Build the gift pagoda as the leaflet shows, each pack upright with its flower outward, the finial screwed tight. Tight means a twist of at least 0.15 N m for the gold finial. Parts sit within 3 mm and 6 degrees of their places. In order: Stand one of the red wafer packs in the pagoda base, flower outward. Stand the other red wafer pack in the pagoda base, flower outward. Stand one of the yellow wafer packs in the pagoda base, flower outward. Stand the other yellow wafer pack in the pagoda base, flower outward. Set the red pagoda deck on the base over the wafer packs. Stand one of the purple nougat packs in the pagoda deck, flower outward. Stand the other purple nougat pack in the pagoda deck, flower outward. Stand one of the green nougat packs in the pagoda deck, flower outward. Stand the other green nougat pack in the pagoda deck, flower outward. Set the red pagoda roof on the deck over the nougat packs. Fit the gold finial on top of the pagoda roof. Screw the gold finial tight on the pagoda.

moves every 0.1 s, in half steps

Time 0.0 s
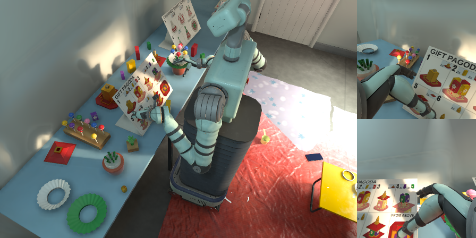C552 R507732524426552458435459564081t513490603i518589604m503590605e628718523 L460728438490558581593475529080t513510603i518411604m503411605e534738367

R501502497 L501502497
R501496497 L501496497e499500514
R501482497e499486503 L503484496e507490526
R503466496e499472498 L503470496e511476533
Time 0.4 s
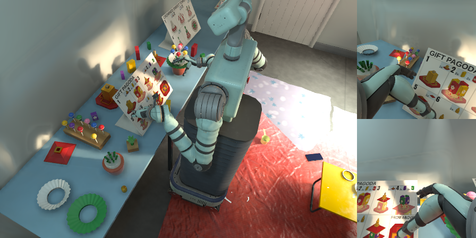C552 R507728524426552457435460564081t513490603i518589604m503590605e628717523 L460725438490558581593475529080t513510603i518411604m503411605e535737369

R503456496e500464500 L501458497e508466536
R501450497e496460502 L501450497e503462539
R501454497e497460504 L501454497e504462532
R501460497e497460504 L501462497e504462525
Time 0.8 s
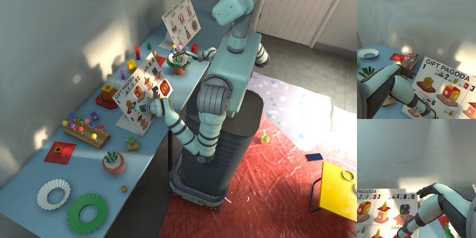C552 R507717524426552457435460564081t513490603i518589604m503590605e628708522 L460713438490558581593475529080t513510603i518411604m503411605e537729376

R501464497e497462504 L501464497e505462522
R501466497e497462504 L500466496e505462522
R501466497e499462503 L501466497e507462526
R503472496e499462503 L501474497e512462523
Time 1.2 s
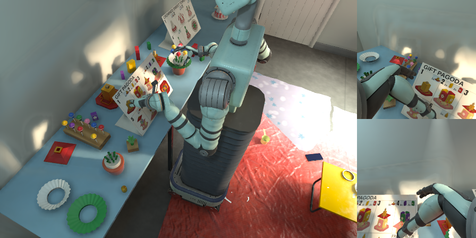C552 R507709524426552458435459564081t513490603i518589604m503590605e628700521 L460705438490558581593475529080t513510603i518411604m503411605e539720380

R503484496e499470503 L501488497e514470522
R501498497 Le507488517
hold
hold
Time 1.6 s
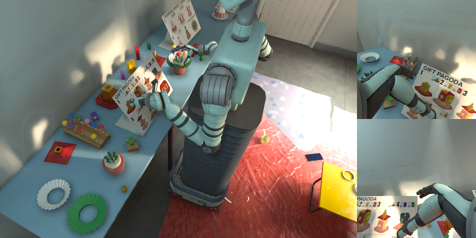C552 R507708524426552458435460564081t513490603i518589604m503590605e628696521 L460704438490558581593475529080t513510603i518411604m503411605e542716382

hold
hold
L503500496 E491502
E468507
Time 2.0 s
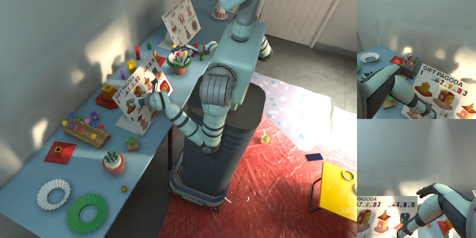C552 R507708524426552457435460564081t513490603i518589604m503590605e628696521 L460704438490558581593475529080t513510603i518411604m503411605e542717382

E436515
E403523
E378529
E365532
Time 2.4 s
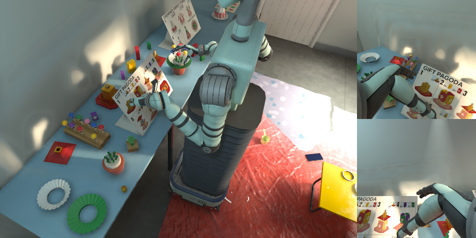C552 R507708524426552457435460564081t513490603i518589604m503590605e628696521 L460704438490558581593475529080t513510603i518411604m503411605e542717382

E365531
E379528
E406522
E441514
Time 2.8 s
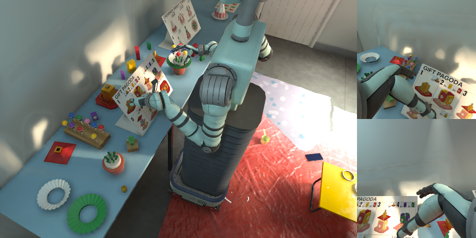C552 R507708524426552457435460564081t513490603i518589604m503590605e628696521 L460704438490558581593475529080t513510603i518411604m503411605e542717382

hold
hold
hold
hold
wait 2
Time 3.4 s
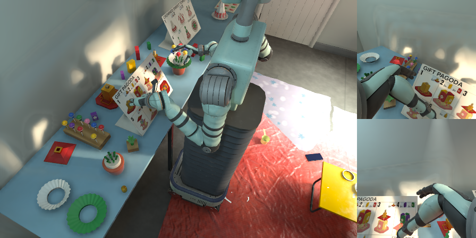C552 R507708524426552457435460564081t513490603i518589604m503590605e628696521 L460704438490558581593475529080t513510603i518411604m503411605e542717382

R504500502500506496500
R507498510500514492500
R514502527501520488500
R519506545499524486500
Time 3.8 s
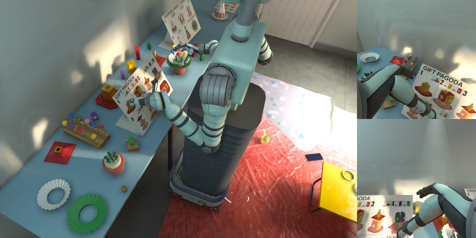C552 R509708528426556464439463570081t513490603i518589604m503590605e628698514 L460704438490558581593475529080t513510603i518411604m503411605e542717382

R525512560497528484500
R528516570497530482500
R528518576499532480500
R527518580497532480500
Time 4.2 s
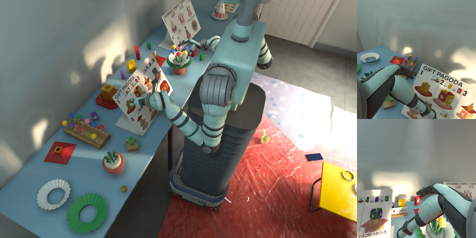C552 R514711544428566479451473583081t513490603i518589604m503590605e626701508 L460704438490558581593475529080t513510603i518411604m503411605e542717382

R529518582497532482500
R529518582497532482500
R527520582497530480500
R527520582495530480500
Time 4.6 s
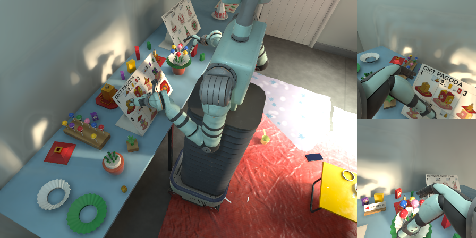C552 R521716563435575493468482593081t513490603i518589604m503590605e621704509 L460704438490558581593475529080t513510603i518411604m503411605e542717382

R527520584495530482500
R527522584495530482500
R527522584495530482500
R527520584495530482500e459508550
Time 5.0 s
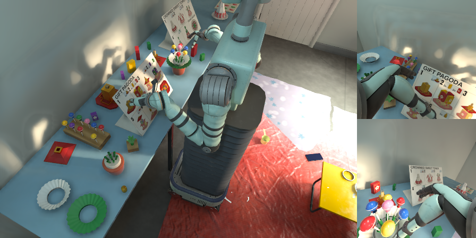C552 R527721582445584502488490599081t513490603i518589604m503590605e613707516 L460704438490558581593475529080t513510603i518411604m503411605e542717382

R527520584495530482500e457504554
R527522586495530482500e453502553
R527522586493530482500
R527522584493528482500
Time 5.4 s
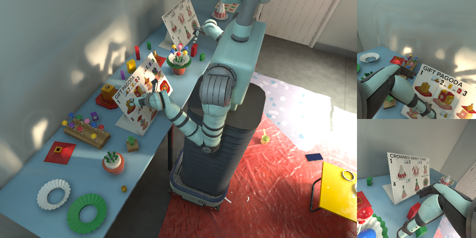C552 R534726602458591508510496599081t513490603i518589604m503590605e604708526 L460704438490558581593475529080t513510603i518411604m503411605e542717382

R525526580495528484500
R526530576495530484500
R522536569493530484500
R517540559495528486500
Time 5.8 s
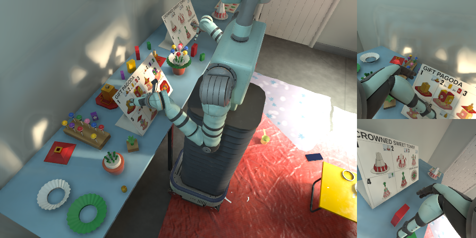C552 R540733619472595510531500595081t513490603i518589604m503590605e593707536 L460704438490558581593475529080t513510603i518411604m503411605e542717382

R510542541497524488500e458486536
R505542524497518490500
R501534512496514494500
R500522504498508496500
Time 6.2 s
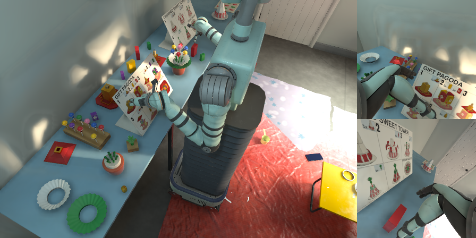C552 R541742626480598509545501590081t513490603i518589604m503590605e586705541 L460704438490558581593475529080t513510603i518411604m503411605e542717382

R498510500
R500504498
R502500498500502500500
R502500498
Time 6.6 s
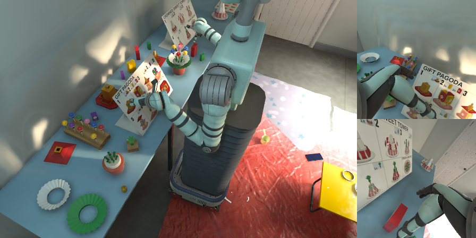C552 R541744627481598509546500589081t513490603i518589604m503590605e584705541 L460704438490558581593475529080t513510603i518411604m503411605e542717382

hold
hold
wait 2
R502500494
hold
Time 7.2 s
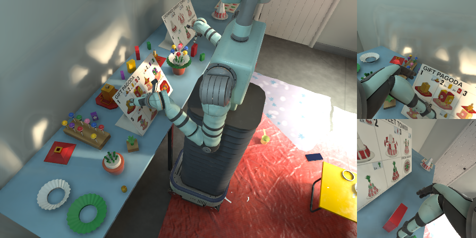C552 R541744626481598509546500589081t513490603i518589604m503590605e584705541 L460704438490558581593475529080t513510603i518411604m503411605e542717382

hold
hold
R498518498t500505501i500495501m500495500
R492538500
R490550501t500504501i500495501m500495500
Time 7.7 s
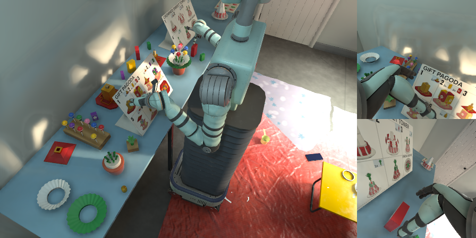C552 R540748627481598509546500589080t513493604i518585605m503586605e583705541 L460704438490558581593475529080t513510603i518411604m503411605e542717382

R490556503502498500500t500503500m500499500
R492550502t500511501i500494501m500497500
R494538500t500502500i500498500
R496528500500500500500t500509501i500494501m500496500
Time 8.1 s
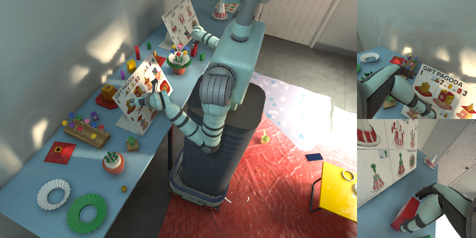C552 R538759628481598510546500589069t513500605i518580606m503583605e580704542 L460704438490558581593475529080t513510603i518411604m503411605e542717382

R498518500t500497499i500502499m500499500
R498508498
R500502498t500495499i500503499
hold
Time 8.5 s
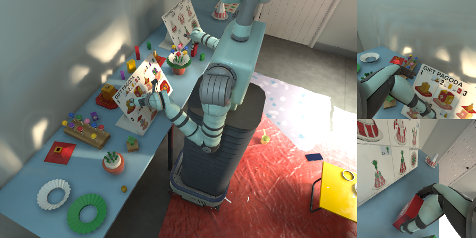C552 R537762628482598510546500589071t513498604i518582605m503582605e579704543 L460704438490558581593475529080t513510603i518411604m503411605e542717382

hold
Rt500504500i500497500m500497500
Rt500506500i500494500m500495500
Rt500506500m500495500
Rt500506500i500494500m500495500
Rt500506500i500494500m500495500
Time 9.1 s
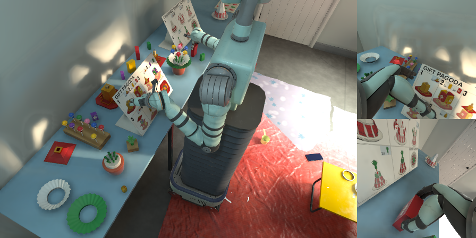C552 R537762628482598510546500589060t513503604i518576605m504577605e579704543 L460704438490558581593475529080t513510603i518411604m503411605e542717382

Rt500506500i500494500m500495500
Rt500501500i500499500m500495500
Rt500501500i500499500m500499500
Rt500506500i500496500
Rt500511500i500494500m500499500
Rt500513500i500492500m500497500
hold
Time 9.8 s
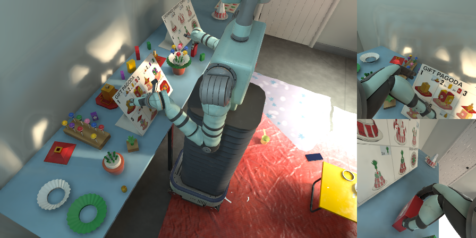C552 R537762628482598510546500589053t513507604i518573605m504573605e579704543 L460704438490558581593475529080t513510603i518411604m503411605e542717382

Rt501512499i500491500m500495499
hold
hold
Re507488516
Re522476533
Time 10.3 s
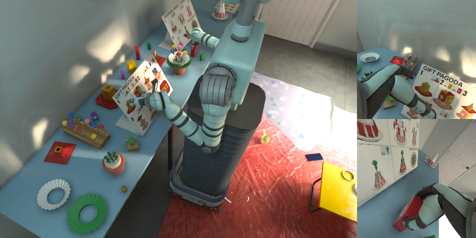C552 R537762628482598510546500589052t513507604i518572605m504572605e580703544 L460704438490558581593475529080t513510603i518411604m503411605e542717382

Re527466544
Re525460546
Re519456547
Re511454547
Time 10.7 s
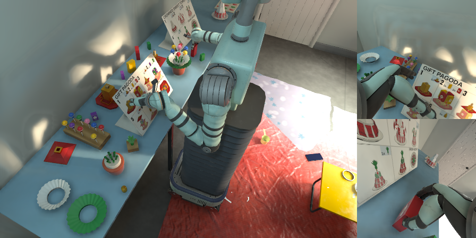C552 R537762628482598510546499589052t513507604i518572605m504572605e586695553 L460704438490558581593475529080t513510603i518411604m503411605e542717382

Re505452544
R500498496e498450542
Re492450540
Re488454533
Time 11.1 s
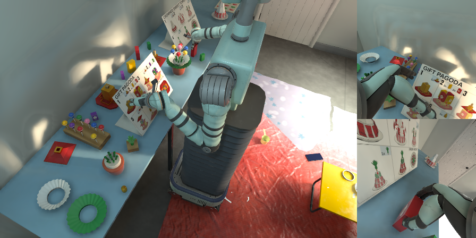C552 R537762628482598510546499589052t513507604i518572605m504572605e588685562 L460704438490558581593475529080t513510603i518411604m503411605e542716382

R502500498
hold
hold
R502480496
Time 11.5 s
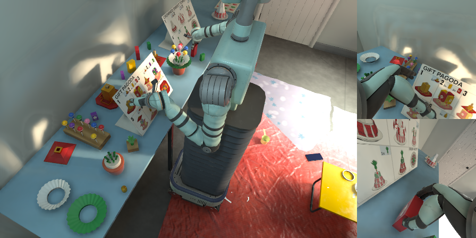C552 R537762628482598510546500589052t513507604i518572605m504572605e587682564 L460704438490558581593475529080t513510603i518411604m503411605e542717382

R502456496e517472515
R502436498502498500500e525458519
R502422500502496502500e529450520
R504410502502496502500e531440520
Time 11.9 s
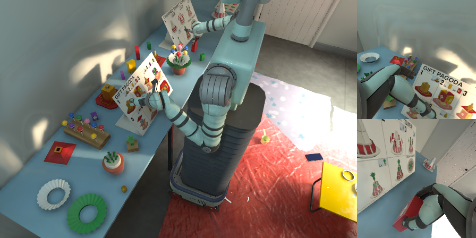C552 R538748629481598511544499590052t513507604i518572605m504572605e594673567 L460704438490558581593475529080t513510603i518411604m503411605e542717382

R506404506502494502500
R509402513502492502500
R515404517504492504500
R525412519504492504500
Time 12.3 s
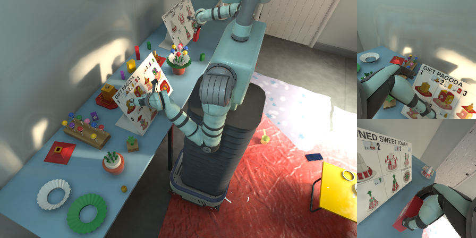C552 R540727632478597512540498592052t513507604i518572605m504572605e601657571 L460704438490558581593475529080t513510603i518411604m503411605e542717382

R533424522502492504500
R539448516
R540472506498498502500
R526488502
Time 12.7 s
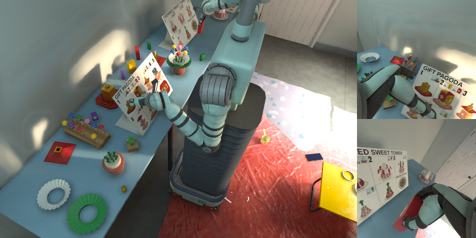C552 R547715636475596511536499593052t513507604i518572605m504572605e606641571 L460704438490558581593475529080t513510603i518411604m503411605e542717382

hold
hold
hold
B500500501
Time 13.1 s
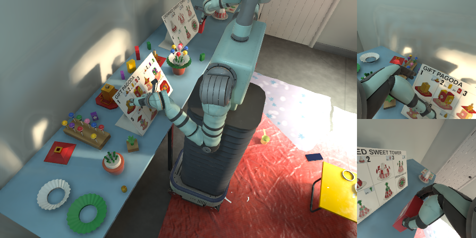C552 R548715636475596511536499593052t513507604i518572605m504572605e606640571 L460704438490558581593475529080t513510603i518411604m503411605e542717382

B497501510
B491502527
B486502544
B482503555
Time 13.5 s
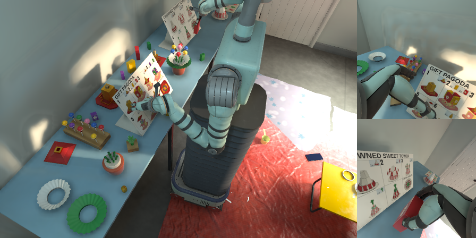C552 R536715633475596509528499596052t513507604i518572605m504572605e599640572 L464704429484558580590475536080t513510603i518411604m503411605e550717379

B481504558
B483504553
B487502542
B492501526
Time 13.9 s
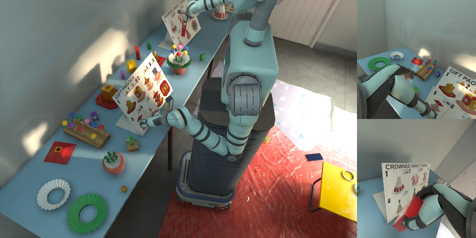C552 R514713621473596505513498599052t513507604i518572605m504572605e585641573 L474704408471557577583475550080t513510603i518411604m503411605e566717374

B497501512
B498501515
B496501531
B494502547
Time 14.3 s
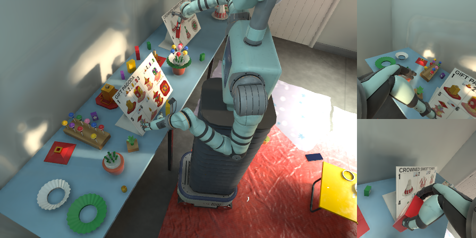C552 R502715619473596502506499600052t513507604i518572605m504572605e577641573 L477704403467558574580476555080t513510603i518411604m503411605e572717374

B493504556
B493504556
B494503549
B496502536
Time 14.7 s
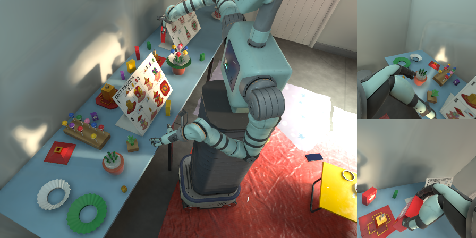C552 R477714602473596499490499599052t513507604i518572605m504572605e558641570 L488704385455558568570475567080t513510603i518411604m503411605e585717373

B498501519
B500501512
B500501521
B499501538
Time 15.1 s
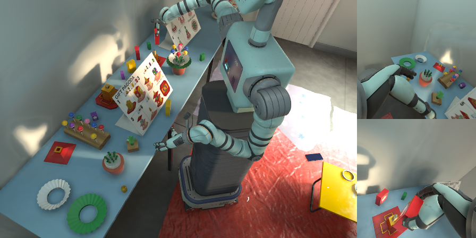C552 R467715596473596496483499599052t513507604i518572605m504572605e550641569 L491704381450558565565476572080t513510603i518411604m503411605e590717374

B499501551
B499502557
B498502554
B498501544
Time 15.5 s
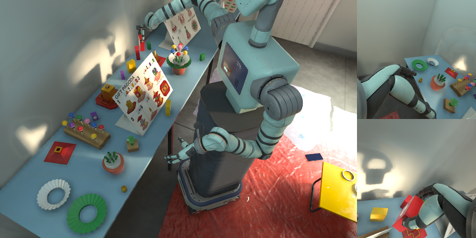C552 R443715574474596492467499595052t513507604i518572605m504572605e529641562 L502704366441558556552475581080t513510603i518411604m503411605e600717376

B499501528
B500500513
B501499514
B502498529
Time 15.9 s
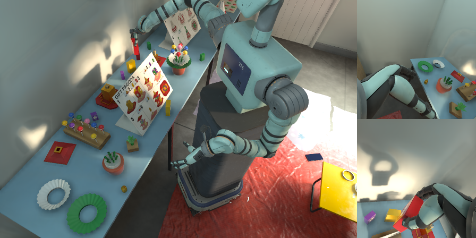C552 R434714566475596491461499592052t513507604i518572605m504572605e521641559 L508704362437558552547476585080t513510603i518411604m503411605e604717378

B502498546
B503498555
B503498556
B502498550
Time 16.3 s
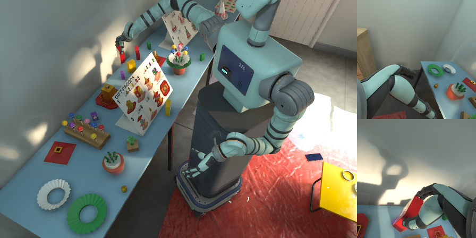C552 R414715542477596487447499585052t513507604i518572605m504572605e500641549 L518704352430558541533475591080t513510603i518411604m503411605e611717384

B501498537
B501499519
B501499511
B502497521
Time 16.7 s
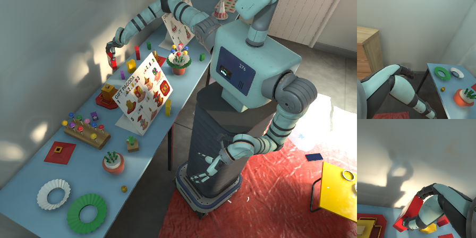C552 R405715529478596485441499580052t513507604i518572605m504572605e491641543 L524704348427558535526475593080t513510603i518411604m503411605e615717387

B503494538
B503492551
B504492557
B504492555
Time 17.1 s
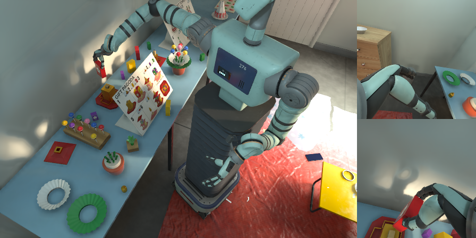C552 R390715505480596482430499571052t513507604i518572605m504572605e473641531 L534704344422558524512476596080t513510603i518411604m503411605e618717395

B503493546
Ri499492499m501497500 B502495532
B501498515
B501498512
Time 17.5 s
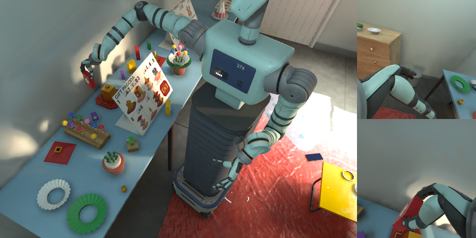C552 R381715487482596480423499563052t513507604i518572605m504573605e462641522 L541704341420558516502475597080t513510603i518411604m503411605e620717401

B501495526
B502492543
B502490554
B502489557
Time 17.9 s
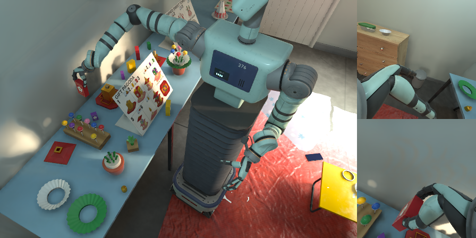C552 R375714466484596478416499554052t513507604i518572605m504573605e450641510 L551704340419558507490476596080t513510603i518411604m503411605e621717409

B502489553
B502492541
B501496524
hold
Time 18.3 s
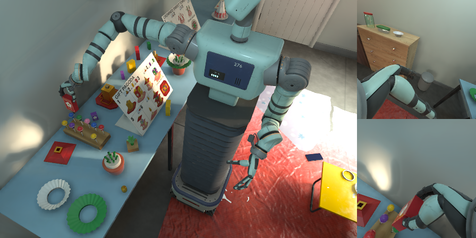C552 R368715443488596476410499543052t513507604i518572605m504573605e438641496 L559704340419558496478476594080t513510603i518411604m503411605e621717417

hold
hold
hold
hold
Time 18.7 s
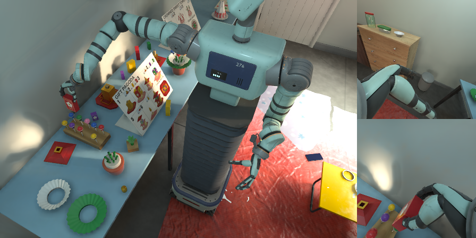C552 R370714443487596476410499543052t513507604i518572605m504573605e438641496 L560704340418558496478475594080t513510603i518411604m503411605e621717417

hold
hold
hold
hold
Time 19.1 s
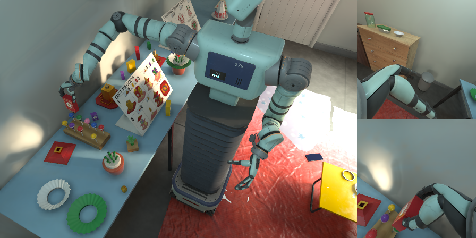C552 R369715443488596476410499543052t513507604i518572605m504573605e438641496 L560704340419558496478476594080t513510603i518411604m503411605e621717417

hold
R508512514
R514526530
R521536544502498498500
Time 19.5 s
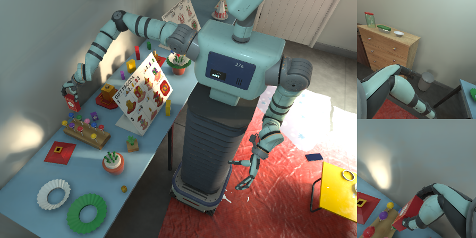C552 R371717446488596476410499543052t513507604i518572605m504573605e439641497 L560704340419558496478475594080t513510603i518411604m503411605e621717417

R525544556
R529552566
R533556570502498498500
R533556572
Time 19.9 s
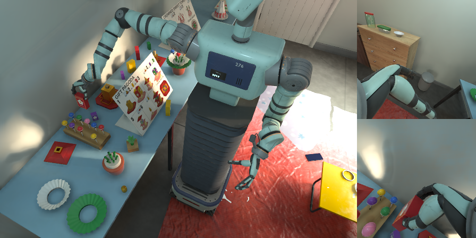C552 R377728460489597477409500541052t513507604i518572605m504573605e442640503 L560704340419558496478476594080t513510603i518411604m503411605e621717417

R533558572502498500500
R533558570502498500500
R533558570502500498500
R531556570502500498500
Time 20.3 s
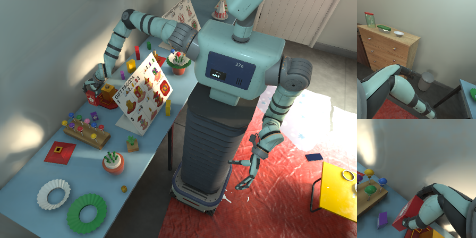C552 R384741476490597478408500540052t513507604i518572605m504573605e448647512 L560704340419558496478476595080t513510603i518411604m503411605e621717417

R531554566e528530530
R527548556502498500500
R521540544i500492500m499497500
R516530530
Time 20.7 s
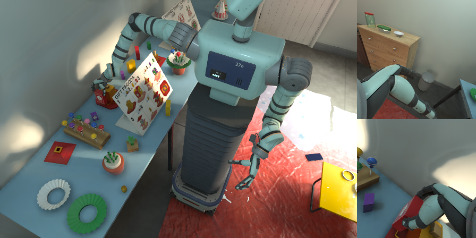C552 R389752490491597479408500539052t513507604i518572605m504573605e454654517 L560704340419558496478476595080t513510603i518411604m503411605e621717417

R510518518
R504508506
R502504500
hold
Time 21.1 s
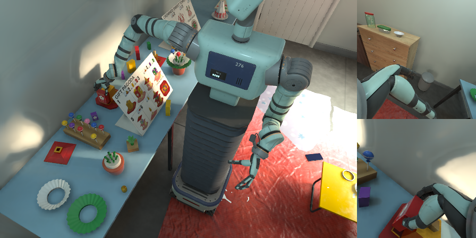C552 R391754492491597479408500539052t513508604i518572605m503573605e456656518 L560704340419558496478476595080t513510603i518411604m503411605e621717417

hold
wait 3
R500500494
R498500494
hold
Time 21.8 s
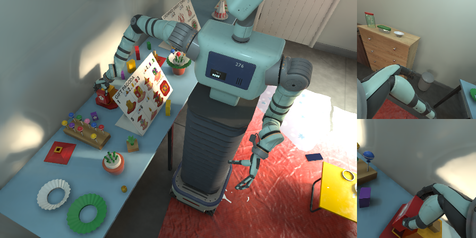C552 R390754492491597479408500539052t513508604i518572605m503573605e456657518 L560704340419558496478476595080t513510603i518411604m503411605e621717417

hold
hold
R502502500502500494500
R500502504504500490500
R500502506504500490500
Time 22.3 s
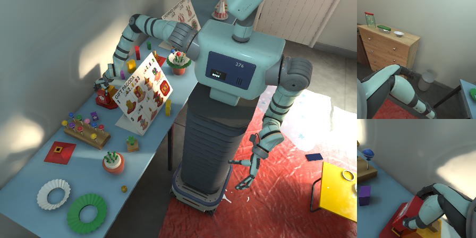C552 R390755493495598480408503539052t513508604i518572605m503573605e454655516 L560704340419558496478476595080t513510603i518411604m503411605e621717417

R498502506504500490500
R498502506504500488500
R500504504504500490500
R500506502502500494500
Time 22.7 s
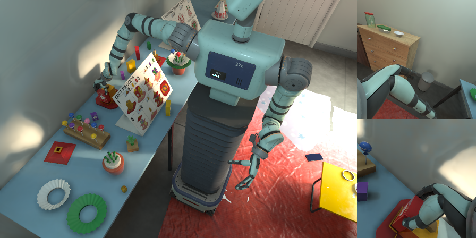C552 R390755494503598482409510539052t513508604i518572605m503573605e450652513 L560704340419558496478476595080t513510603i518411604m503411605e621717417

R502508502
R502508500
R502508500
R500506498502500502500
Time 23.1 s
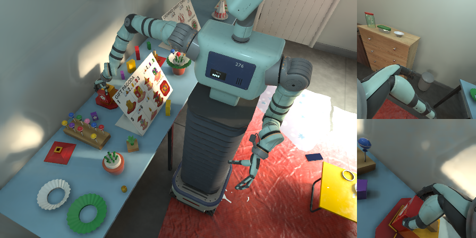C552 R390757495504598482409511539052t513508604i518572605m503573605e449653512 L560704340419558496478476595080t513510603i518411604m503411605e621717417

R500504496502500506500
R506506496502500510500
R512508496502500512500
R512508498500500512500
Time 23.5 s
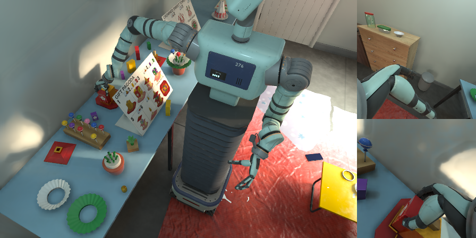C552 R391758494498599484408504539052t513508604i518572605m503573605e453657515 L560704340419558496478476594080t513510603i518411604m503411605e621717417

R510508498496500512500
R508504498
R504502498
hold
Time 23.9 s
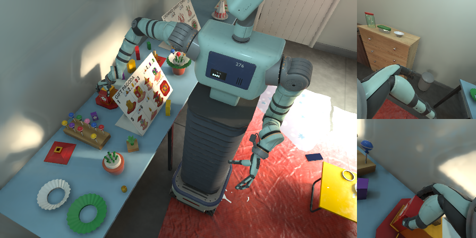C552 R392759494492598483408500539052t513508604i518572605m503573605e457660518 L560704340419558496478476595080t513510603i518411604m503411605e621717417

hold
Rt500508500i500494500
Rt500503500i500498500m500499500
Rt500499500i500501500m500501500
Rt500499500i500502500m500502500
Rt500499500i500502500m500502500
Rt500498500i500502500m500503500
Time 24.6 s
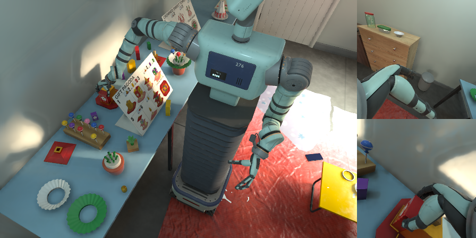C552 R392759494492598483408500539057t513505604i518574605m503575605e457660518 L560704340419558496478476595080t513510603i518411604m503411605e621717417

Rt500494500i500505500m500506500
Rt500489500i500508500m500509500
Rt500492500m500506500
hold
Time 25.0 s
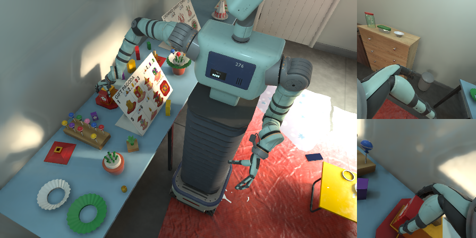C552 R392759494493598483408500539074t513496604i518582605m503583605e457660518 L560704340419558496478476595080t513510603i518411604m503411605e621717417

R502502498
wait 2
R502484500500502500500e492474500
R502464504502506500500
R502452508504512498500
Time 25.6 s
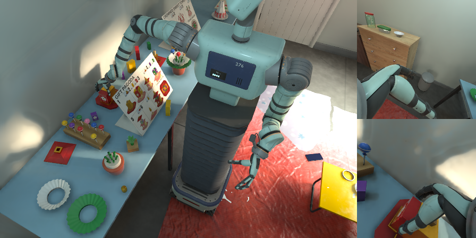C552 R392755495492598483409500541074t513496604i518582605m503583605e455655518 L560704340419558496478476595080t513510603i518411604m503411605e621717417

R502446512504518498500
R498452516504524498500
R492462518506526496500
R484472520504526498500
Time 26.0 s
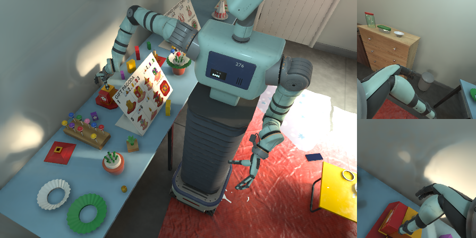C552 R392744499492599488417500556074t513496604i518582605m503583605e452644517 L560704340419558496478476595080t513510603i518411604m503411605e621717417

R480480522500526500500e486474482
R480484518498522502500
R484488514498516504500
R492494508498508502500
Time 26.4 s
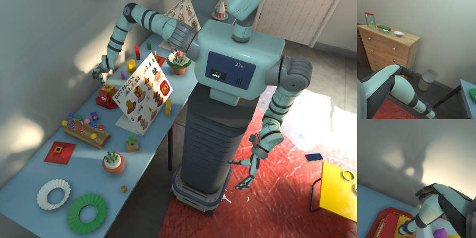C552 R387740504489599488428500569074t513496604i518582605m503583605e450640514 L560704340419558496478476594080t513510603i518411604m503411605e621717417

hold
hold
hold
hold
B499500500
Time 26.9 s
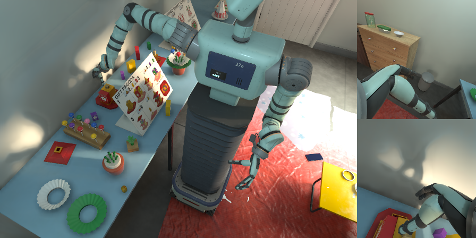C552 R387740504489599488428500570074t513496604i518582605m503583605e450640514 L560704340419558496478476595080t513510603i518411604m503411605e621717417

B492501496
B478502491
B463502485
B453503481
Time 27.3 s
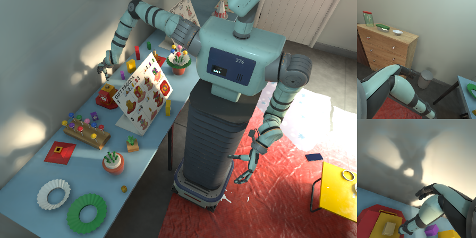C552 R394741519489599489431500572074t513496604i518582605m503583605e456640525 L561704349419558499481475595080t513510603i518411604m503411605e625717423

B449504479
B450504479
B456504481
B468503486
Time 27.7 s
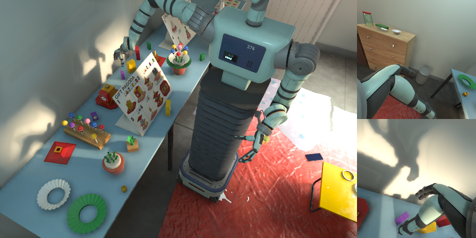C552 R412740550487598488435501576074t513496604i518582605m503583605e473640551 L569703370418558504487476596080t513510603i518411604m503411605e635717438

B483501493
B491500496
B486500494
B473499489
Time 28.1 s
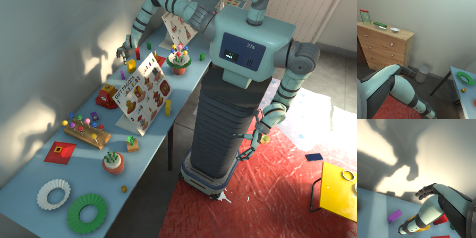C552 R414741555488599490437500578074t513496604i518582605m503583605e479641559 L567705372419558506489475596080t513510603i518411604m503411605e638717443

B460499483
B451499479
R513500518 B448499479
B452499480
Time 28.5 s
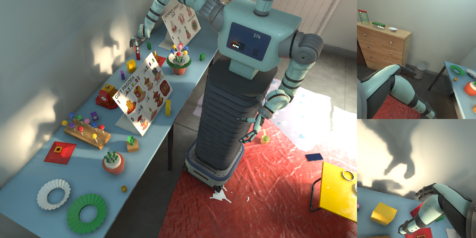C552 R433740588486598489442501581074t513496604i518582605m503583605e495640582 L575703396419558510495476597080t513510603i518411604m503411605e647717458

B461499483
B473499488
B487500495
hold
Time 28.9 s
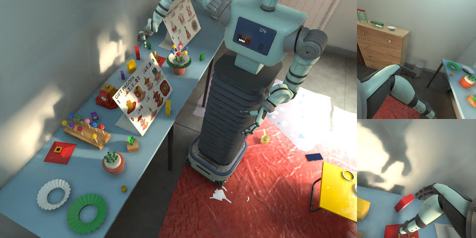C552 R442740599486598490444500583074t513496604i518582605m503583605e505641596 L578704403419558513498476597080t513510603i518411604m503411605e652717466

hold
hold
hold
hold
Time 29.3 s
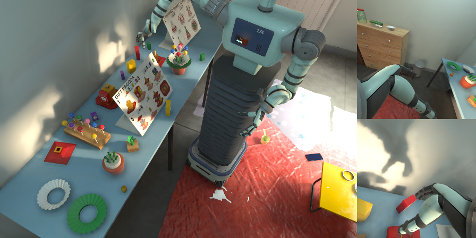C552 R440740598486599491444500583074t513496604i518582605m503583605e505640596 L576704402420558513498475597080t513510603i518411604m503411605e652717466

hold
hold
hold
hold
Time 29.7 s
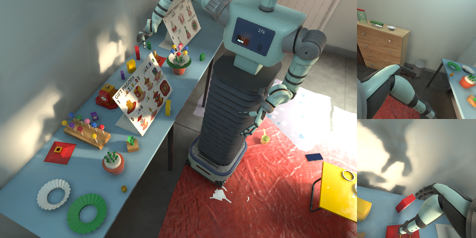C552 R441740598486599490444500583074t513496604i518582605m503583605e505640596 L577704402419558513498475597080t513510603i518411604m503411605e652717466

R493500516500506500500
R489496533498512502500
R485492551498518502500
R483488559498524502500
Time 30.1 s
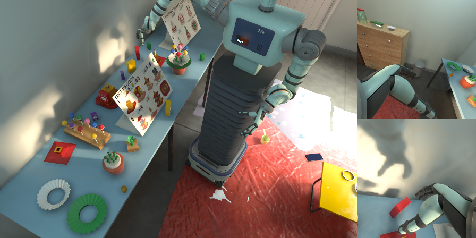C552 R438738606484598491454501589074t513496604i518582605m503583605e504640596 L577704402420558513498475597080t513510603i518411604m503411605e652717466

R481492553497528503500
R483504543498530502500
R488522527500526502500
R491536514500518502500
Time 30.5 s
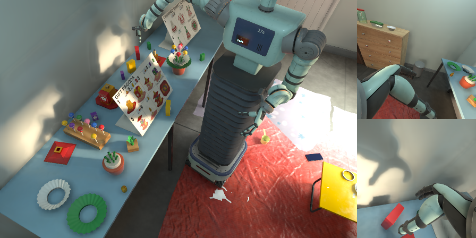C552 R435740614481598493473501596074t513496604i518582605m503583605e504646595 L577704402420558513498475597080t513510603i518411604m503411605e652717466

R494536508500512502500
R497528503
R500516502500502500500
R500506502
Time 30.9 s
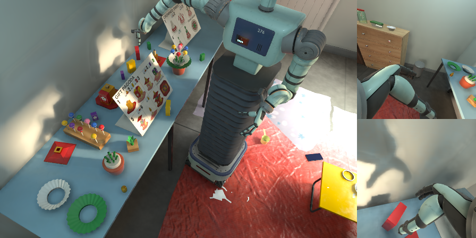C552 R434744614480598494477501597074t513496604i518582605m503583605e504653594 L577704402420558513498475597080t513510603i518411604m503411605e652717466

hold
hold
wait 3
R499504506
R500506508
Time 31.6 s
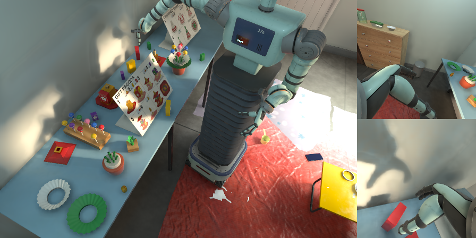C552 R434745615480598494477501597074t513496604i518582605m503583605e504653594 L577704402420558513498475597080t513510603i518411604m503411605e652717466

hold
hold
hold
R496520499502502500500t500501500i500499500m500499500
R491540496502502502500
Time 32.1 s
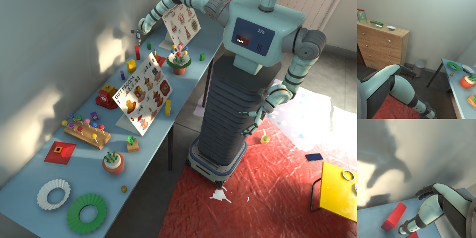C552 R434746615481598495477500597074t513496604i518582605m503583605e504656593 L577704402420558513498475597080t513510603i518411604m503411605e652717466

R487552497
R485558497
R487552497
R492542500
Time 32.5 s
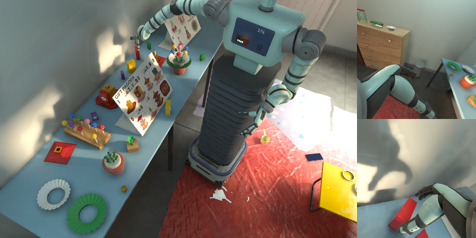C552 R431757614480598495478500597072t513497604i518581605m503582605e503669587 L577704402420558513498475597080t513510603i518411604m503411605e652717466

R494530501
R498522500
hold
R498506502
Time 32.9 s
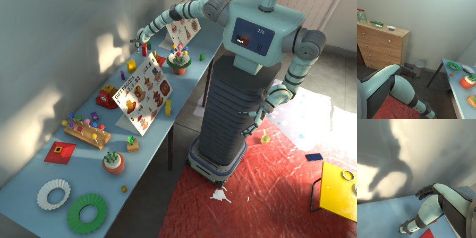C552 R430762613480598495478500597072t513497604i518581605m503582605e502674583 L577704402420558513498475597080t513510603i518411604m503411605e652717466

hold
hold
R503484503
R507464505
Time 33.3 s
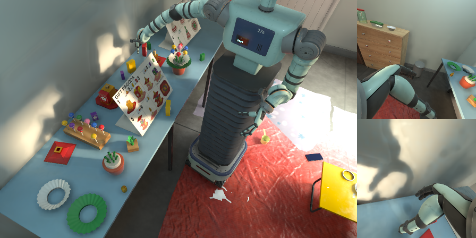C552 R430760613479598496478500597072t513497604i518581605m503582605e502672585 L577704402420558513498475597080t513510603i518411604m503411605e652717466

R512452508
R514444509
R514450507e502426526
R512462506498498498500
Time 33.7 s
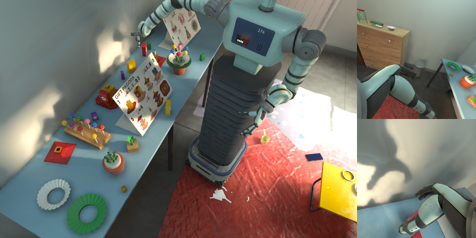C552 R433748615479598496477500597072t513497604i518581605m503582605e504658592 L577704402419558513498475597080t513510603i518411604m503411605e652717466

R507480505
R503494503
R499498504
hold
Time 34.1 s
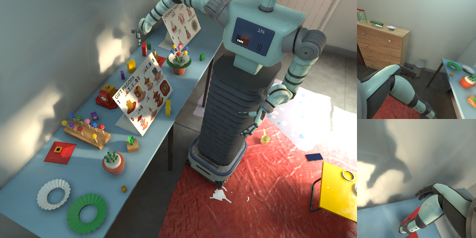C552 R434745615480598495477500597072t513497604i518581605m503582605e504653594 L577704402420558513498475597080t513510603i518411604m503411605e652717466

hold
hold
hold
R498494492501494496500
R494484483502488491500
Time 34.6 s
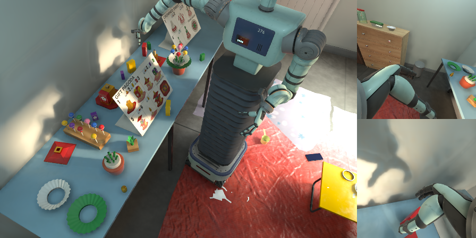C552 R434743613482598495474500596072t513497604i518581605m503582605e503652594 L577704402420558513498475597080t513510603i518411604m503411605e652717466

R490480476504480489500
R489482470505474487500
R489482468507470484500
R489484470509470484500
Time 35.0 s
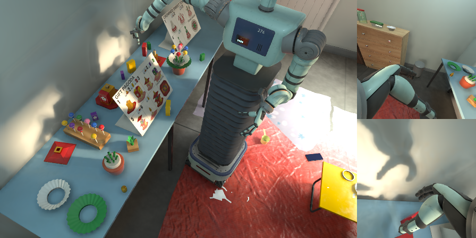C552 R432739606494600497455500589072t513497604i518581605m503582605e501647592 L577704402420558513498475597080t513510603i518411604m503411605e652717466

R492488475509470484500
R493490479509472484500
R495494485507478486500
R496498491506484490500
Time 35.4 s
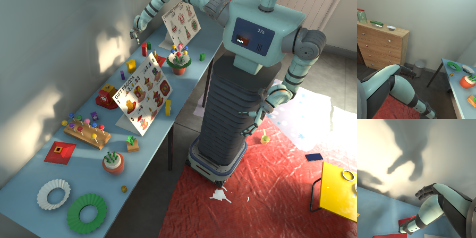C552 R431736602505600504438500579072t513497604i518581605m503582605e498644590 L577704402420558513498475597080t513510603i518411604m503411605e652717466

R497502497503490495500
hold
R500504502500500500500
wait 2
B499500500
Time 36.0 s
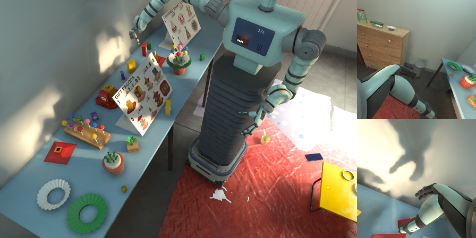C552 R431736601506600505436500577072t513497604i518581605m503582605e498644590 L577704402420558513498475597080t513510603i518411604m503411605e652717466

B491498500
B477495500
B462492500
B453490499
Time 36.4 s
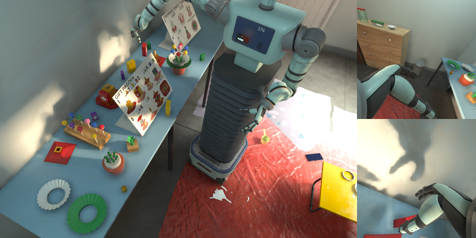C552 R434736609507600506436500577072t513497604i518581605m503582605e502643598 L580705410420558514498475597080t513510603i518411604m503411605e657717475

B450490499
B453491500
B463493500
B478495500
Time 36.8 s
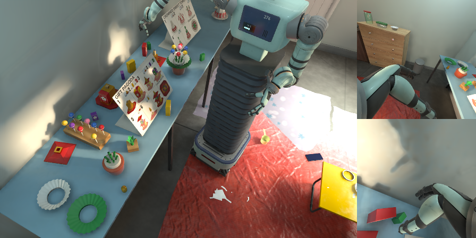C552 R445737631506600504436501577072t513497604i518581605m503582605e511644617 L591703433419558513498476597080t513510603i518411604m503411605e665717493

hold
hold
hold
hold
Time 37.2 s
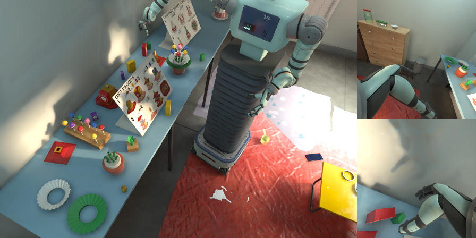C552 R443736630507600505436500577072t513497604i518581605m503582605e511644618 L589704430420558513498475597080t513510603i518411604m503411605e666717494

hold
R508500508
hold
hold
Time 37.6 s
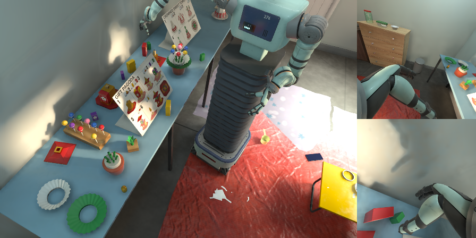C552 R445736632506600505436500577072t513497604i518581605m503582605e512643619 L591704432419558513498476597080t513510603i518411604m503411605e666717495

hold
R495500489503496495500
R495498485506492490500
R495500487509490488500
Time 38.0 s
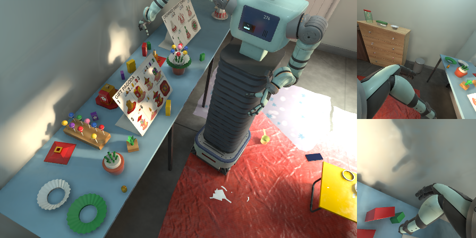C552 R444736630510599507434501575072t513497604i518581605m503582605e511644618 L590704432420558513498475597080t513510603i518411604m503411605e666717494

R495506489513488487500
R501522496512488489500
R504536499510490492500
R504536501507494494500
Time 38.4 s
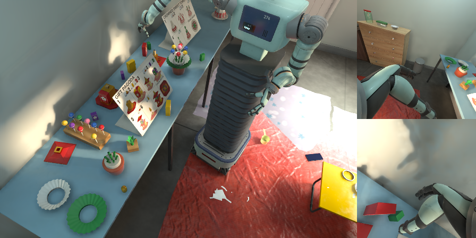C552 R444740629517597517428501569072t513497604i518581605m503582605e510651616 L590704432420558513498476597080t513510603i518411604m503411605e666717494

R504528499
R503516497502500500500
hold
R502502500
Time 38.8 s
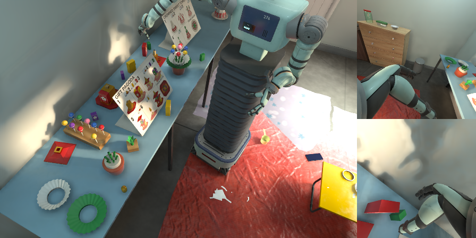C552 R444744629519596519427501568072t513497604i518581605m503582605e510655615 L590704432420558513498476597080t513510603i518411604m503411605e666717494

hold
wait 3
R502500498
R503498495
R503498495
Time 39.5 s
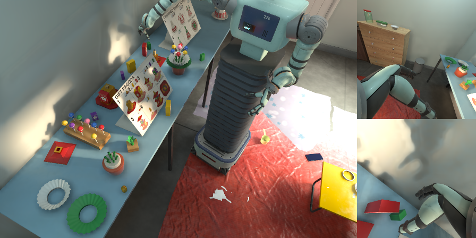C552 R444744629519596519427501568072t513497604i518581605m503582605e510655615 L590704432420558513498476597080t513510603i518411604m503411605e666717494

hold
hold
R502490498498504502500
R503482495495510505500
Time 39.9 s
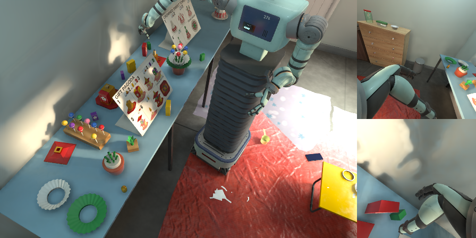C552 R444743629518597517429500570072t513497604i518581605m503582605e510654616 L590704432420558513498476597080t513510603i518411604m503411605e666717494

R505482495492518508500
R506486492490524510500
R508486492491528512500
R508488492491530514500
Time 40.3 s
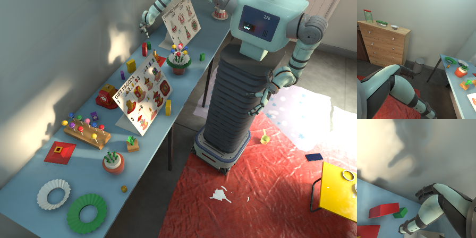C552 R445739627511599508444500583072t513497604i518581605m503582605e510649617 L590704432420558513498476597080t513510603i518411604m503411605e666717495

R508490492491532516500
R508490492493532516500
R508492492493532514500
R509492494493532516500
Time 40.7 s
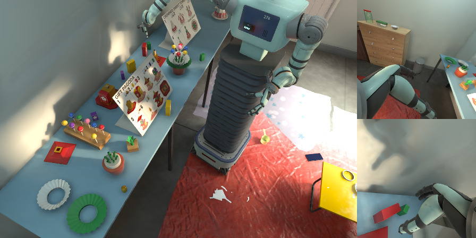C552 R446737625500600500466500594072t513497604i518581605m503582605e510646617 L590704432420558513498476597080t513510603i518411604m503411605e666717495

R509496494495532515500
R506502492495532515500
R505508493498532517500
R503516495500532516500
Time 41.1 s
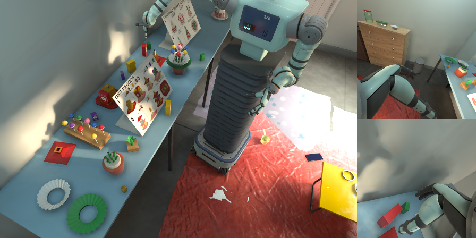C552 R447738624487599499490500600072t513497604i518581605m503582605e510647617 L590704432420558513498476597080t513510603i518411604m503411605e666717495

R501524496499528513500
R502526498500522510500
R502522498500516508500
R500516498499510506500
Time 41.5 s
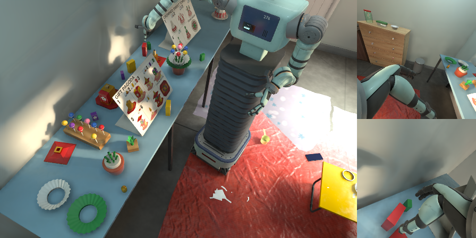C552 R447743624480598501506500600072t513497604i518581605m503582605e510654616 L590704432420558513498476597080t513510603i518411604m503411605e666717494

hold
R502504500
hold
hold
hold
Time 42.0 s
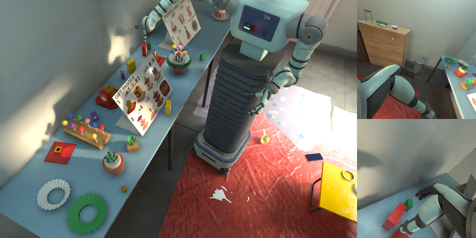C552 R447743624479598501507500600072t513497604i518581605m503582605e510656615 L590704432420558513498476597080t513510603i518411604m503411605e666717495

R496520501502502500500
R492540502
R489554498
R487558499
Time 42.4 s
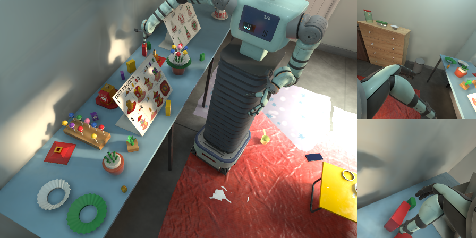C552 R445751625480598502508500600072t513497604i518581605m503582605e510664612 L590704432420558513498476597080t513510603i518411604m503411605e666717495

R489552498
R494542499
R496530499
R498522498
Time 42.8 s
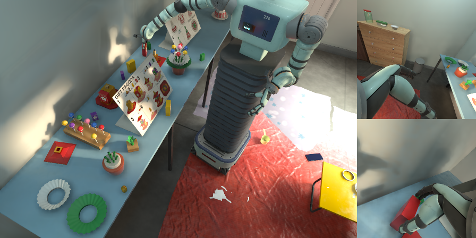C552 R443760625480598502508500600072t513497604i518581605m503582605e509674605 L590704432420558513498476597080t513510603i518411604m503411605e666717494

hold
R502504500
hold
hold
Rt500503500i500496500m500498500
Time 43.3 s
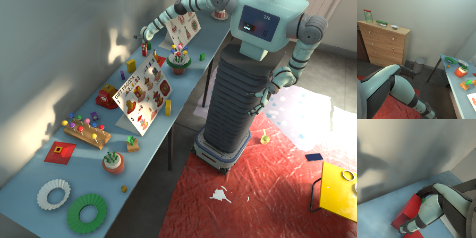C552 R443762625479598502508500600072t513497604i518581605m503582605e509676604 L590704432420558513498476597080t513510603i518411604m503411605e666717494

Rt500505500i500494500m500495500
Rt500505500i500494500
Rt500505500i500494500m500495500
Rt499505500i500494500m500495500
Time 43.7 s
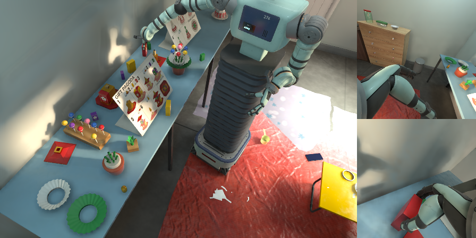C552 R443762625479598502508500600060t513503605i518574605m503576605e509676604 L590704432420558513498476597080t513510603i518411604m503411605e666717494

Rt499505500i500494500m500495500
Rt500505500i500494500m500495500
Rt500499500i500499500m500495500
Rt500499500m500495500
Rt500505500i500497500m500500499
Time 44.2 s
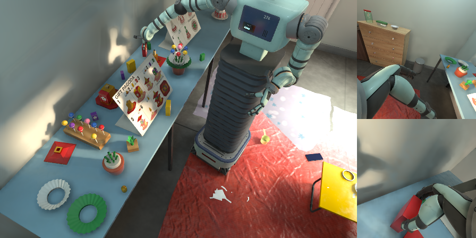C552 R443762625479598502508500600056t512502604i518571605m503571606e509676604 L590704432420558513498476597080t513510603i518411604m503411605e666717494

Rt500511500i500494500m500500499
Rt501515500i500493500m500499500
Rt501513500m500497500
Ri499491500m500495500
hold
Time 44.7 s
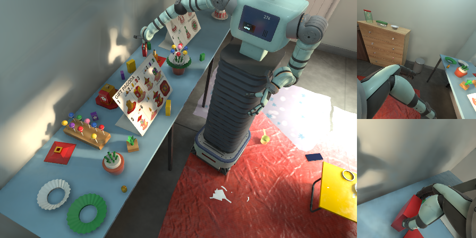C552 R443762625479598502508500600053t513506605i518571605m503572605e509676604 L590704432420558513498476597080t513510603i518411604m503411605e666717494

hold
R500478500500496500500
R498456498502490500500
R495442497504480501500
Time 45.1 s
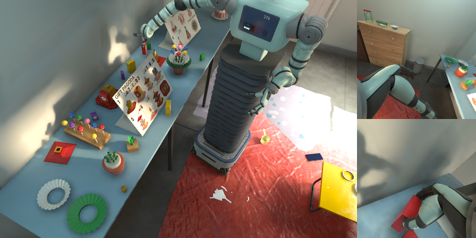C552 R442755624479598502502498600052t513506605i517570606m503571605e510671608 L590704432420558513498476597080t513510603i518411604m503411605e666717494

R493432495505472503500
R490432492505468503500
R487438489505466503500
R484440485501464506500
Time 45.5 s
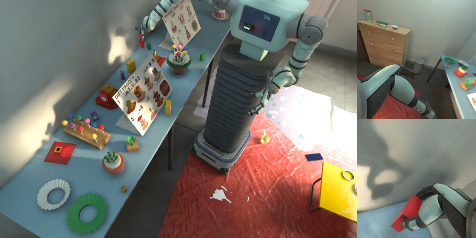C552 R439740623476597500477494597052t513506605i517570606m503571605e510655615 L590704432420558513498476597080t513510603i518411604m503411605e666717494

R485444479498466509500
R485452471494468510500e495430503
R486464466494468510500e495444497
R491480467493474506500e497464497
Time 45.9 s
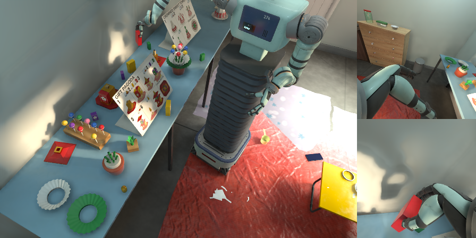C552 R436731616470595490454495589052t513506605i517570606m503571605e510641617 L590704432420558513498476597080t513510603i518411604m503411605e666717495

R495492470495482503500
R498498482498490500500
R499500494500496500500t499511499i500492499m500497499
hold
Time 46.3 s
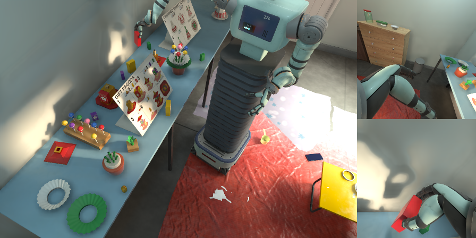C552 R435730613471595486448496585052t512506605i518570605m503571605e510639616 L590704432420558513498476597080t513510603i518411604m503411605e666717494

hold
hold
B507501501
Rt502512500 B519503504
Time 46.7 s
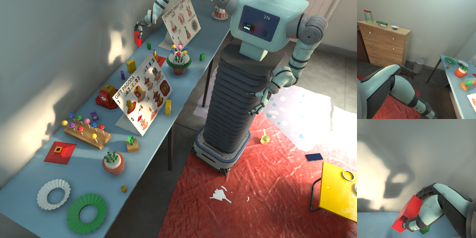C552 R434730612470594485448497585052t511506604i518570605m503571605e509639615 L590703431419558513498476597080t513510603i518411604m503411605e665717493

B532505506
B543506508
B552507510
B558508511
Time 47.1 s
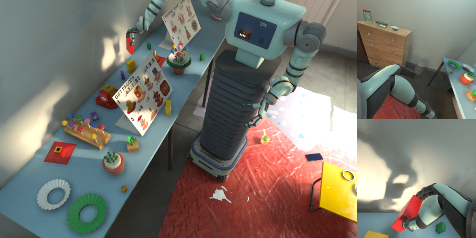C552 R421730587471595485446496584052t512506605i518570605m503571605e498639597 L582704411419558511495475597080t513510603i518411604m503411605e657717478

B559509511
B557509511
B553508510
B545506508
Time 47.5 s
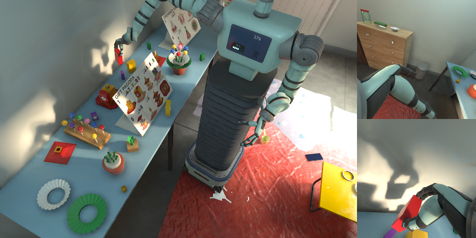C552 R408730558471595485443496582052t512506605i518570605m503571605e484639570 L574704387419558508492475597080t513510603i518411604m503411605e647717458

B534505506
R504504512 B522503504
hold
hold
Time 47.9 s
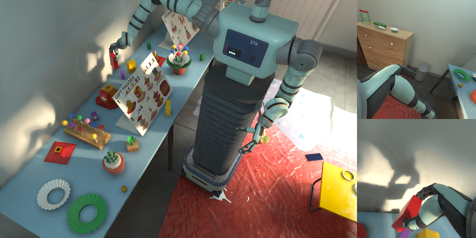C552 R403731550472595484442496582052t512506605i518570605m503571605e478638559 L571704381419558507491475597080t513510603i518411604m503411605e643717450

hold
hold
hold
hold
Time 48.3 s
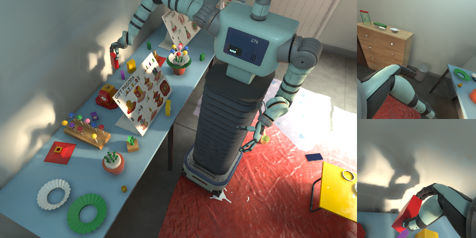C552 R403731551472595484442496581052t512506605i518570605m503571605e478639560 L571704381419558507491475597080t513510603i518411604m503411605e643717449

hold
hold
hold
hold
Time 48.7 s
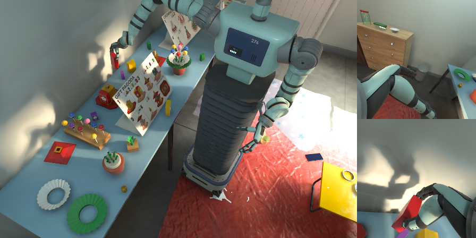C552 R404730551472595484442496581052t512506605i518570605m503571605e478638560 L572704381419558507491475597080t513510603i518411604m503411605e643717449

R504510487500494502500
R506520471500486502500
R507532454500478500500
R507542440500472498500
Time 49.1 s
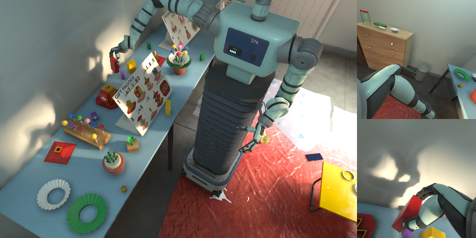C552 R404736543474595481432496573052t512506605i518570605m503571605e479644560 L572704381419558507491475597080t513510603i518411604m503411605e643717449

R506548434499470496500
R504550435499468494500
R503546439503468493500
R500540445505468493500
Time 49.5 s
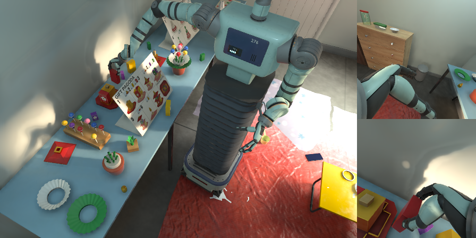C552 R405747528484596477416499555052t512506605i518570605m503571605e479656558 L572704381419558507491475597080t513510603i518411604m503411605e643717449

R496538450503472493500
R493536456503478495500
R493526469504486499500
R495516481502492500500
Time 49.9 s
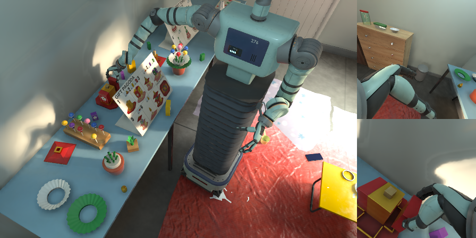C552 R403753520490597478409500542052t512506605i518570605m503571605e477664552 L572704381419558507491475597080t513510603i518411604m503411605e643717449

R499508492
hold
hold
hold
R502500500
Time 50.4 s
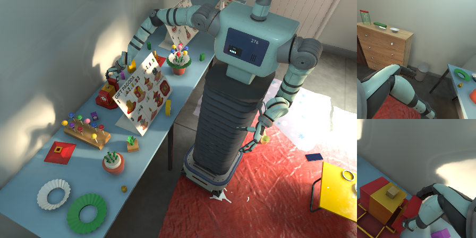C552 R402754519490597478409500541052t512506605i518570605m503571605e477665551 L572704381419558507491475597080t513510603i518411604m503411605e643717449

hold
hold
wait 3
R505498503
hold
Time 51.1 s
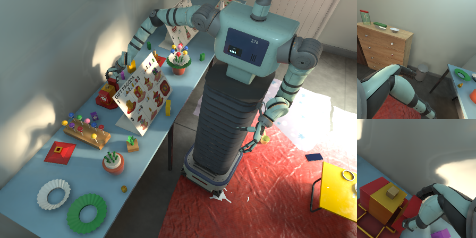C552 R403754519490597478409500541052t512506605i518570605m503571605e477665551 L572704381419558507491475597080t513510603i518411604m503411605e643717449

hold
hold
R500500498498500498500
R497502496493500495500
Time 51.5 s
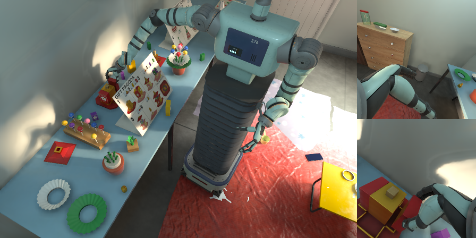C552 R402754519491597477409501541052t512506605i518570605m503571605e476665551 L572704381419558507491475597080t513510603i518411604m503411605e643717449

R495502495491500493500
R495502495491500493500
R495502497493500495500
R495502497493502495500
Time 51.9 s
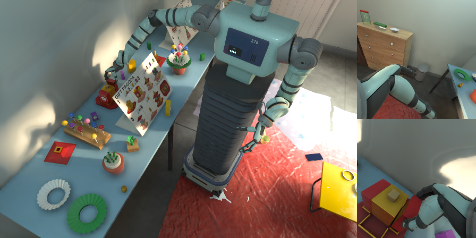C552 R401755518495596471409508541052t512506605i518570605m503571605e475665549 L572704381419558507491475597080t513510603i518411604m503411605e643717449

R497504496
R502508500
R504508499
R502506500
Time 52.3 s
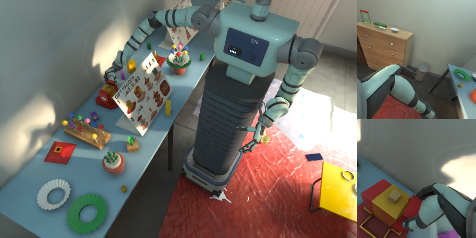C552 R400756517497595469409510541052t512506605i518570605m503571605e474666547 L572704381419558507491475597080t513510603i518411604m503411605e643717449

R502506502500500502500
R504504501503500504500
R510506499505500507500
R511506494508500511500
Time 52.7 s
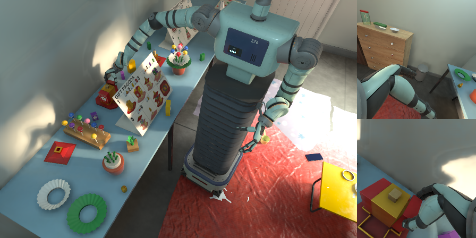C552 R400758517494596471409507541052t512506605i518570605m503571605e475668547 L572704381419558507491475597080t513510603i518411604m503411605e643717449

R511506494509500509500
R511506494509500505500
R505504495507500503500
hold
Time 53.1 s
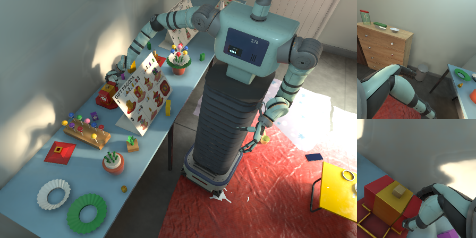C552 R401759516490597478409500541052t512506605i518570605m503571605e477671547 L572704381419558507491475597080t513510603i518411604m503411605e643717449

hold
R504500501
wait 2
Rt501509500i500494500m500498501
Rt500503500i500498500m500499500
Rt500499500i500501500m500501500
Rt500499500i500501500
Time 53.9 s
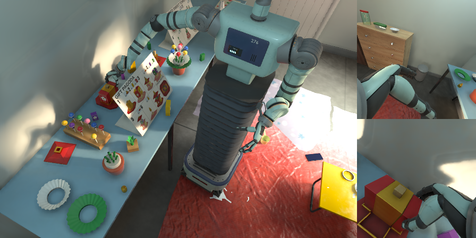C552 R401759516490597478409500541055t512504604i518571605m503572605e477671547 L572704381419558507491475597080t513510603i518411604m503411605e643717449

Rt500498500i500502500m500502500
Rt500498500i500502500m500503500
Rt500495500i500507500m500506500
Rt500492500i500510500m500509500
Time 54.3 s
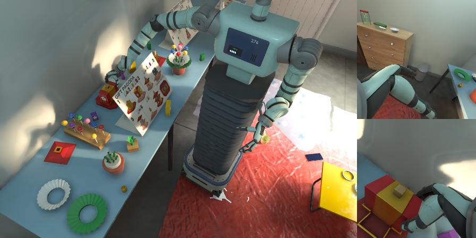C552 R401759516490597478409500541063t512501605i518576605m503576605e477671547 L572704381419558507491475597080t513510603i518411604m503411605e643717449

Rt501494500
hold
hold
hold
R503480504502498498500e488470504
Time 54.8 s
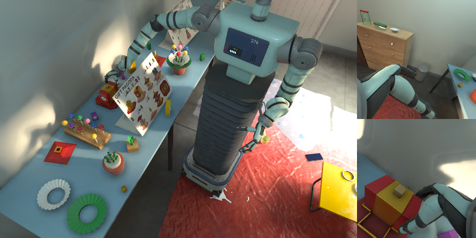C552 R401759516490597478409500541074t513496605i518582605m503582605e477671547 L572704381419558507491475597080t513510603i518411604m503411605e643717449

R503458510501496494500
R500444514502492488500
R495438519504486483500
R491446524505480479500
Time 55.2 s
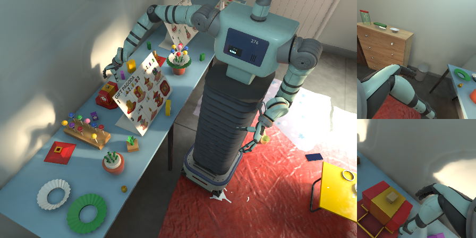C552 R401748519499598479407507535074t513496605i518583605m503582605e473657549 L572704381419558507491475597080t513510603i518411604m503411605e643717449

R490460526505474479500
R493472531506468485500
R499480536507466491500
R506486542505464495500
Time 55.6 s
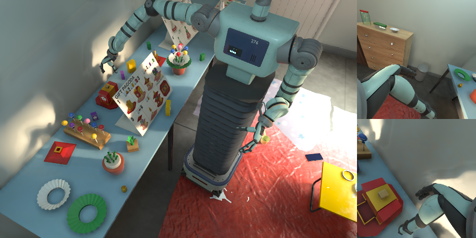C552 R399741526515598486402517514074t513496605i518583605m503582605e471649549 L572704381419558507491475597080t513510603i518411604m503411605e643717449

R513488543506464497500
R519490546504464499500
R526492549504464501500
R530492550505464503500
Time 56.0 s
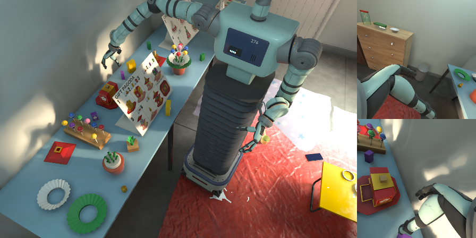C552 R402738537518598494402517488074t513496605i518583605m503582605e475648555 L572704381419558507491475597080t513510603i518411604m503411605e643717449

R534492551505462505500
R539494555505462507500
R543496558505464509500
R549498559508466511500
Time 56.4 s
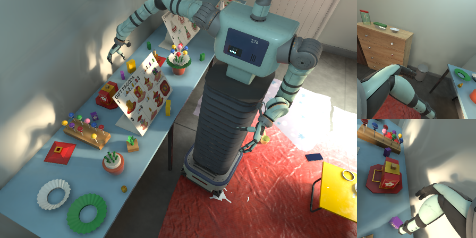C552 R410737549513599502409513461074t513496605i518583605m503582605e484649566 L572704381419558507491475597080t513510603i518411604m503411605e643717449

R554498561510468513500
R555502558510468515500
R555506556509468517500
R551514553509470519500
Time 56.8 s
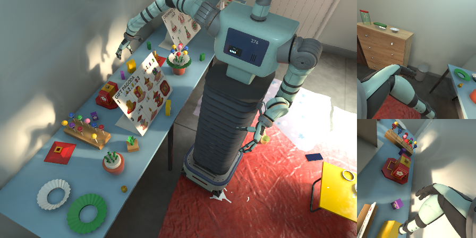C552 R421737562500599511420507441074t513496605i518583605m503582605e499652577 L572704381419558507491475597080t513510603i518411604m503411605e643717449

R545522546511472519500
R533526531509476517500
R521528519506480515500
R511524508506488511500
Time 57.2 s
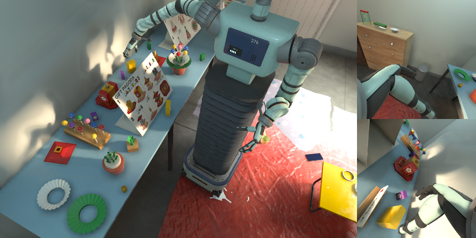C552 R428742571484597516432501427074t513496605i518583605m503582605e512663581 L572704381419558507491475597080t513510603i518411604m503411605e643717449

R505516503503492506500
R502508500501496504500
R502504500
hold
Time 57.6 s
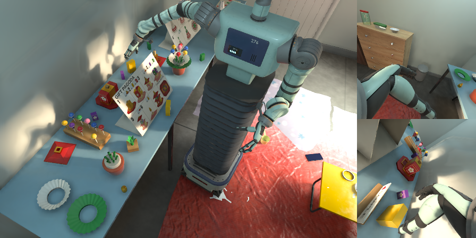C552 R428744571480597517434500425074t513496605i518583605m503582605e514666580 L572704381419558507491475597080t513510603i518411604m503411605e643717449

hold
R502500500
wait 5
R502500498
hold
hold
hold
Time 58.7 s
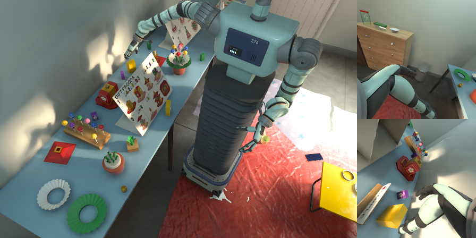C552 R428744571480597517434500425074t513496605i518583605m503582605e513666580 L572704381419558507491475597080t513510603i518411604m503411605e643717449

R497520505t500501500i500499500m500499500
R491540507500498500500
R489552510
R488556512
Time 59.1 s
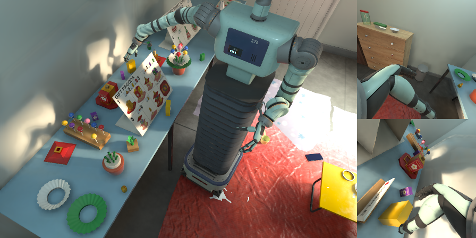C552 R425753573480597517435500424072t513497605i518581605m503582605e511674575 L572704381419558507491475597080t513510603i518411604m503411605e643717449

R491552509
R495542505502500500500
R497530505
R499520504
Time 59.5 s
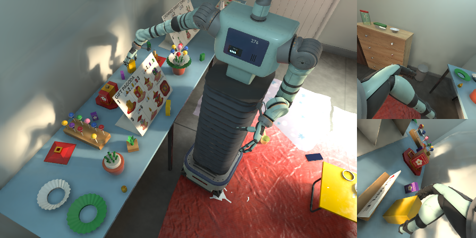C552 R423762574480597517435500424072t513497605i518581605m503581605e505682567 L572704381419558507491475597080t513510603i518411604m503411605e643717449

R500510502500500500500
R502502500
hold
hold
Rt500503500i500497500m500497500
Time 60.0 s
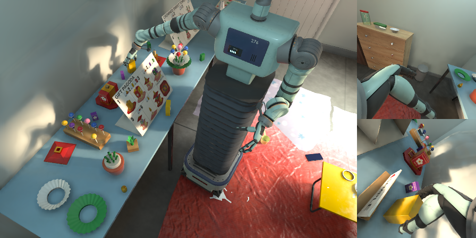C552 R423762574480597517435500424072t513497605i518581605m503581605e504683566 L572704381419558507491475597080t513510603i518411604m503411605e643717449

Rt500505500i500495500m500495500
Ri500495500
Rt499504500i500495500m500495500
Rt499504500i500495500m500495500
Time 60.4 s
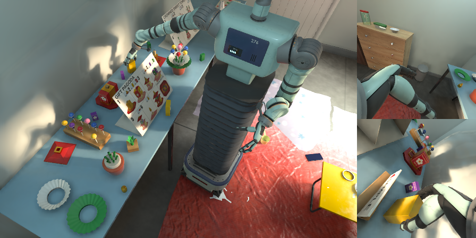C552 R423762574480597517435500424062t513502605i518576605m503577605e504683566 L572704381419558507491475597080t513510603i518411604m503411605e643717449

Rt500504500i500495500m500495500
Rt500504500i500495500m500495500
Rt500499500i500495500m500495500
Rt500502500i500499500m500499500
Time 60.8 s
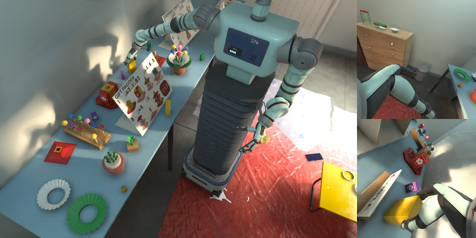C552 R423762574480597517435500424056t513503605i518571605m503571605e504683566 L572704381419558507491475597080t513510603i518411604m503411605e643717449

R504500499t500507500i500498500
Rt501513500i500496500m500499500
Ri500494500
Rt501512500i500492500m500495500
Rm500495499
Rt500511499
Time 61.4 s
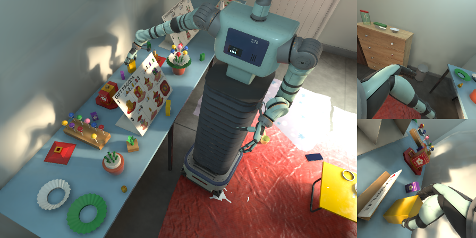C552 R423762574480597517435500424052t513506605i518571606m503571605e504683566 L572704381419558507491475597080t513510603i518411604m503411605e643717449

hold
hold
R502482500500498500500
R500462498e506468525
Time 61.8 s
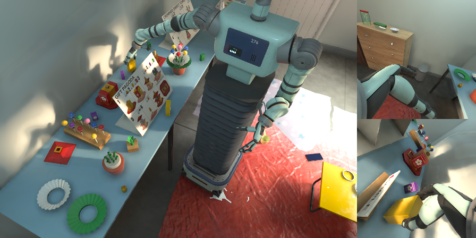C552 R423759574480597517436500423052t513506604i518571606m503571605e505682567 L572704381419558507491475597080t513510603i518411604m503411605e643717449

R497446496500496500500e505456532
R491434491498494500500e500454528
R475430482498494502500e487458518
R460432476501496504500e475460508
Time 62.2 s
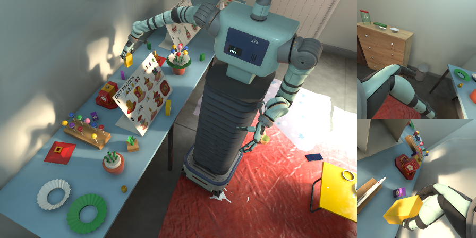C552 R418745571479596516439500421052t513506604i518571606m503571605e505672573 L572704381419558507491475597080t513510603i518411604m503411605e643717449

R452438477503500506500e470460501
R454446477505504505500
R466462473
R477480471500498502500
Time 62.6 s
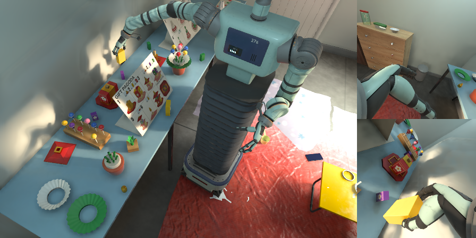C552 R409735566477596518438500422052t513506604i518571606m503571605e499664573 L572704381419558507491475597080t513510603i518411604m503411605e643717449

R491492481
R499498494
hold
hold
hold
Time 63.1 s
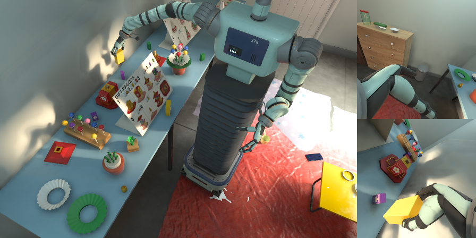C552 R408734564476595518439500421052t513506604i518571606m503571605e498664573 L572704381419558507491475597080t513510603i518411604m503411605e643717449

hold
B504499503
B517498513
B532497524
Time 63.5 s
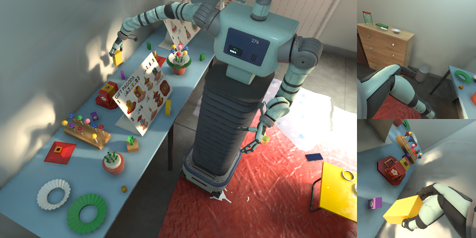C552 R404734557475595516441498419052t513506604i518571606m503571605e494664568 L573703379418557505489476596080t513510603i518411604m503411605e642717448

B543496532
R488506481504500498500 B547496535
B542496532
B530496523
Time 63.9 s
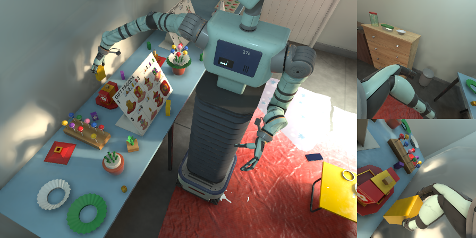C552 R383735519475595516449502414052t513506604i518571606m503571605e474664543 L568705358419559498479475594080t513510603i518411604m503411605e633717438

B514498511
hold
hold
hold
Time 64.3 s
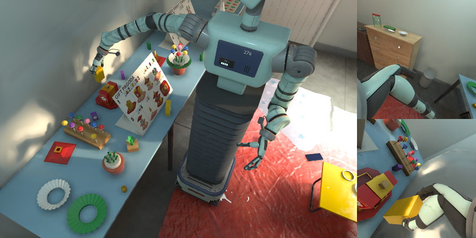C552 R384734520474595515450499414052t513506604i518571606m503571605e471664539 L572703361418558496478476595080t513510603i518411604m503411605e632716437

hold
hold
hold
hold
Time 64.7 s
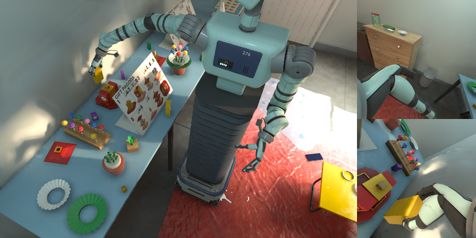C552 R382735517475595515450501413052t513506604i518571606m503571605e470664538 L570704358419558496478475594080t513510603i518411604m503411605e631717436

hold
hold
R496494492498496500500
R486492478498490500500
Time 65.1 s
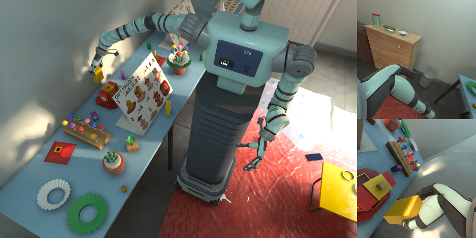C552 R382733517474596514452499412052t513506604i518571606m503571605e470664538 L571704360419558496478476595080t513510603i518411604m503411605e632717436

R490508472498490498500
R500528474498490496500
R512550482498492496500
R518566486498496496500
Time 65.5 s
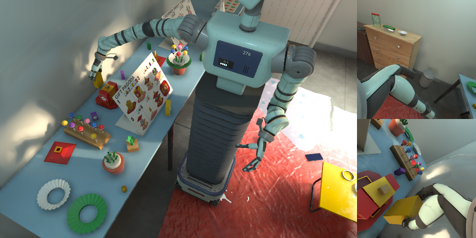C552 R383742512476596510458499409052t513506604i518571606m503571605e468670532 L570704359419558496478475594080t513510603i518411604m503411605e632717436

R516568490500498498500
R514562494500498498500
R510544494
R506528496
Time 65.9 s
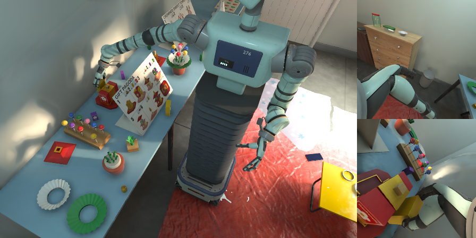C552 R385753511477597509459499409052t513506604i518571606m503571605e467679525 L570704359419558496478476594080t513510603i518411604m503411605e632717436

R504514498502498500500
R502504498
hold
hold
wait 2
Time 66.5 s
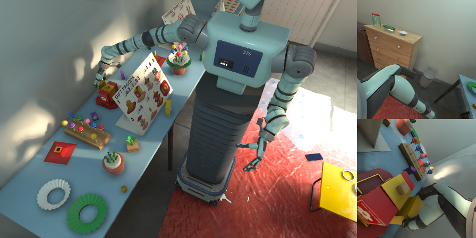C552 R385754511477597510460500408052t513506604i518571606m503571605e467680524 L570704359419558496478476594080t513510603i518411604m503411605e632717436

hold
R500500496
hold
R500502498
hold
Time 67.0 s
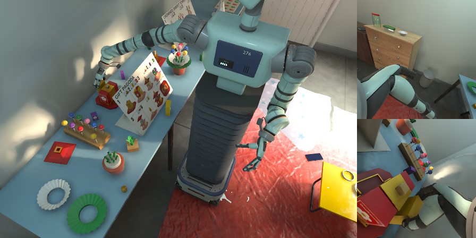C552 R385755511477597510460500408052t513506604i518571606m503571605e467680524 L570704359419558496478476594080t513510603i518411604m503411605e632717436

hold
R502500494502500496500
R502500490504500492500
R502502490506500490500
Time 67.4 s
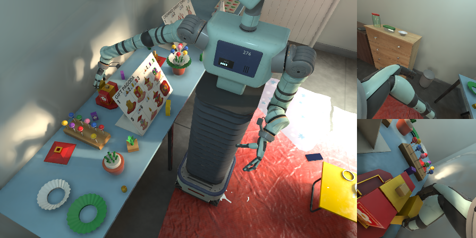C552 R385755510480597511460502408052t513506604i518571606m503571605e465679523 L570704359419558496478476594080t513510603i518411604m503411605e632717436

R500502490506500490500
R502504490506500492500
R502506490506500492500
R502506494504500494500
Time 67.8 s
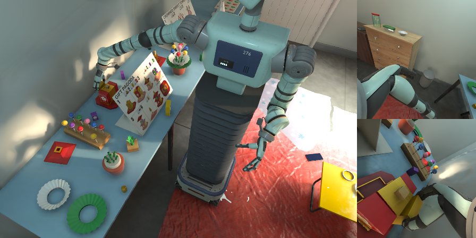C552 R385756508487598516460509409052t513506604i518571606m503571605e463678519 L570704359419558496478476594080t513510603i518411604m503411605e632717436

R502508496
R502508498
R502508496
R502506498498500502500
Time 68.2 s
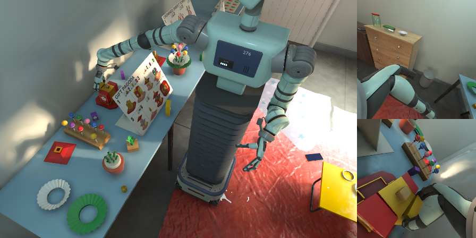C552 R386757508488598516460510409052t513506604i518571606m503571605e462679517 L570704359419558496478476594080t513510603i518411604m503411605e632717436

R502504500496500502500
R504504502494500504500
R506508506490500508500
R506508508490500508500
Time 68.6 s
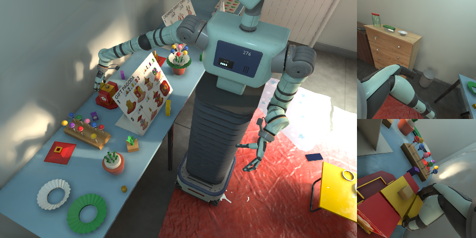C552 R386759508484598511460504408052t513506604i518571606m503571605e463681517 L570704359419558496478476594080t513510603i518411604m503411605e632717436

R506508508494502506500
R504506504
R500502500500500502500
hold
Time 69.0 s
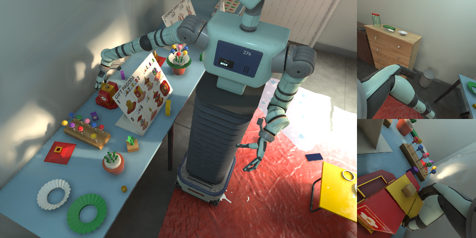C552 R386759509481598508459500409052t513506604i518571606m503571605e464682517 L571704359419558496478476594080t513510603i518411604m503411605e632717436

hold
R502504500t501508500i499494500m501497500
Rt500503500i500498500m500499500
Rt500499500i500501500m500501500
Rt500499500i500501500m500501500
Rt500498500i500502500m500502500
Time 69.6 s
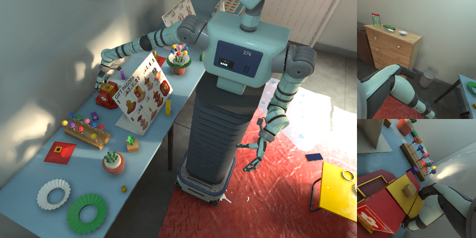C552 R386760510481598508460500409056t513505604i518573606m503573605e464682517 L571704359419558496478476594080t513510603i518411604m503411605e632717436

Rt500498500i500502500m500502500
Rt500494500i500506500m500506500
Rt500492500i500509500m500509500
hold
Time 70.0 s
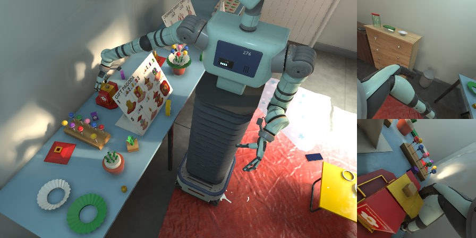C552 R386760510481598508459500409066t512500604i518578606m503578605e464682517 L570704359419558496478476594080t513510603i518411604m503411605e632717436

hold
hold
R500500498
hold
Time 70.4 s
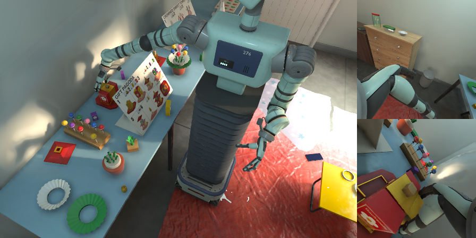C552 R386760510481598508459500409075t512496604i518583606m503583605e464682517 L570704359419558496478476594080t513510603i518411604m503411605e632717436

hold
hold
R504478498498500496500
R508452498496500492500
R514430498494498488500e511452560
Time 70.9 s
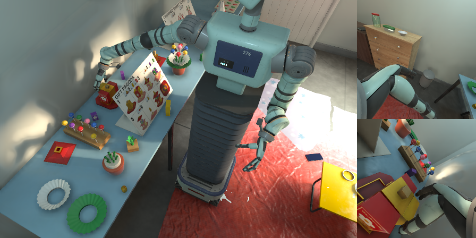C552 R387754509484598507459500409075t512496604i518583606m503583605e465680522 L570704359419558496478475594080t513510603i518411604m503411605e632717436

R520414498492498482500e505436558
R526404496490498478500
R530398496490496474500
R538400495488494472500
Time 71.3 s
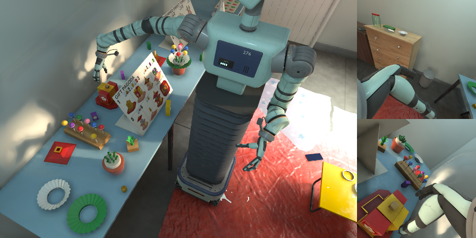C552 R393734509500600501461500408075t513496604i518583606m503583605e467665534 L571704359419558496478476594080t513510603i518411604m503411605e632717436

R546406495488494470500e510458528
R558414495490494472500e524480532
R570422497490494474500e539488537
R582434497492492480500e551498541
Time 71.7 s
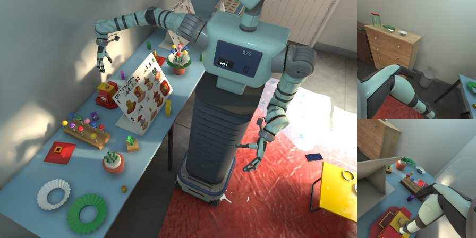C552 R406714508520598493465501406075t513496604i518583606m503583605e473658542 L570704359419558496478476594080t513510603i518411604m503411605e632717436

R592446495496490486500e563510541
R600460491498490490500e570522537
R604472489498488494500e576536529
R606484485500488498500e580550519
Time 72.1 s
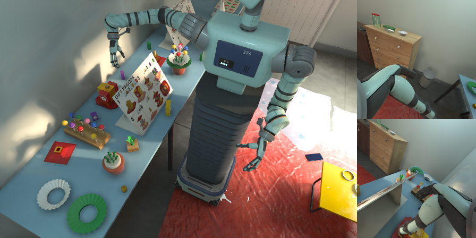C552 R427704507527596494473501404075t513496604i518583606m503583605e489663551 L571704359419558496478476594080t513510603i518411604m503411605e632717436

R608496483502488500500e582558507
R606508479500488500500e584554501
R604516475500490502500e584538501
R602528469500490504500e584532497
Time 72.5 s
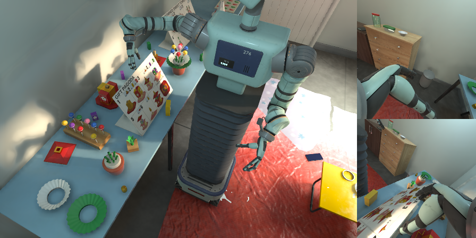C552 R451705503525597498481503402075t513496604i518583606m503583605e508674552 L571704359419558496478476594080t513510603i518411604m503411605e632716436

R598538463500490504500e582534489
R589548457500492502500e578540479
R583558453498492502500e576544467
R575566451498492502500e572540463
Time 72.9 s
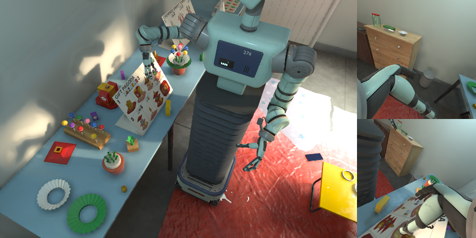C552 R471715494522598499487502401075t513496604i518583606m503583605e527684547 L571704359419558496478476594080t513510603i518411604m503411605e631717436

R567570449498494502500
R559576449498494502500
R553578451498494500500
R541574461500496500500
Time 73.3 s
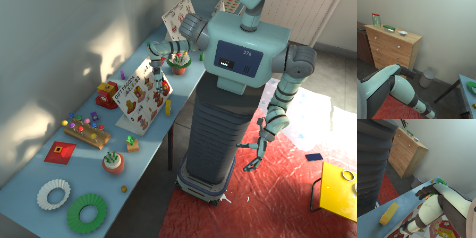C552 R485732483521598499492501400075t513496604i518583606m503583605e541693534 L571704359419558496478476594080t513510603i518411604m503411605e631717436

R530566472500496500500e530516466
R518550482e512504488
R508534492498498500500e504498500
R502518498e498494508
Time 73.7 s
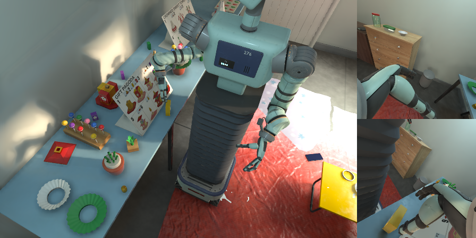C552 R489743479521598498494500400075t513496604i518583606m503583605e546695529 L571704359419558496478475594080t513510603i518411604m503411605e631717436

Re494492512
hold
R500502498
hold
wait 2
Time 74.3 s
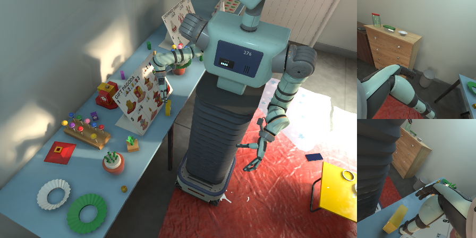C552 R489743479521598498494499400075t513496604i518583606m503583605e545695531 L571704359419558496478476594080t513510603i518411604m503411605e632717436

hold
R498504498
hold
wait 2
R504522500t500501500i500499500m500499500e498496506
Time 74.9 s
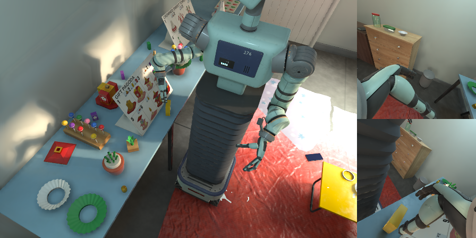C552 R489744479521598498494499400075t513496604i518583606m503583605e545695531 L571704359419558496478476594080t513510603i518411604m503411605e632717436

R508542500e496494510
R510552500502498500500e494492512
R510558500e490492512
R510552500e490494512
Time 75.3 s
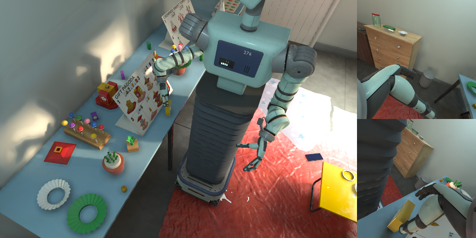C552 R491754480521598499495500400073t513497604i518582606m503582605e543693533 L571704359419558496478476594080t513510603i518411604m503411605e632716436

R508542498e490494512
R506532498e490496510
R504520498e494496508
R502512498e498498506
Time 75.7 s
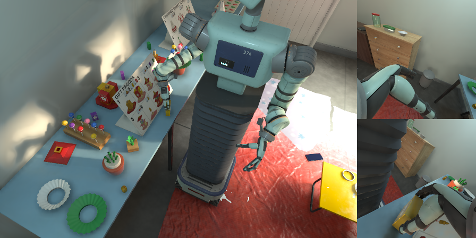C552 R493761480521598499495500400073t513497604i518582606m503582605e541693534 L571704359419558496478476594080t513510603i518411604m503411605e632717436

hold
hold
hold
Rt500506500i500496500m500495500
hold
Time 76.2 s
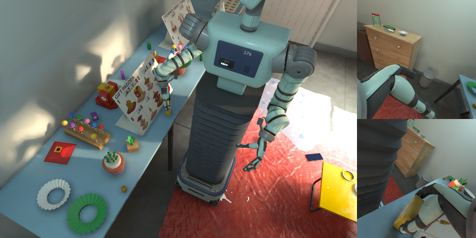C552 R493762480521598499495500400071t513498604i518581606m503581605e541693535 L571704359419558496478476594080t513510603i518411604m503411605e631717436

Ri500496500m500495500
Rt500505500i500496500m500495500
Rt500505500i500496500m500495500
Rt500505500i500496500m500495500
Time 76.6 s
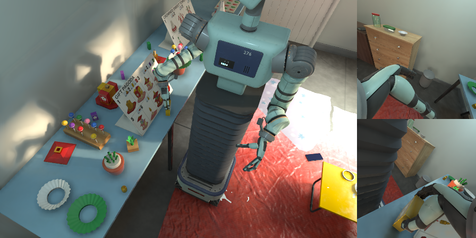C552 R493762480521598499495500400058t513505604i518575606m503575605e541693535 L571704359419558496478476594080t513510603i518411604m503411605e631717436

Rt500505500i500496500m500495500
Rt499500500i500496500m500501500
Rt500502500i500499500m500499500
Rt500507500i500498500m500498500
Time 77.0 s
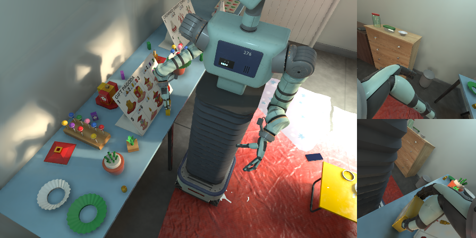C552 R493762480521598499495500400056t512505604i518573606m503573605e541693535 L571704359419558496478476594080t513510603i518411604m503411605e631717436

Rt501512500i500496500m500496500
Rt501513500i500494500
Ri500493500m500495500
Rm500495499
hold
Rt500510499m500495499
hold
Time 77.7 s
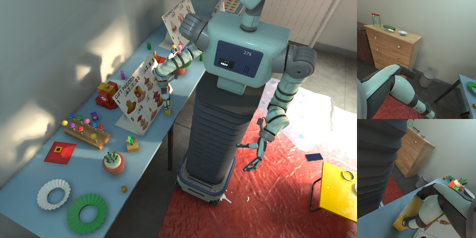C552 R493762480521598499495500400052t513508605i518573606m503573605e541693535 L571704359419558496478476594080t513510603i518411604m503411605e631717436

R496492498e492490512
R492472498498500500500e484480526
R486450496494498498500e476476532
R476432492492498496500e466476534
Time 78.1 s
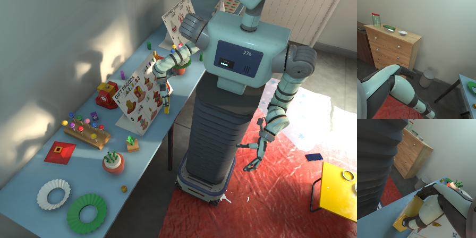C552 R490753479522598496496497400052t513508605i518573606m503573605e538690539 L571704359419558496478476594080t513510603i518411604m503411605e632717436

R464418492494498496500e454472537
R458414491494498496500
R454412489492498496500
R450412489494498494500
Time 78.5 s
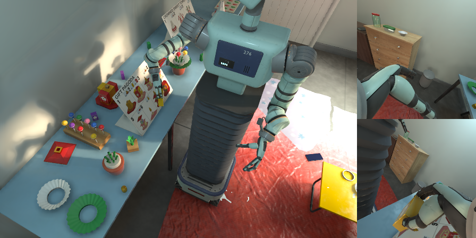C552 R481733477524597492497493400052t513508605i518573606m503573605e526683547 L571704359419558496478476594080t513510603i518411604m503411605e632716436

R446414491494500494500e426464527
R444416491494500496500e430464519
R444416489496500496500e426460515
R442418489496502494500e428460509
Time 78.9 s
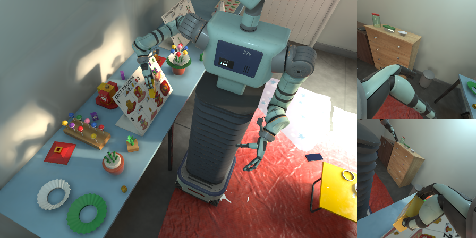C552 R469714475528595489497490401052t513508605i518573606m503573605e509674552 L571704359419558496478476594080t513510603i518411604m503411605e631717436

R436422489496502494500e430468501
R432424489496502494500e432480491
R430426491498504494500e432482485
R426432491500506492500e428468485
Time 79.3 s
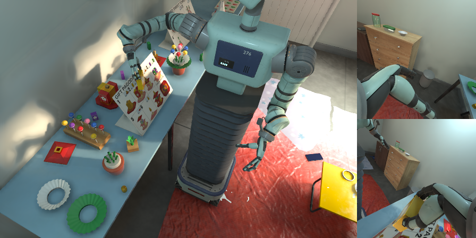C552 R453697474533593487494488401052t513508605i518573606m503573605e494669551 L570704359419558496478476594080t513510603i518411604m503411605e632717436

R418440493502508492500e426460481
R412448495504510490500e428472471
R408464497506514490500e430474465
R402482501510516490500e434468465
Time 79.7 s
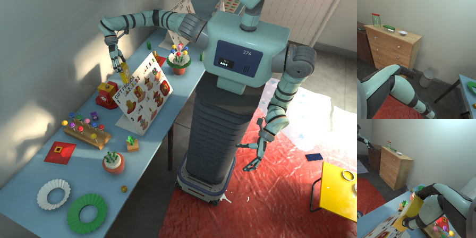C552 R433686474540591487485493401052t513508605i518573606m503573605e477662545 L570704359419558496478476594080t513510603i518411604m503411605e632716436

R402506509512518488500
R408532515512520490500
R424556521512520494500
R444576527512518498500
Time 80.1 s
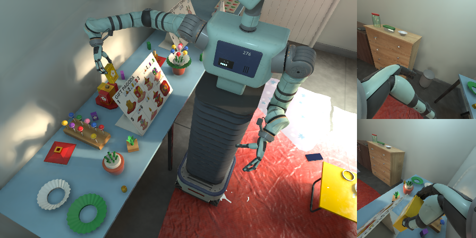C552 R415695478546588489471503404052t513508605i518573606m503573605e466658536 L570704359419558496478476594080t513510603i518411604m503411605e632717436

R464590532510514502500
R484598534508512504500
R498600534506510508500
R506600534506506510500
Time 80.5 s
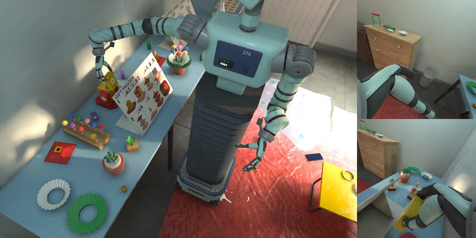C552 R411716485542590489463506407052t513508605i518573606m503573605e467667533 L570704359419558496478476594080t513510603i518411604m503411605e632717436

R510598534504504512500
R512596534504502514500
R512596534504500516500
R510596534504500518500
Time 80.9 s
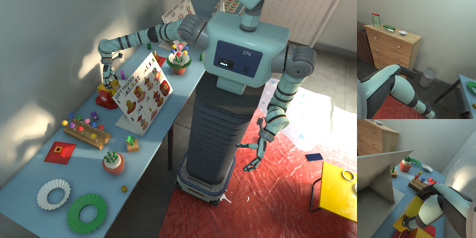C552 R413737493532594491461504408052t513508605i518573606m503573605e474679532 L571704359419558496478476594080t513510603i518411604m503411605e632717436

R504588530504502518500
R496574526504500518500
R492554520502500516500
R490534512502500512500
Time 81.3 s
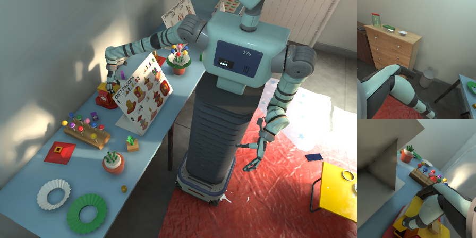C552 R411752499520598492461501408052t513508605i518573606m503573605e477687528 L570704359419558496478476594080t513510603i518411604m503411605e632717436

R490518506502500508500
hold
hold
hold
hold
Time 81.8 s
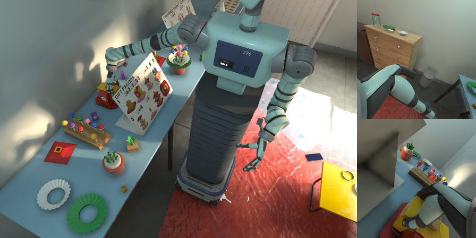C552 R410754499518598493461501408052t513508605i518573606m503573605e477688527 L571704359419558496478476594080t513510603i518411604m503411605e632717436

hold
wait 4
R496500496506500500500
R490502496512498500500
R488508494512498500500
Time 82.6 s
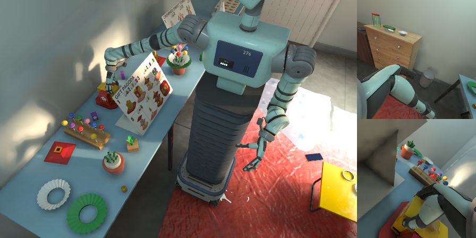C552 R409754499518598497461505408052t513508605i518573606m503573605e476687527 L571704359419558496478476594080t513510603i518411604m503411605e632717436

R490510494510498500500
R494510496508500498500
R498508498
R500508498
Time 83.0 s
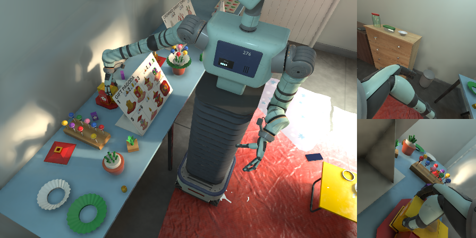C552 R407756499520598503461510408052t513508605i518573606m503573605e473687524 L570704359419558496478476594080t513510603i518411604m503411605e632717436

R502508498500500502500
R502506498498500502500
R502504500496500502500
R502506504492498502500
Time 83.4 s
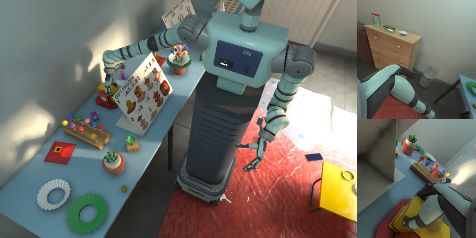C552 R407757499518598501461508408052t513508605i518573606m503573605e473688523 L571704359419558496478476594080t513510603i518411604m503411605e632717436

R502508506488498502500
R502508508488500500500
R502508508490500496500
R500504504494500496500
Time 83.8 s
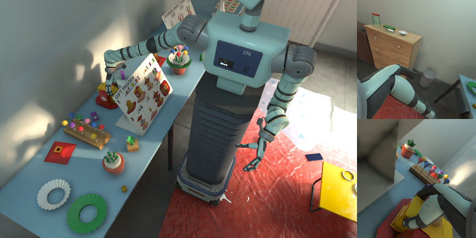C552 R408759500519598492462500407052t513508605i518573606m503573605e472688521 L570704359419558496478476594080t513510603i518411604m503411605e632717436

R500502500
hold
hold
R502502500t501505500i499497500m500498500
Rt501500500i500500501m500499500
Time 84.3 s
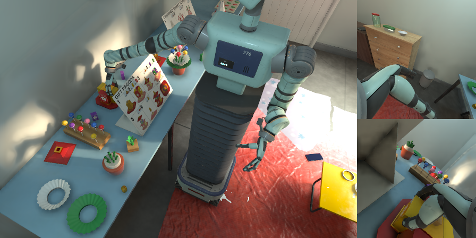C552 R407759501520598492462500408053t513508605i518573606m503573605e471688520 L571704359419558496478476594080t513510603i518411604m503411605e632717436

Rt500499500i500501500m500501500
Rt500498500i500501500m500502500
Rt499498500i500502500m500502500
Rt500497500i500503500m500503500
Rt500491500i500509500m500508500
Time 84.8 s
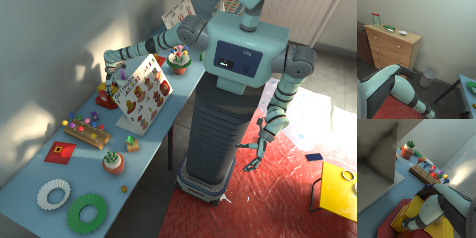C552 R407759501520598492462500408059t513505605i518576606m503575605e471688520 L570704359419558496478476594080t513510603i518411604m503411605e632717436

Rt500491500i500507500
hold
hold
hold
hold
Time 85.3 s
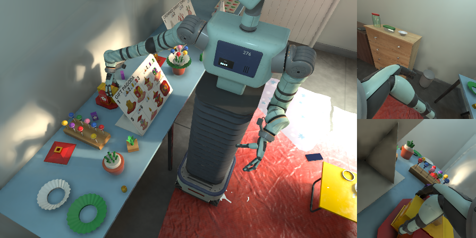C552 R407759501520598492462500408075t513496605i518583606m503583605e471688520 L570704359419558496478476594080t513510603i518411604m503411605e632717436

Re496492504
Re492482512
Re490474516
Re488474516
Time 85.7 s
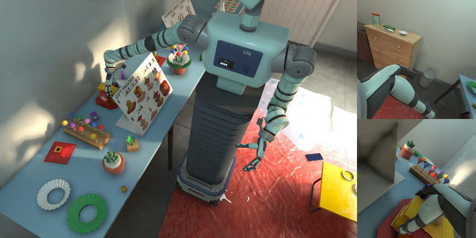C552 R407759501520598492462500407075t513496605i518583606m503583605e469685522 L570704359419558496478476594080t513510603i518411604m503411605e632716436

R502500498498500500500e486474512
Re486474510
R500500500
hold
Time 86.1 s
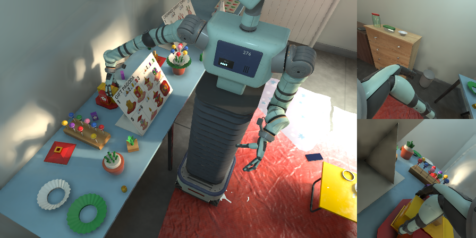C552 R407759501520598491462499408075t513496605i518583606m503583605e467680524 L570704359419558496478476594080t513510603i518411604m503411605e632717436

hold
hold
R498482500500504500500
R496460502500508498500
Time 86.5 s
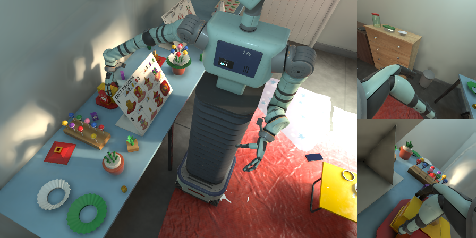C552 R407756501520598491460499408075t513496605i518583606m503583605e467679525 L570704359419558496478476594080t513510603i518411604m503411605e632717436

R494442502500516494500
R494436502500522492500
R496444502498528490500
R498458502498532490500
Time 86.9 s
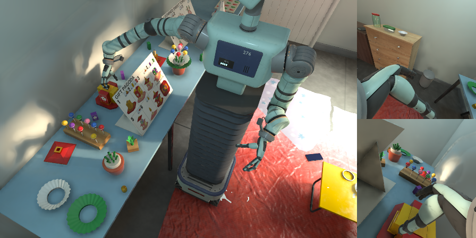C552 R406743502524596486444502417075t513496605i518583606m503583605e470670535 L571704359419558496478476594080t513510603i518411604m503411605e632717436

R498472500496530490500
R500486500496528490500
R500494500496524494500
R502498500498518496500
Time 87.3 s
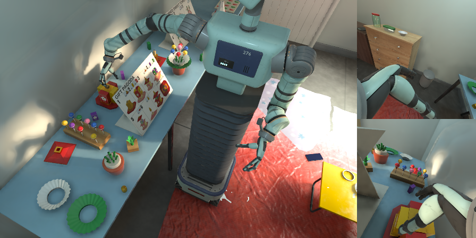C552 R406740502526594478429504430075t513496605i518583606m503583605e472665539 L570704359419558496478476594080t513510603i518411604m503411605e632717436

R502500498498510498500
hold
R502500498500500500500
hold
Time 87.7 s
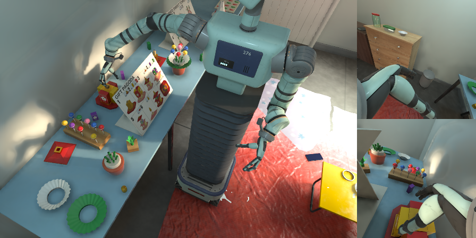C552 R406739502527594477427504432075t513496605i518583606m503583605e473665540 L571704359419558496478476594080t513510603i518411604m503411605e632717436

B500500499
B495502489
B487505472
B481507457
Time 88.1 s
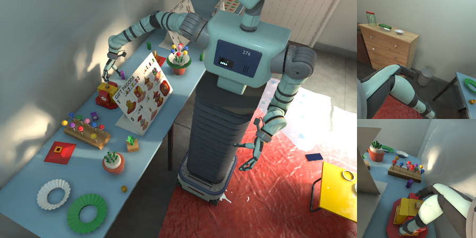C552 R410740513526594476423505437075t513496605i518583606m503583605e478664546 L566704361419558501484475595080t513510603i518411604m503411605e633717436

B478508451
B480508456
B486505470
B494502486
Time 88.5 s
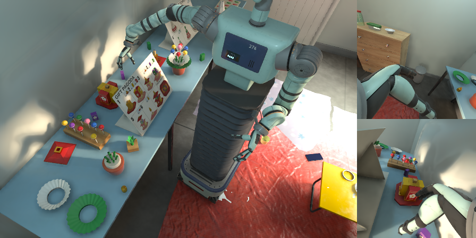C552 R426739539522594472416503446075t513496605i518583606m503583605e496665563 L564703371419557510495476597080t513510603i518411604m503411605e636717434

B494502485
B487503470
B479504456
B477504451
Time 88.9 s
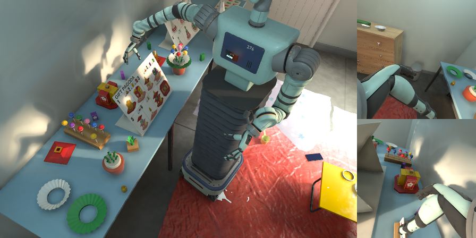C552 R436740557520594471411505455075t513496605i518583606m503583605e509665574 L555705374421558519504475597080t513510603i518411604m503411605e637717434

B479504457
B485502471
B493501486
B493500484
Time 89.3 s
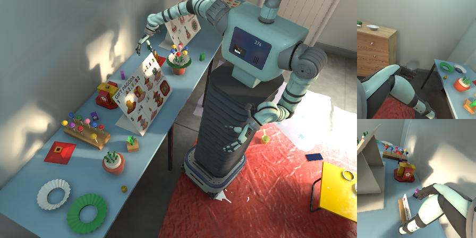C552 R451738572516594469408504462075t513496605i518583606m503583605e524665585 L556704381422558525512475596080t513510603i518411604m503411605e638717433

B486500469
B479500456
B477500452
B479500458
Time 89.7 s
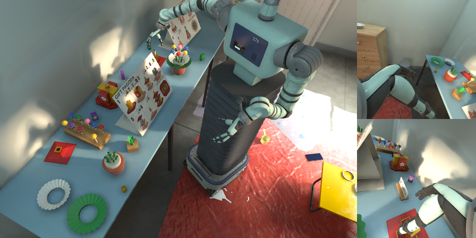C552 R470740599513593467403504475075t513496605i518583606m503583605e544665598 L549703396426558534525476594080t513510603i518411604m503411605e639717434

B486500472
hold
hold
hold
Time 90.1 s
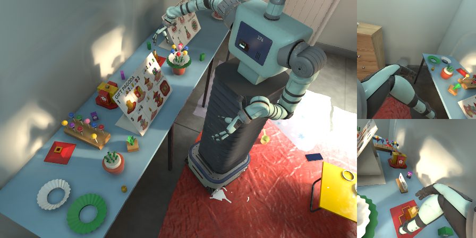C552 R475739602512594467403505478075t513496605i518583606m503583605e552665603 L547704396428558537528475593080t513510603i518411604m503411605e638717433

hold
hold
hold
hold
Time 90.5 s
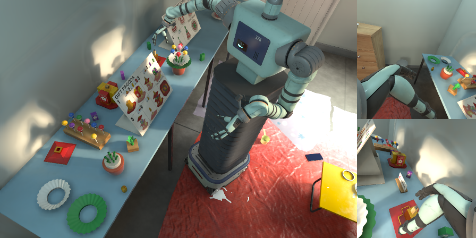C552 R476740603512594467403504478075t513496605i518583606m503583605e552665602 L548704398427558537528476593080t513510603i518411604m503411605e639717433

hold
hold
hold
R491504512500508500500
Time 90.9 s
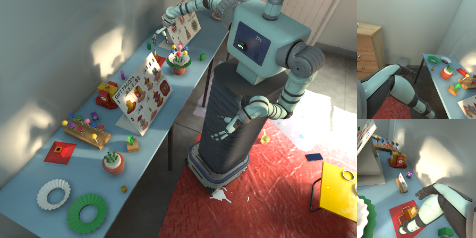C552 R475740603512594467402504478075t513496605i518583606m503583605e552665602 L547704397427558537528475593080t513510603i518411604m503411605e639717433

R484508528498516501500e494522490
R483508533495524503500
R485510534493530504500
R485508530493532504500
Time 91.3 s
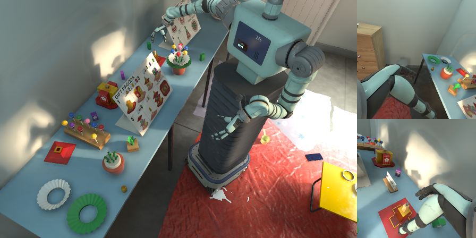C552 R471741611503592461400502498075t513496605i518583606m503583605e551669600 L548704397427558537528476593080t513510603i518411604m503411605e639717433

R485508525491534505500
R488514519490536503500
R489520513490534503500
R493526504490530503500
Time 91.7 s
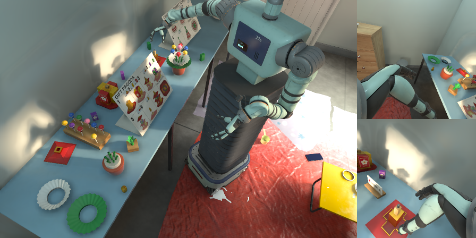C552 R468744615489589455403500523075t513496605i518583606m503583605e551673599 L548704397427558537528476593080t513510603i518411604m503411605e639717433

R495532496492526502500
R496530493497518502500
R496522493499510503500
R499512494498504501500
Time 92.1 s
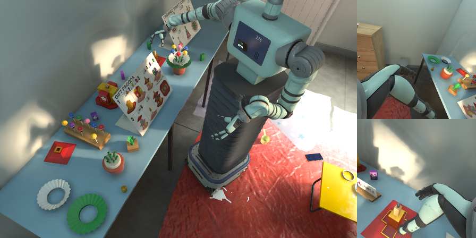C552 R467750614482587453406500535075t513496605i518583606m503583605e552677597 L548704397427558537528476593080t513510603i518411604m503411605e639717433

R500506496
hold
hold
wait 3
R502500499
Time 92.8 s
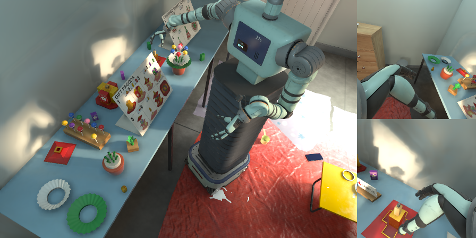C552 R467750614483587453406500535075t513496605i518583606m503583605e552678596 L548704397427558537528476593080t513510603i518411604m503411605e639717433

hold
hold
hold
R498514492t500506500i500496499m500494500
R494530485t500511500i500491499m500489500
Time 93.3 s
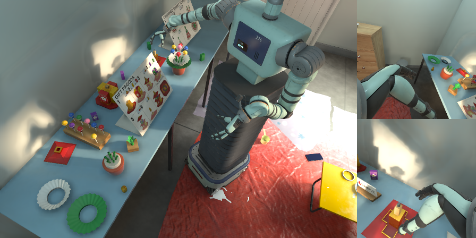C552 R467751613482586453406500535073t513497605i518582606m503582605e551679596 L548704397427558537528476593080t513510603i518411604m503411605e639717433

R491542480t500511500i500490499m500489500
R490550476502502499500t500504500i500496500m500495500
R489550474t500504500i500496500m500497500
R490544476t500503500i500496500
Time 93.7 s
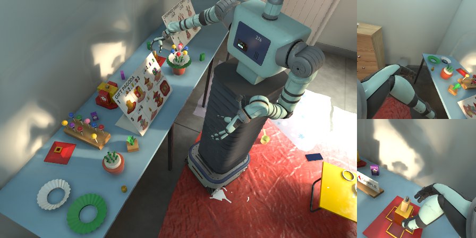C552 R465761608482587453407500536055t513506605i518573605m503572605e547686590 L548704397427558537528476593080t513510603i518411604m503411605e639717433

R492536479t500501500i500498500
R495530484t500501500i500498500m500499500
R496522489i500500501
R498514492i500499500
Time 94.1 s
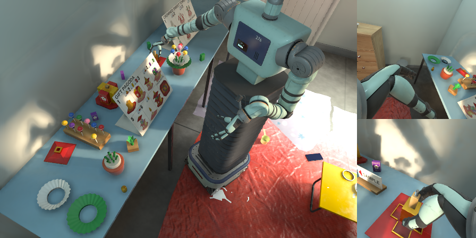C552 R463768605482587453407500536050t513508605i518570605m503571605e542690585 L548704397427558537528476593080t513510603i518411604m503411605e639717433

R500508496i500501500
Ri500500499
hold
hold
Rt500504500i500494501m500495500
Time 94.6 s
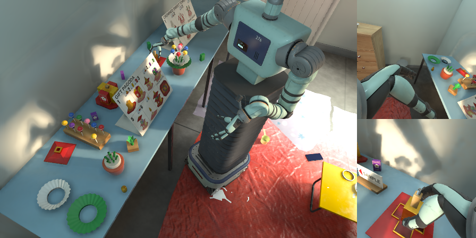C552 R463769604482587454407500536050t513508605i518570605m503571605e542691584 L548704397427558537528476593080t513510603i518411604m503411605e639717433

hold
Rt500504500m500495500
Rt499504500i500495500m500495500
Rt499504500i500494500m500495500
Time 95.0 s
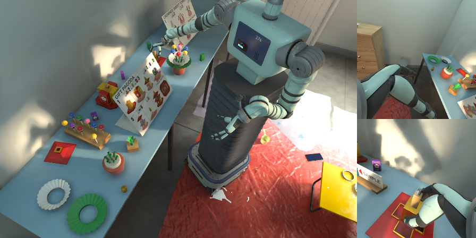C552 R463769604482587454407500536039t513513605i518564606m503564605e542691584 L548704397427558537528476593080t513510603i518411604m503411605e639717433

Rt500504500i500493500m500495500
Rt500504500i500493500m500495500
Rt500500499i500498500m500495500
Ri500499499m500495500
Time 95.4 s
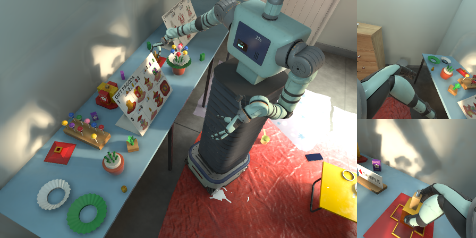C552 R463769604482587454407500536034t512513605i518559606m503559606e542691584 L548704397427558537528476593080t513510603i518411604m503411605e639717433

Rt501511498i500491498m500498499
Rt502522496i500485496m500496498
Rt503531492i499481494m500493497
Rt503529492
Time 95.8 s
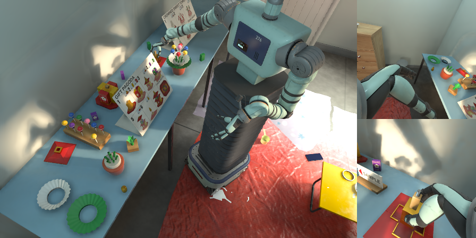C552 R463769604482587454407500536031t512515604i518558606m503559605e542691584 L548704397427558537528476593080t513510603i518411604m503411605e639717433

Ri499480493m501491497
hold
hold
hold
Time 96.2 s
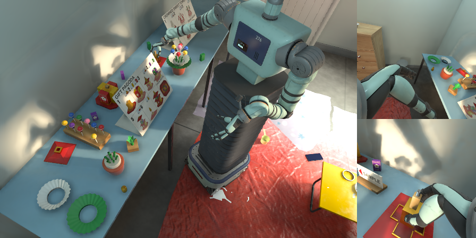C552 R463769604482587454407500536030t513515604i519558606m504559605e542691584 L548704397427558537528476593080t513510603i518411604m503411605e639717433

R500478500
R501452502
R506428503501498497500e542432563
R512408505501498495500
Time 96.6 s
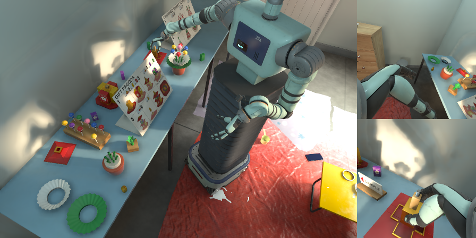C552 R464756605484588454406501535030t512515605i519558606m504559605e548683593 L547704397427558537528476593080t513510603i518411604m503411605e639717433

R516400504501498495500
R517394506500498496500
R517392506499500494500
R517394506499502494500
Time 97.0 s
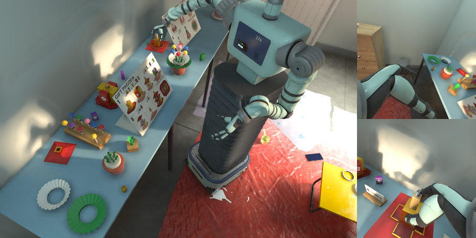C552 R468733607488589455407506535030t512515605i519558606m504559605e555658605 L548704397427558537528476593080t513510603i518411604m503411605e639717433

R518396508500502496500e530412519
R517398506501504497500e542438512
R517410506502510499500e561482506
R516430507501516502500e561516501
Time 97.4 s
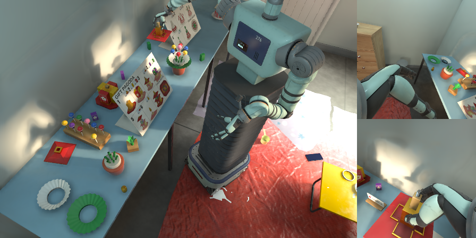C552 R472712609487589457409507541030t512515605i519558606m504559605e564645608 L548704397427558537528476593080t513510603i518411604m503411605e639717433

R510462508500524504500e547522498
R501494502501528506500e524520497
R486530492501532509500e512546493
R475560485501532509500t504528491e501590483
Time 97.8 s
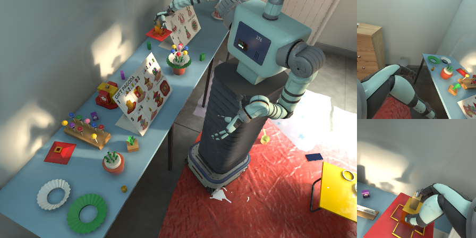C552 R471714609473588461420502560030t512515605i519558606m504559605e571651607 L548704397427558537528476593080t513510603i518411604m503411605e639717433

R472566484501526506500e493596476
R477554485500518504500e487574478
R488530491
R497510495
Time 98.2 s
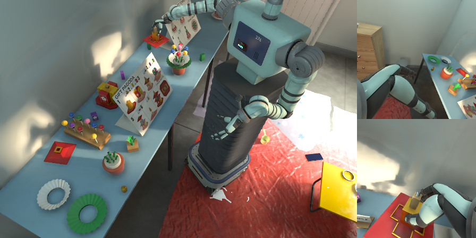C552 R466723607467588465427500568030t513515604i519558606m504559605e570668602 L547704397427558537528476593080t513510603i518411604m503411605e639717433

hold
hold
B500500501
B504500511
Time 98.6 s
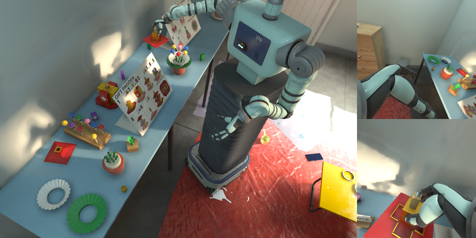C552 R466723607467588464427500568030t513515604i519558606m504559605e569668602 L548704397427558537528476593080t513510603i518411604m503411605e639717433

B510499528
R495502496502502499500 B516499542
B517499546
R494502492 B514499539
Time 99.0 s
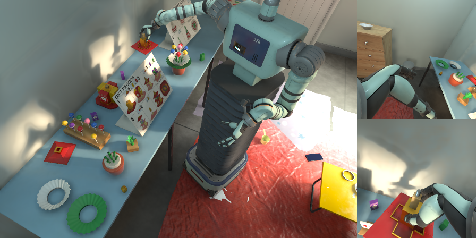C552 R445724585472588461419500559030t513515604i519558606m504559605e551668595 L553704387423558528516475596080t513510603i518411604m503411605e639717435

B508499522
B505499513
B508498521
B513497537
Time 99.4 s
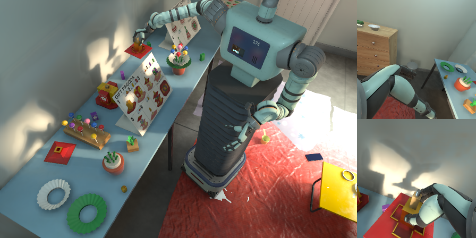C552 R438722573474588460415499553030t513515604i519558606m504559605e541668590 L559704383421557522509476597080t513510603i518411604m503411605e640717437

B515497545
B514497540
B509497525
B505498513
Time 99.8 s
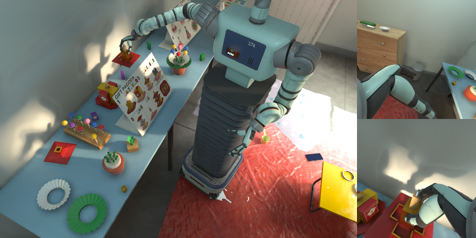C552 R420725553479588457410501544030t513515604i519558606m504559605e523668580 L560704377420558514499475597080t513510603i518411604m503411605e639717439

B506498518
B510496533
B514494544
B515494544
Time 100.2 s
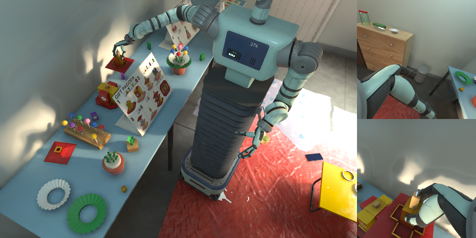C552 R412723534483588455406499535030t513515604i519558606m504559605e510668571 L570703373418557505489476596080t513510603i518411604m503411605e638717441

B511496532
B505498515
hold
hold
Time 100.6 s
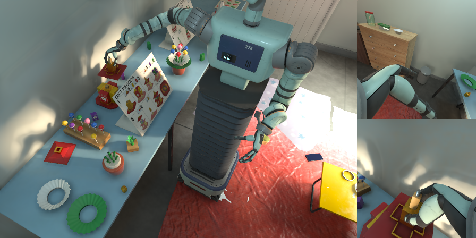C552 R405724524486588455405500531030t513515604i519558606m504559605e501668565 L570704370419558502485475596080t513510603i518411604m503411605e637717443

hold
Rt505528492
hold
hold
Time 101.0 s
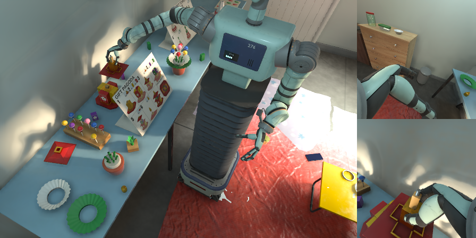C552 R406723525485588454405500531030t515515605i519558606m504558605e501668565 L571704371419558502485476596080t513510603i518411604m503411605e637717443

hold
hold
Rt502529491
R504500500
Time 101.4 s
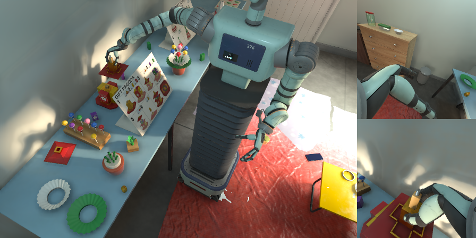C552 R406723525485588454405500531030t515515605i519558606m504558605e502668565 L571704370418558502485476596080t513510603i518411604m503411605e637717443

R497516492500506500500
R493532485500510502500
R492538483498514502500
R495538484498516500500
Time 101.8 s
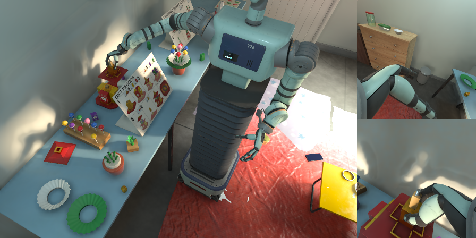C552 R405730522481587455408500539030t515515605i519558606m504558605e502676561 L570704370419558502485476596080t513510603i518411604m503411605e637717443

R499530490500514500500t501528491
R502520496500508502500
R502510498
R502504498
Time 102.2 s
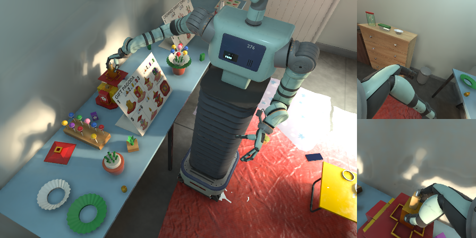C552 R404734521478587456410499543030t514515604i519558606m504558605e503682557 L571704370419558502485476596080t513510603i518411604m503411605e637717443

hold
hold
hold
hold
R494500482
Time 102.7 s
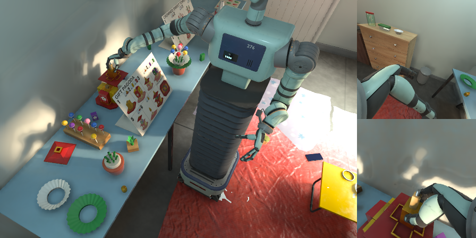C552 R404734521478587456410499543030t514515604i519558606m504558605e503683557 L571704370419558502485476596080t513510603i518411604m503411605e637717443

R485500467
R480500460
R478500458500498498500
R481502462
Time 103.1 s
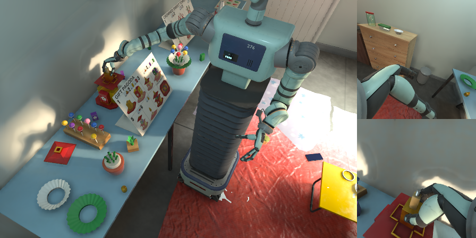C552 R400734513479587455409500542030t514515604i519558606m504558605e498685553 L571704370419558502485476596080t513510603i518411604m503411605e637717443

R485502465
R487504471
R490506477
R494510482500498500500
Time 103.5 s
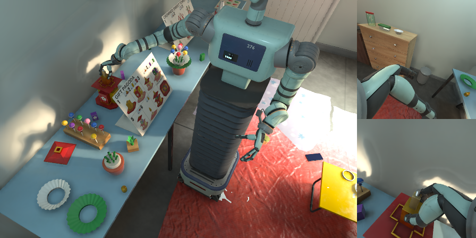C552 R397735507479587455409500542030t514515604i519558606m504558605e494688548 L571704370419558502485476596080t513510603i518411604m503411605e637717443

R497514486
R499516494
R500516498
R502516498
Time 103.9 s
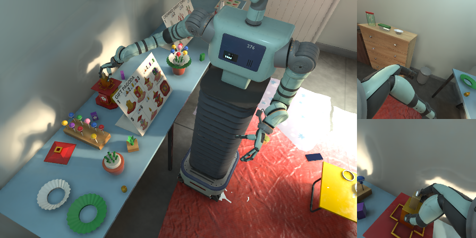C552 R396739506480587455409500541030t514515604i519558606m504558605e493689546 L571704370419558502485476596080t513510603i518411604m503411605e637717443

R502516498
R502516500
R502516500
R502516498
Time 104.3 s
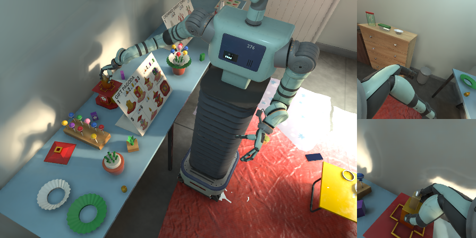C552 R396742506480587455409500542030t514515604i519558606m504558605e493691545 L571704370419558502485476596080t513510603i518411604m503411605e637717443

R502514498
R502510500
hold
hold
hold
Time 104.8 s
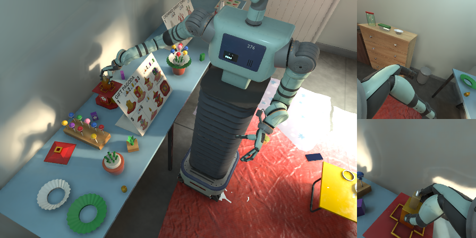C552 R396744506480587455409500542030t514515604i519558606m504558605e493691544 L571704370419558502485476596080t513510603i518411604m503411605e637717443

hold
Rt501515497i499489497m500496498
Rt500501500i500500501m500499500
Rt500499500i500501500m500501500
Rt500499500i500502500m500502500
Rt500498500i500502499m500502500
R500502498t500498500i500502500m500503500
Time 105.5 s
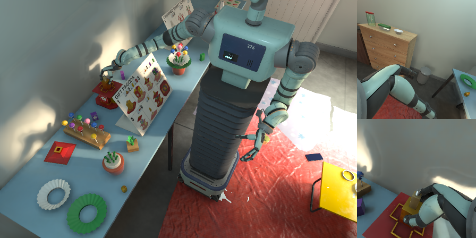C552 R396744506480587455409500542035t514513604i519560606m504561605e493691544 L571704370419558502485476596080t513510603i518411604m503411605e637717443

Rt499493500i500509500m500508500
Rt499492500i499511500m500510500
Rt499495500
Rt500499500
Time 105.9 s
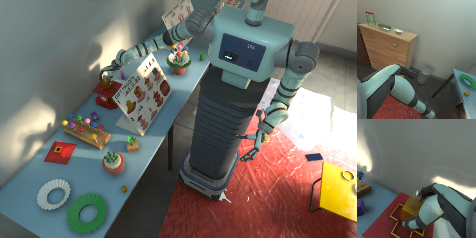C552 R396744506480587455409500542052t513506605i518570606m504570605e493691544 L571704370419558502485476596080t513510603i518411604m503411605e637717443

Rt500501500m499502500
hold
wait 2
Re489482513
Re474454526
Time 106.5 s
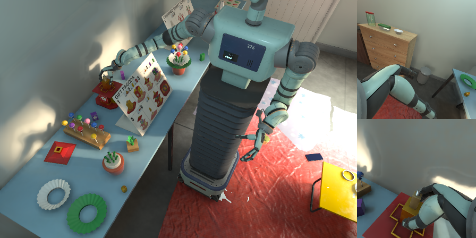C552 R396744506480587455409500542052t513507605i518572606m503571605e492690545 L571704370419558502485476596080t513510603i518411604m503411605e637717443

Re464438529
Re460432525
Re459434518
Re463440509
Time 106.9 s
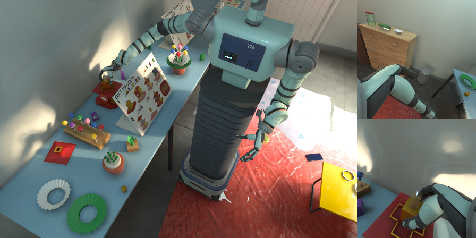C552 R396744506479587455409500542052t513507605i518572606m503571605e484676550 L571704370419558502485476596080t513510603i518411604m503411605e637717443

Re476462504
hold
hold
hold
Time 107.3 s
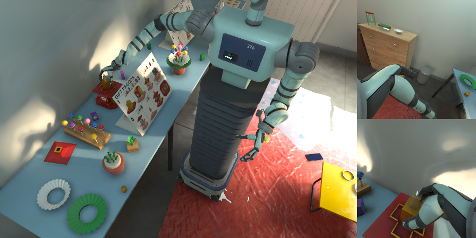C552 R396744506480587455409500542052t513507605i518572606m503571605e482672550 L571704370419558502485476596080t513510603i518411604m503411605e637717443

hold
R507484507502504500500
R512466521506510499500
R519464535508518497500e510466527
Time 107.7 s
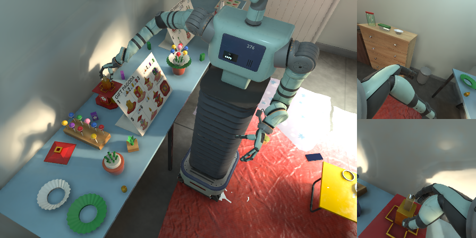C552 R398739509478588459412499547052t513507605i518572606m503571605e483670553 L570704370419558502485476596080t513510603i518411604m503411605e637717443

R524472544511524493500
R525486552513528491500
R523498556515530491500
R519506561515530489500
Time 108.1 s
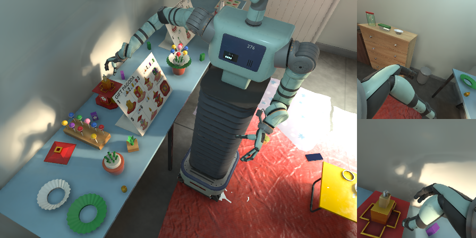C552 R403737522477593473424499565052t513507605i518572606m503571605e486665557 L571704370418558502485476596080t513510603i518411604m503411605e637717443

R517508561515530487500
R515512563517530485500e492486499
R514512567517528483500
R514512567515528483500
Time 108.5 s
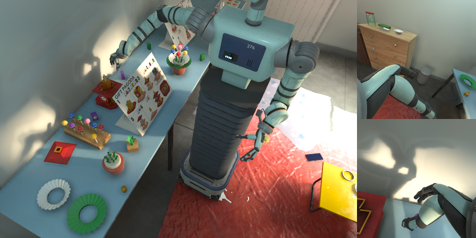C552 R406739538484598488440500580052t513507605i518572606m503571605e485663558 L571704370419558502485476596080t513510603i518411604m503411605e637717443

R514514567513530483500
R513518563511530483500
R513522557509530485500
R510532541507526487500
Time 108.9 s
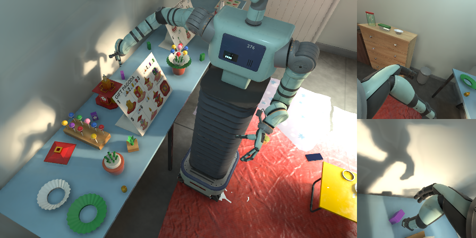C552 R409744552495600498460500592052t513507605i518572606m503572605e483665556 L571704370419558502485476596080t513510603i518411604m503411605e637717443

R506538526505522490500
R503532512503516492500
R502524504504510496500
R502514500
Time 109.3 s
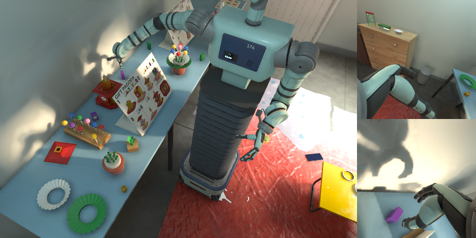C552 R410750555500600500470500595052t513507605i518572606m503572605e481671550 L570704370419558502485476596080t513510603i518411604m503411605e637717443

R502504498
R502502498500500500500
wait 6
R500500498
hold
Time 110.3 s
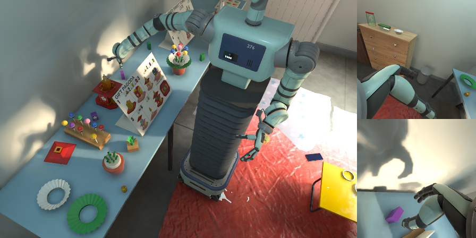C552 R410750555500600500470500595052t513507605i518572606m503571605e480671550 L571704370419558502485476596080t513510603i518411604m503411605e637717443

hold
R502520498t500502500i500498500m500498500
R500542498500498500500t500504500
R500556498t500513499i500493499m500496499
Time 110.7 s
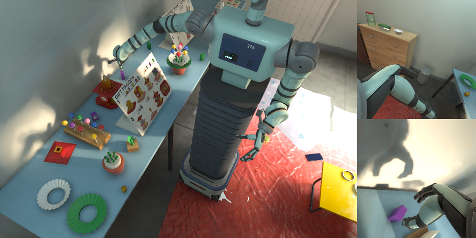C552 R410757555500600500469500595049t513509605i518570606m503570605e480674548 L571704370419558502485476596080t513510603i518411604m503411605e637717443

R500560498t500503500i500499500m500499500
R500554498t500498500
R500542498
R502530498
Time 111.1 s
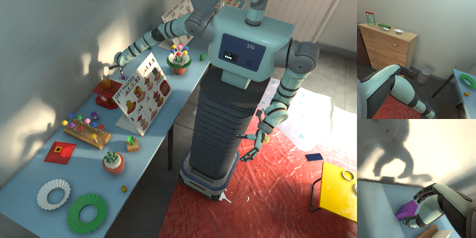C552 R409767555500600500469500595047t513510605i518569606m503569605e479682540 L570704370419558502485476596080t513510603i518411604m503411605e637717443

R504520498
R502512500
hold
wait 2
Rt500505500i500495500m500495500
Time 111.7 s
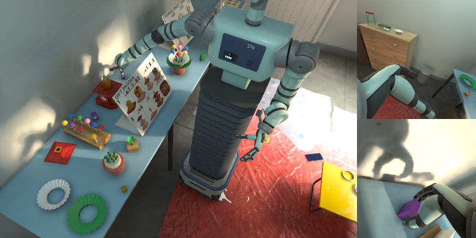C552 R410770555500600500469500595048t513509605i518569606m503569605e478684538 L571704370419558502485476596080t513510603i518411604m503411605e637717443

hold
Rt500505500i500495500m500495500
Rt500504500i500494500m500495500
Rt500504500i500494500m500495500
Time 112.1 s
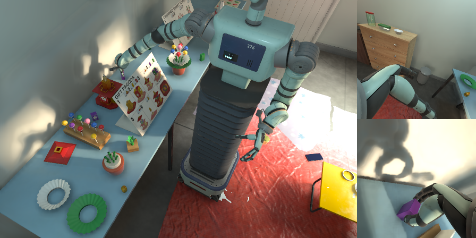C552 R410769555500600500469500595036t513515605i518562606m503563605e478684538 L571704370419558502485476596080t513510603i518411604m503411605e637717443

Rt500504500i500494500m500495500
Rt500504500i500494500m500495500
Rt500499500i500499500m500497500
Rt500504499i500496499m500499499
Rt500509498i500494498m500499499
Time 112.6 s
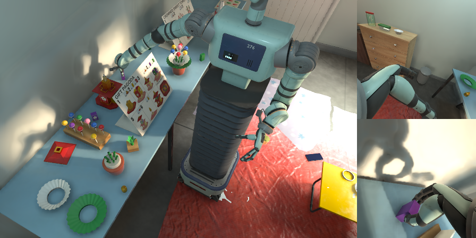C552 R410769555500600500469500595031t513515605i518558606m503559605e478684538 L571704370419558502485476596080t513510603i518411604m503411605e637717443

Rt501513498i499493498m500498499
hold
R502500498t501512498i499492498m500496499
hold
Ri500492498
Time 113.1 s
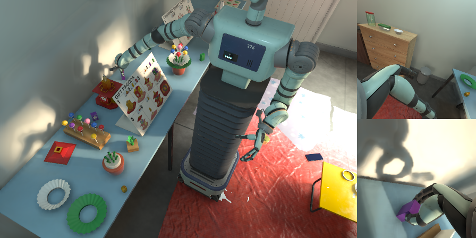C552 R410769554500600500469500595029t513517604i517558605m503559605e478684538 L571704370419558502485476596080t513510603i518411604m503411605e637717443

hold
hold
R498480500498492498500
R494456499496486498500
R490440499492478497500
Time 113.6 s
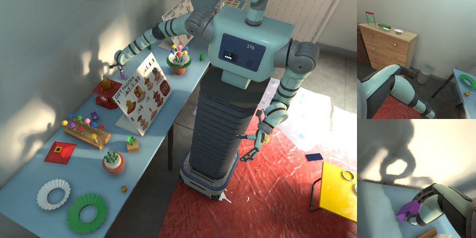C552 R408763554501600498462503592029t513517604i518558605m503559605e479680542 L570704370419558502485476596080t513510603i518411604m503411605e637717443

R484430497490472495500e500436548
R480430496491468493500e495436537
R479438494491466493500e496444528
R479446494492464495500
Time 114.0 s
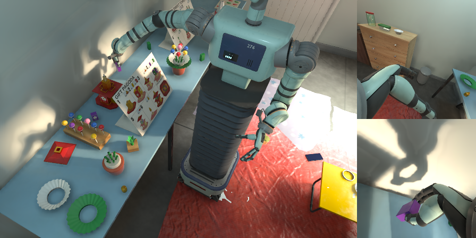C552 R404748553507599492440511579029t513517604i518558605m503559605e479667551 L571704371419558502485476596080t513510603i518411604m503411605e637716443

R479452494494464495500
R483458493496464494500
R485466491496464494500
R487472491496464496500
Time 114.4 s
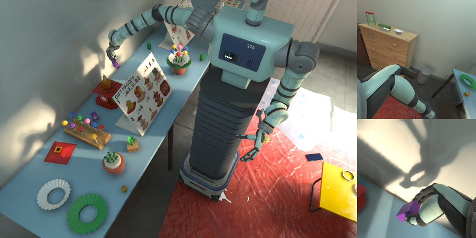C552 R400739552514599491421517559029t513517604i518558605m503559605e479660554 L571704370419558502485476596080t513510603i518411604m503411605e637717443

R491476493498464496500
R491478491498464496500
R491482491498464496500
R493486491498464498500
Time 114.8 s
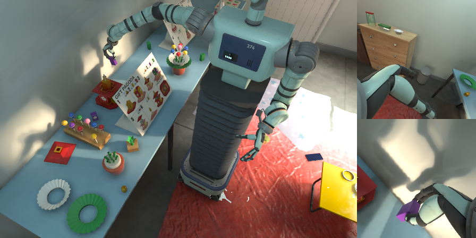C552 R398735551519598494408520534029t513517604i518558605m503559605e479658555 L571704370419558502485476596080t513510603i518411604m503411605e637717443

R495488490498464498500
R497490490500464498500
R495490488500464500500
R495492488498464500500
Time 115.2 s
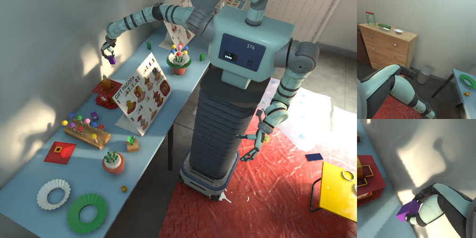C552 R397732549520598499402520507029t513517604i518558605m503559605e479659555 L571704370419558502485476596080t513510603i518411604m503411605e637717443

R497494488498464500500
R497496486500464500500
R497496486500462500500
R497496486500462502500
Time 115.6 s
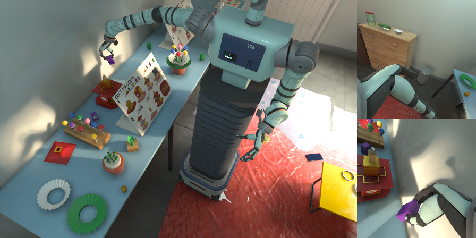C552 R396731546520598504404520479029t513517604i518558605m503559605e479662553 L571704370419558502485476596080t513510603i518411604m503411605e637717443

R497498484500464504500
R495498484498464504500
R497500484498464504500
R496502482498466504500
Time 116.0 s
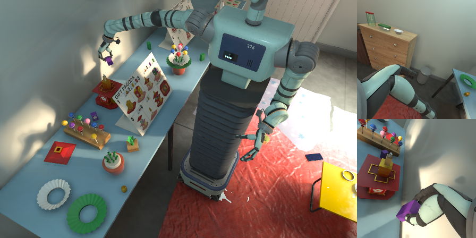C552 R395731543515599508413517453029t513517604i518558605m503559605e478666551 L571704370419558502485476596080t513510603i518411604m503411605e637717443

R496502482497468506500
R499502484497472506500
R501502486498480504500
R501502492500490502500
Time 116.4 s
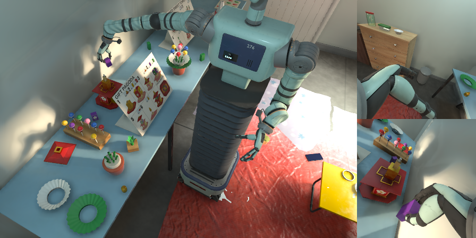C552 R394731540510599508423513438029t513517604i518558605m503559605e476668548 L571704370419558502485476596080t513510603i518411604m503411605e637717443

hold
hold
B501500501
B510498508
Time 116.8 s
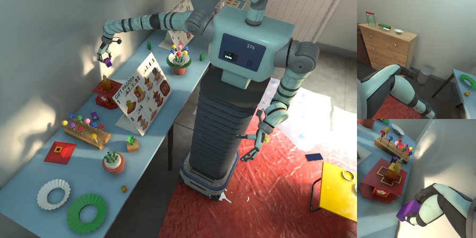C552 R393731540510599508423512437029t513517604i518558605m503559605e476669547 L571704370418558502485476596080t513510603i518411604m503411605e637717443

B523495520
B531494527
B529495525
B517497515
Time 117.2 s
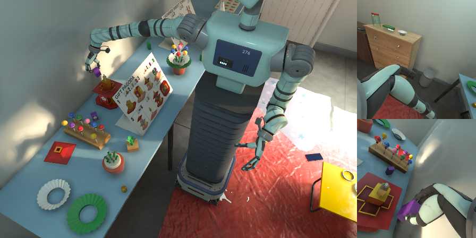C552 R380732514510599509428513432029t513517604i518558605m503559605e463669530 L568705358419558496478475594080t513510603i518411604m503411605e631717437

hold
hold
hold
hold
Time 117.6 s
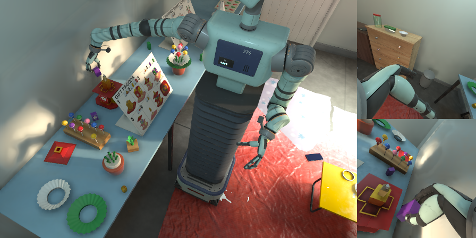C552 R382730518509599508428512432029t513517604i518558605m503559605e463669530 L572703362418557495478476594080t513510603i518411604m503411605e631716438

hold
hold
hold
hold
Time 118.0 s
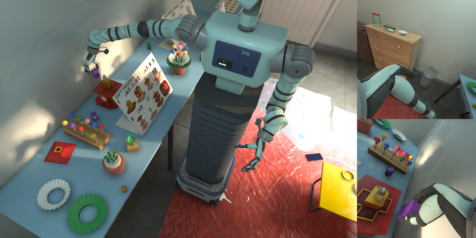C552 R380731515509599509428513432029t513517604i518558605m503559605e462669529 L569704359419558496477475594080t513510603i518411604m503411605e631717437

hold
R508500500500494502500
R506506492498486504500
R506508484496480506500
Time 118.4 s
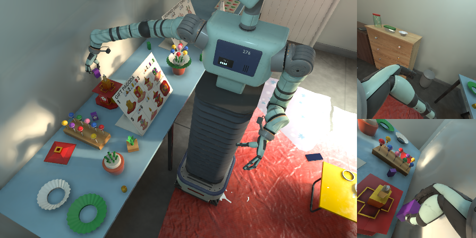C552 R382732515506599508433510427029t513517604i518558605m503559605e463670529 L571704360419558496478476594080t513510603i518411604m503411605e631717437

R506508482496476506500
R508510484494472506500
R514512488490472506500
R522518490492476506500
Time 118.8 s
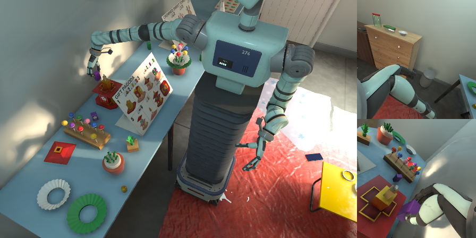C552 R383734511500600503449503414029t513517604i518558605m503559605e463673527 L570704360419558496478475594080t513510603i518411604m503411605e631717437

R528522488494480504500
R526522490496486502500
R520516492496492500500
R510510494498496500500
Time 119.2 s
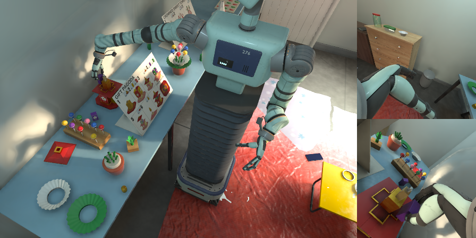C552 R388738510498600500457499410029t513517604i518558605m503559605e466677527 L570704360419558496478476594080t513510603i518411604m503411605e631717437

hold
hold
R502500498
hold
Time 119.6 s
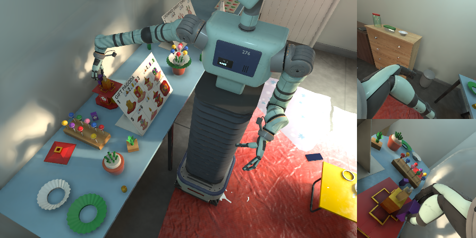C552 R388738509498600500458499409029t513517604i518558605m503559605e466677527 L570704360419558496478476594080t513510603i518411604m503411605e631717437

hold
hold
R502500496504500496500
R504502492506500492500
R504502490506498492500
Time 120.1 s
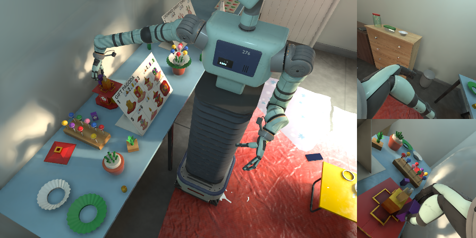C552 R388739509501600502458503409029t513517604i518558605m503559605e465676526 L570704360419558496478476594080t513510603i518411604m503411605e631717437

R502502490506498492500
R502504490506498492500
R504504490506498492500
R504506492506500490500
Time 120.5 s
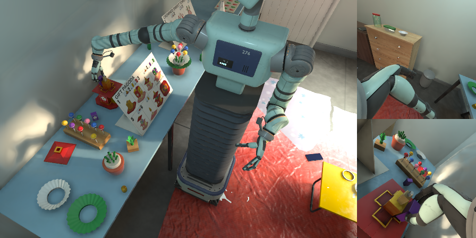C552 R389739507508599507460509409029t513517604i518558605m503559605e462675524 L570704360419558496478476594080t513510603i518411604m503411605e631717437

R502506492506500492500
R502508494504500496500
R504508496502500498500
R504508498
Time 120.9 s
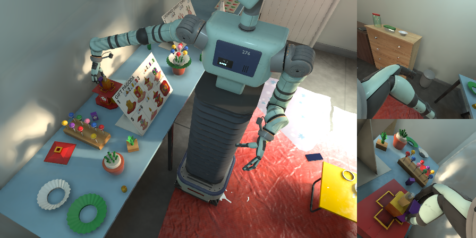C552 R389741506512599510460514409029t513517604i518558605m503559605e460675521 L570704360419558496478476594080t513510603i518411604m503411605e631717437

R502508498
R502506498498500502500
R502504498494500504500
R504504502490500508500
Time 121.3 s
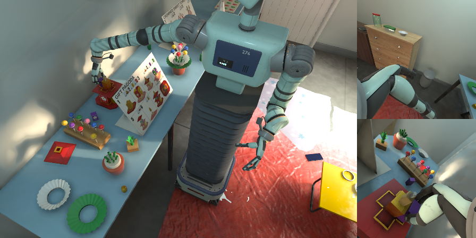C552 R389742506511599508460511409029t513517604i518558605m503559605e461676521 L570704360419558496478476594080t513510603i518411604m503411605e631717437

R506504506488500510500
R508506506490500512500
R508506504492500514500
R506504504
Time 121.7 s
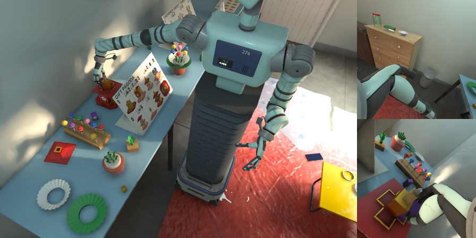C552 R390743507501600500459501409029t513517604i518558605m503559605e465679525 L570704360419558496478476594080t513510603i518411604m503411605e631717437

R504502502500502504500
R502502498
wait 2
Rt500509498i500495499m500498499
Rt500503500i500498500m500499500
Rt500499500i500501500m500501500
Rt500499500i500501500m500501500
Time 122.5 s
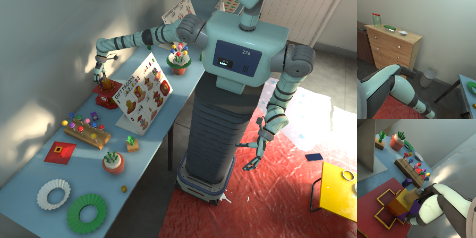C552 R390743507500600500458500409032t512515605i518559605m503560605e467679526 L570704360419558496478476594080t513510603i518411604m503411605e631717437

Rt500498500i500502500m500502500
Rt500498500i500502500m500503500
Rt500495500i500507500m500506500
Rt500492500i500510500m500509500
Rt500495500
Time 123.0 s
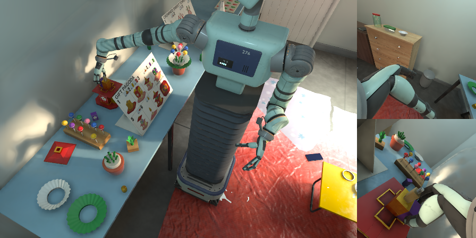C552 R390743507500600500458500409042t512511605i518565606m503566605e467679526 L570704360419558496478476594080t513510603i518411604m503411605e631717437

hold
hold
hold
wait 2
Re494490504
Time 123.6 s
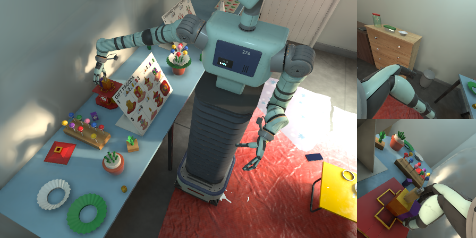C552 R390743507500600500458500409050t512508605i518570605m503570605e467679526 L570704360419558496478476594080t513510603i518411604m503411605e631717437

Re490474512
Re486468514
Re486466512
Re486468508
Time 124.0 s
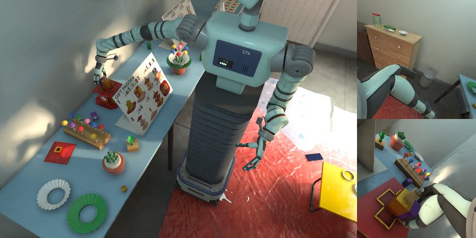C552 R390743507500600500458500409050t512508605i518570605m503570605e465673528 L570704360419558496478476594080t513510603i518411604m503411605e631717437

Re488476504
hold
hold
hold
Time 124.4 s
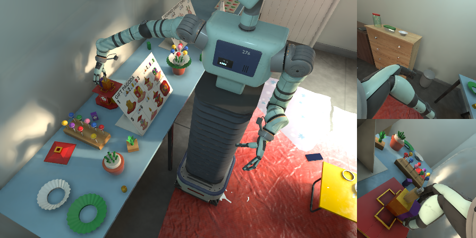C552 R390743507500600500458500409050t512508605i518570605m503570605e463670529 L570704360419558496478476594080t513510603i518411604m503411605e631717437

R500480498502500500500
R496460494504502500500
R488446480508508500500
R480442462514512500500e476428506
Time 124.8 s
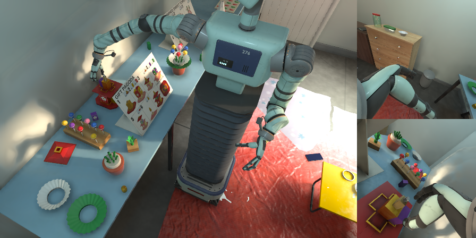C552 R388734505500600505455505411050t512508605i518570605m503570605e463663532 L570704360419558496478476594080t513510603i518411604m503411605e631717437

R470456438518516500500
R461472418520520502500
R463484406518522506500
R473492400514524508500
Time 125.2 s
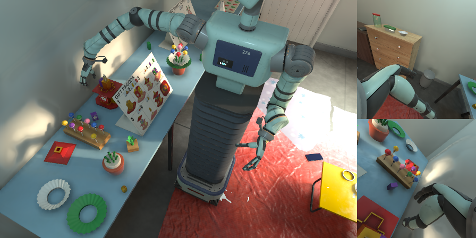C552 R380728487500598520441516421050t512508605i518570605m503570605e453650524 L570704360419558496477476594080t513510603i518411604m503411605e631717437

R485502402508526510500
R495514408500530510500
R505530422492532506500
R514544438486532504500
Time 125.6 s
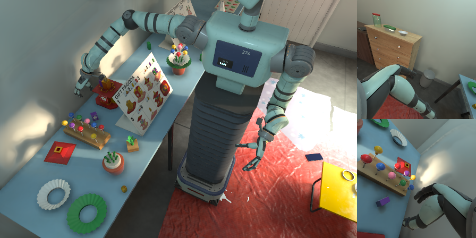C552 R379733468499598518424511436050t512508605i518570605m503570605e447648513 L570704360419558496477475594080t513510603i518411604m503411605e631717437

R516556454482530502500
R516564468480528502500
R512562482482524502500
R508554490484520502500
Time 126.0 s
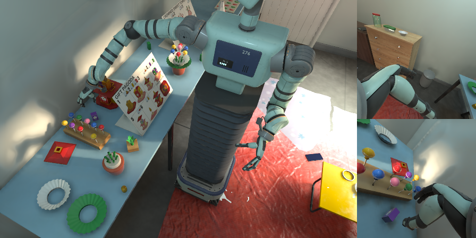C552 R382746461500600505413503452050t512508605i518570605m503570605e448660510 L570704360419558496478476594080t513510603i518411604m503411605e631717437

R506540496488514502500
R504526500494508502500
hold
R502504500
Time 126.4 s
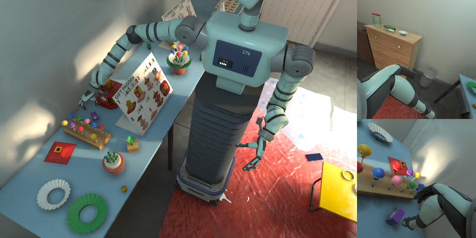C552 R382751461500600501410500456050t512508605i518570605m503570605e450666510 L570704360419558496477475594080t513510603i518411604m503411605e631717437

R502502500500500500500
R502502500
hold
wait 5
R504500500
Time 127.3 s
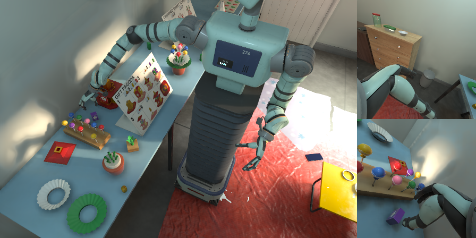C552 R382751461500600500410500456050t512508605i518570605m503570605e450666510 L570704360419558496478475594080t513510603i518411604m503411605e631717437

hold
R502500500
hold
R502504500t500502500
R502520500498502500500t500501500i500499500
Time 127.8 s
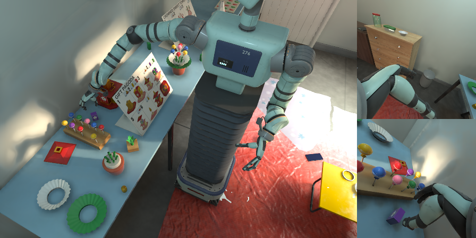C552 R382752461500600500410500457049t512509605i518570605m503570605e450666510 L570704360419558496478475594080t513510603i518411604m503411605e631717437

R502538500
R502552500500502500500
R502560500
R502554500
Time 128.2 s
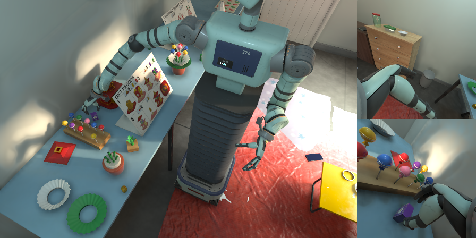C552 R382763461500600500409500458048t512509605i518570605m503570605e452675504 L570704360419558496477476594080t513510603i518411604m503411605e631717437

R502542498
R502530500
R500520500
R502510500
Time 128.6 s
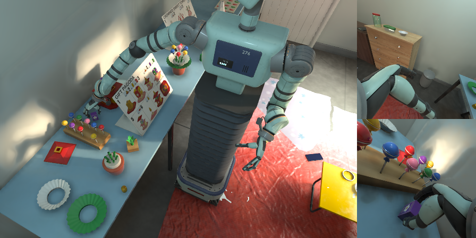C552 R382769461500600500409500458048t512509605i518570605m503570605e453680499 L570704360419558496477475594080t513510603i518411604m503411605e631717437

hold
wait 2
Rt500505500i500495500m501495500
hold
Ri500495500
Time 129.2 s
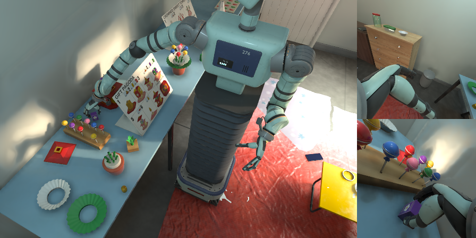C552 R383769461500600500409500458042t512512605i518566606m504567605e453680499 L570704360419558496478475594080t513510603i518411604m503411605e631717437

Rt500504500i500495500m500495500
Rt500504500i500495500m500495500
Rt500504500i500494500
Rt500504500i500494500m500495500
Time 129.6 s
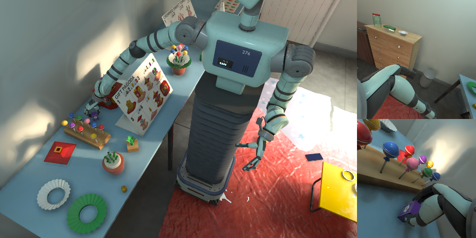C552 R383769461500600500409500458033t512516605i518561606m504562605e453680499 L570704360419558496478475594080t513510603i518411604m503411605e631717437

Rt500499500i500499500m500495500
Rm500498500
Rt501505499i500496499m500500499
Rt501511498i500493498m500500499
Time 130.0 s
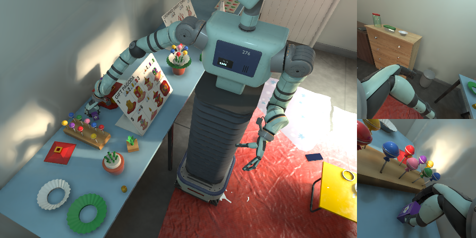C552 R383769461500600500409500458032t513515605i518559606m504560605e453680499 L570704360419558496478475594080t513510603i518411604m503411605e631717437

Rt501514497i500492498m500498499
Rt501512498
hold
Ri499492498
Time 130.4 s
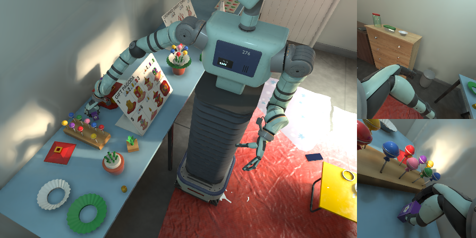C552 R383769461500600500409500458030t513517604i518558605m504560605e453680499 L570704360419558496478475594080t513510603i518411604m503411605e631717437

hold
hold
R502480502498496498500
R506456504494490496500
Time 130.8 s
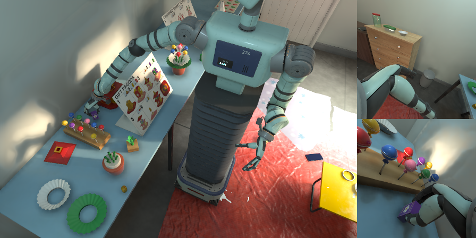C552 R383766461501600499410500456029t513517604i517558605m504560605e452678500 L570704360419558496478475594080t513510603i518411604m503411605e631717437

R514436510492484490500
R524420518490478486500
R534416524488472484500
R540418532490468484500
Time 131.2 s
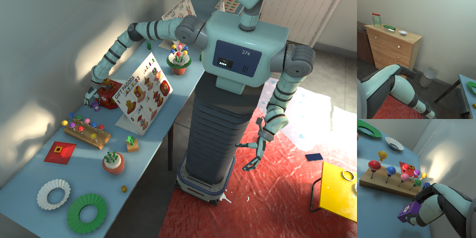C552 R388749466512599493420505440029t513517604i517558605m504560605e451665514 L570704360419558496478475594080t513510603i518411604m503411605e631717437

R548428544492466488500
R556440558494466492500
R560458572496468498500
R563476580500470506500
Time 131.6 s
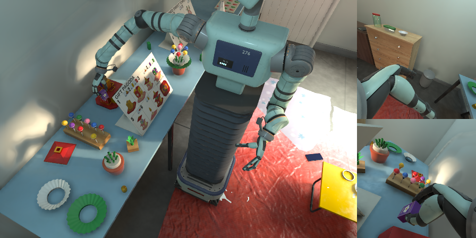C552 R400737480516598493437505422029t513517604i517558605m504560605e459656530 L570704360419558496478475594080t513510603i518411604m503411605e631717437

R561486584502472512500
R555492584504474516500
R532502570504478518500
R508512554504484516500
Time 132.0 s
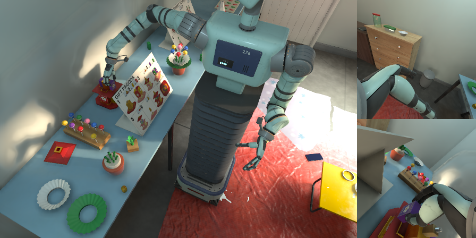C552 R409736496504600498452500412029t513517604i517558605m504560605e472656544 L571704360419558496478476594080t513510603i518411604m503411605e631717437

R494518532504490510500
R486518514502494506500
R490510504
R498504498
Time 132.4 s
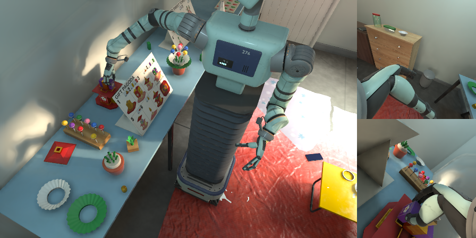C552 R407739500500600499456499410029t513517604i517558605m504560605e475661544 L570704360419558496478476594080t513510603i518411604m503411605e631717437

hold
R502500498
hold
Rt500511498m500497499
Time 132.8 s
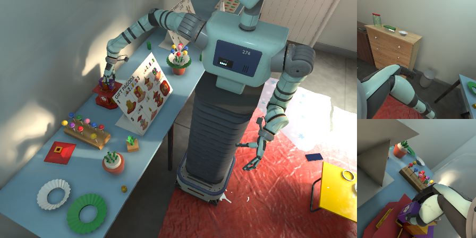C552 R407739500500600499456499410029t513517604i517558605m504560605e475661544 L570704360419558496478476594080t513510603i518411604m503411605e631717437

hold
hold
hold
hold
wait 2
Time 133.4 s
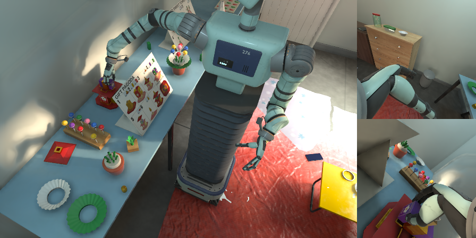C552 R407739500500600499456499410029t512517604i517558605m504560605e475661544 L570704360419558496478476594080t513510603i518411604m503411605e631717437

R498502496506500502500
R496502496510500502500
R496502496510500500500e478472492
R496502494510500500500e476470490
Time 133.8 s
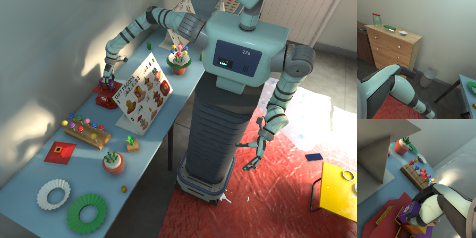C552 R406739500499600506455505411029t512517604i517558605m504560605e472658543 L570704360419558496477476594080t513510603i518411604m503411605e631717437

R496502494512502500500e480478490
R496504496512502500500
R496504496510500502500
R496504496510500502500
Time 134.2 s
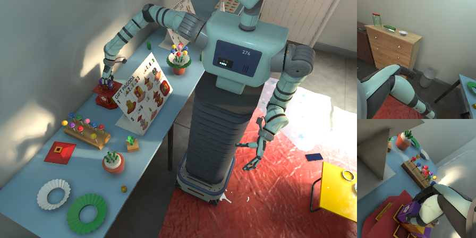C552 R405740499499599514455512412029t512517604i517558605m504560605e468654541 L570704360419558496478476594080t513510603i518411604m503411605e631717437

R498508496
R498508496502500500500
R500510500
R502508500
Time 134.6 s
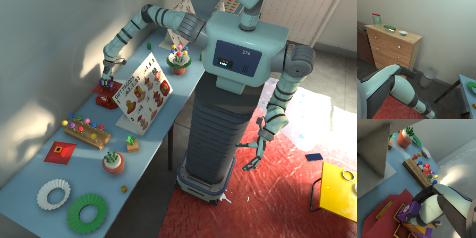C552 R404742499499599516455514412029t512517604i517558605m504560605e466654539 L570704360419558496478476594080t513510603i518411604m503411605e631717437

R502506498498500502500
R502504498494500502500
R502502500488500502500
R502504506484498502500
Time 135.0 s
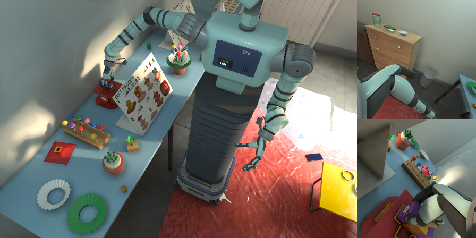C552 R404742500498600510455508411029t512517604i517558605m504560605e469658541 L570704360419558496478476594080t513510603i518411604m503411605e631717437

R502506508484498500500
R502506508486500496500
R502506502492500496500
hold
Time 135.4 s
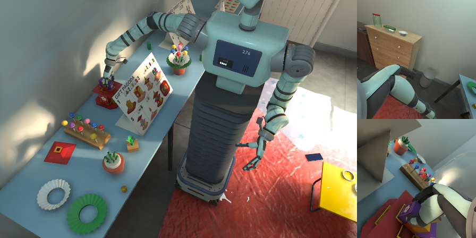C552 R404743501500600501456501410029t512517604i517558605m504560605e473665541 L570704360419558496478476594080t513510603i518411604m503411605e631717437

R500504498500500500500
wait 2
R502504500t501508499i500494499m500498500
Rt500503500i500498500m500499500
Rt500499500i500501500m500501500
Rt500499500i500501500m500501500
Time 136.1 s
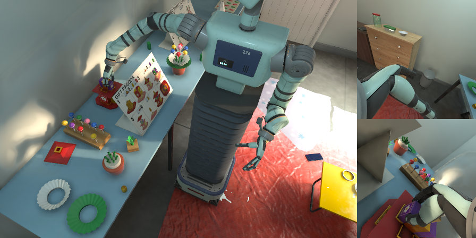C552 R404743501500600501456500410031t512516604i517559605m504560605e473665541 L570704360419558496478476594080t513510603i518411604m503411605e631717437

Rt500498500i500502500m500502500
Rt500498500i500502500m500503500
Rt500494500i500507500m500506500
Rt501493500i500510500m500508500
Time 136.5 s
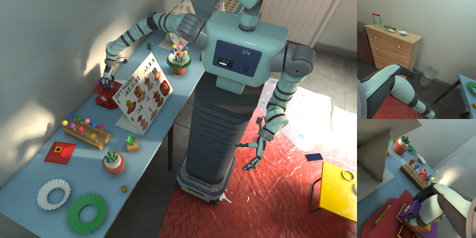C552 R404744501500600501455500410037t512514604i517562605m504564605e473665541 L570704360419558496478476594080t513510603i518411604m503411605e631717437

Ri500508500
Rm500504500
hold
hold
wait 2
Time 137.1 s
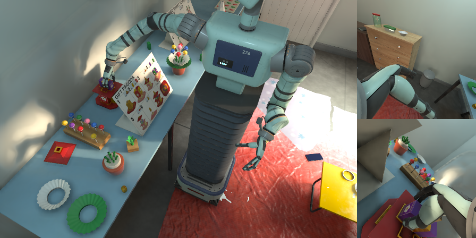C552 R404744501500600501455501410050t512508604i517570605m503570605e473665541 L570704360419558496478476594080t513510603i518411604m503411605e631717437

R500478498500504500500
R500454498498508500500
R504436502498516502500e504430526
R504424504498524502500e512418530
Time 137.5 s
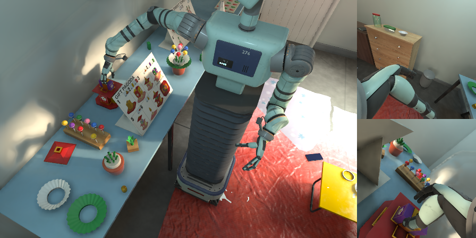C552 R404734501499600500449500414050t512508604i517570605m503570605e474656545 L570704360419558496478476594080t513510603i518411604m503411605e631717437

R504432506496530502500e518438526
R502446510496536504500e524452524
R502462512496536504500e530476522
R500476512496536504500e532502520
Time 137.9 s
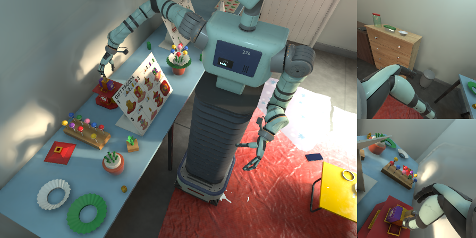C552 R405722504497600498429496430050t512508604i517570605m503570605e479645550 L570704360419558496477476594080t513510603i518411604m503411605e631717437

R498486516498536502500e534516518
R500496516498536502500e530526514
R498496516498538502500e534538512
R496500518500538502500e536560506
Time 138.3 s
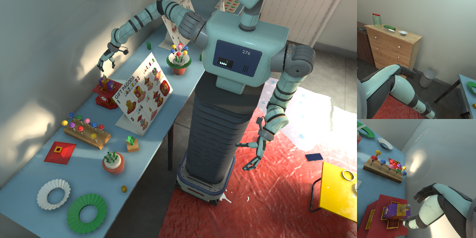C552 R404719508494600497412494452050t512508604i517570605m503570605e486651554 L570704360419558496478476594080t513510603i518411604m503411605e631717437

R496506520500536500500e534572498
R494510520498536500500e530576490
R494514520500538500500e524572484
R494516520500538498500e512550484
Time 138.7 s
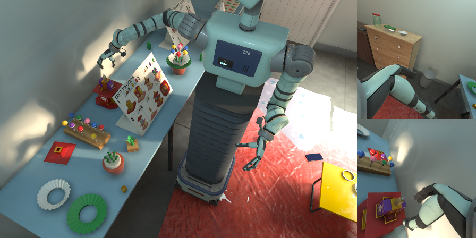C552 R403721513494600498402494479050t512508604i517570605m503570605e493668552 L570704360419558496478476594080t513510603i518411604m503411605e631717437

R492516520500536498500e500534484
R490518522500536498500
R490520522500534498500
R488520522500532500500
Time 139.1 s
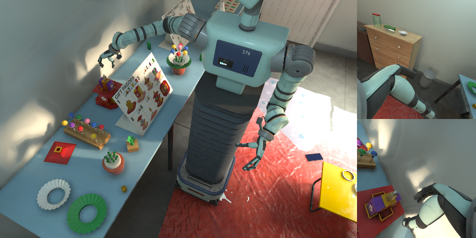C552 R401725519496600499400496507050t513508604i517570605m503570605e493675548 L570704360419558496478476594080t513510603i518411604m503411605e631717437

R490518518500528500500
R494514514500520498500
R498508506500510500500
hold
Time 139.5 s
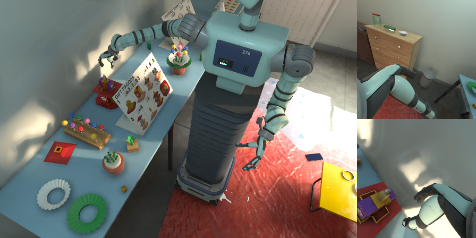C552 R399728522496600499403496522050t513508604i517570605m503570605e492678546 L570704360419558496478476594080t513510603i518411604m503411605e631717437

hold
hold
R500502498 B492500497
B479501492
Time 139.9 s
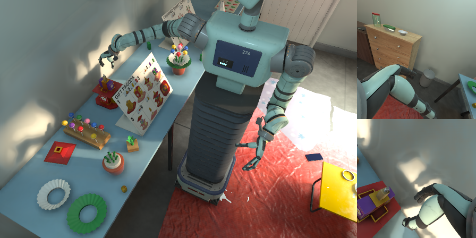C552 R399728524496600500403496523050t513508604i517570605m503570605e493678547 L570704361419558497478475594080t513510603i518411604m503411605e631717438

R504500506500500500500 B466502488
B455502484
B448503481
B446503480
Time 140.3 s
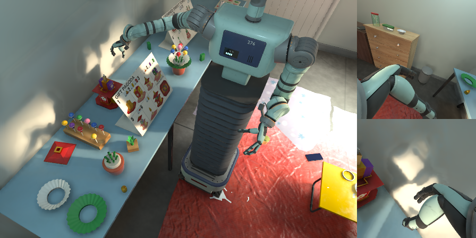C552 R414728553496600499404496528050t513508604i517570605m503570605e506678567 L576704381418558500483476596080t513510603i518411604m503411605e639717453

B450503482
B458502485
B469502488
B483501493
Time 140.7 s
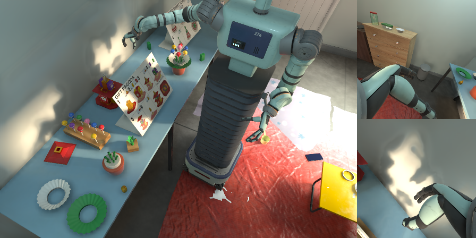C552 R427727574495600500405496532050t513508604i517570605m503570605e520678587 L581704395418558504487475596080t513510603i518411604m503411605e648717466

B492500497
B487499496
B474498491
B461497486
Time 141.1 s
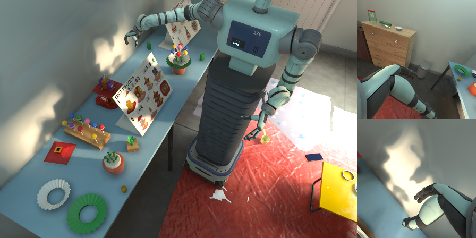C552 R429728581497600501406496534050t513508604i517570605m503570605e525678594 L580705399419558507489474596080t513510603i518411604m503411605e650717471

B451497483
B446497482
B447498482
B452498484
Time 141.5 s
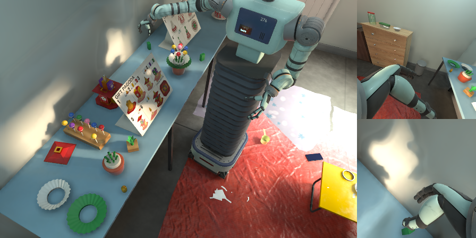C552 R449728617495600499408496540050t513508604i517570605m503570605e542678618 L589703427419558510495477597080t513510603i518411604m503411605e660717488

B462498487
B474499490
B487500495
hold
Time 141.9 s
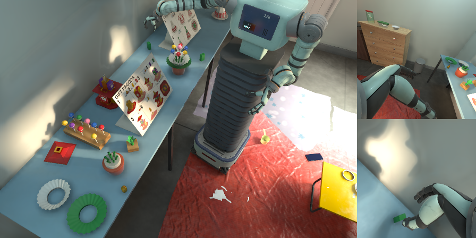C552 R455728627496600500409496542050t513508604i517570605m503570605e550679630 L591704434419558512497476597080t513510603i518411604m503411605e665717496

hold
hold
hold
hold
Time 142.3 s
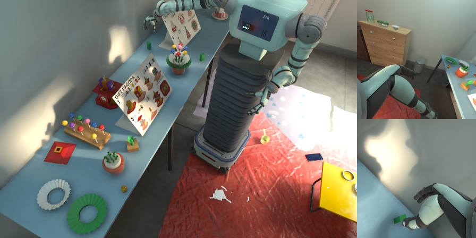C552 R455728626496600500409496542050t513508604i517570605m503570605e551678631 L590704433419558512497475597080t513510603i518411604m503411605e666717497

hold
hold
hold
hold
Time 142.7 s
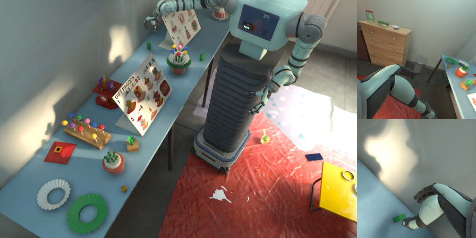C552 R455728627496600500409496542050t513508604i517570605m503570605e551678631 L591704433419558512497476597080t513510603i518411604m503411605e666717497

R495510505500506498500
R494518518498514498500
R491524526498520498500
R488530531500526498500
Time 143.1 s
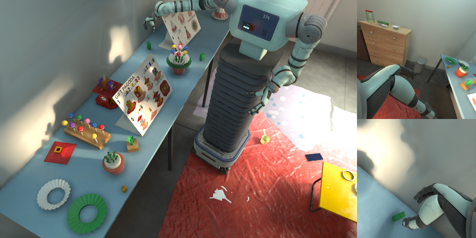C552 R453732631497600499415498552050t513508604i517570605m503570605e549680629 L591704433419558512497476597080t513510603i518411604m503411605e666717497

R486530532502530498500
R488528529502532498500
R489526527500534498500
R491526524502534498500
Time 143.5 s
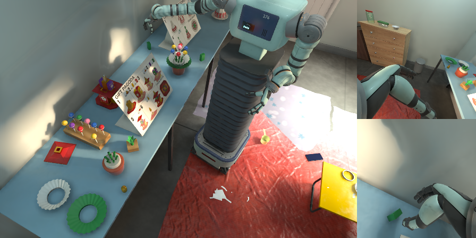C552 R451739639499600499431501572050t513508604i517570605m503570605e542685624 L591704433419558512497476597080t513510603i518411604m503411605e666717497

R490528521502532500500
R491532516502530500500
R494538511502528500500
R497540507504522499500
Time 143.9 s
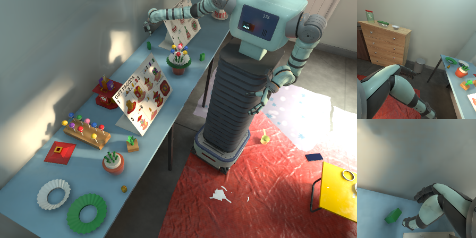C552 R449746642500600500448500586050t513508604i517570605m503570605e535688618 L591704433419558512497476597080t513510603i518411604m503411605e666717497

R498534502504514499500
R500524498502510502500
R502512498
R502504500
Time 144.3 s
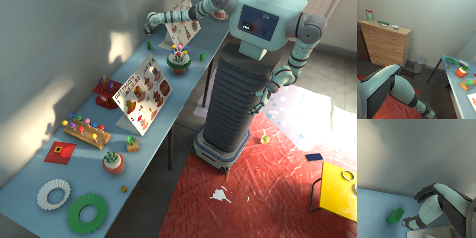C552 R449751643499600501454499589050t513508604i517570605m503570605e533690614 L591704433419558512497476597080t513510603i518411604m503411605e666717497

hold
hold
hold
R500520498t500501500i500499500
R500542500498500498500
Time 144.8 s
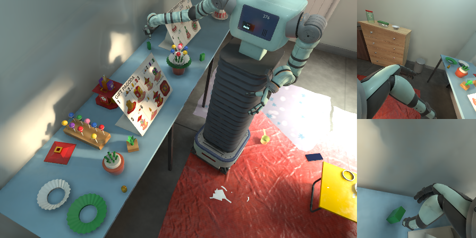C552 R449754643500600501454499589049t513508604i517570605m503570605e532691613 L591704433419558512497476597080t513510603i518411604m503411605e666717497

R502554500
R502560500
R502554500
R502542498
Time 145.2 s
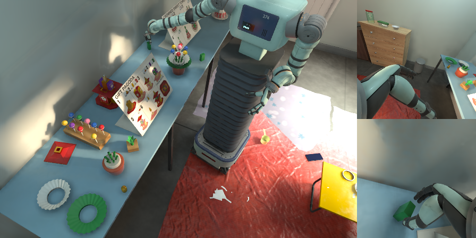C552 R449766643500600500454500589048t513509604i517569605m503570605e527692608 L591704433419558512497476597080t513510603i518411604m503411605e666717497

R502530498
R500520500
R500510498
hold
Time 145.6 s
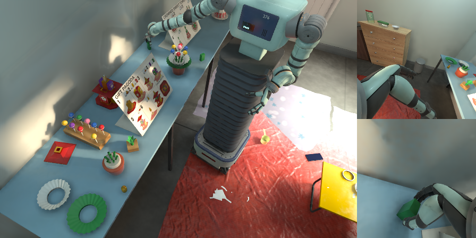C552 R449769643500600500454500589048t513509604i517569605m503570605e524692605 L591704433419558512497476597080t513510603i518411604m503411605e666717497

hold
R502502500
hold
Rt500503500i500497500m500498500
Rt500505500i500495500m500495500
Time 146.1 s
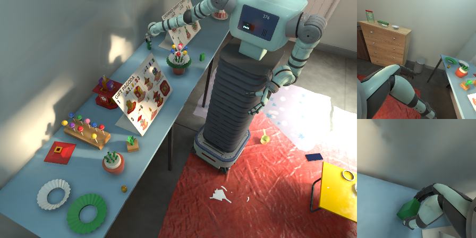C552 R449770643500600500454500589046t513510604i517568605m503569605e524692605 L591704433419558512497476597080t513510603i518411604m503411605e666717497

Rt500505500
Rt500505500i500495500m500495500
Rt500504500i500495500m500495500
Rt500504500i500495500m500495500
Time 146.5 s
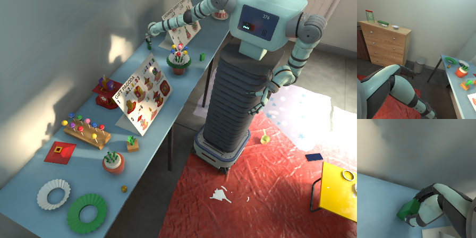C552 R449770643500600500454500589035t513515604i517562605m504563605e524692605 L591704433419558512497476597080t513510603i518411604m503411605e666717497

Rt500504500i500495500m500496500
Rt500504500i500495500m500496500
Rt500499500i501500500m500495500
Rt500502499i500498499m499500500
Rt500507499i500496499m500500499
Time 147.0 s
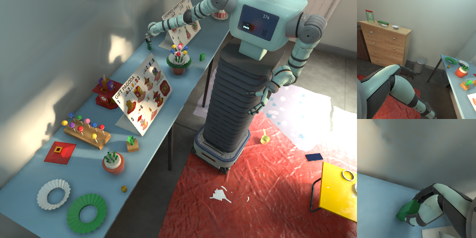C552 R449770643500600500454500589032t513515605i518560605m503559605e524692605 L591704433419558512497476597080t513510603i518411604m503411605e666717497

Rt501512498i500493498m500499499
Rt501512498i500493499
Ri500492498m500497499
hold
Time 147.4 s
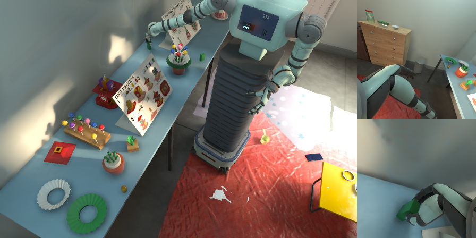C552 R449770643500600500454500589030t513518604i518559605m503560605e524692605 L591704433419558512497476597080t513510603i518411604m503411605e666717497

hold
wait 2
R500500500
hold
hold
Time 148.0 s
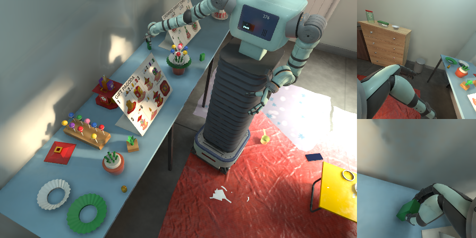C552 R449770643500600500454500589029t513518604i518559605m503560605e524692605 L591704433419558512497476597080t513510603i518411604m503411605e666717497

R499484494498498500500
R495464485498494500500
R489454468498490500500
R481448451496486501500
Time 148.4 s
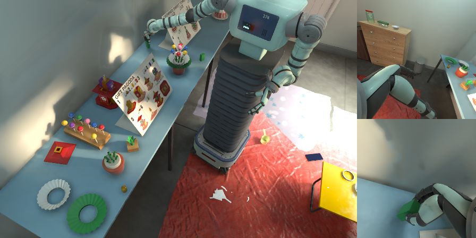C552 R447761638500600498449501586029t513518604i518559605m503560605e528692609 L591704433419558512497476597080t513510603i518411604m503411605e666717497

R474448436494484501500e509494512
R471452429496484501500e499494504
R470458425496486501500
R471464429496486501500
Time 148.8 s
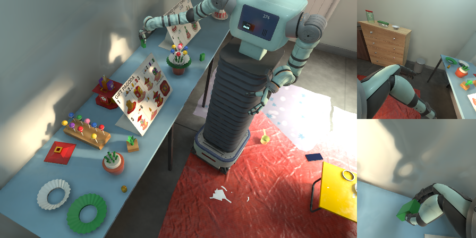C552 R440751623499600495439504579029t513518604i518559605m503560605e529692609 L591704433419558512497476597080t513510603i518411604m503411605e666716497

R475472442498488500500
R482482455498492500500
R493492475
hold
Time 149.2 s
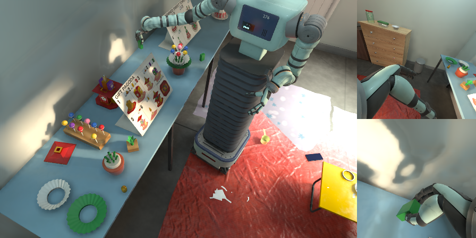C552 R437747615500600494435504576029t513518604i518559605m503560605e526693607 L591704433419558512497475597080t513510603i518411604m503411605e666716497

hold
hold
B504501500
B515504500
R499500494 B530507500
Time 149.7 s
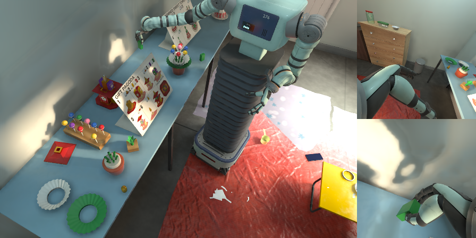C552 R436747614499600493435505576029t513518604i518559605m503560605e525693604 L590703432419558512497476597080t513510603i518411604m503411605e665716494

B542509499
B549511499
B548511500
B541509500
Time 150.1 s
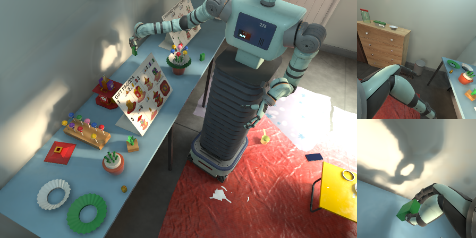C552 R427747592500600494435504576029t513518604i518559605m503560605e517693585 L580705410420558512497475597080t513510603i518411604m503411605e656717475

B528506500
B512503500
hold
hold
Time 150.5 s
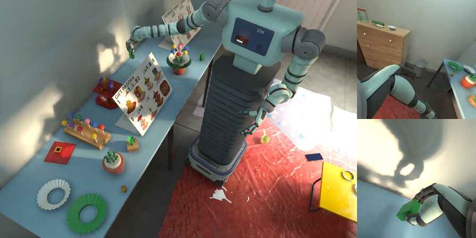C552 R424747586500600494435504576029t513518604i518559605m503560605e514693579 L578704404419558512497475597080t513510603i518411604m503411605e654716469

hold
hold
hold
hold
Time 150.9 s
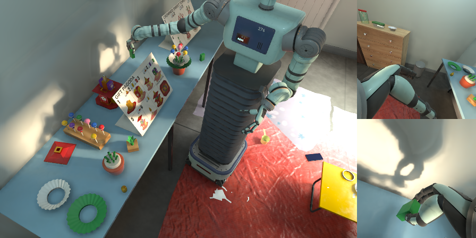C552 R425747587500600494435504576029t513518604i518559605m503560605e514693578 L578704405419558512497476597080t513510603i518411604m503411605e653716468

hold
hold
hold
R497496488500494500500
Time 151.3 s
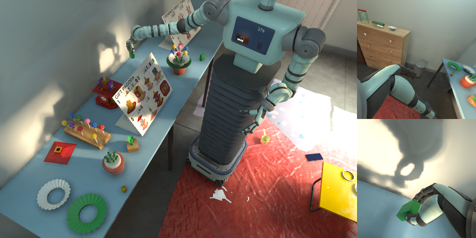C552 R425747586500600494435504576029t513518604i518559605m503560605e514693578 L578704405419558512497476597080t513510603i518411604m503411605e653716468

R489490470498490498500
R481484449500486498500
R475480432502484498500
R472478418502484498500
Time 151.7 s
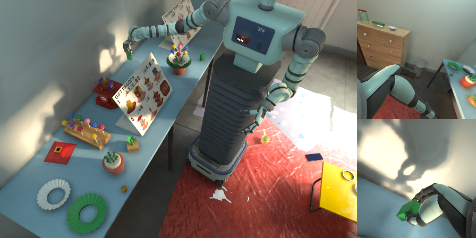C552 R420744576502600494428505569029t513518604i518559605m503560605e510693575 L578704405419558512497476597080t513510603i518411604m503411605e653716468

R471478410503482497500
R470480408506482499500
R470482408508484498500
R472484408508486498500
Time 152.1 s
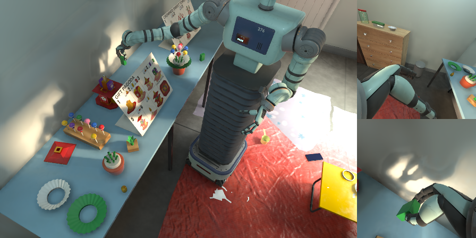C552 R413739556504600499420504559029t513518604i518559605m503560605e502693564 L578704404419558512497475597080t513510603i518411604m503411605e653716468

R472484408508486500500
R474486405507486503500e464488446
R476486407505486503500
R476490409501486504500
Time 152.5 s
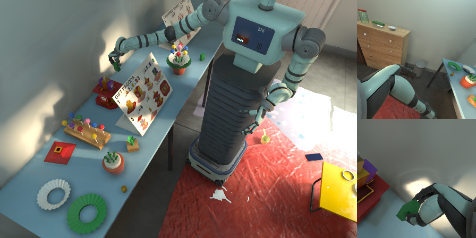C552 R407736535503600505414500550029t513518604i518559605m503560605e495691552 L578704404419558512497475597080t513510603i518411604m503411605e653716468

R477496411495488503500
R480506427493490504500
R484514442493492504500
R490516461495496503500
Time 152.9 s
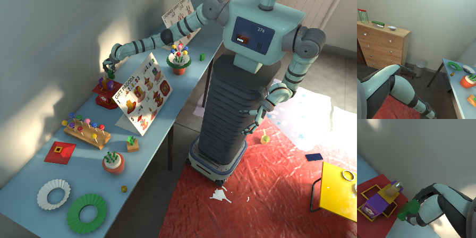C552 R402737518500600501410500544029t513518604i518559605m503560605e490688540 L578704404419558512497475597080t513510603i518411604m503411605e653716468

R495514478495498503500
R498508492
hold
R502500502500500500500
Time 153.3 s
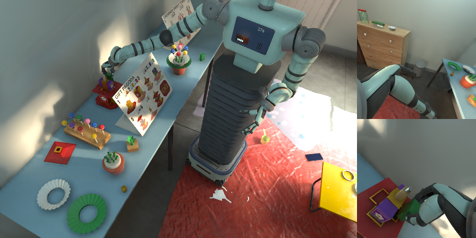C552 R400739515499600499410500543029t513518604i518559605m503560605e489687538 L578704404419558512497475597080t513510603i518411604m503411605e653716468

hold
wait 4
R504500501
hold
hold
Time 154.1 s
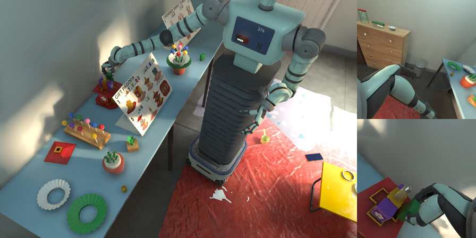C552 R401739515499600499410500543029t513518604i518559605m503560605e490688538 L578704404419558512497475597080t513510603i518411604m503411605e653716468

hold
R500500498497500497500
R497500497492498493500
R497500497491498494500
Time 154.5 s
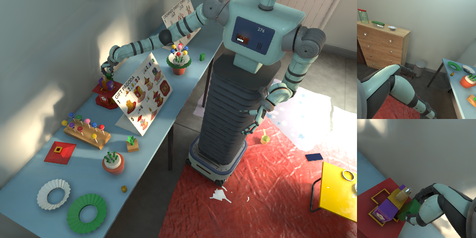C552 R400739514503600496409504542029t513518604i518559605m503560605e489686537 L578704404419558512497475597080t513510603i518411604m503411605e653716468

R497502497491500494500
R497502497491500494500
R497502497492498493500
R498504498492498493500
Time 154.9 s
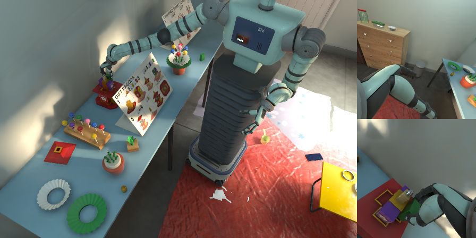C552 R399740513508599489409512541029t513518604i518559605m503560605e487684535 L578704404419558512497475597080t513510603i518411604m503411605e653716468

R498504498491500496500
R500506498495500497500
R500508498
R500508500
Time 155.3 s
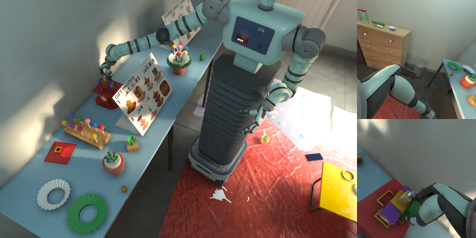C552 R399741513510599486410515540029t513518604i518559605m503560604e485682533 L578704404419558512497475597080t513510603i518411604m503411605e653716468

R502508500
R502506500501500504500
R502504502503500505500
R506504499506500509500
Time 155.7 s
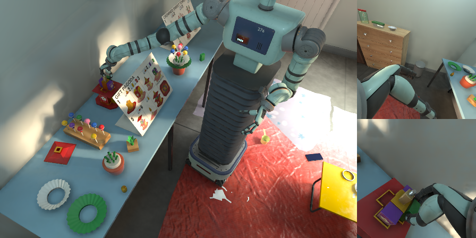C552 R398743513507599488409512540029t513518604i518559605m503560604e486682533 L578704404419558512497475597080t513510603i518411604m503411605e653716468

R509504496511500514500
R509504494513500512500
R509504494512502508500
R505504497509500502500
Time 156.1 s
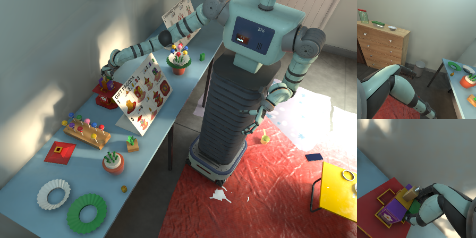C552 R400743512500600497409501541029t513518604i518559605m503560604e488686534 L578704404419558512497475597080t513510603i518411604m503411605e653716468

R504502499504500499500
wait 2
Rt501508499i499494499m501498500
R502502502t500503500i500498500m500499500
Rt500499500i500501500m500501500
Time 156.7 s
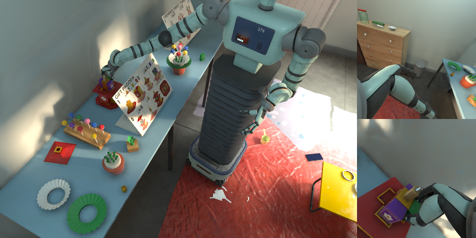C552 R400743512501600498409501542030t513517605i518559605m504560605e488686533 L578704404419558512497475597080t513510603i518411604m503411605e653716468

Rt500499500i500501500
Rt500498500i500502500m500502500
Rt500498500i500502500m500503500
Rt500494500i500507500m500506500
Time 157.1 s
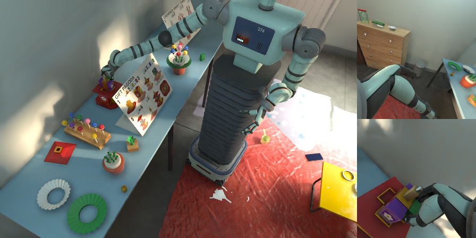C552 R400744512501600498409502542035t513515605i518562605m503563605e488686533 L578704404419558512497475597080t513510603i518411604m503411605e653716468

Rt500493500i500509500m500508500
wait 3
Rm500501501
hold
hold
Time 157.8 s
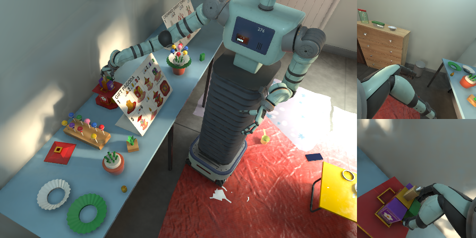C552 R400744512501600498409502542050t513508605i518570605m503571605e488686533 L578704404419558512497475597080t513510603i518411604m503411605e653716468

R502480502
R503460503500504502500
R508444510500508502500
R514436519500512500500
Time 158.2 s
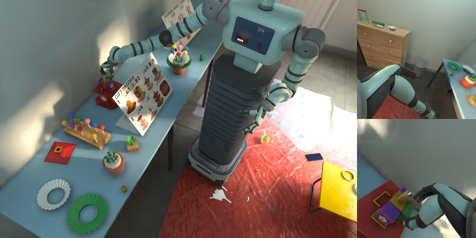C552 R400736513500600498410501544050t513508605i518570605m503571606e489687536 L578704404419558512497475597080t513510603i518411604m503411605e653716468

R523448532498518500500e509510531
R530466543498522500500
R530484545500520500500
R526498537500516500500
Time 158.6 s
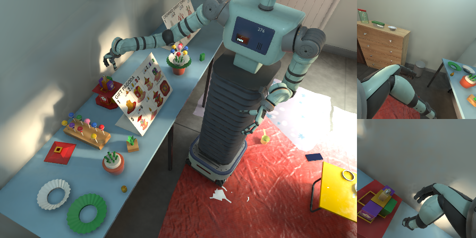C552 R406727521499600497418501557050t513508605i518570605m503571606e493691543 L578704404419558512497475597080t513510603i518411604m503411605e653717468

R517502521500510500500
hold
hold
R502502500
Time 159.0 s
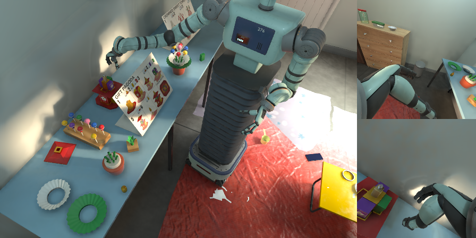C552 R407727524499600497420501560050t513508605i518570605m503571606e494692544 L578704404419558512497475597080t513510603i518411604m503411605e653717468

hold
hold
B502501495
B508505481
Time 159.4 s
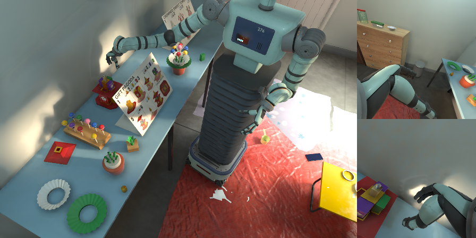C552 R408727526499600497421501561050t513508605i518570605m503571606e494692545 L577704404420558513498476597080t513510603i518411604m503411605e653717468

B515509464
B519511453
B520511453
B516509462
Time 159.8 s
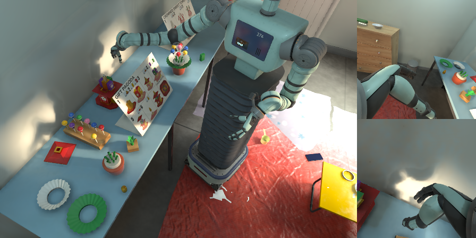C552 R412727540498600498430501571050t513508605i518570605m503571606e499692549 L563705397422558524511475596080t513510603i518411604m503411605e647717453

B508505478
B504503487
B507506479
B513511463
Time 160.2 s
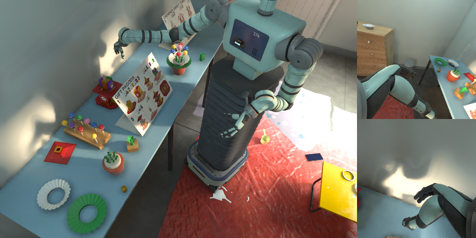C552 R415728553498600496435502576050t513508605i518570605m503571606e503692552 L555703400424558529518476595080t513510603i518411604m503411605e644716446

B516515453
B516515453
B513512464
B507506481
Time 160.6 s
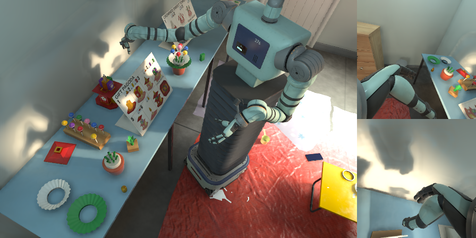C552 R423727562498600498445500584050t513508605i518570605m503571606e511692554 L543705392428558539530475592080t513510603i518411604m503411605e636717430

B504503487
B508506477
B513511461
B516514453
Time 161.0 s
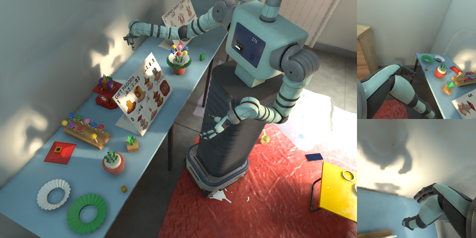C552 R430728577497600497453502588050t513508605i518570605m503571606e515692556 L534703397432558544538476589080t513510603i518411604m503411605e630717423

B516514455
B512511467
B505506484
B504504487
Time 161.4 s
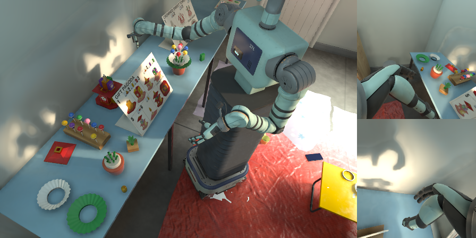C552 R436727581498600498460500592050t513508605i518570605m503571606e522692557 L525705392436558551545475585080t513510603i518411604m503411605e623717413

B508508473
B514513458
B516515452
B515514457
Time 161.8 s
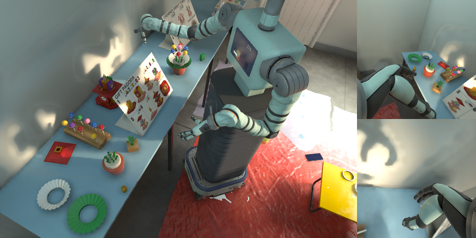C552 R449727594497600498472501596050t513508605i518570605m503571606e530692559 L513704395443558558556475579080t513510603i518411604m503411605e614717404

B510510470
B504504485
B504504485
B509509470
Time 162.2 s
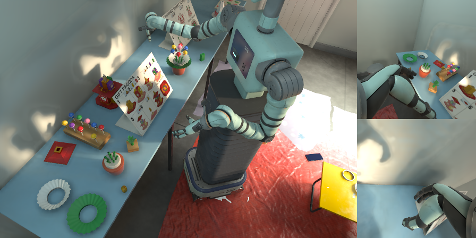C552 R457728601497600498479501598050t513508605i518570605m503571606e534692559 L508703399447558562561476575080t513510603i518411604m503411605e607717398

B514514455
B516515451
B514513459
B509509475
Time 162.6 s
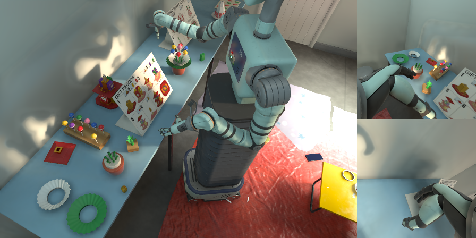C552 R470727607497600499492500600050t513508605i518570605m503571606e543692558 L494705400456558569570475566080t513510603i518411604m503411605e594717388

B504505487
B504507482
B508512466
B511517454
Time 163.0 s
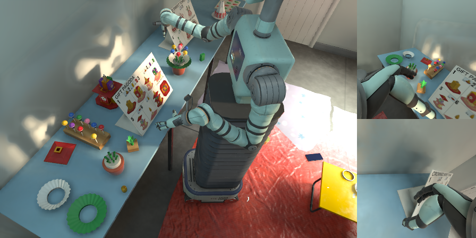C552 R483728615496600498500502600050t513508605i518570605m503571606e549692556 L490703407461558571576476561080t513510603i518411604m503411605e587717384

B511518453
B509516461
B505509478
hold
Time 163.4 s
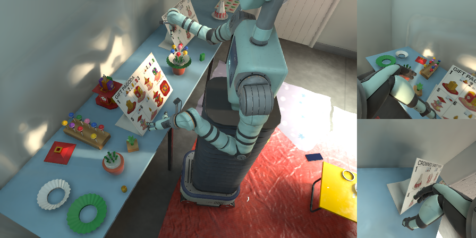C552 R495726614497600500510500600050t513508605i518570605m503571606e557692552 L482704406469558576581475553080t513510603i518411604m503411605e576717377

hold
hold
hold
hold
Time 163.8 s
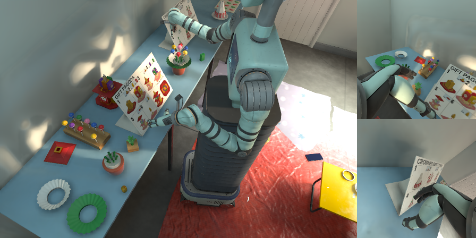C552 R495728617496600499510501600050t513508605i518570605m503571606e557692553 L483704409468558575581476553080t513510603i518411604m503411605e576717377

hold
hold
hold
hold
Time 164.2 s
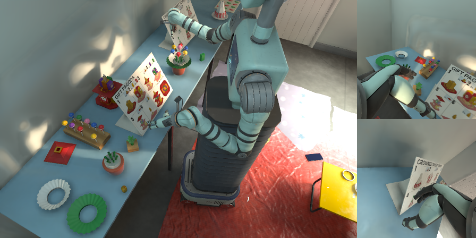C552 R495727616496600499510501600050t513508605i518570605m503571606e557692553 L483704408468558575581476553080t513510603i518411604m503411605e576717377

R500504500
R512506496501506498500
R528510493501514496500
R549514492501520498500
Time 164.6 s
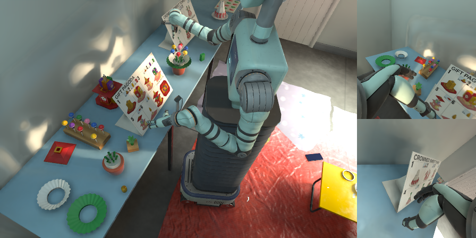C552 R500729616498600500517501599050t513508605i518570605m503571606e559694552 L483704408468558575581476553080t513510603i518411604m503411605e576717377

R570520493499526497500
R582522495498530499500
R587524493498534499500
R587526493498534499500e543524481
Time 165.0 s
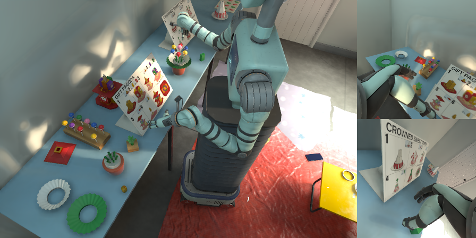C552 R519733615497600499540502592050t513508605i518570605m503571606e567700547 L483704408468558575581476553080t513510603i518411604m503411605e576717377

R587524493500534500500e545520482
R589524493500534500500e540520478
R589526493501534498500e536516477
R587530493499534496500e533514480
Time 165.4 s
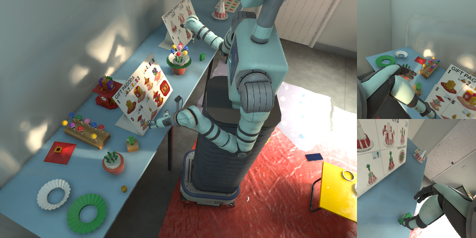C552 R540739614497600500562502578050t513508605i518570605m503571606e577705541 L483704408468558575581476553080t513510603i518411604m503411605e576717377

R579536494499532496500
R559544495499528496500
R537546496499522496500
R518538498501514496500
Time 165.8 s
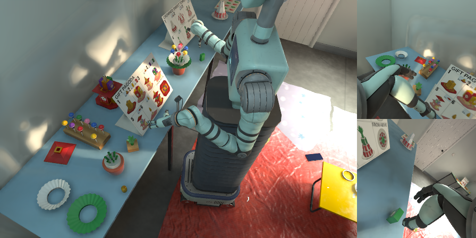C552 R552748613499600500576501565050t513508605i518570605m503571606e580707538 L483704408468558575581476553080t513510603i518411604m503411605e576717377

R503528497501508496500
R499514497
hold
hold
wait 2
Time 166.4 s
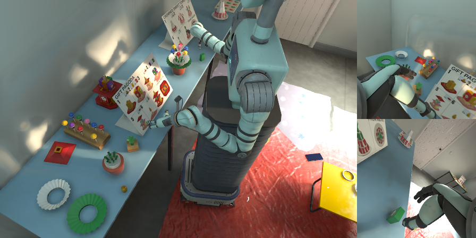C552 R552751613500600500578500563050t513508605i518570605m503571606e580707538 L483704408468558575581476553080t513510603i518411604m503411605e576717377

hold
hold
R496502499
R494502498
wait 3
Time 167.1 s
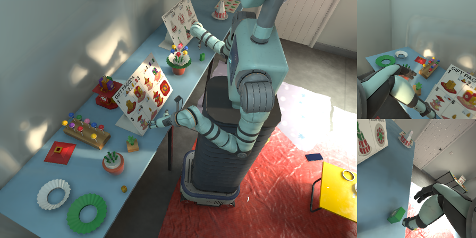C552 R552751613500600500578500563050t513508605i518570605m503571606e579707538 L483704408468558575581476553080t513510603i518411604m503411605e576717377

R500522500500502500500t500501500i500499500m500499500
R500542500500504500500
R500554500
R500560500500502500500
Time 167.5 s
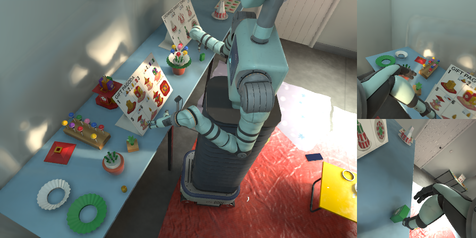C552 R552759613500600500579500562049t513509605i518570605m503570606e579707539 L483704408468558575581476553080t513510603i518411604m503411605e576717377

R500554500e499490515
R498544499
R499530497
R499520497
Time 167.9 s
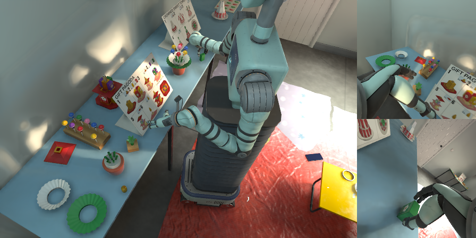C552 R552768613501600500579500561049t513509605i518569605m503570606e577705541 L483704408468558575581476553080t513510603i518411604m503411605e576717377

R499512497
hold
hold
Rt500503500i500497500m500497500
Rt500505500i500495500m500495500
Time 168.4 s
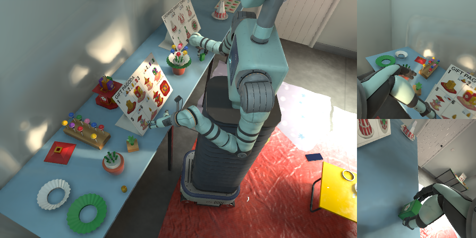C552 R552770613500600500579500561046t513510605i518568605m503569606e577705541 L483704408468558575581476553080t513510603i518411604m503411605e576717377

Ri500495500m500495500
Rt500504500i500495500m500494500
Rt500504500i500495500m500494500
Rt500504500i500495500m500494500
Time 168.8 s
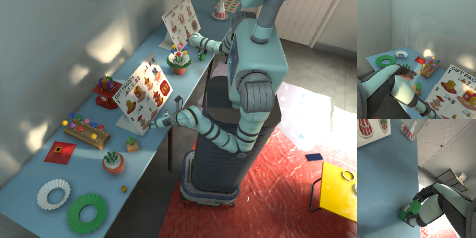C552 R552770613500600500579500561035t513515605i518562605m503562606e577705541 L483704408468558575581476553080t513510603i518411604m503411605e576717377

Rt500504500i500495500m500494500
Rt500504500i500495500m500494500
Rt500501500i500499500m500499499
Rt500506499i500498499m500498499
Rt500510498i500496499m500498498
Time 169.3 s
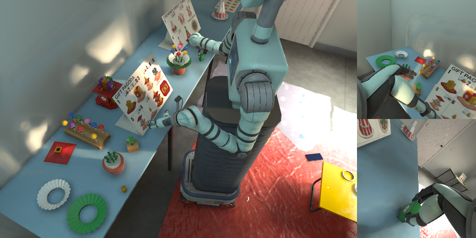C552 R552770613500600500579500561031t513515605i518559605m503559606e577705541 L483704408468558575581476553080t513510603i518411604m503411605e576717377

Rt501513498i499494499m500496499
Rt501511498
Rt501511498i500492499m500494499
Ri500492498
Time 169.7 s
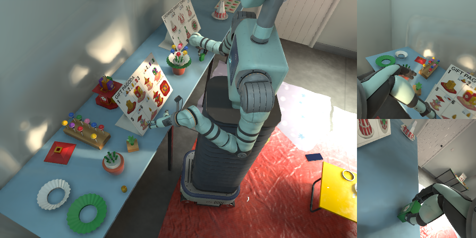C552 R552770613500600500579500561029t513517605i517559606m503559606e577705541 L483704408468558575581476553080t513510603i518411604m503411605e576717377

Rt500511498
hold
R498498499
R498482499501494503500
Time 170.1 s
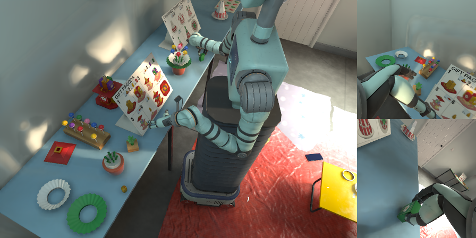C552 R552770613500600500579500561029t513517605i518558605m503558606e577705541 L483704408468558575581476553080t513510603i518411604m503411605e576717377

R497464501503486503500
R497444503506480502500
R495426507505476504500
R496416511505474504500e547492506
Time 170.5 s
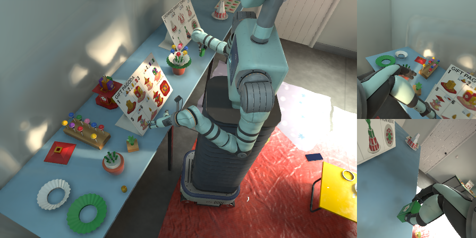C552 R552757615497600503569500572029t513517605i518558605m503558606e585706539 L483704408468558575581476553080t513510603i518411604m503411605e576717377

R495410513507472505500e548486515
R495408515507470505500e543482515
R493408514504470506500e538480520
R493408514504470506500e536476523
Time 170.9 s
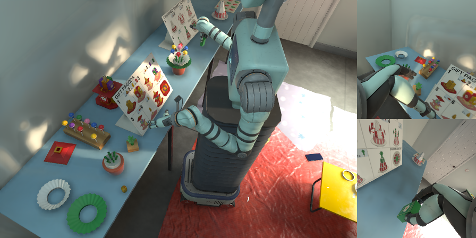C552 R551736618492599506551499586029t513517605i518558605m503558606e595703542 L483704408468558575581476553080t513510603i518411604m503411605e576716377

R495410515506470506500e534474525
R494410517506470508500e533470527
R495412515506470508500e532466528
R496424511506470506500
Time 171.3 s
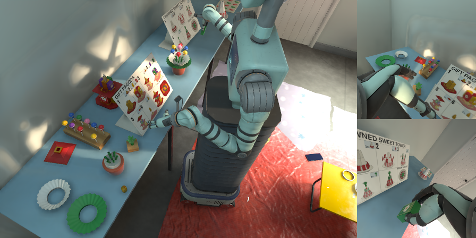C552 R550716622485598508530497595029t513517605i518558605m503558606e602697547 L483704408468558575581476553080t513510603i518411604m503411605e576717377

R497438509506472506500
R496460505506478506500
R497480501505484504500
R500494500503492503500
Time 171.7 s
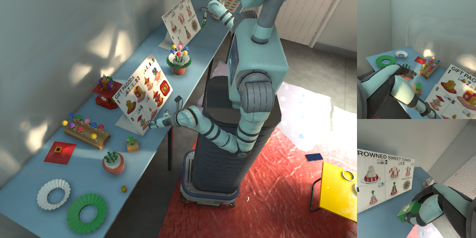C552 R550706624479597509513493599029t513517605i518558605m503558606e607693550 L483704408468558575581476553080t513510603i518411604m503411605e576717377

R498500499
hold
hold
B500500501
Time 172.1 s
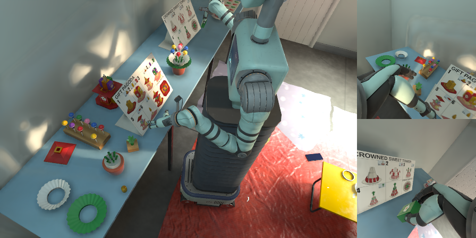C552 R550706624478597509512493599029t513517605i518558605m503558606e608693549 L483704408468558575581476553080t513510603i518411604m503411605e576717377

B501503511
B502507528
B502510543
B503511549
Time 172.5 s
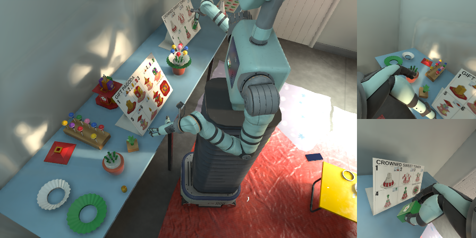C552 R531706617478597507502493600029t513517605i518558605m503558606e599693549 L485704396461558572575475561080t513510603i518411604m503411605e580717375

B503510544
B502507529
B501503514
B501503515
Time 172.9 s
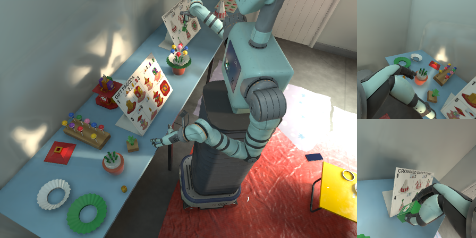C552 R516706610477597506494493600029t513517605i518558605m503558606e587692547 L488704386455558568570475567080t513510603i518411604m503411605e585717373

B501507531
B502510545
B503511548
B503510542
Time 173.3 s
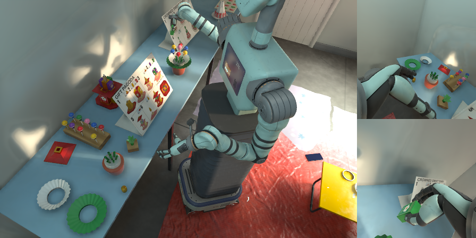C552 R493706597476597502481493598029t513517605i518558605m503558606e573693544 L495704371447558562561475575080t513510603i518411604m503411605e592717370

B502507526
B501503513
B503503517
B505505533
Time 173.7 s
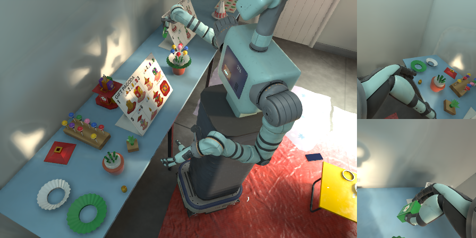C552 R482706589476597501475493597029t513517605i518558605m503558606e565692541 L499704364443558558556476579080t513510603i518411604m503411605e596717369

B506508546
B507508547
B506507538
B504504522
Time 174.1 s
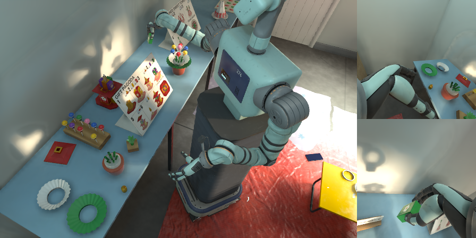C552 R460706570477597498463493593029t513517605i518558605m503558606e548693535 L505704349436558551545475586080t513510603i518411604m503411605e602717369

B503502513
B504502520
B508503536
B510504547
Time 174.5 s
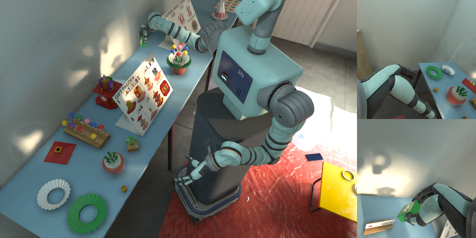C552 R447706561476597495455493589029t513517605i518558605m503558606e539692531 L511703344432558544538476589080t513510603i518411604m503411605e604717369

B510505546
B508504534
B505502517
B504500513
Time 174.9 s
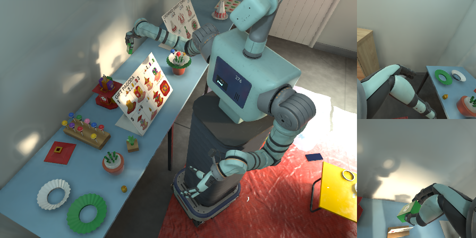C552 R432706544478597494447493585029t513517605i518558605m503558606e525693524 L515704334428558539530475592080t513510603i518411604m503411605e608717370

B506499525
B510500540
B513500548
B512500544
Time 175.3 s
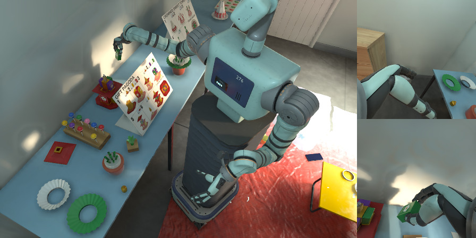C552 R415706525478597491437493578029t513517605i518558605m503558606e511692516 L523704327424558529518476595080t513510603i518411604m503411605e609717372

B508500531
B504500515
B504500515
B508499529
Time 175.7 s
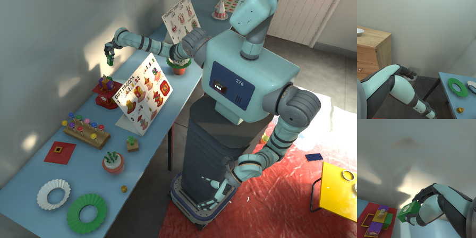C552 R408705513478597489432493573029t513517605i518558605m503558606e502693510 L529703323422557524512476596080t513510603i518411604m503411605e611717374

B511499544
B513499548
B512498542
B507498527
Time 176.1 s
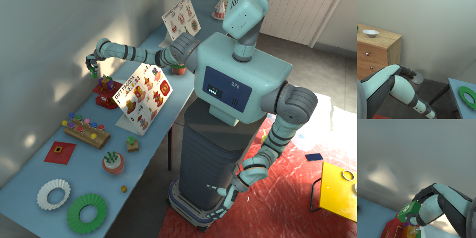C552 R388707486481597487423493563029t513517605i518558605m503558606e485693497 L534704314420558514499475597080t513510603i518411604m503411605e611717376

hold
hold
hold
hold
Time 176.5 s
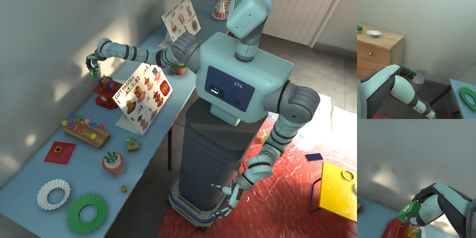C552 R391705487480597486423493563029t513517605i518558605m503558606e484693496 L538703316419558513498476597080t513510603i518411604m503411605e612716378

hold
hold
hold
hold
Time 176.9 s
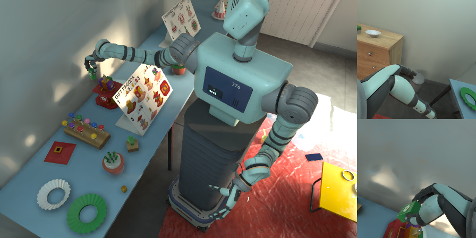C552 R389706486481597487423493563029t513517605i518558605m503558606e484692496 L536704314420558513498475597080t513510603i518411604m503411605e612717378

hold
hold
R502516502501496496500
R498538502502490489500
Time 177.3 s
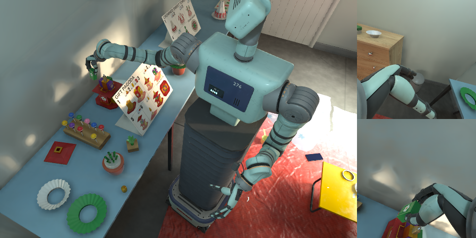C552 R390708487483598487421495561029t513517605i518558605m503558606e484692496 L537704315420558513498476597080t513510603i518411604m503411605e612717378

R498562502507484486500
R499580504511480485500
R502588508515478486500
R505590511518478488500t499512498i500494499
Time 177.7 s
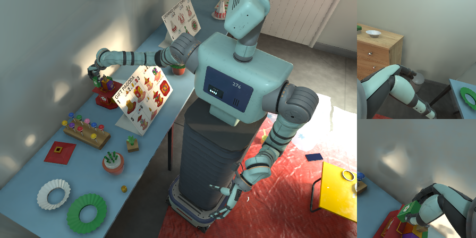C552 R390726489496600495412499548029t513517605i518558605m503558606e484692497 L536704315420558513498476597080t513510603i518411604m503411605e612717378

R509578521514480491500
R512560528509486494500
R512540524505492497500
R510522516502496500500
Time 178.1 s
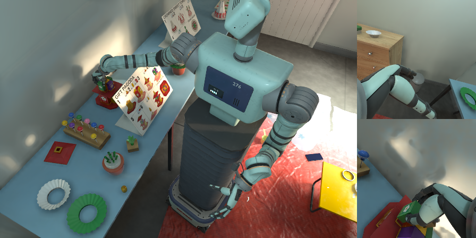C552 R392738495500600501408500539029t512517605i518558605m503558606e486692498 L536704315420558513498476597080t513510603i518411604m503411605e612717378

R506510507502498500500
hold
R502500498
hold
hold
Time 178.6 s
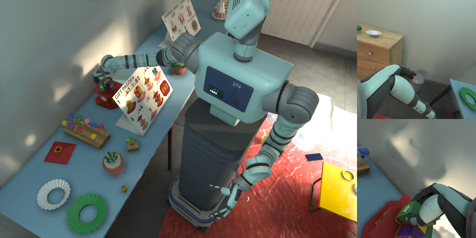C552 R392739495501600501408500539029t512517605i518558605m503558606e487692498 L536704315420558513498476597080t513510603i518411604m503411605e612717378

R500500500499502496500t502512498
R498500502500504492500
R497502503502504491500
R497504503502502491500
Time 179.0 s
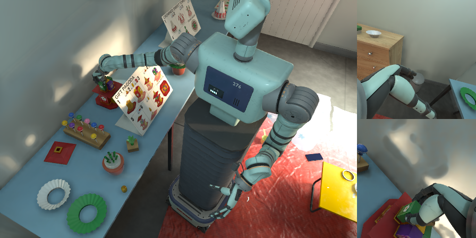C552 R392739496506600502409505541029t513517605i518558605m503558606e484692498 L536704315420558513498476597080t513510603i518411604m503411605e612717378

R497504503500504490500
R497504503500504490500
R497506503500504492500
R499506504502504491500
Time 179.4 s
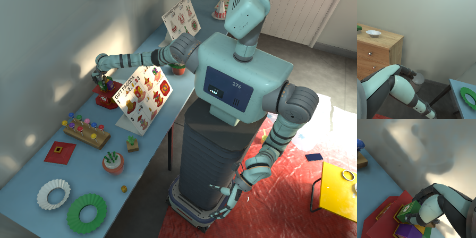C552 R391740497514599501411512544029t513517605i518558605m503558606e480691496 L536704315420558513498476597080t513510603i518411604m503411605e612717378

R500506502
R500508500500500498500
R500510500
R502508500
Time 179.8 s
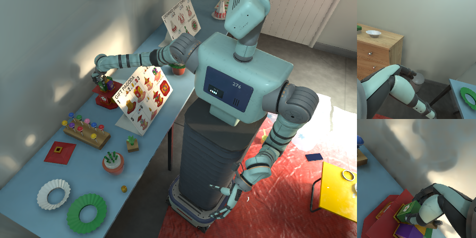C552 R391742498516599501411513544029t513517605i518558605m503558606e479690495 L536704315420558513498476597080t513510603i518411604m503411605e612717378

R502506500503500503500
R502504498504500507500
R505504497503498512500
R507504496502498516500
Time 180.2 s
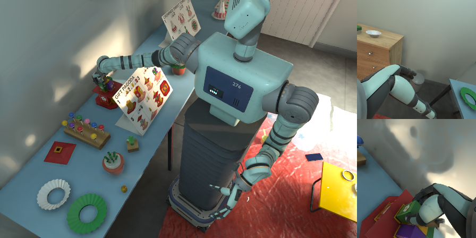C552 R391743498509600503410506543029t513517605i518558605m503558606e481691496 L536704315420558513498476597080t513510603i518411604m503411605e612717378

R510506498500500516500
R510506498497500515500
R506504499496500509500
R504502499
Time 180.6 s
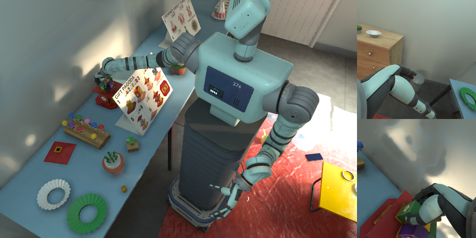C552 R393743498500600502410499544029t513517605i518558605m503558606e487693497 L536704315420558513498476597080t513510603i518411604m503411605e612717378

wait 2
R500502498t500509499i499495499m501496499
Rt500503500i500498500m500499500
Rt500499500i500501500m500501500
Rt500499500i500502500m500502500
Rt500498500i500502500m500502500
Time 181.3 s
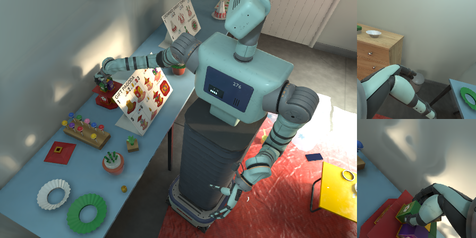C552 R393744498500600501410499544033t513515605i518560606m503560606e487693497 L536704315420558513498476597080t513510603i518411604m503411605e612717378

Rt500498500i500503500m500503500
R502502498t500495500i500506500m500507500
Rt500492499i500510499m500510499
Rt500494499
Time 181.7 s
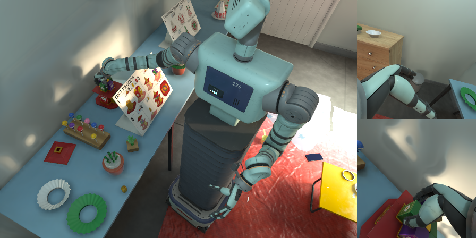C552 R393744497500600501410500544046t512509605i518567605m503568606e487693497 L536704315420558513498476597080t513510603i518411604m503411605e612717378

Rt500497500i500505500
hold
hold
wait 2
R499484496498498500500
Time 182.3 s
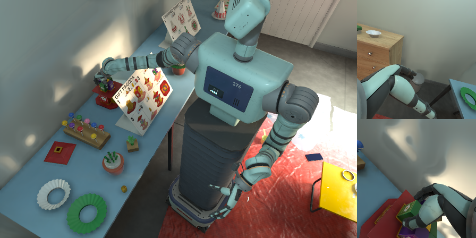C552 R393743497500600501410500543051t512508605i518571605m503571605e487693497 L536704315420558513498476597080t513510603i518411604m503411605e612717378

R498468492496494501500
R494466481494490501500
R487472470492488502500
R484486465494488501500
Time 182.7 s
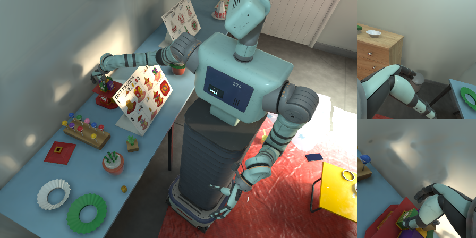C552 R390736493499600496407500536051t512508605i518571605m503571605e486691499 L536704315420558513498476597080t513510603i518411604m503411605e612717378

R486500464496488501500
R490504476
hold
hold
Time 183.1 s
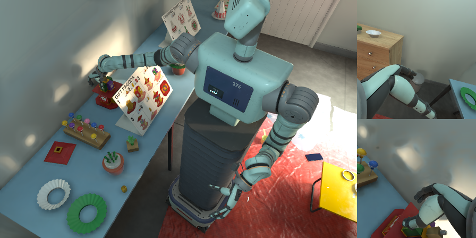C552 R388737489499600495405501532051t512508605i518571605m503571605e484691498 L536704315420558513498476597080t513510603i518411604m503411605e612717378

hold
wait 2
R502500500
hold
hold
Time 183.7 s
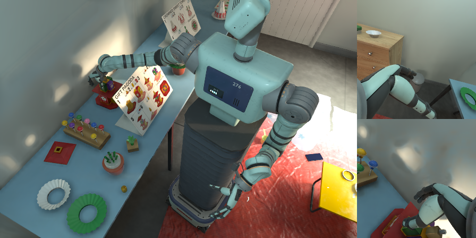C552 R389737489499600495405501532051t512508605i518571605m503571605e484691498 L536704315420558513498476597080t513510603i518411604m503411605e612717378

B501500500
B507501500
B517504500
R498502492500498500500 B529507500
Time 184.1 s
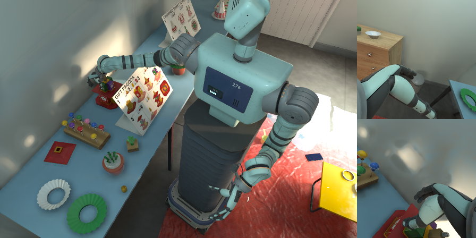C552 R387737486499600494405501532051t512508605i518571605m503571605e483691494 L535703312419558513498476597080t513510603i518411604m503411605e610717374

B540509500
B550511500
B556512500
B559513500
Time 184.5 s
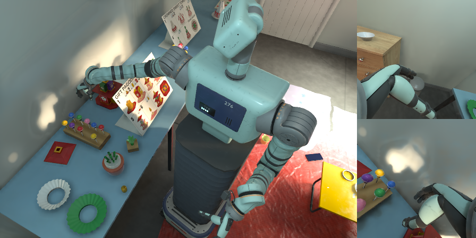C552 R376737462499600495405501532051t512508605i518571605m503571605e473691475 L524704288420558513498475597080t513510603i518411604m503411605e601717354

B561513500
B559513500
B555512500
B548511500
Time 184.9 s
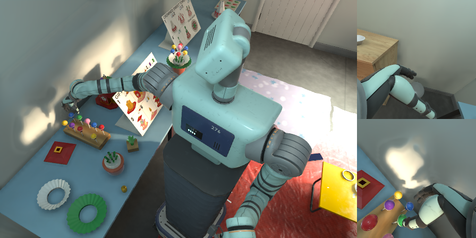C552 R365737439499600495405501532051t512508605i518571605m503571605e463691451 L513704264420558513498475597080t513510603i518411604m503411605e590717330

B539509500
B529507500
B518505500
hold
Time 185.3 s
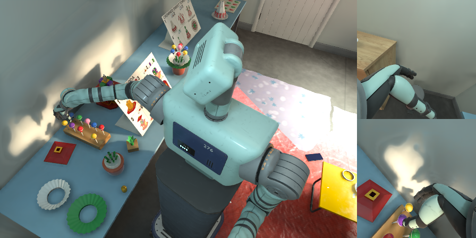C552 R360737427499600495405501532051t512508605i518571605m503571605e458691438 L507705253420558514498475597080t513510603i518411604m503411605e585716319

R509500512
hold
hold
hold
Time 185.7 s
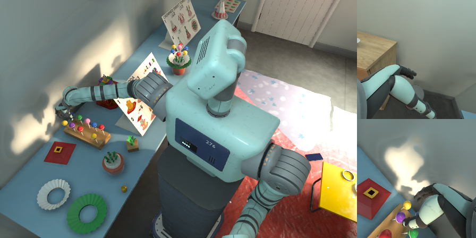C552 R362737429499600495405501532051t512508605i518571605m503571605e458691439 L509704255420558513498476597080t513510603i518411604m503411605e585716319

hold
hold
hold
hold
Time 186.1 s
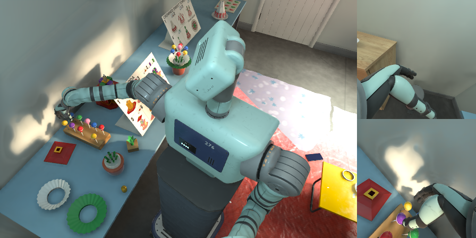C552 R361737429499600495405501532051t512508605i518571605m503571605e458691439 L508704255420558513498475597080t513510603i518411604m503411605e585716319

hold
R492504483500498500500
R478510468500494500500
R467516452500490500500
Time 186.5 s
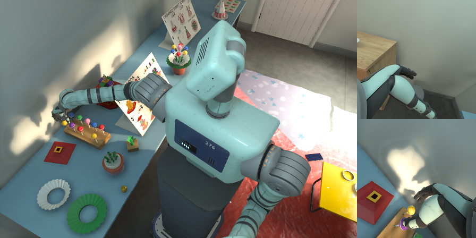C552 R357738424499600495404501529051t512508605i518571605m503571605e455691437 L508704254420558513498475597080t513510603i518411604m503411605e585716319

R459522438500486500500
R461530429494484501500
R468536429491484504500
R480544447491486504500
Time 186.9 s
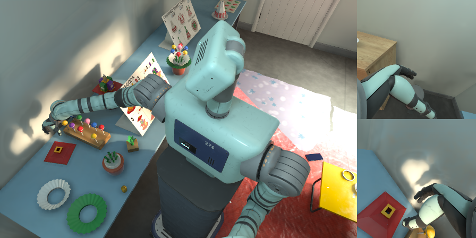C552 R349746409499600490402501517051t512508605i518571605m503571605e446693428 L508704254420558513498475597080t513510603i518411604m503411605e585716319

R491550467491490504500
R496540484
R501526494497498503500
R502514500
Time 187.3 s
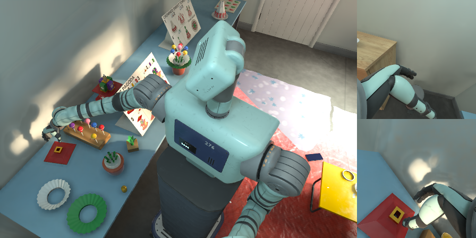C552 R347753405498599486401500514051t512508605i518571605m503571605e443695423 L508704254420558513498475597080t513510603i518411604m503411605e585716319

hold
R504500499
hold
hold
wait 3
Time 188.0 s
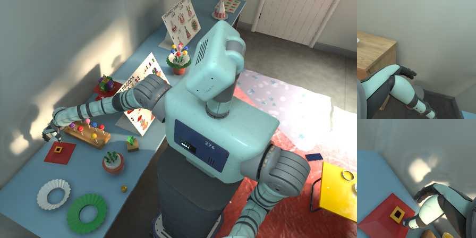C552 R347754405498599486401499514051t512508605i518571605m503571605e443695423 L508704254420558513498475597080t513510603i518411604m503411605e585716319

R505500503
hold
hold
hold
R502518498500498500500i500499500
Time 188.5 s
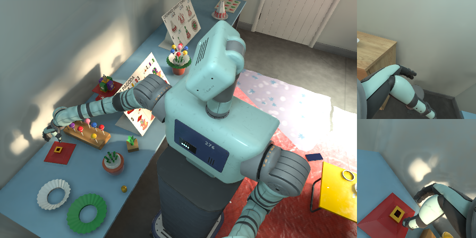C552 R348754405498599486401499514051t512508605i518571605m503571605e444695423 L508704254420558513498475597080t513510603i518411604m503411605e585716319

R501540494t501505500i500496500m500498500
R500554492t501500500i500499500m500499500
R502558491t500504500i500497500m500498500
R503552493500500500500t500499500i500501500m500499500
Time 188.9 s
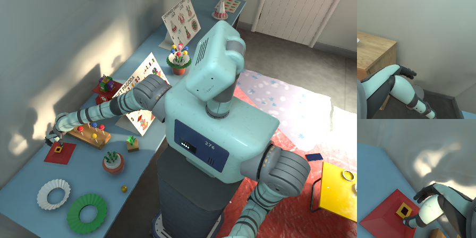C552 R347765404498599486401500513047t513510605i518568606m503570605e441697417 L508704254420558513498475597080t513510603i518411604m503411605e585716319

R501542496m501500500
R503530495m500501500
R503520497
R502510500
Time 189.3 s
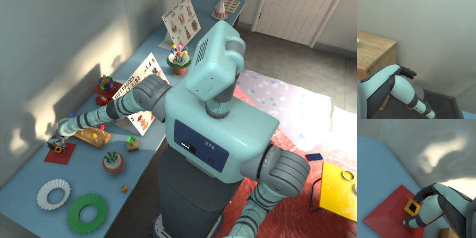C552 R347772403498599486401500513048t513509605i518569606m504570605e438697412 L508704254420558513498475597080t513510603i518411604m503411605e585716319

hold
hold
Rt500502500i500497500m500497500
R504500501t500504500i500495500m500495500
Rm500495500
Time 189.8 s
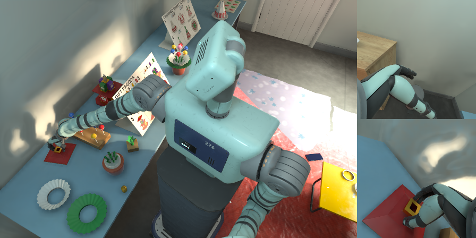C552 R347772403498599486401500513045t513510605i518567606m503568605e438697412 L508704254420558513498475597080t513510603i518411604m503411605e585716319

Rt500504500i500495500m500495500
Rt500504500i500494500m500495500
Rt500504500m500495500
Rt500505500i500494500m500495500
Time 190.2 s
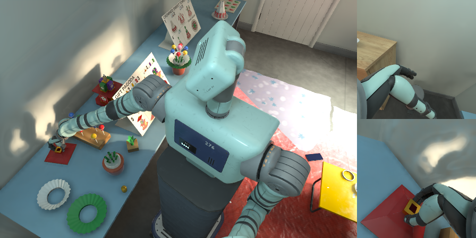C552 R347772403498599486401500513034t513515605i518561606m503562605e438697412 L508704254420558513498475597080t513510603i518411604m503411605e585716319

Rt500505500i500494500m500495500
Rt500501500i500499500m500495500
Rt500506499i500496499m500499500
Rt501515497i500492498m500497499
Rt502523494i499487496m500495498
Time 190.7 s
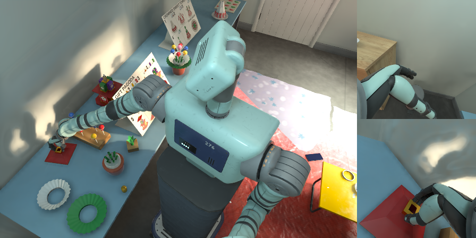C552 R347772403498599486401500513030t513516605i518558606m503559606e438697412 L508704254420558513498475597080t513510603i518411604m503411605e585716319

Ri499486496
Rt502523493i499484495m500492497
hold
Rt501522494
hold
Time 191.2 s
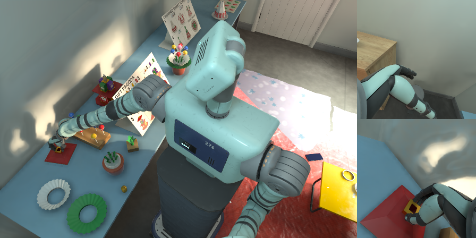C552 R347772403498599486401500513029t513517605i517558605m503559605e438697412 L508704254420558513498475597080t513510603i518411604m503411605e585716319

R502496502
R502480502
R502462502
R504440501498502500500
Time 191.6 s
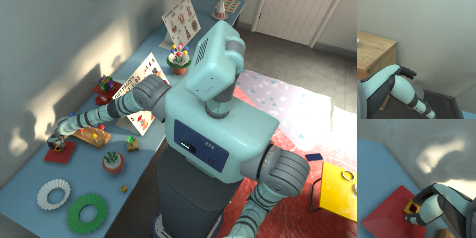C552 R347768403498599486401500513029t513517605i517558605m503559605e440697415 L508704254420558513498475597080t513510603i518411604m503411605e585716319

R504422501496502501500
R505412503494504501500
R508406506492506502500
R513406511492508502500
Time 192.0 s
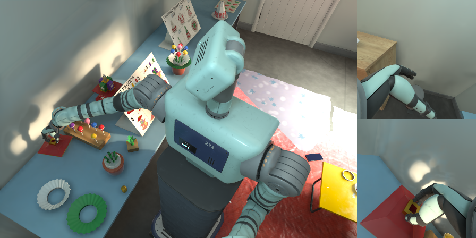C552 R348749403496598483401499516029t513517605i517558605m503559605e445695424 L508704254420558513498475597080t513510603i518411604m503411605e585716319

R519408518490512502500
R525414527492516502500
R529418537496518501500
R532420542502518500500
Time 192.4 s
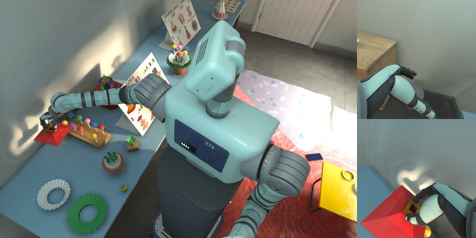C552 R352729409493597479404499527029t513517605i517558605m503559605e451692433 L508704254420558513498475597080t513510603i518411604m503411605e585716319

R533420544507516496500
R530424542509516496500
R527430537511516495500
R518448527509516496500
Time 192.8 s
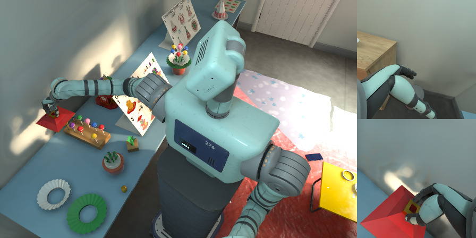C552 R359712418493599486408499539029t512517605i517558605m503559605e453687440 L508704254420558513498475597080t513510603i518411604m503411605e585716319

R512466516505514497500
R508484506502508498500
R503496503
hold
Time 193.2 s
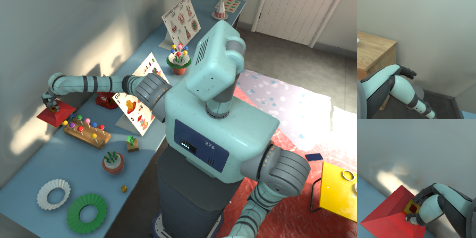C552 R360707420494599489411499545029t512517605i517558605m503559605e452685441 L508704254420558513498475597080t513510603i518411604m503411605e585716319

hold
hold
hold
B498500501
B491498502
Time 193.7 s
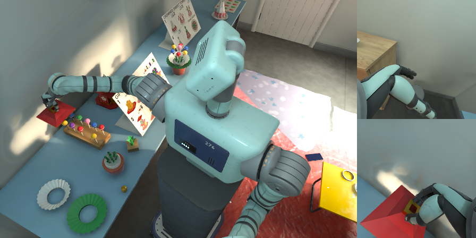C552 R360707420494599489411499545029t512517605i517558605m503559605e452685441 L509704255420558513498475597080t513510603i518411604m503411605e585716319

B480495504
B470493506
B461492509
B453490510
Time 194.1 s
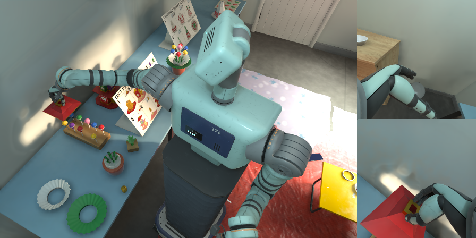C552 R365707432494599489410499543029t512517605i517558605m503559605e456685451 L517704270419558511496476597080t513510603i518411604m503411605e591716332

B446488511
B442486512
B439485513
B438484513
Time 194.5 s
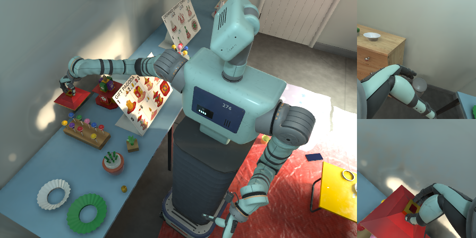C552 R372707449495599489408499539029t512517605i517558605m503559605e462685471 L531704292419558508492475597080t513510603i518411604m503411605e602717357

B437484513
B439485513
B443487512
B448488511
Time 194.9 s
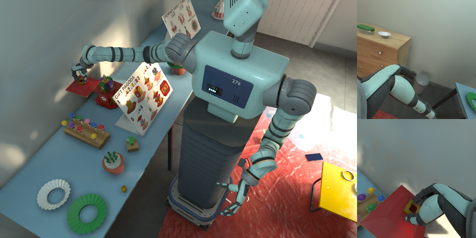C552 R380707470495599488407499536029t512517605i517558605m503559605e468685494 L545703320419558505489476596080t513510603i518411604m503411605e613717385

B455489509
B464491507
B473494506
B482497504
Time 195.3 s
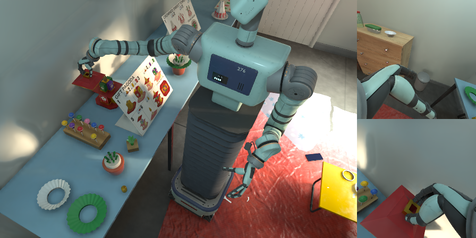C552 R385706480495599488406499534029t512517605i517558605m503559605e471685508 L553704334418558503486476596080t513510603i518411604m503411605e618717403

B492499502
hold
hold
hold
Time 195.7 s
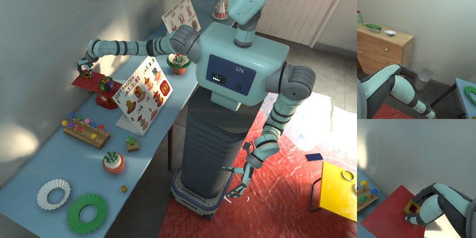C552 R384707479495599488406499534029t512517605i517558605m503559605e471685510 L552704333419558503486475596080t513510603i518411604m503411605e619717405

hold
hold
hold
hold
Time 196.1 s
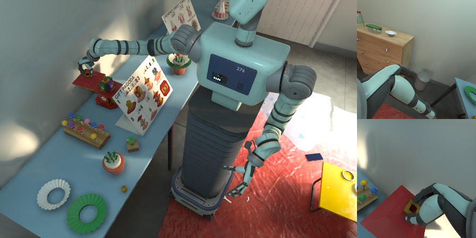C552 R384707480495599488406499534029t512517605i517558605m503559605e472685510 L553704334418558503486476596080t513510603i518411604m503411605e620717405

hold
hold
R506504516500502500500
R510510537
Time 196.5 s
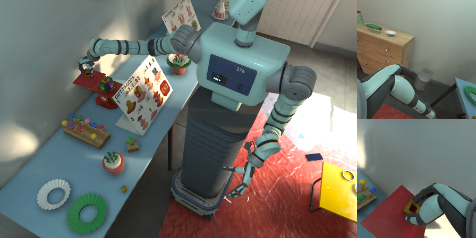C552 R385707483495599488406499535029t512517605i517558605m503559605e473685511 L553704333418558503486475596080t513510603i518411604m503411605e620717405

R511516555500504500500
R514520565500508500500
R514522561500508500500
R511522551498508500500
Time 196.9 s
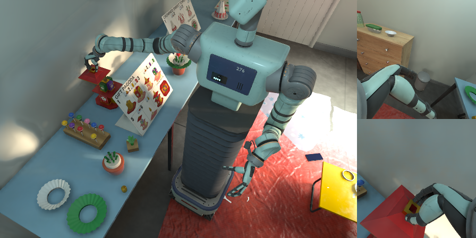C552 R388712496494599488408500539029t512517605i517558605m503559605e480686515 L552704334419558503486476596080t513510603i518411604m503411605e620717405

R507522529500506502500
R505520510500504502500
R502514500
R500506498
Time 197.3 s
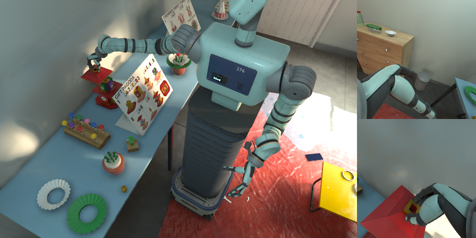C552 R389715499493599487409499541029t512517605i517558605m503559605e483687516 L552704334419558503486476596080t513510603i518411604m503411605e620717405

hold
hold
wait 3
R497502494
R495504494
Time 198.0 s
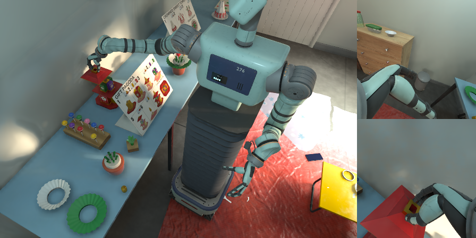C552 R388715499493599487409499542029t512517605i517558605m503559605e483687515 L552704334419558503486476596080t513510603i518411604m503411605e620717405

hold
hold
R513500507
R528500517500502500500
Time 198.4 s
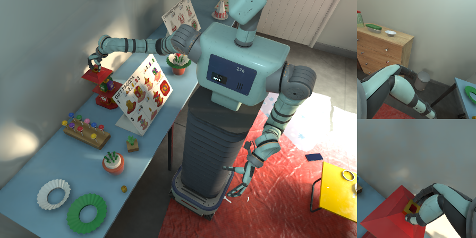C552 R390715500493599487409499542029t512517605i517558605m503559605e484687516 L552704334419558503486476596080t513510603i518411604m503411605e620717405

R532504523
R530506521
R519516512
R509526505502502498500
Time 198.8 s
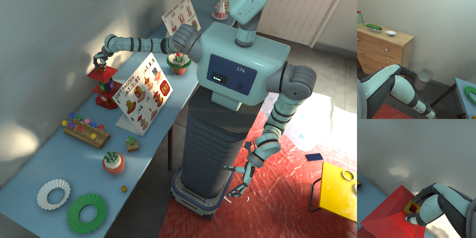C552 R396717504493599487409499542029t512517605i517558605m503559605e490688518 L553704334418558503486476596080t513510603i518411604m503411605e620717405

R504528502
R500524498
R500520498
R500518498
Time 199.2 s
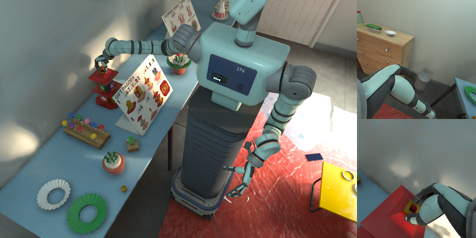C552 R396722505493599488410499543029t512517605i517558605m503559605e491690517 L552704334419558503486476596080t513510603i518411604m503411605e620717405

R500518498
R500518498
R500520498
R500524496
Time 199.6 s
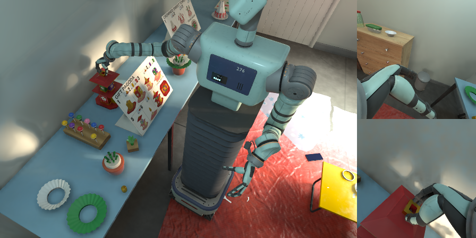C552 R396726505493599488410499543029t512517605i517558605m503559605e492691516 L552704334419558503486476596080t513510603i518411604m503411605e620717405

R500526496
R500528498
R500524498
R500518498
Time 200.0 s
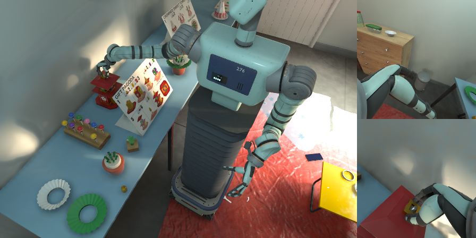C552 R396732505493599488410499543029t512517605i517558605m503559605e493693515 L553704334419558503486476596080t513510603i518411604m503411605e620717405

R500512498
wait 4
Rt501512498i500492499m500496499
Rt500501500i500499500m500499500
Rt500499500i500501500m500501500
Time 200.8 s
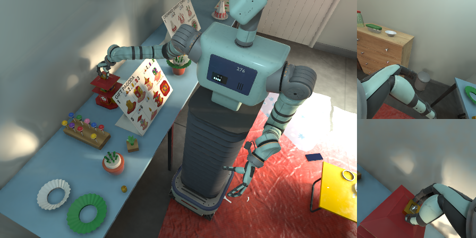C552 R396732505493599488410499543031t512516605i518559606m503559605e493693514 L553704334418558503486476596080t513510603i518411604m503411605e620717405

Rt500498500i500501500m500502500
Rt500498500i500502500m500502500
Rt500498500i500503500m500503500
Rt500493500i500510500m500508500
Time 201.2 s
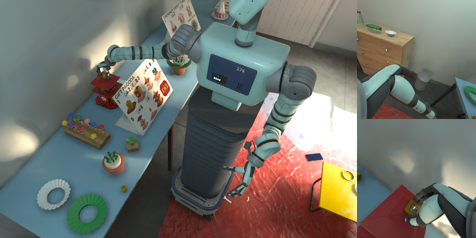C552 R396732505493599488410499543036t512514605i518562606m503562605e493693514 L553704334419558503486476596080t513510603i518411604m503411605e620717405

Ri500510500m500509500
R498502498
hold
Rt501499500
hold
Rm501500500
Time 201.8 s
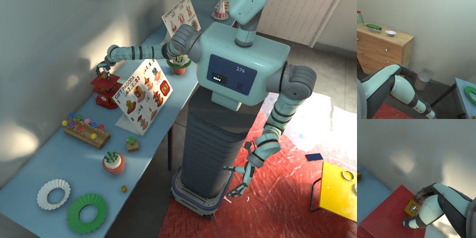C552 R396732505493599488410499543051t513508605i518571606m503570605e493693514 L553704334418558503486476596080t513510603i518411604m503411605e620717405

hold
hold
R499482492500496500500
R500462484500494500500
R500456460498492498500
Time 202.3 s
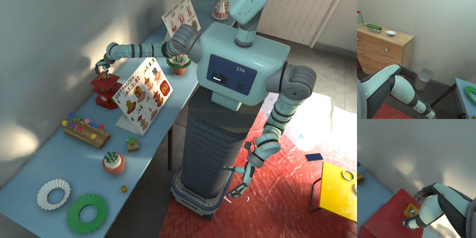C552 R396727502494599488408499540051t513508605i518571606m504570605e492692515 L553704334419558503486476596080t513510603i518411604m503411605e620717405

R499460430498488498500
R499472410500486498500
R498484400500486498500
R500494396500486498500
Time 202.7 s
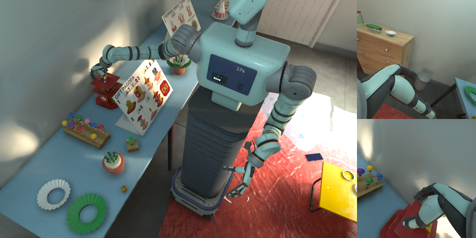C552 R396721482496599487405501531051t513508605i518571606m504570605e487693512 L552704334419558503486476596080t513510603i518411604m503411605e620717405

R504500393500484498500
R506506395500484498500
R508508397500486498500
R512510396500484498500
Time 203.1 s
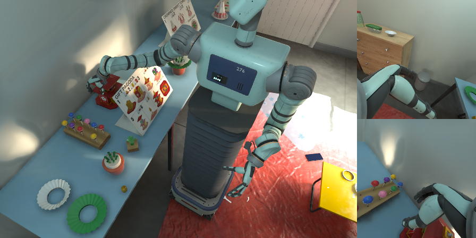C552 R398722459499599487402502519051t513508605i518571606m504570605e480697504 L553704334419558503486476596080t513510603i518411604m503411605e620717405

R514512396500484500500
R516514396500484500500
R518514396500482498500
R518516398500482500500
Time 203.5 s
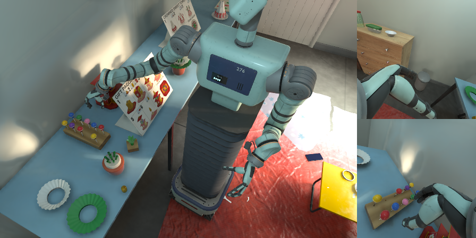C552 R402724436501599488400502506051t513508605i518571606m504570605e475701493 L553704334419558503486476596080t513510603i518411604m503411605e620717405

R520516400502484500500
R524518399502484500500
R524520399500482500500e483508449
R526520401500482500500
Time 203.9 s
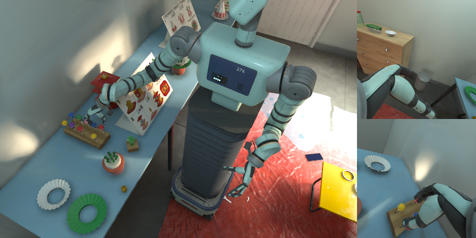C552 R408728413502599490400501493051t513508605i518571606m504570605e471704480 L553704334418558503486476596080t513510603i518411604m503411605e620717405

R529520403502482500500
R531522403502482500500
R533522402502482502500
R535522404502480502500
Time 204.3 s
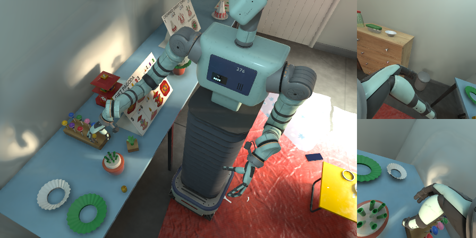C552 R415732392502600492402501479051t513508605i518571606m504570605e470705466 L553704334419558503486476596080t513510603i518411604m503411605e620717405

R539524406500480502500
R543528407500482500500e498498444
R545528411502482500500
R548530415502480502500
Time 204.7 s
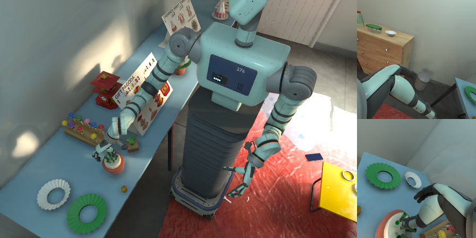C552 R425737371503600495406501465051t513508605i518571606m504570605e470705453 L553704333418558503486475596080t513510603i518411604m503411605e620716405

R552534418502480502500
R557538422504480502500
R555544430504478502500
R547550447502480502500
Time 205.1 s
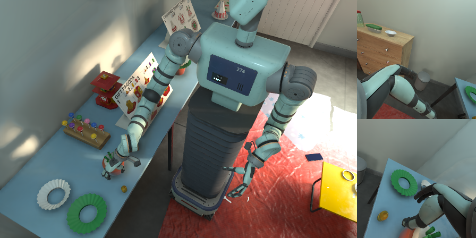C552 R438746355501600498413500451051t513508605i518571606m504570605e473705441 L553704333418558503486475596080t513510603i518411604m503411605e620716405

R535550464502482502500
R520542482502486502500e497496488
R507530493500490502500
R500518500
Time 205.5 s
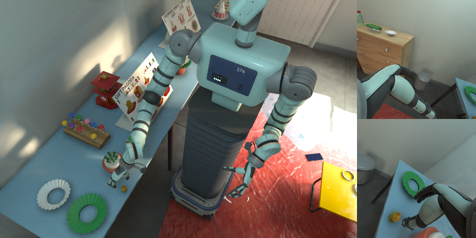C552 R442754351499600500418500443051t513508605i518571606m504570605e473704438 L553704333418558503486475596080t513510603i518411604m503411605e620717405

hold
R498504500
hold
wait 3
R498504502
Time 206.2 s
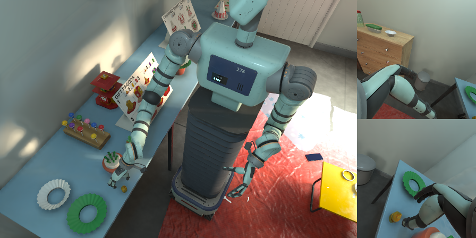C552 R442754351500600500418500443051t513508605i518571606m504570605e473704438 L553704333418558503486475596080t513510603i518411604m503411605e620717405

R496504504
hold
R498504502
hold
hold
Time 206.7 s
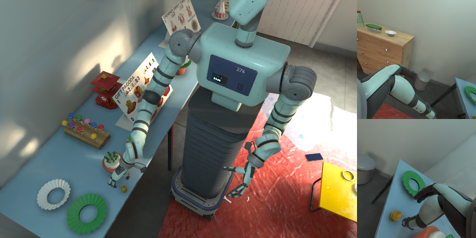C552 R442754352500600500418500443051t513508605i518571606m504570605e473704439 L553704333418558503486475596080t513510603i518411604m503411605e620717405

R498520500t500502500i500499500m500497500
R500540500t500504500i500497500m500496500
R500552500
R500560500i500497500
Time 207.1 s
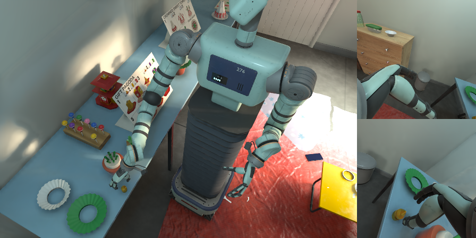C552 R442761352500600500418500443045t513510605i518569606m504567606e474704437 L553704333418558503486475596080t513510603i518411604m503411605e620717405

R500564502502500500500t500504499i500498499m500498499
R498560502t500501500m499500500
R498550500i500499500
R498540500m500501500
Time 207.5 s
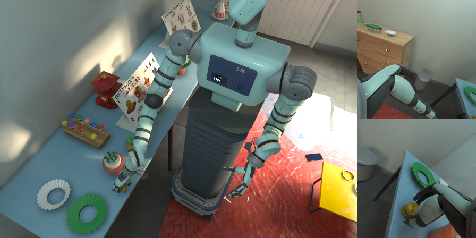C552 R442774352500600501418500443042t513512605i518567605m503566605e476704433 L553704333418558503486475596080t513510603i518411604m503411605e620717405

R500528500
R500520500
R498512500
hold
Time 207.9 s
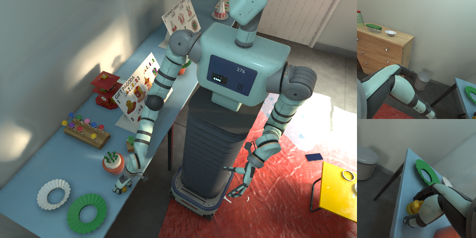C552 R442778352500600501418500443042t513512605i517566606m504567605e477703430 L553704333418558503486475596080t513510603i518411604m503411605e620717405

R498504500
hold
Rt500503500i500497500m500498500
Rt500505500i500495500m500495500
Rt500505500i500494500
Rt500505500i500494500m500495501
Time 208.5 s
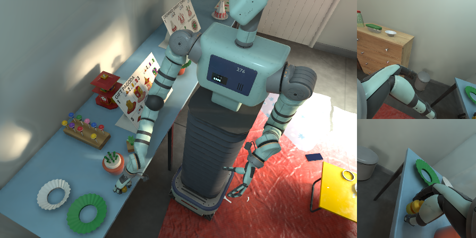C552 R442778352500600501418500443033t513516605i517561606m504562605e477703430 L553704333418558503486475596080t513510603i518411604m503411605e620717405

Rt500505500i500494500m500495501
Rt500505500i500494500m500495500
Rt500505500i500493500m500494500
Rt500505500i500493500m500494500
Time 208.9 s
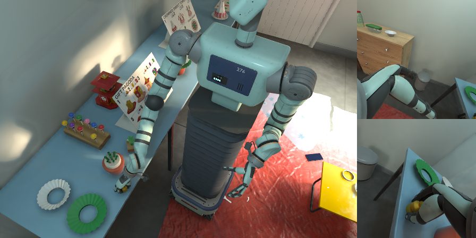C552 R442778352500600501418500443024t513520605i518555606m504557606e477703430 L553704333418558503486475596080t513510603i518411604m503411605e620717405

Rt500500499i500499500m500494500
Rt500503499i500496499m500499499
Rt501511497i500492497m500498498
Rt501519495i500488496m500496498
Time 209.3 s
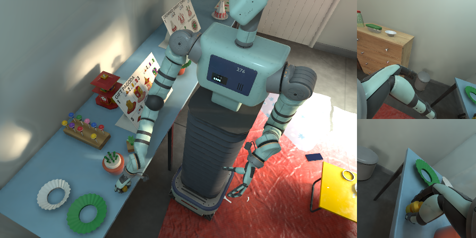C552 R442778352500600501418500443022t513520605i518553606m504555605e477703430 L553704333418558503486475596080t513510603i518411604m503411605e620717405

hold
hold
Rt502515496m500494498
hold
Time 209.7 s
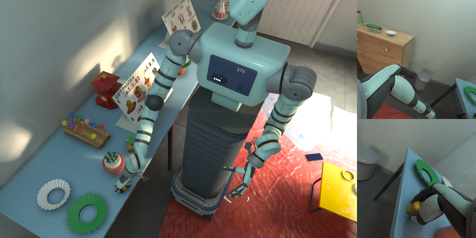C552 R442778352500600501418500443019t512522604i519552605m503555606e477703430 L553704333418558503486475596080t513510603i518411604m503411605e620717405

hold
R496482498498496498500
R494456499498492498500
R488434501498488500500t502516496e468498541
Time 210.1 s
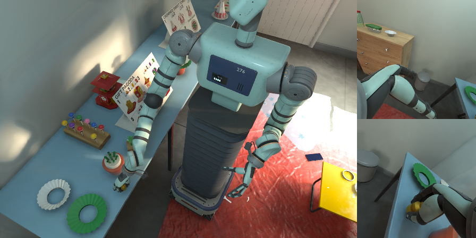C552 R441771351500600500420500439019t512522604i519552605m503555605e475704434 L553704333418558503486475596080t513510603i518411604m503411605e620717405

R480416502496482500500t503518495i499488496m500494497
R473410507496478498500t503520494i498487496m500493497
R465408515496474498500t503521493i498486495
R459412530498472498500
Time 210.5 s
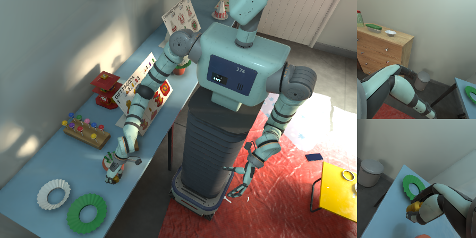C552 R435750354501600496433498426019t513522604i517552606m503554605e465701444 L553704333418558503486475596080t513510603i518411604m503411605e620717405

R452420545498472498500
R450434561498472498500
R451448575500472496500e442446582
R452460587502476496500e450440585
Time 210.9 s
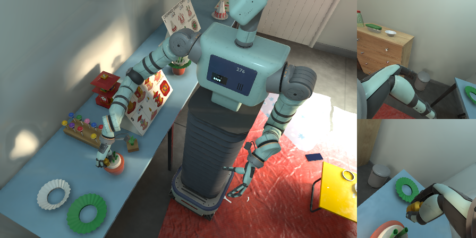C552 R425736369502600496450498414018t513522604i517552606m503554605e452691460 L553704333418558503486475596080t513510603i518411604m503411605e620717405

R455470593502478498500
R457478595502480498500
R459486598502482496500
R462488600502482498500
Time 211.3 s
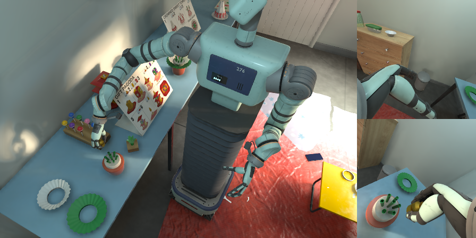C552 R417730391504600497463499407018t513522604i517552606m503554605e446679479 L553704334418558503486475596080t513510603i518411604m503411605e620716405

R464490600504484498500
R468492600504486498500e505452568
R470492599502486500500e512460565
R472492601502488500500e516462561
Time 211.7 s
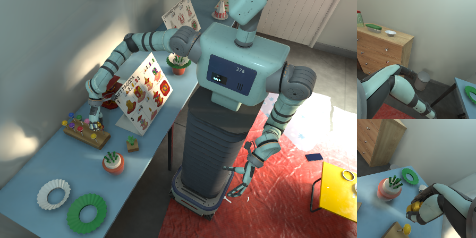C552 R410728414505600499474501403018t513522604i517552606m503554605e448668495 L553704334418558503486475596080t513510603i518411604m503411605e620717405

R472492601504488500500t501520494
R474494601504488500500
R478494601502490500500
R480494600502492500500
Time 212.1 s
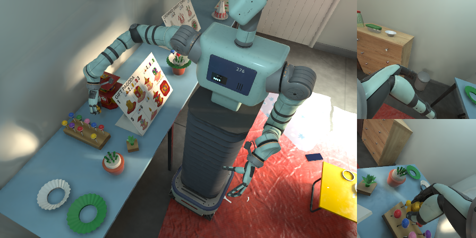C552 R405725437505600501482502402019t512522604i517552605m503554605e453663507 L552704334418558503486476596080t513510603i518411604m503411605e620717405

R480494602502492500500
R482492602502494500500
R484490602502494502500
R486490604502494502500
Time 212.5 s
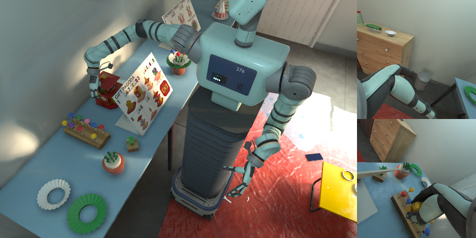C552 R401722460503600501488502401019t512522604i517552605m503554605e460661515 L552704334418558503486476596080t513510603i518411604m503411605e620717405

R488492604502496500500
R488492604502496500500
R488492604502496502500
R490494603502496502500
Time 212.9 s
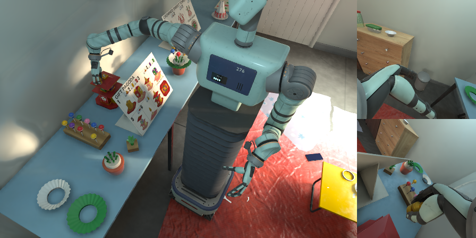C552 R398719484502600501491501400019t512522604i517552605m503554605e465660520 L552704334418558503486476596080t513510603i518411604m503411605e619717405

R492498601
R495504591500498500500
R495508575500498500500
R497514549502498502500
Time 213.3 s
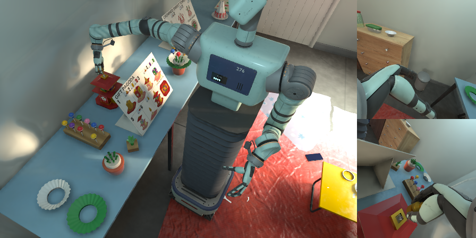C552 R397720503501600500493500400019t512522604i517552605m503554605e465660520 L552704334419558503486476596080t513510603i518411604m503411605e619717405

R498518524
R501514510502500500500t502518495i500489496m501494498
Rt501515496i500490497m501495498
hold
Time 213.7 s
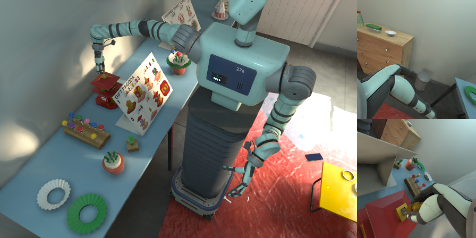C552 R397721505500600500494500400019t512522605i517552606m503554605e464662519 L552704334419558503486476596080t513510603i518411604m503411605e619717405

hold
hold
hold
hold
R501502494
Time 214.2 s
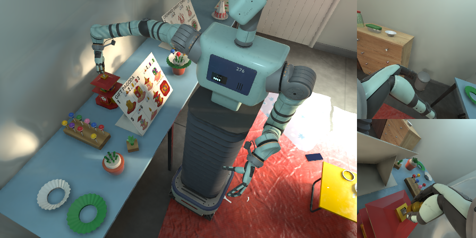C552 R397722505500600501493501400019t512522605i517552606m503555605e464662519 L552704334419558503486476596080t513510603i518411604m503411605e619717405

hold
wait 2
Rt503515496
Re506520495
Re507538489
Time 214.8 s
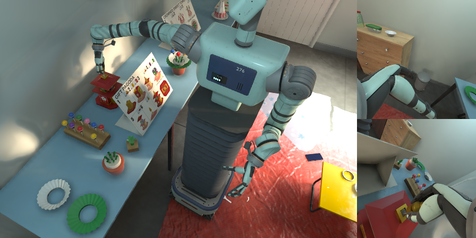C552 R397722504500600500494500400019t512522605i517552606m503554605e465664519 L552704334419558503486476596080t513510603i518411604m503411605e619717405

R500500498500500500500e505538485
R500502498e503526490
Re502510496
hold
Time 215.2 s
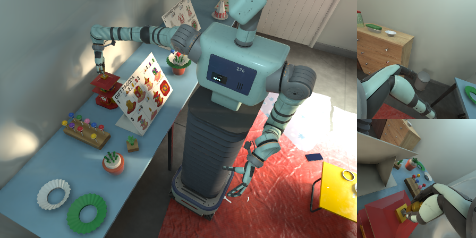C552 R397722505500600500493500400019t513522605i517552606m503554605e466670516 L552704334419558503486476596080t513510603i518411604m503411605e620717405

hold
hold
R504508496500496500500
R506514495500492500500
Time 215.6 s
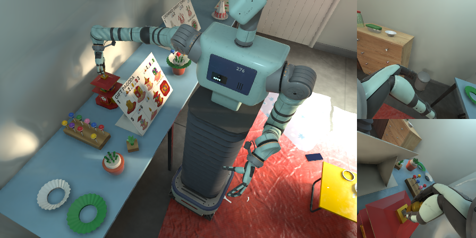C552 R398723504500600500496500400019t513522605i517552606m503554605e466670516 L552704334419558503486476596080t513510603i518411604m503411605e620716405

R504516496500494500500
R502518498
R500518498
R500514498
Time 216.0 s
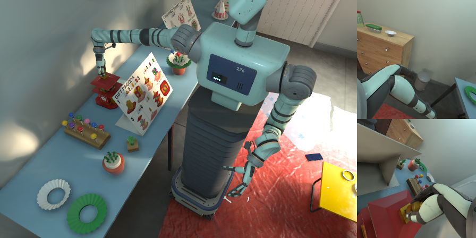C552 R398726504500600500498500400019t513522605i517552606m503554605e465672514 L552704334419558503486476596080t513510603i518411604m503411605e620716405

R500512498
R500514498t502517495
Rt501516496
hold
Rt502518495i500489496
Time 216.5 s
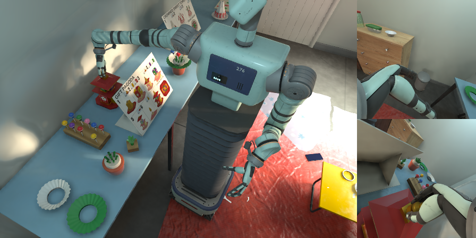C552 R398728504500600500497500400019t513522605i518551605m503554605e464673513 L552704334419558503486476596080t513510603i518411604m503411605e620716405

Rt502520494i499488496
Rt502522493i499487495m500494498
R500504498
R500506496
R500506496
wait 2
R500506496500540500500
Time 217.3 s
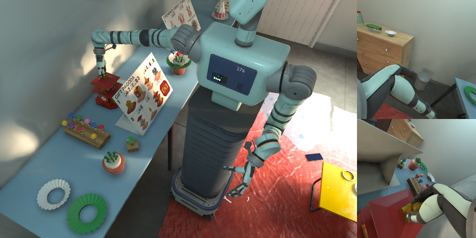C552 R398728504500600500497500400018t512522605i517551605m503554605e464673513 L553704334418558503486476596080t513510603i518411604m503411605e620716405

R500508496500582500500
R502506498500596502500
R500506498500598502500
R498506498498598500500e571506531
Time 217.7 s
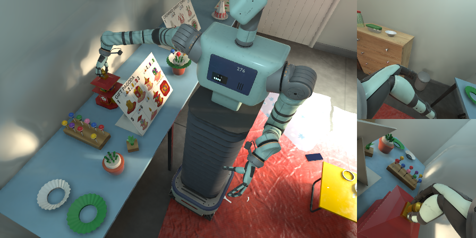C552 R398728504500600501435501424018t510522604i517551605m503555605e482676523 L553704334418558503486476596080t513510603i518411604m503411605e620716405

R500506498498598500500t506521493m501492497
R500506498500598502500e541508512
R502506498500598502500
R502506498500598502500
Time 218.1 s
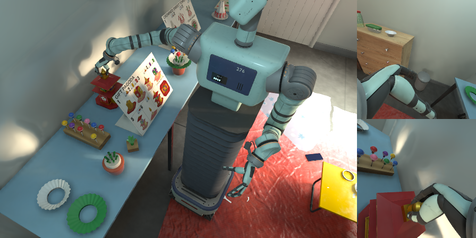C552 R397728504500600500401500488018t511523604i517552605m503556605e490679525 L552704334419558503486476596080t513510603i518411604m503411605e619717405

R500506498500598500500e498560456
R500506500500600500500
R500506500502600500500
R502506498502598500500
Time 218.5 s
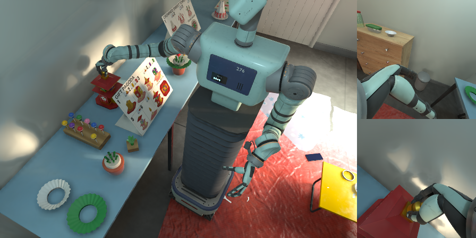C552 R397728504500600499419500559018t513523604i517552605m503555605e487692513 L552704334419558503486476596080t513510603i518411604m503411605e620717405

R502506498502598500500
R502506498502600498500
R502506498500600498500
R502506496500598498500
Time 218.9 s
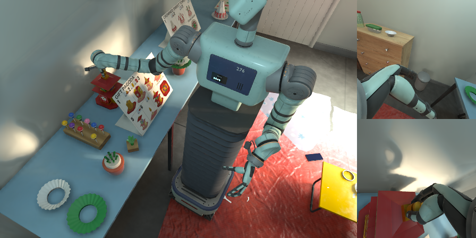C552 R397728505499600499482501598018t514523604i517552605m503555605e474702488 L552704334419558503486476596080t513510603i518411604m503411605e620717405

R502506496502598498500
R502506496502598500500e417464390
R502506496502594500500e414442402
R501506494502578498500e425434431
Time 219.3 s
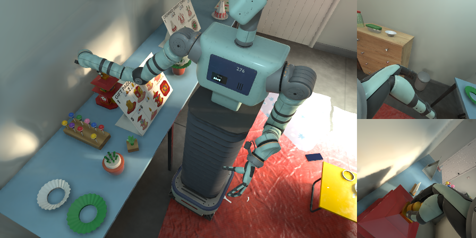C552 R397728505499600499553501585018t514523604i517552605m503555605e456695465 L553704334418558503486476596080t513510603i518411604m503411605e620717405

R501506492502556498500
R499506492500530498500
R499506494500510500500t500519494
hold
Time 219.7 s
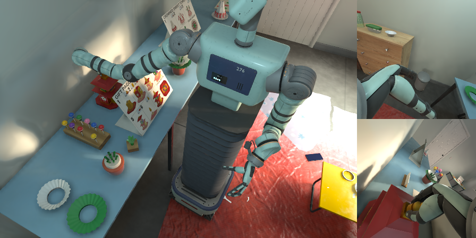C552 R397728505500600500573500568018t515523604i517552605m503555605e449687461 L553704334418558503486476596080t513510603i518411604m503411605e620717405

hold
Rt500515496i500489497m500495499e497496490
R499508494500498498500t500505499i500496499m500498500
R499508494500496498500t500499500i500501500m500501500
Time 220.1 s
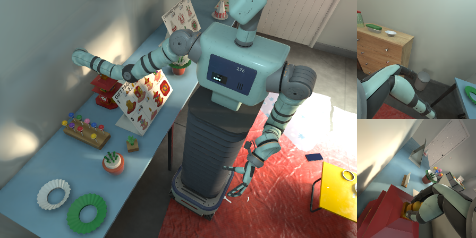C552 R397728505500600500573500568019t515523604i518553606m503555605e448687460 L553704334418558503486476596080t513510603i518411604m503411605e620716405

R498508496498490500500i499501500e505506489
R498506496498456500500t500498500i499501500m500502500e531536485
R498504496500420500500t499498500i499501500m500502500
R500502496500406500500t499495500i500506499m500506500
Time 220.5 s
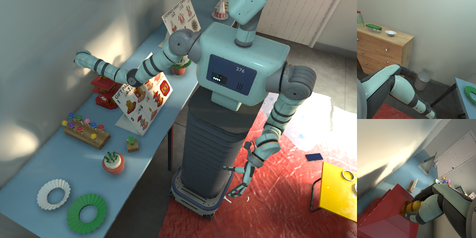C552 R397728505500600500547500588024t516520605i517556606m503557605e456695459 L552704334419558503486476596080t513510603i518411604m503411605e620716405

R500502496500402500500t498494500i500508499m500506500
R500502496500402500500t498495500i501508499m500504500e584554574
R498504498500402500500t498498500
R498504500498402500500t499500500i500501500
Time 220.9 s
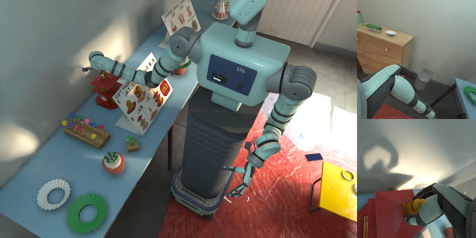C552 R397728504500600501474499596036t513515605i518565605m503562605e474707474 L553704334418558503486475596080t513510603i518411604m503411605e620717405

R500502498498402500500i500498500e571502608
R500500498498402500500
R500500500498402500500e554462623
R498500500498402500500
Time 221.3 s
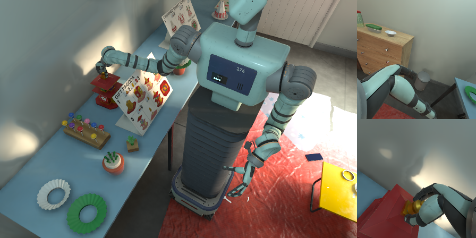C552 R397728504501600501414500552035t513515605i518563605m503562605e488704498 L553704334418558503486476596080t513510603i518411604m503411605e620717405

R500502500496402500500
R500502500496402500500
R500500500498402500500e496444559
R498500500498402500500
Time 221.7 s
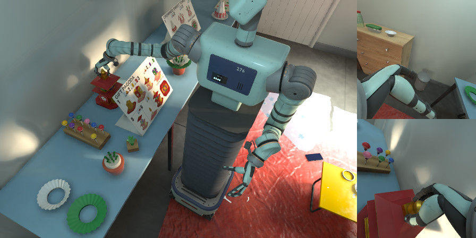C552 R397728504501600501402501478035t513515605i518563605m503562605e491692515 L553704334418558503486476596080t513510603i518411604m503411605e619717405

R498500502498402500500e460460520
R498498502498404500500
R498498500498404500500
R498500500498402500500
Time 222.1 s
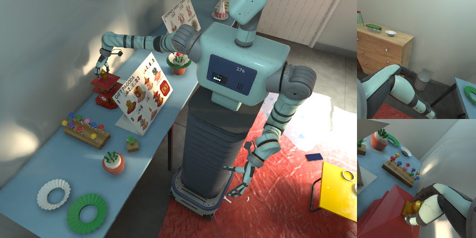C552 R397728505500600500443500418035t513515605i518563605m503562605e480683517 L553704334418558503486476596080t513510603i518411604m503411605e619717405

R498500498500406500500
R498498498500426500500
R498498498500448500500
R500500498502470500500
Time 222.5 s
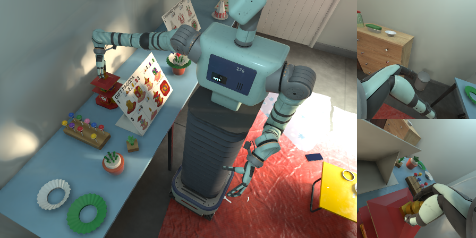C552 R397728505499600499498499400035t513515605i518563605m503562605e464676511 L552704334419558503486476596080t513510603i518411604m503411605e619717405

R500500498502486498500
hold
hold
hold
Rt500505500i500496500m500495500
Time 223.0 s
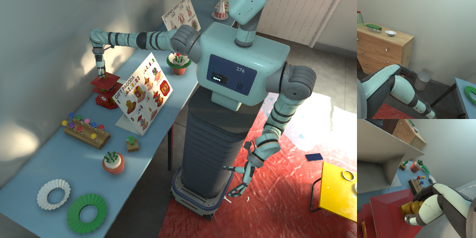C552 R397728505500600500504500400035t513515605i518563605m503562605e461675509 L552704334419558503486476596080t513510603i518411604m503411605e619717405

hold
Rt500505500i500496500m500495500
Rt500505500i500496500m500495500
Rt499499500i500496500m500495500
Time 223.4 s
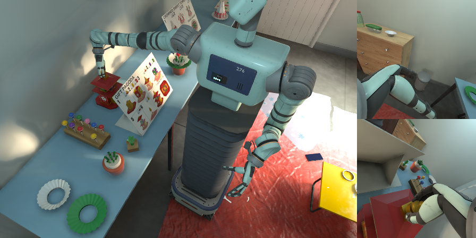C552 R397728505500600500504500400025t513520605i518558605m503557605e461675509 L552704334419558503486476596080t513510603i518411604m503411605e619717405

Ri500496500m500495500
Ri500496500m500499500
Ri500496500
Ri500495500m500501499
Rt500506499i500498499m500497499
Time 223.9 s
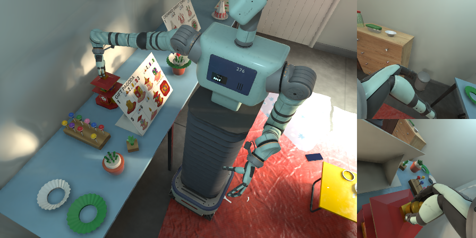C552 R397728505500600500504500400024t513518605i518553606m503555605e461675509 L552704334419558503486476596080t513510603i518411604m503411605e619717405

Rt501513497i500495498m500495498
Rt501512498m500495499
R500502498500522502500t501512498i499494498
R500504496502562502500t500513497i499492497m501495498e566534538
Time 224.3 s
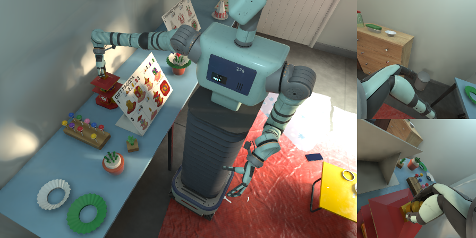C552 R397728505500600500490500401020t513521605i518553605m503554605e464676511 L552704334419558503486476596080t513510603i518411604m503411605e620717405

R500504498502588500500t501515496i499491497m501494498
R500502498500596500500t501517495i499490497m501493497
R498502498498598502500t502519494i499489496m500492497e585536524
R498504498498598502500
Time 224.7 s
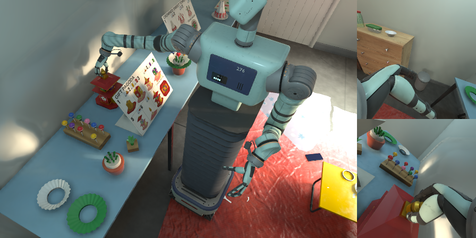C552 R397728505500600500426500433019t512521604i517553605m503554605e482684518 L553704334419558503486476596080t513510603i518411604m503411605e620716405

R500504498500598502500e561528504
R500502496500598502500
R498504496500598502500e526540473
R498504498500598502500
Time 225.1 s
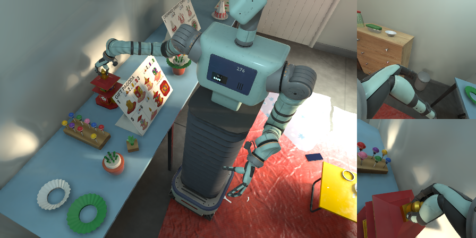C552 R397728504500600500400500501019t512522604i517553605m503554605e492691516 L553704334419558503486476596080t513510603i518411604m503411605e620716405

R498502498500598502500
R498502496502598500500e474554420
R498502498502598500500
R498504498502598500500
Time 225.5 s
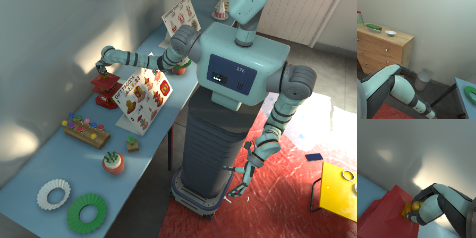C552 R396728505499600500428500569019t512522604i517553605m503554605e487703499 L552704334419558503486476596080t513510603i518411604m503411605e620716405

R498504498502598500500
R498502496502598500500
R500502496502598498500
R500502496502598498500e418472404
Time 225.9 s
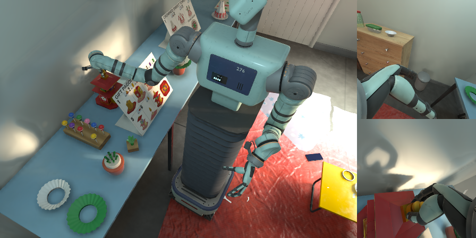C552 R396728505499600500494500600019t512522604i517553605m503554605e472705475 L552704334419558503486476596080t513510603i518411604m503411605e620716405

R500502496502598500500
R500502498500598500500
R500502496500586498500
R498502496502568498500
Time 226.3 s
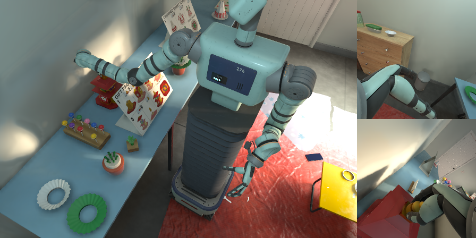C552 R396728506499600500559500581019t512522604i517553605m503554605e454693460 L552704334418558503486476596080t513510603i518411604m503411605e620716405

R497502494502544498500
R499502494500518500500
hold
hold
Rt502512497i500493498m501494498
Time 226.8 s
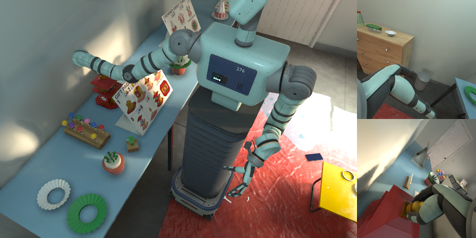C552 R396728506499600501569500572019t512522604i517553605m503554605e449687459 L553704334418558503486476596080t513510603i518411604m503411605e620717405

R500502496500498500500t501504499i500498499m500498499
R500502496500496500500t500499500i500501500m500501500
R498502496500490500500m500501500
R498502496500458498500t499498500i500501500m500502500
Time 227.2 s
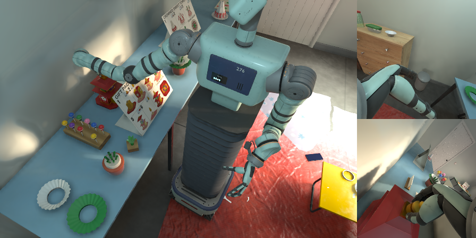C552 R396728505499600500563500578023t513520604i517555605m503556605e450688459 L552704334419558503486476596080t513510603i518411604m503411605e620717405

R500504496500422498500t500498500i500502500m500502500
R500504496500406500500t500495500i500505500m500507500
R500502496500404500500i500507500m500507500
R500502498500404500500t500498500i500507500m500505500e580546578
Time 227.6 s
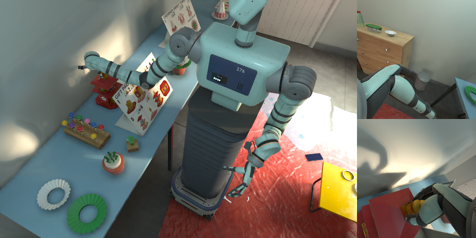C552 R396728505499600501496499600033t512516604i517561605m503562605e466703466 L553704334418558503486475596080t513510603i518411604m503411605e620717405

R500504498500404500500i500504500
R500504498498404498500i500501500
R500502498498404498500i500499500e565494608
R500500500498404500500
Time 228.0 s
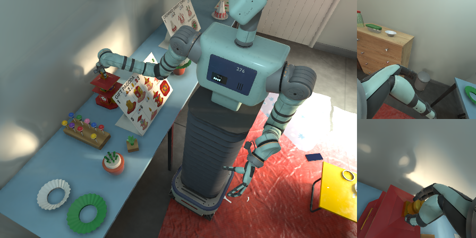C552 R396728504500600501429499571035t512516604i517563605m503563605e483707488 L553704334418558503486476596080t513510603i518411604m503411605e620717405

R500500500498404500500
R500502500498406500500
R498502502498406500500
R498500502498404500500
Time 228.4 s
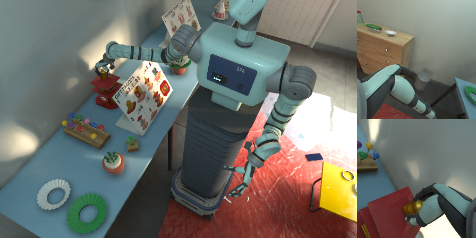C552 R397729504500600501400500504034t512516604i517563605m503563605e492697509 L553704334418558503486476596080t513510603i518411604m503411605e620717405

R498498502498404498500e492444557
R498500504498404498500
R496500502498406500500e460460518
R496498502498406500500
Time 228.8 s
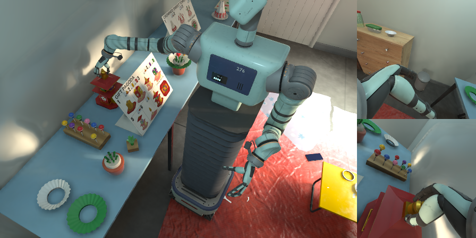C552 R397729505500600501423501436034t512516604i517563605m503563605e487687518 L553704334418558503486476596080t513510603i518411604m503411605e619717405

R496498500498404500500
R498500500500404500500
R498500500500408500500
R498498498500426500500
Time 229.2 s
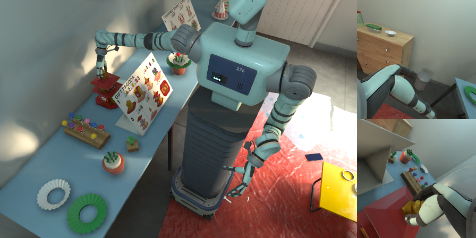C552 R397728505499600500483500401034t512516604i517563605m503563605e470679514 L552704334419558503486476596080t513510603i518411604m503411605e620717405

R498498498502448500500
R500500498502470498500
R500500498500488498500
R500500498502496500500
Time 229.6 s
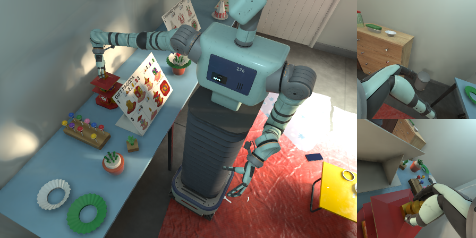C552 R397728505500600500504500400034t512516604i517563605m503563605e461674509 L552704334419558503486476596080t513510603i518411604m503411605e620717405

hold
hold
hold
Rt500505500i500496500m501494500
hold
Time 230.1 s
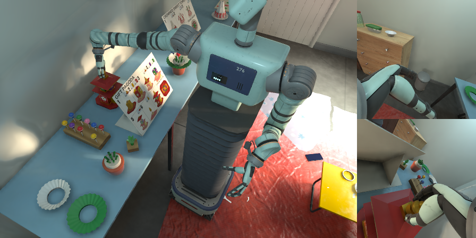C552 R397728505500600501504501400031t513518604i517561605m503560606e461674509 L552704334419558503486476596080t513510603i518411604m503411605e620717405

Ri500496500m500494500
Rt500504500i500496500m500494499
Rt500499500i500496500m500494500
Ri500496500m500495500
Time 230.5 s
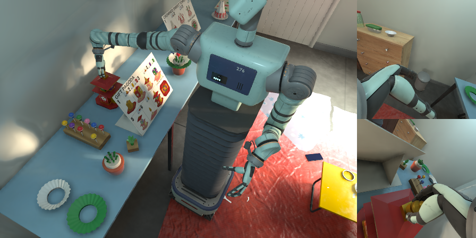C552 R397728505500600501504501400024t513520604i517556605m504555606e461674509 L552704334419558503486476596080t513510603i518411604m503411605e620717405

Ri500496500m500500499
Ri500496500m500501499
Ri500498500
Rt501508499i500497499m500496499
Rt501513498i500494498m500494499
Rt501510498i500495498
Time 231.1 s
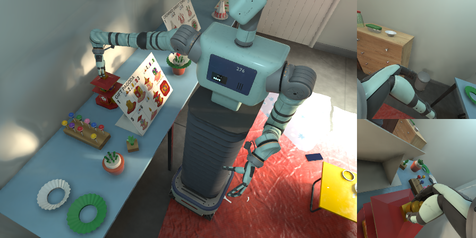C552 R397728505500600501504501400021t513521604i518554605m503554605e461675509 L552704334419558503486476596080t513510603i518411604m503411605e620717405

R500502498500522500500t500510498i500493498
R498504496500562500500t500511497i500492498m500494498e564534534
R498504498500588500500t501514496i499491497m500493497
R500502500500596500500t501516495i499491497
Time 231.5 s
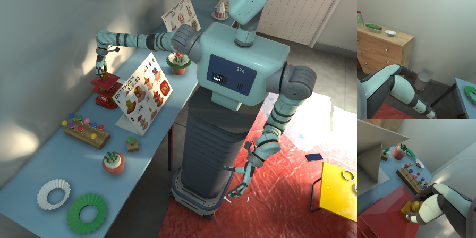C552 R397728505501600501456501410020t513521604i518553605m503553605e473680515 L553704334418558503486476596080t513510603i518411604m503411605e620717405

R500504498500598502500t501518494i499490496m501492497e585532526
R498504496500598502500t502519494i499489496
R498502498500598502500e559526506
R498502498500598502500
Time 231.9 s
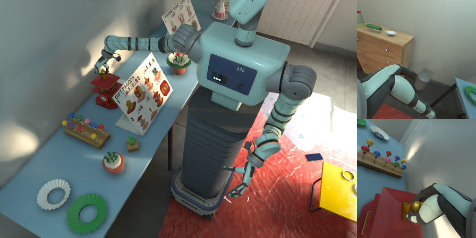C552 R397728505501600501406501465019t513521604i517553605m504553605e488686519 L553704334419558503486476596080t513510603i518411604m503411605e620716405

R498502496498598502500e526538479
R498502496500596502500
R498502496500596502500e490550441
R498502498500598500500
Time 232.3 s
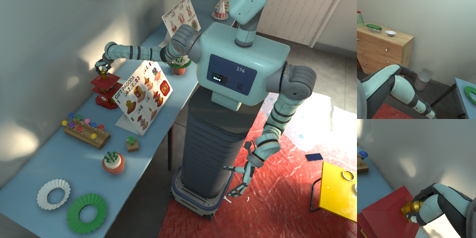C552 R396728505500600499407501538019t513521604i517553605m504554605e490696510 L552704334418558503486476596080t513510603i518411604m503411605e619717405

R498502496502598500500
R498502496504598500500
R498502498502598500500
R498502496502598500500
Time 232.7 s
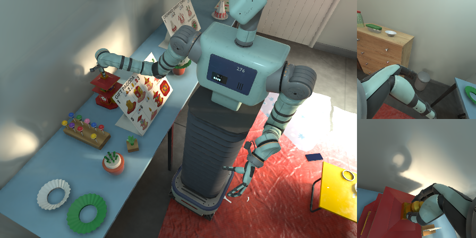C552 R396728505499600499458501591019t512521604i517553605m504554605e480705489 L553704334419558503486476596080t513510603i518411604m503411605e620716405

R498502496502598498500
R498502496502598498500e418474404
R498502496502596498500
R498502498502596498500
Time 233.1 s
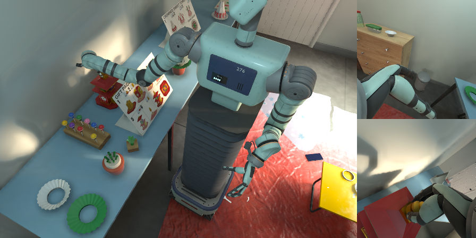C552 R396728506499600499532501595019t512521604i517553605m504554605e462700467 L553704334418558503486476596080t513510603i518411604m503411605e620716405

R500502496502586498500
R498502496500568498500
R498502496500544500500
R497502494500518500500
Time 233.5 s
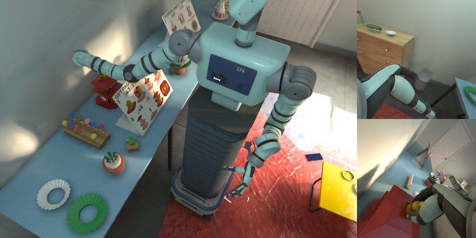C552 R396728506500600500569500572019t512522604i517553605m504554605e449688461 L553704334418558503486476596080t513510603i518411604m503411605e620716405

hold
Ri500490497m500491496
hold
Rt501509498i500495499m500495498
R498502496500498500500t500499500i499500500m501500500e497498492
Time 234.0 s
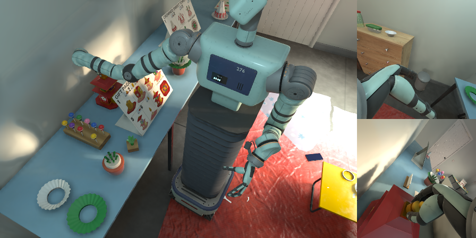C552 R396728506500600500569500572020t512522604i518554605m503554605e449687461 L553704334418558503486476596080t513510603i518411604m503411605e620716405

R498502496500496500500i499501500m501501500e497498488
Rt500498500i500501500m500501500e497498492
R498502496500474498500t500498500i500502500m500502500
R498502498500436498500t500497500i500502500m500502500
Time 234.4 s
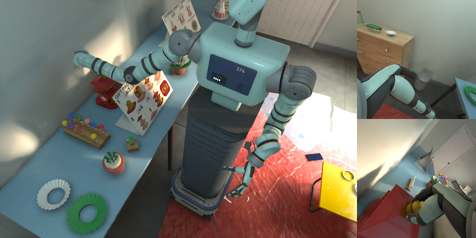C552 R396728505500600500557500582025t512519604i517556605m504557606e450689459 L552704334419558503486476596080t513510603i518411604m503411605e620717405

R498502498500412500500t500495500i500506499m500508499
R500504496498406500500t501497500i500506500m500508499
R500504496498404500500e583558566
R500502496500404500500m500501500
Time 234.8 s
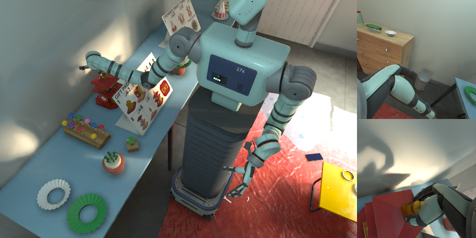C552 R396728505500600500487500599035t513516604i517562605m504565605e468704468 L553704334418558503486475596080t513510603i518411604m503411605e620717405

R500504498500404500500e578524595
R500502500498404500500m500498500
R500502500498404498500
R500502500498404500500e556468619
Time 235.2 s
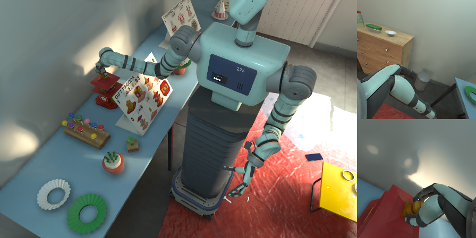C552 R396728505500600501423500564035t513516604i517563605m504563605e484706489 L553704334418558503486476596080t513510603i518411604m503411605e620716405

R500502498498404500500
R502502500498404498500i501500500
R500500502496404500500
R498500502496404500500
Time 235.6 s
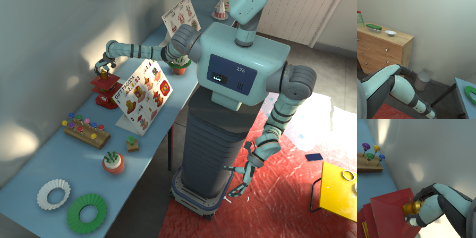C552 R397729504501600501400501495035t513516604i518563605m504563605e491696511 L553704334418558503486476596080t513510603i518411604m503411605e620716405

R498500502498406500500e482450544
R496500502498406500500
R496500502498404500500e449464509
R498500502498404500500
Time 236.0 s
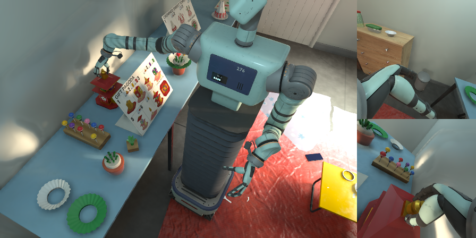C552 R397729505500600500430501429035t513516604i518563605m504563605e485686517 L553704334418558503486476596080t513510603i518411604m503411605e620716405

R498498498498404500500
R498498498500404500500
R498500498500416500500
R498500500500438500500
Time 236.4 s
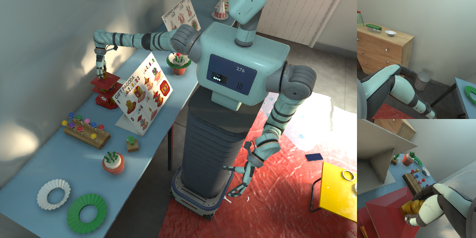C552 R397729505500600499489499401035t513516604i518563605m504563605e467678512 L552704334419558503486476596080t513510603i518411604m503411605e620716405

R500498498502460500500
R500500498502480500500
R500500498502492498500
hold
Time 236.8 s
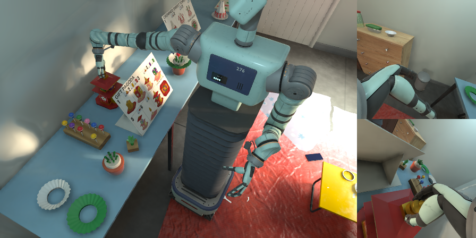C552 R397728505500600500504500400035t513516604i518563605m504563605e460674508 L552704334419558503486476596080t513510603i518411604m503411605e620716405

R500502498500500500500
hold
hold
Rt500504500i500495500m500496500
hold
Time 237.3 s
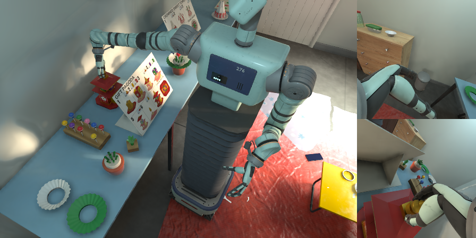C552 R397728505500600500504500400034t513516604i518562605m504562605e460674508 L552704334419558503486476596080t513510603i518411604m503411605e620716405

Ri500495500m500496500
Rt500503500i500495500m500496500
Rt500503500i500495500m500496500
Ri500499500m500496500
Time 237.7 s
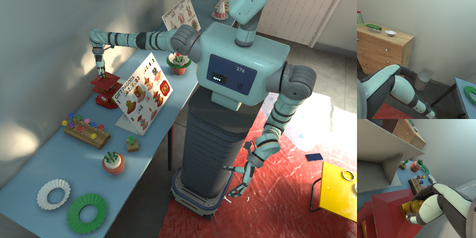C552 R397728505500600500503500400024t513520604i518557606m504557605e460674508 L552704334419558503486476596080t513510603i518411604m503411605e620716405

Rt500501500m500496500
Rt500499500m500496500
Rt500504500i499495499m500499500
Rt501512498i499490498m500498499
Rt501515496i499489497m500497498
Rm500496498
R500504498500522500500t501514496i500489497m500494498
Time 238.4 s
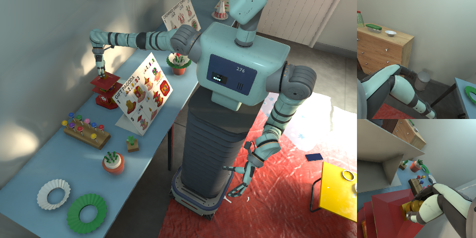C552 R397728505500600500503500400020t513522604i518555605m503555605e461674508 L552704334419558503486476596080t513510603i518411604m503411605e620716405

R500504496502562500500e566536538
R500502496502588500500t501515496
R500504498500596502500t501517495i499488496
R498504498500598502500t502519494i498487496m500493498
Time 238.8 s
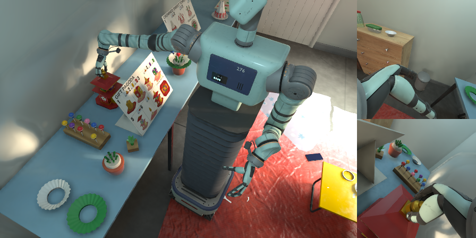C552 R397728505501600501448501415020t512522604i519554605m503554605e477682516 L553704334418558503486476596080t513510603i518411604m503411605e620716405

R498504496500598502500t503520494e576532515
R498504496498598502500
R498504496498598502500e545532492
R498504496500598502500
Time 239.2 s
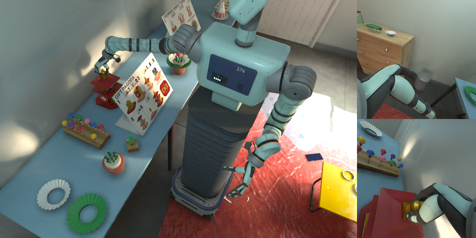C552 R397728505501600500404501473020t512522604i517554605m503554605e490689517 L553704334418558503486476596080t513510603i518411604m503411605e620717405

R498504496500598502500e510548457
R498504496502598502500
R496504496502598500500
R496504496500598500500
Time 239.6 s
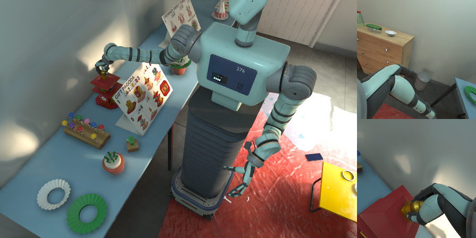C552 R396728505500600500411500546020t512522604i517554605m503554605e489700505 L553704334418558503486476596080t513510603i518411604m503411605e619717405

R498504498502598502500
R498504498502598500500
R498504496502600500500
R496504496502600500500
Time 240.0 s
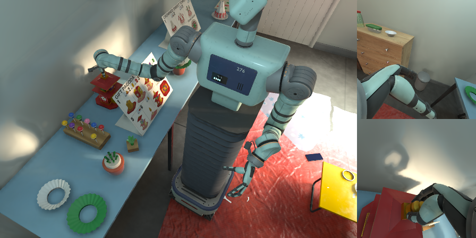C552 R396728505499600500467500594020t512522604i517554605m503554605e476706481 L553704334418558503486476596080t513510603i518411604m503411605e620717405

R496504496502598500500
R498504496502596498500e416454420
R498504498502598498500
R498504498502588500500
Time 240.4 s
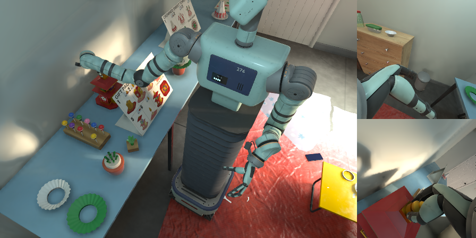C552 R396729506500600500540500592020t512522604i517554605m503554605e457697463 L553704334418558503486475596080t513510603i518411604m503411605e620717405

R498502496500568500500
R498502496500544500500
hold
hold
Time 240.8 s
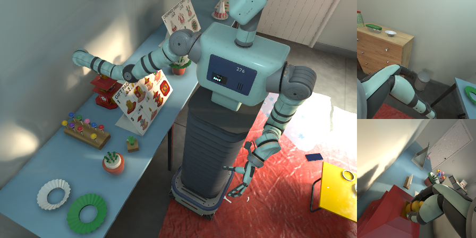C552 R396729506500600500569500572020t512522604i517554606m503554605e449687460 L553704334418558503486476596080t513510603i518411604m503411605e620717405

hold
Rt502510498i500493498m501496499
R498504496500498500500t499500500i500499500m500499500
Rt500499500i500501500m500501500
R496504496500490500500t500498500i500501500m500502500
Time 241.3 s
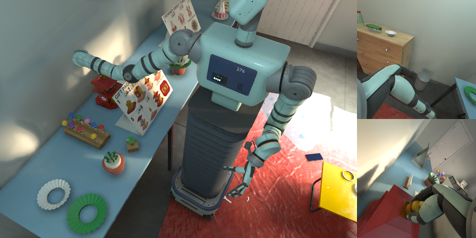C552 R396728505500600500568500573022t512521605i518555606m503555606e449688460 L553704334418558503486476596080t513510603i518411604m503411605e620717405

R496504496500456500500t500498500i500502500m500502500
R498504496500422500500t500497500i500502500m500502500
R500502496500408500500t500495500i500508499m500507499
R500502496500404498500t501497500i500506499m501507499
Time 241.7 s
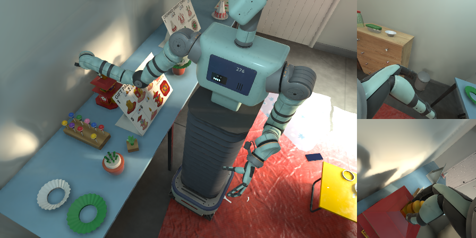C552 R396729505499600501524500597029t512518604i518559606m503560606e461700464 L552704334419558503486476596080t513510603i518411604m503411605e620717405

R500504498500404498500t501498500
R500504498498404500500i500501500m501501500e579530591
R500502498498404500500m500499500
R500502500500404498500i500499500
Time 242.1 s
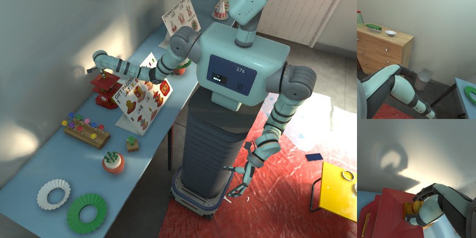C552 R396729505500600501452499588035t512516604i518563605m504564605e479707482 L553704334418558503486476596080t513510603i518411604m503411605e620717405

R500502500498404498500m500499500e559476611
R500502500498404500500
R500502500498404500500
R500500500496404500500
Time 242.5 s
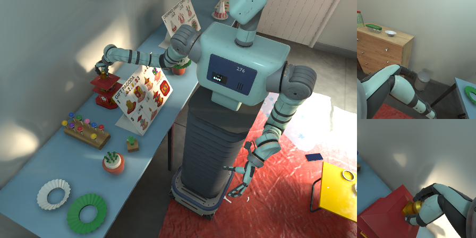C552 R396729504500600502405500532034t512516604i518563605m504563605e490700505 L553704334418558503486476596080t513510603i518411604m503411605e620716405

R500500502496404498500e509444571
R498500504498406498500
R496500502498406500500e475454535
R496500502498404500500
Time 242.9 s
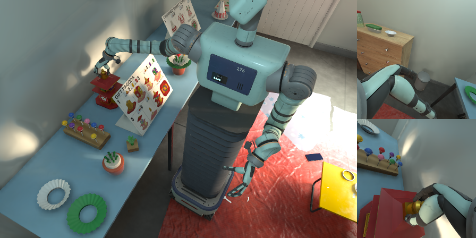C552 R397729504501600501409501459034t512516604i518563605m504563605e489689517 L553704334418558503486476596080t513510603i518411604m503411605e620716405

R496500502498404500500e442466502
R498500502498404500500
R498498498500404500500
R498498498500408500500
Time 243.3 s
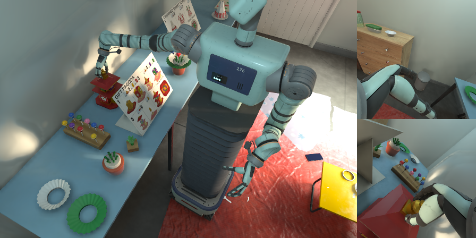C552 R397729505500600501461500408034t512516604i518563605m504563605e474681515 L552704334418558503486476596080t513510603i518411604m503411605e620717405

R498500498500428500500
R498500498500450498500
R500500498502470498500
R500500498502486500500
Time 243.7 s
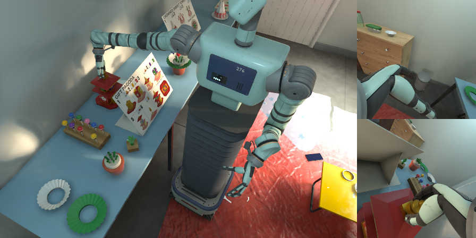C552 R397729505500600500502500400034t512516604i518563605m504563605e461675509 L552704334419558503486476596080t513510603i518411604m503411605e620716405

hold
hold
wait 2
Rt500505500i500496500m500495500
hold
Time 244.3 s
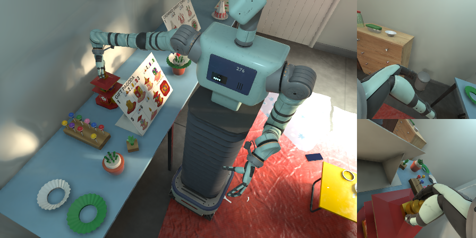C552 R397729505500600500503500400033t512517604i518562605m504562605e461674508 L552704334419558503486476596080t513510603i518411604m503411605e620716405

Ri500496500m500495500
Rt500504500i500496500m500495500
Rt500504500i500496500m500495500
Rt500499500i500496500m500495500
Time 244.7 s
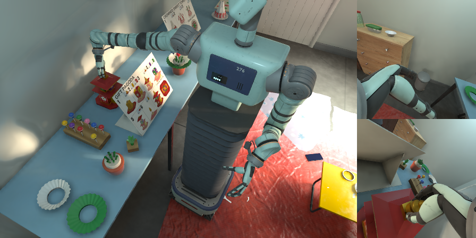C552 R397729505500600500503500400023t513521605i518557605m504555606e461674508 L552704334419558503486476596080t513510603i518411604m503411605e620716405

Rt500503499i500498499m500499499
Rt501511497i500494498m500498498
Rt502520494i500490497m500496498
Rt502521494i499488497m500494498
R500502498500522500500
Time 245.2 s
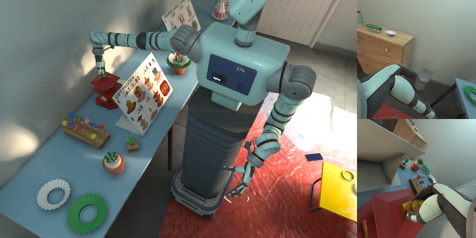C552 R396729505500600500501500400020t513523604i518556605m503555605e461675508 L552704334419558503486476596080t513510603i518411604m503411605e620716405

R500502496500560500500i499488496m500493497
R502502496502588500500m500493498e591544543
R500502498500598502500
R498502496500598502500
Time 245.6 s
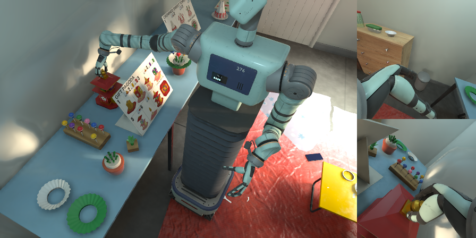C552 R397729505501600501439501421020t513523604i518555605m503555605e477682516 L553704334419558503486476596080t513510603i518411604m503411605e620716405

R500502496500598502500
R500502496500596502500e559526508
R498502496500596502500
R498502496500596502500e526538475
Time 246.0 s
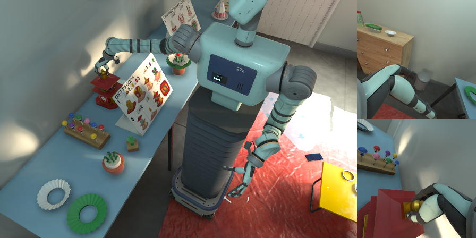C552 R397729505501600501402501482020t512523604i518555605m503555605e490688518 L553704334418558503486476596080t513510603i518411604m503411605e619717405

R498502496500596502500
R496502496500598500500
R496502496500598500500
R496502498502598500500
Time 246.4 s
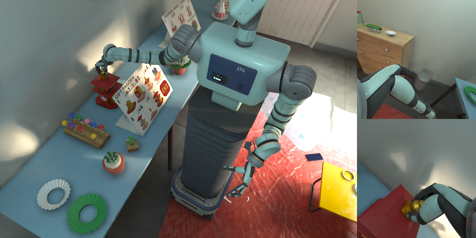C552 R396729505500600499416500554020t512523604i518555605m503555605e489699506 L553704334419558503486476596080t513510603i518411604m503411605e620716405

R498502498502598500500
R498502498502598500500
R498502498502598498500
R498502498502598496500
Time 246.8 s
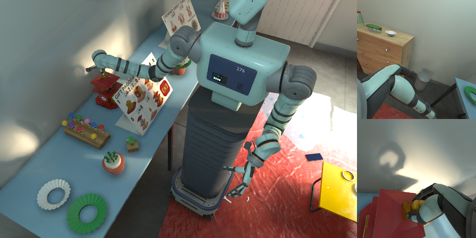C552 R396729505499600499476501597020t512523604i518555605m503555605e476706482 L553704334419558503486476596080t513510603i518411604m503411605e620716405

R500502498502596496500
R500502496502596498500
R500502496502598498500e413438434
R500502496502586498500
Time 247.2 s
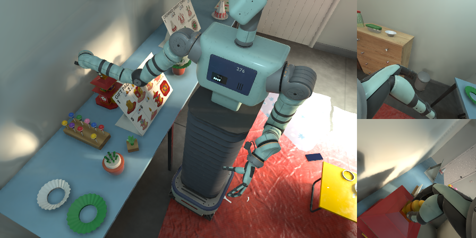C552 R396729506499600500548500588020t512523604i518555605m503555605e458697464 L553704334418558503486476596080t513510603i518411604m503411605e620716405

R500502498500566498500
R500502496500542498500
R499502494500518498500
R500502496500504498500
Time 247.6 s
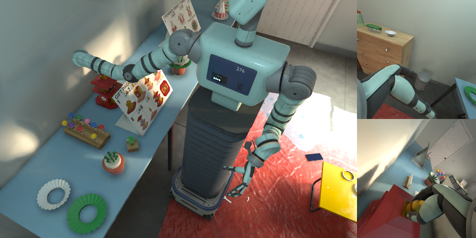C552 R396729506500600500569500572020t512523604i518555605m503555605e449688461 L553704334418558503486476596080t513510603i518411604m503411605e620716405

hold
hold
R498502496500498500500t501510498i500495499m501496499e497496490
Rt500499500i500499500m500499500e497496488
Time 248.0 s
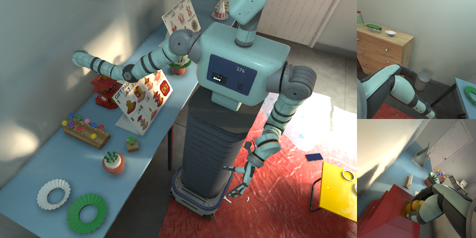C552 R396729505500600500569500573021t512523604i518556605m503555605e449687460 L553704334418558503486476596080t513510603i518411604m503411605e620716405

R500502498500496500500i500501500m500501500
R498502498500490500500t500498500i500501500m500502500
R498502498500458500500t500499500i500502500m500502500
R498502496500422498500t500498500i500502500m500503500
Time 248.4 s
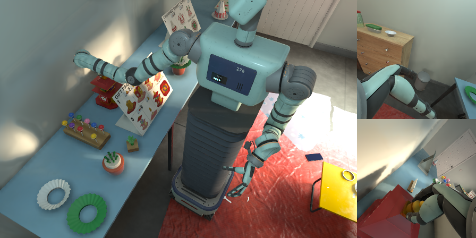C552 R396729506500600500550500587025t512520604i518558605m503558606e452691459 L552704334419558503486476596080t513510603i518411604m503411605e620717405

R500502496500406498500t500495500i500505500m500506499
R502504496500404500500t501496500m500506499
R500504496498404500500m501504499
R500502498498404500500m501501500e577532585
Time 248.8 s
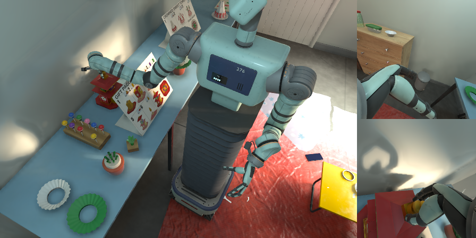C552 R396729505500600500478500597034t512517604i518562605m503564605e470705470 L553704334418558503486475596080t513510603i518411604m503411605e620717405

R500502500500404500500
R500504500498404500500m500499500
R500502500498404500500m500499500e560480615
R500502500498404500500e552460623
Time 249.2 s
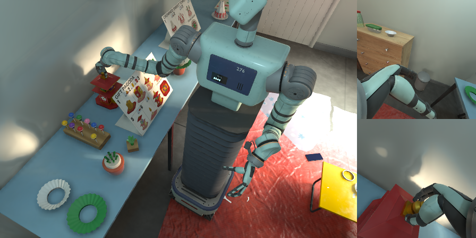C552 R396729505500600501417499556034t513516604i518562605m504563605e485706492 L553704334418558503486476596080t513510603i518411604m503411605e620716405

R500502500498404498500
R500500500498404498500
R500500500496404500500
R500500502496404500500e493448553
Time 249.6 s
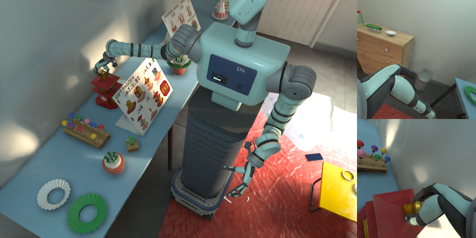C552 R397729504501600501401501485034t513516604i518562605m504563605e491694513 L553704334418558503486476596080t513510603i518411604m503411605e620717405

R498500504498406500500
R496500502498406500500e458460518
R496500502498404498500
R498500500498404498500
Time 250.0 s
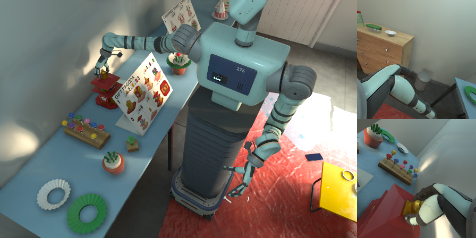C552 R397729505501600501437501422034t513516604i518562605m504563605e483685517 L553704334418558503486476596080t513510603i518411604m503411605e620717405

R498500498498404500500
R498498498500408500500
R498498500500426500500
R500500500500448500500
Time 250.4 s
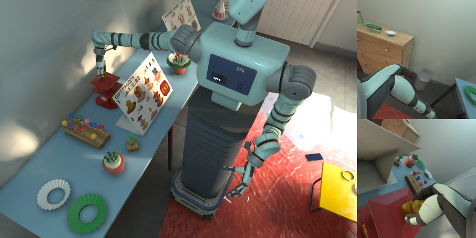C552 R397729505500600499494499400034t513516604i518562605m504563605e465677511 L552704334419558503486476596080t513510603i518411604m503411605e620717405

R500500498502470500500
R500500498502488500500
hold
hold
hold
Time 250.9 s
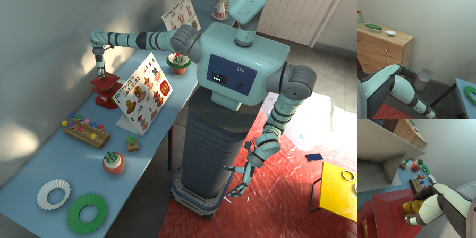C552 R397729505500600500504500400034t513516604i518562605m504563605e461675508 L552704334419558503486476596080t513510603i518411604m503411605e620717405

hold
Rt500505500i500496500m500496500
hold
Ri500496500m500496500
Rt500504500i500496500m500496500
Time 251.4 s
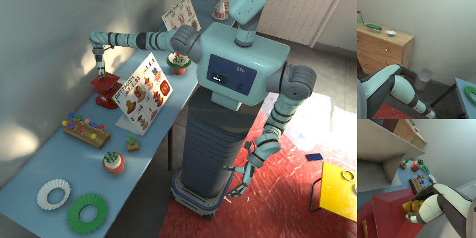C552 R397729505500600500504500400026t513521604i518558605m504559605e461675508 L552704334419558503486476596080t513510603i518411604m503411605e620717405

Rt500504500i500496500m500496500
Rt500499500i500496500m500496500
Ri500501500m500498500
Rt500508498i500496499
Rt501517496i499492498m500497499
Rt501519495i499489497m500495498
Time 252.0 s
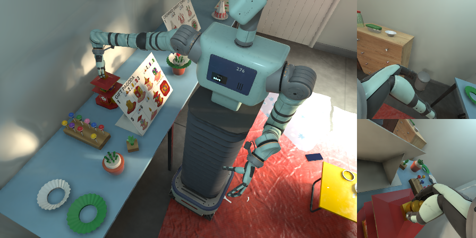C552 R397729505500600500504500400021t513522604i518556605m504556605e461675508 L552704334419558503486476596080t513510603i518411604m503411605e620717405

R498502496500520500500t501513496i499492497m500496498
R497504494500560500500t501513496i500490497m500494498e562534534
R500502496500588500500t501515496i500490497
R500502498500598500500t501518495i500489497m500494498
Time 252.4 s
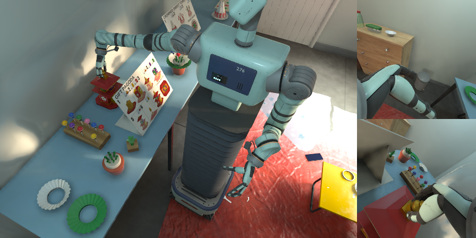C552 R397729505501600501465501406020t513523604i518555605m503555605e472680514 L553704334419558503486476596080t513510603i518411604m503411605e620716405

R498504496500598502500t502520494i499488497e585536526
R498504496500598502500m500493498
R498502496500598502500e559528504
R498504496500596502500
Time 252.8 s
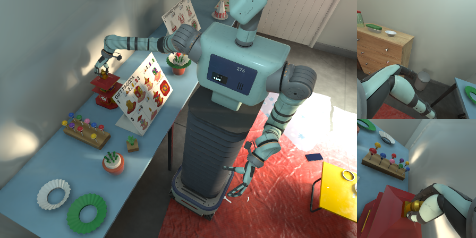C552 R397729505501600501410501456020t512523604i518555605m503555605e488687518 L553704334418558503486476596080t513510603i518411604m503411605e620716405

R496504496500596502500e526538475
R496504496500596500500
R496504496500598500500e490552441
R496504496502598500500
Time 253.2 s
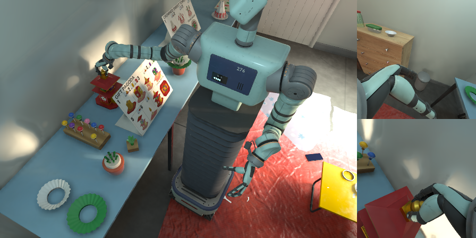C552 R396729505500600499404500529019t512523604i518554605m503555605e490697509 L553704334418558503486476596080t513510603i518411604m503411605e619717405

R496504496502598500500
R496504498502598500500
R498504498502598498500
R498504498502598498500
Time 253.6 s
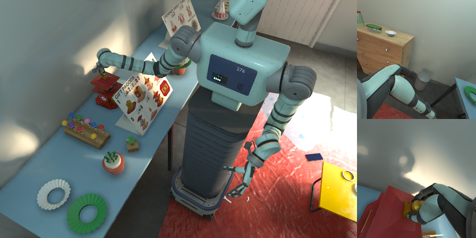C552 R396729505499600499450501586019t512523604i518554605m503555605e480706487 L553704334418558503486476596080t513510603i518411604m503411605e619717405

R498504498504596498500
R498504496502596496500
R498504496502598496500e414452420
R498502498502598498500
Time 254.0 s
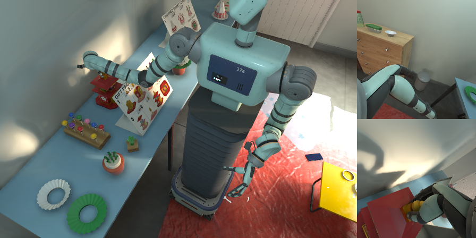C552 R396729505500600500522500597019t511523604i518554605m503556605e462700466 L553704333418558503486475596080t513510603i518411604m503411605e620717405

R498502498502586498500
R500504496500566498500
R500504496500542498500
R497502494500518498500t504520493m501493497
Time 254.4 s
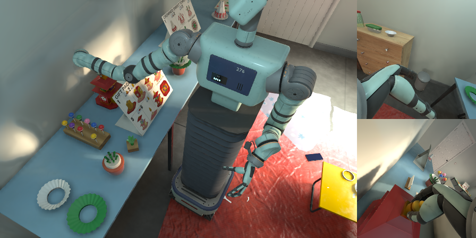C552 R396729506500600500568500573019t511523604i518554605m503556605e449688461 L553704334418558503486476596080t513510603i518411604m503411605e620717405

R497502494
hold
hold
R498502498500498500500t502510497i499494498m500496498
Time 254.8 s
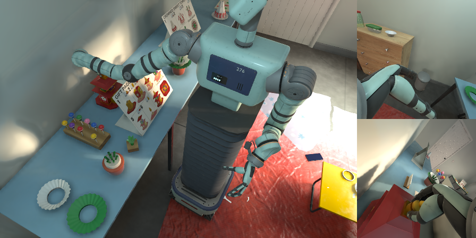C552 R396729505500600500569500572019t512524604i518555605m503556605e449687460 L553704334418558503486476596080t513510603i518411604m503411605e620717405

Rt500499500i500499500m500499500
R500502498500496500500i500501500m500501500
R500504498500490500500t500498500i500501500m500501500
R498504498500458500500t500498500i500502500m500502500
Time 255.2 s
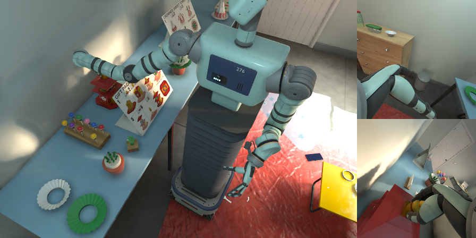C552 R396729506500600500566500575023t512522604i518557606m503558605e450689460 L553704334418558503486476596080t513510603i518411604m503411605e620717405

R498502496500422498500t500497500i500502500m500503500
R500502496500406498500t500495500i500505500m500506500
R500502496498404500500
R500502496498404500500t501497500m500502500
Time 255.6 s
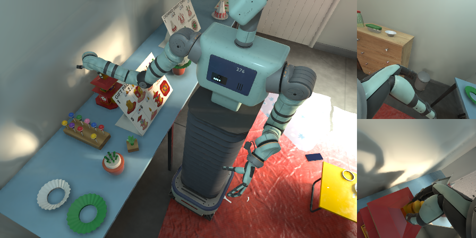C552 R396729505500600500506500600032t512518604i518561606m503563605e466703468 L553704334419558503486475596080t513510603i518411604m503411605e620717405

R500504498498404500500e579528589
R500504498498404500500
R500502498498404500500
R500502500498402500500e559478613
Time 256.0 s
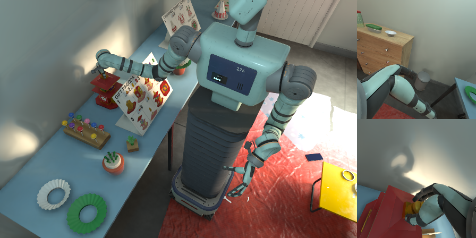C552 R396729504501600501436500577033t513517604i518562606m503563605e482706488 L553704334419558503486476596080t513510603i518411604m503411605e620716405

R500502500498402500500
R500502500498404498500
R500500500496404500500
R500500500496404500500
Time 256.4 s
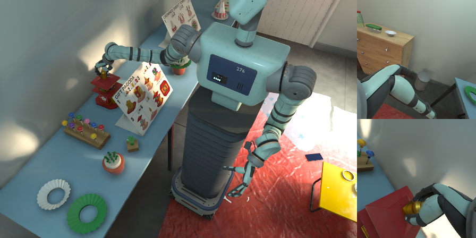C552 R396729504501600501401501512033t513517604i518562606m503563605e491697510 L553704334418558503486476596080t513510603i518411604m503411605e620717405

R498500502498404500500e491446553
R498500504498406500500e473456531
R498498502496406498500
R498498500498404498500e440466502
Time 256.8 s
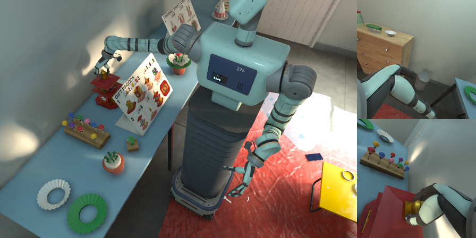C552 R397729505501600501418501442034t513517604i518562606m503563605e486687518 L553704334418558503486476596080t513510603i518411604m503411605e620716405

R498500500498404500500
R498500498498404500500
R498498498500406500500
R498500498500426500500
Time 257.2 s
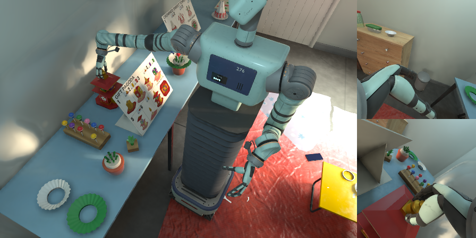C552 R397729505500600500478500402034t513517604i518562606m503563605e468679513 L552704334418558503486476596080t513510603i518411604m503411605e619717405

R498500498500450500500
R500500498500472500500
R500500498502488500500
hold
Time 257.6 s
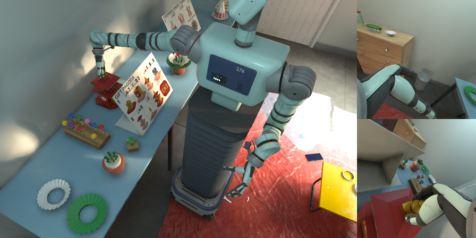C552 R396729505500600500504500400034t513517604i518562606m503563605e460675508 L552704334419558503486476596080t513510603i518411604m503411605e619717405

hold
R500502498500500498500
hold
hold
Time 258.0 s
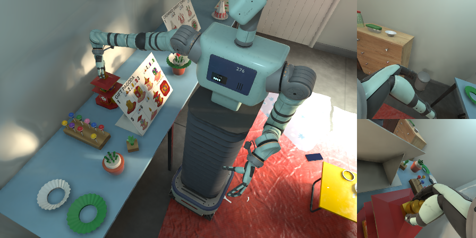C552 R397729505501600500504500400034t513517604i518562606m503563605e460674508 L552704334419558503486476596080t513510603i518411604m503411605e619717405

Rt500503500i500496500m500497500
Rt500505500i500494500m500495500
Ri500494500m500495500
Rt500504500i500494500m500494500
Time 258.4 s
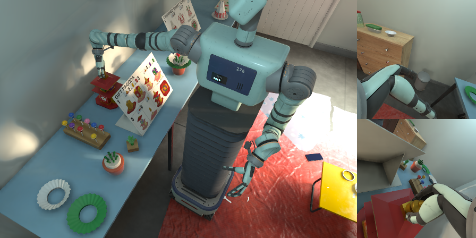C552 R397729505501600500504500400025t513520604i518557606m503558605e460674508 L552704334419558503486476596080t513510603i518411604m503411605e619717405

Rt500504500i500498500m500494500
Rt500499500m500494500
Rt500501500i499496499m500499499
Rt501511497i499490497m501497498
Rt502520494i499486495m501495497
hold
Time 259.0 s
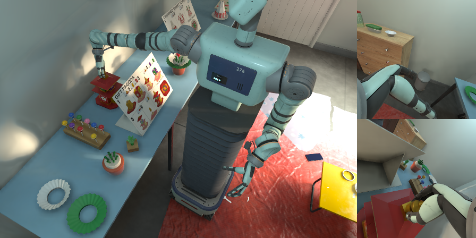C552 R397729505501600500504500400021t513522604i518555605m504555605e460674508 L552704334419558503486476596080t513510603i518411604m503411605e619717405

R500502498500506500500t501519494i499487496m500494498
R500502496500538502500
R500502496502574502500
R502502498500590500500t502520494i500486496m500494498e592544539
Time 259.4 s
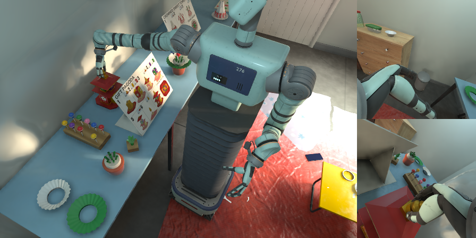C552 R397729505501600501475501403020t513522604i517555605m503554605e469679513 L552704334419558503486476596080t513510603i518411604m503411605e619717405

R502504498498594502500t502522493i500485495m500493498
R500504498500594502500t503525491i499483494m500492497
R500504496500592502500t503526490m501491496
R500504496500592502500e555526503
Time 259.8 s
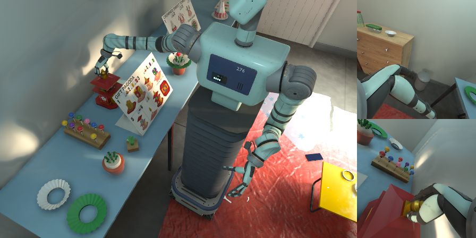C552 R397729505500600500417501444019t512522604i518554605m503554605e486686518 L553704334419558503486476596080t513510603i518411604m503411605e620717405

R498504496500592502500
R498504496500592502500e524538474
R498504496500592500500
R498504496500592500500e490552439
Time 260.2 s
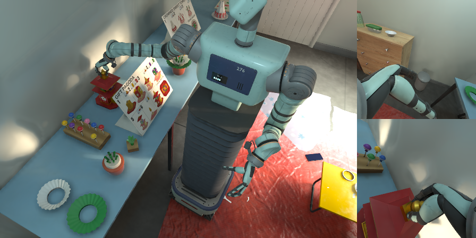C552 R396729505500600499401500511019t512523604i517554605m504555605e492694513 L553704334419558503486476596080t513510603i518411604m503411605e620716405

R498504496502592500500
R498504496502594500500
R498502496502590500500
R498502496502572498500t506525490i500483493
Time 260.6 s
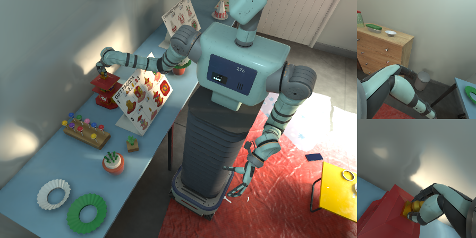C552 R396729505499600499431500573019t510523604i517554605m504556605e485705494 L553704334419558503486476596080t513510603i518411604m503411605e620717405

R498504498502552498500
R500502498502530498500
R500502496502512498500t509525490i498485494m500489496
R500502496502504498500
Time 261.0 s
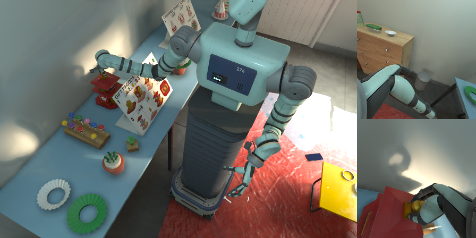C552 R396729505499600500452500588018t508523604i520553605m504556605e480706485 L553704334418558503486476596080t513510603i518411604m503411605e620716405

Rt511525490
hold
hold
R498504498500526500500
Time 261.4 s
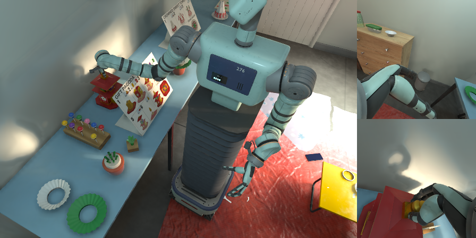C552 R396729505500600500452499588018t509524604i520553605m504556605e479706485 L553704334418558503486476596080t513510603i518411604m503411605e620716405

R498504498500552500500t511525490i497483494
R498504496500562500500e452492438
R498504496500558500500
R498504498502538500500t512525490
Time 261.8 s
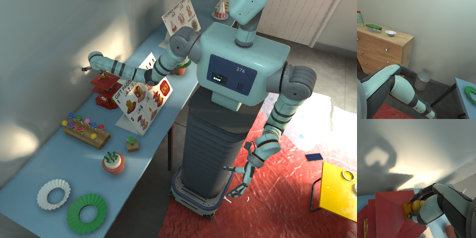C552 R396729505499600500491500600018t509524603i521553605m504556605e470705473 L552704333419558503486475596080t513510603i518411604m503411605e620717405

R500504498502518498500
Rt514525490
hold
R500504498500502500500t515525490i496483493
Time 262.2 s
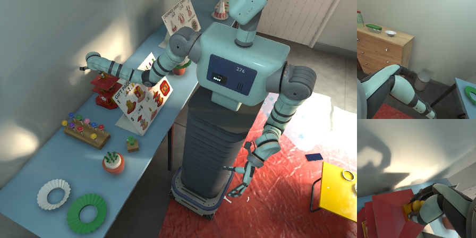C552 R396729505500600501498499600018t509524603i521553605m504556605e468704471 L553704334418558503486476596080t513510603i518411604m503411605e620717405

hold
hold
R500504496500516500500t515526489
R500504496500526500500
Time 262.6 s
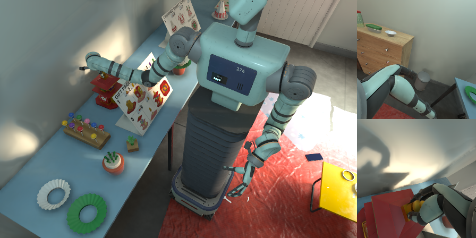C552 R396729505499600501503499600018t511524604i520553605m504556605e467704470 L553704334418558503486476596080t513510603i518411604m503411605e620717405

R500504498500520500500
hold
hold
hold
hold
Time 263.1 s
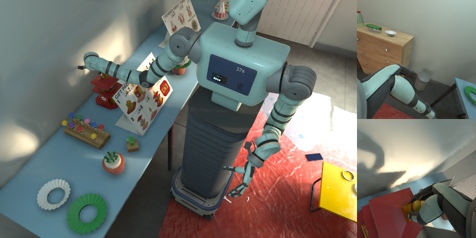C552 R396729505499600501510499599018t511523604i520553605m504556605e466703468 L553704334418558503486476596080t513510603i518411604m503411605e620717405

R498502496500464498500t513521492i496485494m500491496
R500500496500432498500t512518494i496487495m500492497e555522565
R500500498498450500500t509516495i497489496m500493497
R498500500498480500500t506514496i498490497m501495498
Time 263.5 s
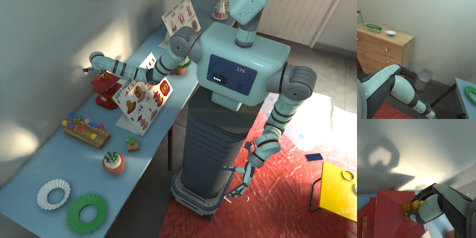C552 R396729505500600500477500597019t517523604i518554605m503554605e474706477 L553704334418558503486476596080t513510603i518411604m503411605e620716405

R498500498500496500500t503513496i499490497
R498500496t502513497i499491498m501496499
Rt502512497i500492498
hold
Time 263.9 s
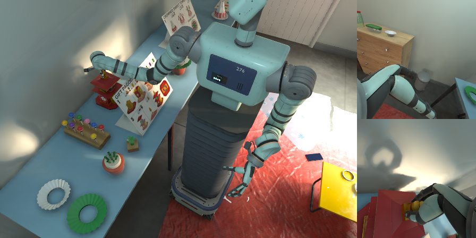C552 R396729505500600500475500597020t516522604i517554606m503555605e474706478 L552704334419558503486476596080t513510603i518411604m503411605e620716405

hold
R498502498t502511497
R498502498500500500500
R500502498500494500500
R500502498500488500500
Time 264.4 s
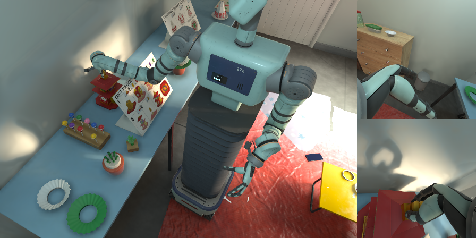C552 R396729505500600500473500596020t516522604i518554606m503555605e474706478 L553704334418558503486476596080t513510603i518411604m503411605e620716405

hold
R498502498500498500500t500511497
hold
hold
hold
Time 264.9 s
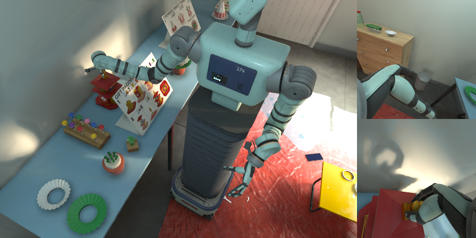C552 R396729505500600500470500595020t516522604i518554606m503554605e475706479 L553704334418558503486476596080t513510603i518411604m503411605e620716405

R500502498500492500500t499511498i499493498
R500502498500488500500
R498502498500492500500
hold
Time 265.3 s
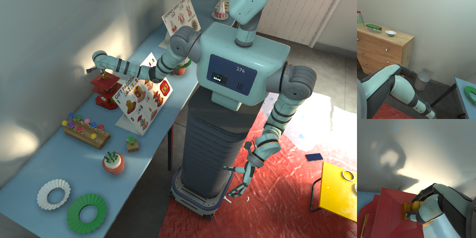C552 R396729505500600500464500593020t516522605i517554606m503554605e477706481 L553704334418558503486476596080t513510603i518411604m503411605e620716405

Rt498511497m500497499
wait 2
R500502498500492500500t497510497
R500502498500488500500
R500502498500492500500m501496498
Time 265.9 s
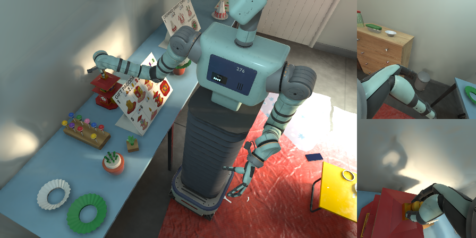C552 R396729505500600500460500592019t514522604i517553606m503555605e478706482 L553704334419558503486476596080t513510603i518411604m503411605e620716405

Ri500494498
hold
hold
hold
Rt499505499i500497500m500498500
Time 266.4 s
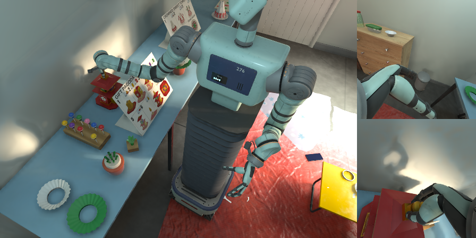C552 R396729505500600500459500591021t514521605i517554606m503555605e478706483 L553704334418558503486476596080t513510603i518411604m503411605e620716405

Rt501500500i499500500m500499500
Rt500499500i500501500m500501500
Rt500498500i500502500m500502500
Rt500498500i500502500m500503500
Rt500497500i500503500m500503500
Rt499492500i500510500m500508500
Rt499492500i500511500m500509500
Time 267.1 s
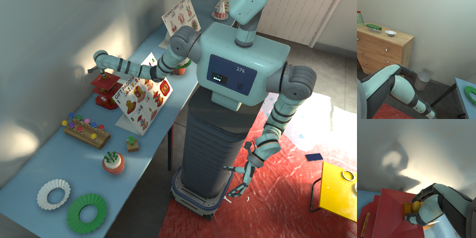C552 R396729505500600500458500591033t514516605i517561606m503561605e478706483 L553704334418558503486476596080t513510603i518411604m503411605e620716405

Rm500508500
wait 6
Rt499500500
hold
hold
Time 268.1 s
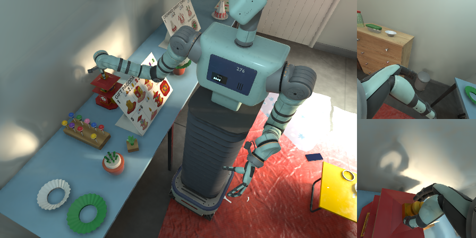C552 R396729505500600500458500591044t513511605i517567606m503568605e478706483 L553704334418558503486476596080t513510603i518411604m503411605e620716405

R500478498
R500452498
R498432498e473490489
R500416500e466486485
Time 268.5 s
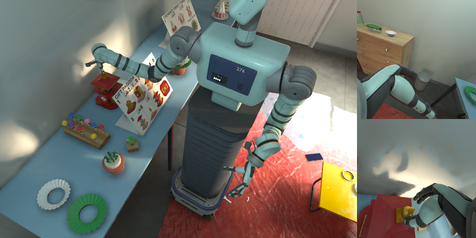C552 R396717505499600500458500591044t512511605i517567606m503568605e475705481 L553704334419558503486476596080t513510603i518411604m503411605e620717405

R511418507498498504500
R522428516495494513500
R539444528490492521500
R552460537486490525500
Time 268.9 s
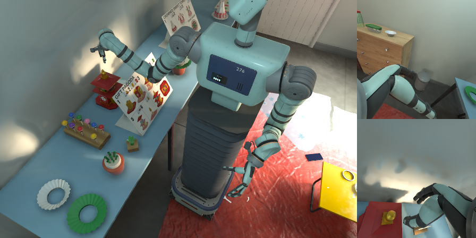C552 R402701510487599494454500589044t512511605i517567606m503568605e474705480 L552704334419558503486476596080t513510603i518411604m503411605e620717405

R556470541485490528500e549516527
R556474543483490528500e551514529
R554476543483490528500e551512523
R554478543483490528500
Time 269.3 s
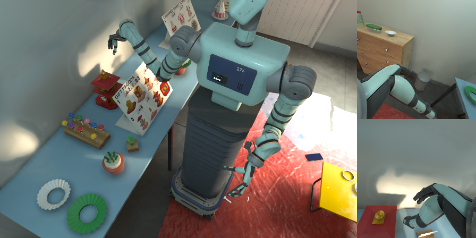C552 R415695519466592479447500585044t512511605i517567606m503568605e486709485 L553704334418558503486476596080t513510603i518411604m503411605e620717405

R556480543483490528500
R554482541480490526500
R550482539482490524500
R544486534484490522500
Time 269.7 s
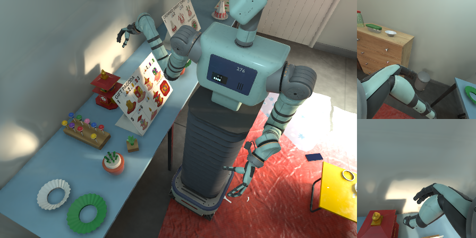C552 R426689528451579464440500580044t512511605i517567606m503568605e497710490 L553704334418558503486476596080t513510603i518411604m503411605e620716405

R533492525488492517500
R522496518491496511500
R511498507494498505500
hold
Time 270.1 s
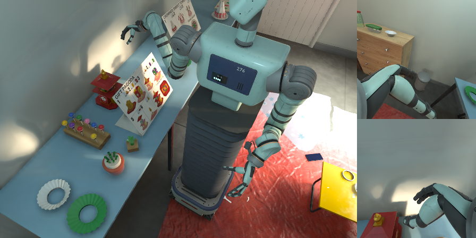C552 R431688531447573457437500578044t512511605i517567606m503568605e502710493 L553704334418558503486476596080t513510603i518411604m503411605e620716405

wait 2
R498502498
hold
R496502500
hold
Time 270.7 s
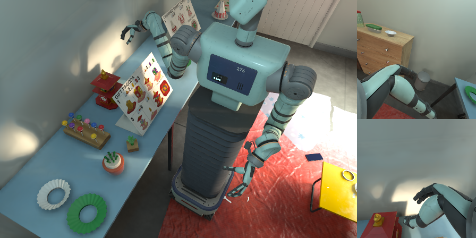C552 R430688531447573457438500578044t512511605i517567606m503568605e502710493 L553704334418558503486476596080t513510603i518411604m503411605e620716405

hold
hold
hold
hold
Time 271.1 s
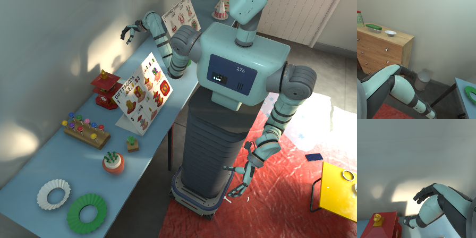C552 R430688531447573457438500578044t512511605i517567606m503568605e502709493 L553704334418558503486476596080t513510603i518411604m503411605e620716405

hold
hold
hold
hold
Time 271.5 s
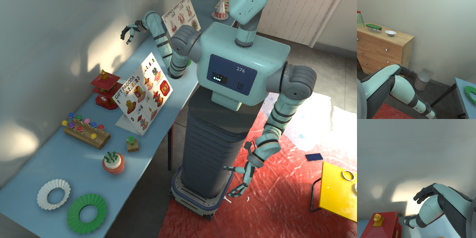C552 R430688531447573457438500578044t512511605i517567606m503568605e502709493 L553704334418558503486476596080t513510603i518411604m503411605e620716405

done
